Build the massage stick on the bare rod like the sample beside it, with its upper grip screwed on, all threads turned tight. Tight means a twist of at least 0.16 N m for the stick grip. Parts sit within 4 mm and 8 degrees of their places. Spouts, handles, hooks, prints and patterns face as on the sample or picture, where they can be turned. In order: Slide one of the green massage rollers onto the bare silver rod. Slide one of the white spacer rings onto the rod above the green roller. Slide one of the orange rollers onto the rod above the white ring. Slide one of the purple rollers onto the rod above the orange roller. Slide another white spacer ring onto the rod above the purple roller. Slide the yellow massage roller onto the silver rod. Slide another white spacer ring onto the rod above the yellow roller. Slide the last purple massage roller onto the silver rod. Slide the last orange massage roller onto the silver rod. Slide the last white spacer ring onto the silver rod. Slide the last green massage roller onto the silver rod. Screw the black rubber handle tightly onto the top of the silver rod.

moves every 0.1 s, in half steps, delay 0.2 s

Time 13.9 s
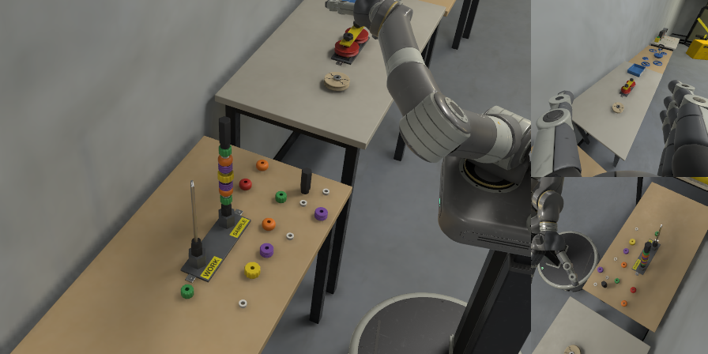C543 R573708643493534594600497508152t500408676i530590678m500590678r470590678e583681479

hold
R500494500
R500480500e500482500
R500464500e500464500
R500456500e500458500
R500456500e498462501
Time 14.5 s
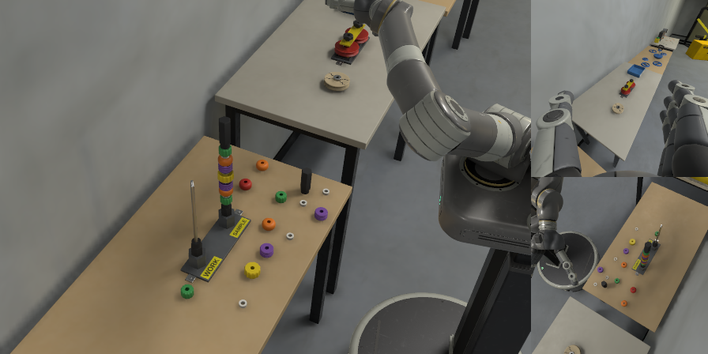C543 R573704642493534594600497508152t500408676i530590678m500590678r470590678e583680479

R500462500e500458500
R500478500e503462501
Re503482501
hold
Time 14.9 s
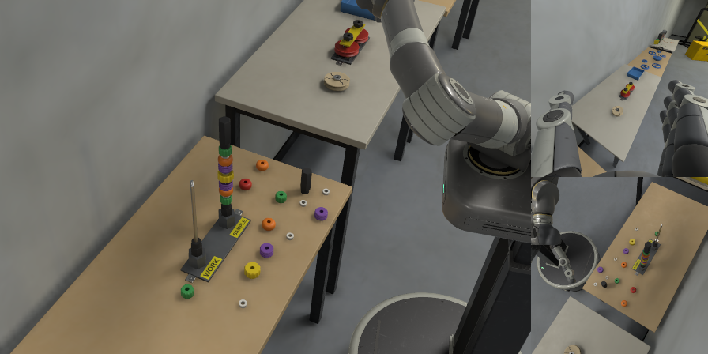C543 R573695642493534594600497508152t500408676i530590678m500590678r470590678e583671479

R500498500
hold
hold
R500500500
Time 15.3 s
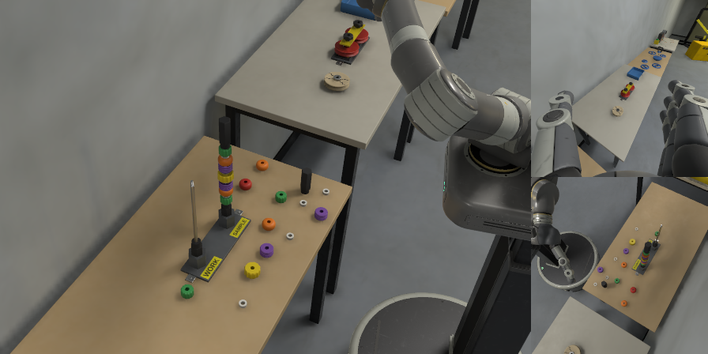C543 R573695642493534594600497508152t500408676i530590678m500590678r470590678e583668479

R498506501
R494514500497500499500
R487526501497500497500e498498505
R480538499496498495500e500492506
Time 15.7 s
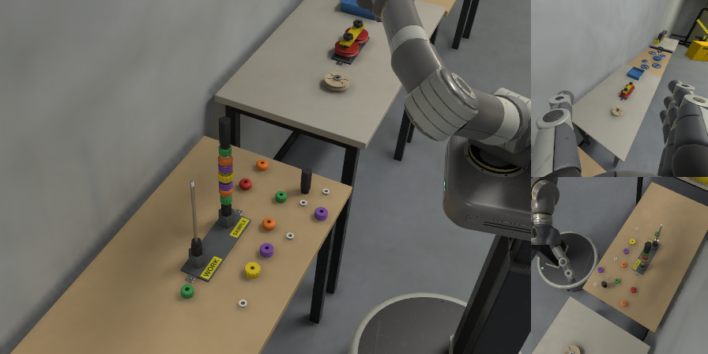C543 R573696643493535594600497508152t500408676i530590678m500590678r470590678e584668479

R478548498494498496500e498492507
R474556495493498494500e499492509
R468566491491496495500e500492511
R464574486491494495500e500490511
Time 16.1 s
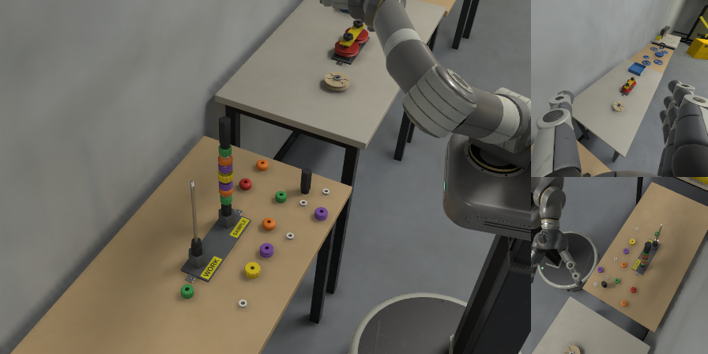C543 R568705642494538592599494509152t500408676i530590678m500590678r470590678e583668481

R460582481491492493500e499488513
R456588476489492494500e500486515
R453592469489490494500e501484514
R452592461489488494500e503482514
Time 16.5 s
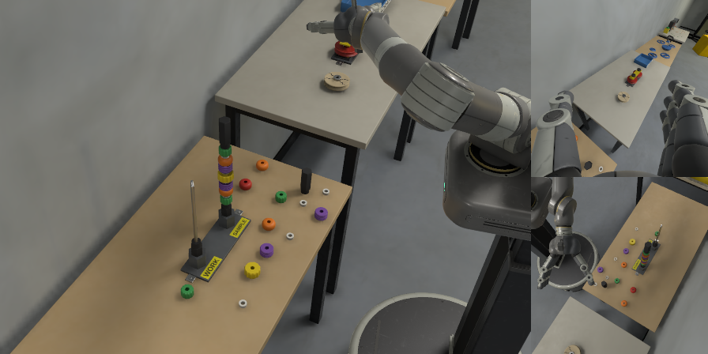C543 R560723639492545589598490514152t500408676i530590678m500590678r470590678e582666483

R450594451488488496500e504480516
R448594443486486497500e505480517
R448592439486484497500e505478517
R451588431487484499500e507478517
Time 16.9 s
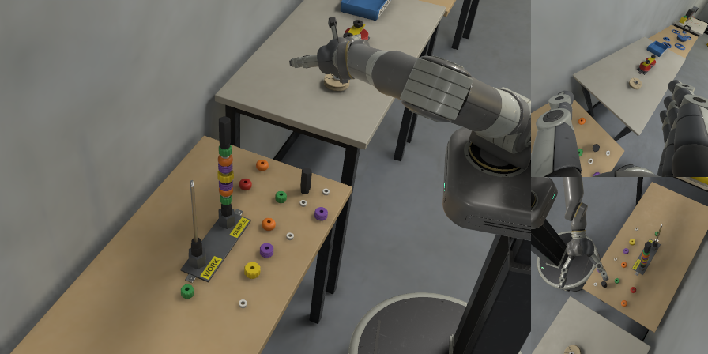C543 R549744629486552584596487523152t500408676i530590678m500590678r470590678e582664485

R453582424487484501500
R454576421486484501500
R458570422486484501500
R463562422486484503500e507480519
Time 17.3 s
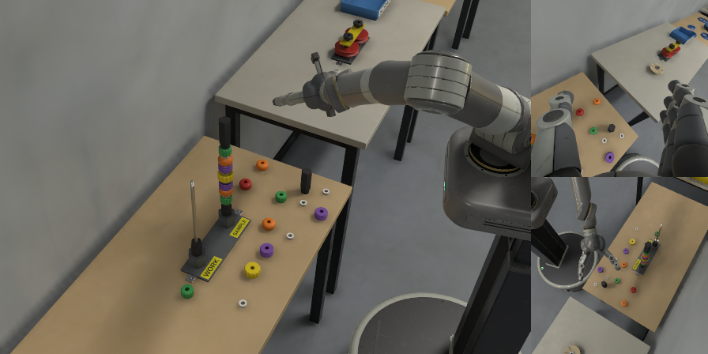C543 R538764613477560577593489536152t500408676i530590678m500590678r470590678e582662487

R467554423486486503500e508482514
R471546426488486503500e506482515
R476536434490488502500
R481530447490490502500
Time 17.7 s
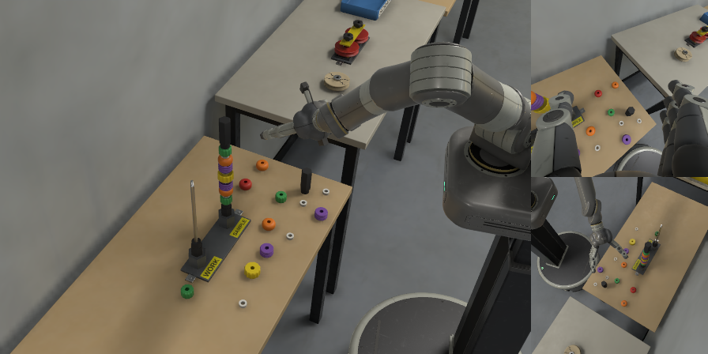C543 R529777596468566568589495546152t500408676i530590678m500590678r470590678e583659489

R485522456492492501500
R490514470494494502500
R495510481
R499504492
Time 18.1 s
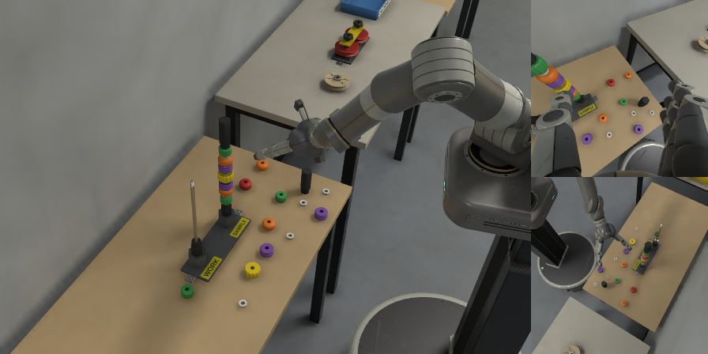C543 R525783584463569562585499552152t500408676i530590678m500590678r470590678e584657491

R499500498497500499500
hold
R501500502
hold
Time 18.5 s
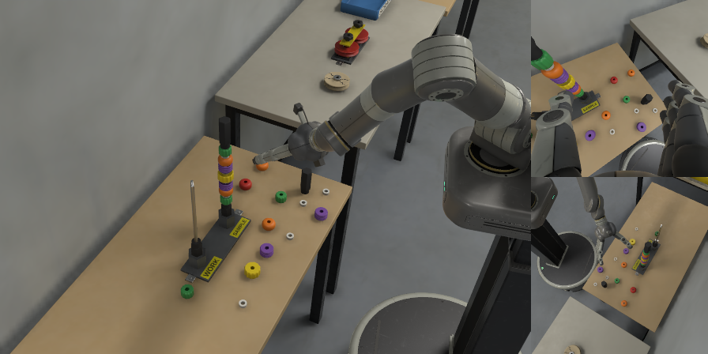C543 R525784582462570561585500553152t500408676i530590678m500590678r470590678e584657491

Ri500504498r500504498
Ri500515493r500515493
Ri500524487r500524487
Ri500528483r500528483
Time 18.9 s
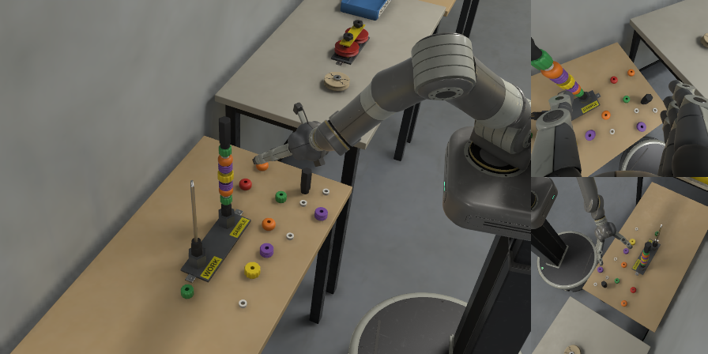C543 R525784582462570561585500553152t500408676i530592677m500590678r470592677e584656492

Ri500521485r500521485
hold
hold
Ri500502498r500502498
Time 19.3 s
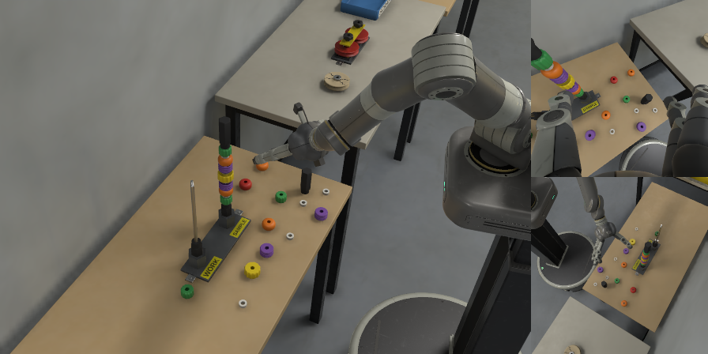C543 R525784582462570561585500553152t500407676i530622660m500590678r470621660e584656492

Rt500503500m500498500
R501506504500496500500t500511500m500489500
R501514508497492499500t500512500m500488500
R501524514494486496500t500511499m500489499e478478575
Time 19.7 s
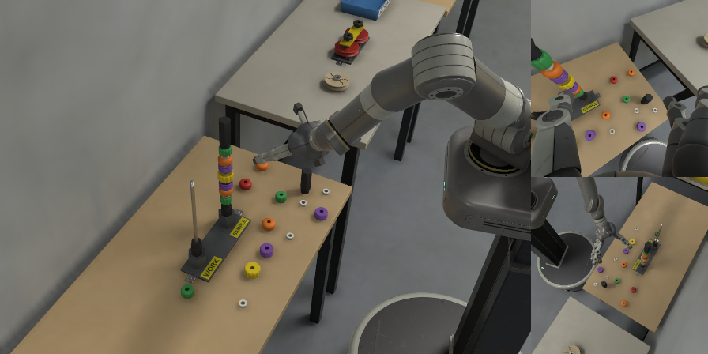C543 R525784582462570560585500553152t500409676i530624657m500589678r470624657e584656492

R500534517493480494500t500508499m500490499e472480593
R500538517491476493500t500507500m500489500e472482608
R500540517491474493500t500506500m500488500e473488612
R501540519490474491500t500507500m500488500
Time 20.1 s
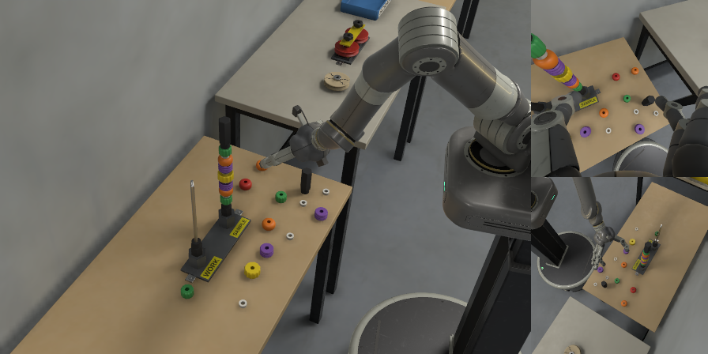C543 R525791585458573553577499563127t500423676i530625657m500573678r470625657e579653506

R500544522490472491500t500507500m500488500
R501550523491470488500t500508500m500488500
R500554526491468488500t500508499m500488500
R500554526490468487500t500509500m500488500
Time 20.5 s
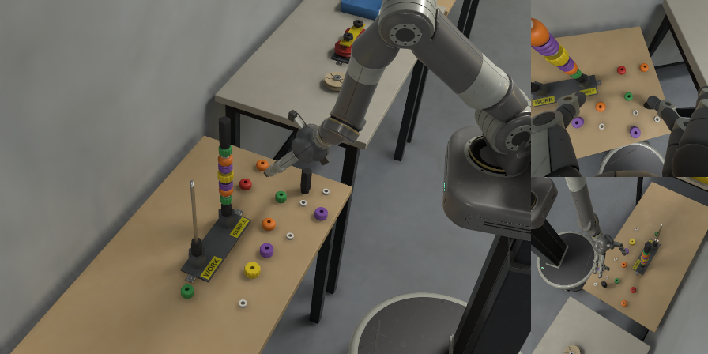C543 R525800589454579539563498578105t500430676i530625657m500558678r470625657e574652529

R500554526492468486500t500509500m500488500
R500554526492466486500t500510500m500495500e492532589
R501554523494466485500t500510500m500495500e495534586
R499554524497468486500t500510500e500536586
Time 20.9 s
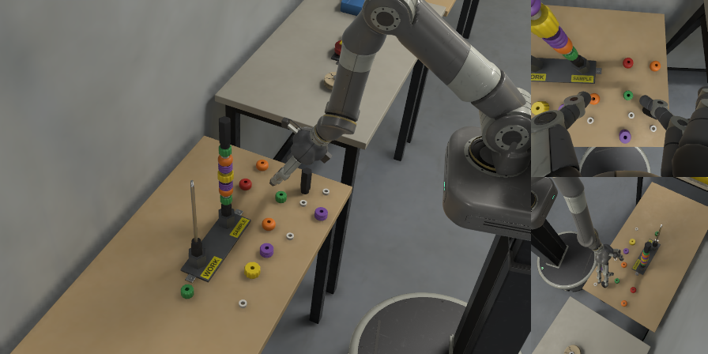C543 R524813594454586523542497591082t500439676i530625657m500544678r470625657e570658551

R499554524497468486500t500510500e503540585
R499556524496468484500t500506500m500499500e510542584
R498556522498468484500t500506499i500497502m500488498r500497502
R498554522499468486500t500504500i500501500m500499500r500501500
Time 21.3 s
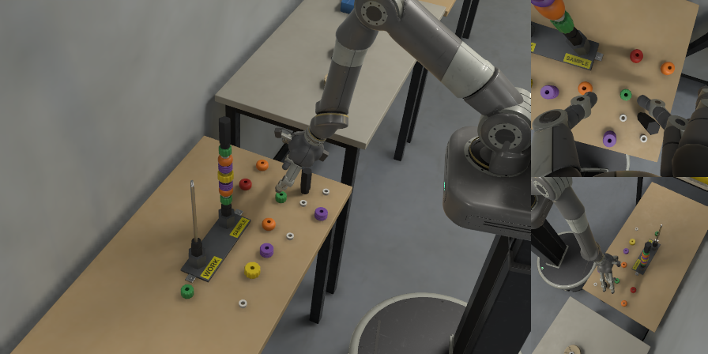C543 R524825599460591510517497598068t500450676i530625657m500541678r470625657e569666568

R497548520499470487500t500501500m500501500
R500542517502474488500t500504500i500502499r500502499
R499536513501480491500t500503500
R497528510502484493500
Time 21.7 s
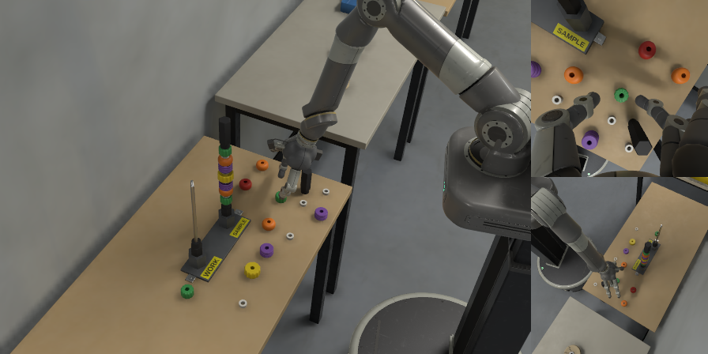C543 R523837604469595502494496600062t500454676i530625657m500539678r470625657e574676588

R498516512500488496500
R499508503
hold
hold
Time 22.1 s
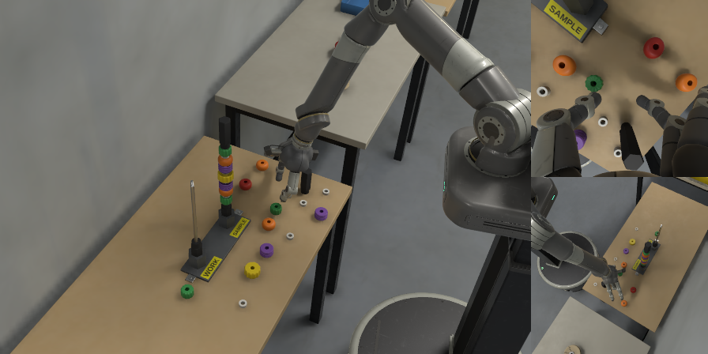C543 R523842606474596499483496598060t500456676i530625657m500540678r470625657e584686605

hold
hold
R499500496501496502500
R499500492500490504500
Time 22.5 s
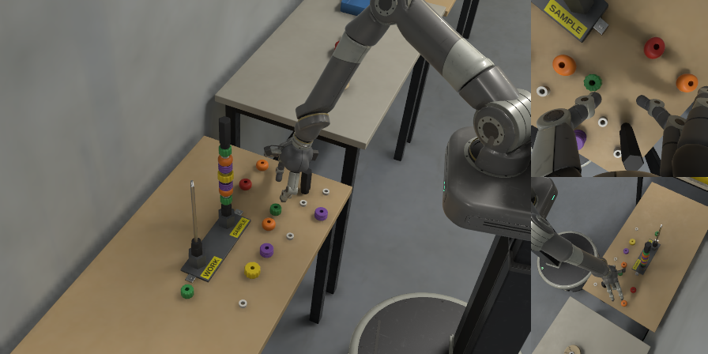C543 R523842606473596499483496598060t500457676i530625657m500540678r470625657e585687606

R496498484498482507500
R496498480497476510500
R493500472495470510500
R493502471494468511500
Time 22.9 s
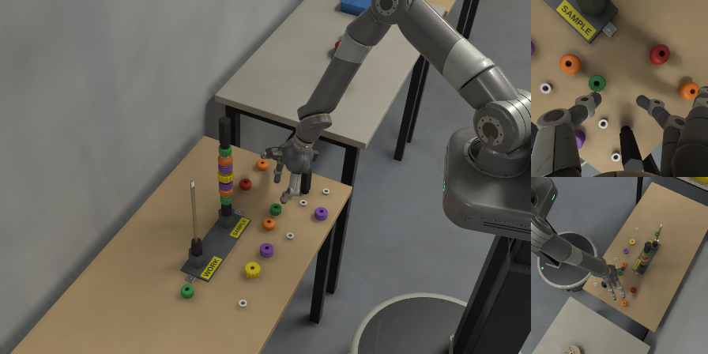C543 R522842604470595496473496596060t500457676i530625657m500540678r470625657e586687607

R494500474494470513500
R494498474494470513500
R491500471492470512500
R493500477491472510500
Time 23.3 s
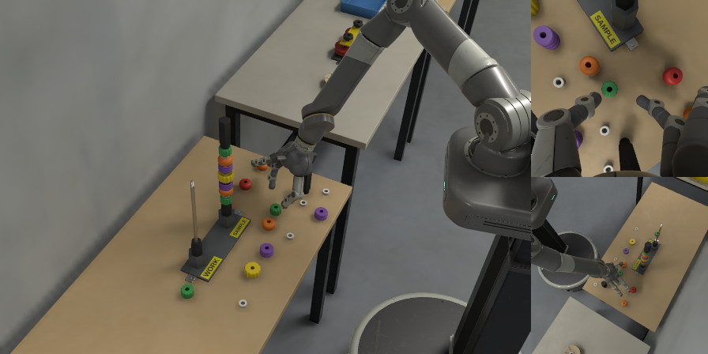C543 R521842597464592485451495587060t500457676i530625657m500540678r470625657e598695618

R494498485494480507500
R496498489496488506500
R497500493
hold
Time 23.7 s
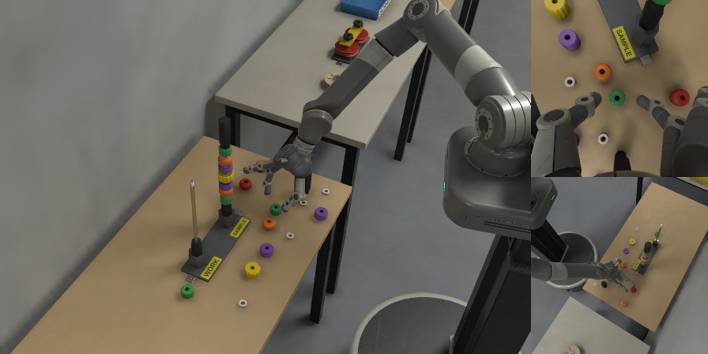C543 R519842593462589474437496577060t500457676i530625657m500540678r470625657e612709627

hold
hold
hold
hold
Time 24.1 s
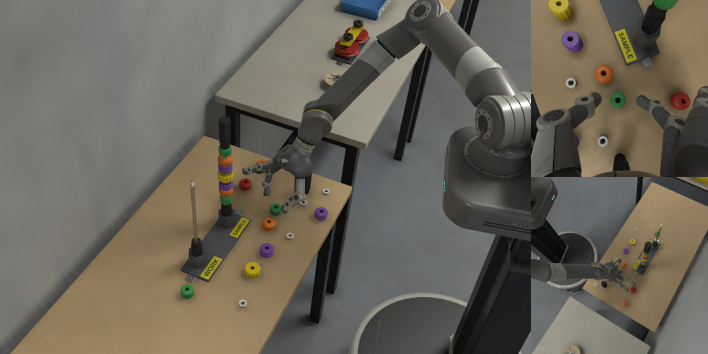C543 R519842592461588473436496576060t500457676i530625657m500540678r470625657e614711628

R500508500t500508500m500492500
R500518500t500512500m500489500
R501530502t500512500m500488500
R501538502500498500500t500512500m500489500e498536505
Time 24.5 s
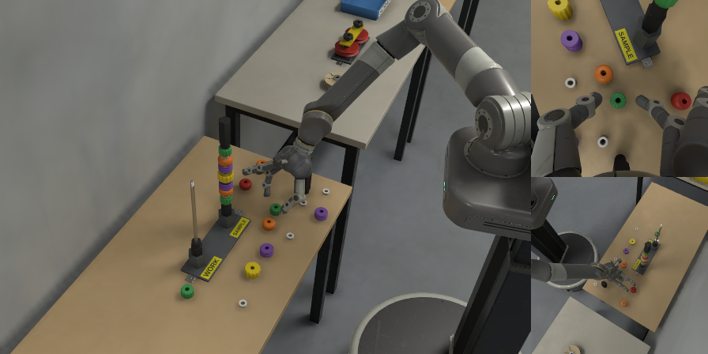C543 R519843592461588473436496577054t500460676i530625657m500537678r470625657e614712628

R502532499t500502500i500499500m500497500e500532504
R501520502t500504499i500496503m500494499r500496503
Rt500501500i500500499m500499500r500499500
R500504500t500504499i500498502m500496499r500499501
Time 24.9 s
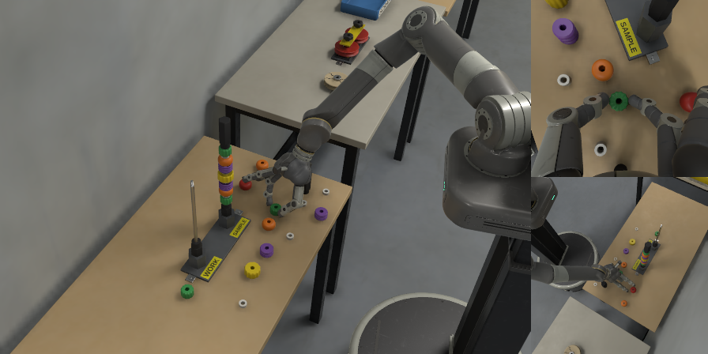C543 R519850592462588472435496576034t500470676i530623658m500526678r470625657e613718628

Ri500496504r500495504
Ri500495504m500496499
R500498500i500492506r500493505
R500486500r500493505
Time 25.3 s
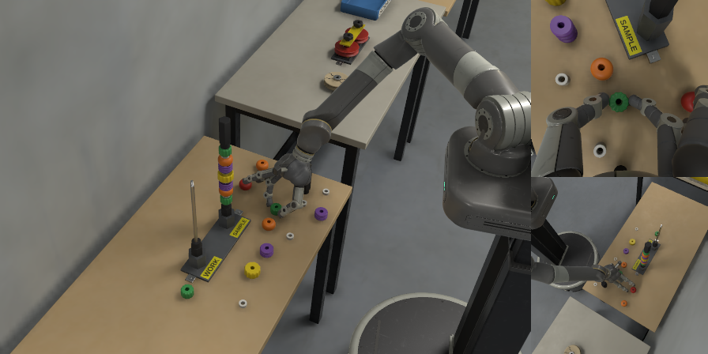C543 R519851593462588472435496576032t500471676i530621660m500526678r470620661e613719628

R500468496500502500500i500494504r500494504
R500444478500504500500
R499432460500504500500
R497442449500506500500e464418473
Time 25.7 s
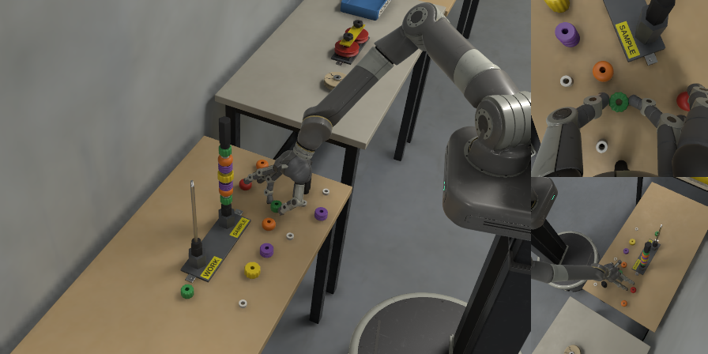C543 R519846592461588473436496577032t500471676i530613666m500526678r470612666e613715628

R497458448500506500500i500498501m500495499r500498501e449424462
R497468449500506500500t500504499i500497502r500497502e427412441
R501472452499506498500i500496503r500496503e409406416
R501476459499504498500e410412402
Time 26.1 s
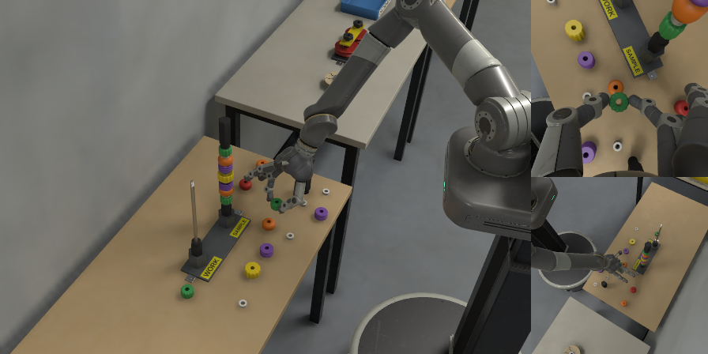C543 R519834581460588475439495579032t500471676i530610667m500526678r470610667e604697622

R498476468500504500500i500497502r500497502
R499478470499504498500
R500480472499504498500
R501482470500504500500
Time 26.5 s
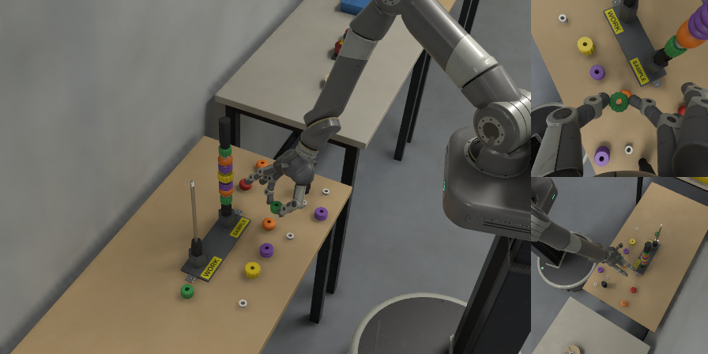C543 R518828573459588476442496582031t500471676i530607670m500526678r470607670e586678602

R497474460501504502500
R496458435500508500500
R497444417500512500500
R498440408502512499500
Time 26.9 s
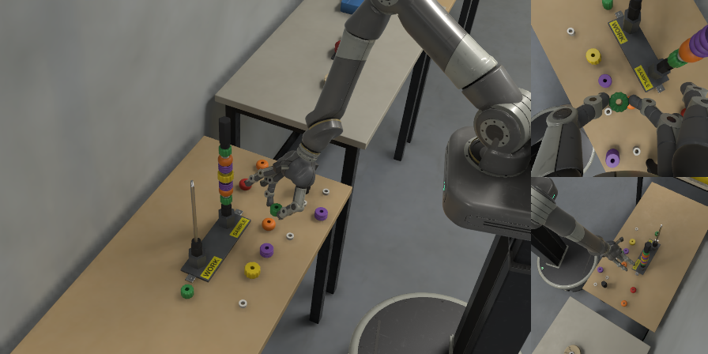C543 R518823565458588477446496584031t500471676i530606670m500526678r470606670e580670591

R496440409502512499500
R493438412500512500500
R486434415500512500500
R476430423499514498500
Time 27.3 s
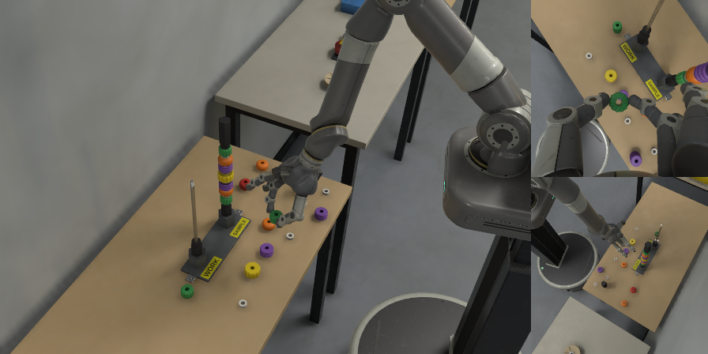C543 R517809545456588482454495589031t500471676i530606670m500526678r470606670e577656567

R462426437499514498500
R446424457500516500500
R431424478500516500500
R422430499500514500500
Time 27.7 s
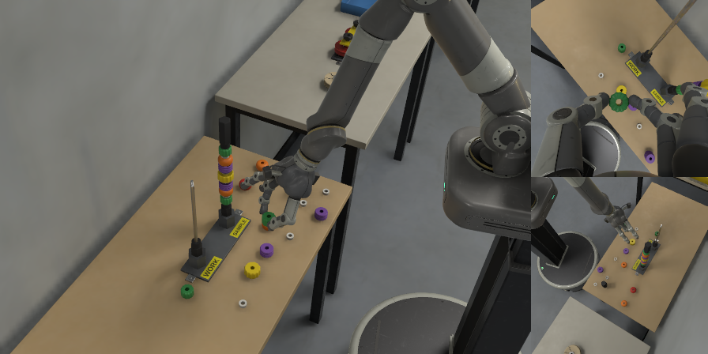C543 R511793530455588486464496593031t500471676i530606670m500526678r470606670e583644549

R417436518500514500500
R416442531500512500500
R417448539501512502500
R419452541499512503500
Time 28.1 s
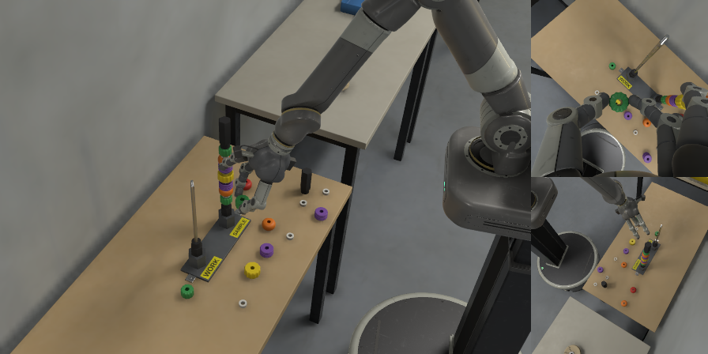C543 R493778530454588492475496597031t500471676i530606670m500526678r470606670e587641545

R430458534499510503500e487514520
R450470526500506500500
R472482515500504500500
R490494506501502502500
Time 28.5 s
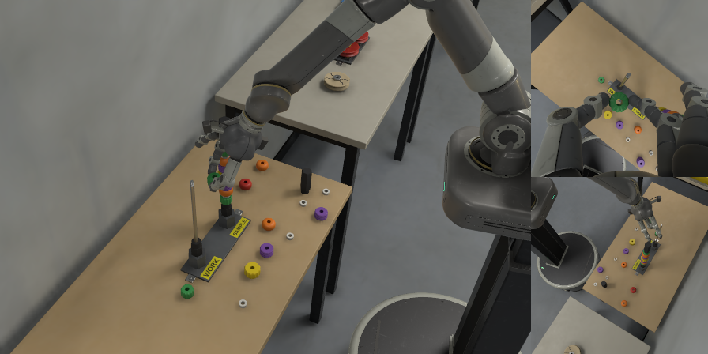C543 R477768538453588495483496598031t500471676i530606670m500526678r470606670e585643550

hold
hold
hold
hold
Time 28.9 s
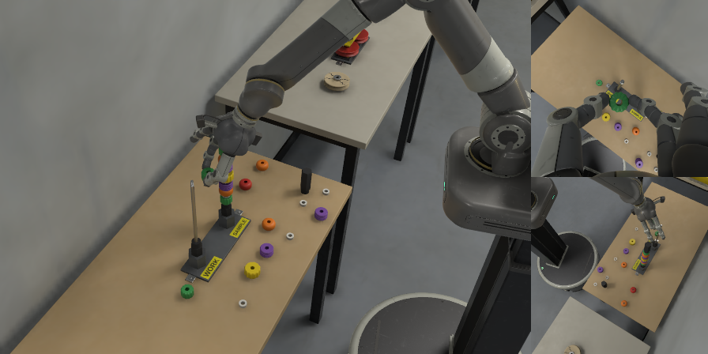C543 R474767540453588496484496599031t500471676i530606670m500526678r470606670e584644550

hold
Ri500499501m500494498r500499501
hold
hold
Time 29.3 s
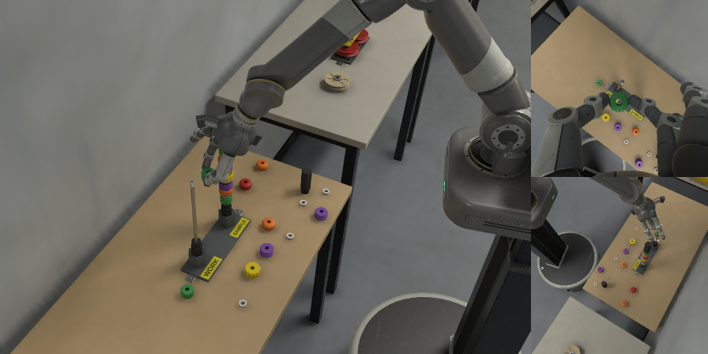C543 R474767540453588496484496599031t500471676i530606670m500526678r470606670e584644550

R487500499
R471500498
R458502502
R456504502
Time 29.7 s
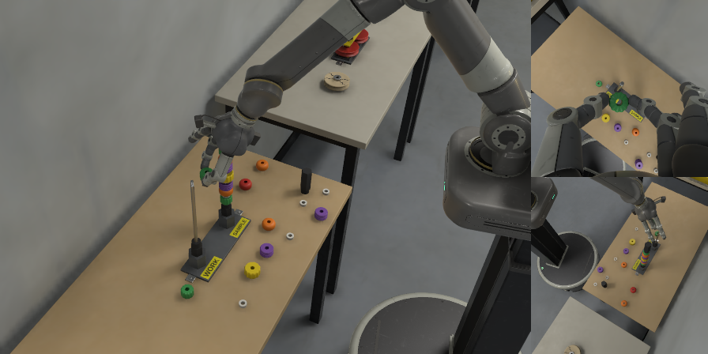C543 R472767540453588496484496599031t500471676i530605671m500525678r470605671e583645550

R468506500
R482510498
R491512499
R498518501
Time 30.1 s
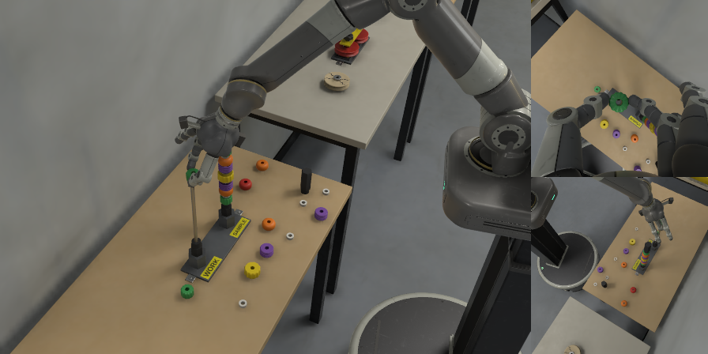C543 R464768540453588496484496599031t500471676i530605671m500525678r470605671e578650551

R500528500
R500538500
R501554502499500509500
R503566501497500520500
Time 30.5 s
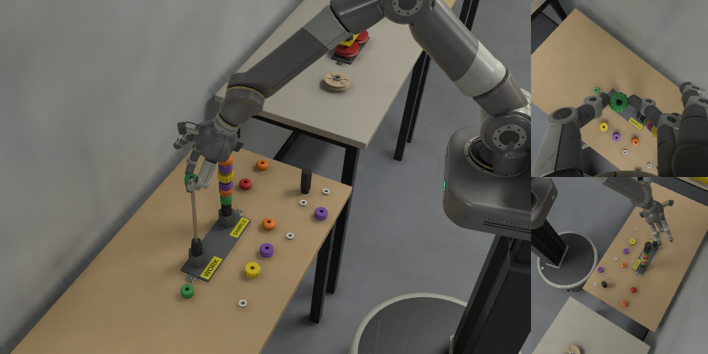C543 R464773540453588496484496599031t500471676i530605671m500525678r470605671e575652550

R504576500496500527500
R506584500495500530500
R504590500496498523500
R503594503499500513500e455560483
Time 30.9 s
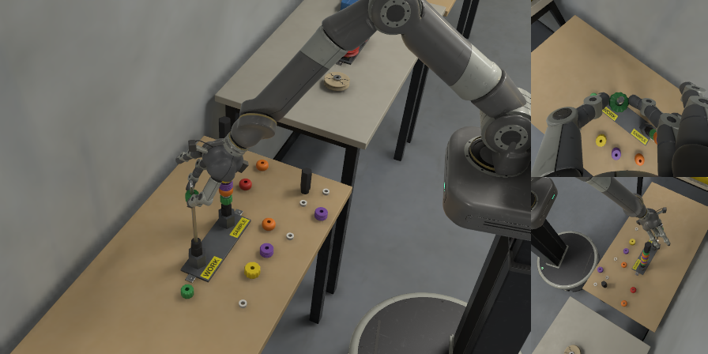C543 R464789540440580494485496599031t500471676i530605671m500525678r470605671e570657549

R501596502e454568482
R500594500e456570487
R500588500e462568491
R501580502e470564495
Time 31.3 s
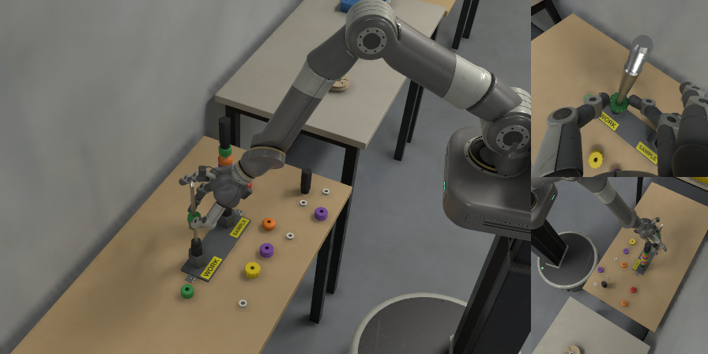C543 R464809540434574493485496599031t500471676i530605671m500525677r470605671e560670546

R502558499e479550495
R502534499e488530496
R502516499e493514498
Re497506499
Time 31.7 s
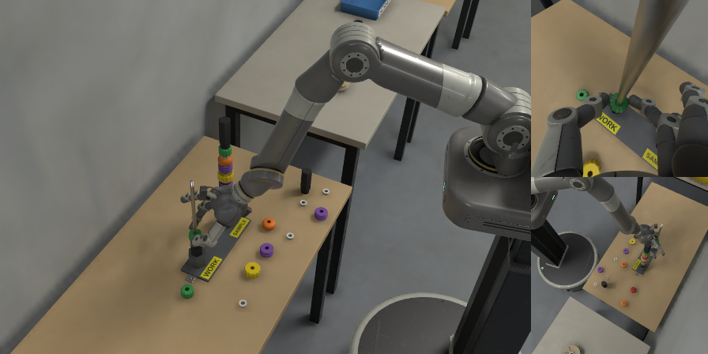C543 R464825540433574493485496599031t500471676i530605671m500525677r470605671e554684545

hold
hold
hold
Rt500497502i500502498m500501501r500502498
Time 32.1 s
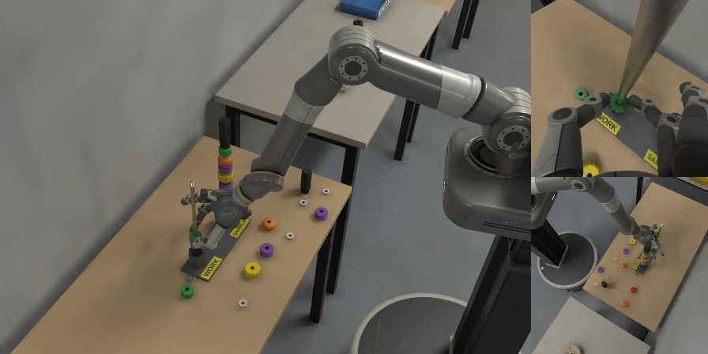C543 R464826540433574493485496599031t500471676i530605671m500525677r470605671e553686544

Rt500477507i500508495m500522506r500508495
Rt500454505i500515490m500540505r500515490
Rt500445499i500515489m500557500r500515489
Rt500456495i500512490m500542496r500512490
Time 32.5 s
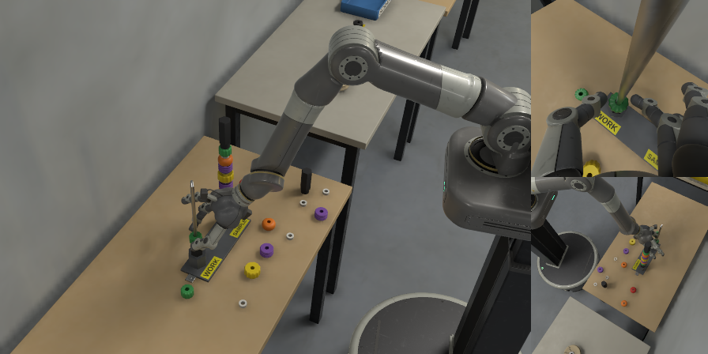C543 R464826540433574493485496599053t500460680i530610668m500536682r470610668e553685544

Rt500473494i500505495m500525495r500505495
Rm500512496
Rt500494498i500505496r500505496
Rt500500499m500500499
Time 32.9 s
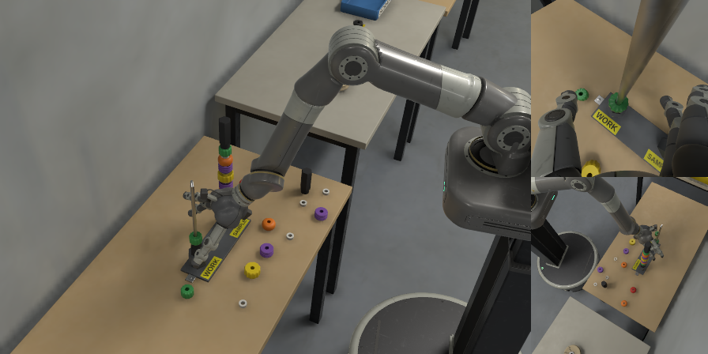C543 R464826540433574493485496599152t500411678i530620661m500585680r470620661e553685544

R512500502t500510499m500489500
R527498504499504498500t500511499m500488500
R553494503500510494500t500509499m500489500
R574492497500518489500t500508499m500489499e514460447
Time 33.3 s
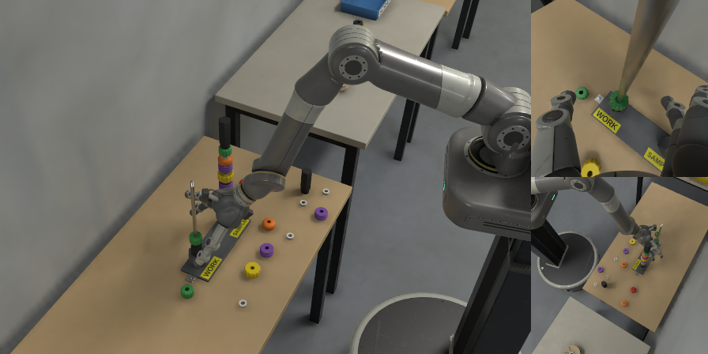C543 R466826540434575493485496599145t500414677i530623659m500582679r470623659e553685544

R575492483500524485500t500508500m500489500
R563490464502530482500t500507500m500489500
R545488450501532480500t500507500m500488500
R530488441501532480500t500507499m500488500
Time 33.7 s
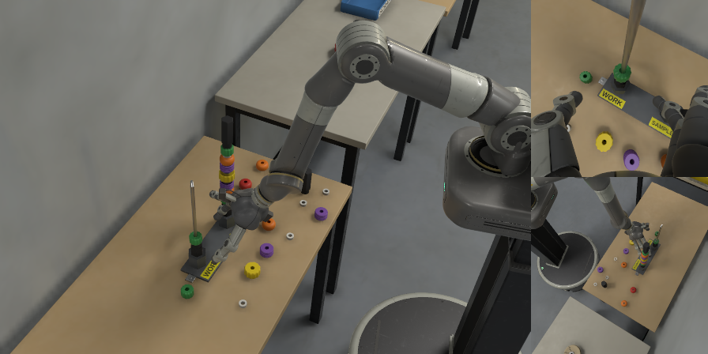C543 R481824538440580502500497600121t500424676i530623659m500568678r470622659e556677535

R525490438498530479500t500508499m500488500
R523490437496530480500t500508499m500488500
R520494441496532480500t500509500m500488496
R516500442495532483500t500509500m500488491
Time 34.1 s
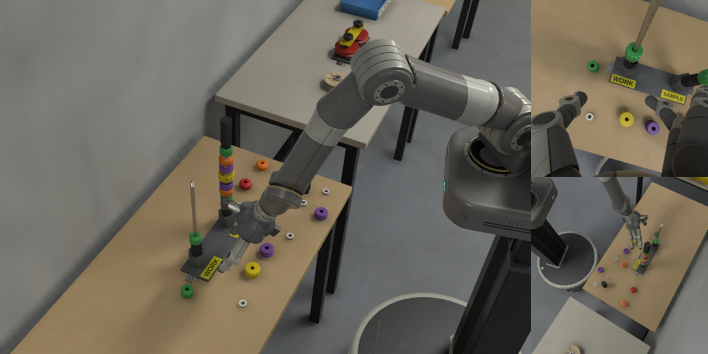C543 R488822526455588513523497597098t500433676i530623659m500554678r470623659e562673511

R514506447493530483500t500510500m500487485
R513512456493530481500t500510500m500488486
R512520465491530482500t500510500m500490491
R511526468492530484500t500511494m500497496
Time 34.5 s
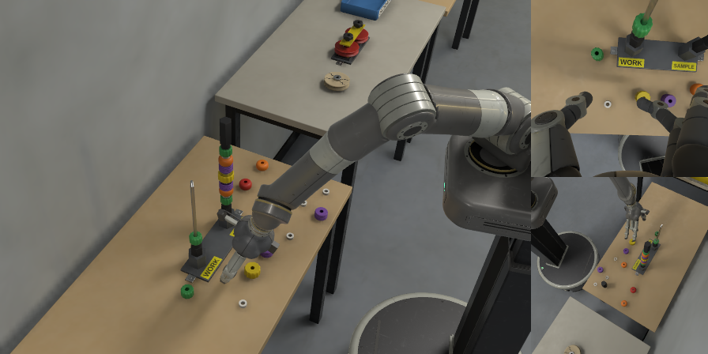C543 R493823515471594518545497589071t500442676i530623659m500537666r470623659e569677490

R509532473490530485500t500512490m500498499e486540493
R506538478488530485500t500512485m500497499e478538509
R505544485486530486500t500513487m500497500
R503550490486530486500t500510491
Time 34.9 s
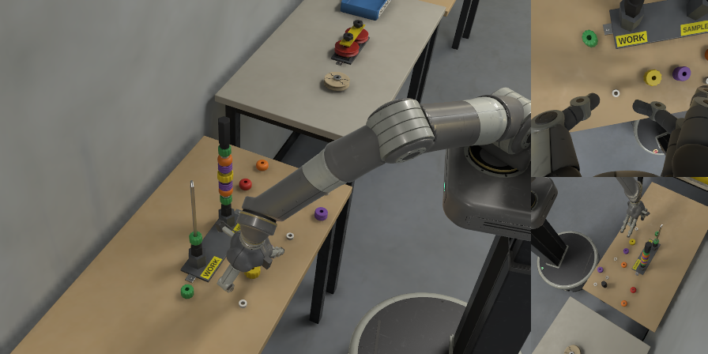C543 R495829508487598516565497576051t500457669i530623659m500531660r470623659e569686483

R502554493485528489500t500506498m500499500
R499554498486526491500t500499504i500499500m500491497r500499500
R499542503488522492500t500496502i500502498m500499500r500502498
R501528502491514495500t500499499m500501501
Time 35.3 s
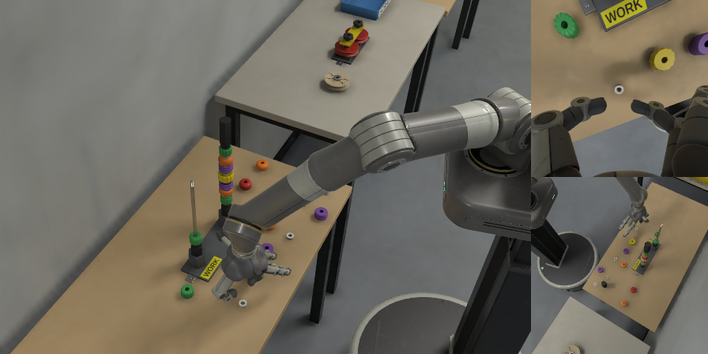C543 R496841505499600507580497560037t500468658i530623659m500528660r470623659e563697487

R500514500t500501497m500504501
R501504502498502501500t500502498
Rt500503499
Ri500504496r500504496
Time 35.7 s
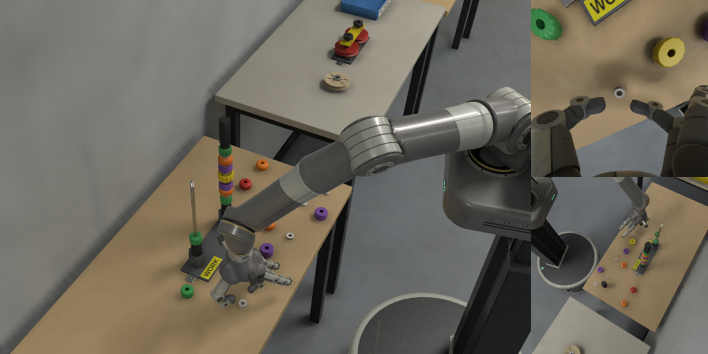C543 R496846505503600502585496553038t500466659i530622660m500527660r470622660e559703491

hold
Rt500502500
hold
R500500500r500504496
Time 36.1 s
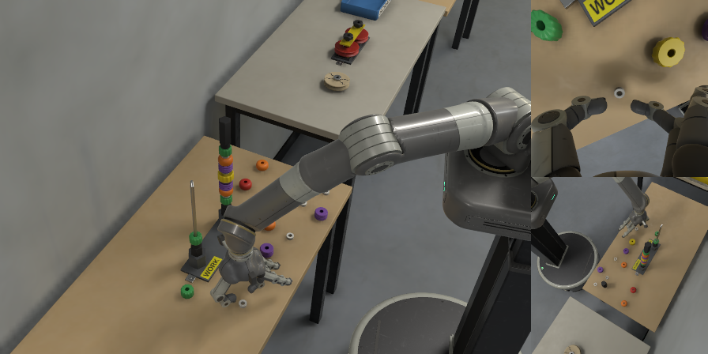C543 R496846506502600502585497552036t500469658i530622659m500528660r470622659e559703492

hold
hold
hold
hold
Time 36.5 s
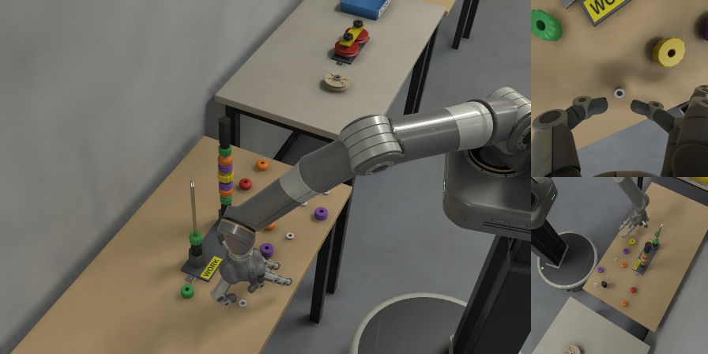C543 R496846506502600502585497553035t500470658i530622659m500528660r470622659e559703492

hold
R501508502t500505499i500503498m500495500r500503497
R503518501
R503530501t500504500
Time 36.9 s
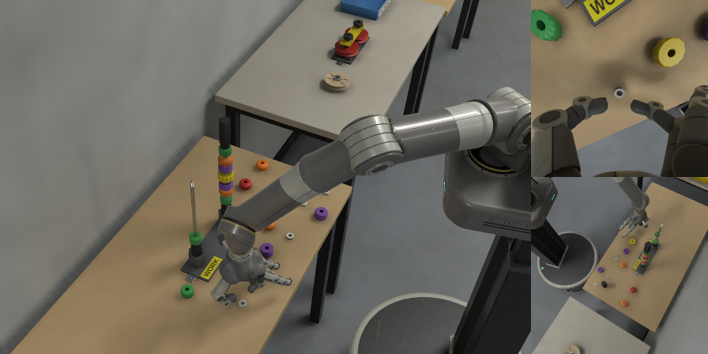C543 R496846506502600502585497553035t500470658i530622659m500528660r470622659e559703492

R501536502t500503500m500495500r500503497
R501532502t500503500m500495500
R500520500500500500500t500503500
R500510500t500504500m500495500
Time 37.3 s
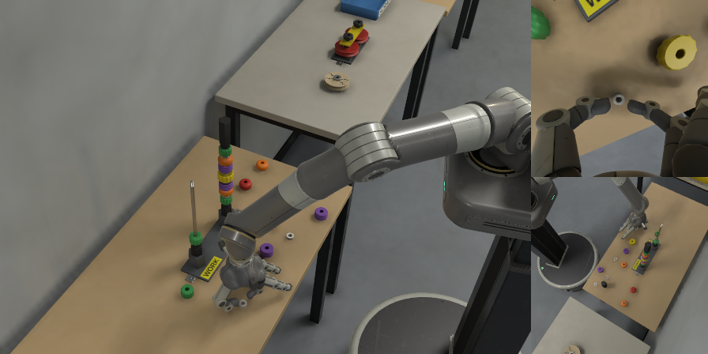C543 R497853506503600502585497553024t500474658i530624657m500522660r470621660e557708492

Rt500504500m500495500
Rt500504500
Rt500499499m500500501
R500498500t500501499i500498502m500498499r500503497
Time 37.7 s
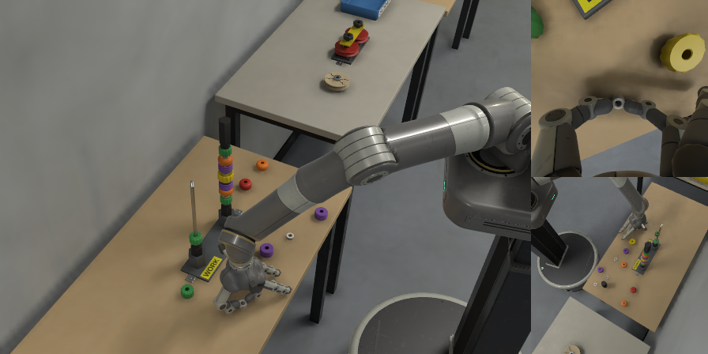C543 R497855506503600502585497553015t500478658i530625657m500516660r470620661e557710493

R500496500i500493506m500496498r500499501
R500488500t500503499m500495498r500496503
R499470503500498500500i500492506r500495504
R498450505500494500500i500492506r500495503
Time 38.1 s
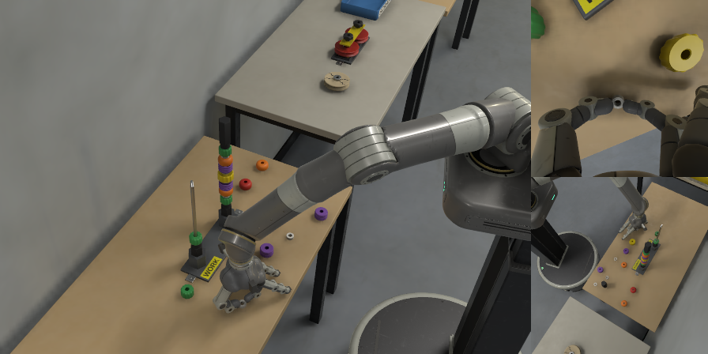C543 R497855506503600502585497552014t500478658i530621660m500515660r470619662e557710493

R493428514500486500500t500504498i500492506r500495504
R486410525500476500500i500492505m500495498r500495504
R481404533499468498500i500492505r500494504
R479406539501464497500r500499500
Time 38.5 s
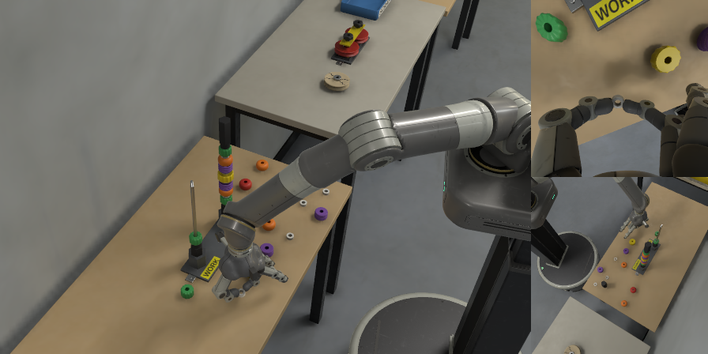C543 R495842508502600502581497559013t500478658i530612667m500515660r470613666e558701493

R478408537502462499500i500495503
R478408537500464500500r500499501
R479406539499464498500r500495503
R479406539501464497500
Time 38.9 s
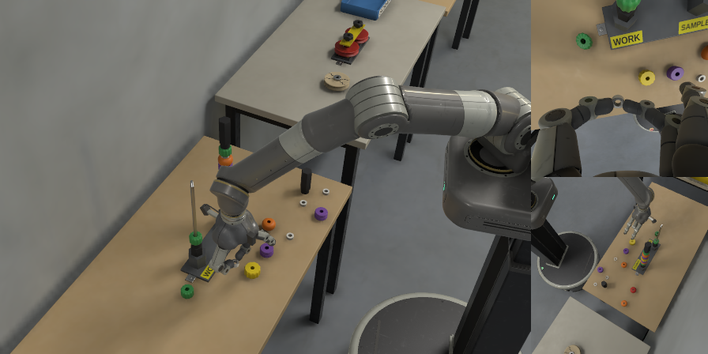C543 R491821516501600503561497579013t500478658i530604672m500515660r470611668e560686499

R477408535502464499500r500499500
R479408534500462500500r500498501
R480408536499462498500
R477410539499464498500r500496502
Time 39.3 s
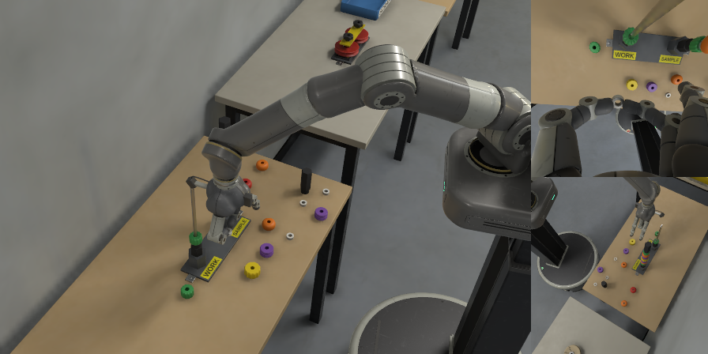C543 R486800524500600504536496593013t500478658i530603672m500515660r470606671e563673507

R472414537500464500500
R465422537500464500500
R453440538501466497500
R446458537501468497500
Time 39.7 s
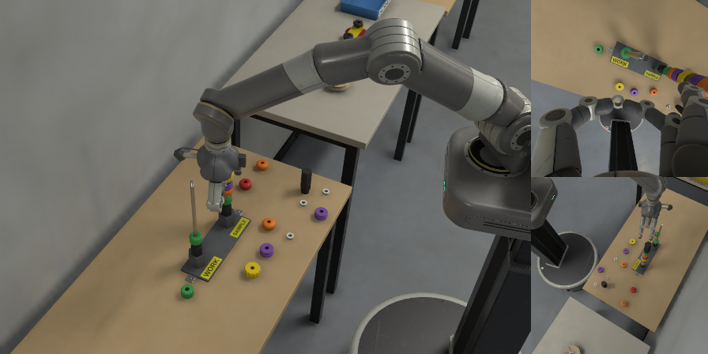C543 R480780532499600503508497600013t500478658i530603672m500515660r470602673e566665515

R453478527500476500500
R468490517498484501500
R484496508
hold
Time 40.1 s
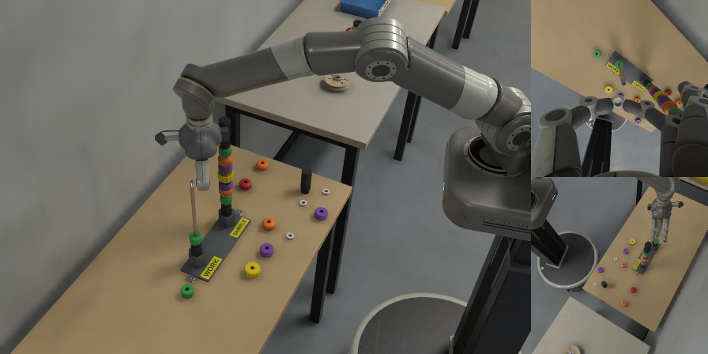C543 R470772539500600504486496599013t500479658i530603672m500515660r470602673e562668523

hold
hold
hold
hold
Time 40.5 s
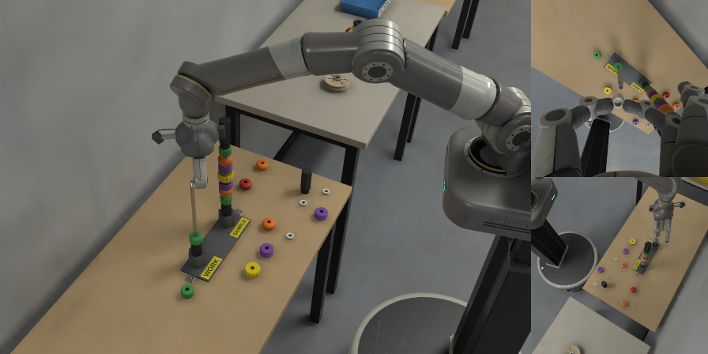C543 R468772540500600503485497599013t500479658i530603672m500515660r470602673e561670524

hold
R486500501
R473502502
R475508501
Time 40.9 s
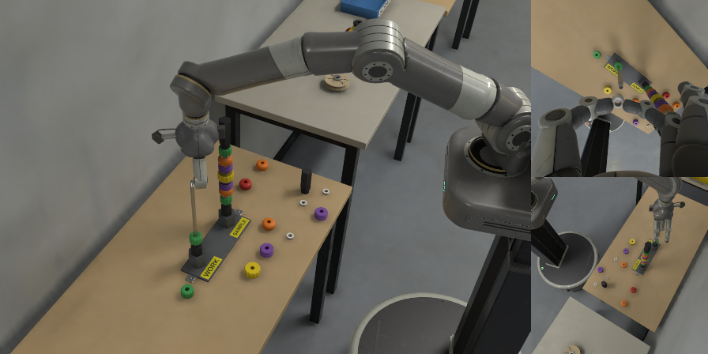C543 R468771540499600503485497599013t500479658i530603672m500515660r470602673e561670524

R485512500
R494514500
R498516501501500502500
R498520501
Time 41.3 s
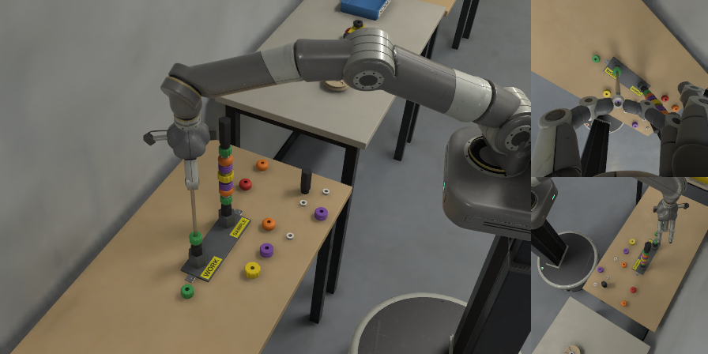C543 R463773540500600503485497599013t500479658i530603672m500515660r470602673e558676525

R500524500500500504500
R503526501498498516500
R504526500495498526500
R504526500495500532500
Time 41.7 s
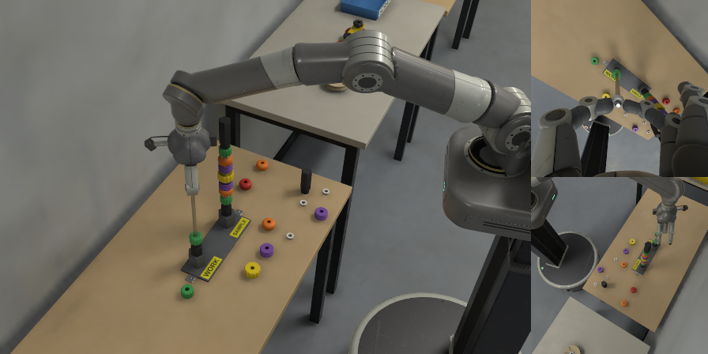C543 R463778540496600503485496599013t500479658i530603672m500515660r470602673e557677525

R504530500495500536500
R504532500494498539500
R505532502494498539500
R505532502495500536500
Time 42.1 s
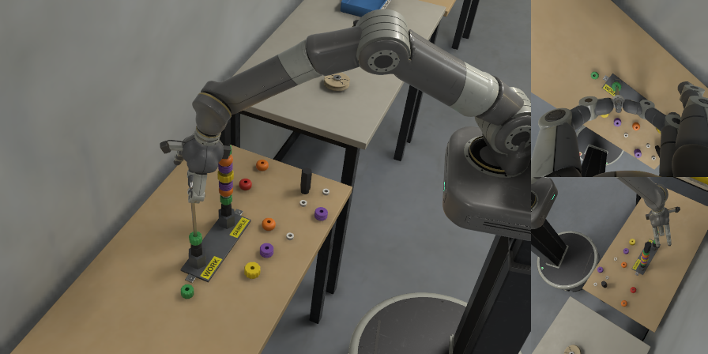C543 R463785540472596499484497599013t500479658i530603672m500515660r470602673e563666526

R504530500494500535500
R504528500495498530500
R504524505496498527500
R501524504495500526500
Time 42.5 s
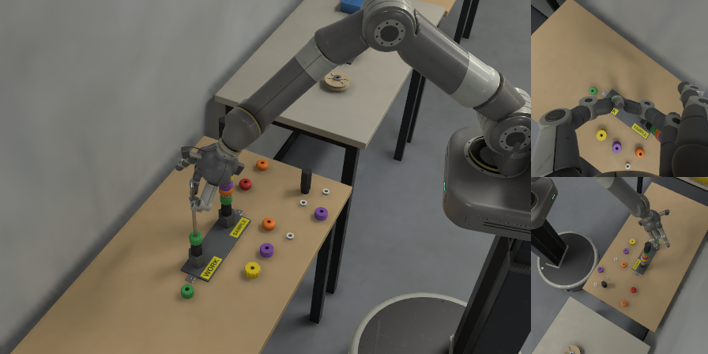C543 R463792540448585495485496599013t500479658i530603672m500515660r470602673e567660539

R500534500494500524500e496548609
R499550498495498521500e488566595
R499568498497498514500e479576573
R500580500
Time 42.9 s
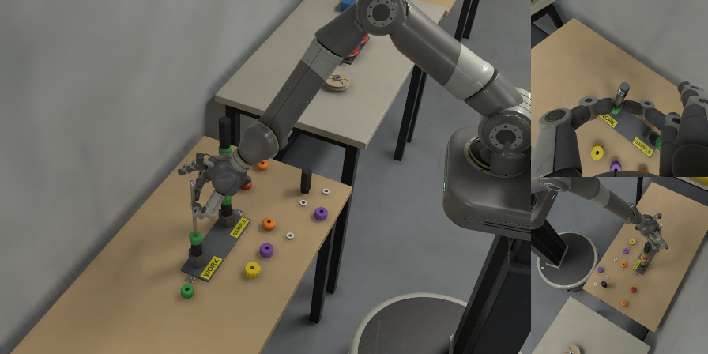C543 R464799541434575493485496599013t500479658i530603672m500515660r470602673e566666561

R500584500
R500582500
R500564500
R500542500
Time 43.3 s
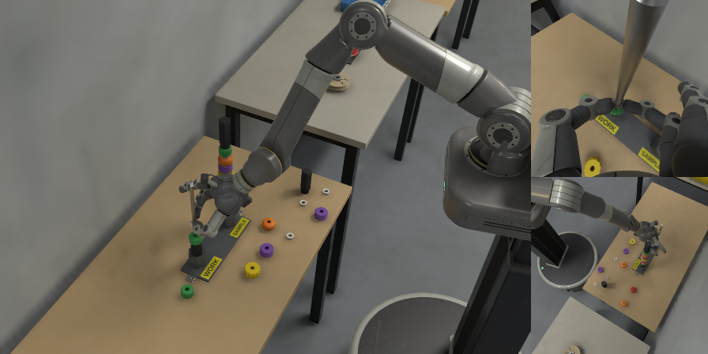C543 R464816540431572492485496599013t500479658i530603672m500515660r470602673e561682572

R500522500
hold
hold
hold
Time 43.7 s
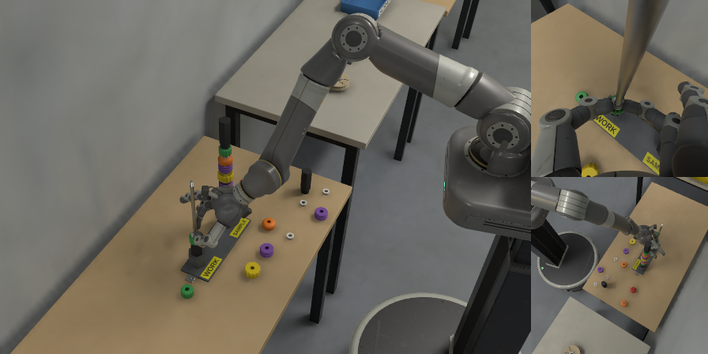C543 R463824540431572492485496599013t500479658i530603672m500515660r470602673e558692574

Rt500503499m500494497
Rt500499504i500502499m500499502r500502499
Rt500481516i500508495m500519515r500509495
Rt500453522i500515490m500550521r500516490
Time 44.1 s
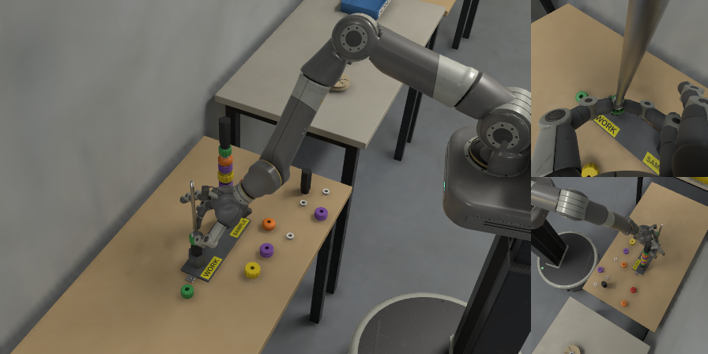C543 R463824541431572492485496599013t500479658i530603672m500515660r470602673e558692574

Rt500440515i500516489m500569514r500516489
Rt500447506i500514489m500552504r500513490
Rt500466497r500509493
Ri500505496m500512497
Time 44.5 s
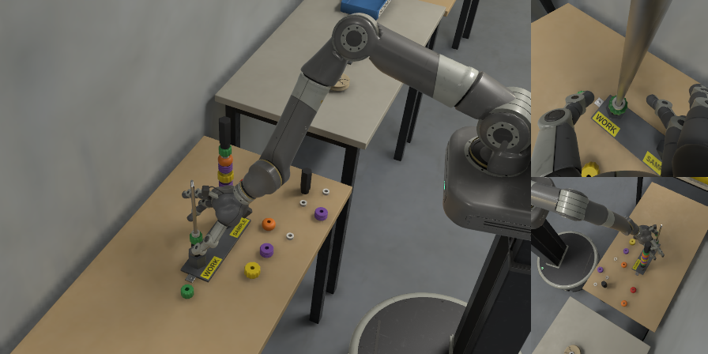C543 R463824541431572492484496599115t500433680i530618662m500571682r470618663e558692574

Rt500491497
Rt500498499m500502499
R509494496t500508499m500491499
R522488491t500510500m500489500
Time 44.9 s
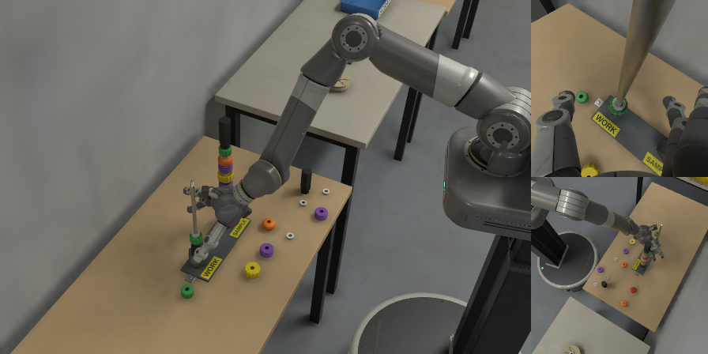C543 R463824540431572492485496599152t500409677i530625656m500589678r470623658e558692574

R545484482500504500500t500510499m500490499
R570488477499510498500t500509499m500489499
R590500477501514497500t500507499m500489500
R598516487500518496500t500506500m500488500
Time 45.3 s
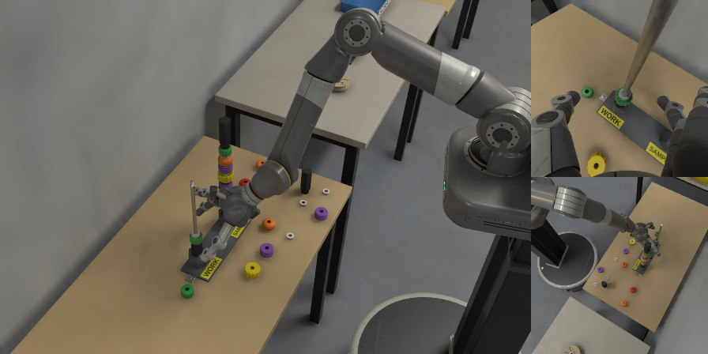C543 R471822538431572493487496599134t500420676i530625657m500577678r470623658e560688574

R599528495500522496500t500506500m500488500
R600534503500522496500t500507500m500488500
R597538518500518496500t500508499m500488500
R586538539501512497500t500509499m500488500
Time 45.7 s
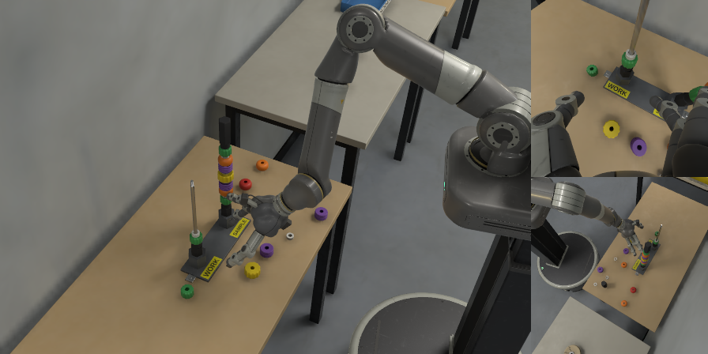C543 R492825535433574503501497600112t500427676i530625657m500562678r470623658e560685572

R572538562501502497500t500509500m500488500
R553536580501494497500t500509500m500495500
R534532592499488496500t500510500m500495500
R516528599499484496500t500510500m500497500
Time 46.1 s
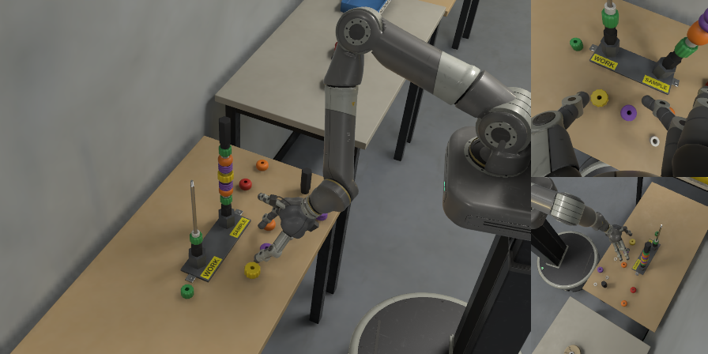C543 R510833546435575508507496600088t500437676i530625657m500548678r470623658e561691579

R508524602499482498500t500510500m500497500
R507522598499482498500t500510500
R505518578499486498500t500503500i500499501m500493499r500501499
R503512551500490500500i500499500m500499500
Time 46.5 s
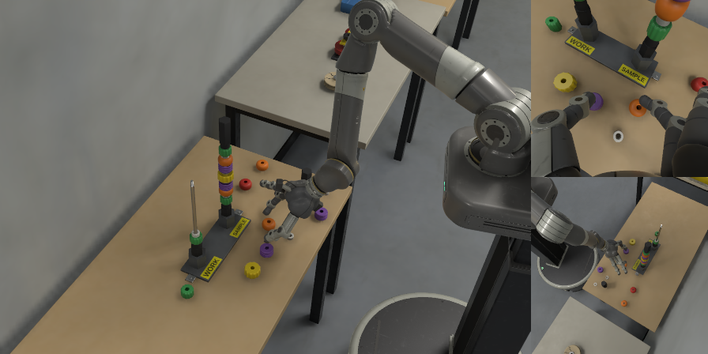C543 R514840567435576499494496600074t500447676i530625657m500545678r470623658e572693596

R501506525t500503500m500497500
Ri500501499m500503501r500503497
Ri500503497m500502500r500503497
Ri500503497
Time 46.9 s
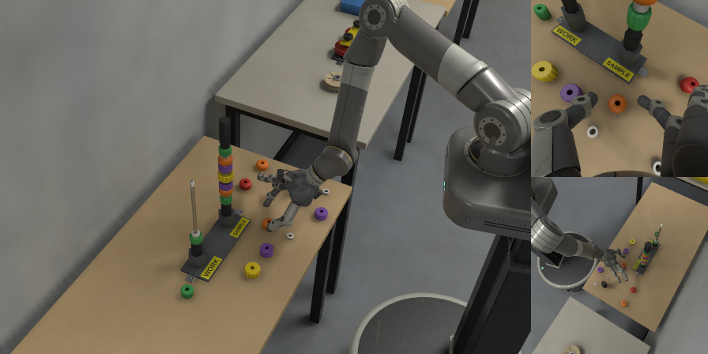C543 R515842577436576495488496599068t500451676i530620661m500542678r470622659e579695605

Ri500505496r500503497
Ri500503497
hold
Ri500504496
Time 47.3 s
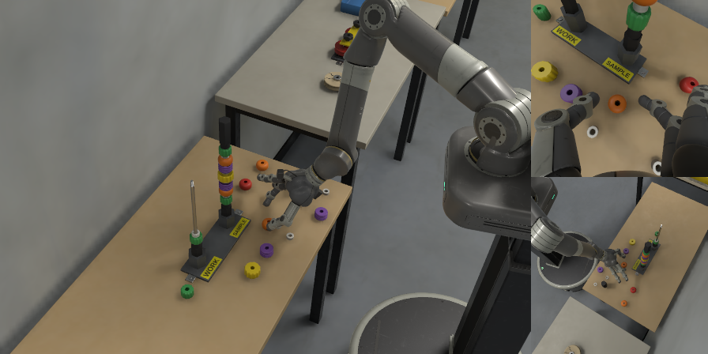C543 R514842577436576495488496599067t500453676i530621660m500544678r470622659e579695605

Rt500502500i500504496m500499500r500503498
R500506500t500510500m500490500
R500514500t500512500m500488500
R500526500t500512500m500488500
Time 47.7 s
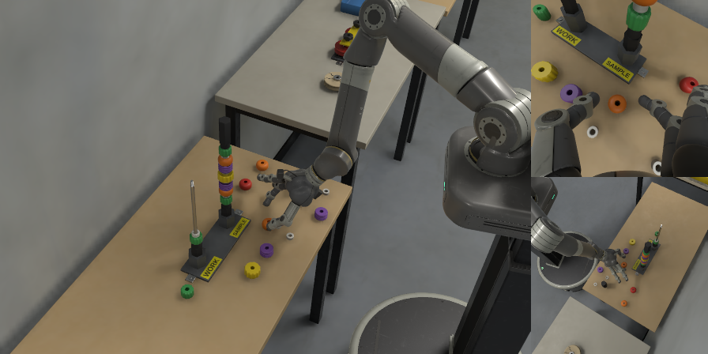C543 R514842577436576496489496599066t500454676i530620661m500543678r470623658e579695605

R500538500t500512500m500489500
R500536500t500503499i500504496m500496499r500499501
R502526499t500501500i500505496m500499500r500501500
R502512499t500501500m500499500
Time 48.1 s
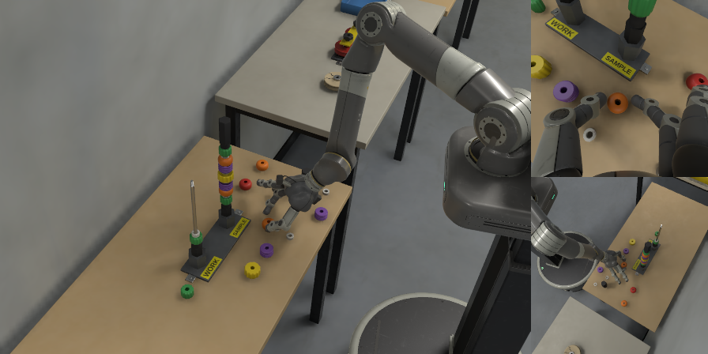C543 R514848577436576495488496599038t500468676i530620661m500529678r470625657e578701605

R502504499t500505499i500503497m500494499r500496503
Ri500498502r500494506
Ri500496504m500495499r500494505
Ri500497503r500497502
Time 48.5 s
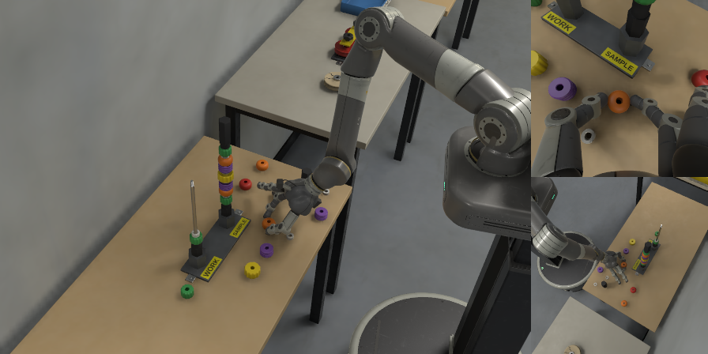C543 R514851577436576495488496599036t500468676i530621660m500528678r470621660e578704606

R500488500i500497502r500496503
R500474500i500498502m500495499r500495504e499470492
R496450491500498500500i500497502r500494504
R493426477i500496503r500496503
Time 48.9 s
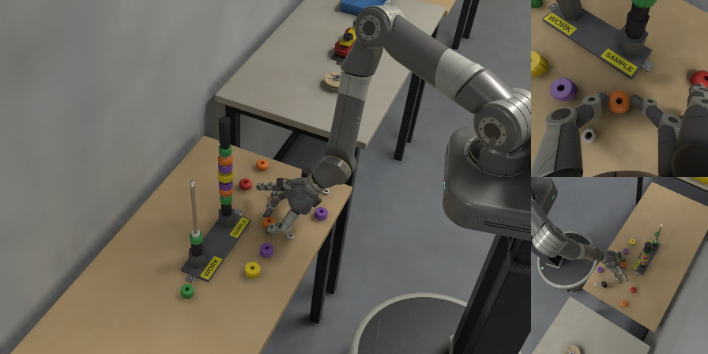C543 R514849577436576496489496599036t500469676i530616664m500528678r470616664e578703606

R489414461
R483414446i500496503r500497502
R479414437r500498501
R479414435
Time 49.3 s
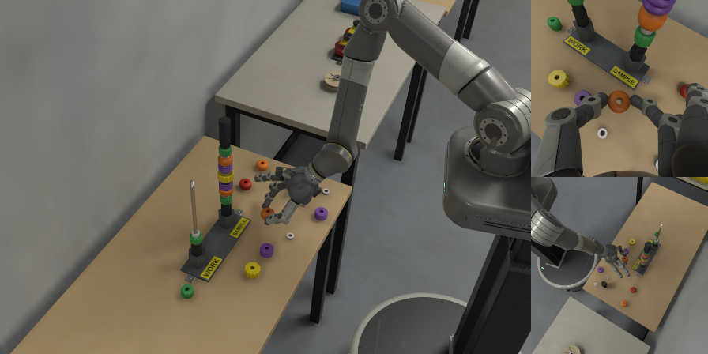C543 R513833571436576495488496599036t500469676i530612667m500528678r470611668e578689601

R481414436500498500500m500494498r500499501
R482416438i500501499r500497501
R480416439
R479414437i500500499r500499500
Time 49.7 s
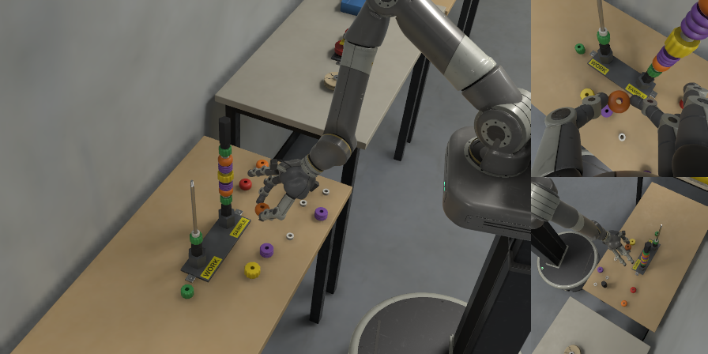C543 R508814557436576495487496599036t500469676i530610669m500528678r470609669e577671587

R479414437500498500500i500498501m500495499r500499501
R478414440i500496502r500499501
R471414447i500495503
R456416455500498500500
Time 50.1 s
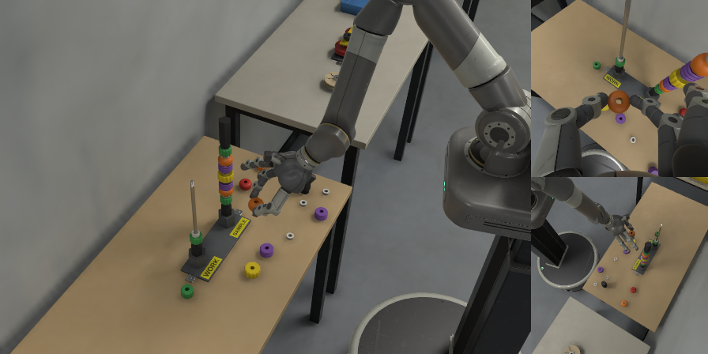C543 R504795543436576494487496599036t500469676i530609669m500528678r470606670e582654571

R440420472
R426428493
R416440512500498500500
R416456527
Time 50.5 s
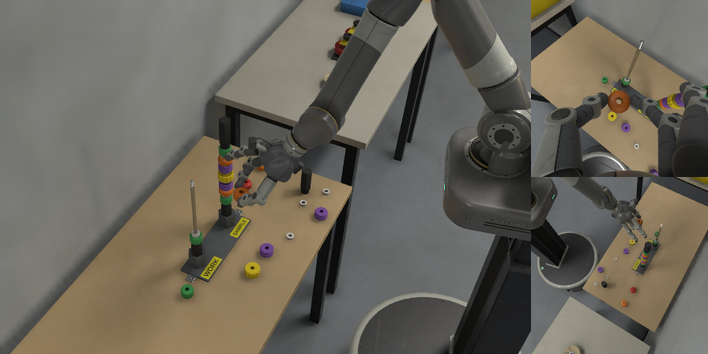C543 R493777535436576494486496599036t500469676i530605671m500528678r470605671e589642557

R434472528
R457484521
R478492511
R493496503
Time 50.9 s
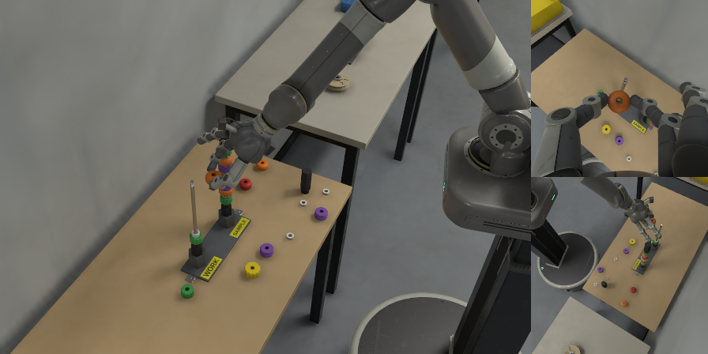C543 R477768539436577493485496599036t500469676i530605671m500528678r470605671e588642552

hold
hold
hold
hold
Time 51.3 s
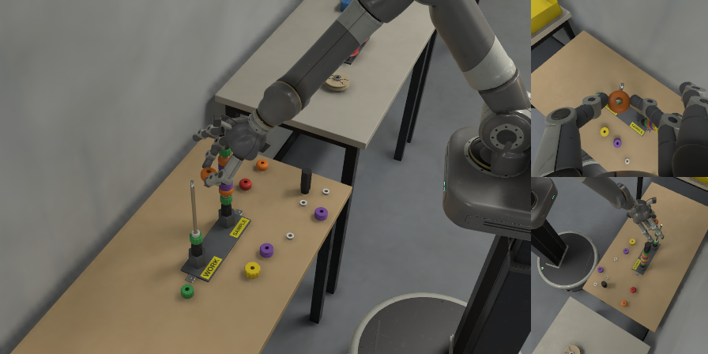C543 R475767540436577493485496599036t500469676i530605671m500528678r470605671e587642552

hold
R487502501
R475502501
R463502499
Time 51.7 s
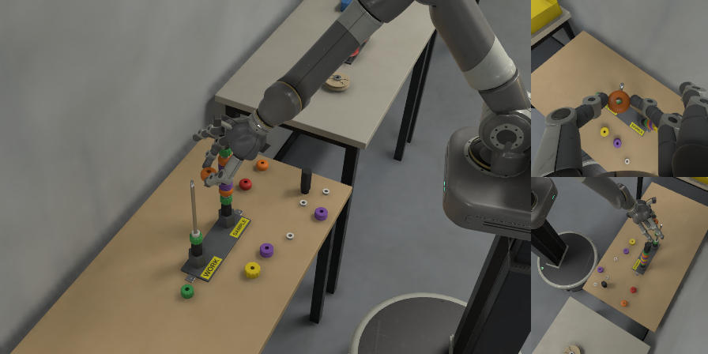C543 R475767540436576493485496599036t500469676i530605671m500528678r470605671e587642552

R459502499
R466506501
R475510501
R487512501
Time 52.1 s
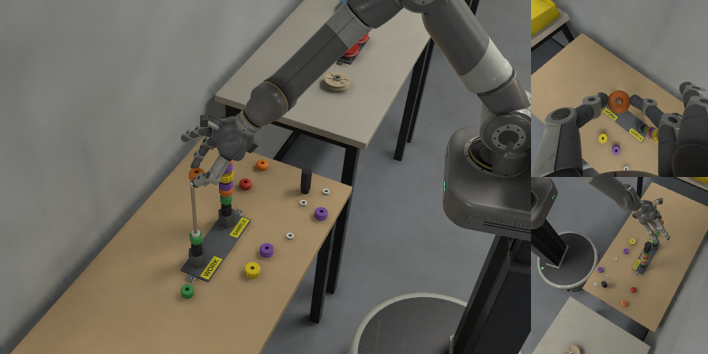C543 R467768540436577493485496599036t500469676i530605671m500528678r470605671e582645550

R498512501
R502520499
R500528500
R500536500
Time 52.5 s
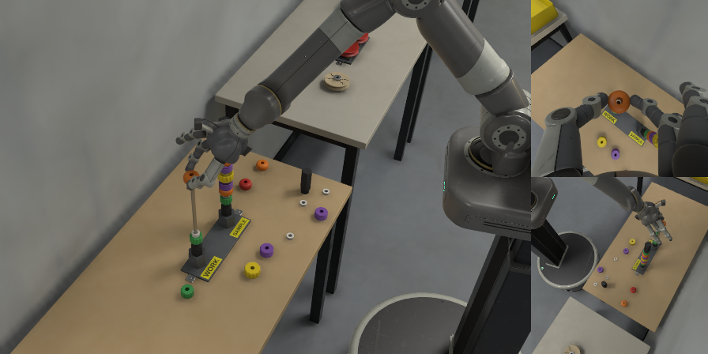C543 R464771540436576493485496599036t500469676i530605671m500528678r470605671e579648550

R500546500
R502564499499500503500
R501578502500500504500
R501586502500498504500
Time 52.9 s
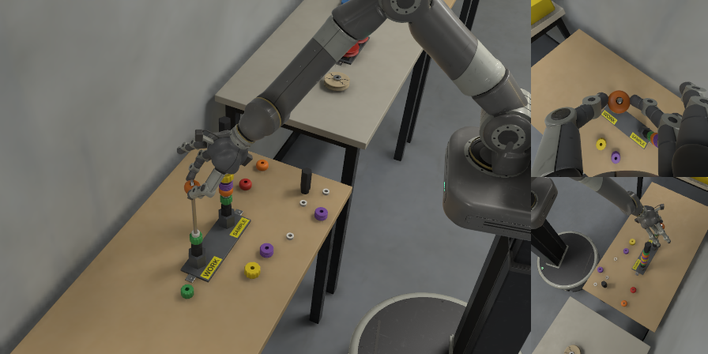C543 R464780540436576493485496599036t500469676i530605671m500528678r470605671e575653553

R500586500500498504500e461566537
R500586500
R502586499
R503580501
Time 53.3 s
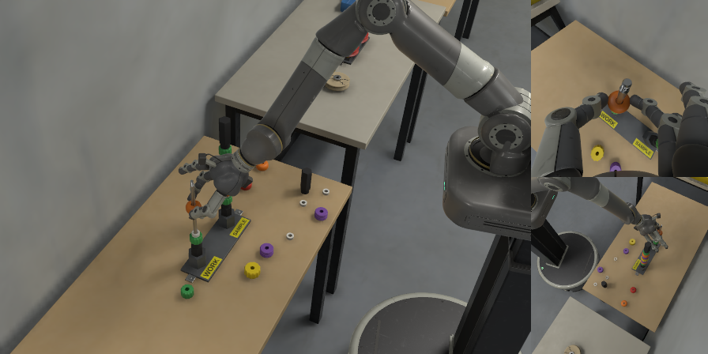C543 R464799540434575493484496599036t500469676i530605671m500528678r470605671e567666561

R501566502
R500544500
R500526500
R502512499
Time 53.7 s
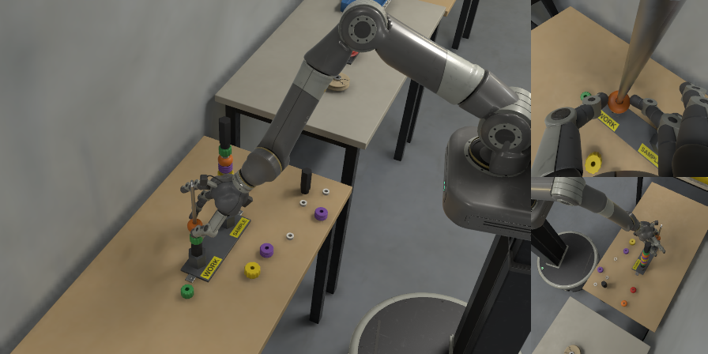C543 R464816540434574493484496599036t500469676i530605671m500528678r470605671e560680566

hold
hold
hold
Rt500502500m500497499
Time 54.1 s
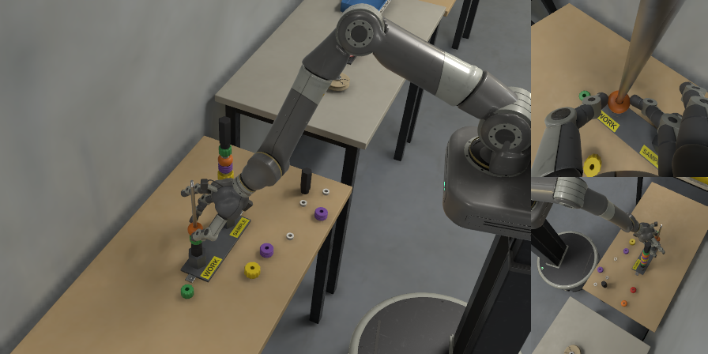C543 R465818540433574493484496599036t500469676i530605671m500528678r470605671e559683566

Rt500501500m500499500
R500500500498502501500t500498500m500502500
Rt500497500m500503500
Rt500496500m500504500
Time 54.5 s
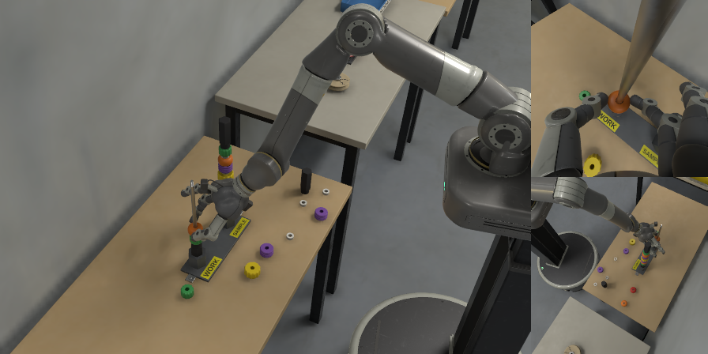C543 R465818540433574493484496599037t500468676i530605671m500528678r470605671e559683566

R502500499t500492500i500506497m500508500r500505497
R512502497500498500500t500489500i500512492m500512500r500512492
R528506493502496499500t500490500i500514490r500515490
R554514489501494497500i500512491r500513490
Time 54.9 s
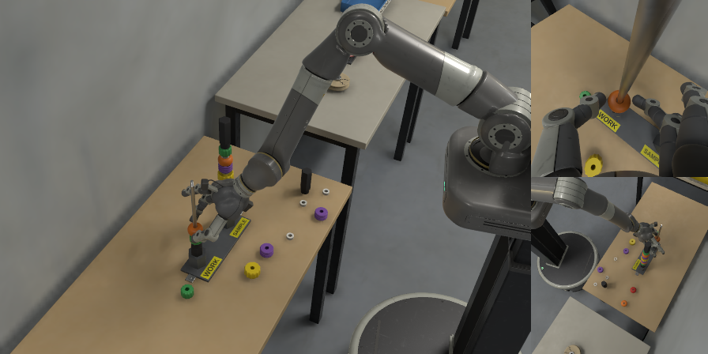C543 R465818540433574493485496599048t500463676i530609669m500534678r470608670e559683567

R575520483499492498500i500508493m500503500r500508493
R588524483499492498500i500505496r500505496
R594530487501494497500i500502498
R595536497501494497500i500505496
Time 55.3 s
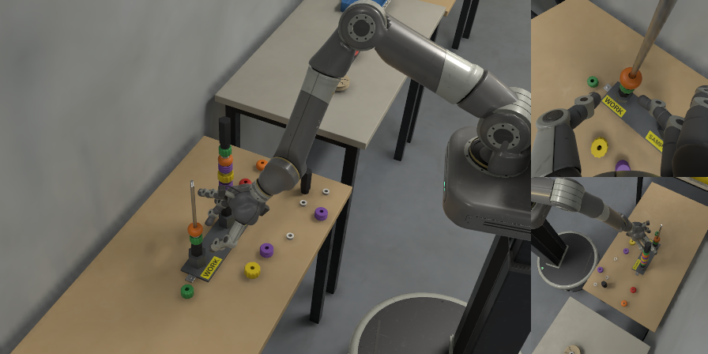C543 R478821537435575490480496598064t500455676i530622660m500542678r470622659e561682571

R591540512i500503497
R583546530499502498500i500502498
R576550541499504498500e512538547
R563550550499506498500
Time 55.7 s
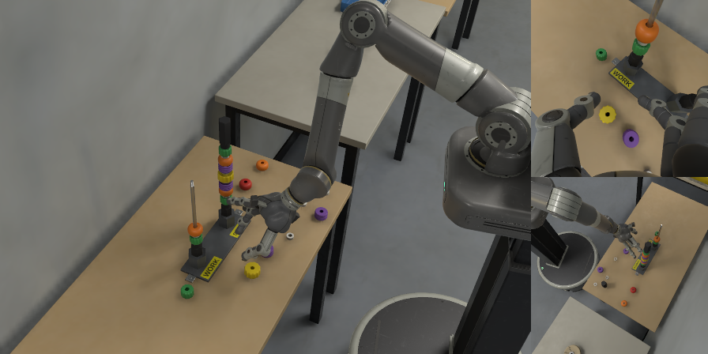C543 R499830538436576489477495597065t500455676i530624657m500543678r470624657e563685579

R549546554499508498500
R533534545499506498500
R518522529499504498500
R508510514
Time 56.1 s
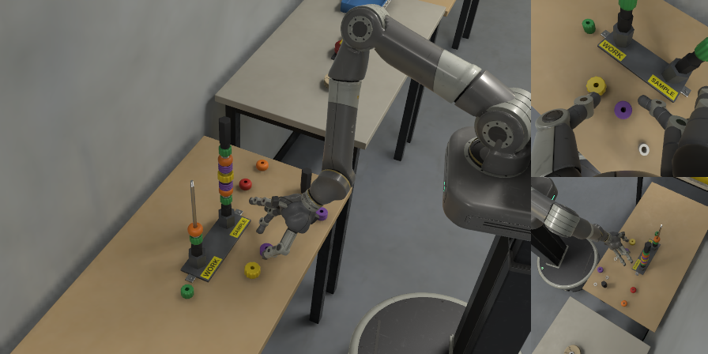C543 R512840549436577491482496598065t500455676i530625657m500543678r470624657e566694589

hold
hold
hold
hold
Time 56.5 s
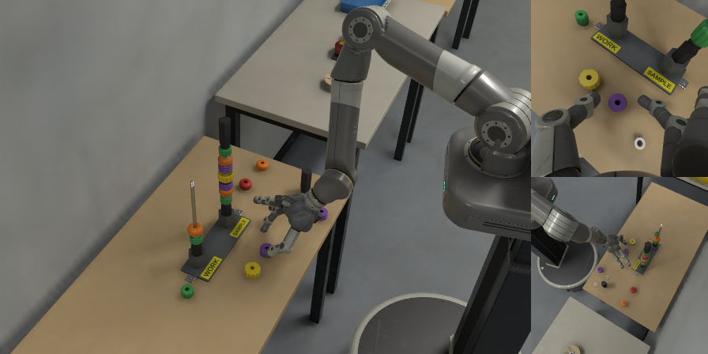C543 R513842552437577492483496598065t500455676i530625657m500543678r470624657e568697592

R498508501t500508500m500492500
R498518501t500512500m500488500
R500530500t500512500m500488500
R500536500t500512500m500488500
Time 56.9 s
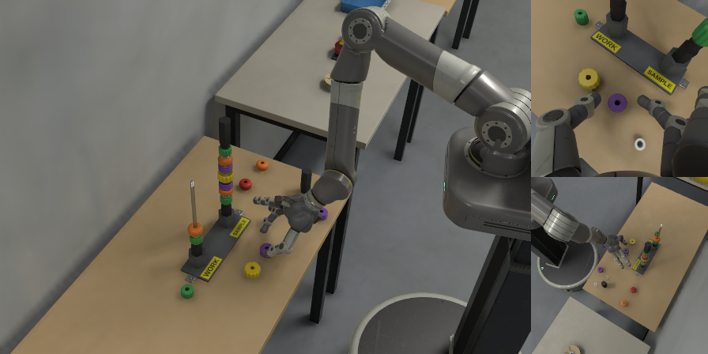C543 R513843552437577492483496598059t500458676i530625657m500540678r470624657e568698592

R500532500t500503499i500499501m500496499
R502520499t500504499i500494505m500494499r500496503
R502510499t500501500i500499500m500499500r500500499
Rt500504499i500498501m500495499r500499501
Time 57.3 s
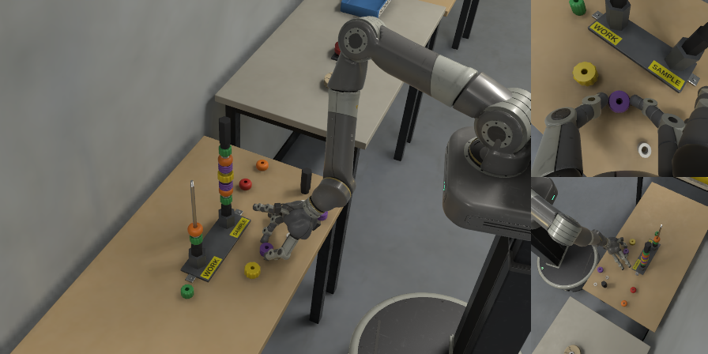C543 R513850552437577492483496598037t500468676i530624657m500529678r470624657e566705593

Ri500494504m500494499r500494505
R500500500t500504499i500495504
R500498500i500495504r500492506
R500486500i500495504r500493505
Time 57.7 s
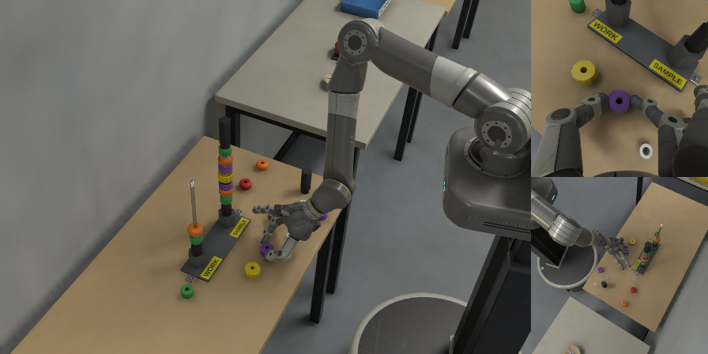C543 R513851552437577492483496598035t500469675i530619661m500527678r470620661e566706593

R497470499i500495504r500493505
R488444492500504500500i500494504r500493505
R478426483500508500500i500494504r500494503
R462418470502512499500i500494504
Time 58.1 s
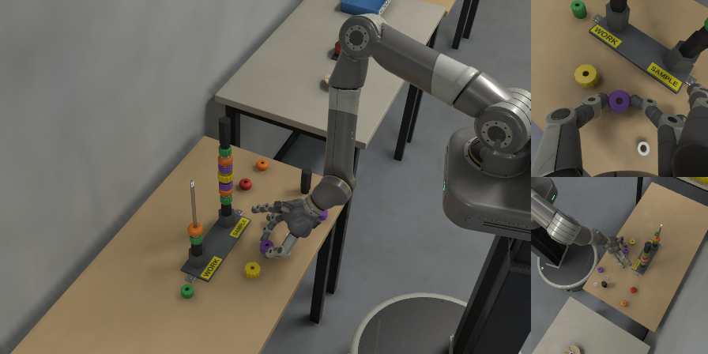C543 R513846552437577492484496599035t500469675i530613666m500527678r470611668e567703593

R450420462502516499500i500495503r500497501
R444420457500518500500
R444420457500518500500
R445418459501518502500
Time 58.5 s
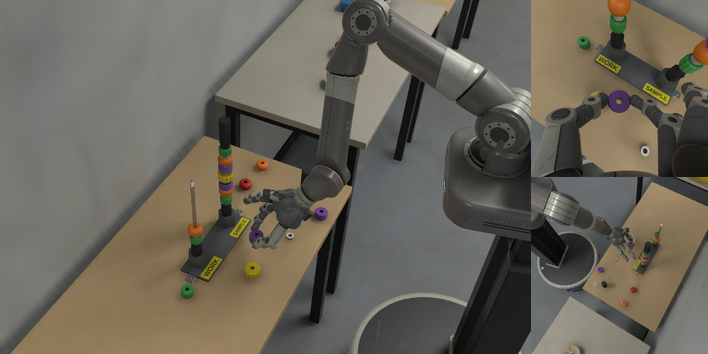C543 R504829545436577499494496600035t500469675i530606670m500527678r470606670e565686582

R446420461503518501500
R446416467502518499500
R448412473500518500500
R453408478500518500500
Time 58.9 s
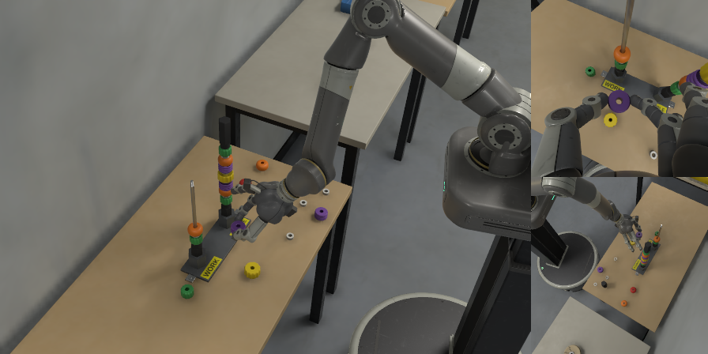C543 R492811536437577508508496600035t500469675i530605671m500527678r470605670e565670564

R455408485502520499500
R458404493502520499500
R461404498500518500500
R465406505500516500500e536460471
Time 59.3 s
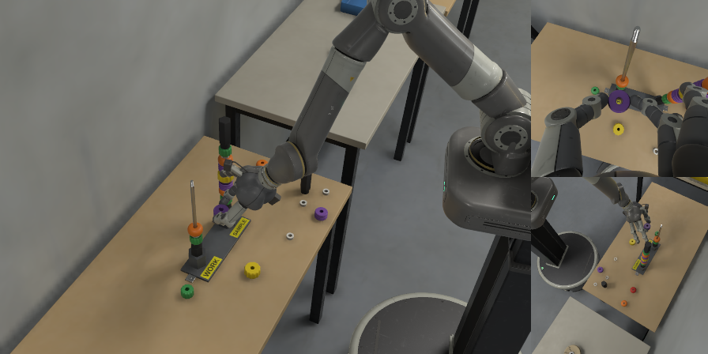C543 R482790532439577517522496597035t500469675i530605671m500527678r470605670e571656546

R471416509500516500500e530470488
R481438507500512500500e520482496
R489462504502508499500
R494482502
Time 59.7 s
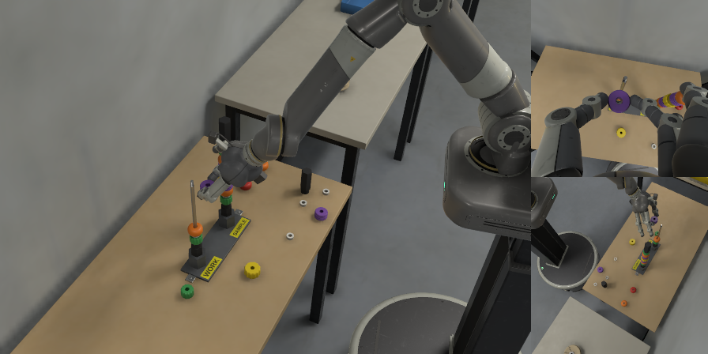C543 R475771533441577524534497594035t500469675i530605671m500527678r470605670e580646539

hold
hold
R501500502
hold
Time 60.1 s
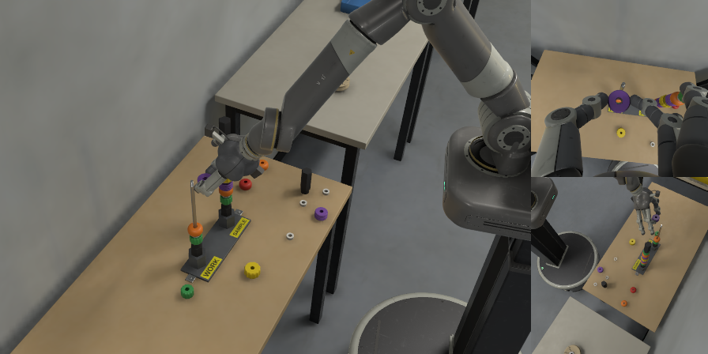C543 R474767533442577526536496593035t500469675i530605671m500527678r470605670e581645539

hold
hold
R488500509
R476500516
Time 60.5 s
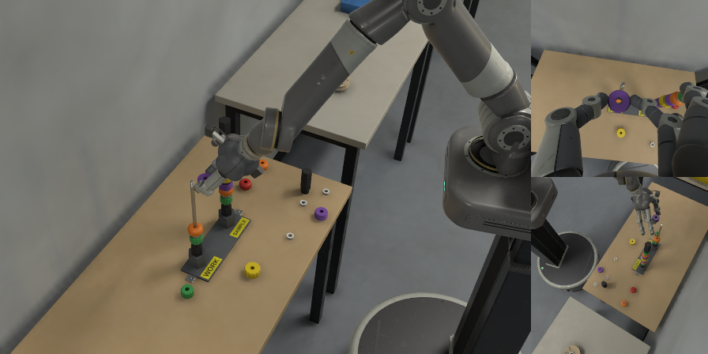C543 R474767534442577526536496593035t500469675i530605671m500527678r470605670e581645539

R468502521
R464504523
R471506520
R482510514
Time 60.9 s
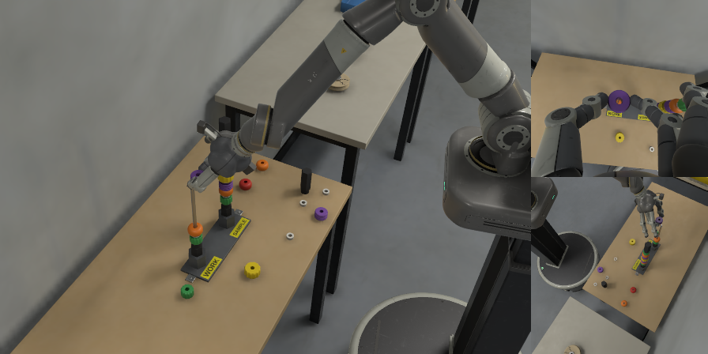C543 R468768537442577526536495593035t500469675i530605671m500527678r470605670e579647540

R490512506
R498516501
R500522500
R500530500
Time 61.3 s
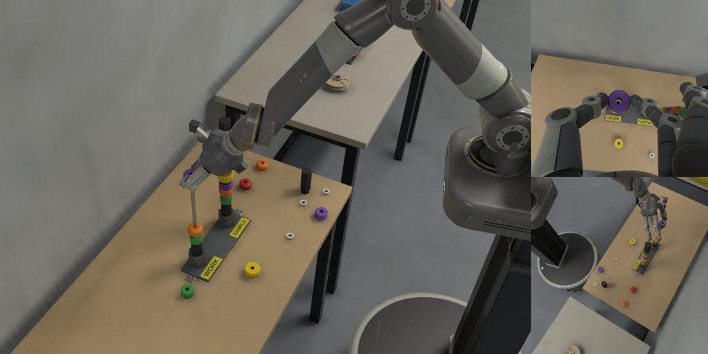C543 R464770540442577526536496593035t500469675i530605671m500527678r470605670e575650542

R500544500499500503500
R502556499
R502570499501500504500
R501584502504500505500e459550495
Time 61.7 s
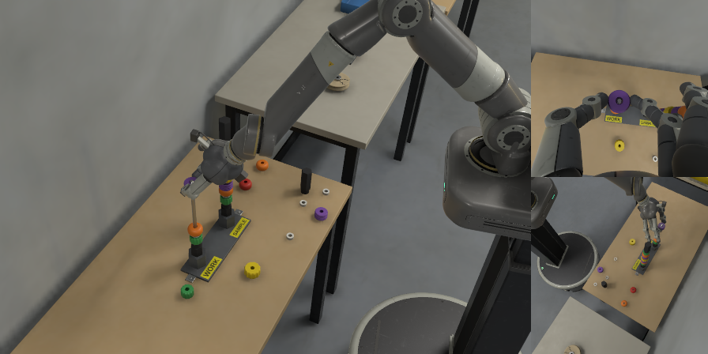C543 R464778540441577526536496593035t500469675i530605671m500527678r470605670e572654541

R502592499502500506500e456560502
R500590500e459562505
R500582500e464560506
R500570500e469554508
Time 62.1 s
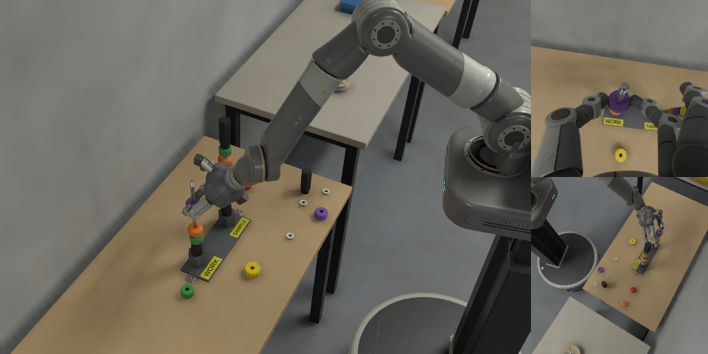C543 R465797540439575527536496593035t500469675i530605671m500527678r470605670e564664539

R502550499
R502530499
R500512500
hold
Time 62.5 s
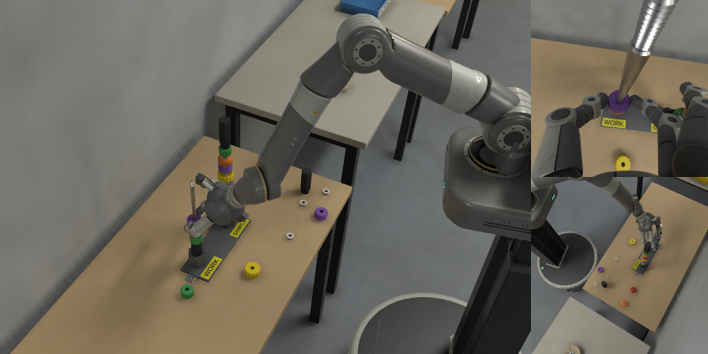C543 R464811540439574527536496593035t500469675i530605671m500527678r470605670e557676541

hold
hold
Rt500500501i500501500m500497500r500501500
Rt500486505i500506497m500514504r500506497
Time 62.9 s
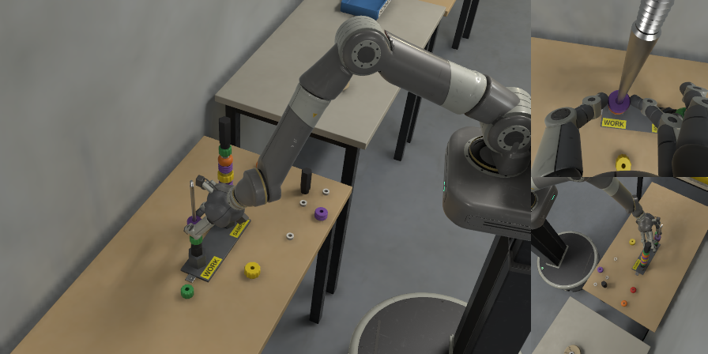C543 R464812540439574527536496593035t500469675i530605671m500527678r470605670e556677541

Rt500461506i500511493m500532505r500513492
Rt500447501i500515489m500553501r500516488
Rt500454497i500514489m500550496r500513489
Rt500471495r500508493
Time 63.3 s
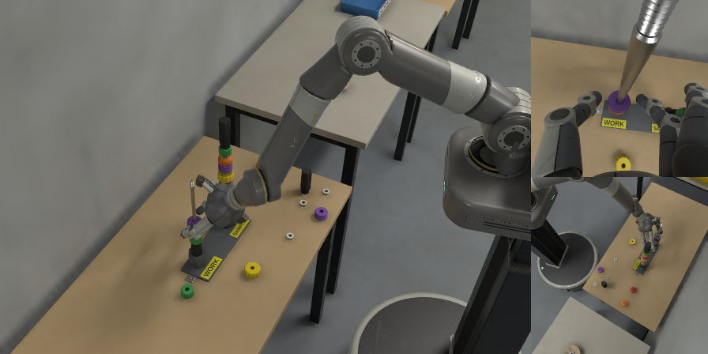C543 R464812540439574527536496593077t500448682i530613666m500548683r470614665e556677541

Rt500486496m500515496
Rt500492497
Rt500494498
R508500499t500505499m500491500
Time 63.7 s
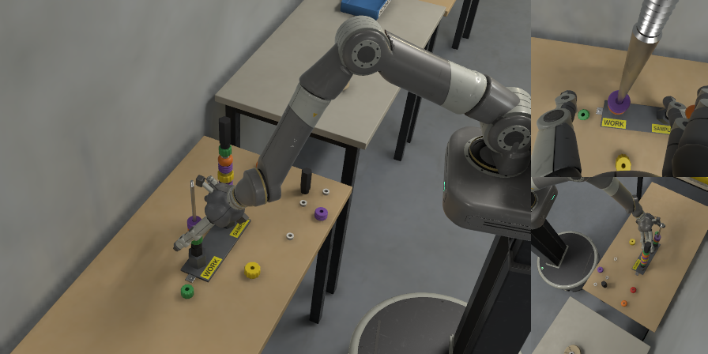C543 R464812540439574527536496593152t500411678i530624657m500589678r470625657e556677541

R523498493499498498500t500510499m500488500
R545496484499496496500t500510499m500489500
R571496474499494496500t500509499m500490500
R592502477496490491500t500508499m500489499
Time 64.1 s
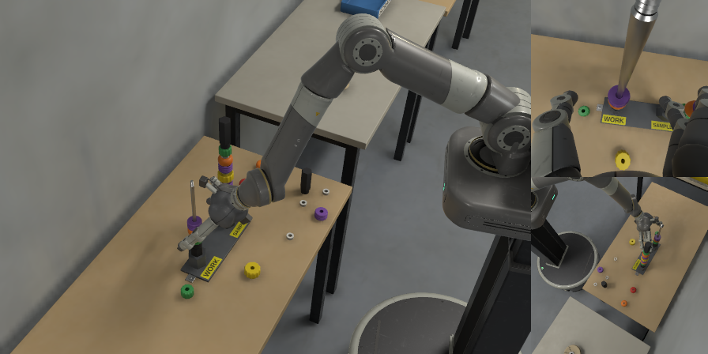C543 R468812538439575526535496594140t500417677i530624657m500580679r470625656e557676541

R599512489496484484500t500508500m500489500
R594524510496478480500t500507500m500489500
R582536528495474476500t500507500m500488500
R567542540494474474500t500507500m500488500
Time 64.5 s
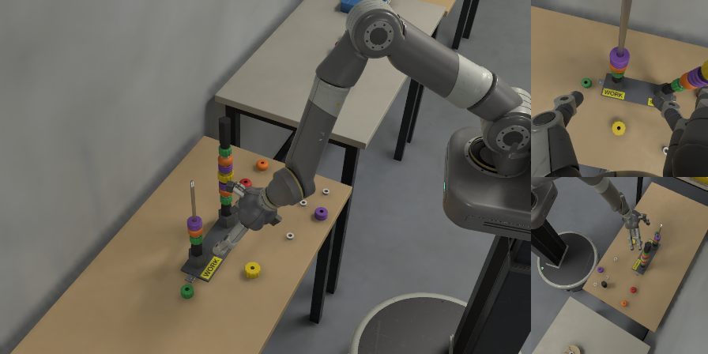C543 R488813535443580518525496597118t500426676i530624657m500567678r470625656e561668544

R558546548495474472500t500508500m500488500
R552548550497472471500t500509499m500488499
R550546549498472473500t500509499m500488494
R550546549500472474500t500509500m500488489
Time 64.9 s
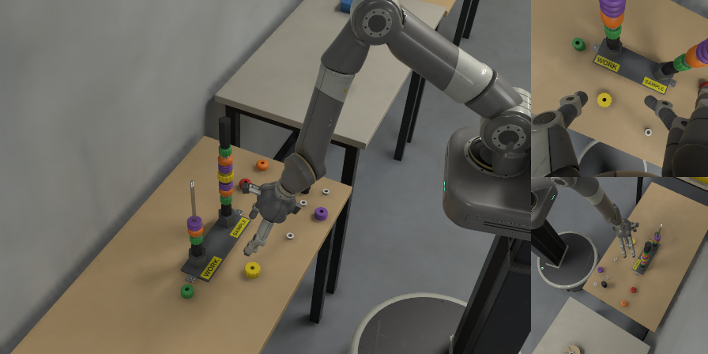C543 R503823543458590506504496600096t500433676i530625657m500553678r470625656e564668555

R550546551502474473500t500510500m500487484
R551546549504474473500t500510500m500489487
R549546547505474474500t500510499m500490493
R549546547508474476500t500512492m500497498
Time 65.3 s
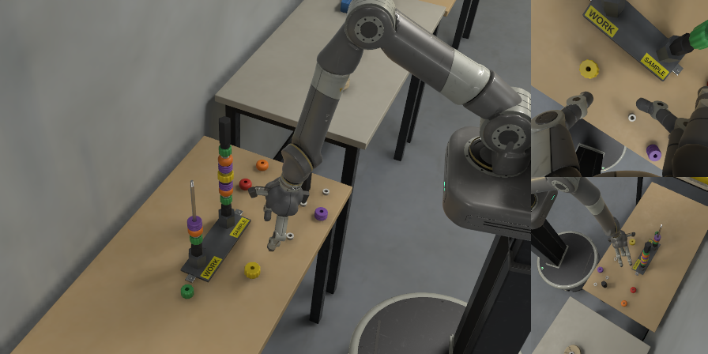C543 R515833554476597499482496598069t500444676i530625657m500536664r470625656e562671557

R546544546508474477500t500512487m500497499
R538536537507478480500t500512484m500498500
R527524524506486487500t500511488
R516512513505492491500t500509493
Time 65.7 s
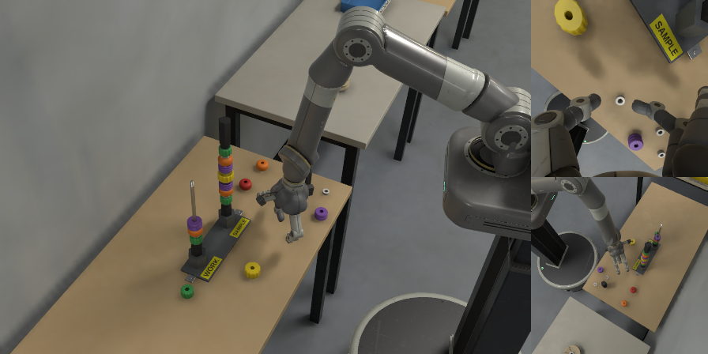C543 R526844564494600501462497592048t500459667i530625657m500530660r470625656e557679552

R507506506503498497500t500500503i500499501m500496499r500499501
Rt500500504i500495505m500489496r500495505
R500500500t500499500i500501500m500501500r500500501
Ri500501499
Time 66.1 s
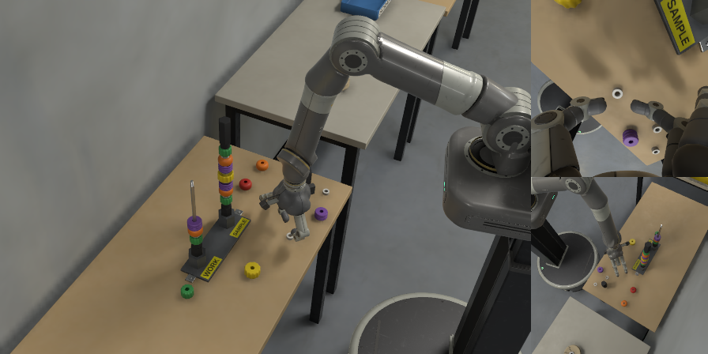C543 R529846567498600503457496590037t500467659i530624657m500526660r470624657e555683549

Rt500503497m500506502r500502498
Rt500503499i500501499
Ri500503497
hold
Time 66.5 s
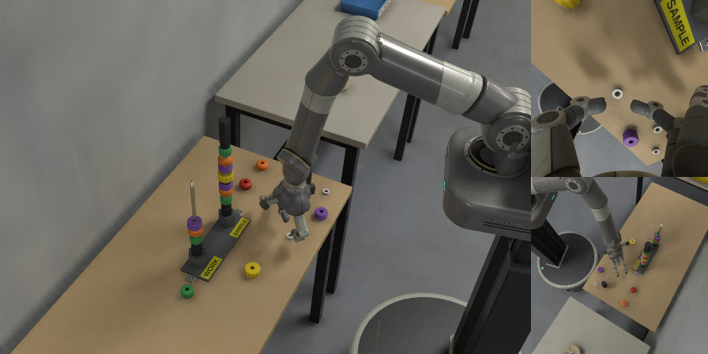C543 R528846567498600503458496590037t500468658i530622659m500528660r470623659e555683549

R500504500t500506500i500503498m500495500
R500512500t500505500
R500524500m500495500
R500536500t500503500m500495500
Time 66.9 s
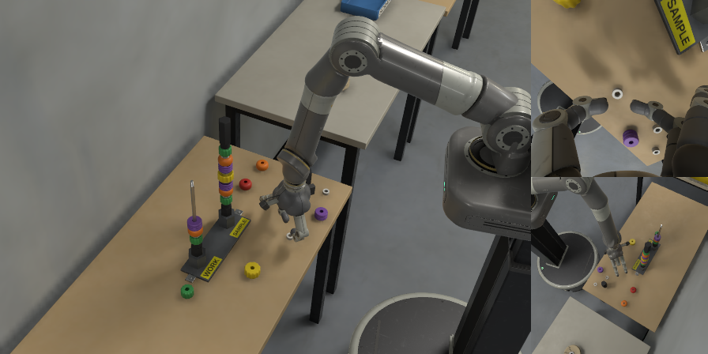C543 R529847567498600503458496590031t500471658i530623658m500526660r470622659e555683549

R499536498t500503500m500495500
R501526497t500503500m500495500
R500514500t500504500m500495500
Rt500504500m500495500
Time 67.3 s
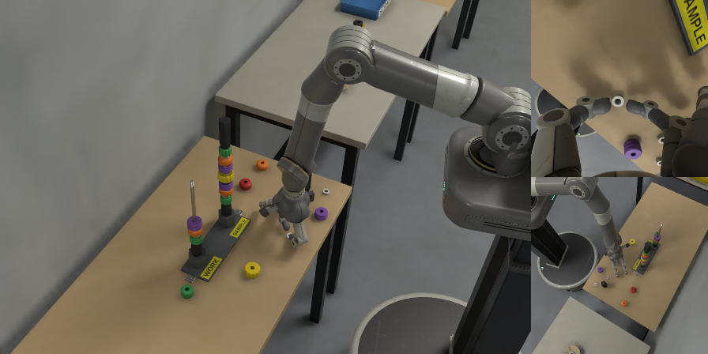C543 R528854567499600503457497590021t500475658i530624657m500520660r470622659e552689550

Rt500504499m500495500
Rt500501499m500499500
Ri500498502m500498499r500501499
R500498500t500501498i500494505m500496497r500497502
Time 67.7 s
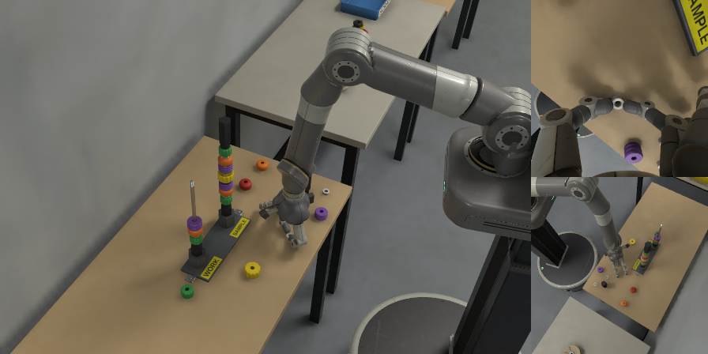C543 R529855567498600503458496590014t500478658i530625657m500515660r470622659e552690551

R500494500i500493506r500495504
R500480500t500503499i500492506m500495498r500494504
R499462498i500492506m500496499r500497502
R489442487500502500500i500492506
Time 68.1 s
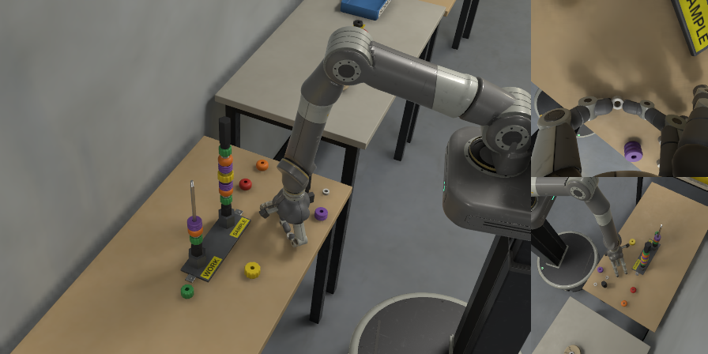C543 R529854567498600503458496590014t500478658i530619662m500515659r470615665e552690551

R476424473500506500500i500492505r500502499
R465416460500510500500i500492505
R460416453499512498500i500493504
R455416451499512498500
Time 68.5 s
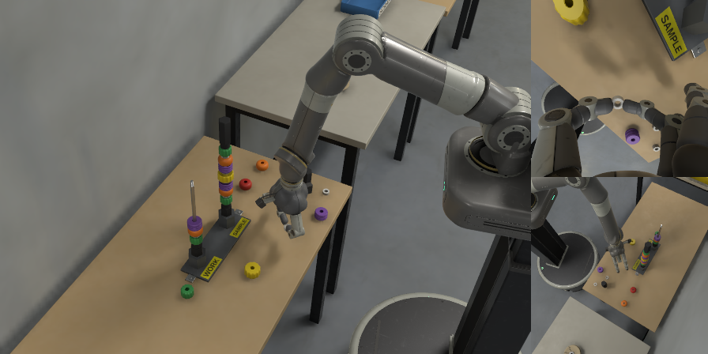C543 R525840563498600503461496592013t500478658i530609668m500515660r470610669e555680545

R454416449501512497500
R457416450501512497500
R455416451500512500500i500498501
R455418451500512500500
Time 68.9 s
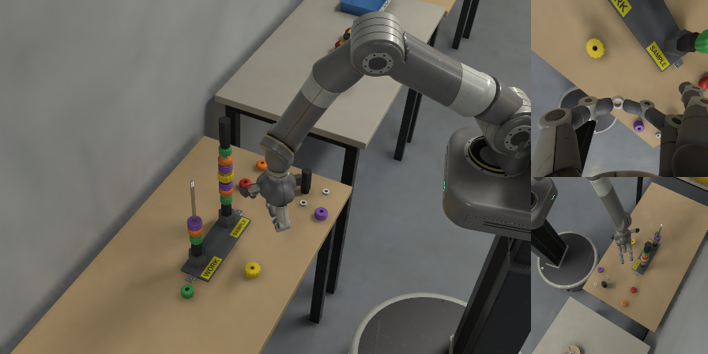C543 R515821552499600503469496595013t500478658i530604671m500515660r470612667e561668528

R455418451500512500500
R453418452500512500500
R450416455500512500500
R444418462499514498500
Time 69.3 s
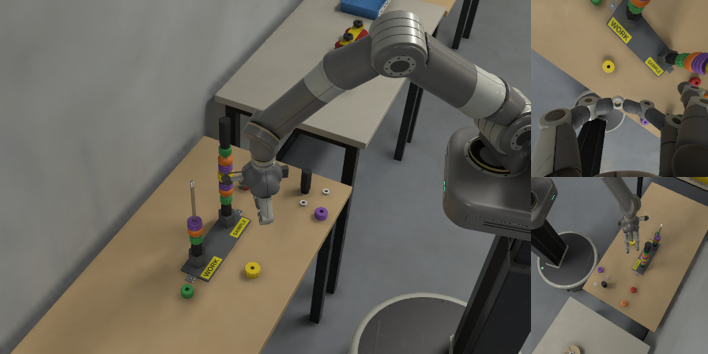C543 R505802541499600503479496598013t500478658i530603672m500515660r470613667e569661516

R435422472499514498500
R426430486500514500500
R416438501500514500500
R414448517500514500500
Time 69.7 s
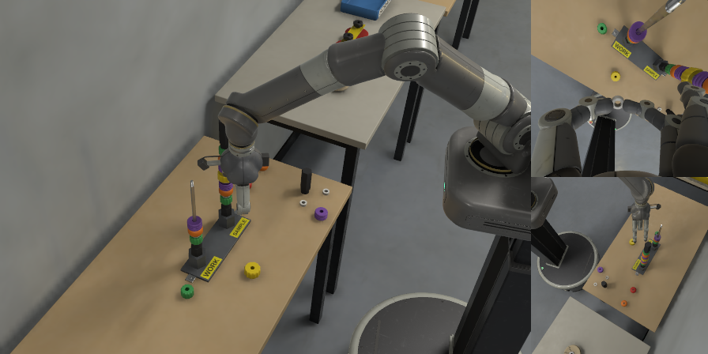C543 R492784533499600503490497599013t500478658i530603672m500515660r470613667e572659511

R414460527500512500500
R427472529500510500500m500495497
R451484524
R474492515498502501500
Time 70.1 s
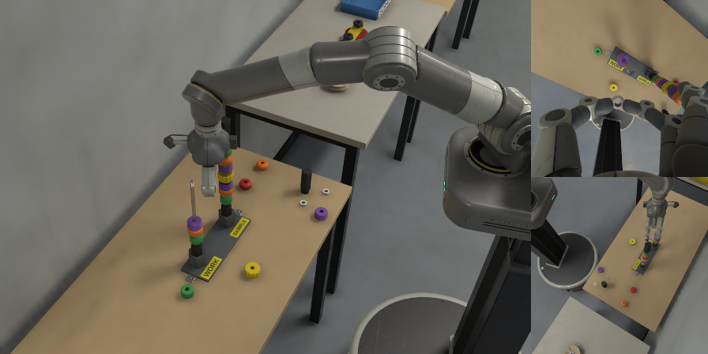C543 R473773537500600504500496600013t500478658i530603672m500515660r470613667e565667513

hold
hold
R500500500501500502500
hold
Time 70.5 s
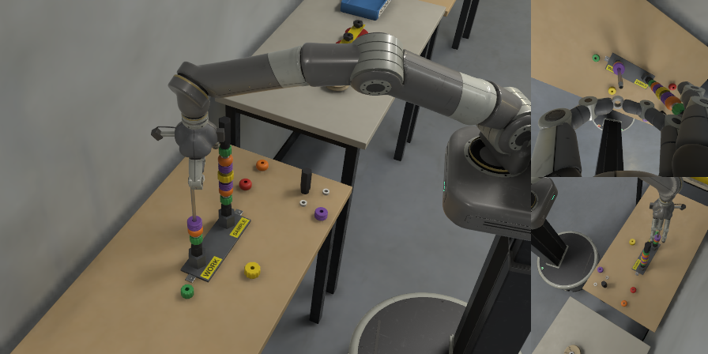C543 R468771539501600503502497600013t500478658i530603672m500515660r470613667e560673517

hold
hold
hold
R488500503
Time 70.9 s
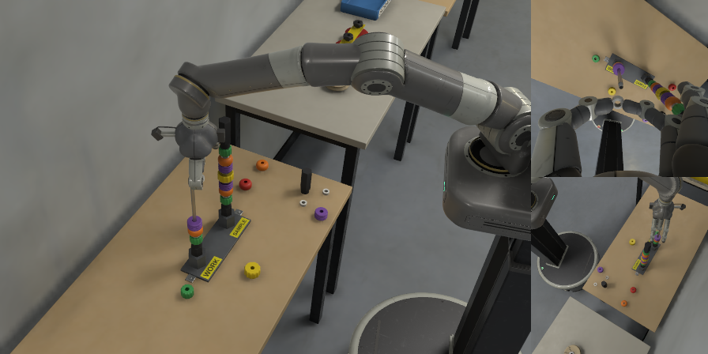C543 R468771539500600504502496600013t500478658i530603672m500515660r470613667e561673517

R477502507
R473508508
R478510504
R488512503
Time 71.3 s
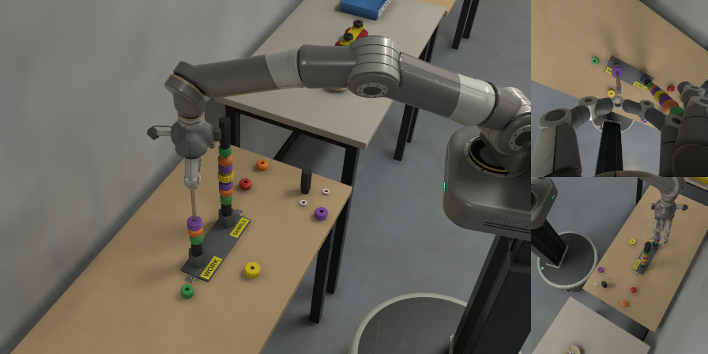C543 R465772540500600504502496600013t500478658i530603672m500515660r470613667e559675518

R496514501
R500522500
R502524499499500503500
R502522499500500511500
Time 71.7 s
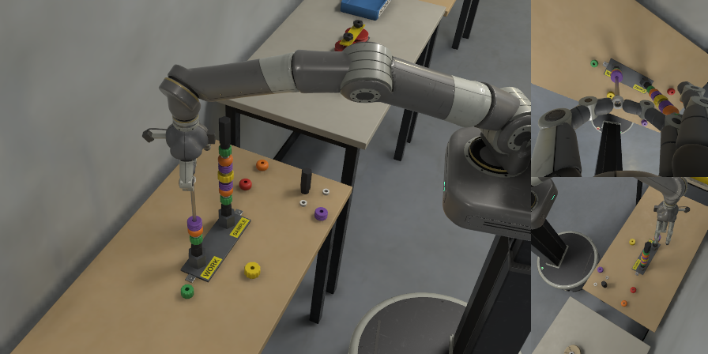C543 R463775541500600504502496600013t500478658i530603672m500515660r470613667e556680520

R502520499501500519500
R504522499500500528500
R504528500501498534500
R504530500501498536500
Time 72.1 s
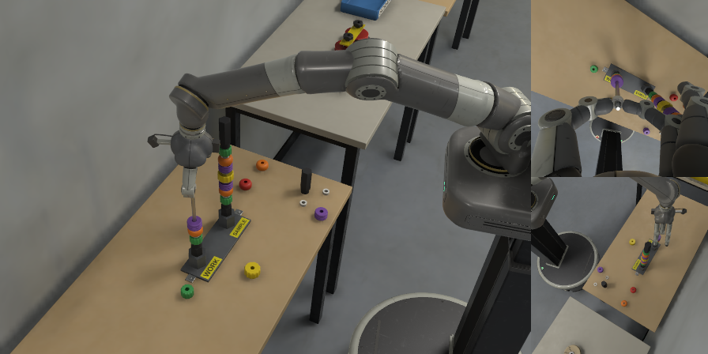C543 R463780541490599504502497600013t500478658i530603672m500515660r470613667e558677518

R504530500502500538500
R504532500500500539500
R504532500499500537500e514468540
R503526503501500530500
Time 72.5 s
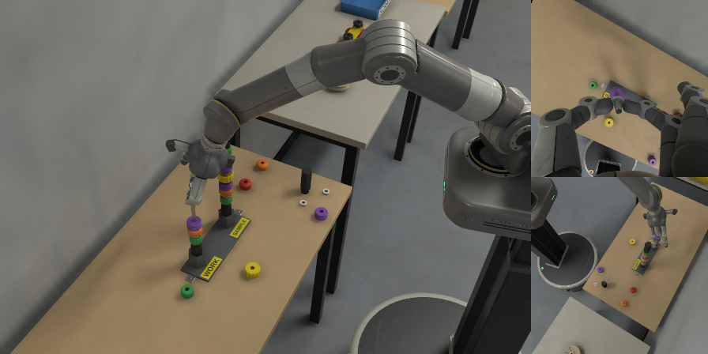C543 R463787540463593504502497600013t500478658i530603672m500515660r470613667e565666517

R504522505503500523500
R505522502501500519500
R503520503501498519500
R501520502500498522500e495518623
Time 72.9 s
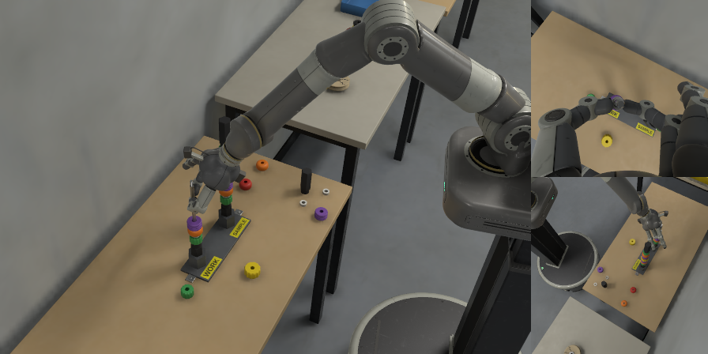C543 R463793541445584505502496600013t500478658i530603672m500515660r470613667e566661528

R500524500499498524500
R499538498499498520500
R497556499498500512500
R499562498
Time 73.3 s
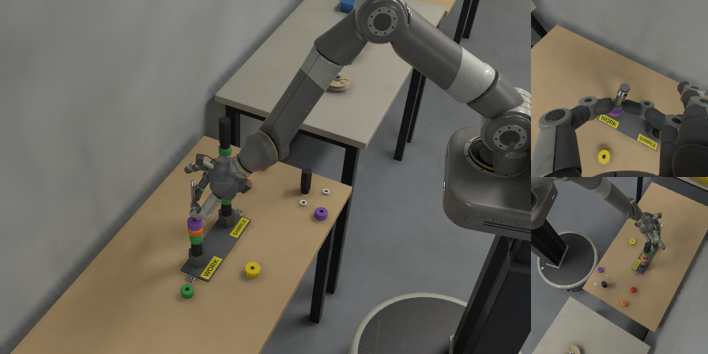C543 R464798541433574505502496600013t500478658i530603672m500515660r470613667e565664551

R500546500
R500524500
hold
hold
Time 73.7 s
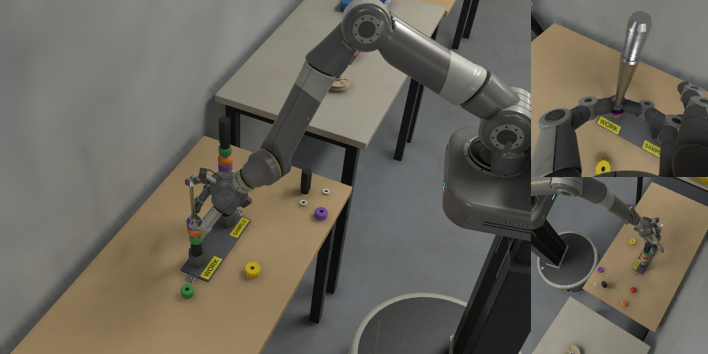C543 R463809541431572504503496600013t500478658i530603672m500515660r470613667e560675559

hold
Rt500502499
Rt500496506i500504498m500504506r500502499
Rt500475518i500511494m500529519r500506495
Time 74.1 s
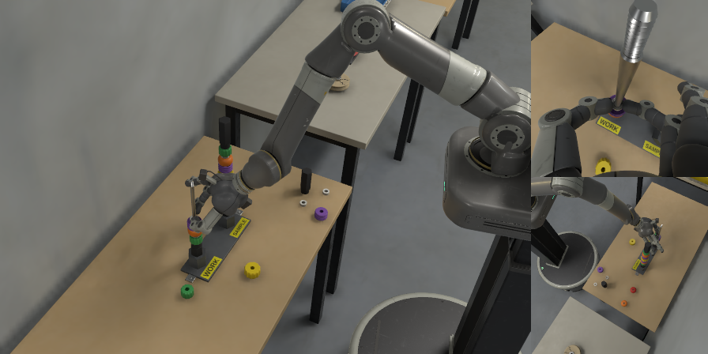C543 R463809541431572504502497600013t500478658i530603672m500515660r470613667e560676560

Rt500448521i500515490m500552521r500506495
Rt500439513i500516489m500563512r500506495
R500504500t500453503i500513490m500545501r500506495
Rt500472496r500506495
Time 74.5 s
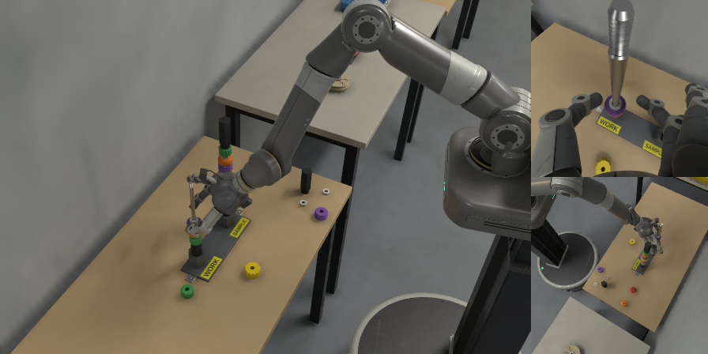C543 R463809541431572504502497600080t500447679i530614665m500551681r470615666e560676560

Rt500487496m500513497
Rr500505496
R503500501t500501499m500498499r500507493
R515498500t500510499m500489499
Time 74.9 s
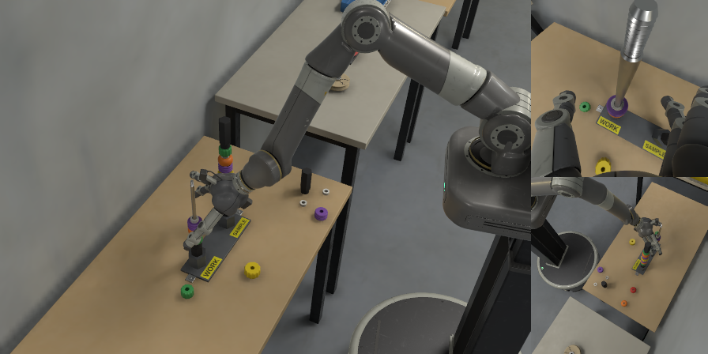C543 R463809541431572504502497600152t500410677i530624658m500588679r470618663e560676560

R533498498500502500500t500510500m500489500
R562502495500508500500t500511499m500489499
R585508492499514498500t500508500m500488500
R592526487501522497500t500507500m500489500
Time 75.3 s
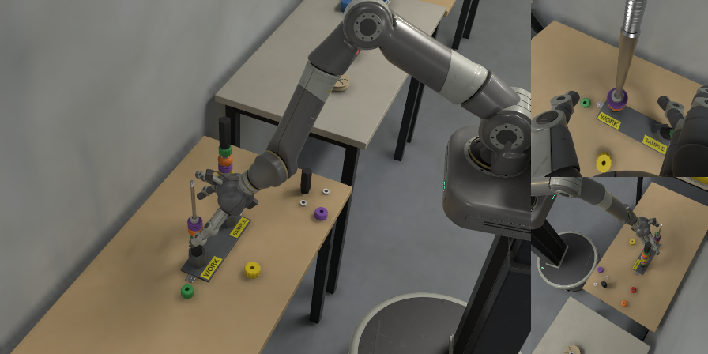C543 R469809541431572505504496600136t500419676i530624658m500578678r470619662e561675561

R587544481501530497500t500506500m500488500
R580562475498536494500t500506499m500488500
R565570474496538495500t500507499m500488500
R556570478499540496500t500508499m500488500
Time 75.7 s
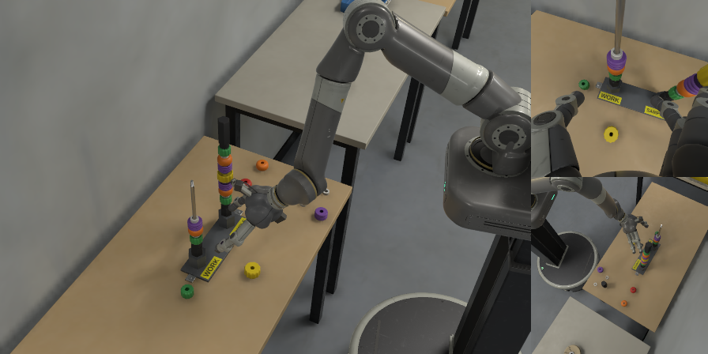C543 R488816537434573518522496598113t500427677i530625657m500564678r470619662e560673556

R549570478499538496500t500509500m500489500
R538572481499536496500t500509500m500495500
R527570487499534496500t500510500m500496500e475570463
R514556492499526496500t500510500
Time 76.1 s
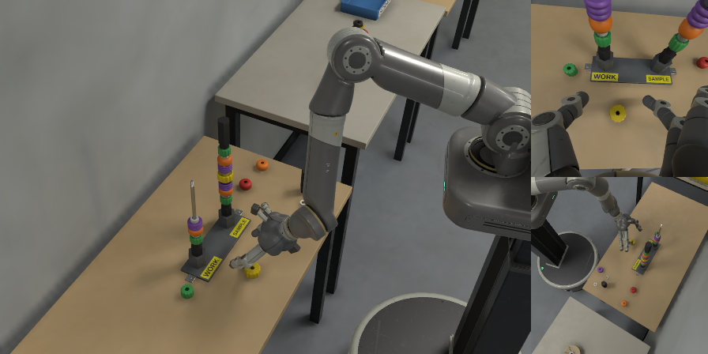C543 R500831533444575534548497587091t500436676i530624658m500550678r470619662e553685545

R505536496499516498500t500510500
R502516499t500498500
Rt500504500i500499501m500489499r500504496
Ri500501499m500499500r500506495
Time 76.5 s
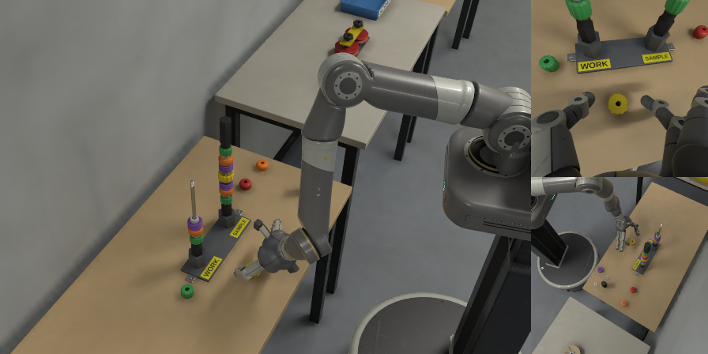C543 R503842532451576543562496578078t500446676i530624658m500548678r470619662e549697539

Ri500501499
Rt500501500m500503500
R500500500t500503500m500502500
Ri500502498r500501499
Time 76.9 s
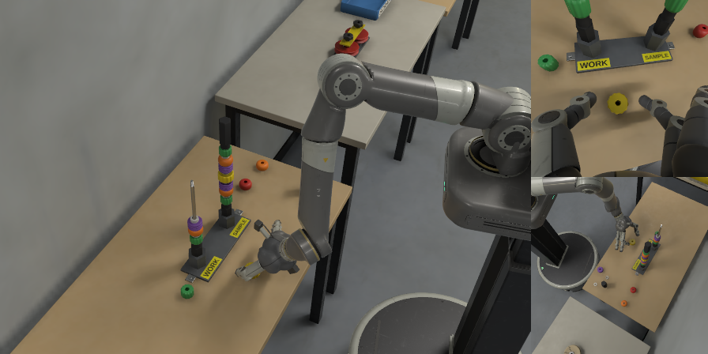C543 R503842532451576543562496578074t500448676i530623658m500545678r470623658e549698538

hold
hold
hold
hold
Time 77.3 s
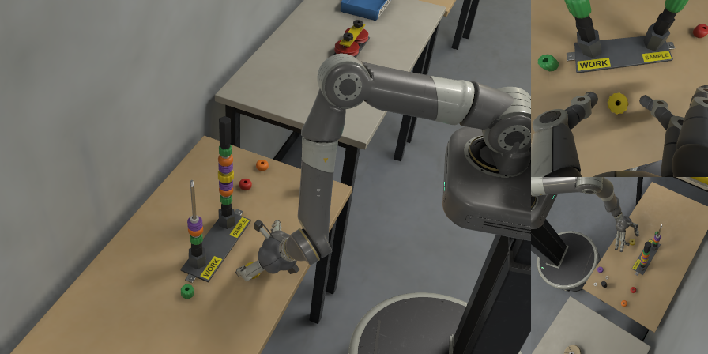C543 R503842532451576542562496578073t500450676i530623659m500546678r470624658e549698538

hold
hold
hold
hold
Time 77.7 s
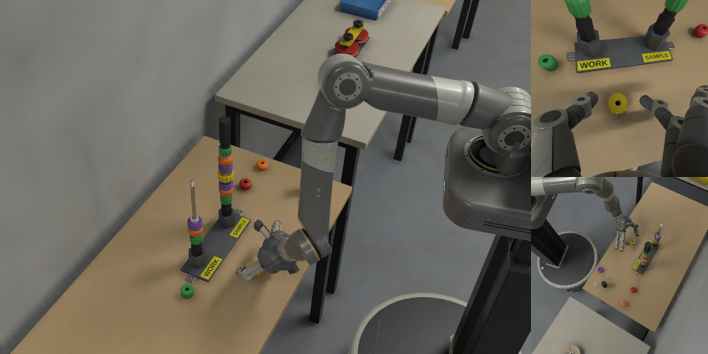C543 R503842532451576542562496578072t500450676i530623659m500546678r470623658e549698538

hold
R500502500t500501500i500502498m500499500
R500508500t500509500m500491500
R500516500t500512500m500488500
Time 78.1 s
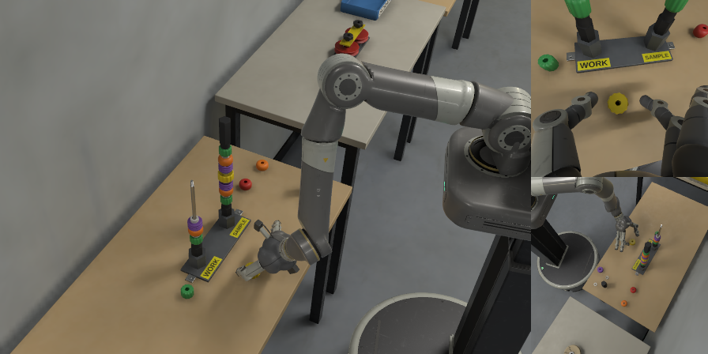C543 R503842532451576542562496578072t500450676i530623659m500546678r470623658e549698538

R500530500t500512500m500488500
R500538500t500512500m500489500
R500532500t500503499i500502498m500497499r500501499
R500520500t500505499i500499501m500494499r500498502
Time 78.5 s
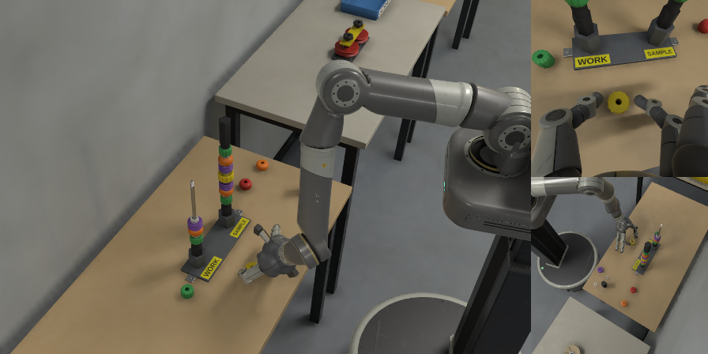C543 R503847532452576543562496578050t500461676i530622659m500534678r470623658e548701538

R500510500500500500500t500501500i500503497m500500501r500501498
Rt500504500i500502498m500495500r500501499
Ri500499501m500494499r500498502
Rt500504499i500496503m500493498r500497503
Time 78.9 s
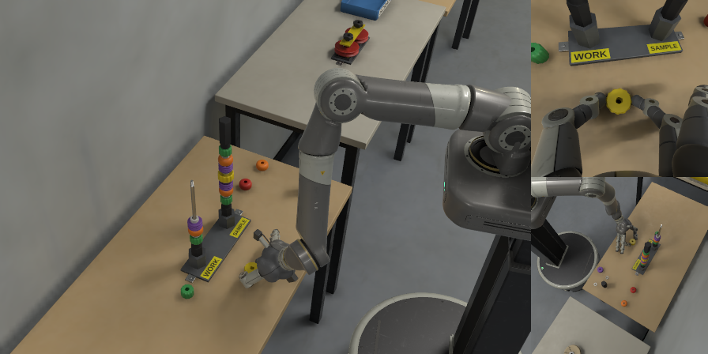C543 R503851532451576543562496578043t500465676i530621660m500531678r470621660e547706537

R500498500t500504499i500495504m500493498r500496503
R500484500r500496503
R500466500i500495504r500497502
R492440501500498500500r500495503e510448515
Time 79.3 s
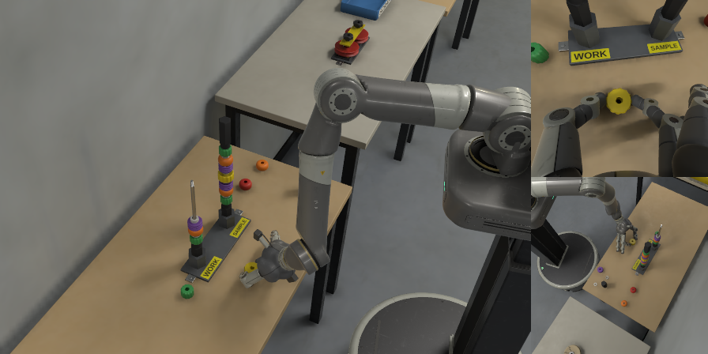C543 R503851532452576543562496578041t500466676i530617664m500530678r470617664e547706537

R484418502500496500500
R474404504500492500500i500500499r500494504
R467400502500490500500i500501499r500494504
R463400504500490500500e533418524
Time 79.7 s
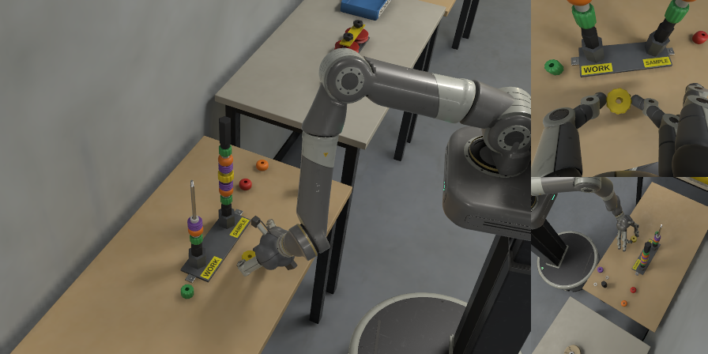C543 R501836532450576541560496580041t500466676i530613667m500530678r470611667e550695539

R461400505500488500500i500495503e536422527
R460400503500488500500i500495503r500498501e540426521
R460402503500488500500e543430517
R460400503500488500500i500496502e547432516
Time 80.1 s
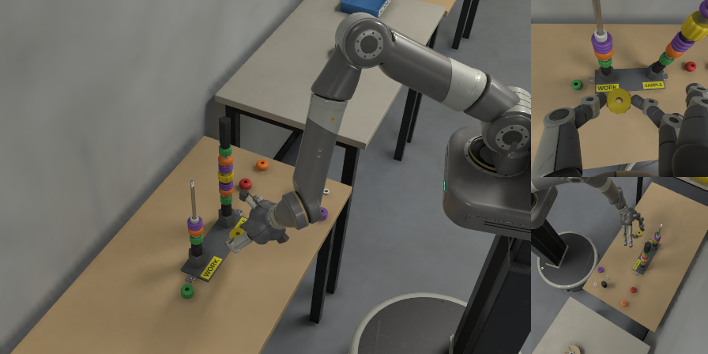C543 R492813533447576537553496585041t500466676i530611668m500530678r470606671e557676544

R461400505500490500500e546436514
R461400505500490500500e546442514
R462402502500488500500
R464404501500488500500
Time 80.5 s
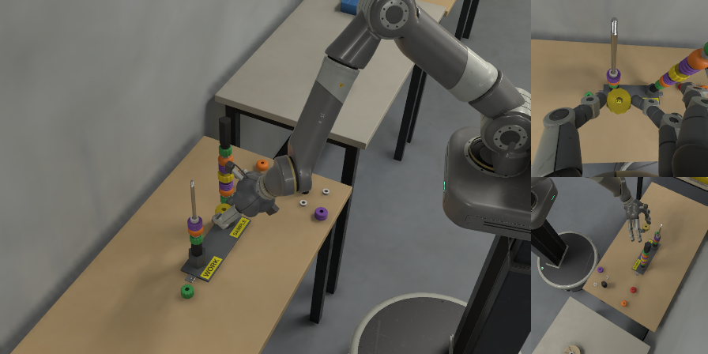C543 R484791533444576532545496589041t500466676i530606670m500530678r470605671e567661547

R467412502500490500500
R474434504500492500500
R484460502
R492482501500498500500
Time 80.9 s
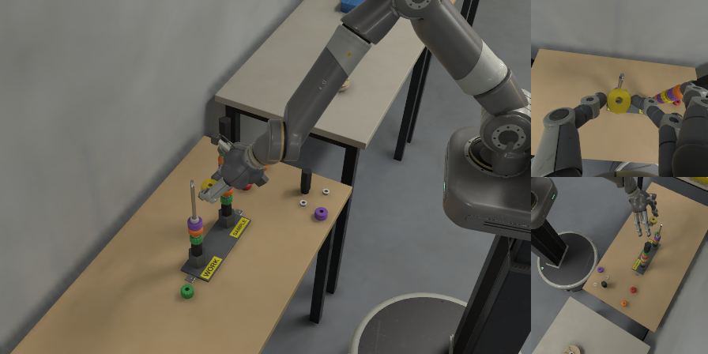C543 R476771533441576527538496592041t500466676i530606671m500530678r470605671e577650549

R497494499
hold
hold
hold
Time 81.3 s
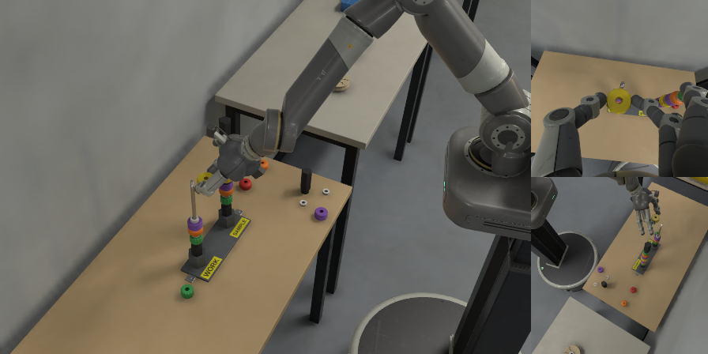C543 R474767534441576526536496593041t500466676i530606671m500530678r470605671e580648550

hold
hold
R488500509
R476502516
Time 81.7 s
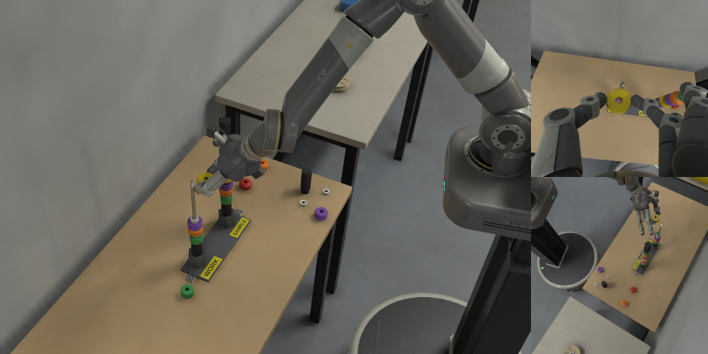C543 R474767534441576526536496593041t500466676i530606671m500530678r470605671e579648550

R466502524
R463502525e484520519
R469506521e484520519
R480512514
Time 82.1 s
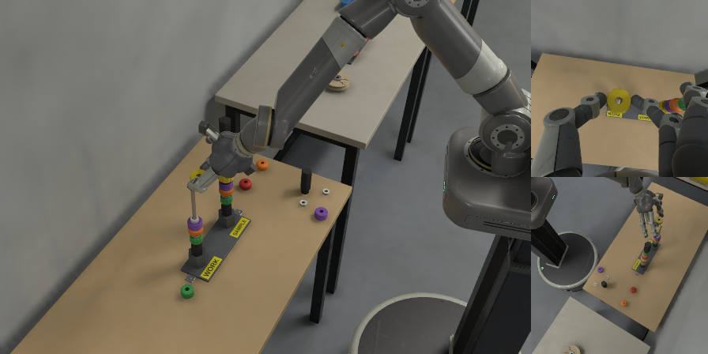C543 R469768537441577526536496593041t500466676i530606671m500530678r470605671e577650551

R491514506
R498514501
R500522500
R500534500
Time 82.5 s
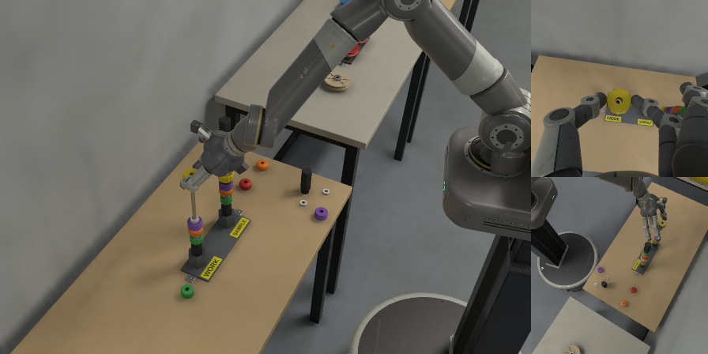C543 R465770540441577526536496593041t500466676i530606671m500530678r470605671e574654554

R500546500501500502500
R502560499
R502574499501500504500
R500586500501500504500e460556503
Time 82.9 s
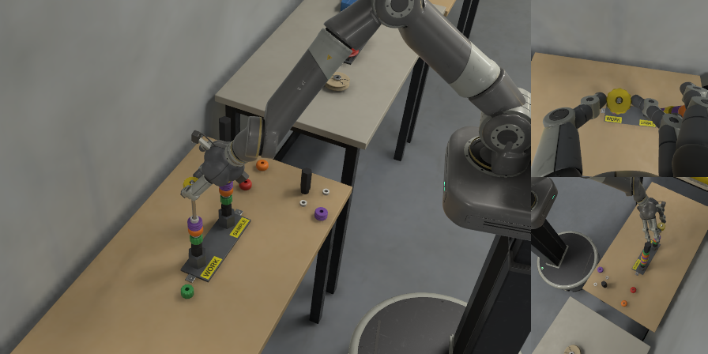C543 R465779540441576526536496593041t500466676i530606671m500530678r470605671e571657554

R500586500501500504500e462560508
R501576502
R503552501
R502530499
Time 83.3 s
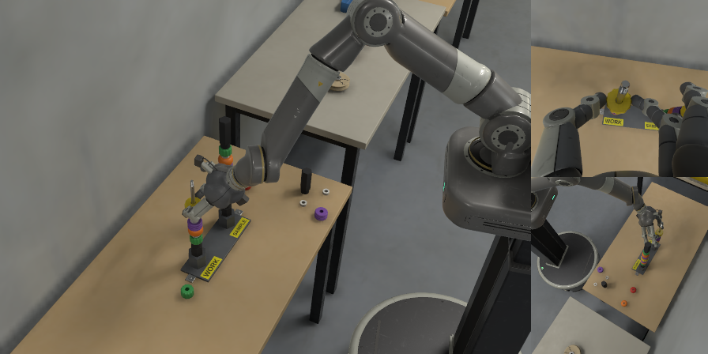C543 R465798540439575527537496593041t500466676i530606671m500530678r470605671e563669554

R500512500
hold
hold
hold
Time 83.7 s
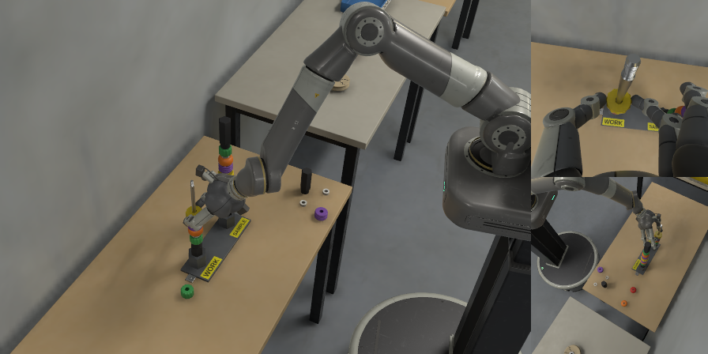C543 R465804540439574527537496593041t500466676i530606671m500530678r470605671e559675554

Rt500501501i500501500m500497500r500501499
Rt500485505i500506497m500513504r500506496
Rt500464506i500512492m500530505r500513491
Rt500450501i500515489m500552501r500515490
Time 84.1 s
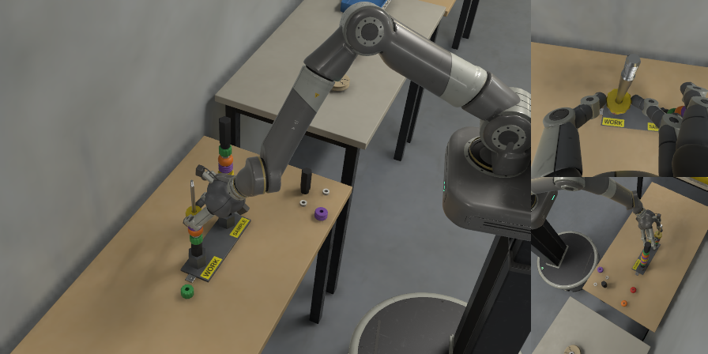C543 R465803540439574527537496593042t500465676i530607670m500530678r470605671e559675554

Rt500457497i500513490m500548497r500513491
Rt500472495i500508493m500532495r500508493
Rt500486496m500514496
Rt500492497i500501499r500504497
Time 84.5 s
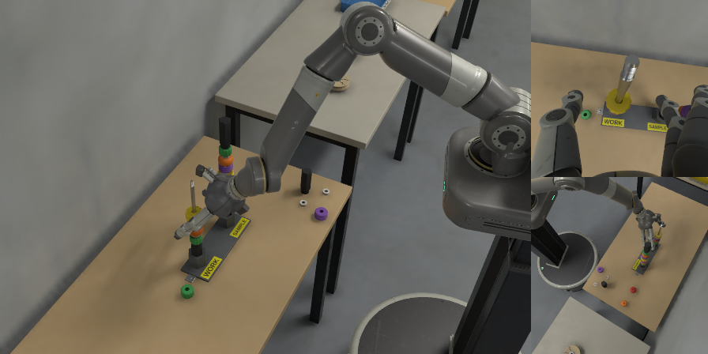C543 R465803540439574527537496593141t500418680i530623659m500583681r470622659e559675554

Rt500495497i500504496
R507500497t500506499i500504496m500492500r500504496
R520498492499498498500t500511499i500503497m500488500
R544496487499496496500t500511499m500489499
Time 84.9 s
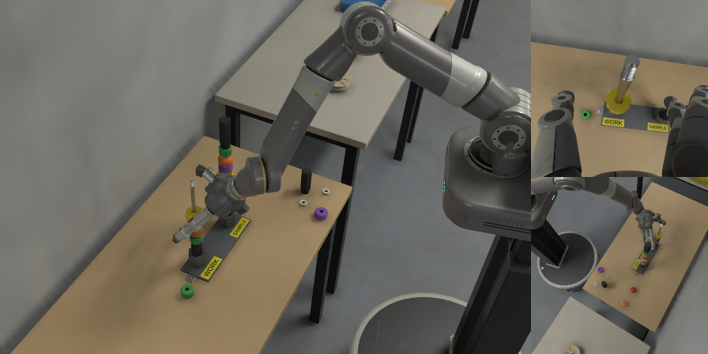C543 R465803540439574527537496593152t500408676i530622660m500590678r470624658e559675554

R573496484497494493500t500509499m500490499
R589500497496492489500t500507499m500489499e528460523
R592506526495492487500t500507500m500488500e533464541
R586512554494492485500t500507500m500488500e538468552
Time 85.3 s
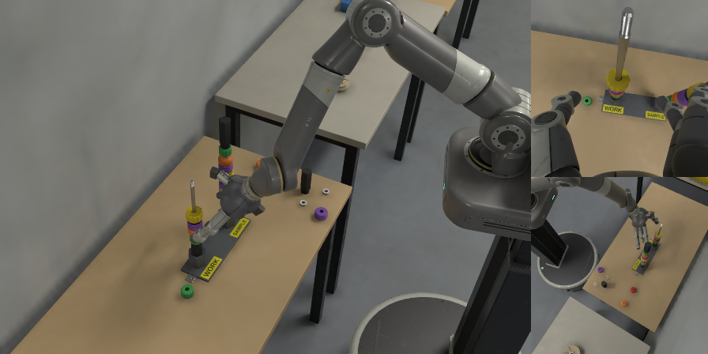C543 R477803537441577524533496594130t500422676i530621660m500575678r470624657e562670554

R579514570496490484500t500507500m500487500e540472557
R576514578496490484500t500507500m500487500e542476558
R574516578496490484500t500508499m500487500e543480554
R572516579496490484500t500508500m500487498e543482550
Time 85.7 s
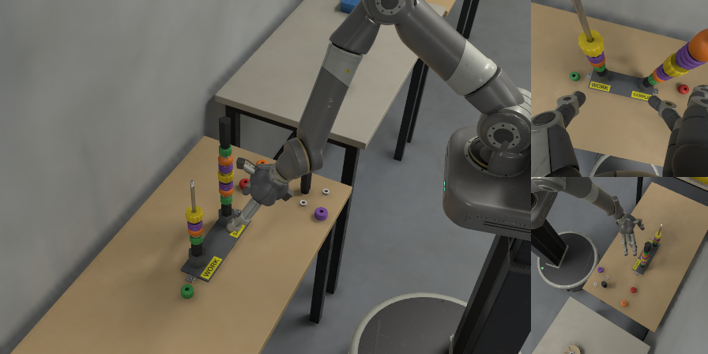C543 R496805549448584517526496597107t500430676i530621660m500559678r470625657e570662565

R572516579496492484500t500509500m500488493e541482544
R572514579498492484500t500510500m500488487e539484538
R573514576498490484500t500510500m500488485e536484531
R571514577498490484500t500510500m500489489
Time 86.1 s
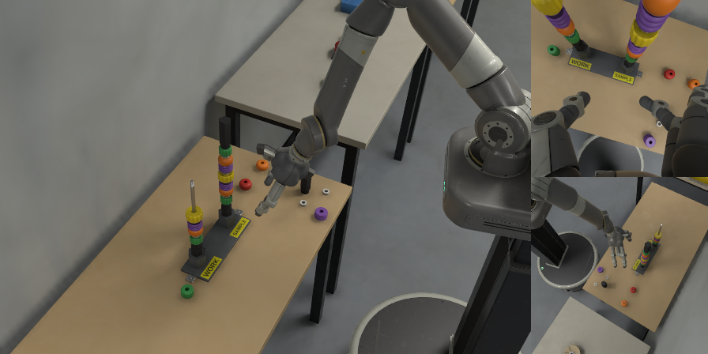C543 R512809566457589512518496598081t500438676i530621660m500543673r470625657e580659577

R573516576498492484500t500510498m500491494
R573516576498492484500t500512492m500498498
R571514577499490486500t500512487m500497499
R571514577499490486500t500512484m500499500
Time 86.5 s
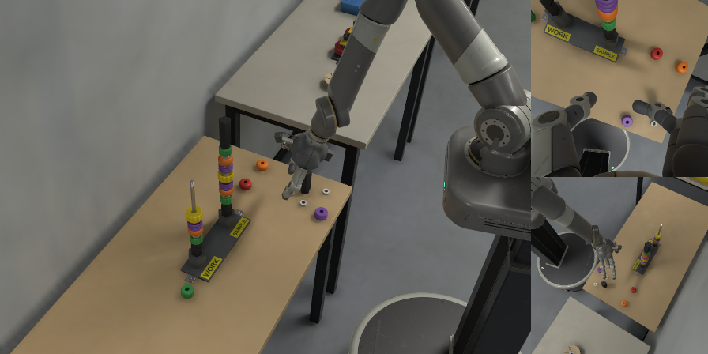C543 R529813583467594507510496599057t500450675i530621660m500530660r470625657e587656583

R571516577498492484500t500511488
R568524574500490483500t500509493
R567538570502490482500t500500503i500503497m500494498r500498502
R559556563501490480500t500494505i500504497m500499500r500501500
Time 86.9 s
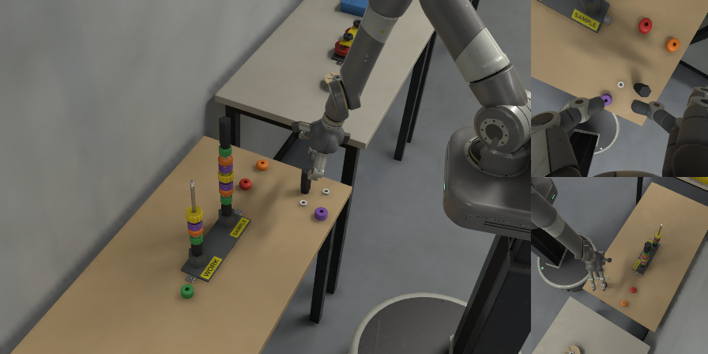C543 R545816600477597504502497600040t500466658i530621660m500529660r470625657e591655586

R545576549501488480500t500499500
R528588532503488481500
R516592518504490483500t500503497
R507580508503492486500t500502499
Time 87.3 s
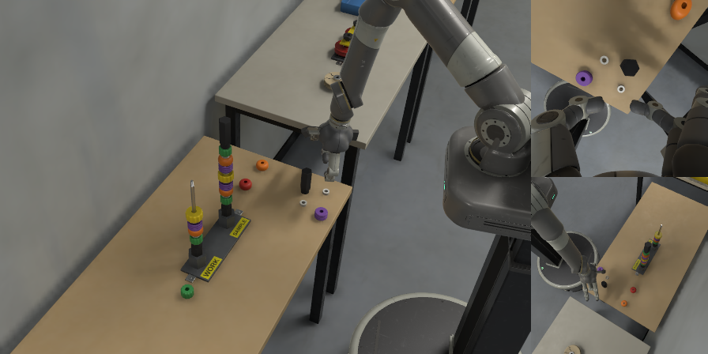C543 R557830613491600502493497600039t500465660i530623658m500527659r470625657e584664590

R501556502503494492500t500503500
R497530499503498497500t500503500
R499510498
hold
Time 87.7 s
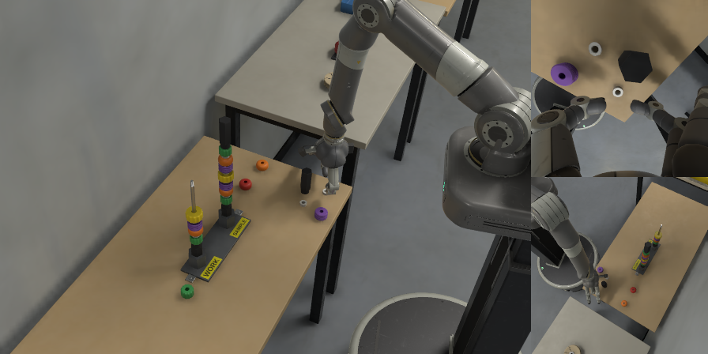C543 R558846614499600503487497599036t500468658i530624657m500527660r470624658e573680589

R500500500500500500500
R500500500
hold
hold
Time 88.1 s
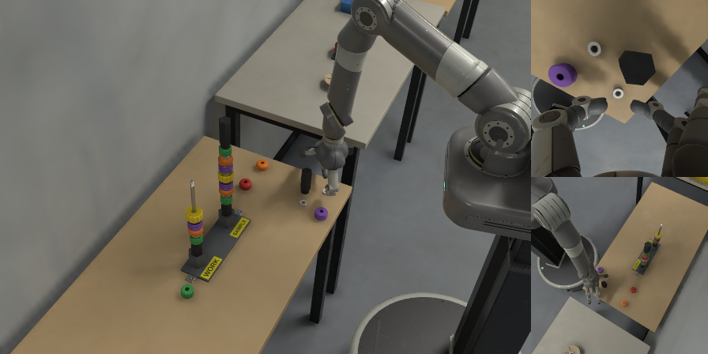C543 R558846614500600504487496599035t500469658i530625657m500527660r470624658e571682589

R500508500t500505500m500496501r500501499
R500518500
R500530500m500495500
R500538500t500504500m500495500
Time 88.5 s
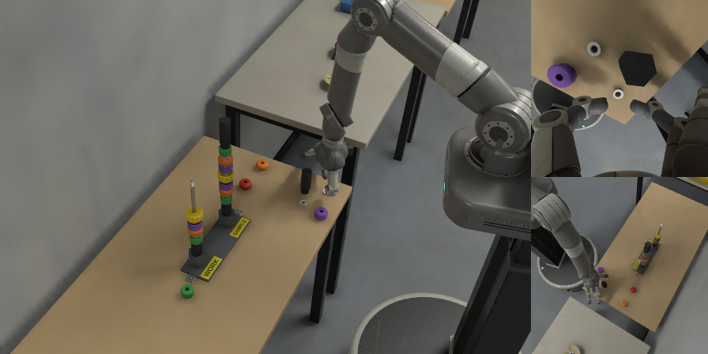C543 R558847614500600504487496599032t500471658i530625657m500526660r470623658e571682589

R498532501m500495500
R500520500t500503500m500495500
R500508500t500504499m500495500
Rt500504499m500495500
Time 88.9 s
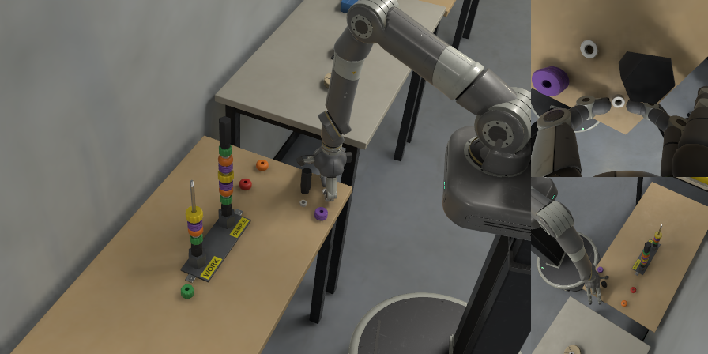C543 R558854614500600503487497599022t500475659i530625657m500520660r470623659e570689592

R500500500t500504500m500495500
Rt500504500m500495500
Rt500500499i500499501m500497498
R500498500t500501498i500494505m500495497r500498502
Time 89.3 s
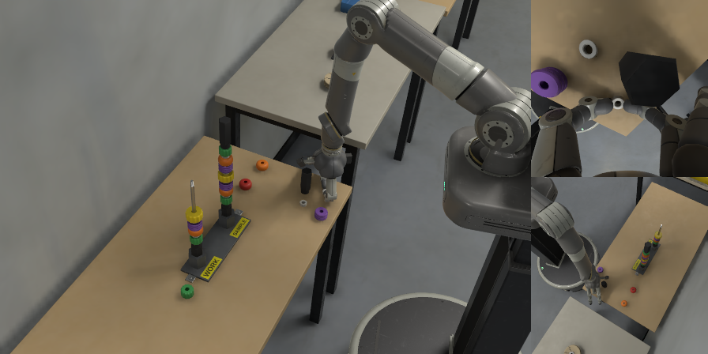C543 R558855614500600504487496599014t500478658i530625657m500516661r470623659e570690592

R500490500i500493506r500495504
R500474500t500504498i500493506m500495498r500493506
R500456500i500492506r500494505
R499436498i500492506r500497502
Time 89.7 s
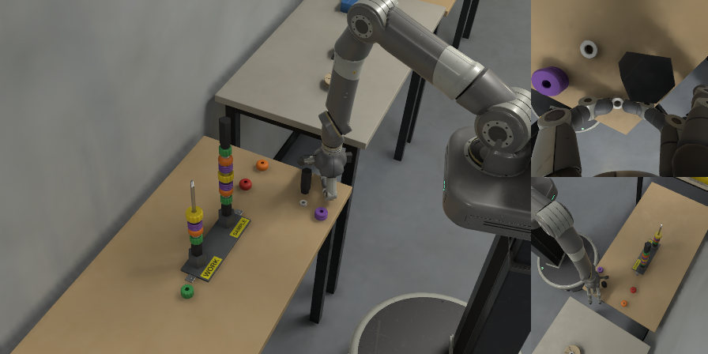C543 R558853614500600503487496599014t500478658i530619662m500514660r470618663e570689592

R495420493r500498502
R490414487i500494504
R485416478r500498501
R476420466
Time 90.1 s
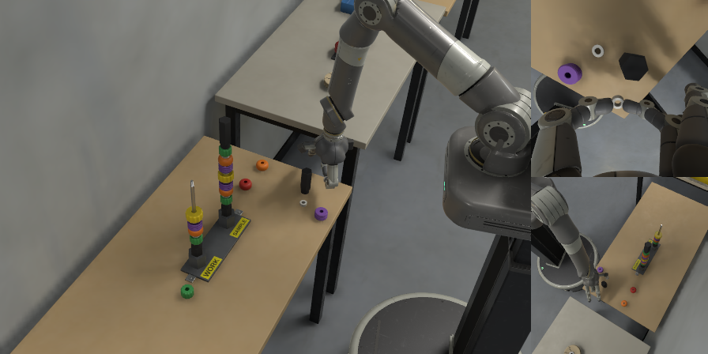C543 R557838613499600504487496599013t500478658i530611668m500515660r470614666e572677586

R466426458i500497501r500501499
R459434445
R453442437i500497501
R447452431i500497502
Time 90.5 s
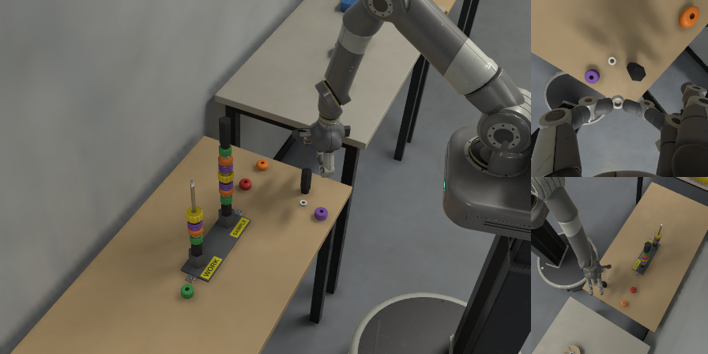C543 R551821605499600504487496599013t500478658i530606671m500515660r470607671e573662571

R443458426
R442462424
R442462424500498500500
R442462424
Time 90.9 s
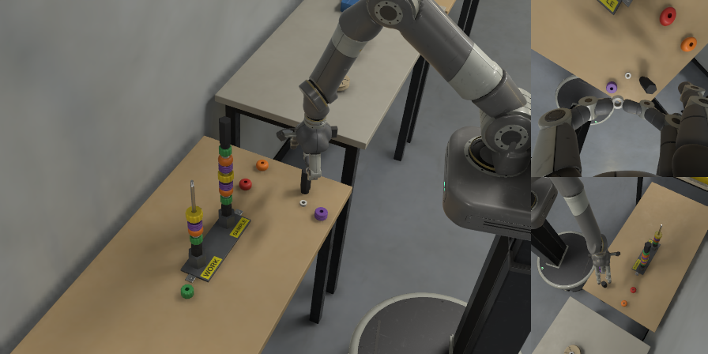C543 R540810590499600504487496599013t500478658i530603672m500515660r470608671e572655552

R442462424
R439462423
R442462424
R443462426
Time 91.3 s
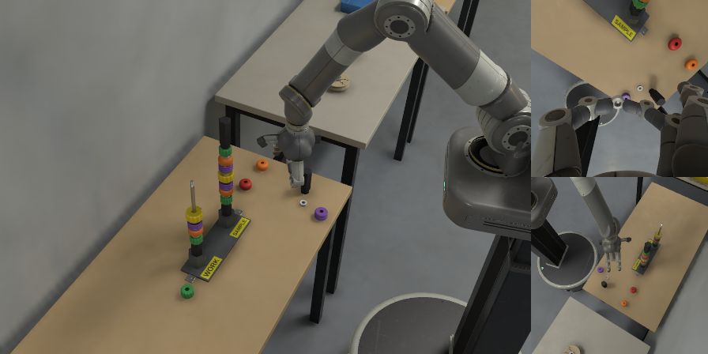C543 R526801573499600504486496599013t500478658i530603673m500515660r470608671e573653536

R442462424
R442464424
R442464424
R439462427
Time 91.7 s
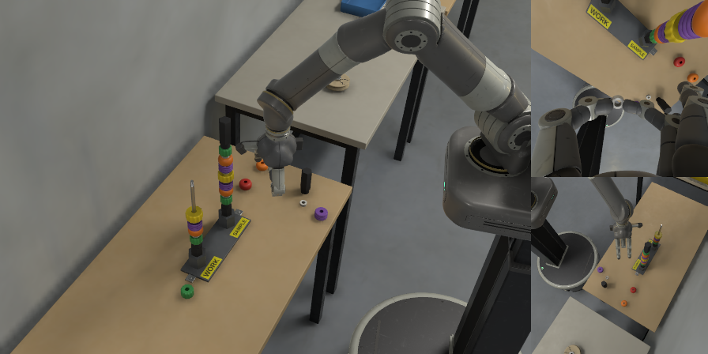C543 R514793556499600504486496599013t500478658i530603673m500515660r470608671e575652523

R435460433500498500500
R426460443
R418460457
R412460479
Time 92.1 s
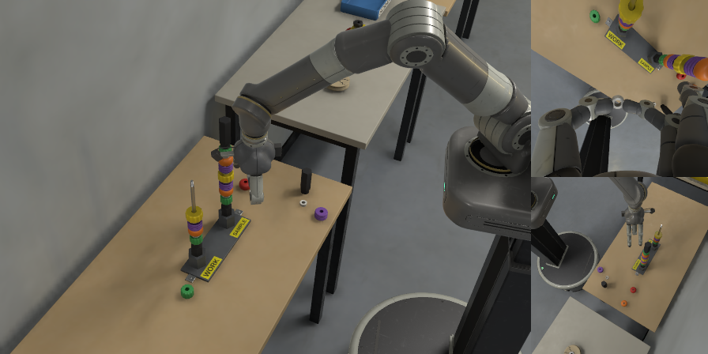C543 R500784540500600504485496599013t500478658i530603673m500515660r470608671e575654514

R409462497
R409468514
R419474523
R440482524
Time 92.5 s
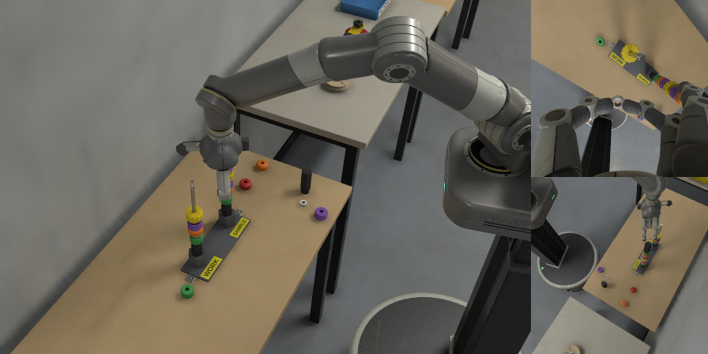C543 R480775536500600504485496599013t500478658i530603673m500515660r470608671e568662513

R464488517
R484494508
hold
hold
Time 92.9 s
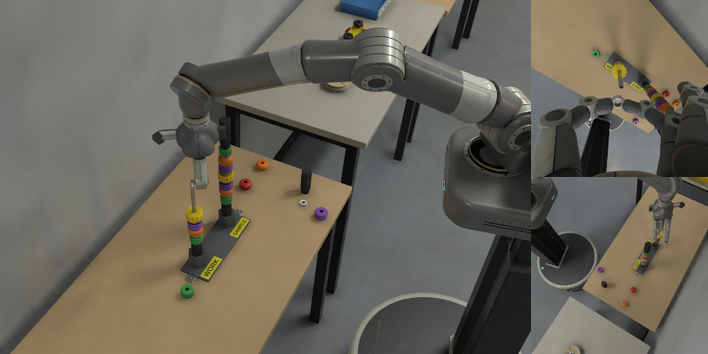C543 R468772540500600504485496599013t500478658i530603673m500515660r470608670e561672519

hold
hold
hold
hold
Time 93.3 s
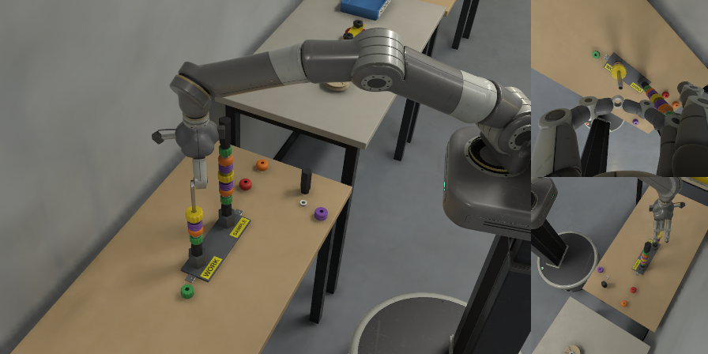C543 R468772540500600504485496599013t500478658i530603673m500515660r470608670e561672519

R488500503
R475500503
R475506501
R481512501
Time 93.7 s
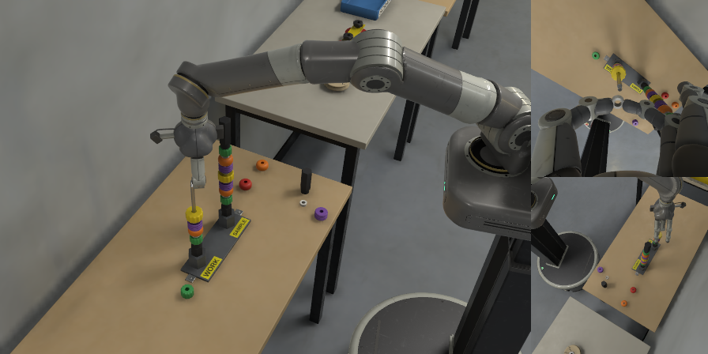C543 R467772541499600504485496599013t500478658i530603673m500515660r470608670e560673519

R492514501
R498516501
R498518501
R500522500499500503500
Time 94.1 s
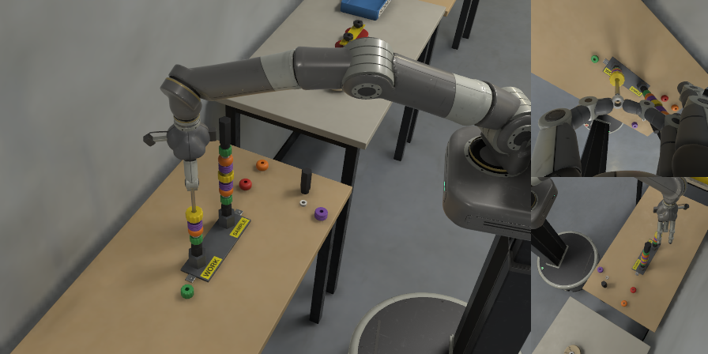C543 R463774541500600504485496599013t500478658i530603673m500515660r470608670e557678521

R501526502498498512500
R503526501497498520500
R504528500496498527500e528454489
R506536500494498533500
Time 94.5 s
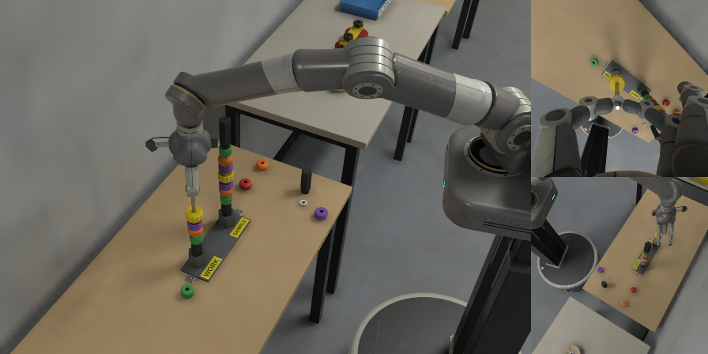C543 R463780541494600503485496599013t500478658i530603673m500515660r470608670e557677521

R504540500493500537500
R505538502493500537500
R504540500495500536500
R504540500495500536500
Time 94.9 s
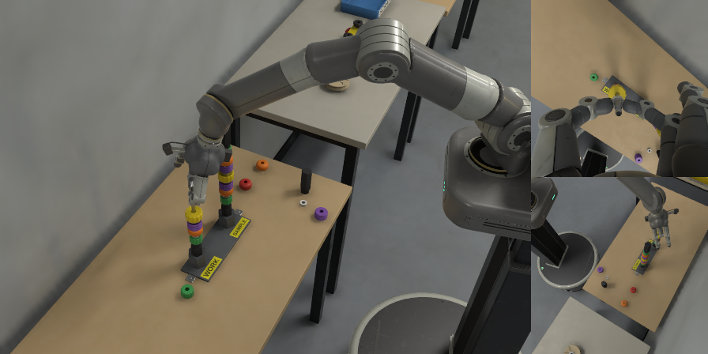C543 R463788541470595498485497599013t500478658i530603673m500515660r470608670e563668521

R504534500496500527500
R504526505497500520500
R503524501498498516500
R500522500498498512500
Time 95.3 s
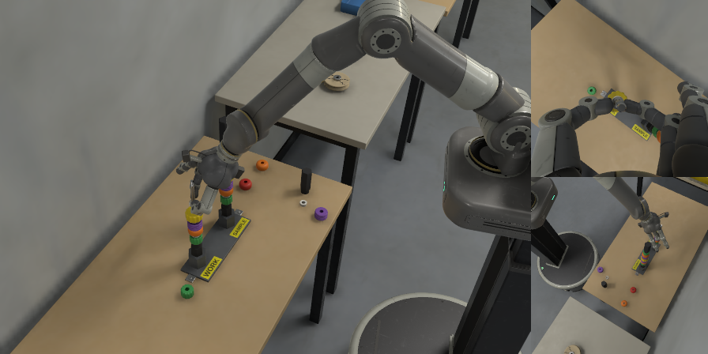C543 R463795541449586495485496599013t500478658i530603673m500515660r470608670e565663536

R498520501498500507500
R499518498
R499508498
R500502500
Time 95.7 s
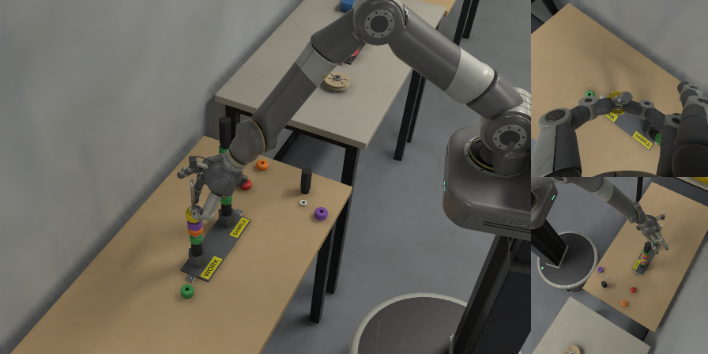C543 R464800541443582495485496599013t500478658i530603673m500515660r470608670e564666552

hold
hold
hold
Rt500500502i500501499m500497500r500503498
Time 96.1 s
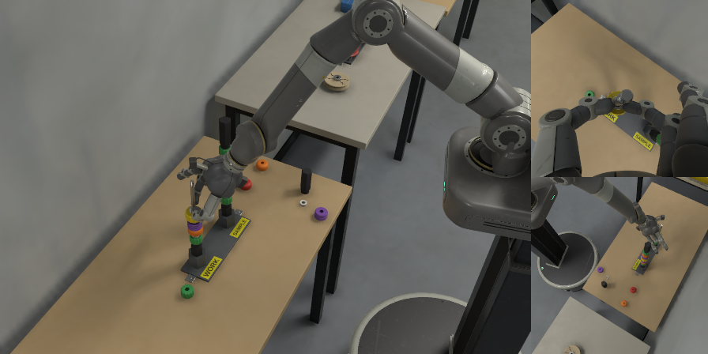C543 R463801541443582495485496599013t500478658i530603673m500515660r470608670e564667553

Rt500487513i500507496m500514512
Rt500459522i500515490m500544521r500513490
Rt500437516i500517488m500565517r500510492
Rt500439508i500515488m500560505r500516487
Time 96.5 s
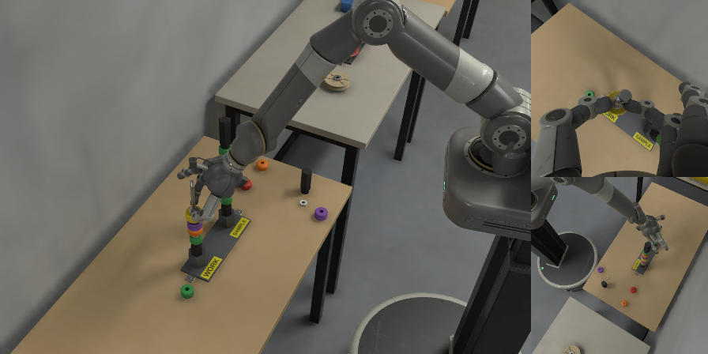C543 R463801541443582495485496599024t500473665i530607670m500521668r470608670e564667553

hold
Ri500505496m500516496
Rt500494497r500504496
Rt500496498
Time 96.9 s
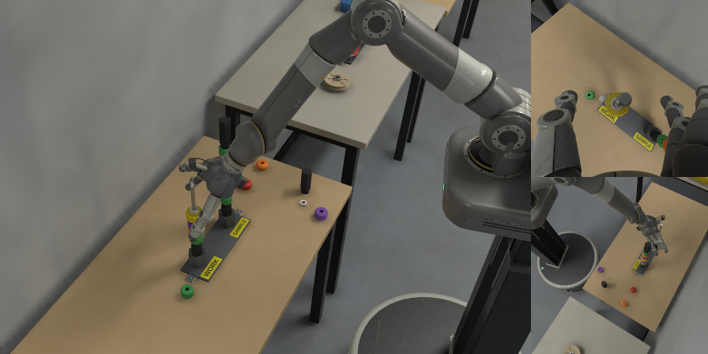C543 R463801541443582494485496599152t500411677i530623658m500587679r470623659e564667554

R505502496500502500500t500506499m500492500
R516502487500508500500t500511500m500488500
R533506474500516500500t500511500m500488500
R554512463500524500500t500510499m500489499e505486481
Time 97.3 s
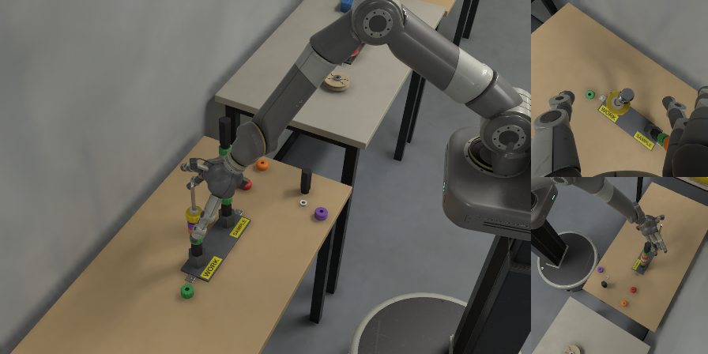C543 R464801540443582495487496599150t500412676i530625657m500585678r470625657e564667553

R569518468501532502500t500508500m500489500e505488485
R577526483501536502500t500507500m500488500e500496485
R579536499501536502500t500506500m500488500
R580546518501536502500t500507499m500488500
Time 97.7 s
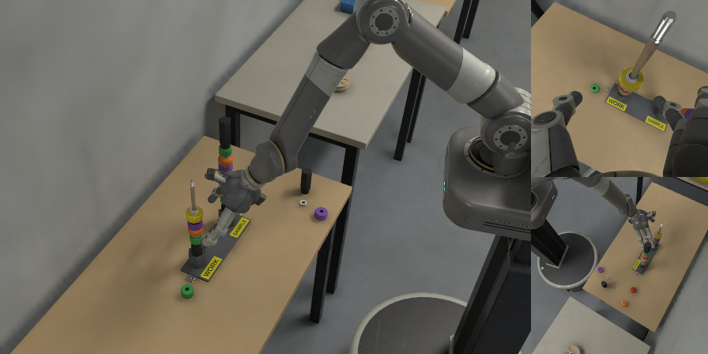C543 R477804534442581507507497600123t500424676i530625657m500570678r470625657e565664550

R580550533501534502500t500508499m500488500
R577550547501534502500t500508499m500488500
R577550553502532499500t500509500m500488500
R576548556502530499500t500509500m500495500
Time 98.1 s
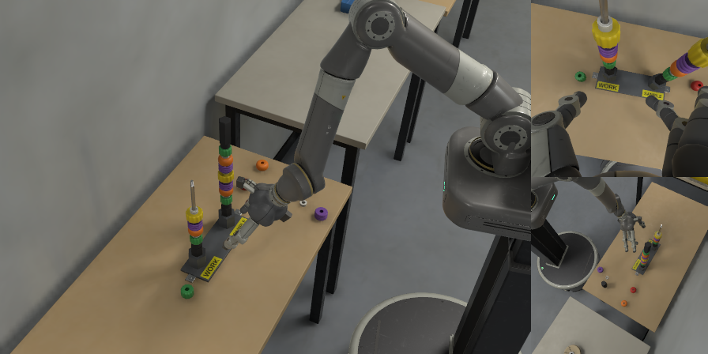C543 R495814539445580522534497594100t500432676i530625657m500555678r470625657e563667550

R576544556503530501500t500510500m500495500
R577540558503530501500t500510500m500496500
R576538560501528502500t500510500
R576536562500528500500t500509500e491532532
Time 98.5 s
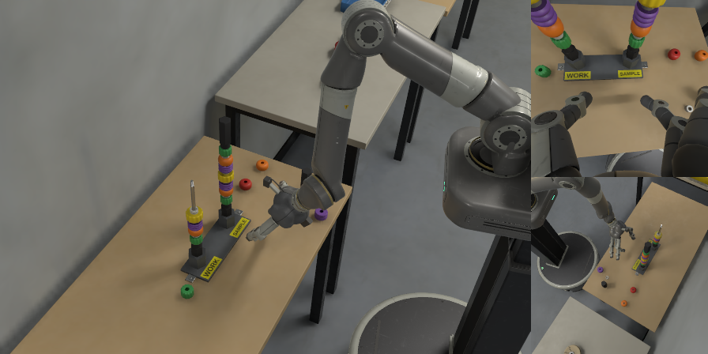C543 R512824552451580535555496584082t500442676i530625657m500547678r470625657e560674553

R577532564502526499500t500502500m500495499r500499501e494530533
R577530564502526499500t500509499i500495504m500483497r500495505
R576530562503526501500t500501500i500500499m500499500r500500501
R577530564503526501500t500510499i500497502m500492499r500497503
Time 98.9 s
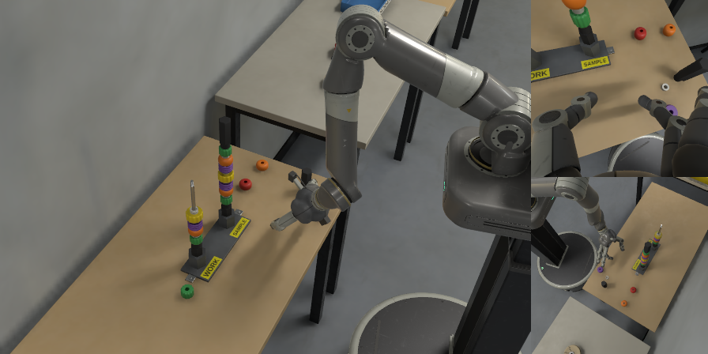C543 R529832567459579545571496571069t500450676i530624657m500542678r470625657e558680559

R574532563502526499500t500502500i500503498m500509501r500502498
R571530560502526499500m500507501
R558524548500520500500e503530535
R541516533500514500500r500503497e505522530
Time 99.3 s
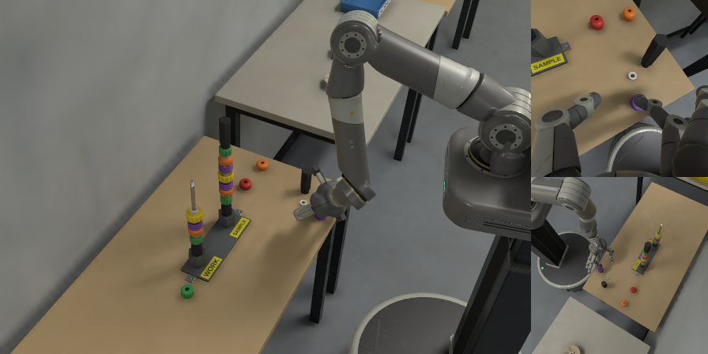C543 R546839581469579553583496555059t500456675i530624658m500538677r470622659e557688566

R523508519502508499500
hold
hold
hold
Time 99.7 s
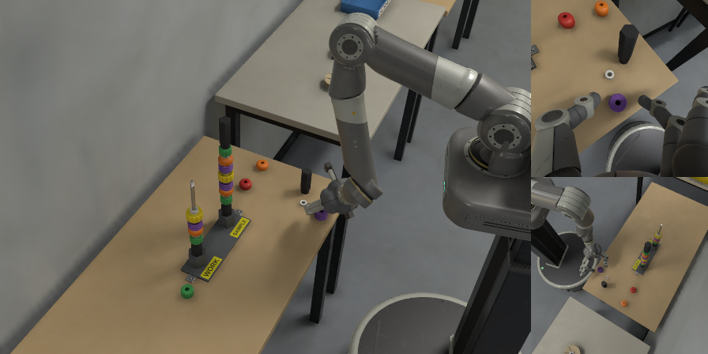C543 R554842587474578556588496547065t500455675i530625657m500543678r470622659e557693572

hold
R500500500
hold
hold
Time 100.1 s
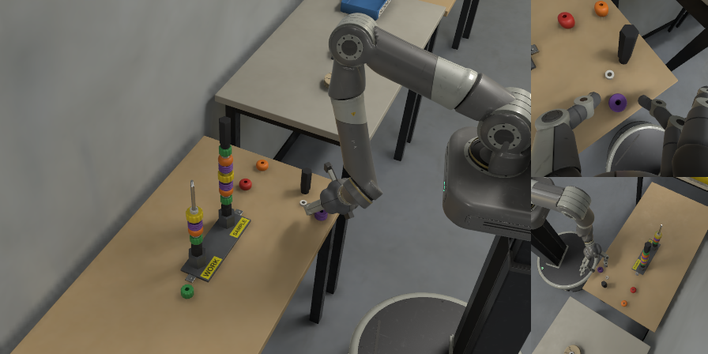C543 R554842587474578556588496547065t500455675i530625657m500543678r470622659e557693572

R500508500t500508500m500492500r500503498
R500518500t500512500m500488500
R500530500m500488500
R500538500t500511500m500488500
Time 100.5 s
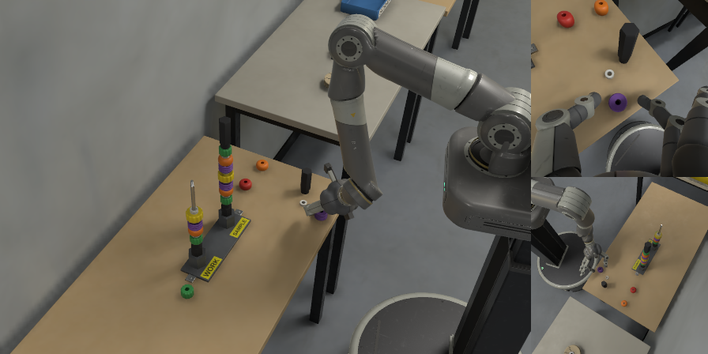C543 R554843587474578556588496547059t500458676i530625657m500540678r470623658e557693572

R500532500t500502500m500497499r500500501
R500522500t500504499i500496503m500494498r500494505
R500510500t500500501i500500499m500499500r500499500
Rt500503499i500499500m500494499r500499501
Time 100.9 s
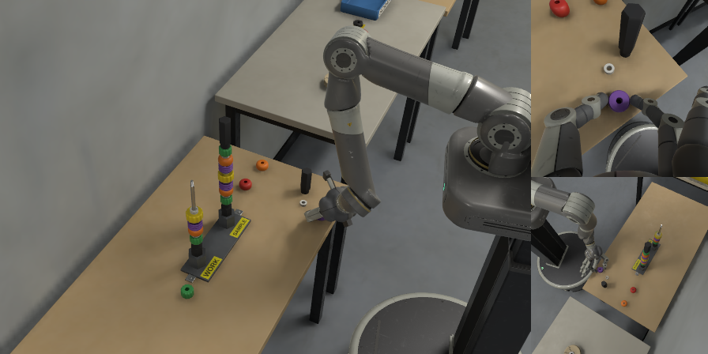C543 R554850587474578556588496547038t500468676i530624657m500529678r470625657e555701572

Rt500504499i500494505m500494499r500501499
Ri500495505r500499501
R500498500i500493505r500496503
R500486500i500492506r500495504
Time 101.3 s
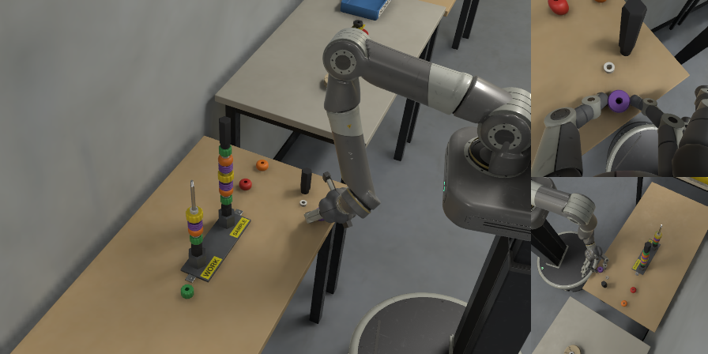C543 R554851587474578556588496547036t500468675i530620661m500528678r470620661e555702572

R497470499i500492505
R487448490500498500500i500493505r500496503
R473432481500494500500i500493504e516426485
R454430471500488500500e518424480
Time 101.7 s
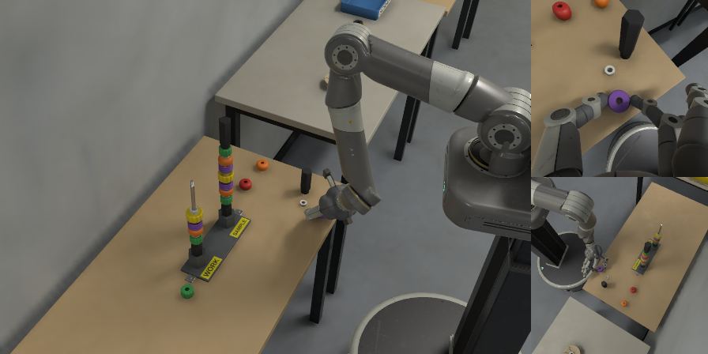C543 R553846587474578556588496547036t500469675i530611667m500528678r470615665e556699571

R440434461500484500500
R433436456500484500500r500498501
R432438454500482500500
R434438457500482500500
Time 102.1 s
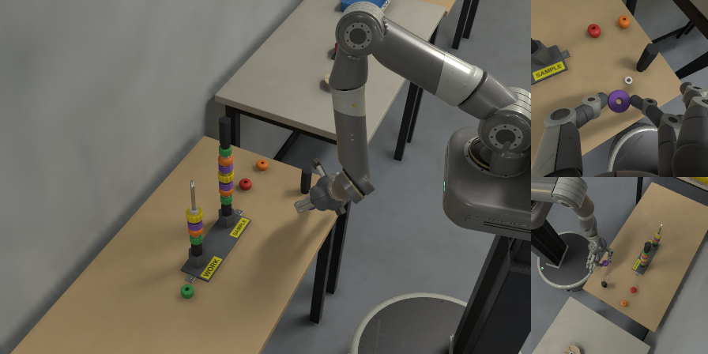C543 R542831580468578553583496556036t500469675i530605671m500528678r470613667e559682566

R434438457500484500500r500497502
R433438456500484500500r500496502
R433436456500482500500e529450480
R433436456498482501500r500497502
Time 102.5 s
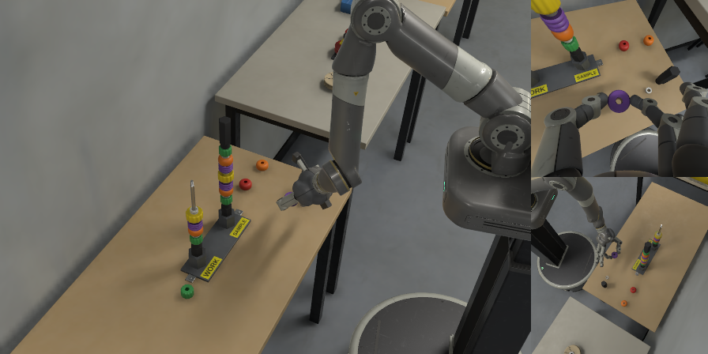C543 R527817569462579549575496566036t500469675i530605671m500528678r470610669e564668558

R434438459498482501500
R431438456500482500500
R433438456500484500500
R433438456498484501500
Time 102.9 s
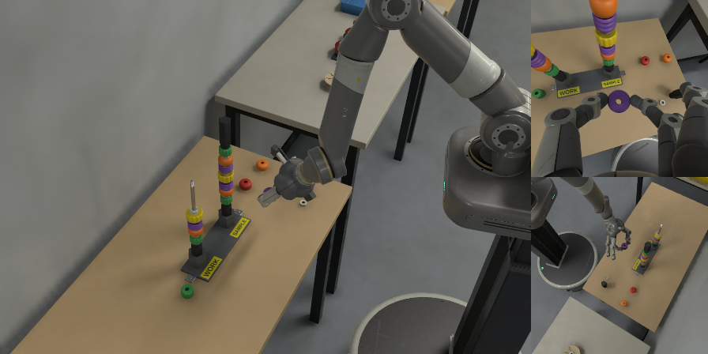C543 R512803560456579543565496576036t500469675i530605671m500528678r470606671e571658553

R432436458499482503500
R432436458501482502500
R433438456500482500500e519484493
R433438456500482500500e514488499
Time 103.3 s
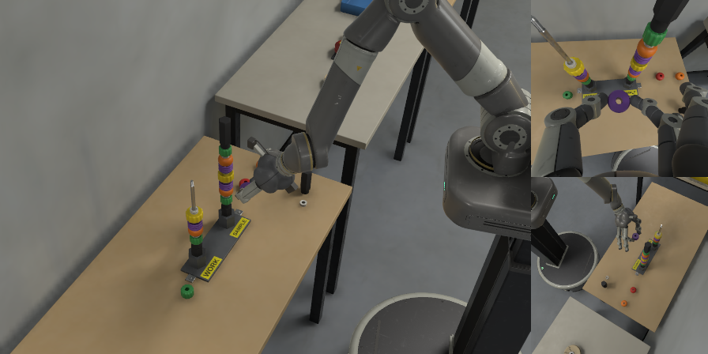C543 R497789550450578536555496584036t500469675i530605671m500528678r470606671e576650548

R434436459500482500500e511490500
R437440460498484501500
R442446463498484501500
R457460472500488500500
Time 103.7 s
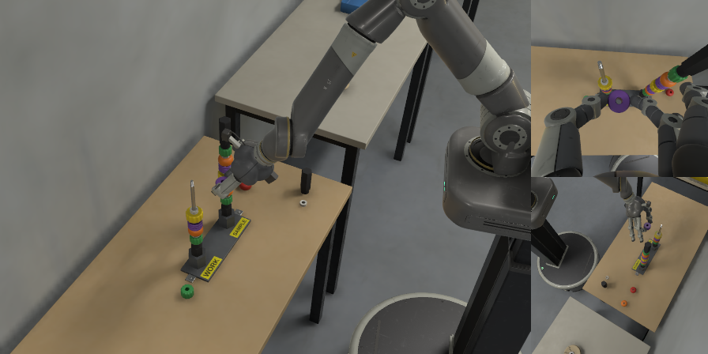C543 R482775540446579530543496590036t500469675i530605671m500528678r470606671e579647547

R473474485501494502500
R488488492501496502500
hold
hold
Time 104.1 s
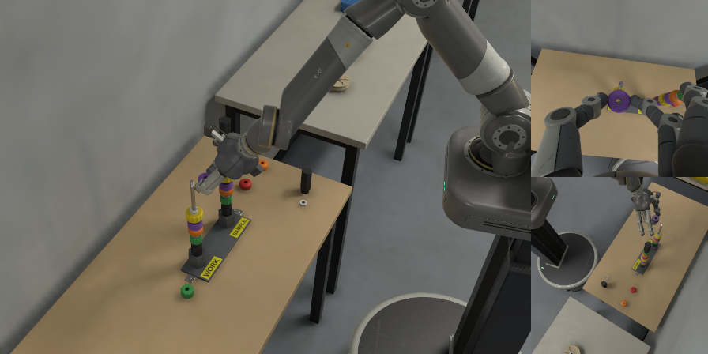C543 R474767534444578526537496593036t500469675i530605671m500528678r470606671e580647547

hold
hold
hold
hold
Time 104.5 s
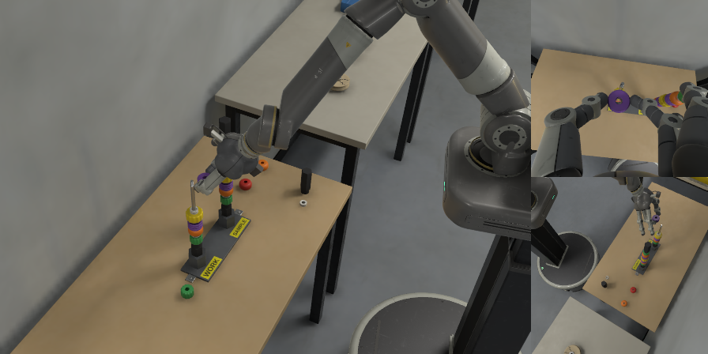C543 R474767534443578525536496593036t500469675i530605671m500528678r470606671e580647547

R488500509
R476502516
R466504522
R463502525
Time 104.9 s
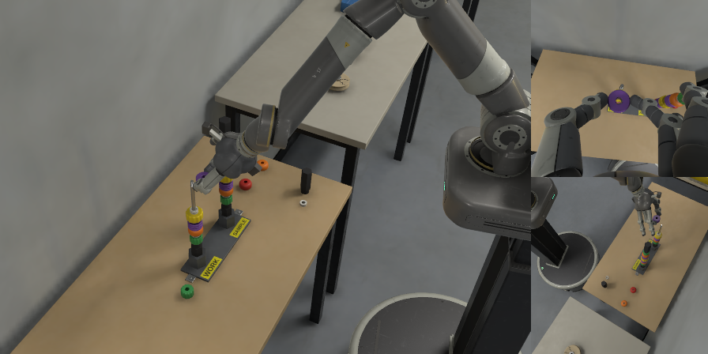C543 R472767535443578526536496593036t500469675i530605671m500528678r470606671e579647547

R471506520
R483512511
R493514503
R498516501
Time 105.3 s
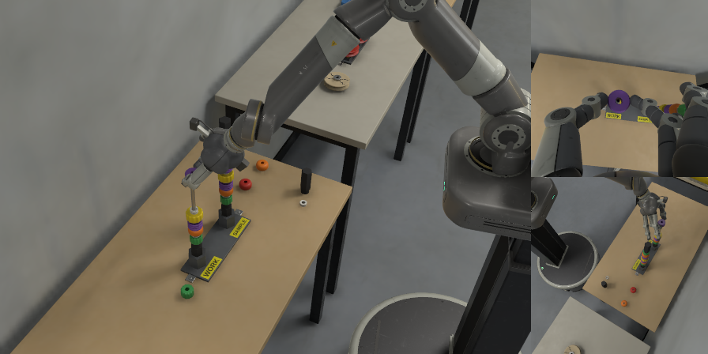C543 R465769540444579525536496593036t500469675i530605671m500528678r470606671e576651550

R500524500
R500536500
R500554500
R500566500
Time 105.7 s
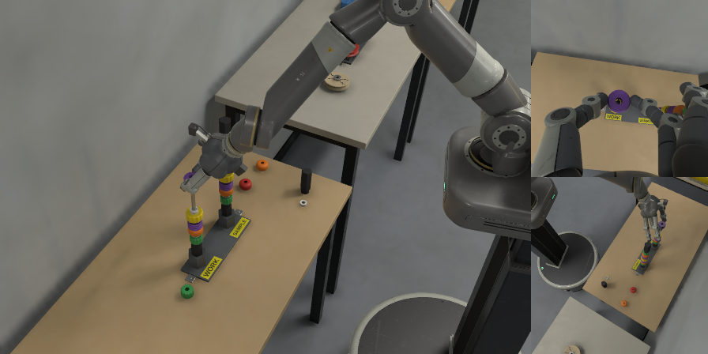C543 R464774540443578525536496593036t500469675i530605671m500528678r470606671e573654550

R502572499e468542500
R502572499
R501554502
R500530500
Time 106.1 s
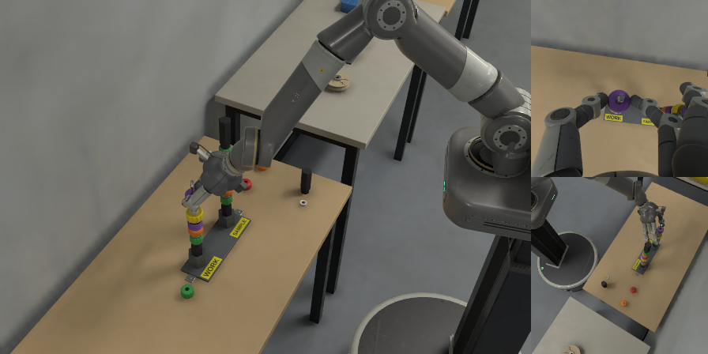C543 R465789540443578526536496593036t500469675i530605671m500528678r470606671e567661549

R502512499
hold
hold
R500500500
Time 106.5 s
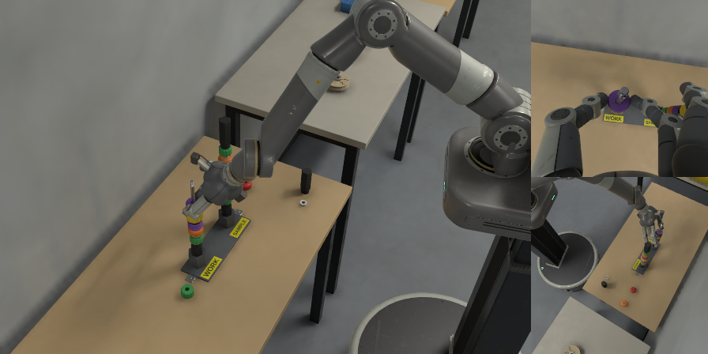C543 R465795540443578525536496593036t500469675i530605671m500528678r470606671e564666549

Rt500503500m500496500
Rt500501500m500499500
Rt500499500m500501500
Rt500498500m500502500
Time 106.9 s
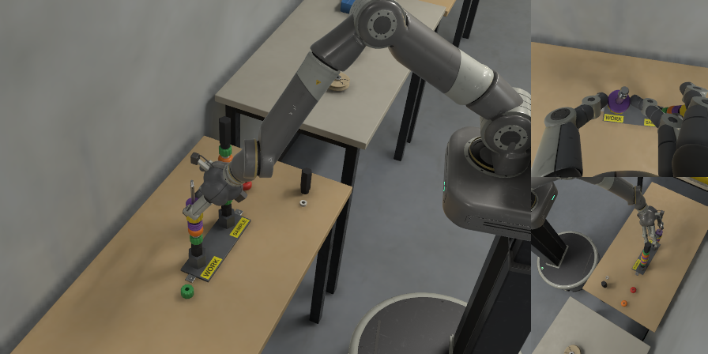C543 R465795540443578525536496593036t500469676i530605671m500528678r470606671e563666549

Rt500496500m500503500
R501500502500502500500t500495500m500504500
R502500499t500488500i500509494m500513500r500509494
R513498495t500489500i500514491m500513500r500514490
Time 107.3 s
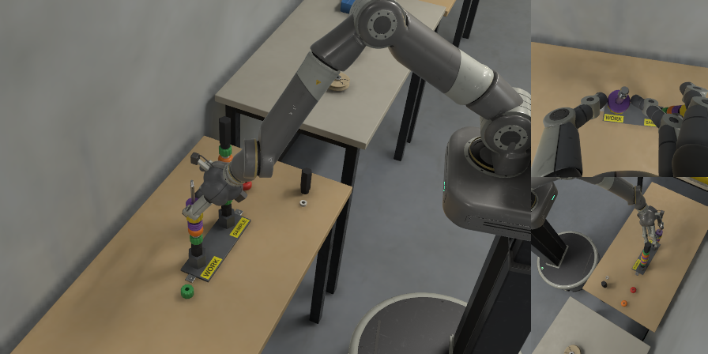C543 R465795540443578526536496593041t500466676i530605671m500531678r470606671e563666549

R530498488500502500500i500515490r500514490
R558498484500506500500i500510493r500510492
R579502488500510500500i500506495r500506495
R582516517500512500500i500503497r500503497e514480503
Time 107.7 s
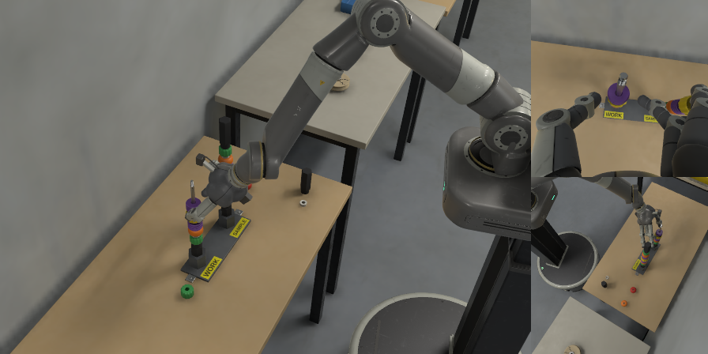C543 R469795538444578526538496592064t500456676i530620661m500543678r470620661e564665548

R573528553501514502500t500499500i500502498r500504496e506494521
R556536577500516500500r500503497e501504530
R546540585500516500500i500501499r500504496e497512536
R545540587502514499500e496518540
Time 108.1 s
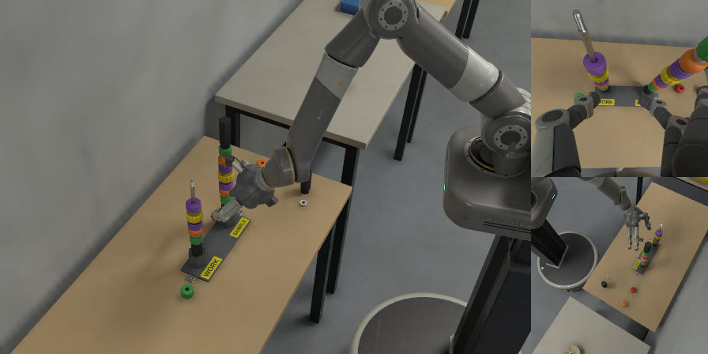C543 R486799545446578532547497588066t500454676i530624658m500544678r470622660e568660548

R545540587502514499500e496520545
R543538586501514502500
R543538586501514502500
R543540588502514499500
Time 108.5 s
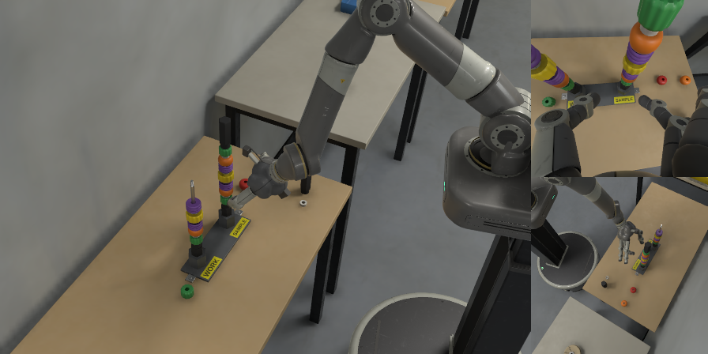C543 R496807564449577538556496582066t500454676i530624657m500544678r470622660e567663557

R543540586502514499500
R545540586501514502500
R543538586501514502500e508532557
R543538588501516502500e509532556
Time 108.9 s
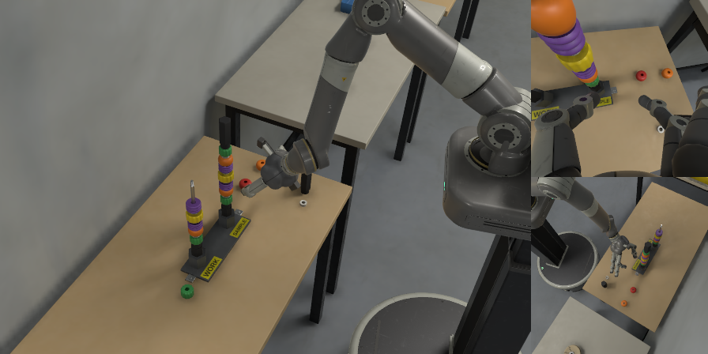C543 R506816584453577544565496576066t500454676i530624657m500544678r470622660e567669567

R543538586500516500500e510530552
R543538586502514499500
R543538586503514501500
R535540587501514502500
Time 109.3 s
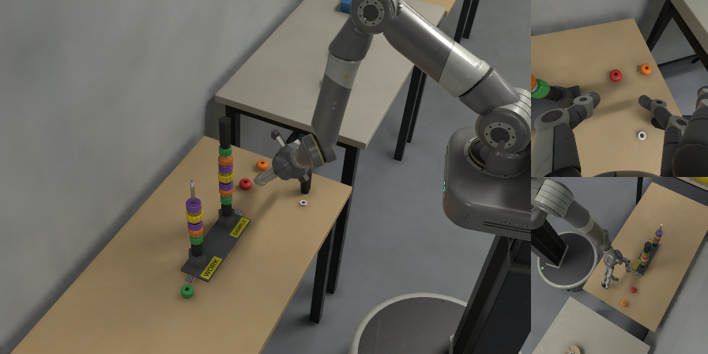C543 R515825603458576549573496568066t500454676i530624657m500544678r470622660e568676580

R524540589501516502500
R504540591503518501500
R479540588502518499500
R453536572502516499500
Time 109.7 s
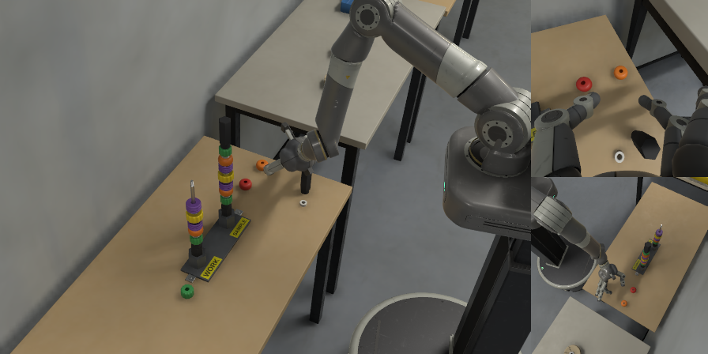C543 R522834623464575555581496559066t500454676i530624657m500544678r470622660e571685590

R438526557501514502500e473548487
R447516536500510500500e480534487
R462508519500506500500e485524489
R481502507e491514493
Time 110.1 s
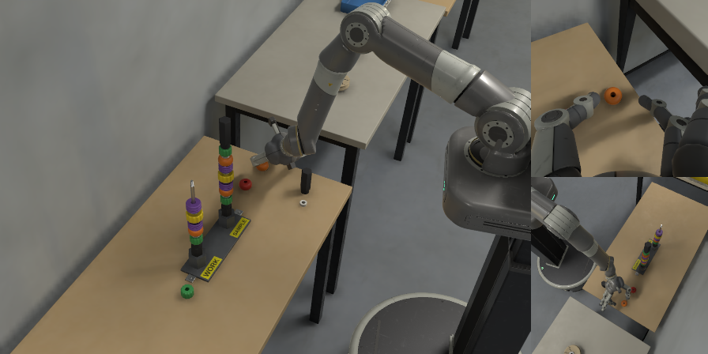C543 R512841639470575559587496549067t500454676i530624657m500544678r470622660e567696590

Re497504497
hold
hold
hold
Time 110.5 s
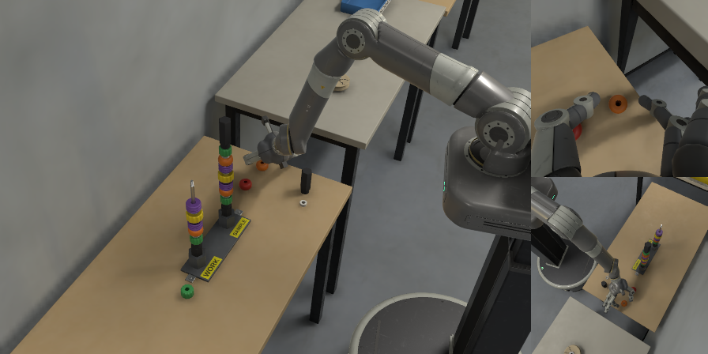C543 R508842640471575560588496547067t500454676i530624657m500544678r470622660e565699589

R499508498t500504500m500496500r500503497
R502518499t500512500m500488500
R502530499m500488500
R502538499t500512500m500488500
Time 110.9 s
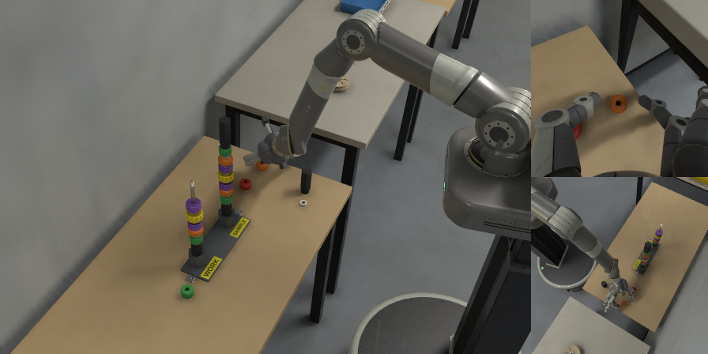C543 R508843640471575560588496547064t500456676i530624657m500542678r470621660e565699589

R499534498t500504500m500498500
R499522498t500504499i500497503m500494498r500502498
R500508500t500503500i500501500m500496500r500504496
Rt500505500m500495500
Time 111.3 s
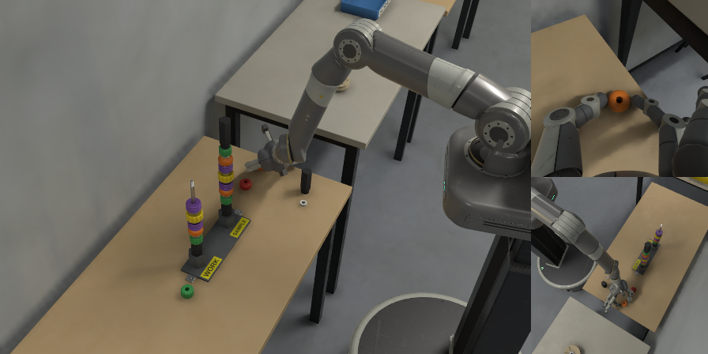C543 R509850640471575560588496547041t500467676i530624657m500531678r470621661e563706589

Rt500499500m500501500
Rt500502500i500499501m500497499r500503497
R500498500t500502499i500496504m500495498r500499500
R500486500t500504499i500493505m500494499r500498502
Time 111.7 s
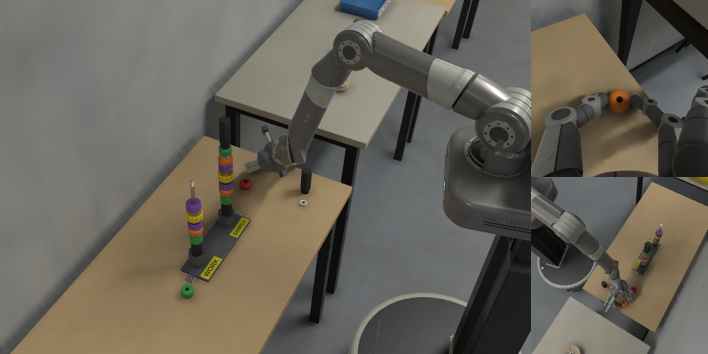C543 R509851640471575560588496547038t500468676i530624658m500529678r470620661e563707589

R500468496i500493506r500498502
R497446477502498499500i500493505r500499501
R495432455502494499500t500504499i500492506e506432483
R494434431500490500500i500495503
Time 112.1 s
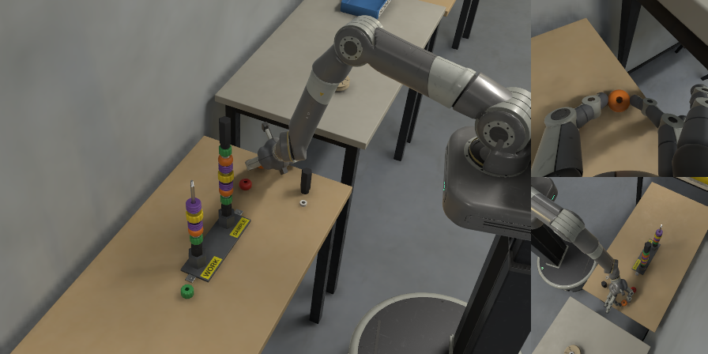C543 R509846639471575560588496548036t500468676i530617663m500528678r470616665e564704589

R494442414500488500500i500495503m500495499r500499501
R491448407500488500500
R490448405500488500500i500495503
R491448407499486498500
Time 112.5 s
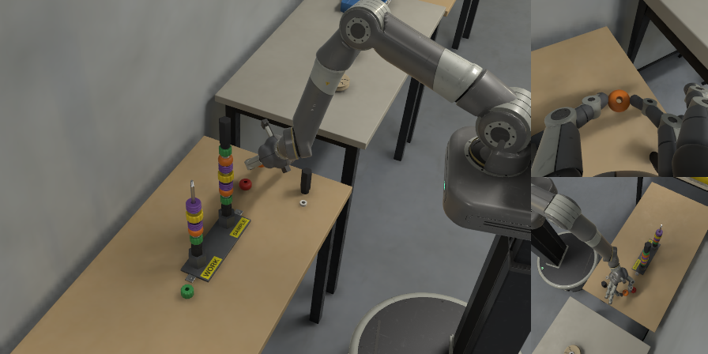C543 R507832623466575557584496554036t500469676i530610668m500528678r470614666e565689584

R494448408499486498500
R491448407500488500500e507450457
R491448407500488500500e509454458
R492448409500486500500
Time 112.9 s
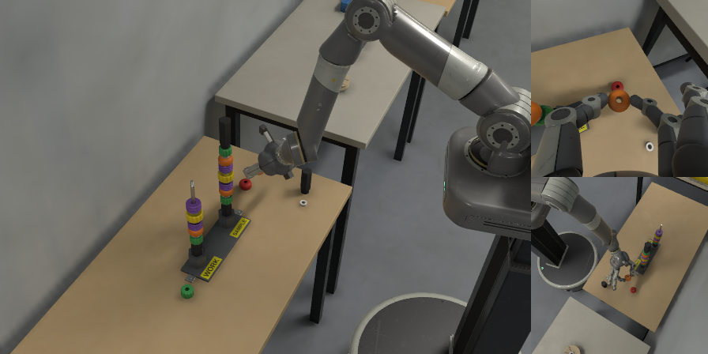C543 R505820602460575553578496563036t500469676i530606671m500528678r470614666e565677573

R492448409500486500500
R491448407500488500500
R491448407500488500500
R492448409500486500500e519458456
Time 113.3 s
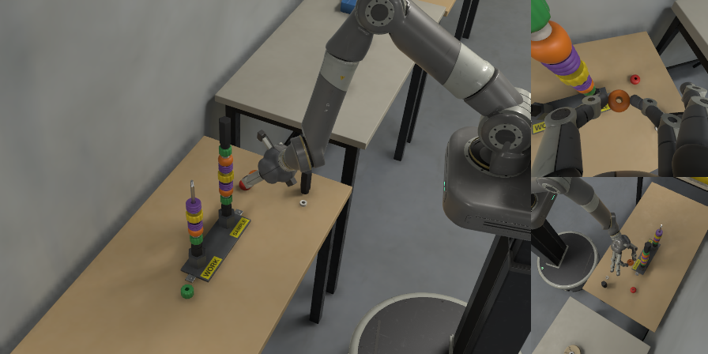C543 R503809581455575549571496571036t500469676i530606671m500528678r470614666e567666563

R492448409500486500500e522460459
R492448409500488500500e524462456
R491448407499488498500e524464458
R491446407500486500500e525466460
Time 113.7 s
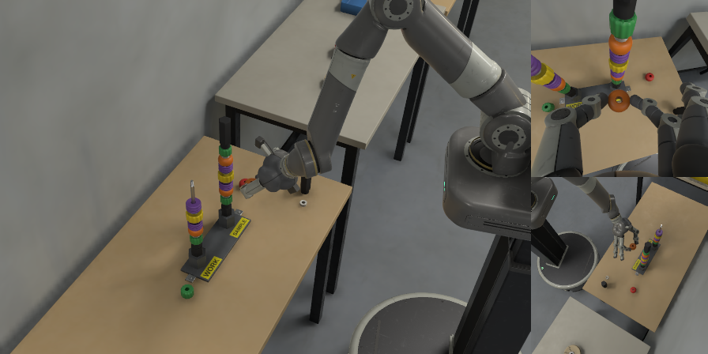C543 R502797560450574544563496577036t500469676i530606671m500528678r470614666e571657552

R490446409500486500500e526470462
R481444413500484500500e526472468
R465440423500484500500e523476478
R443440447500482500500
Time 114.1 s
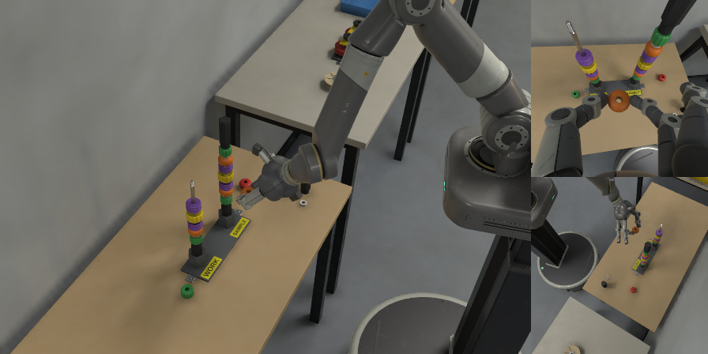C543 R499785540446575539555496584036t500469676i530606671m500528678r470614666e577649543

R422444473500480500500
R415454501497482499500
R419464523498486501500
R437476527498490501500
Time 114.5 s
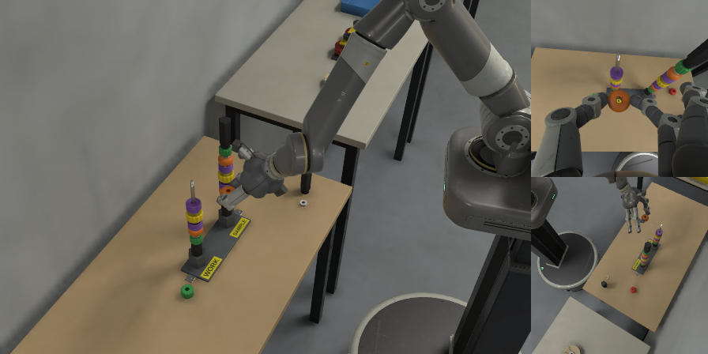C543 R486772529441575531543495590036t500469676i530606671m500527678r470614666e581645541

R461486522500494500500
R483494511
R495498504
hold
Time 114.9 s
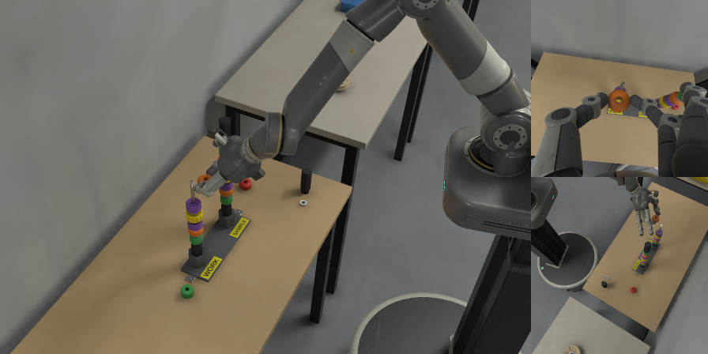C543 R474768534440575527537495593036t500469676i530606671m500528678r470614666e580647545

hold
hold
hold
hold
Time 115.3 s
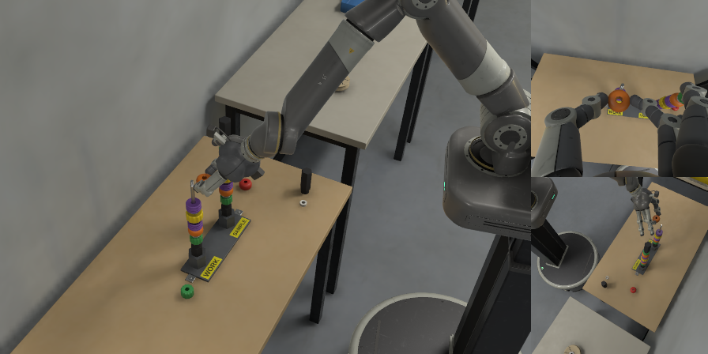C543 R473768534440575527537496593036t500469676i530606671m500528678r470614666e579647546

R490500508
R480500514
R469502521
R466502522e486518519
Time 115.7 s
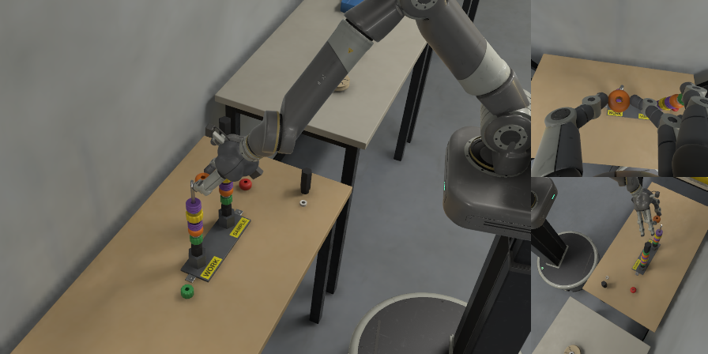C543 R472768535440575527537496593036t500469676i530606671m500528678r470614666e579647546

R473504519
R482510514
R489512504
R497514499
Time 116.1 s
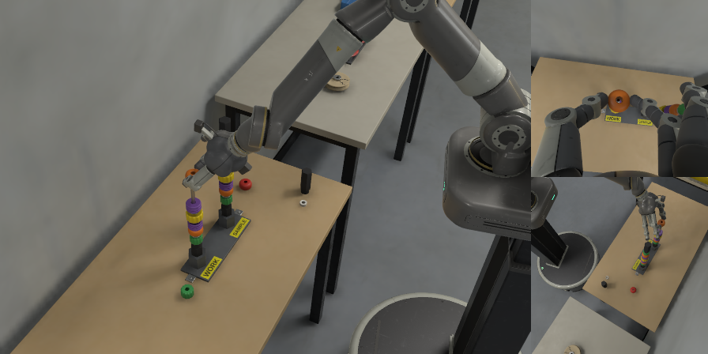C543 R466769540440575528537496593036t500469676i530606671m500528678r470614666e576651549

R500520500
R503526501
R501536502
R500546500
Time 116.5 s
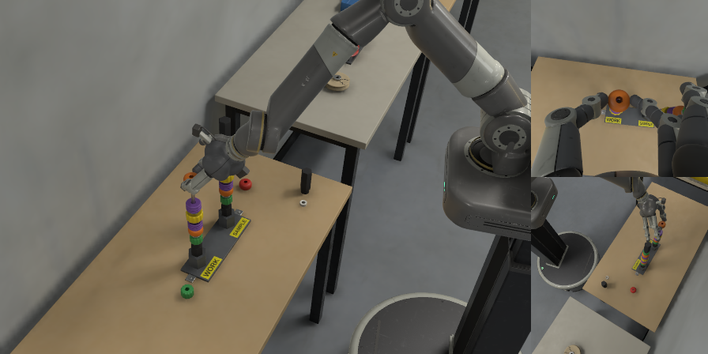C543 R465773540440575527537496593036t500469676i530606671m500528678r470614666e574653549

R500556500
R500558500
R500544500
R502526499
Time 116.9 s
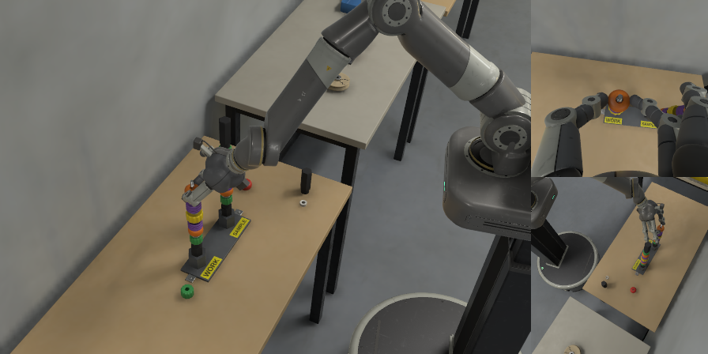C543 R465784540440575527537496593036t500469676i530606671m500527678r470614666e569659549

R502510499
R500502500
hold
hold
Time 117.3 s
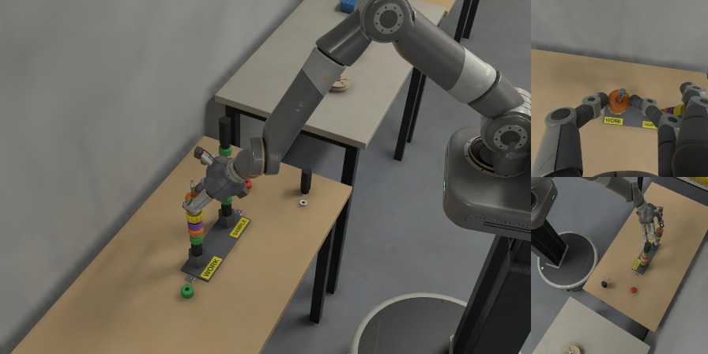C543 R465789540440575527537496593036t500469676i530606671m500527678r470614666e566663548

hold
Rt500503500
Rt500495503i500503498m500504502r500501499
Rt500474507i500509494m500522505r500505496
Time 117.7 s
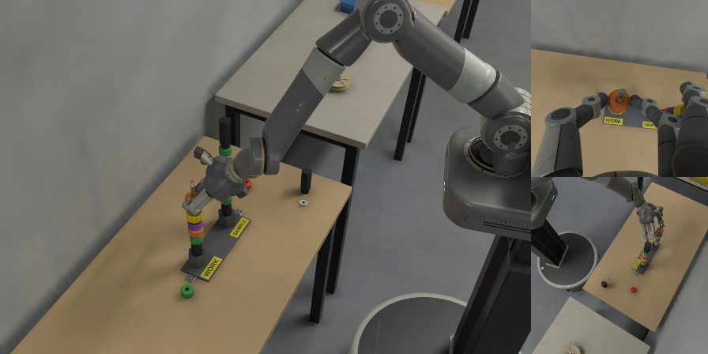C543 R465789540440575527537496593036t500469676i530606671m500527678r470614666e566663548

Rt500452504i500515490m500544505r500507494
Rt500449499i500514489m500553499r500509492
Rt500462495i500511491r500507494
Rt500478494m500524494
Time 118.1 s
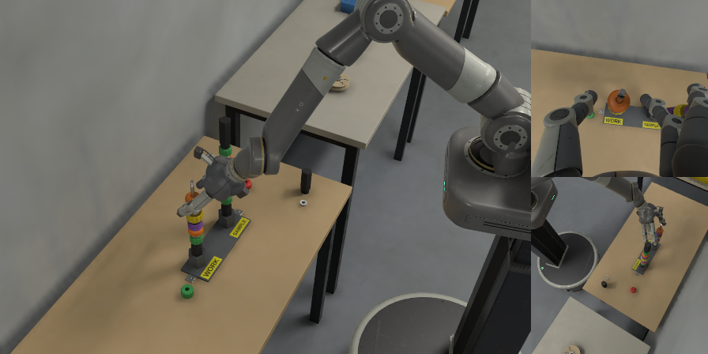C543 R465789540440575527537496593096t500439683i530617663m500558684r470619662e566663548

Rt500489496i500503497
Rt500494497i500505496
R504500499500498500500t500501498i500504497m500497499
R516498496t500510499m500488500e506494510
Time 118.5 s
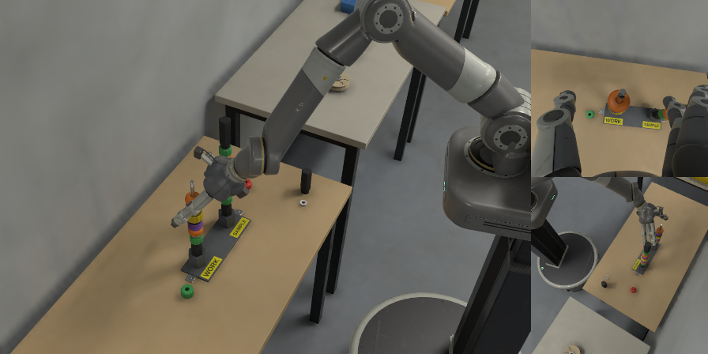C543 R465789540440575527537496593152t500410677i530620661m500590678r470625657e566663548

R532496489499496498500t500511499m500488500e513484510
R558496479499490496500t500511500m500489500
R582498474498486494500t500508500m500489500
R596506488496480491500t500507500m500489500
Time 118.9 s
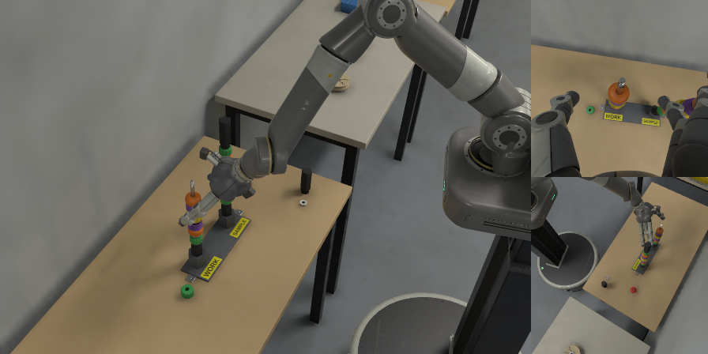C543 R470788538440576525534496594136t500419676i530624657m500578678r470625657e567661550

R597516507497472486500t500506500m500489500
R583528532496468484500t500506500m500489500
R568538548495466483500t500507500m500489500
R557544562497466482500t500508500m500488500e523508575
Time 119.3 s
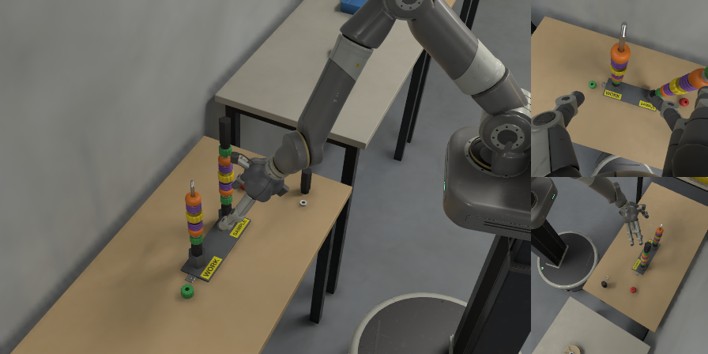C543 R491791536442580513516495599115t500427676i530625657m500565678r470625657e575653554

R551546568500466483500t500509500m500488500e518514568
R547544570500466483500t500509499m500488497e515514554
R544542569502466482500t500509499m500488491e511514543
R544544569504466483500t500509500m500488486e504514533
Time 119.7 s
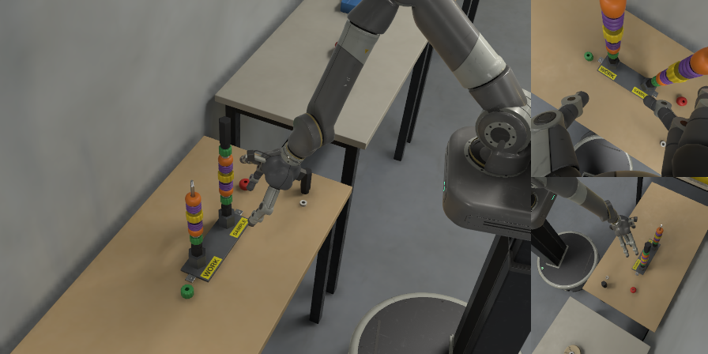C543 R503800549451587499490496599092t500435676i530625657m500551678r470625657e581653569

R546544568504468483500t500509500m500488485
R546542568504468483500t500510500m500489490
R545542566505468485500t500511494m500497495
R544544567507468486500t500512490m500497499
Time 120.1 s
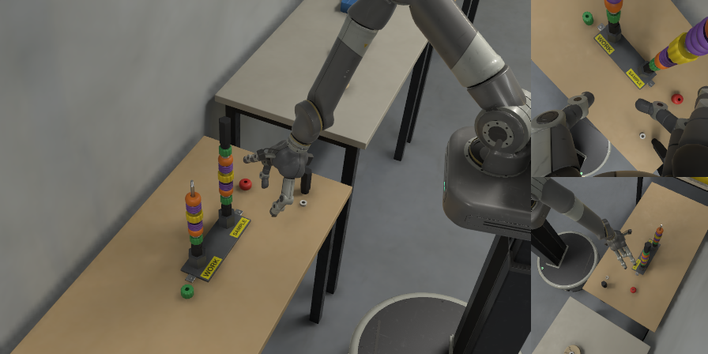C543 R513810564464593490464496593066t500445676i530625657m500534663r470625657e582657577

R545544566509466486500t500512485m500497500
R545544564509466486500t500513486
R545544564510468487500t500510491
R542544563512468487500t500505498
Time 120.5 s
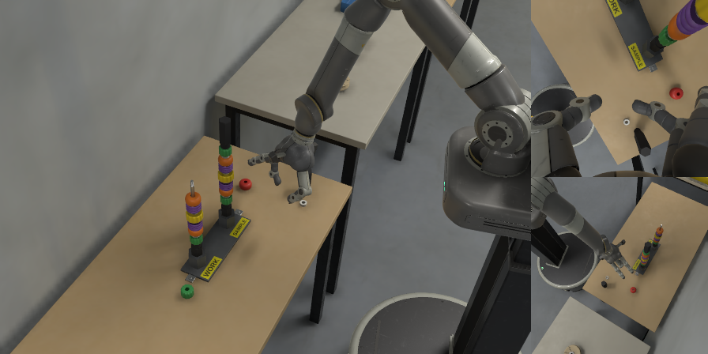C543 R524820579477597487440496580045t500461664i530625657m500530660r470625657e580662582

R541546561513468489500t500498504i500497502m500493497r500498501
R538550554513466490500t500494504i500500499m500499500r500500499
R536554548515466490500t500500499i500501499m500501501r500501499
R528558538515468490500m500503501
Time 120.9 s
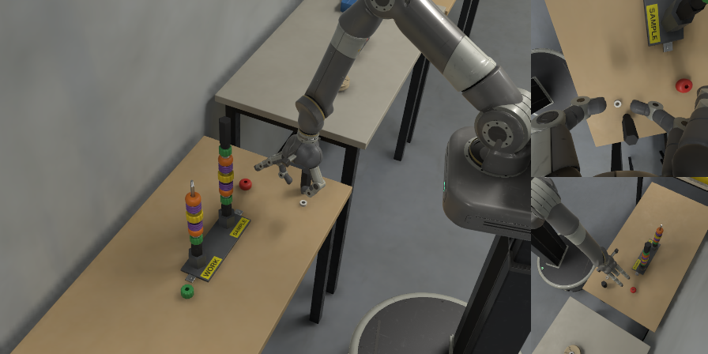C543 R534830593489599491422496562036t500466660i530623658m500525659r470623658e577669585

R519558527514472492500
R510548515511480496500t500503499m500501500
R504532505507486497500t500503499
R499516498
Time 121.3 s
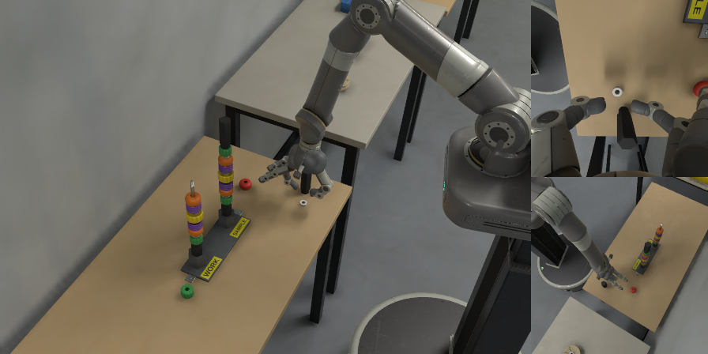C543 R539843601496600499409497542037t500467658i530625656m500527660r470625656e570679585

hold
Rt500501500
hold
hold
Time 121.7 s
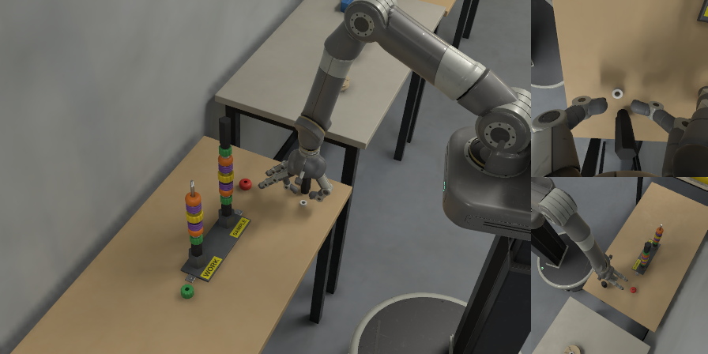C543 R539846601497600501407497537035t500469658i530625656m500528660r470625657e567683583

R500508500t500504500m500496500
R501518502t500505500m500495500
R501532502m500495500
R500538500t500504500m500495500
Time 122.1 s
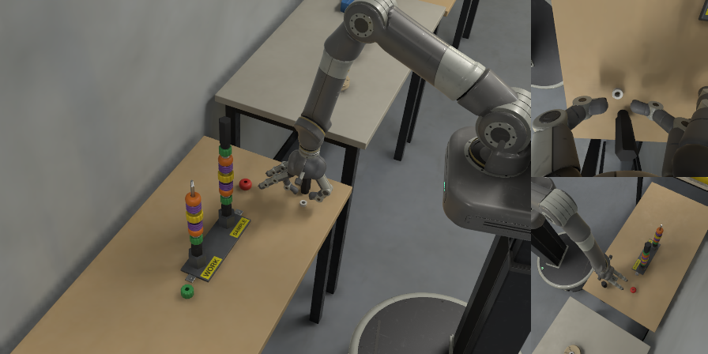C543 R540847601497600501407497538032t500471658i530625656m500526660r470625657e567683583

R502532499m500495500
R500520500t500503500m500495500
R500510500t500503499m500495500
R500502500t500504499m500495500
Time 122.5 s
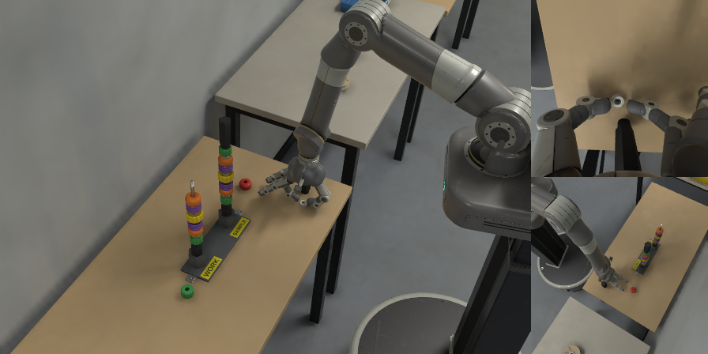C543 R540855601497600501407497538022t500475658i530625656m500520660r470625657e565690585

Rt500504500m500495500
Rt500504500m500495500
Rt500500499i500499501m500498499r500499501
R500496500t500501498i500494505m500496497r500494505
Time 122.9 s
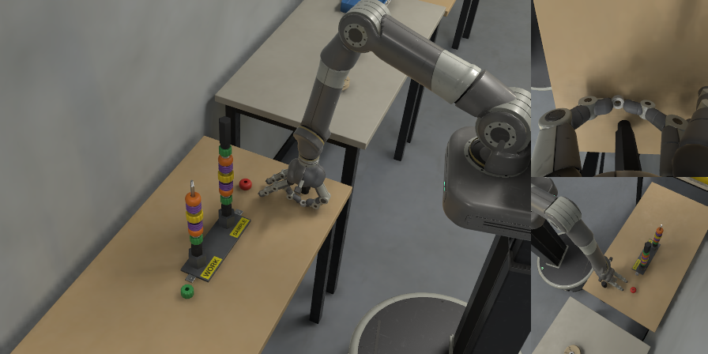C543 R540855601497600501407497538015t500478658i530625656m500516661r470625657e565691585

R500490500i500493506r500493506
R499474498t500503499i500492506m500495498r500493506
R496456491500502500500i500492506r500492506
R489442466500508500500t500504499i500492506r500492506
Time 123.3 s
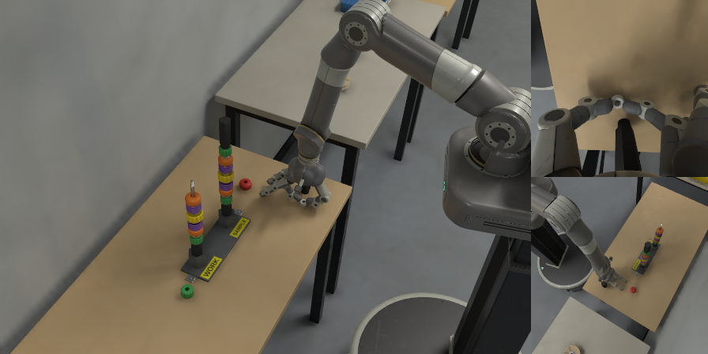C543 R540853601497600501407497538014t500478658i530620661m500515659r470620661e565690585

R478436440500514500500i500492505r500492505
R472440423500518500500i500492505r500493505
R471446415500520500500i500492505r500494504
R470448413499520498500r500494503
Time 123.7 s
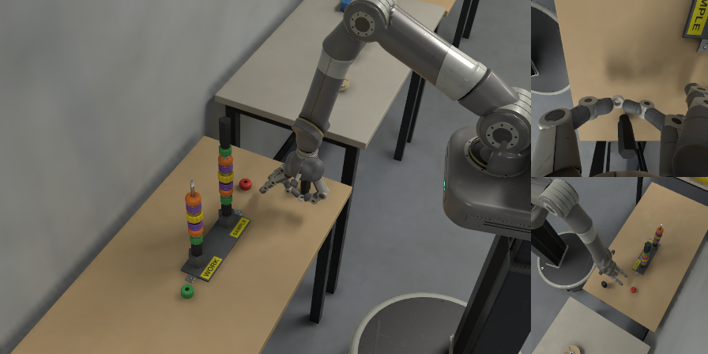C543 R536840592496600502411496545013t500478658i530610668m500515660r470610668e565679577

R468448414499520498500r500497501
R467448412500520500500i500498501r500498501
R470448413500520500500r500499501
R471448415499520498500
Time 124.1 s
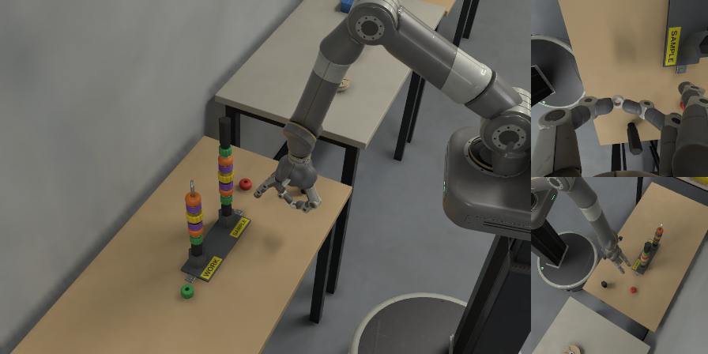C543 R529829572497600502419496558013t500478658i530604672m500515660r470604671e564669557

R470448413499520498500
R467448412500520500500
R468448414500520500500
R463444418500522500500
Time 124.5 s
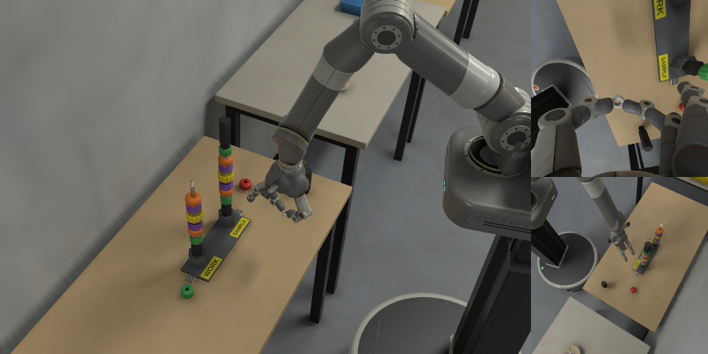C543 R523817553498600502429497570013t500478658i530602672m500515660r470603672e566661537

R457442424500522500500
R448440434499524498500
R440436446499526498500
R428434466500526500500
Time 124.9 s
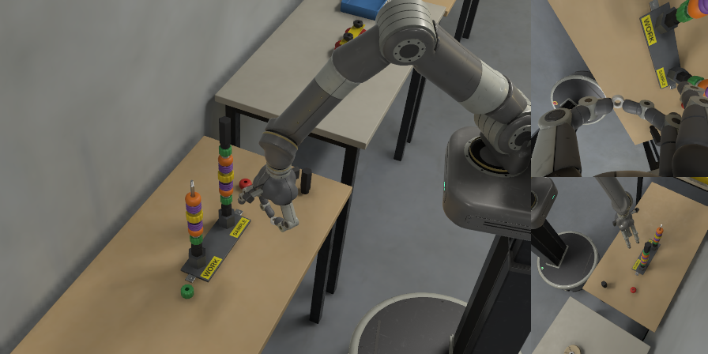C543 R514804535498600503442496582013t500478658i530602672m500515660r470603673e572656520

R420436482500524500500
R416440501500524500500
R414442517500524500500
R416446531500522500500
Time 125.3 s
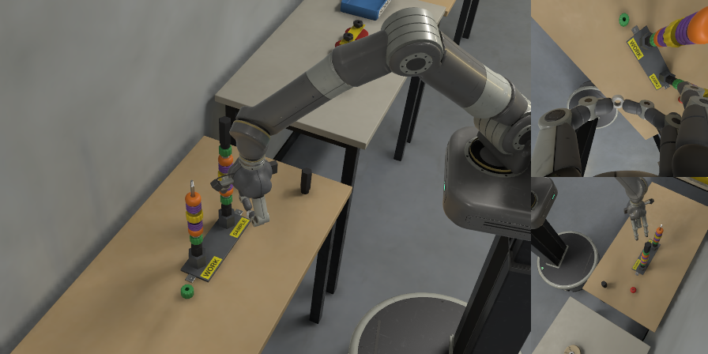C543 R498790529499600503460497592013t500478658i530602672m500515660r470603673e573657512

R417450539500520500500
R419454541500520500500
R427458538499518503500
R446470528499512503500
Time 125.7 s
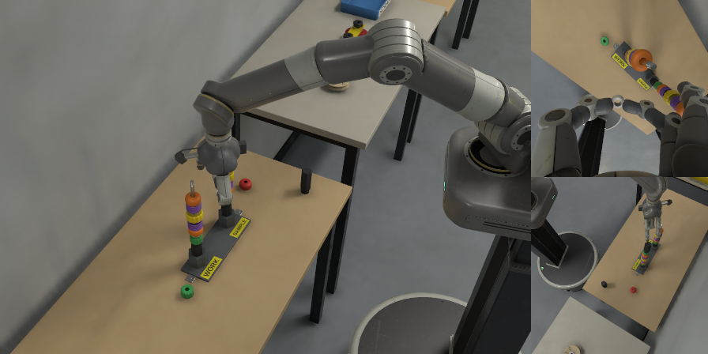C543 R479778535500600504476496597013t500478658i530602672m500515660r470603673e567664514

R468480517501508502500
R485490506
R496498501
hold
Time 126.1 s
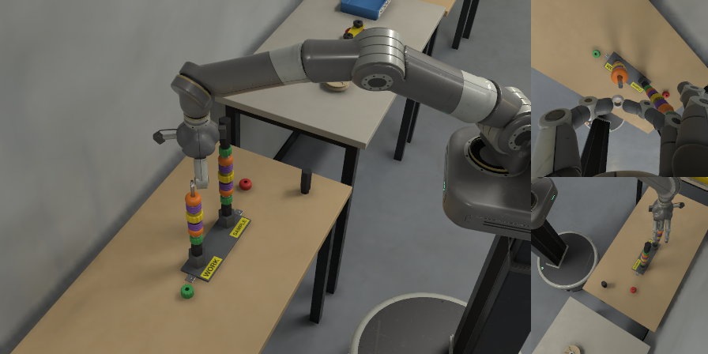C543 R469772541500600504485496599013t500478658i530603672m500515660r470603673e561671519

hold
hold
hold
hold
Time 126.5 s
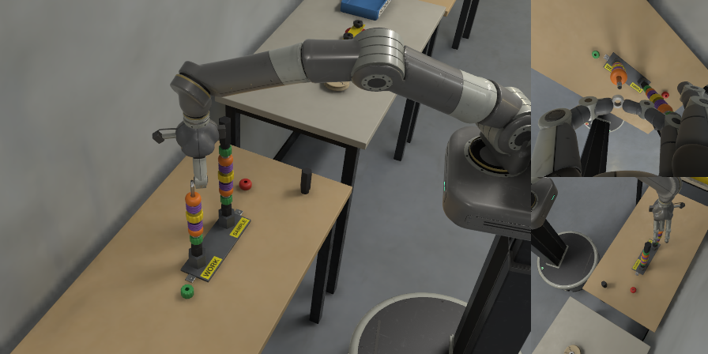C543 R468772541499600504485496599013t500478658i530603672m500515660r470603673e561672519

hold
R487500501
R476500499
R474506500
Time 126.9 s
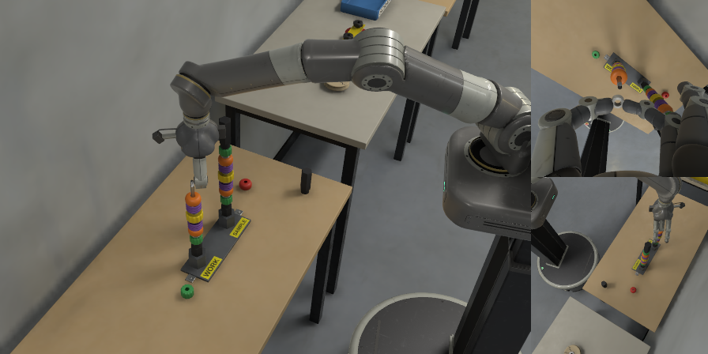C543 R468772541499600504485496599013t500478658i530603672m500515660r470603673e561672519

R483512500
R492512501
R498514501
R500522500
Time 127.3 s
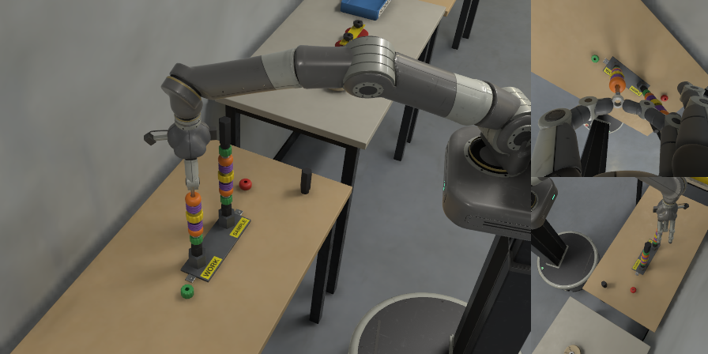C543 R463773541500600504485496599013t500478658i530603672m500515660r470603673e558677521

R500532500
R500540500
R501544502
R501538502
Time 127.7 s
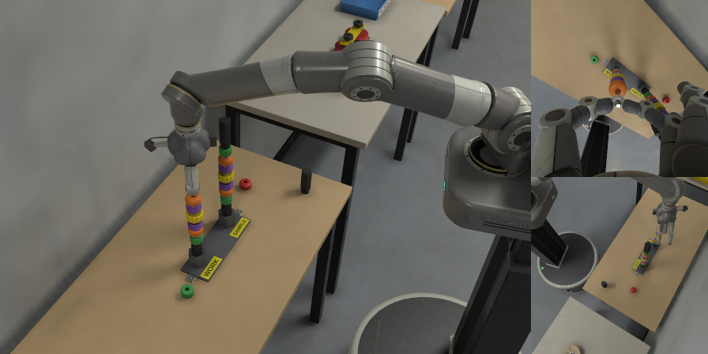C543 R463779541499600504485496599013t500478658i530603672m500515660r470603673e556679521

R500526500
R500514500
hold
hold
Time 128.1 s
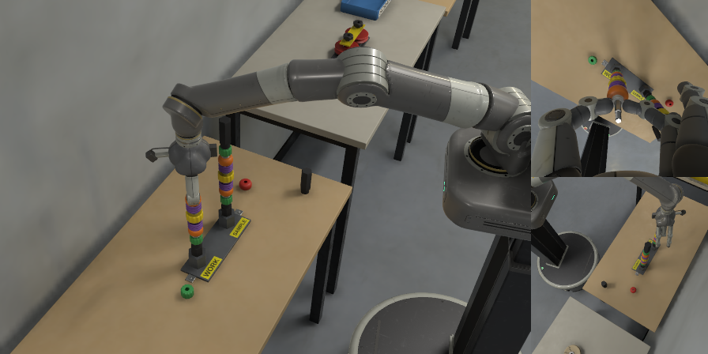C543 R463787541499600504485496599013t500478658i530603672m500515660r470603673e555683521

hold
hold
Rt500503499m500496499
Rt500498504i500504498m500505506r500503498
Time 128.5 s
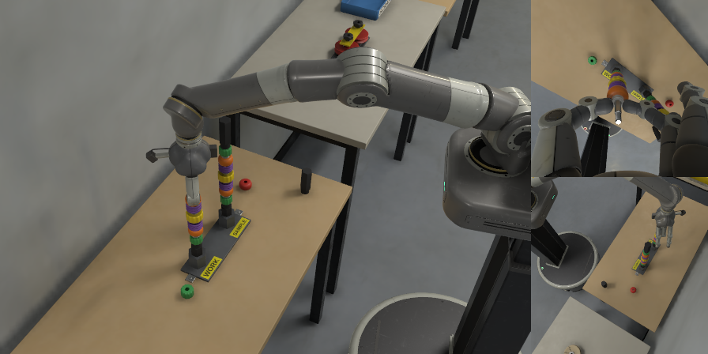C543 R463787541499600504485496599013t500478658i530603672m500515660r470603673e555683521

Rt500475518i500511493m500529518r500510493
Rt500447521i500516490m500551520r500516489
Rt500438514i500516489m500563512r500516489
Rt500451502i500512490m500545502r500512491
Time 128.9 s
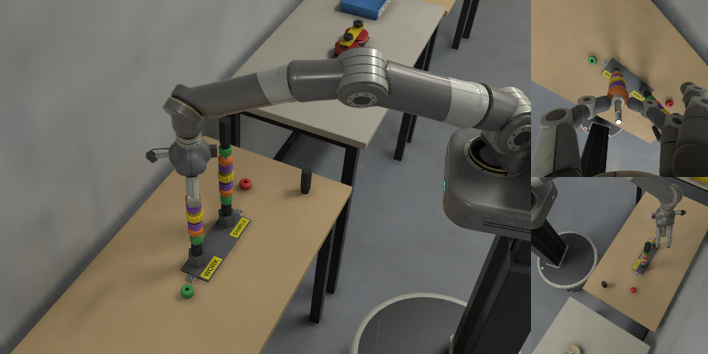C543 R463787541499600504485496599039t500468669i530609669m500530673r470609669e555683521

Rt500472496m500523497r500507494
Rt500487496i500504497m500512497
Ri500503497r500504497
R503500501t500502499i500504496m500499499r500503497
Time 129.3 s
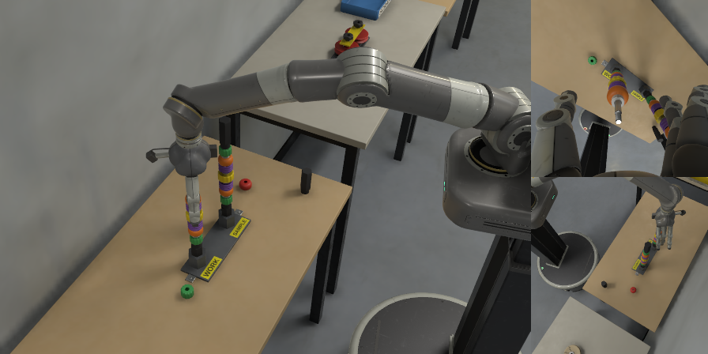C543 R463787541499600504485496599150t500411677i530620661m500584680r470622660e555683521

R513498501500502500500t500511499m500490499
R529498503499506503500m500490499
R555500502500512504500t500511499m500490499
R574502497498516507500t500508500m500489500e543432468
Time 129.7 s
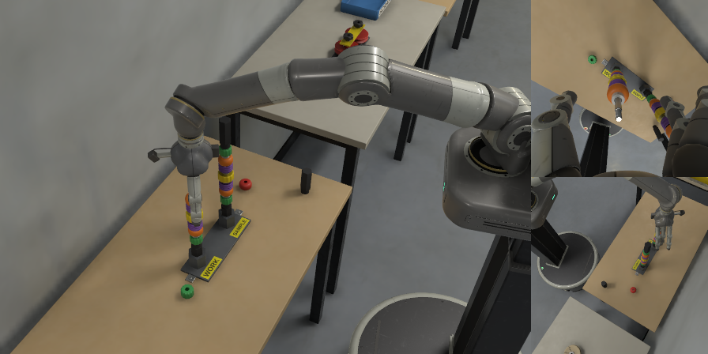C543 R465787541499600504486496599142t500416677i530624657m500581679r470624657e555682520

R570512477499524509500t500507500m500488500
R553524455502530510500t500506500m500488500
R528536435502532510500t500506500m500488500
R513542424503534512500t500507500m500488500
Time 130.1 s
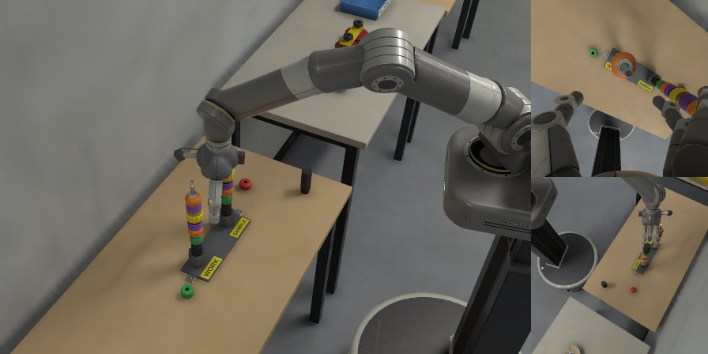C543 R479789538493600503502497600119t500425676i530625657m500568678r470624657e564669514

R506544422503534512500t500508500m500488500
R506544422504532511500t500509500m500488500
R501544431505532513500t500509500m500488500
R497546437505532513500t500509499m500489500
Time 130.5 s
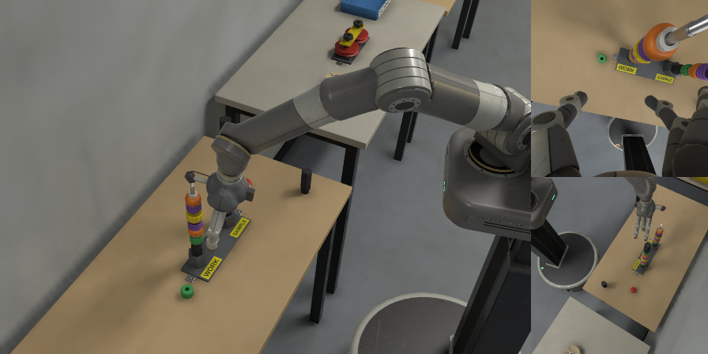C543 R482798522486599508528497596098t500433676i530625657m500554678r470624657e569670499

R491550450506532510500t500509499m500495500
R484554459506532510500t500510500m500496500
R477556470507532512500t500510500
R472558483509532512500t500512500
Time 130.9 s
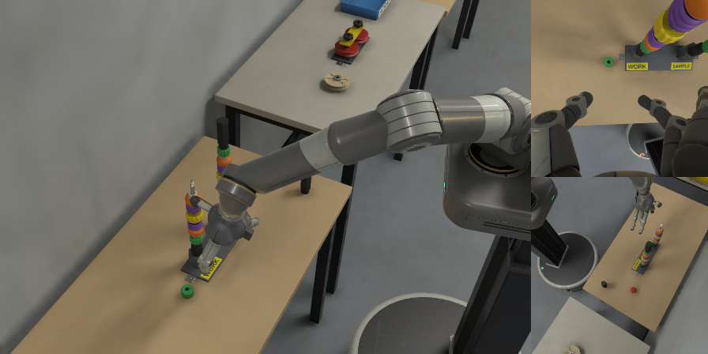C543 R481809509481597516552496586077t500443676i530625657m500543678r470624657e572681483

R464560495508532510500t500502500m500495500
R458564504508532510500t500508499i500495504m500485497r500496504
R452566515511532511500t500505500i500501500m500501500r500501500
R451566522510530509500
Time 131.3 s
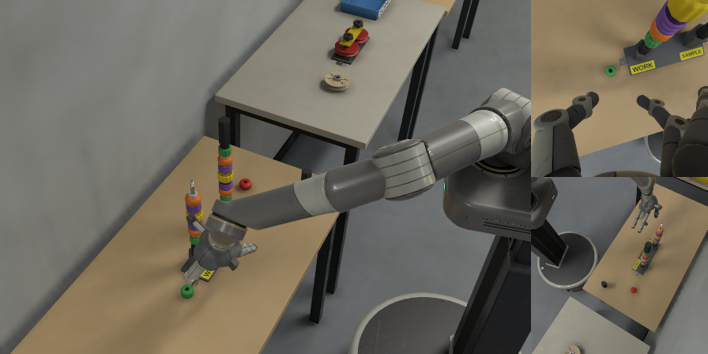C543 R474822506479594528572496569064t500452676i530624657m500539678r470624657e571702473

R454560520507528508500i500502498m500508501
R458554519507524508500
R465544516507520506500
R477532511506514504500
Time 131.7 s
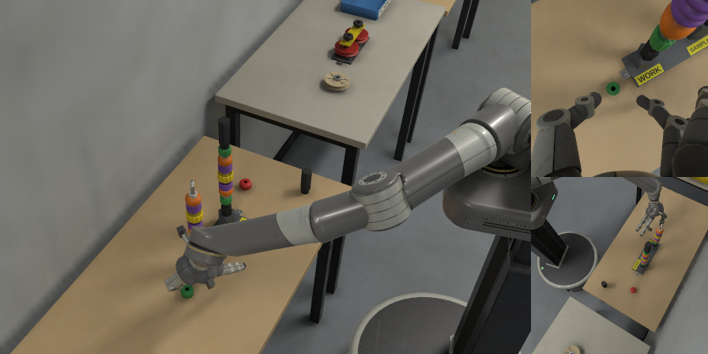C543 R463836510482590539586495550061t500457676i530624657m500541678r470624658e566727478

R485518506503508503500
R494506502
hold
hold
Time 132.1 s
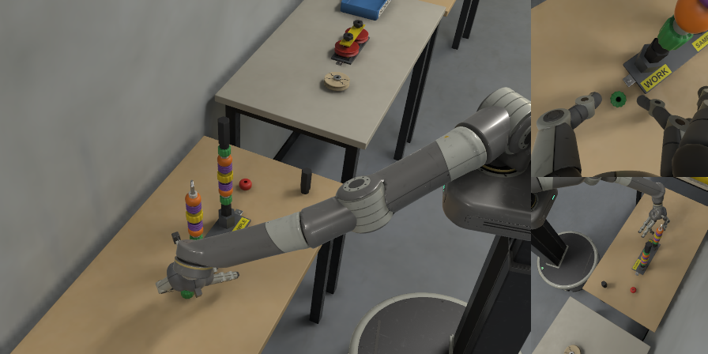C543 R459842512484588545591495541061t500457676i530624657m500541678r470624658e561742490

hold
hold
hold
hold
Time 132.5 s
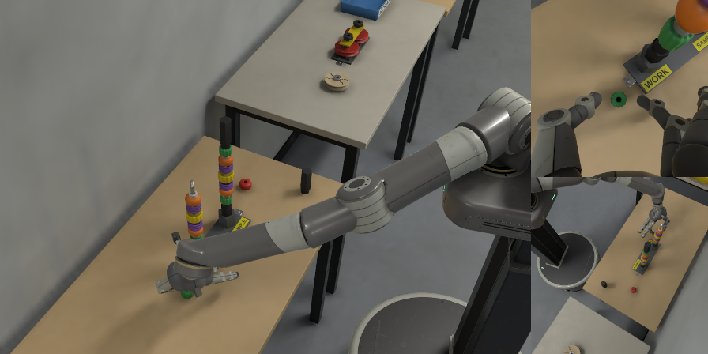C543 R459842512484588544591496542061t500457676i530624657m500541678r470624658e561742490

hold
R500500500
hold
hold
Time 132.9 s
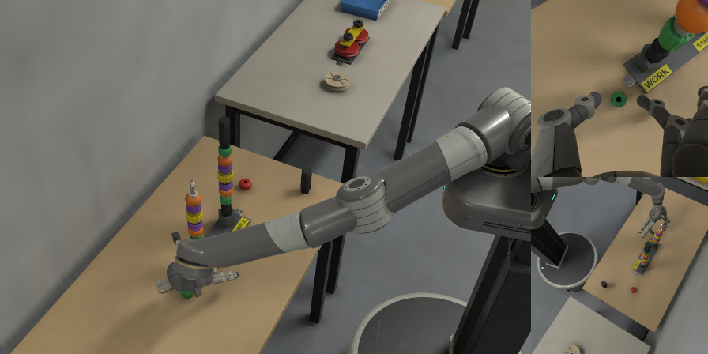C543 R459842512484588544591496542061t500457676i530624657m500541678r470624658e561742490

hold
hold
hold
hold
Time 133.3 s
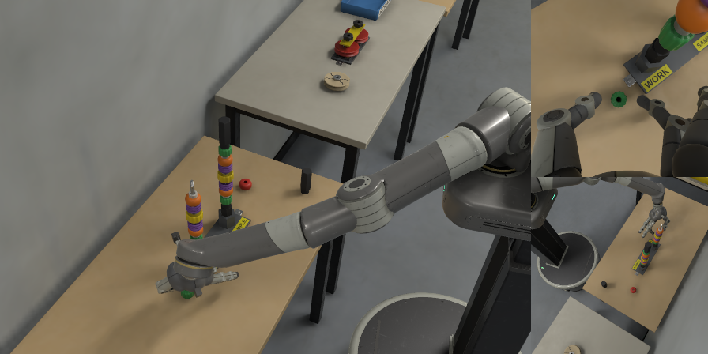C543 R459842512484588544591496542061t500457676i530624657m500541678r470624658e561742490

R500508500t500506500m500494500r500501499
R500518500t500512500m500488500
R501530502t500512500m500488500
R503538501t500512500m500488500
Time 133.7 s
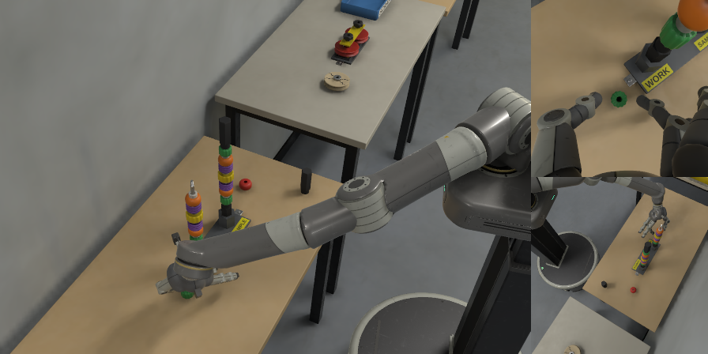C543 R459843512484588544591496542056t500459676i530624657m500538678r470624658e561742490

R503534501t500502500m500498500
R500520500t500504499i500497503m500494499r500499501
R499510498t500502500i500501500m500499500r500502498
Rt500504499i500498502m500495499r500500499
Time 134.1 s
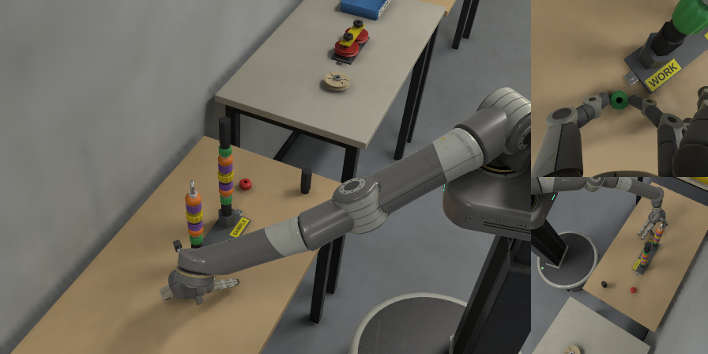C543 R459850513484588544591496542034t500470676i530624657m500527678r470623659e560748495

Rt500504499i500493506m500495499r500497502
R501500502m500494498r500495504
Ri500492506r500497503
Ri500492506r500499501
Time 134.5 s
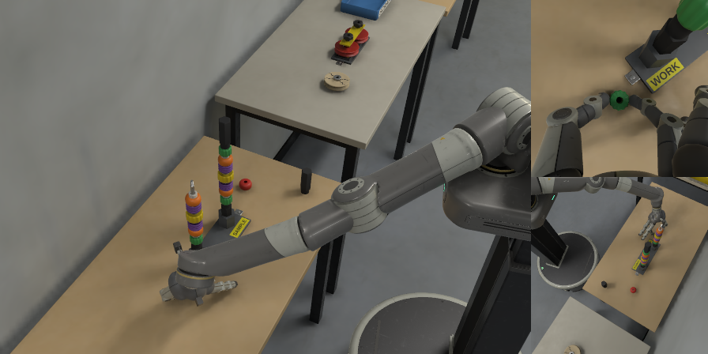C543 R459851512484588544591496542032t500471675i530620661m500526678r470617663e560749497

R500498500i500492505m500495499
R500486500i500493505r500499500
R500472500500498500500i500494504r500499501
R504452505500496500500
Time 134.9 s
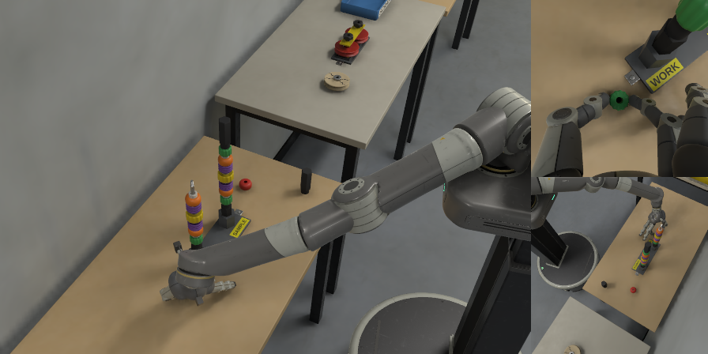C543 R459850513484588544591496542031t500471675i530611668m500526678r470615665e560749496

R512438508500494500500r500496502
R520434513500490500500i500498501r500498501
R530438521500486500500
R534440525500484500500r500496502
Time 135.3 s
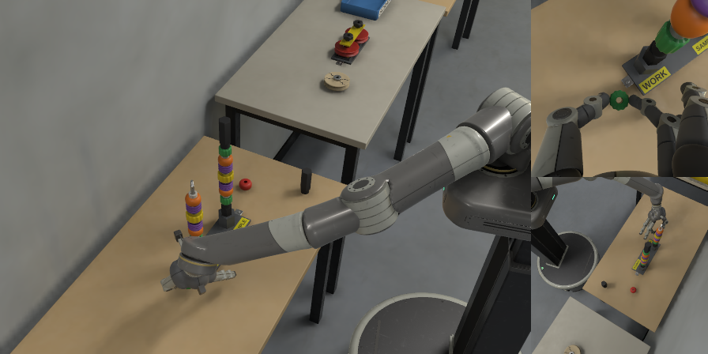C543 R461839514481588543589496546031t500471675i530606671m500526678r470611668e562738486

R540432530502480499500
R546424534502478499500r500495503
R546418535502476499500
R544416536501476497500
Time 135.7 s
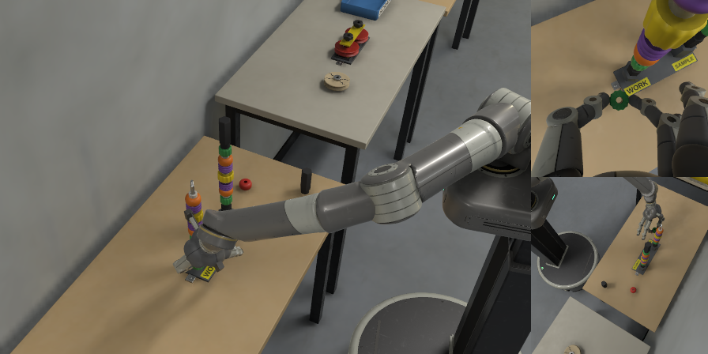C543 R468825519475588540581497558031t500471675i530605671m500526678r470608669e569718474

R537414535501476497500
R528412534499474498500
R518408529499474498500
R507404528500474500500
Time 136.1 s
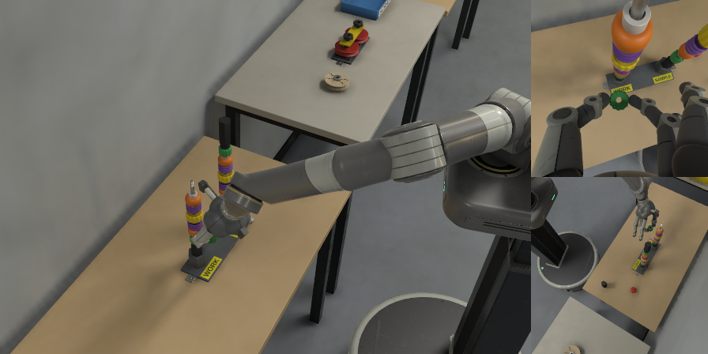C543 R477806526467588534568497573031t500471675i530605671m500526678r470606671e575691474

R495404526502474499500
R487406520501474497500
R481410516499476498500
R475416514500478500500
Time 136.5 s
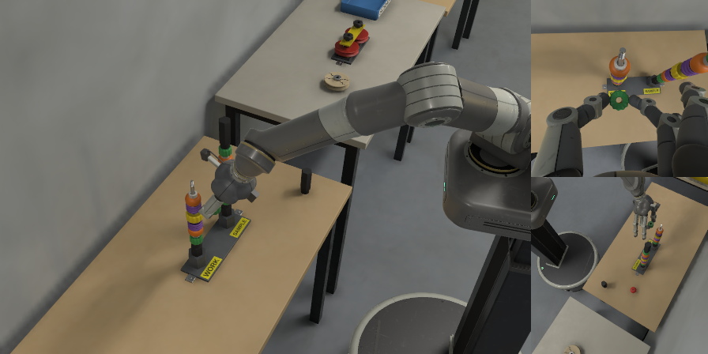C543 R478785532461588527551496586031t500471675i530605671m500526678r470606671e579667485

R480436510500484500500
R487460505500490500500
R493482503
R496494501
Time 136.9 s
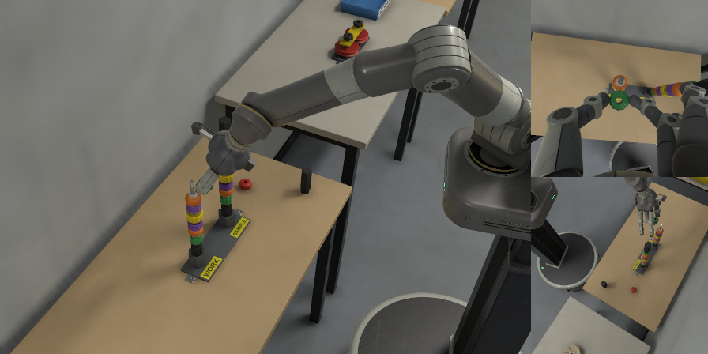C543 R473769534458588521537496593031t500471675i530605671m500526678r470606671e583656496

hold
hold
hold
hold
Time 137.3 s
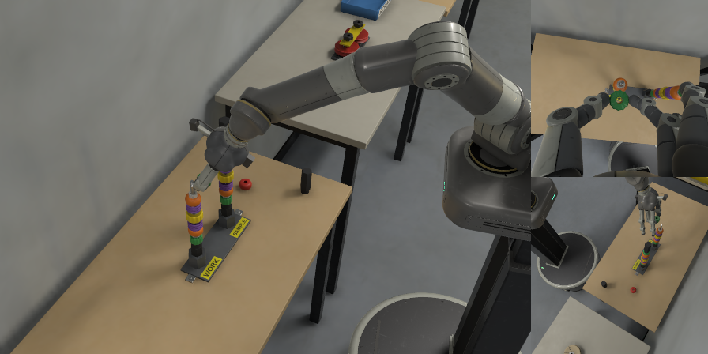C543 R473767535457588520536496593031t500471675i530605671m500526678r470606671e583654497

hold
R491500506
R482502514
R471504520
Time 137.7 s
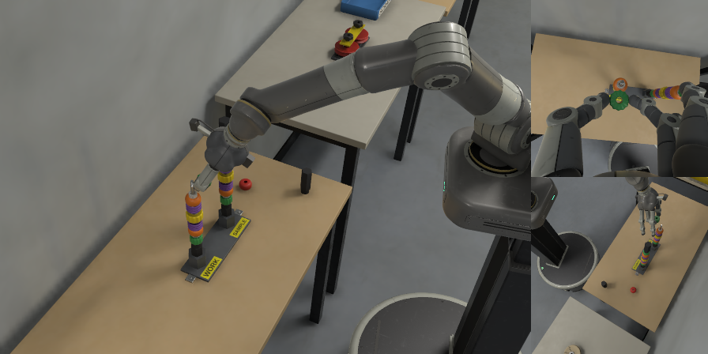C543 R472767535457588520536496593031t500471675i530605671m500526678r470606671e583655497

R465504520
R472504517
R483510511
R493512505
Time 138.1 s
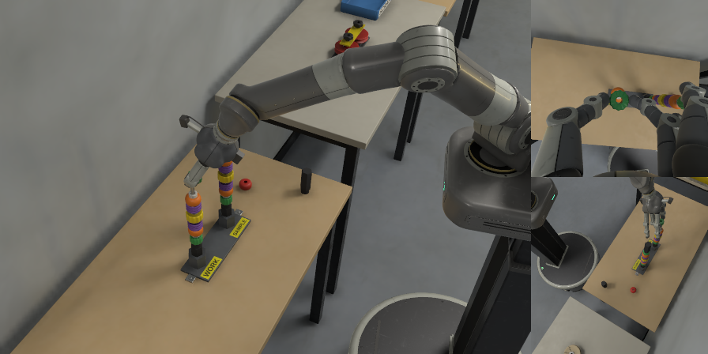C543 R466768539458588521537496593031t500471675i530605671m500526678r470606671e578658499

R498514501
R501518502
R501524502
R500532500
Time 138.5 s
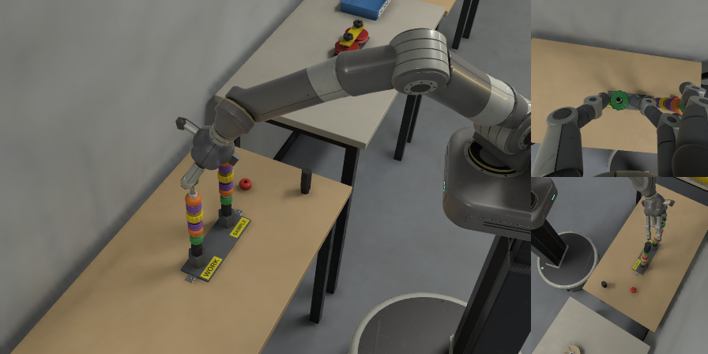C543 R464771540458588520537496593031t500471675i530605671m500526678r470606671e576660500

R500536500
R500530500
R502522499
R502510499
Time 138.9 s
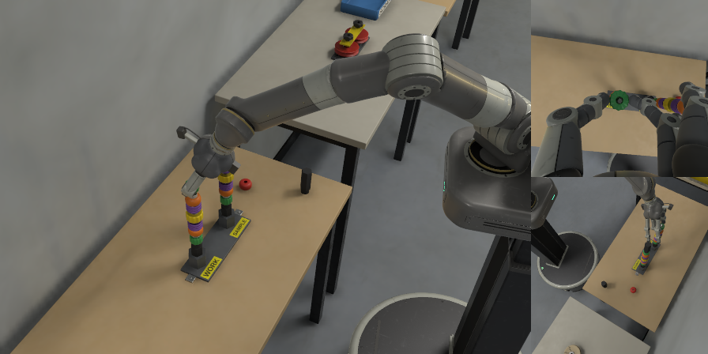C543 R464778540458588521537496593031t500471675i530605671m500526678r470606671e573663500

hold
hold
hold
Rt500502500m500496499
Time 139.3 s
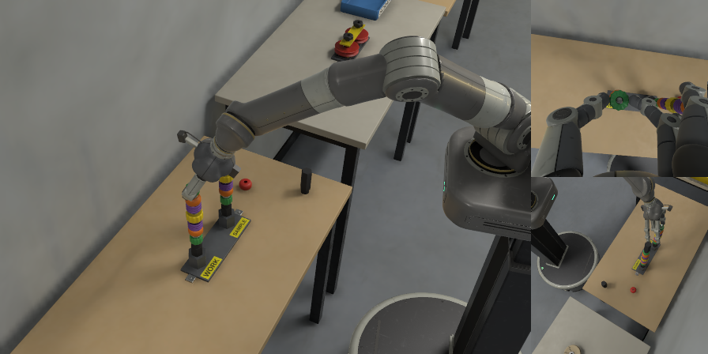C543 R464780540457588521537496593031t500471675i530605671m500526678r470606671e572664500

R500500500t500501500m500499500
Rt500499500m500501500
Rt500498500m500502500
Rt500496500m500503500
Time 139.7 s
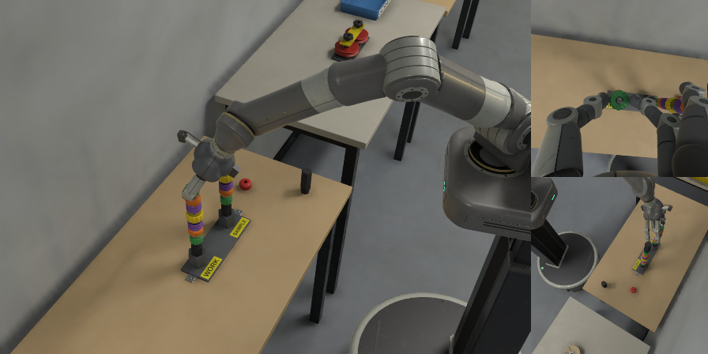C543 R464780540457588520537496593032t500471676i530605671m500526678r470606671e572664501

R502500499t500495500m500504500
R514500497500498500500t500492500i500509494m500509500r500509494
R532498489499496498500t500493500i500514490m500508500r500514491
R558494477499492498500i500515489m500506500r500514490
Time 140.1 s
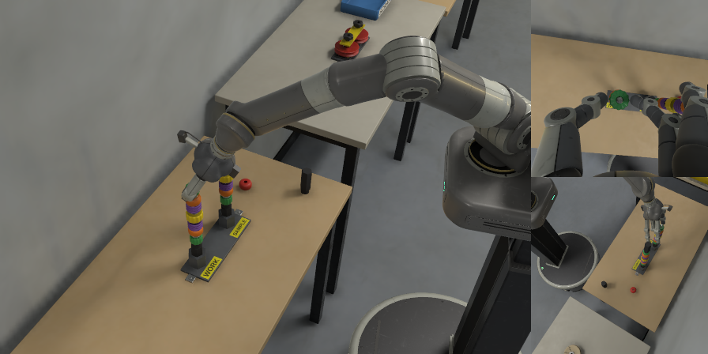C543 R465780540457588520536496593040t500467676i530605671m500530678r470606670e572664500

R581494470499490498500i500511491r500510492
R595496469499486496500i500507494r500506495
R600500476498482494500t500499500i500504497
R597510494497476493500i500503498r500502498
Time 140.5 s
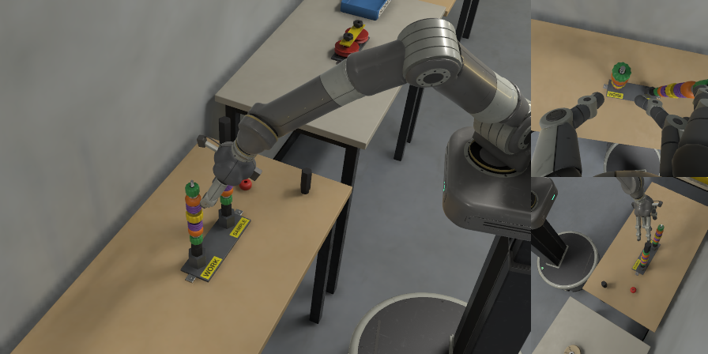C543 R479779534457589517530496595053t500461676i530621660m500537678r470621660e580656501

R588518515496470491500
R566520530498470490500e507466594
R548520539498470490500r500504496e497482585
R537524544498470490500r500505496e491494585
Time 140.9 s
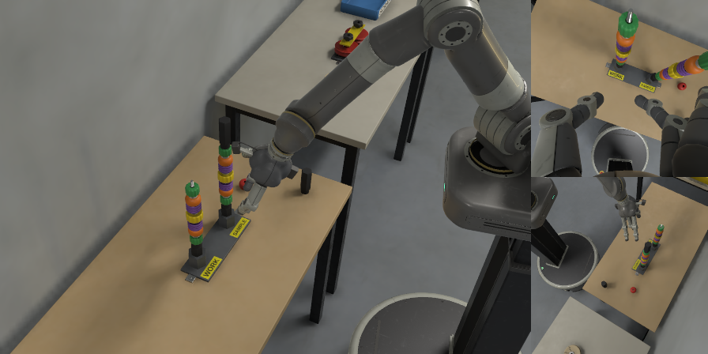C543 R499782534459591508511496599053t500461676i530625657m500537678r470621660e588643514

R531526550499470492500e488502584
R528528555499470492500r500503497e487506581
R527528558499468492500e487510581
R526530561501466491500
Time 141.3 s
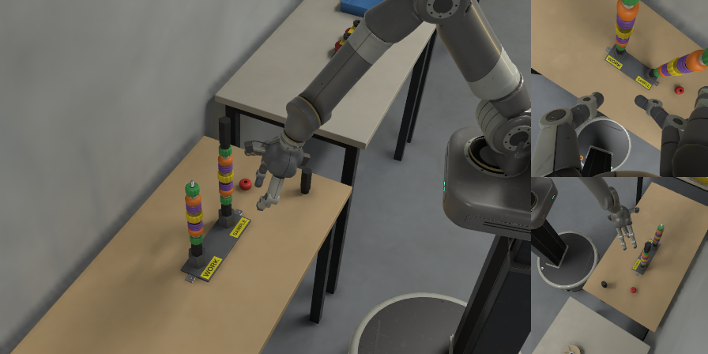C543 R508787544464593499487496599053t500460676i530625657m500537678r470625657e587640532

R527532563501466491500
R527532563501464491500
R529532564503464490500
R529532562503466490500
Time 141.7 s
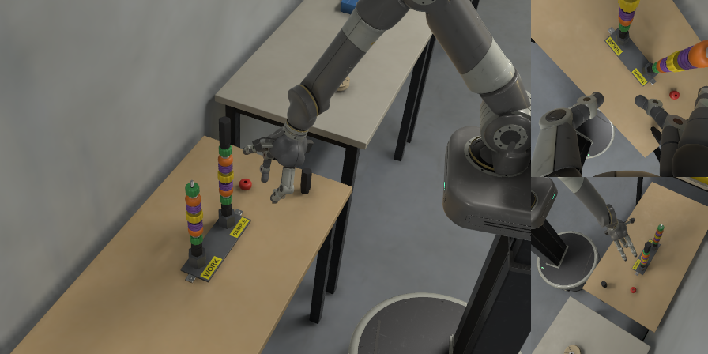C543 R514794557472595491462497592053t500460676i530625657m500537678r470625657e584643549

R529532562503466492500
R527532563505466491500
R529532562505466491500
R528532560506464493500
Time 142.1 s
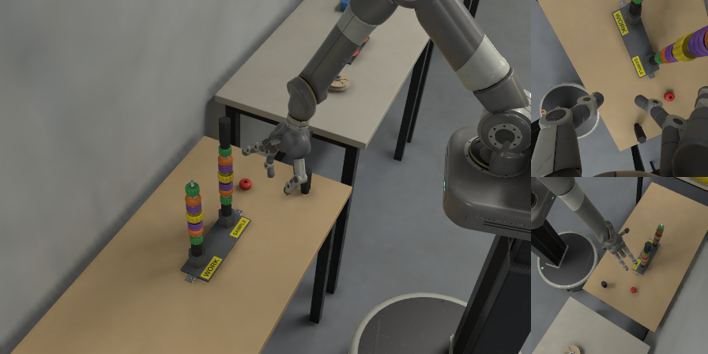C543 R520801571481597487438498578053t500460676i530625657m500537678r470625656e582649561

R529532562507464495500
R529532562509466494500
R528532560509466494500
R527532558509466494500
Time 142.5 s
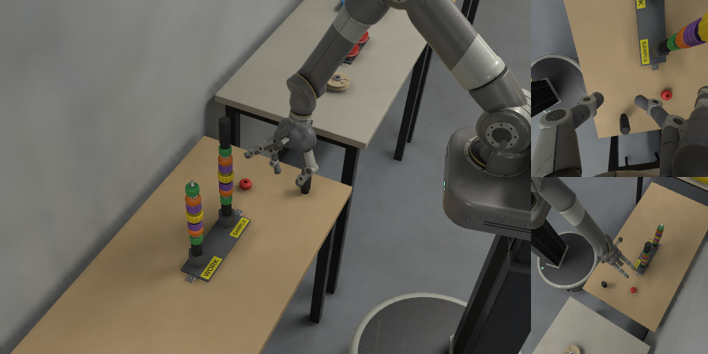C543 R527809585489599487419499558053t500460676i530625657m500537678r470625656e580655570

R528532560509466494500
R531532561509466494500
R530532559509466496500
R529532557508466499500
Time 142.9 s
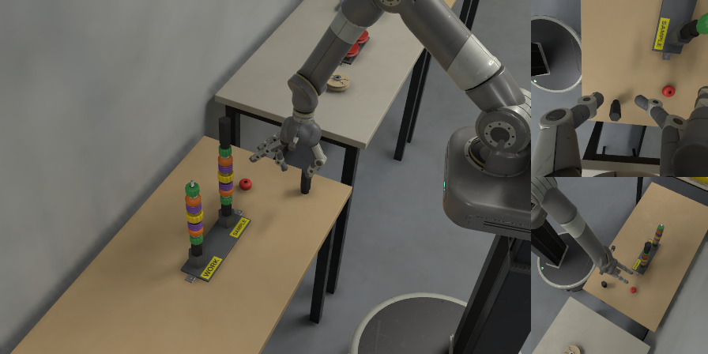C543 R533816598497600492406500534053t500460676i530625657m500537678r470625656e578661577

R526530556508466499500
R526526550508470499500
R519518538508478499500
R511512522504488500500
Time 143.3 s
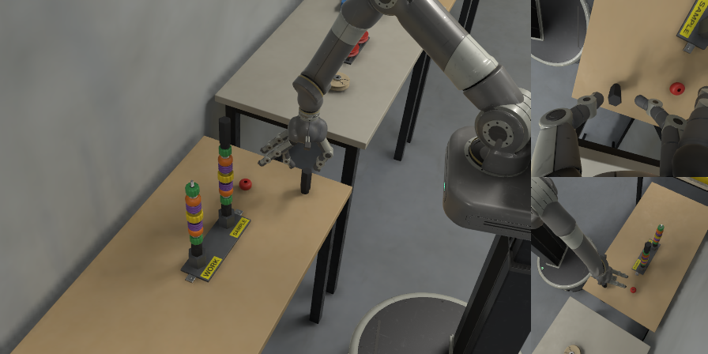C543 R540823611500600497400500508053t500460676i530625657m500537678r470625656e578666585

R504506509502494499500
hold
hold
hold
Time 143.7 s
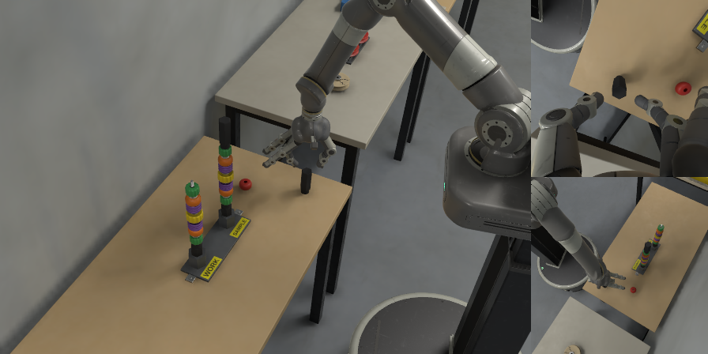C543 R542825615500600499400500499053t500460676i530625657m500537678r470625656e579669588

hold
R500510500500498500500t500505500m500495500
R499522498500496500500t500512500m500488500
R499538498500496500500t500512500m500488500
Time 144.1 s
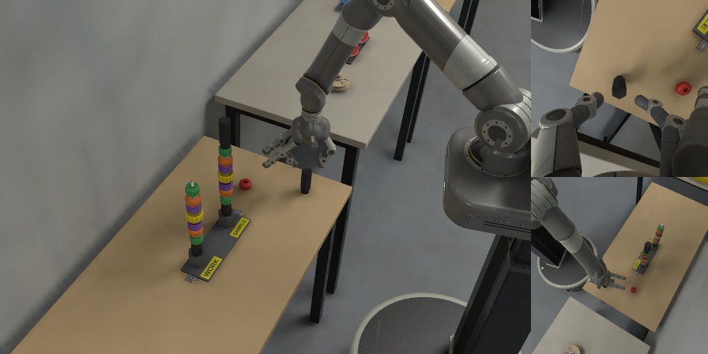C543 R542825615500600500400500499053t500461676i530625657m500537678r470625656e578669587

R497548499501496502500t500512500m500488500
R499540498t500502499i500499501m500497499r500499501
R500526500t500505499i500496504m500492498r500495504
R500512500t500507498i500493506m500489496r500493506
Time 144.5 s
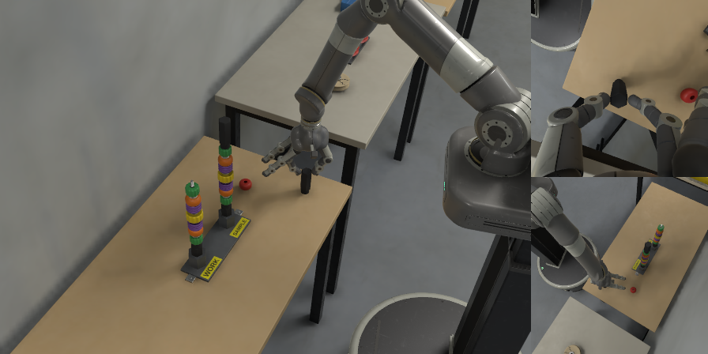C543 R541834615500600500400500496028t500473676i530625657m500524678r470625656e576675590

Rt500508498i500493506r500493506
Ri500492506r500492506
Ri500492506r500492506
R500498500i500492506r500492506
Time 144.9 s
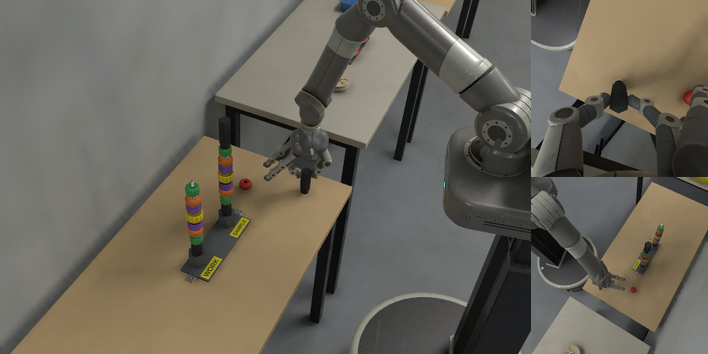C543 R541836615500600500400500496025t500474675i530618663m500522677r470618662e575677590

R500486500i500492505r500492505
R499468496500498500500i500492505r500492505
R491446478500488500500i500494504r500492505
R483434457500478500500i500493504r500492505
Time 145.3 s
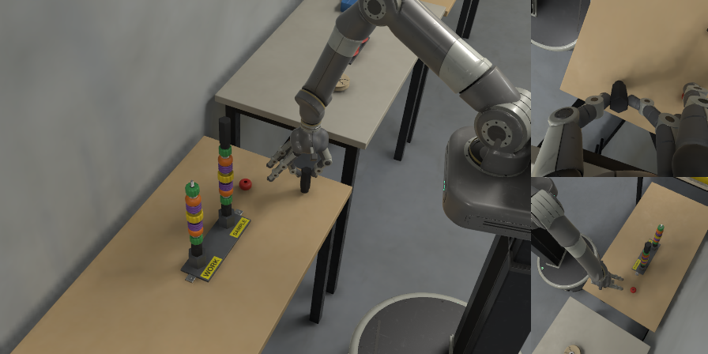C543 R541834615500600500400500496025t500474675i530608670m500522677r470608669e575676590

R476438440499472498500
R472448429499466498500i500498501r500496502
R470456424500464500500i500498501
R472456423500462500500
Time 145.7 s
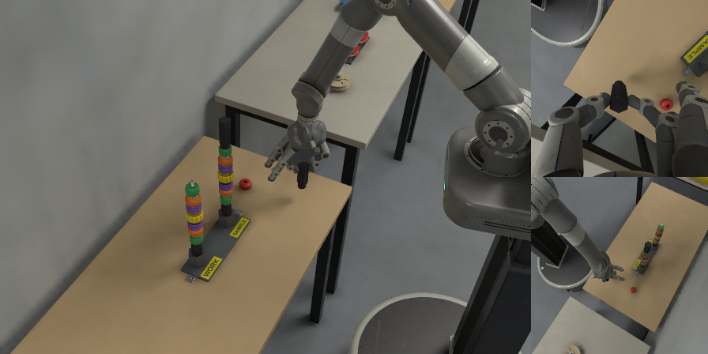C543 R537821605500600500402500478025t500474675i530601674m500522677r470600674e578666583

R472456425500462500500r500498501
R471456426499464498500
R469456426499464498500
R468454424500462500500
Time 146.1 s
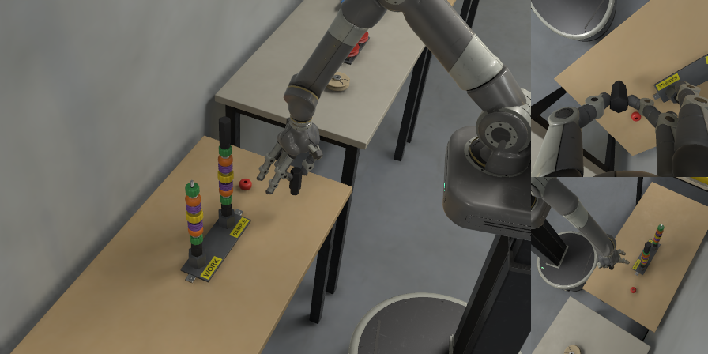C543 R531811588499600500413500451025t500474675i530600675m500522677r470598675e578658573

R466454430500462500500
R463452433500464500500
R458452437499464498500
R457452440499464498500
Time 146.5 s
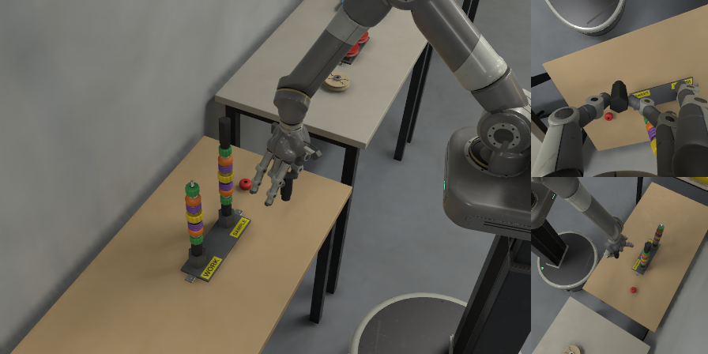C543 R524801571500600500431500428025t500474675i530600675m500522677r470597676e580652564

R454452443498464501500
R451450446498464501500
R448448450500462500500
R444448451500462500500
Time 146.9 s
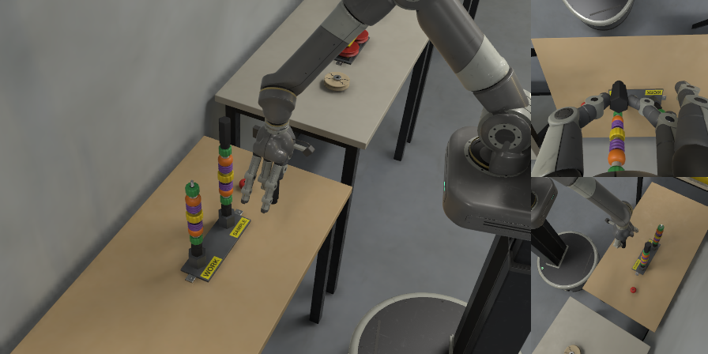C543 R514790558500600500454500411025t500474675i530600675m500522677r470597676e581649559

R442448456500464500500
R441446459500464500500
R439446460500464500500
R437446460500464500500
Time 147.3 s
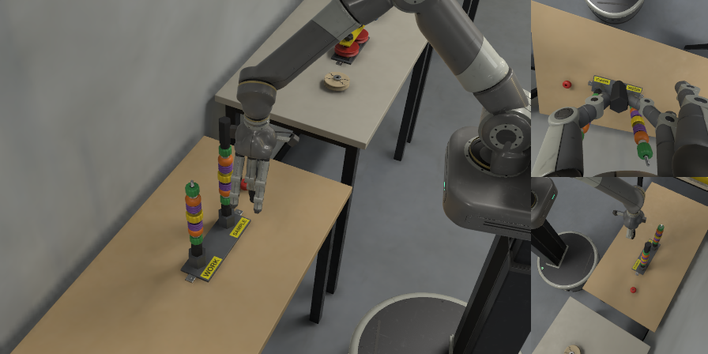C543 R501778548500600500481500402025t500474675i530600675m500522677r470597676e580649556

R436446463500462500500
R436444463498462501500
R437446465498464501500
R435448466500464500500
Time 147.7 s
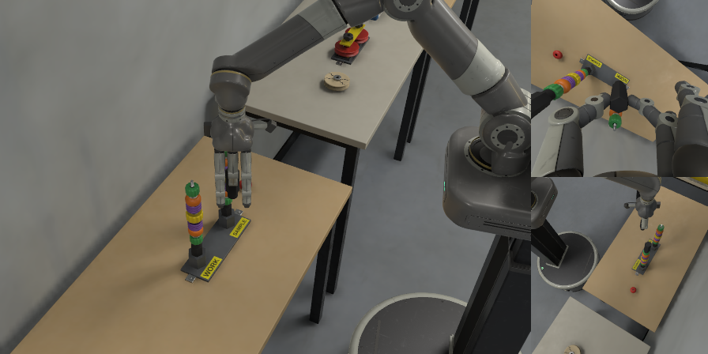C543 R487766539500600500510500401025t500474675i530600675m500522677r470597676e575652553

R432458475500464500500
R430466487501464502500
R429476506501464502500
R432486518500466500500
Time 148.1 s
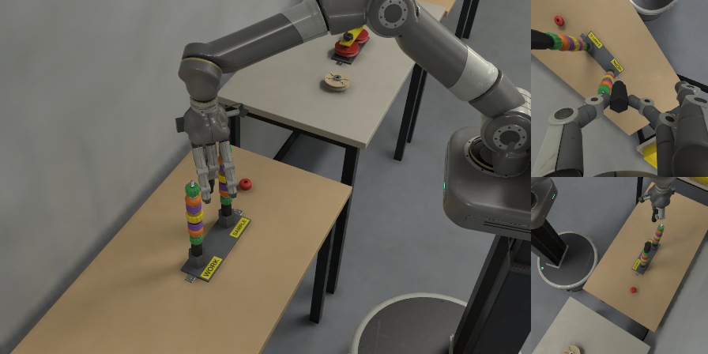C543 R472756533501600500537500407025t500474675i530600675m500522677r470597676e568660550

R447496519500476500500
R465500516501486502500
R484498508
R497498503501498502500
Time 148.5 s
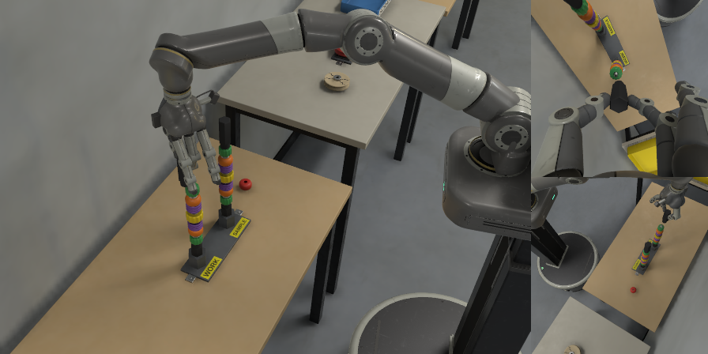C543 R459753536501600500557499418025t500474675i530600675m500522677r470597676e558675546

hold
hold
R500498500
hold
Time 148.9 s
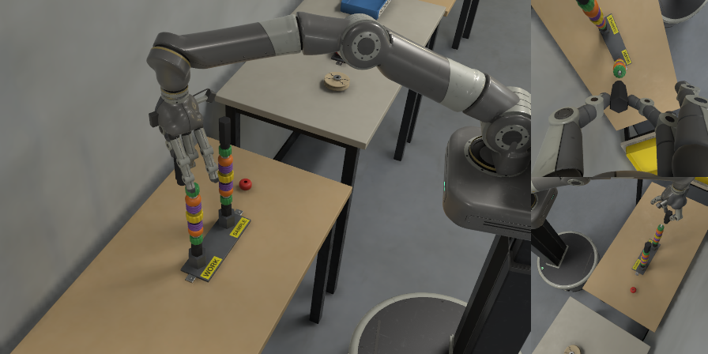C543 R458753536500600500558500419025t500474675i530600675m500522677r470597676e556677545

hold
R509502505
R518502512
R524504518
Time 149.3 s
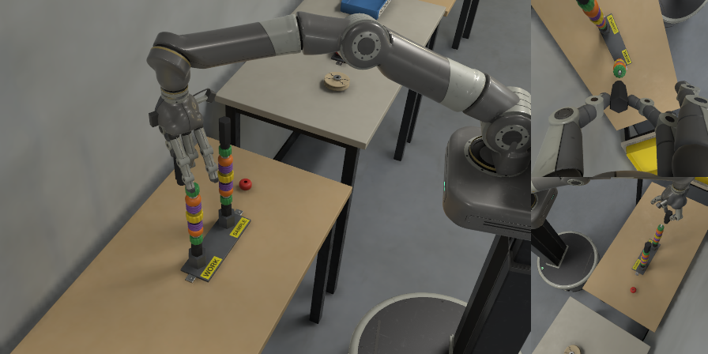C543 R458753536500600500558500419025t500474675i530600675m500522677r470597676e556677545

R526506518
R517510510
R506510504
R501512502
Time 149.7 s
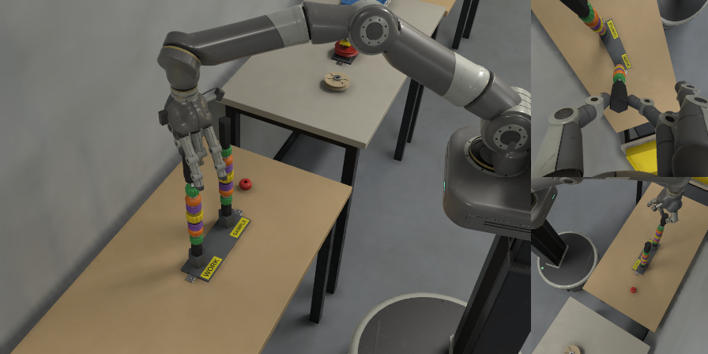C543 R463754540500600500558500419025t500474675i530600675m500522677r470597676e560671550

R500512500
R500512500
R500510500
R500506500
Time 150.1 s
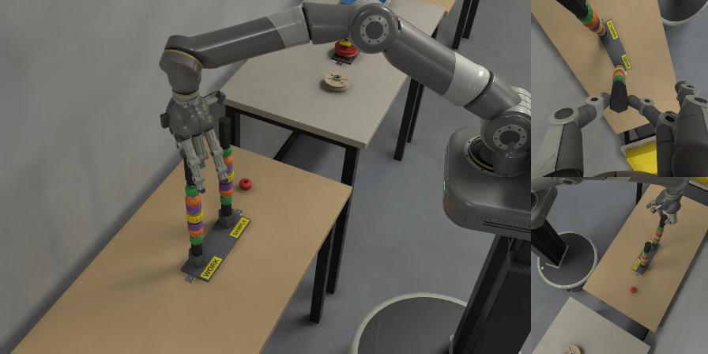C543 R464757540500600500558500419025t500474675i530600675m500522677r470597676e561671550

hold
hold
R498502501500542500500
R499502498500584500500
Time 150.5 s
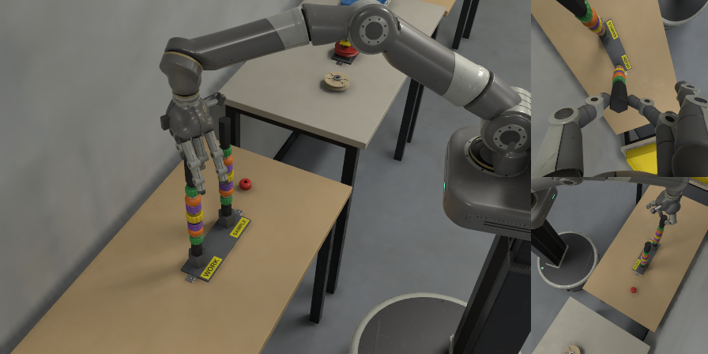C543 R464758540500600500558500419025t500474675i530600675m500522677r470597676e560671550

R499502498500598500500
R499502498500600500500
R500502500500600500500
R498502501500598500500
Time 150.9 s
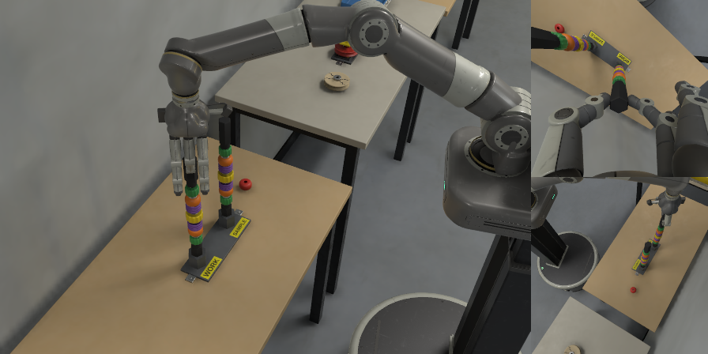C543 R463758540500600500502500400025t500474675i530600675m500522677r470597676e560671548

R497502499500598500500
R497502499500600500500
R499502498500600500500
R500502500500600500500
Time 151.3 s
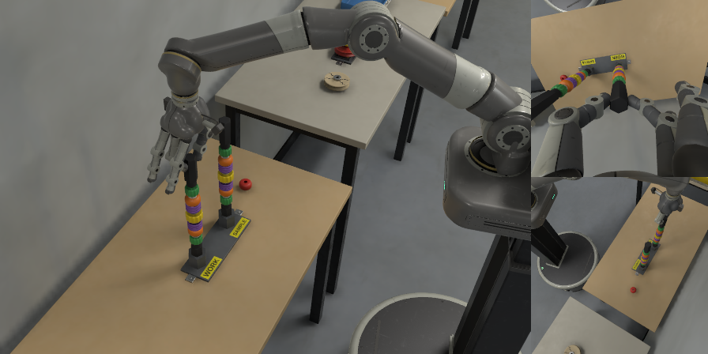C543 R463758540500600500432500427025t500474675i530600675m500522677r470597676e560671545

R498502501500600500500
R499502503500598500500
R498502501500600500500t500508498i500498500m500491498
R498502501500602500500
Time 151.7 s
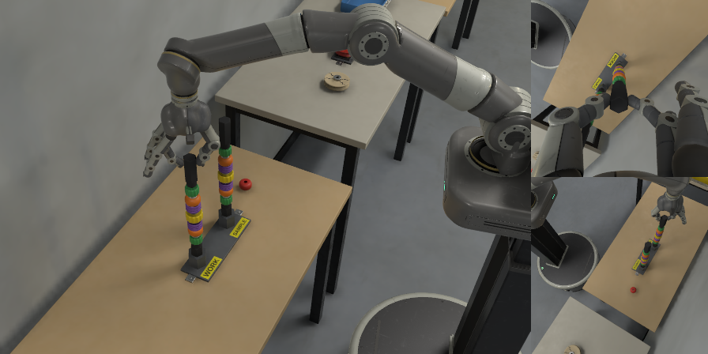C543 R463758540500600500400500495025t500474675i530600675m500522677r470597676e560670541

R500502500500604500500i500498501
R501502502500604500500t500507498i500497501
R501502502500604500500
R501502502500606500500
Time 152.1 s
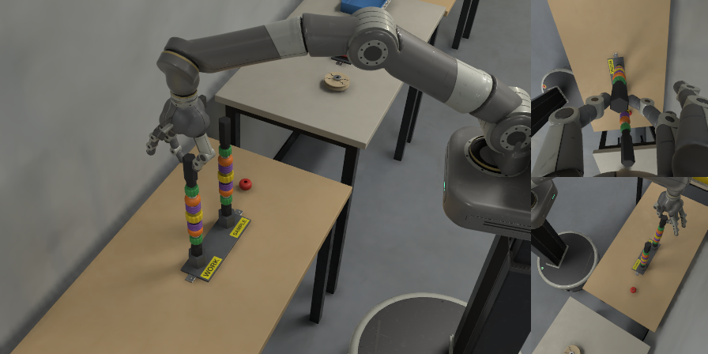C543 R463758540500600500426500567025t500474675i530597675m500523678r470597676e560670537

R501502502500604500500
R501502502500604500500
R500502500500604500500
R500502500500604500500
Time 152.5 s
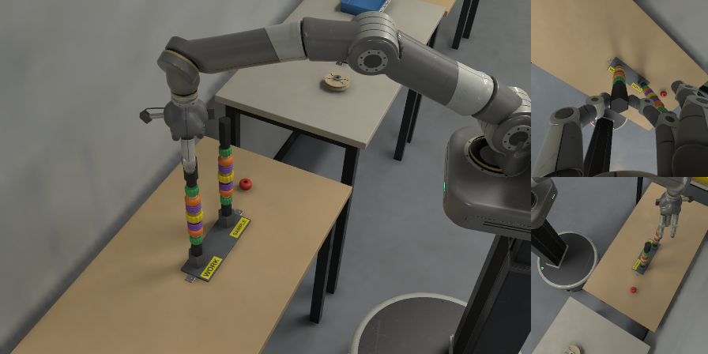C543 R463758540500600500497500600025t500474675i530594676m500523678r470597676e560671532

R502502499500604500500
R503502501500604500500
R501502502500604500500
R500502500500604500500
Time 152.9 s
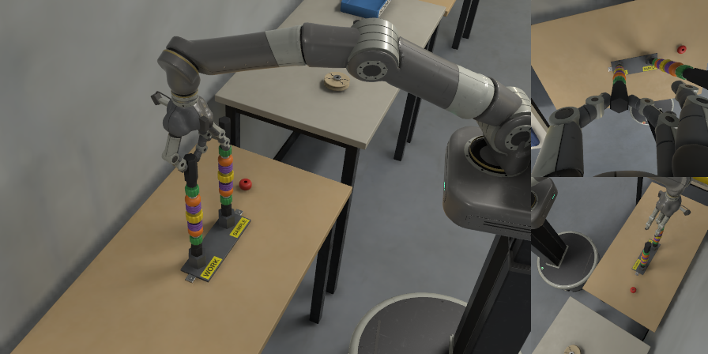C543 R463758540500600500570500571025t500474675i530594676m500523678r470597676e559672528

R502502499500584500500
R502502499500542500500
R500502500
hold
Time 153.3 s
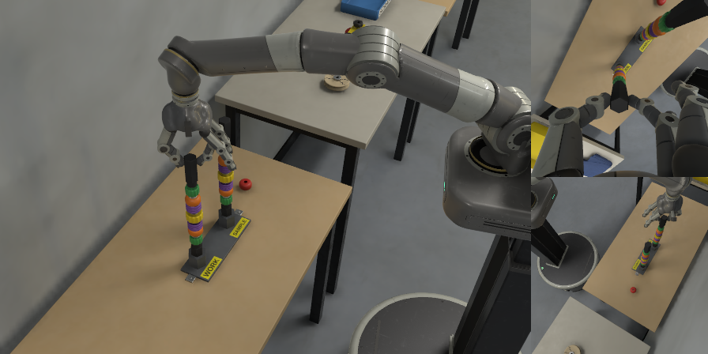C543 R463758540500600500599500511025t500474675i530594676m500523678r470597676e559673523

hold
Rt500504499m500495499
Rt500501500m500499500
Rt500499500m500501500
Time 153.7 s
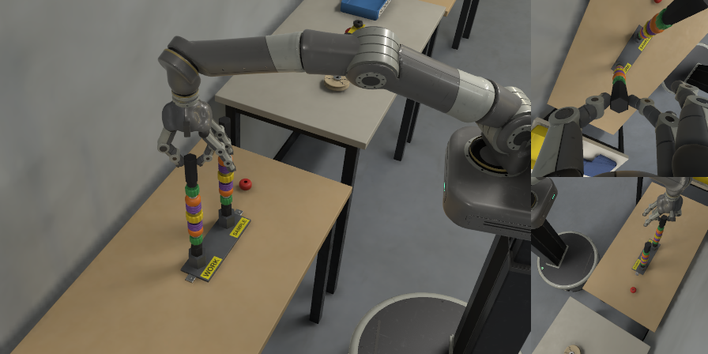C543 R463758540500600500600500510025t500474675i530594676m500523678r470597676e559673523

Rt500497500m500502500
Rt500496500m500503500
Rt500493500i500507497m500506500r500506497
Ri500516491m500506500r500516491
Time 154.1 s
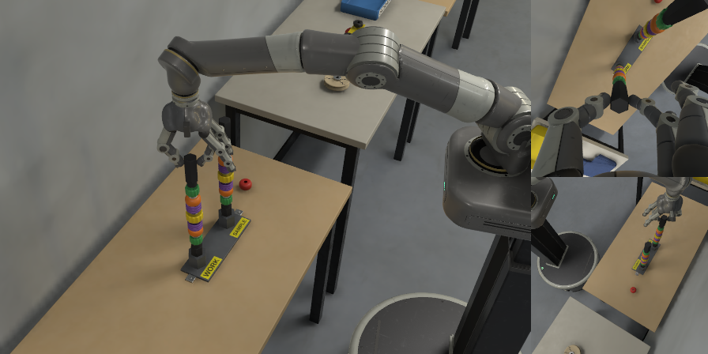C543 R463759540500600500599500510029t500472676i530594676m500525678r470597676e559673523

R500500500500492500500t500496500i500517491r500516490
R500500500500454500500i500516490r500513491
R498500501500416500500i500513491r500510493
R498498501500400500500i500512491r500511491
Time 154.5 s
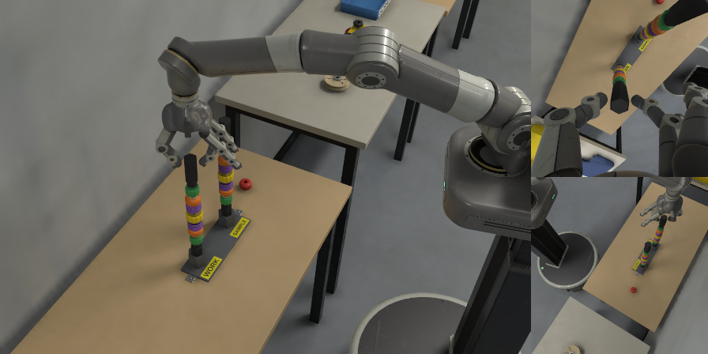C543 R463759540500600500598500518041t500467676i530610668m500531678r470611668e559673523

R498498501498396501500i500509493r500509493
R499498498498396501500
R500500500500396500500
R500500500500396500500r500501499e500496528
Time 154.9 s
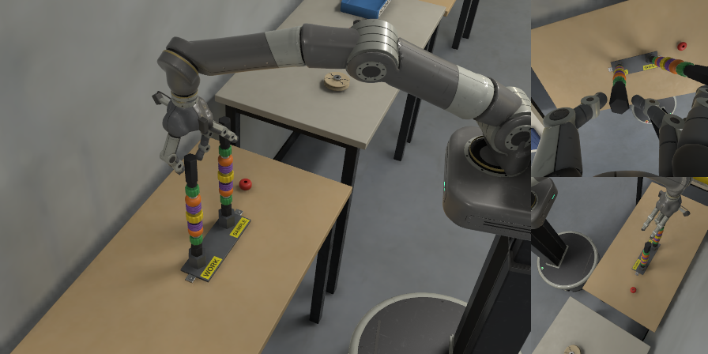C543 R463759540500600500559500581042t500466676i530624658m500531678r470623658e559672527

R497500499500396500500
R498498501500398500500
R502500499500398500500
R501500497498396501500
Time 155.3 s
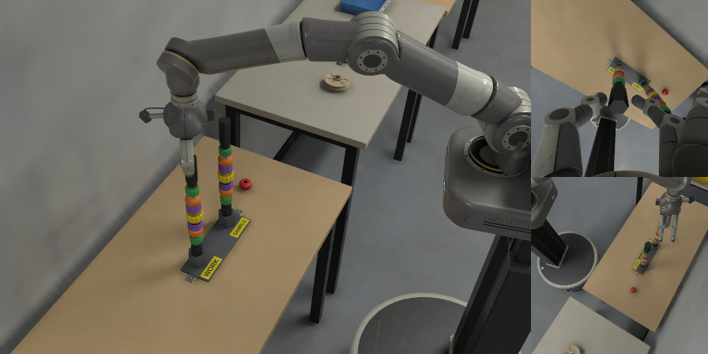C543 R462759540500600500482500598042t500466676i530625657m500531678r470625657e559671533

R500500500498396501500
R500500500500396500500
R501500497500396500500
R501500497500396500500
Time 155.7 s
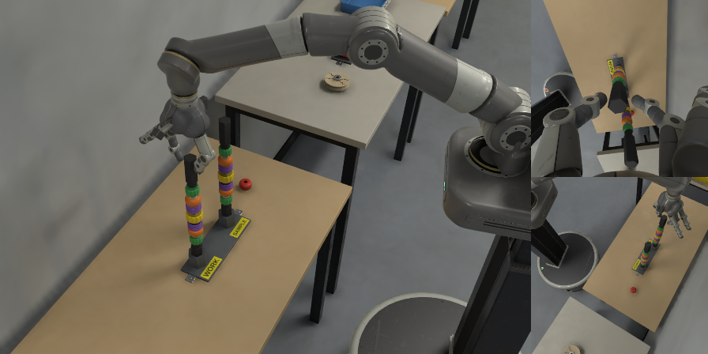C543 R463759540500600500417500555042t500466676i530625657m500531678r470625657e560670537

R502498499500396500500
R503500501500398500500
R502500499500402500500
R502500499500402500500
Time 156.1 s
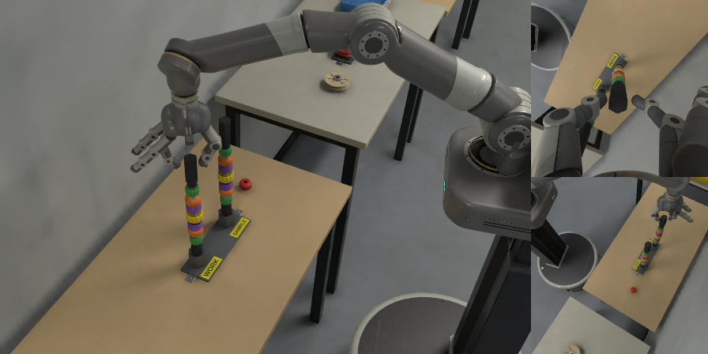C543 R463759540500600500402500478042t500466676i530625657m500531678r470625657e560670541

R501500502500402500500
R501500502500400500500
R503500501500400500500
R502500499500402500500
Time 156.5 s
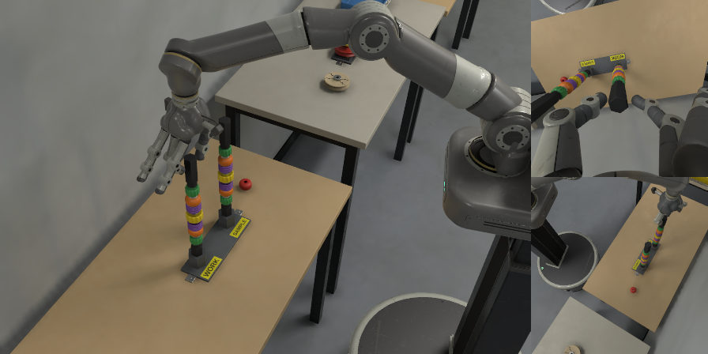C543 R463759540500600500445500417042t500466676i530625657m500531678r470625657e560670545

R501500502500402500500
R501500502500402500500
R501500502500402500500
R500500500500424500500
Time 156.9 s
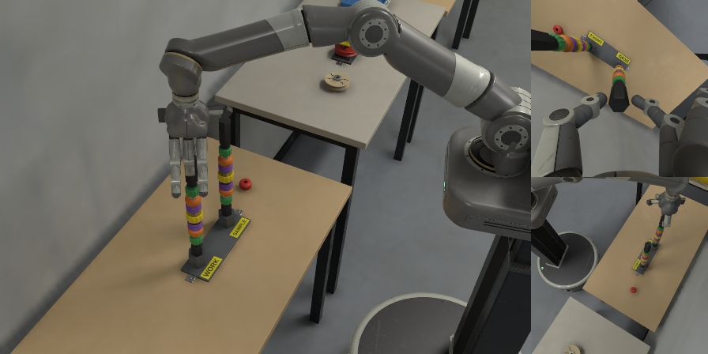C543 R463759540500600500518500402042t500466676i530625657m500531678r470625657e560671548

R500500500500466500500
hold
hold
Rt500504500m500496500
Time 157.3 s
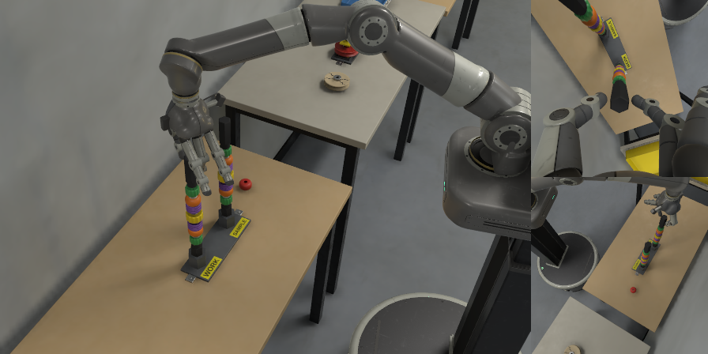C543 R463759540500600500559500419042t500466676i530625657m500531678r470625657e560672550

Rt500512500m500488500
hold
Rt500504500m500497500
Rt500502499i500499501m500496498r500498502
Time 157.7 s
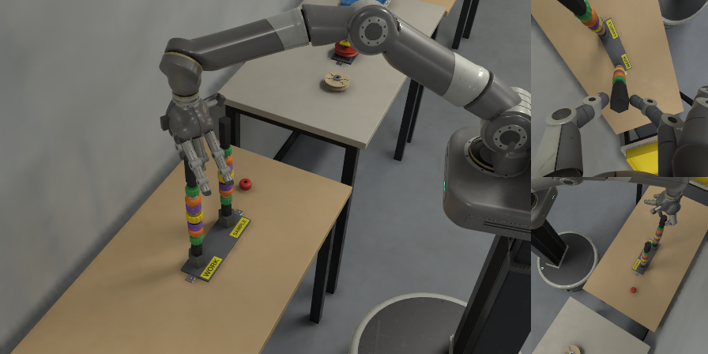C543 R463759540500600500558500419030t500472676i530625657m500525678r470625657e560672550

Rt500505498i500495504m500489496r500493506
Rt500508497i500491507m500485495
R500500500500508500500i500492507m500487495r500493506
R500500500500542500500t500510497i500492506m500486495r500492506
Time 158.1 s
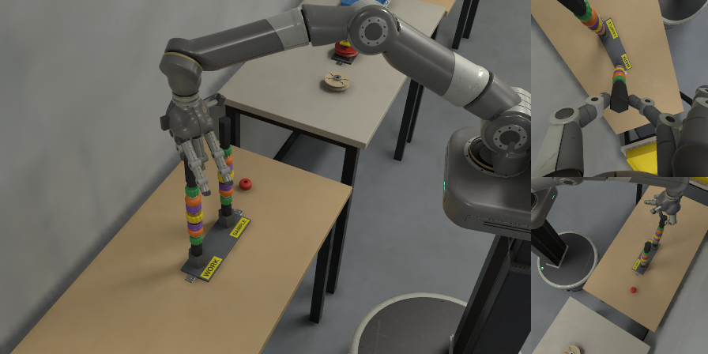C543 R463759540500600500558500419026t500474676i530621660m500523678r470621660e560672550

R500500500500578500500i500492506r500492506
R501500497500596500500i500492505r500492506
R501500497500600500500i500492505r500492505
R500500500500600500500i500492505
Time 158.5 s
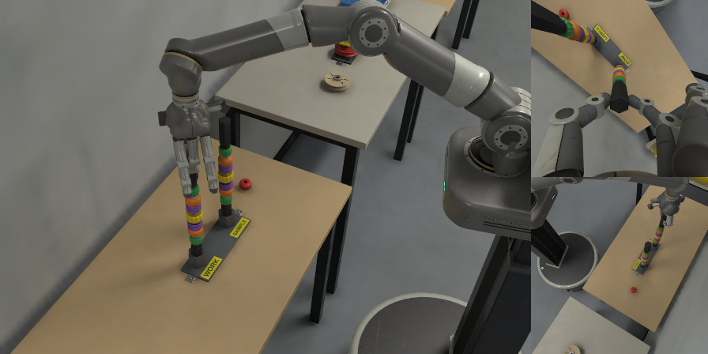C543 R463759540500600500521500402025t500475676i530611668m500523677r470612667e560671549

R497500499500598500500i500492505r500497502
R497500499500598500500r500496502e498502490
R499500498500600500500
R500500500500600500500
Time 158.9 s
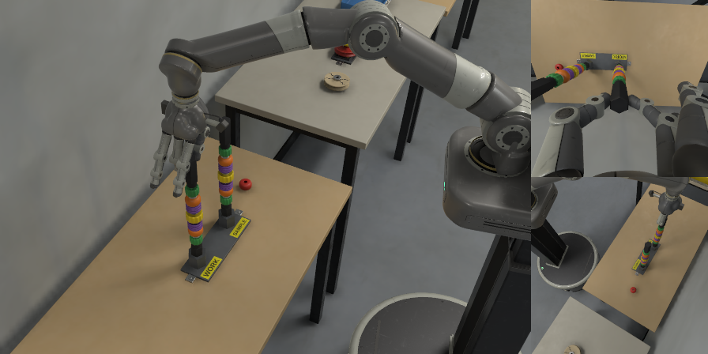C543 R463759540500600500447500415025t500475676i530602674m500523677r470606671e560670545

R498500501500598500500r500497501
R498500501500598500500r500496502
R498500501500600500500
R498500501500600500500r500496502
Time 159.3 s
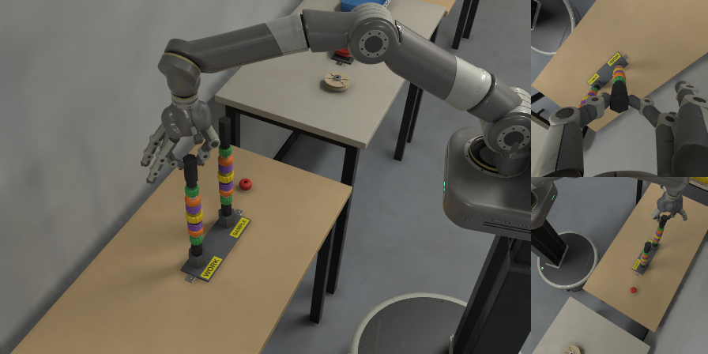C543 R463759540500600500403500476025t500475676i530600675m500523677r470601674e560671542

R498500501500602500500
R499500503500604500500
R501500502500604500500
R501500502500604500500
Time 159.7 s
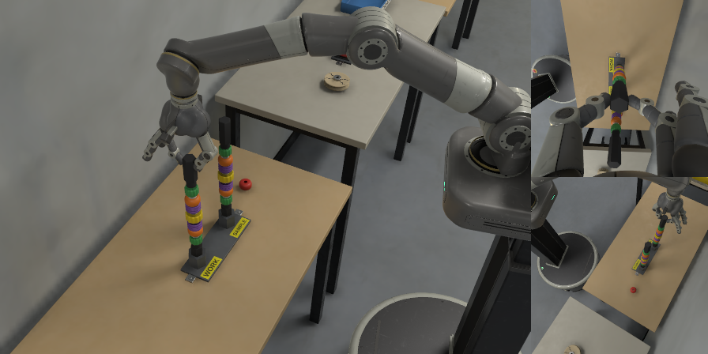C543 R463759540500600500414500551025t500475676i530600675m500523677r470597676e559671538

R501500502500604500500
R501500502500604500500
R501500502500604500500
R501500502500604500500
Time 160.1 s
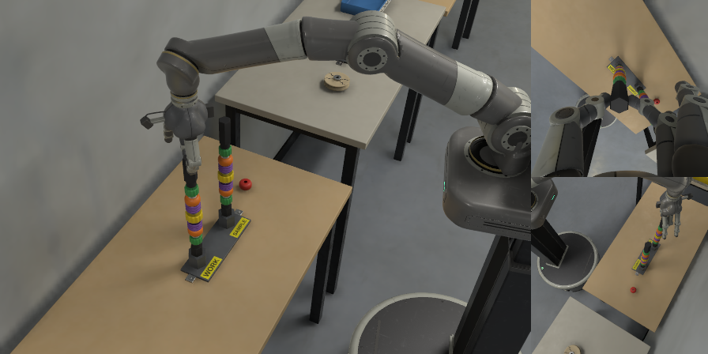C543 R463759540500600500478500597025t500475676i530600675m500523677r470596676e559671534

R501500502502604499500
R502500499502604499500
R502500499500604500500
R503500501500604500500
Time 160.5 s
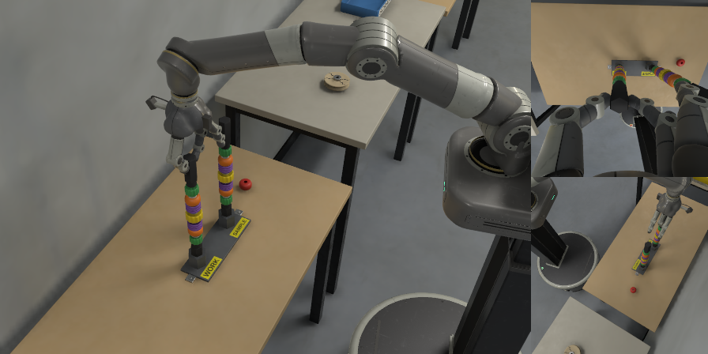C543 R463759541500600500555500584025t500475676i530600675m500523677r470596676e559672529

R501500502500604500500
R500500500500584500500
R501500497502542499500
hold
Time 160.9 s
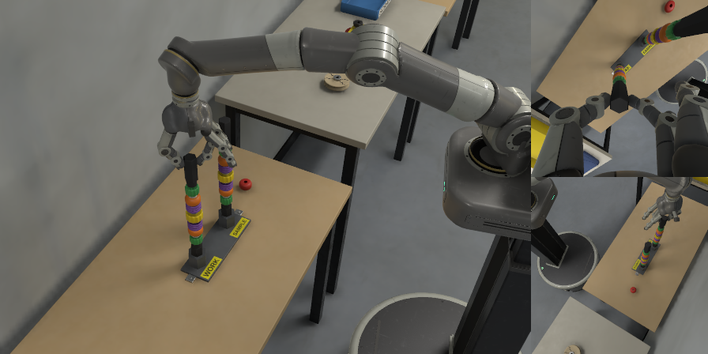C543 R463759541500600499598500520025t500475676i530600675m500523677r470596676e559673525

R500500500
hold
Rt500505498m500492498r500499500
Rt500501500m500499500r500499500
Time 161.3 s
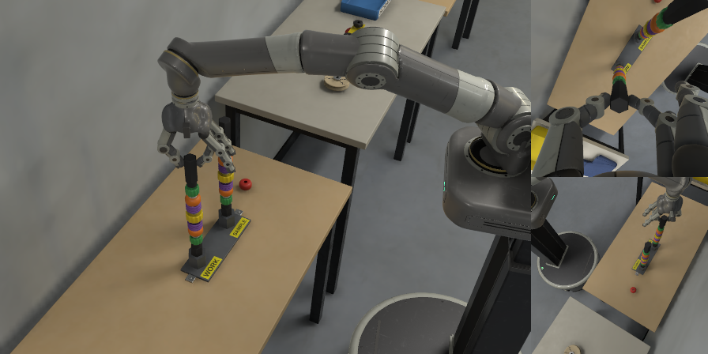C543 R463759540500600500600500510025t500475676i530600675m500523677r470596676e559673523

Rt500499500m500501500r500501500
Rt500497500m500502500r500501500
Rt500496500m500503500
Rt500493500i500506497m500506500r500506497
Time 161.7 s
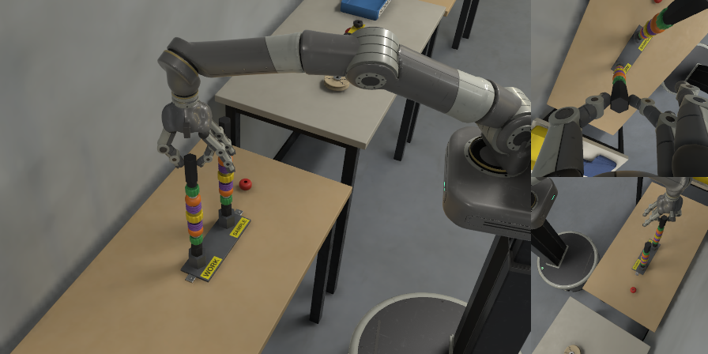C543 R463759540500600500599500510028t500473676i530600675m500524678r470596676e559673523

R500500500500498500500i500514491m500506500r500516491
Rt500496500i500517488r500517490
R501498502500480500500i500512491r500515490
R501500502498440501500i500512491r500511492
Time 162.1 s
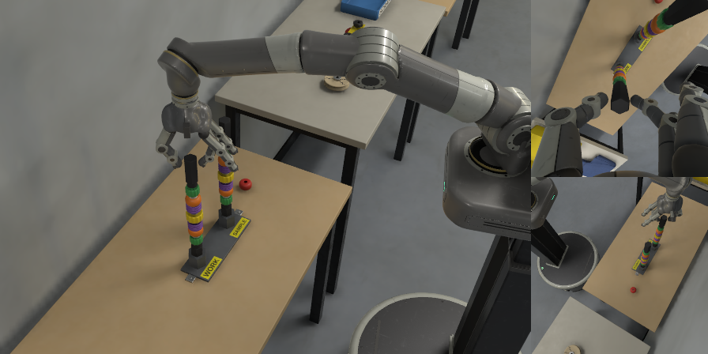C543 R463759540500600500599500511039t500467676i530608670m500530678r470607671e559674523

R498500501498408501500i500508493r500510492
R498498501500398500500i500506495r500508493
R497498499501396502500i500503497
R500500500500396500500i500502498
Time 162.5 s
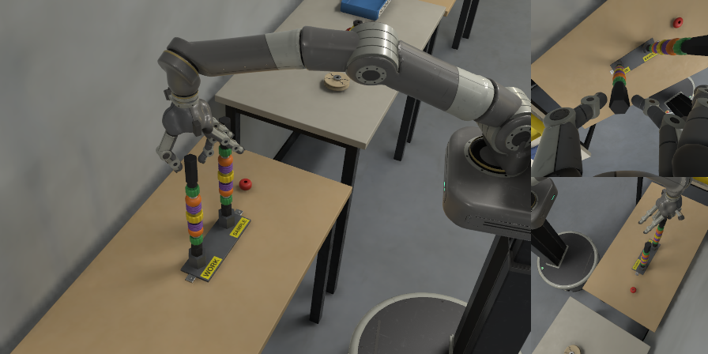C543 R463759541500600500581500558042t500466676i530622659m500531678r470621660e559673526

R500500500500396500500r500503497
R498500501500396500500r500504496
R499500498500396500500
R501498497498396501500
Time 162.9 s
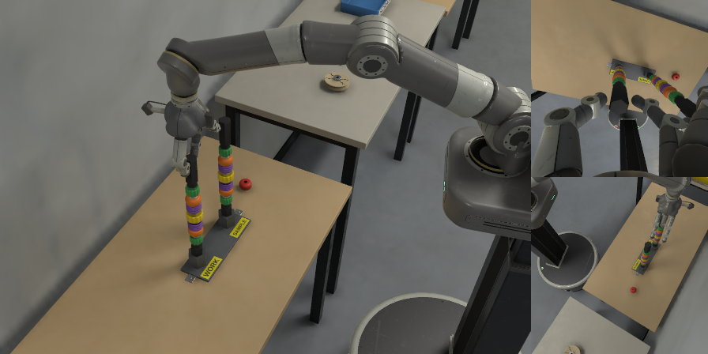C543 R463759540500600500514500599042t500466676i530624657m500531678r470622660e559671530

R500498500498396501500
R500500500500396500500r500503497
R500500500500398500500
R501500497500398500500
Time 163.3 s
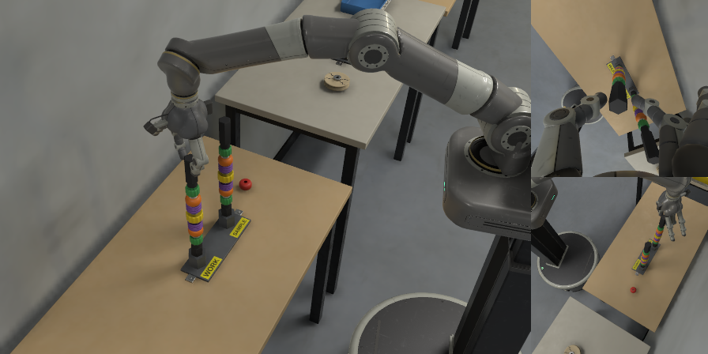C543 R463759540500600500438500579042t500466676i530624657m500531678r470622660e560671535

R502498499500396500500
R502500499500396500500
R500500500500398500500r500503497
R502500499500398500500
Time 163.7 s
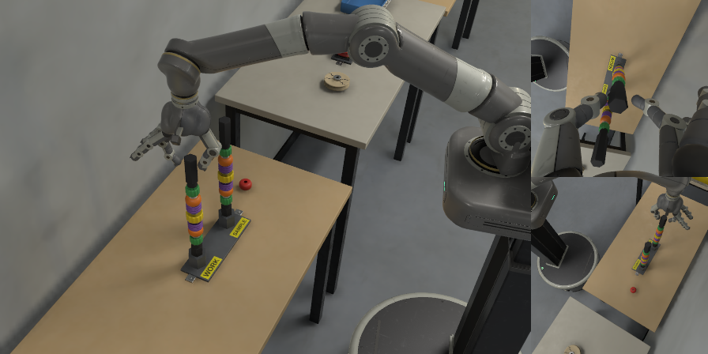C543 R463759540500600500401500510042t500466676i530624657m500531678r470621660e560670539

R503500501500400500500
R503500501500402500500r500503497e501502523
R502500499500402500500
R501500502500402500500r500503497
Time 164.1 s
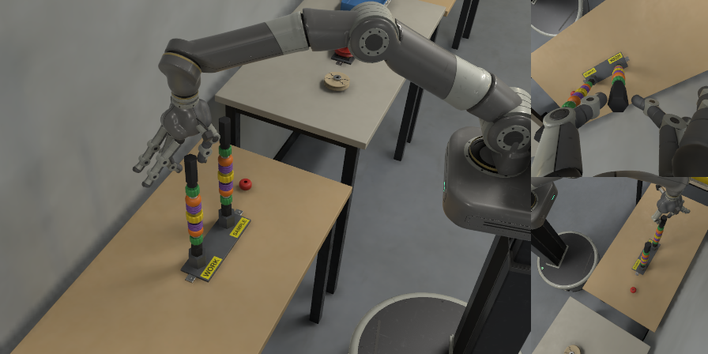C543 R463759540500600500422500437042t500466676i530624657m500531678r470620661e560670543

R502500499500402500500r500503497
R501500502500400500500r500503497
R501500502500400500500r500503497
R501500502500402500500r500503497
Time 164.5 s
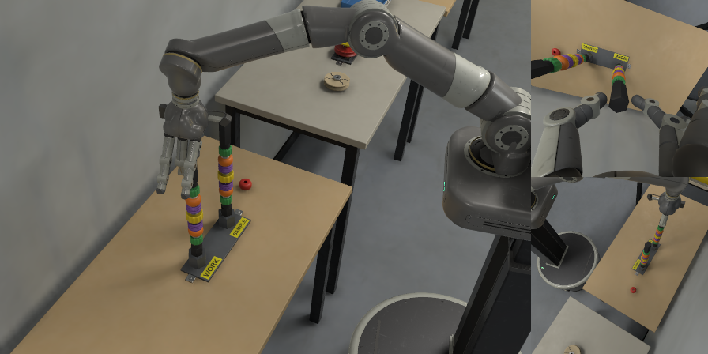C543 R463759540500600500487500401042t500466676i530624657m500531678r470618663e560671547

R503500501500406500500
R500500500500440500500r500505496
R500500500500480500500
R500502500
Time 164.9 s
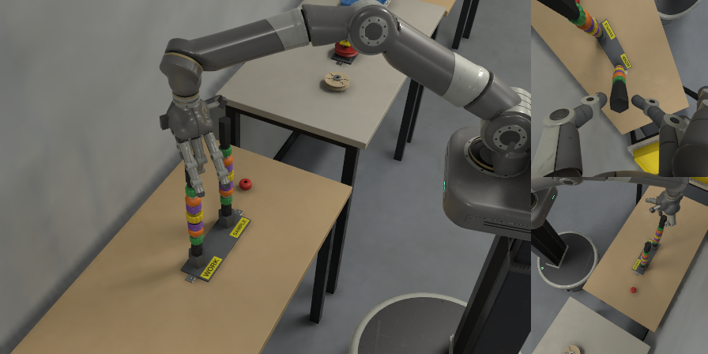C543 R464759540500600500556500417042t500466676i530624657m500531678r470616665e560672550

Rr500505496
Rt500503500m500497500r500505496
Rt500512500m500488500
hold
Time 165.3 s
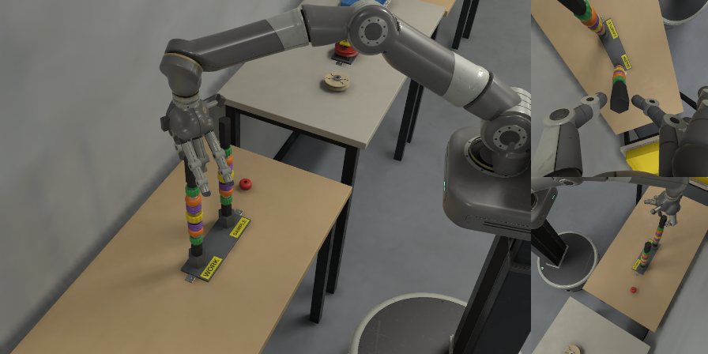C543 R463759540500600500558500419042t500466676i530624657m500531678r470622660e560672551

Rt500505500m500497500
Rt500502499i500498502m500496498r500500499
Rt500505498i500495505m500490496r500497502
Rt500508497i500493506m500485495r500493505
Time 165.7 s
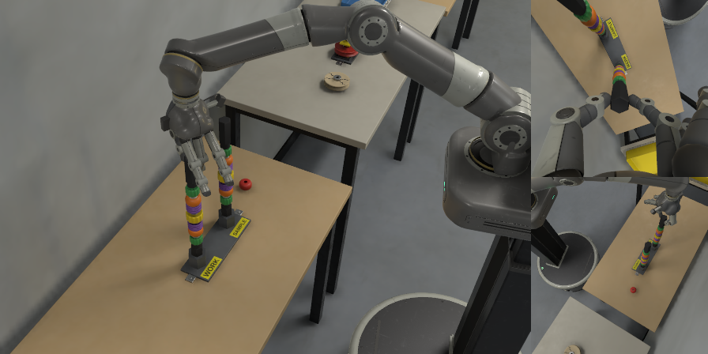C543 R463759540500600500558500419028t500474676i530624657m500525679r470623659e560672551

Ri500492506r500493505
R500498500500506500500t500510497i500492506m500485495r500495504
R500498500500538500500i500492506r500498501
R500498500500576500500i500492505
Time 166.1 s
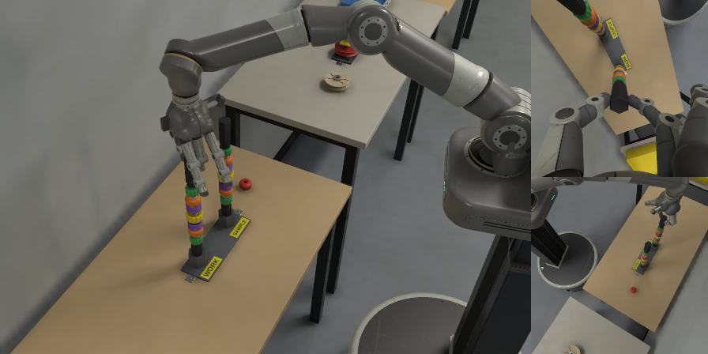C543 R463759540500600500558500418025t500474676i530616664m500523678r470610669e560672551

R499498498502594499500i500492505r500499500
R499498498500598500500i500492505r500495503
R499498498500600500500i500492505r500493504
R500498500500600500500i500492505r500493504
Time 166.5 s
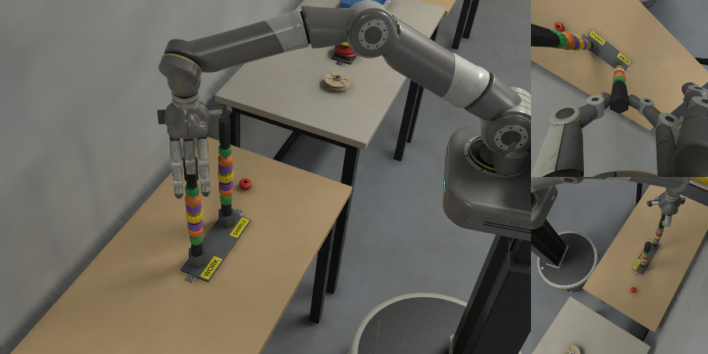C543 R463759540500600500504500400025t500475676i530607670m500523678r470608670e560672548

R500498500500600500500
R500498500500600500500r500496502
R500498500500598500500
R498498501500598500500
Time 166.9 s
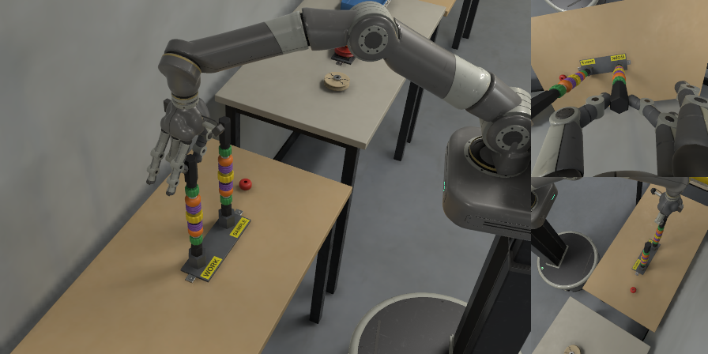C543 R463759540500600500433500426025t500475676i530599675m500523678r470601674e560671545

R498498501500600500500r500497501e500500489
R498498501500600500500
R498498501500600500500
R500498500500602500500r500498501
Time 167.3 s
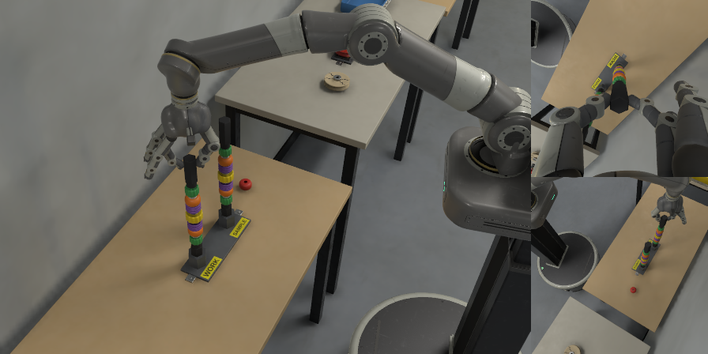C543 R463759540500600500400500493025t500475676i530598675m500523678r470597675e560671541

R500498500500604500500
R501498502500604500500
R499498503500604500500
R501498502502602499500
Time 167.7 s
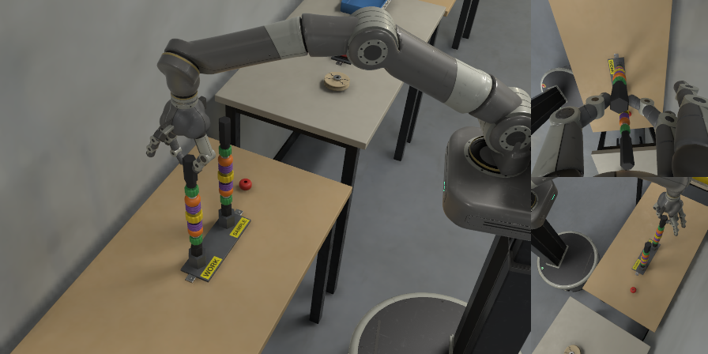C543 R463759540500600500425500566025t500475676i530598675m500523678r470595676e560671537

R501498502502602499500
R501498502500604500500
R503498501500606500500
R503498501500604500500
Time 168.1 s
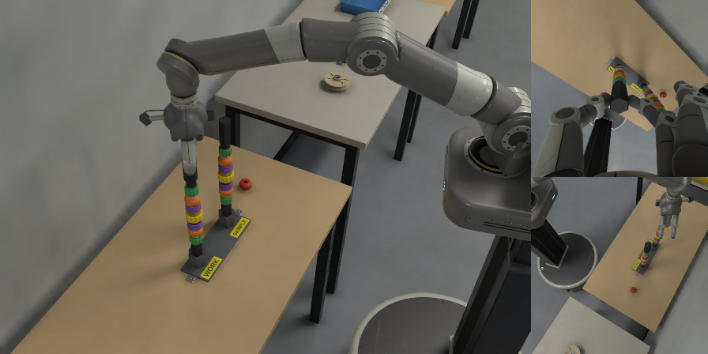C543 R463759540500600500495500600025t500475676i530598675m500523678r470595676e559671533

R502498499500604500500
R503498501500604500500
R503498501500604500500
R503498501502604499500
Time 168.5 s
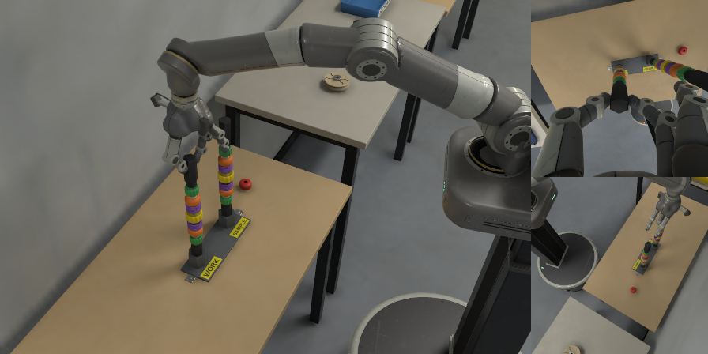C543 R463759540500600499569500572025t500475676i530598675m500523678r470595676e559672528

R500498500502588499500
R499498498500546500500
hold
R503498501500500500500
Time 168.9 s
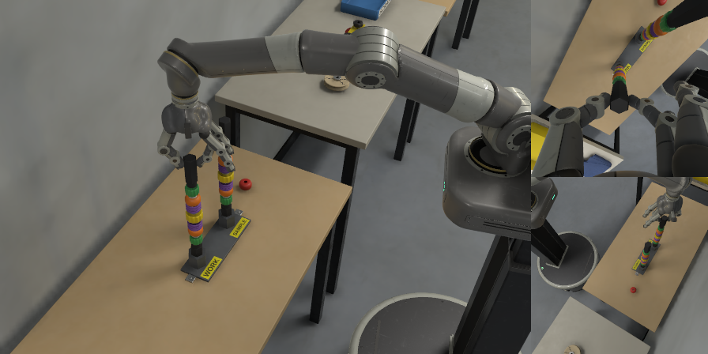C543 R463759540500600500599500511025t500475676i530598675m500523678r470595676e559673524

hold
R500498500
Rt500506498m500491497
Rt500501500m500498500
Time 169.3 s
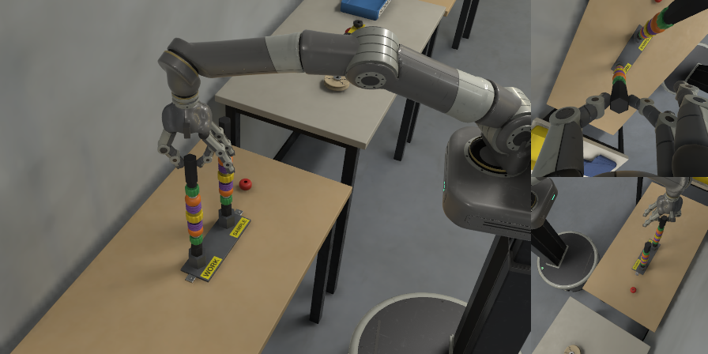C543 R463759540500600500599500510025t500475676i530598675m500523678r470595676e559673523

Rt500499500m500501500
Rt500497500m500502500
Rt500496500m500503500
Rt500494500i500505497m500506500r500505497
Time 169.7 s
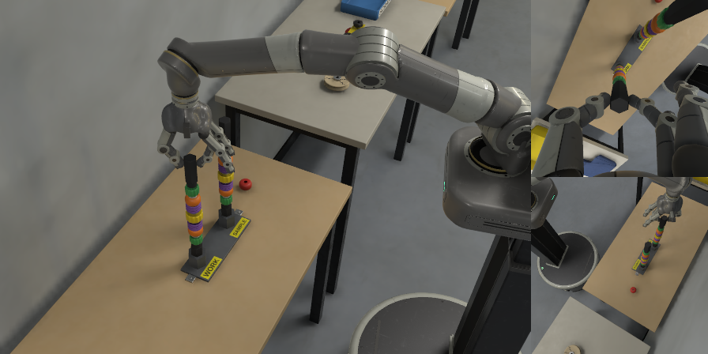C543 R463759540500600500599500510028t500473676i530598675m500524678r470595676e559674523

Rt500494500i500514491m500506500r500517491
Ri500516490r500522486
R500500500500482500500i500516489r500518488
R500500500500442500500i500514490r500513490
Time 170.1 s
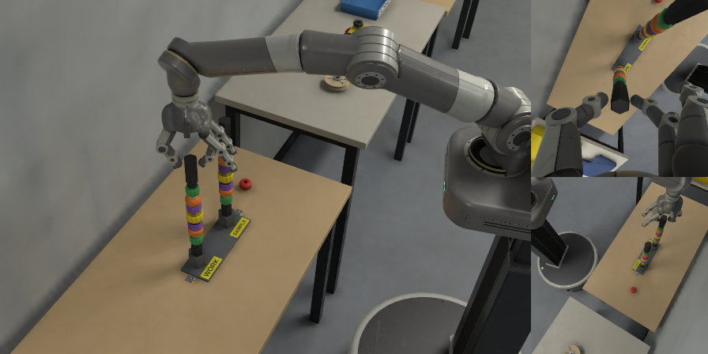C543 R463759540500600500599500510039t500468676i530606671m500530678r470605671e559673523

R500500500500410500500i500510492r500509493
R499500503500398500500r500506495
R498498501498396501500i500503497
R498498501498396501500r500502498
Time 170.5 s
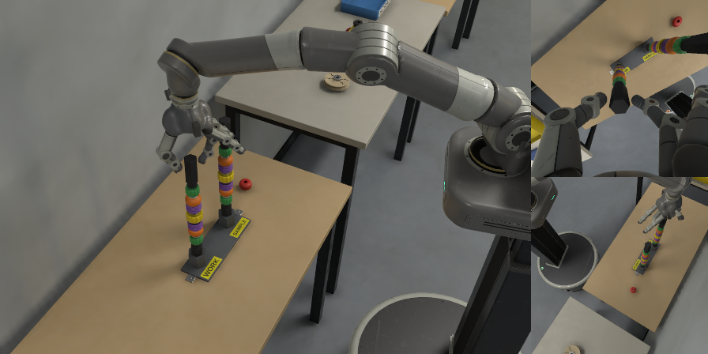C543 R463759540501600500583499556042t500466676i530622659m500531678r470622659e559673526

R500500500500396500500
R499500498500396500500
R499500498500396500500
R499500498500396500500
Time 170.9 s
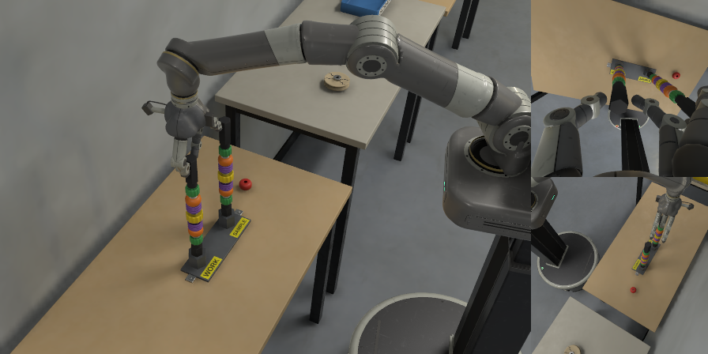C543 R463759540500600500516500599042t500466676i530624657m500531678r470624657e559672530

R500500500498398501500
R501500497498396501500
R502500499500396500500
R502498499500396500500
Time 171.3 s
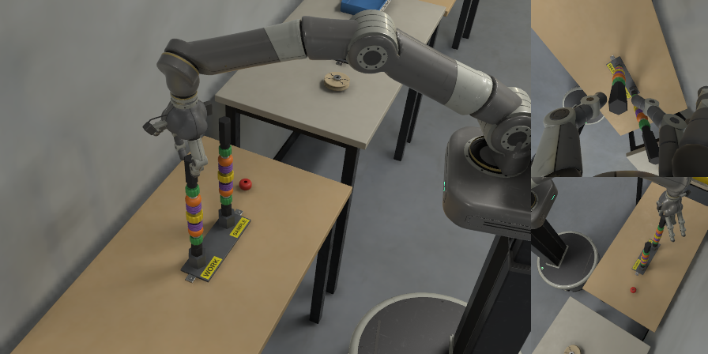C543 R463759540500600500440500580042t500466676i530624657m500531678r470625657e559671535

R500498500500398500500e501500525
R500500500500400500500
R502500499500402500500
R502500499500402500500
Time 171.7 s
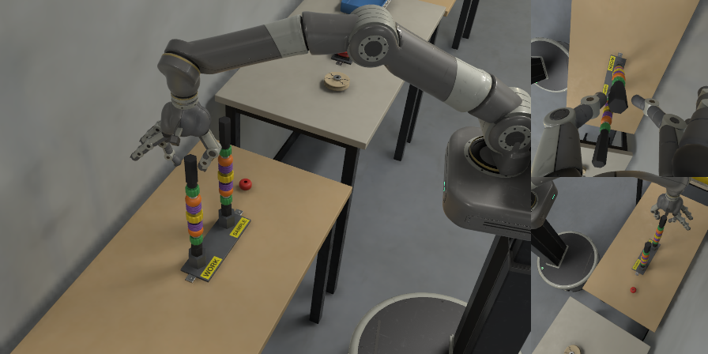C543 R463759540500600500401500513042t500466676i530624657m500531678r470625657e560671539

R502500499500400500500
R503500501500402500500
R503500501500402500500
R501500502500402500500
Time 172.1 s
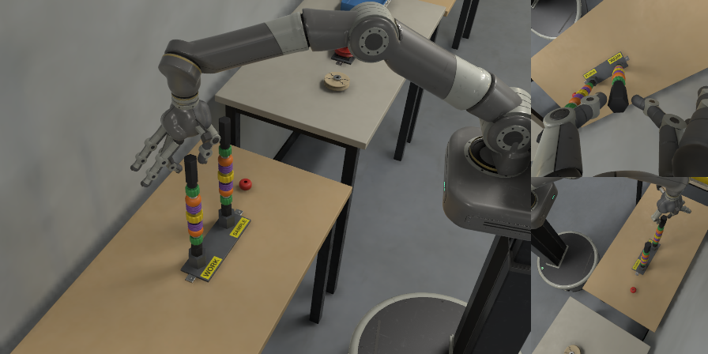C543 R463759540500600500420500440042t500466676i530624657m500531678r470625657e560671543

R500500500500402500500
R501500502500400500500
R503500501500402500500
R503500501500402500500
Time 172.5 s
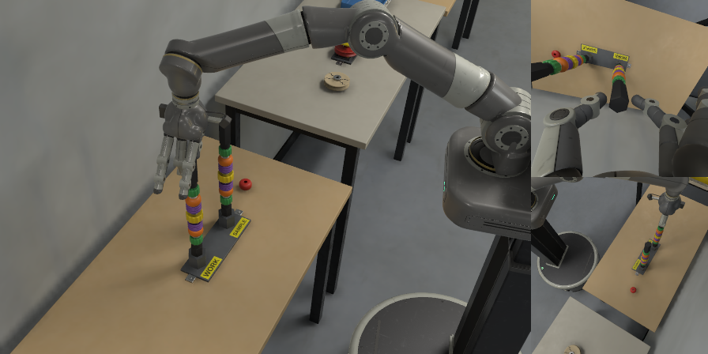C543 R463759540500600500484500401042t500466676i530624657m500531678r470625657e560671547

R501500502500402500500
R498500501500432500500
R500500500500474500500
hold
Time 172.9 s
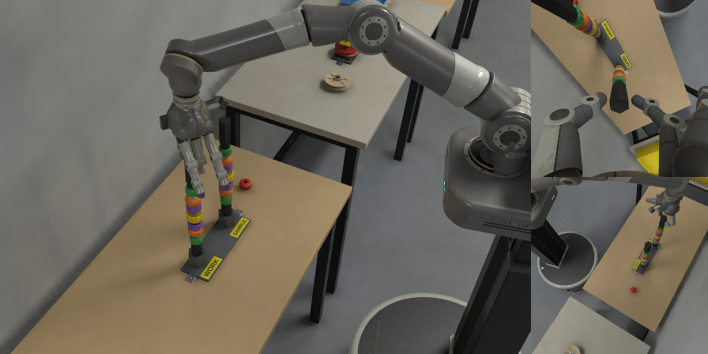C543 R463759540500600500554500416042t500466676i530624657m500531678r470625657e560671550

R500500500500500500500
hold
Rt500502500m500498500
Rt500511500m500490500
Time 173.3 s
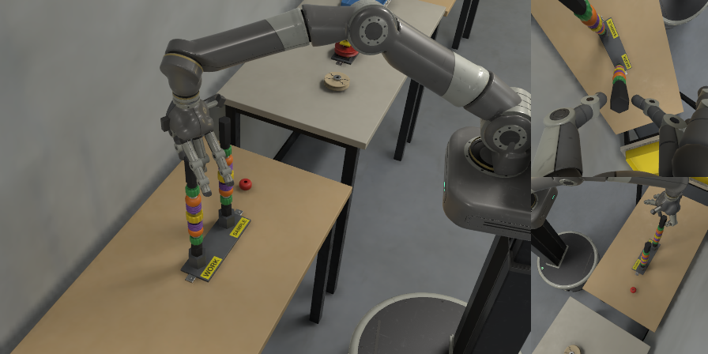C543 R463759540500600500559500419042t500466676i530624657m500531678r470625657e560672551

Rt500513500m500488500
Rt500509500m500492500
Rt500504498i500498502m500493497r500498502
Rt500508496i500494505m500484493r500495505
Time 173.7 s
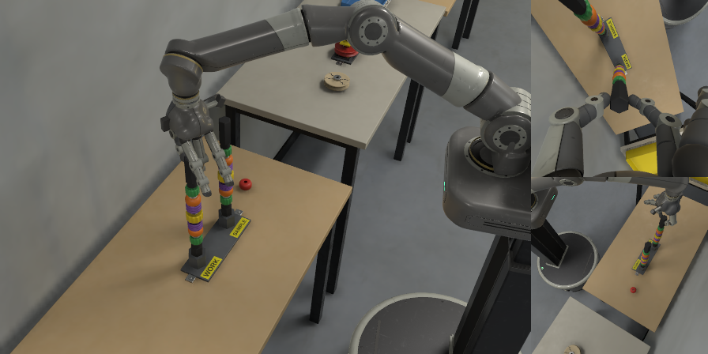C543 R463759540500600500559500419027t500474676i530624657m500524679r470625657e560672551

R500500500500502500500t500514494i500493506m500476490r500493506
Ri500492506m500478491r500492506
R502498499500502500500t500515495i500492506m500478492r500492506
R502498499500530500500i500492506r500492506
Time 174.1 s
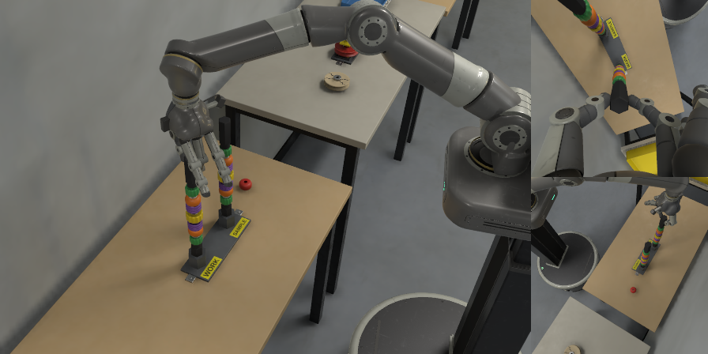C543 R463760540500600500558500419024t500475675i530619662m500522677r470619662e560672551

R500498500500570500500i500492505r500492505
R500498500502592499500i500492505r500492505
R499498498500598500500i500492505r500492505
R499498498500600500500i500492505r500492505
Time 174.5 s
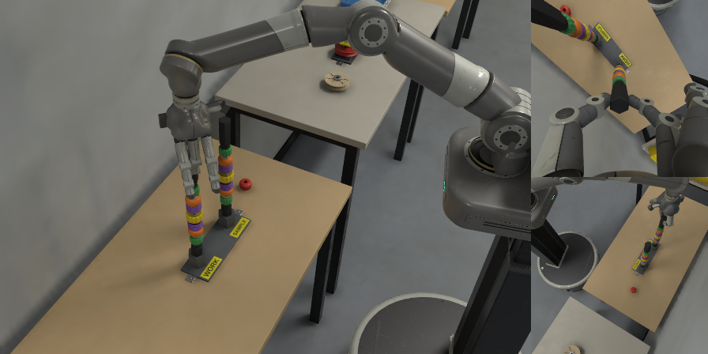C543 R463760540500600500526500403024t500475675i530609669m500522678r470609669e560672549

R500498500500600500500i500492505r500492505
R499498498500598500500i500493503r500494503
R500498500500598500500e498498490
R498498501500600500500
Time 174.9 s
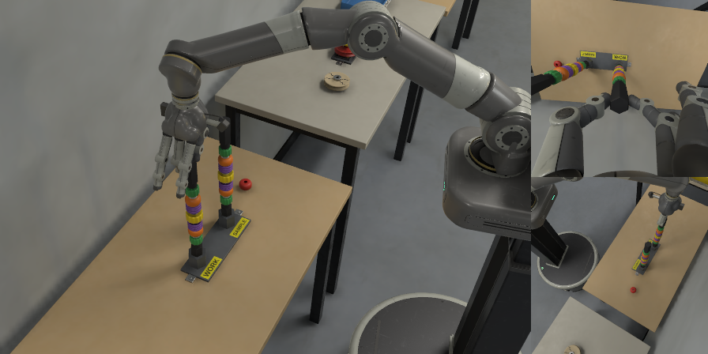C543 R463760540500600500452500412024t500475675i530600674m500522678r470600674e560671546

R498498501500600500500i500498501r500497501
R498498501500598500500
R497498499500598500500
R498498501500600500500
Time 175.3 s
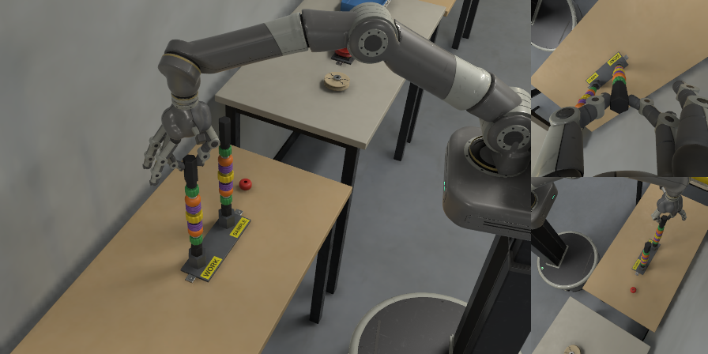C543 R463760540500600500404500470024t500475675i530596676m500522678r470596676e560671543

R500498500500602500500
R500498500500604500500
R500498500500604500500
R499498503500604500500
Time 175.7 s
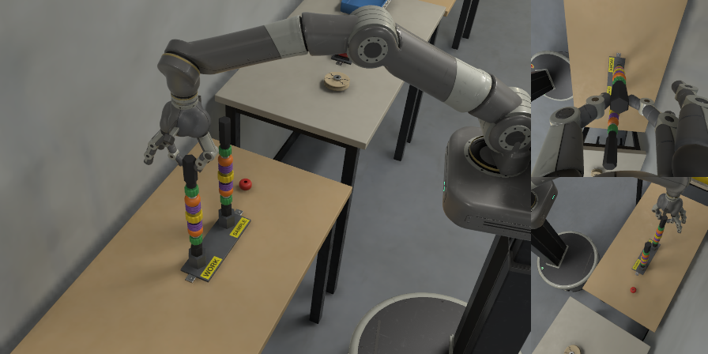C543 R463760540500600500411500546024t500475676i530595676m500522678r470595676e560671539

R501498502500604500500
R501498502500604500500
R501498502500604500500
R501498502500604500500
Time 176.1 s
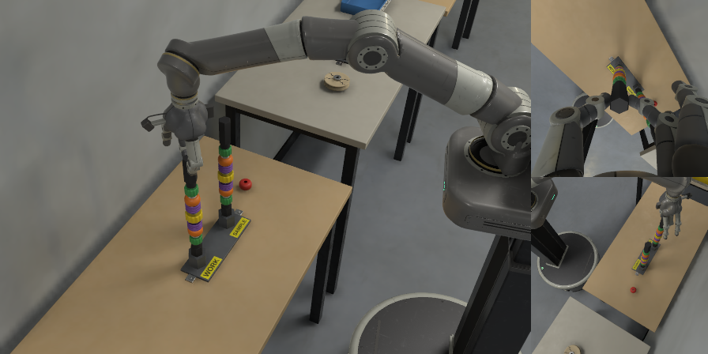C543 R463760540500600500472500596024t500475676i530595676m500522678r470595676e559671534

R503498501500604500500
R503498501500604500500
R503498501500604500500
R502498499500604500500
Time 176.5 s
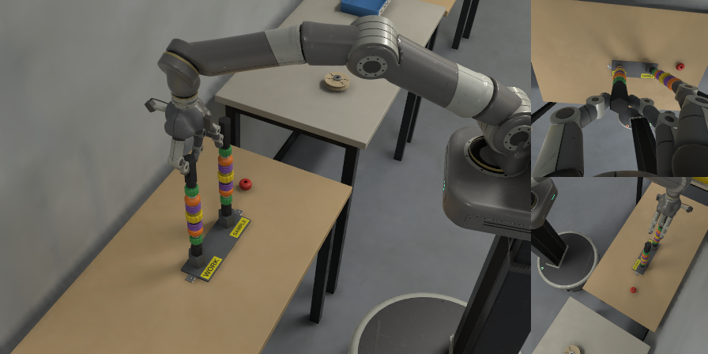C543 R463760540500600500550500587024t500475676i530595676m500522678r470595676e559671530

R502498499500604500500e499504486
R503498501500594500500
R501498502500554500500
R500498500500516500500
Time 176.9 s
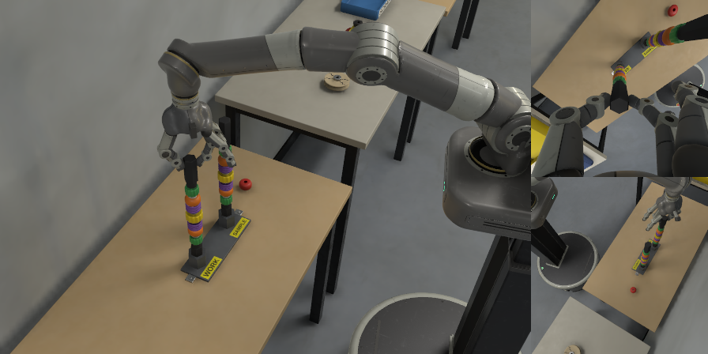C543 R463760540500600500597500525024t500475676i530595676m500522678r470595676e559672525

R501498502500502500500
hold
Rt500510496m500484494
R500498500t500503499m500495499
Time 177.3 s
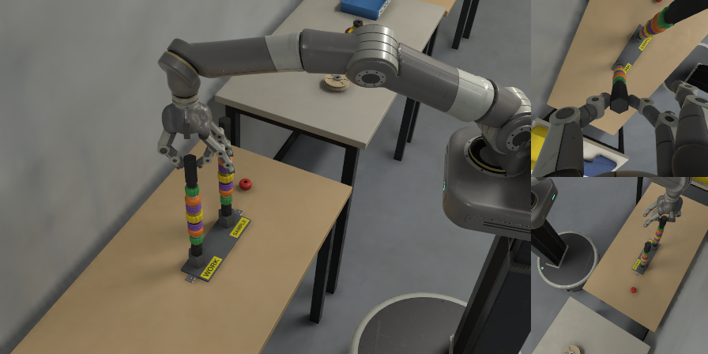C543 R463760540500600500600500510024t500475676i530595676m500522678r470595676e559673524

Rt500499500m500501500
Rt500498500m500502500
Rt500497500m500503500
R500500500500498500500t500496500i500502499m500504500r500502499
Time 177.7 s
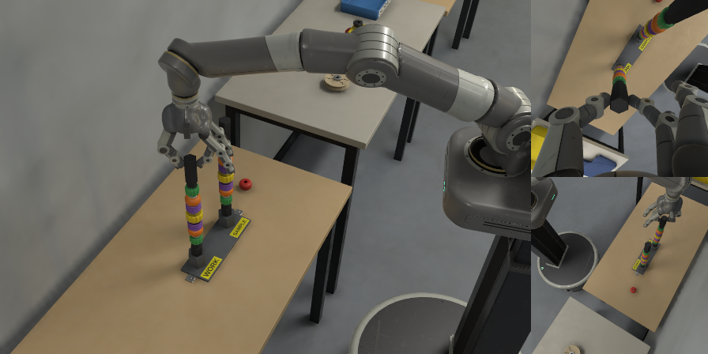C543 R463760540500600500600500510027t500473676i530595676m500524678r470595676e559673524

Rt500494500i500515492m500506500r500515492
Ri500517491r500520489
R500500500500490500500i500516490r500520488
R500500500500454500500i500516489r500515489
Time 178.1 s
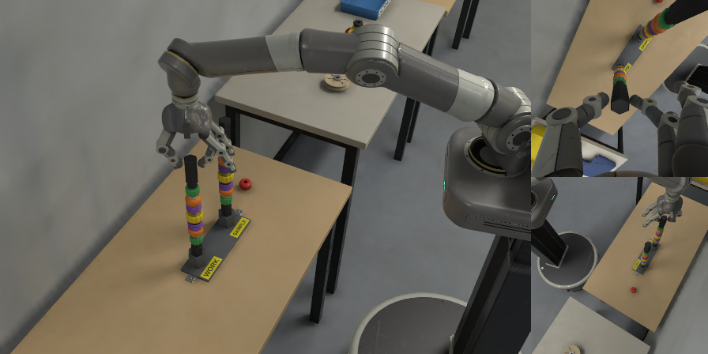C543 R463760540500600500599500511037t500469676i530603673m500529678r470603672e559673524

R501498502500420500500i500513490m500501500r500509492
R500498500500406500500i500509492
R498500501500402500500r500505496
R497500499500402500500i500505496r500503497
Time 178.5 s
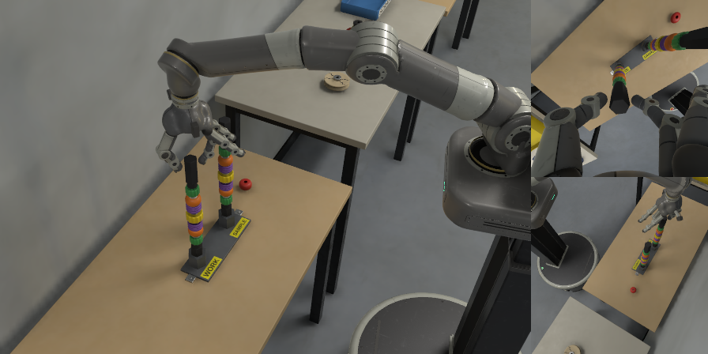C543 R463760541500600500586500551041t500467676i530622660m500531678r470619662e559672526

R499500498498402501500i500503497
R499500498498402501500r500505496
R500500500500402500500i500505496
R499500498500402500500i500505496r500507494
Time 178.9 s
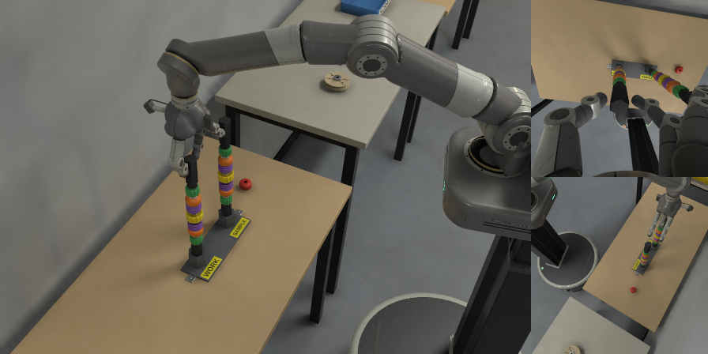C543 R463760540500600500527500596042t500467676i530620661m500531678r470617663e559671531

R500500500500402500500
R500498500500402500500i500503497r500503497
R500498500500402500500
R501500497500402500500
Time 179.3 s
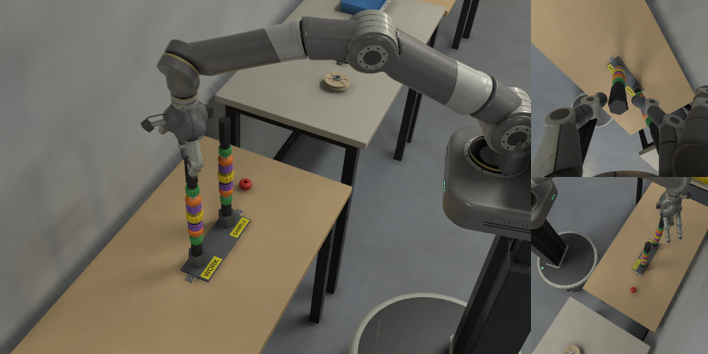C543 R463760540500600500453500588042t500467676i530624658m500531678r470624658e559671535

R501500497500402500500r500503497
R501500497500402500500
R503500501500402500500
R502500499499402498500
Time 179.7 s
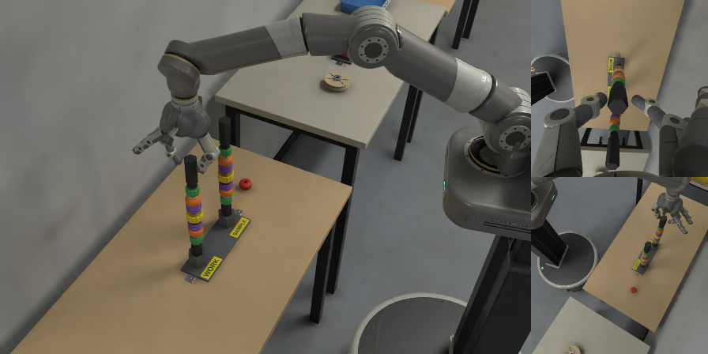C543 R463760540500600500405499531042t500467676i530625657m500531678r470622659e560671538

R502498499499402498500
R502500499500402500500
R501500502500404500500
R503500501500404500500
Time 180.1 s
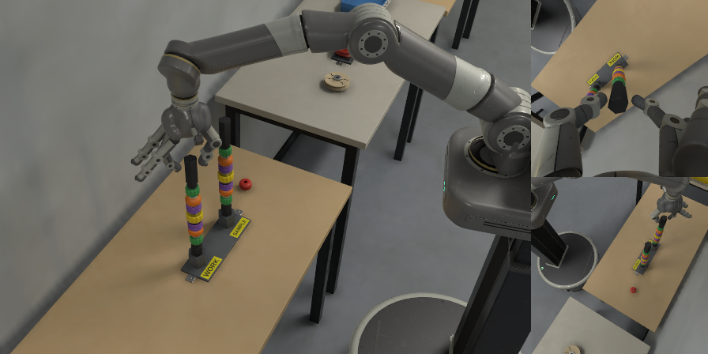C543 R463760539500600500410500457042t500467676i530625657m500531678r470622659e560671542

R501500502500412500500
R500500500500448500500
R500500500500484500500
hold
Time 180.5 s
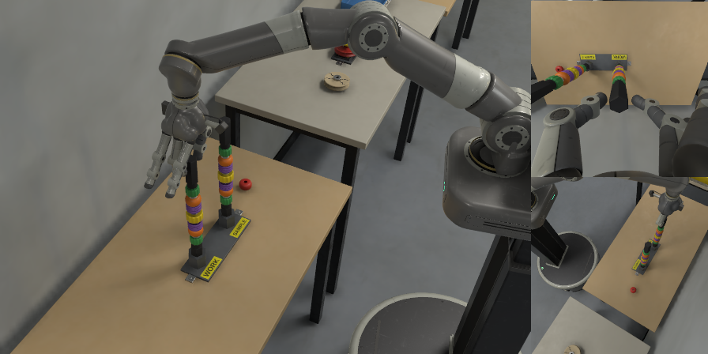C543 R463759540500600500457500410042t500467676i530625657m500531678r470622659e560671546

hold
Rt500505500m500495500r500502498
Rt500512500m500488500
Rt500512500m500488500
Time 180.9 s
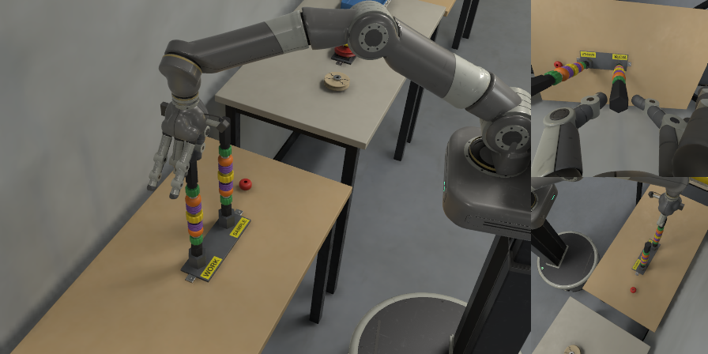C543 R463760540500600500459500409042t500467676i530625657m500531678r470622659e560671546

Rt500502499m500497499
Rt500504498i500496503m500492497r500501499
Rt500510496i500493506m500482493r500498502
Rt500514495i500493506m500478491r500494505
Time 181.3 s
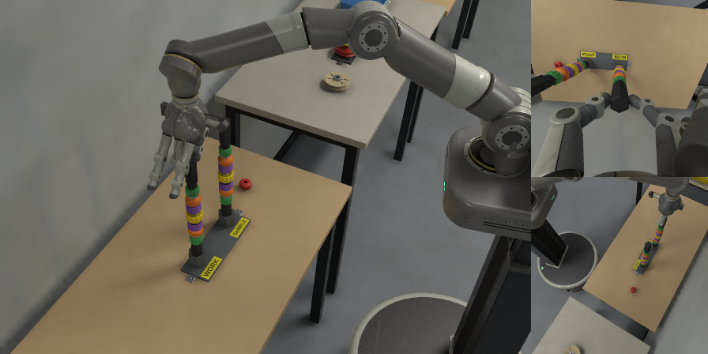C543 R463760540500600500459500409028t500474676i530625657m500524678r470621660e560671546

R502498499500508500500t500514495i500492506r500492506
R500498500500546500500t500516495i500492506m500478492r500492506
R500498500500584500500i500492506r500493505
R499498498500598500500i500492505r500494504
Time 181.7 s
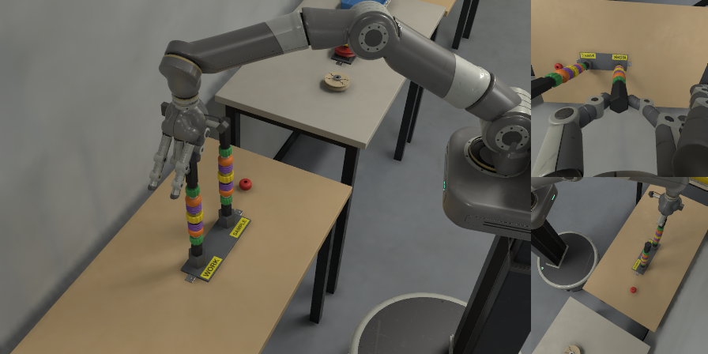C543 R463760540500600500452500412024t500474675i530616664m500522677r470614666e560671546

R499498498500600500500i500492505r500495503
R497498499500600500500i500492505r500496503
R497498499500600500500i500492505m500478491r500496502
R498500501500600500500i500492504
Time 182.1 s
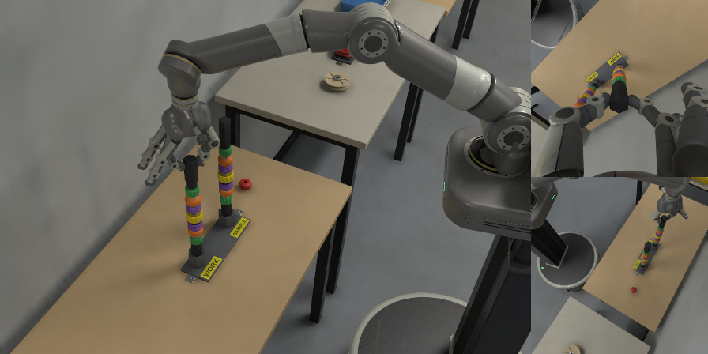C543 R463760540500600500405500468024t500475676i530606670m500522678r470607671e560671542

R500500500500600500500i500495502r500499500e500498489
R498500501500602500500i500497501r500497501
R498500501500602500500i500497501r500495502
R500500500500604500500
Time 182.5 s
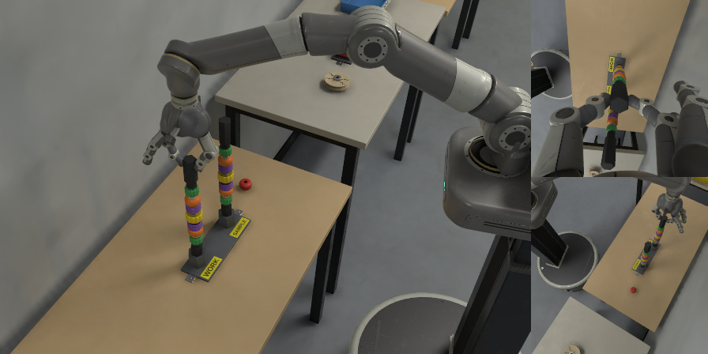C543 R463760540500600500410500544024t500475676i530598675m500522678r470604672e559671539

R501500502500604500500r500494503
R501500502500604500500
R501500502500606500500
R501500502500606500500
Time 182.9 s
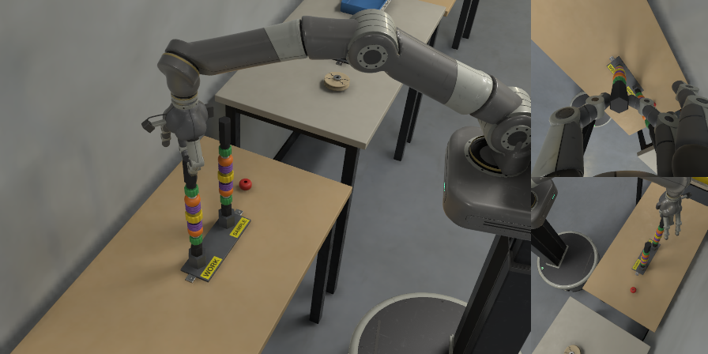C543 R463760540500600500469500595024t500475676i530595676m500522678r470598675e559671535

R501500502500604500500
R501500502500604500500
R502500499500604500500
R502500499502604499500
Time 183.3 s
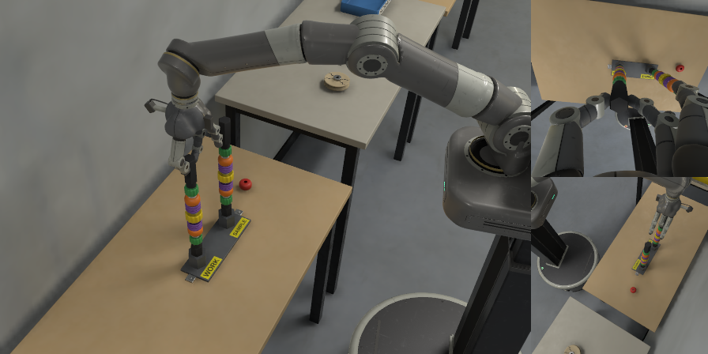C543 R463760540500600500547501588024t500475676i530595676m500522678r470595676e559671530

R503500501500604500500
R502498499500592500500
R501498502500576500500
R500500500500560500500
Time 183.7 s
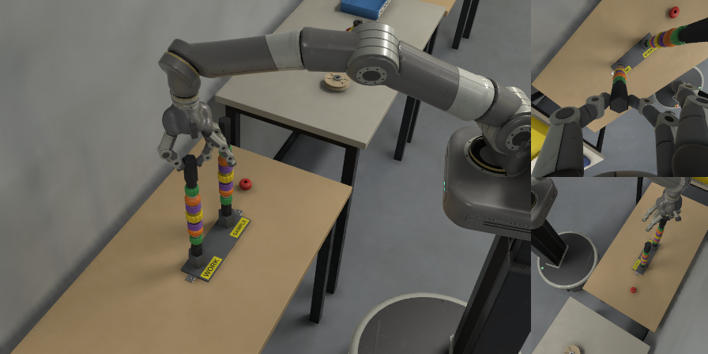C543 R463760540500600500596500528024t500475676i530595676m500522678r470595676e559672525

R501498502500550500500
R501498502500544500500
R501500502500540500500
R502500499500526500500
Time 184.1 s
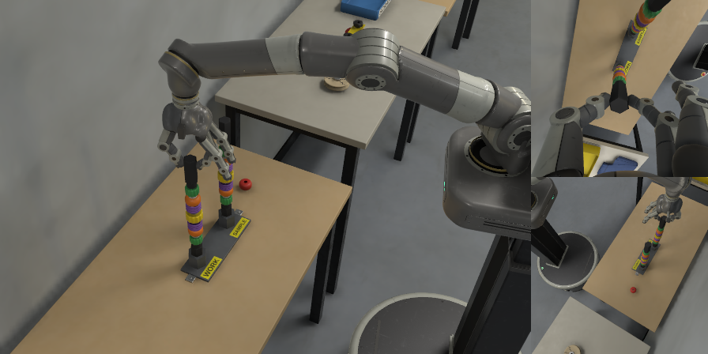C543 R463760540500600500599500484025t500475676i530595676m500523678r470595676e559674522

R502500499500512500500
hold
hold
R499500498500498500500t500510497m500484495
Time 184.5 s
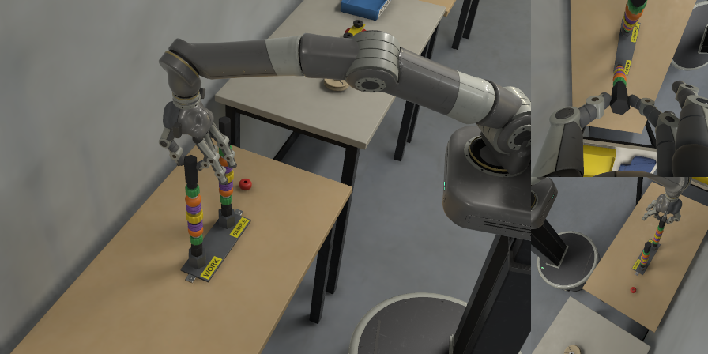C543 R463760541500600500595500470026t500474676i530595676m500524678r470595676e559674521

R499500498500492500500t500502499m500496499
R499500498500490500500t500499500m500501500
R500500500500490500500t500498500m500502500
R500500500500490500500t500497500m500503500
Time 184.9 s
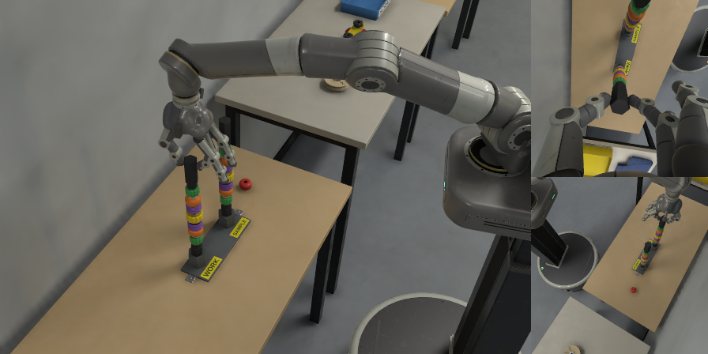C543 R463760541500600500597500474028t500474676i530595676m500524678r470595676e559674521

R500498500500490500500t500495500i500504498m500505500r500504498
R500488500500494500500t500486500i500515492m500513500r500516491
R501474502t500480500i500520488m500520500r500520488
R503452501t500482500i500519488m500517500r500519488
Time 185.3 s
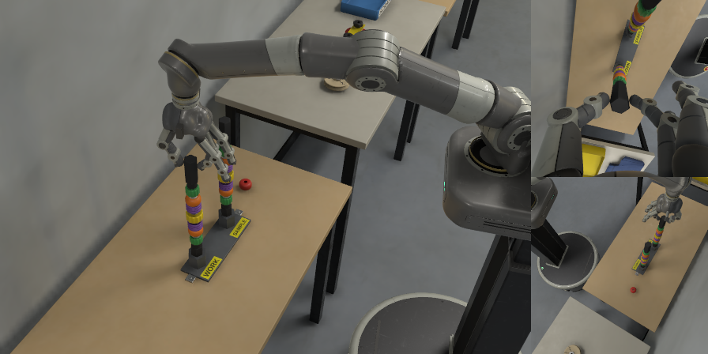C543 R463759540500600500598500482036t500470676i530597675m500529678r470597675e559674522

R509434501500498500500i500515489r500515489
R532434500500488500500r500510492
R560448500500480500500i500507495e554424496
R580468496500474500500r500503497e568414493
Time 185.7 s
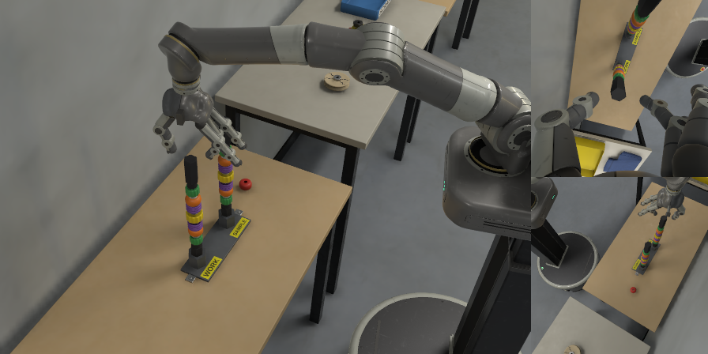C543 R465748540500600500599500484072t500451676i530619661m500547678r470620661e561670522

R590484499500470500500
R587492498499472498500r500501499
R577494498501474497500
R555496498501482497500
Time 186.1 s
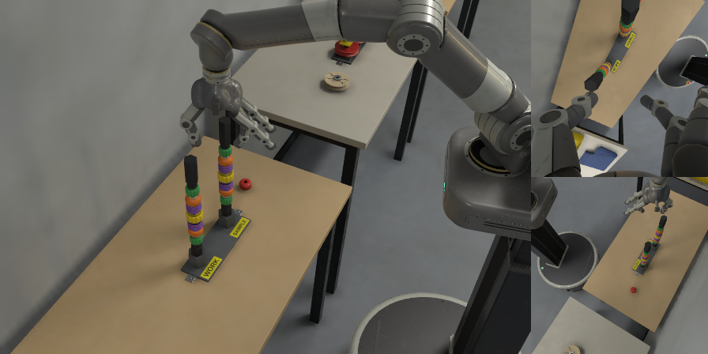C543 R483742540499600500600501505074t500450676i530625657m500547678r470624657e576652520

R534498499501490497500
R513500501499494498500
R503500501499498498500
hold
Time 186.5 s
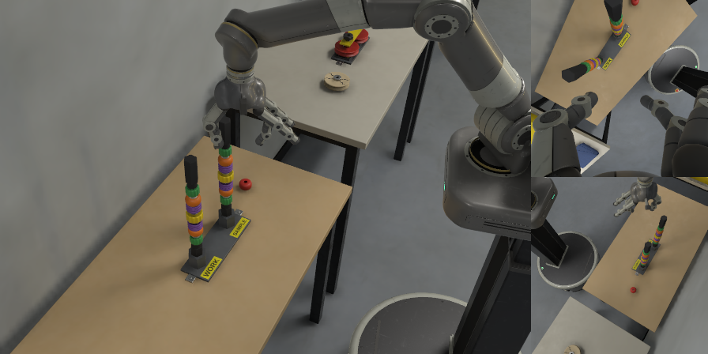C543 R493741540499600500599501517074t500450676i530624657m500547678r470625657e586643521

hold
hold
hold
hold
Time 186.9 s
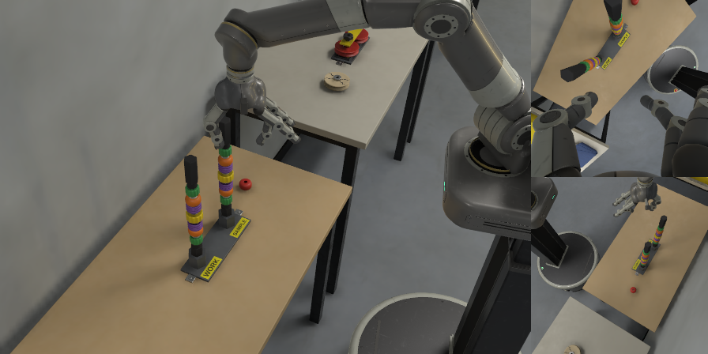C543 R493741540500600500598500517074t500450676i530624657m500547678r470624657e586643521

hold
hold
hold
hold
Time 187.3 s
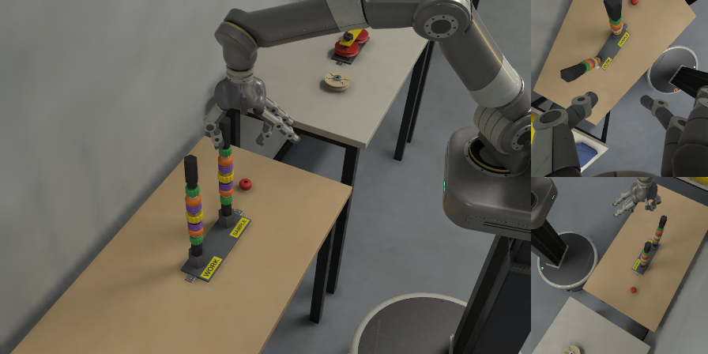C543 R493741540500600500598500517074t500450676i530624657m500547678r470624657e586643521

hold
hold
hold
hold
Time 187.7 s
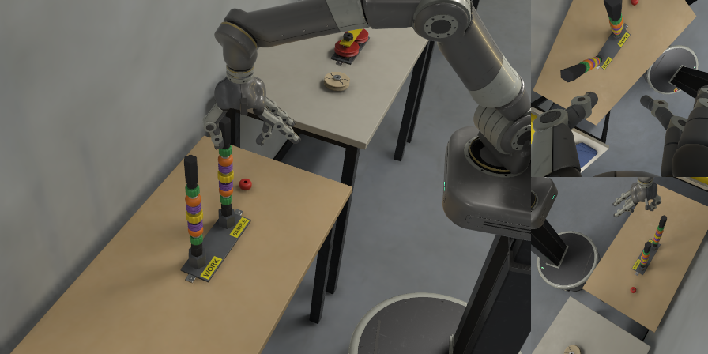C543 R493741540500600500598500517074t500450676i530624657m500547678r470624657e586643521

hold
hold
hold
hold
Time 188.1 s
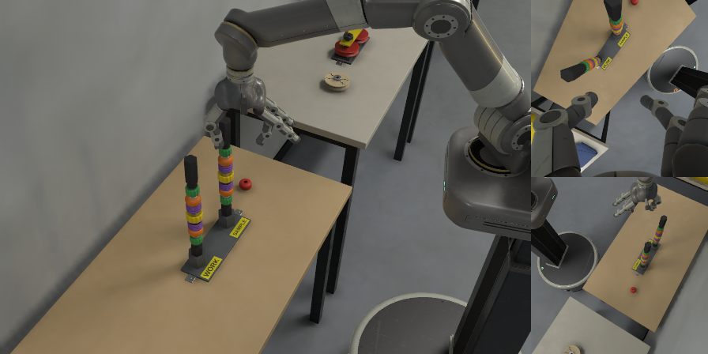C543 R493741540500600500598500517074t500450676i530624657m500547678r470624657e586643521

done
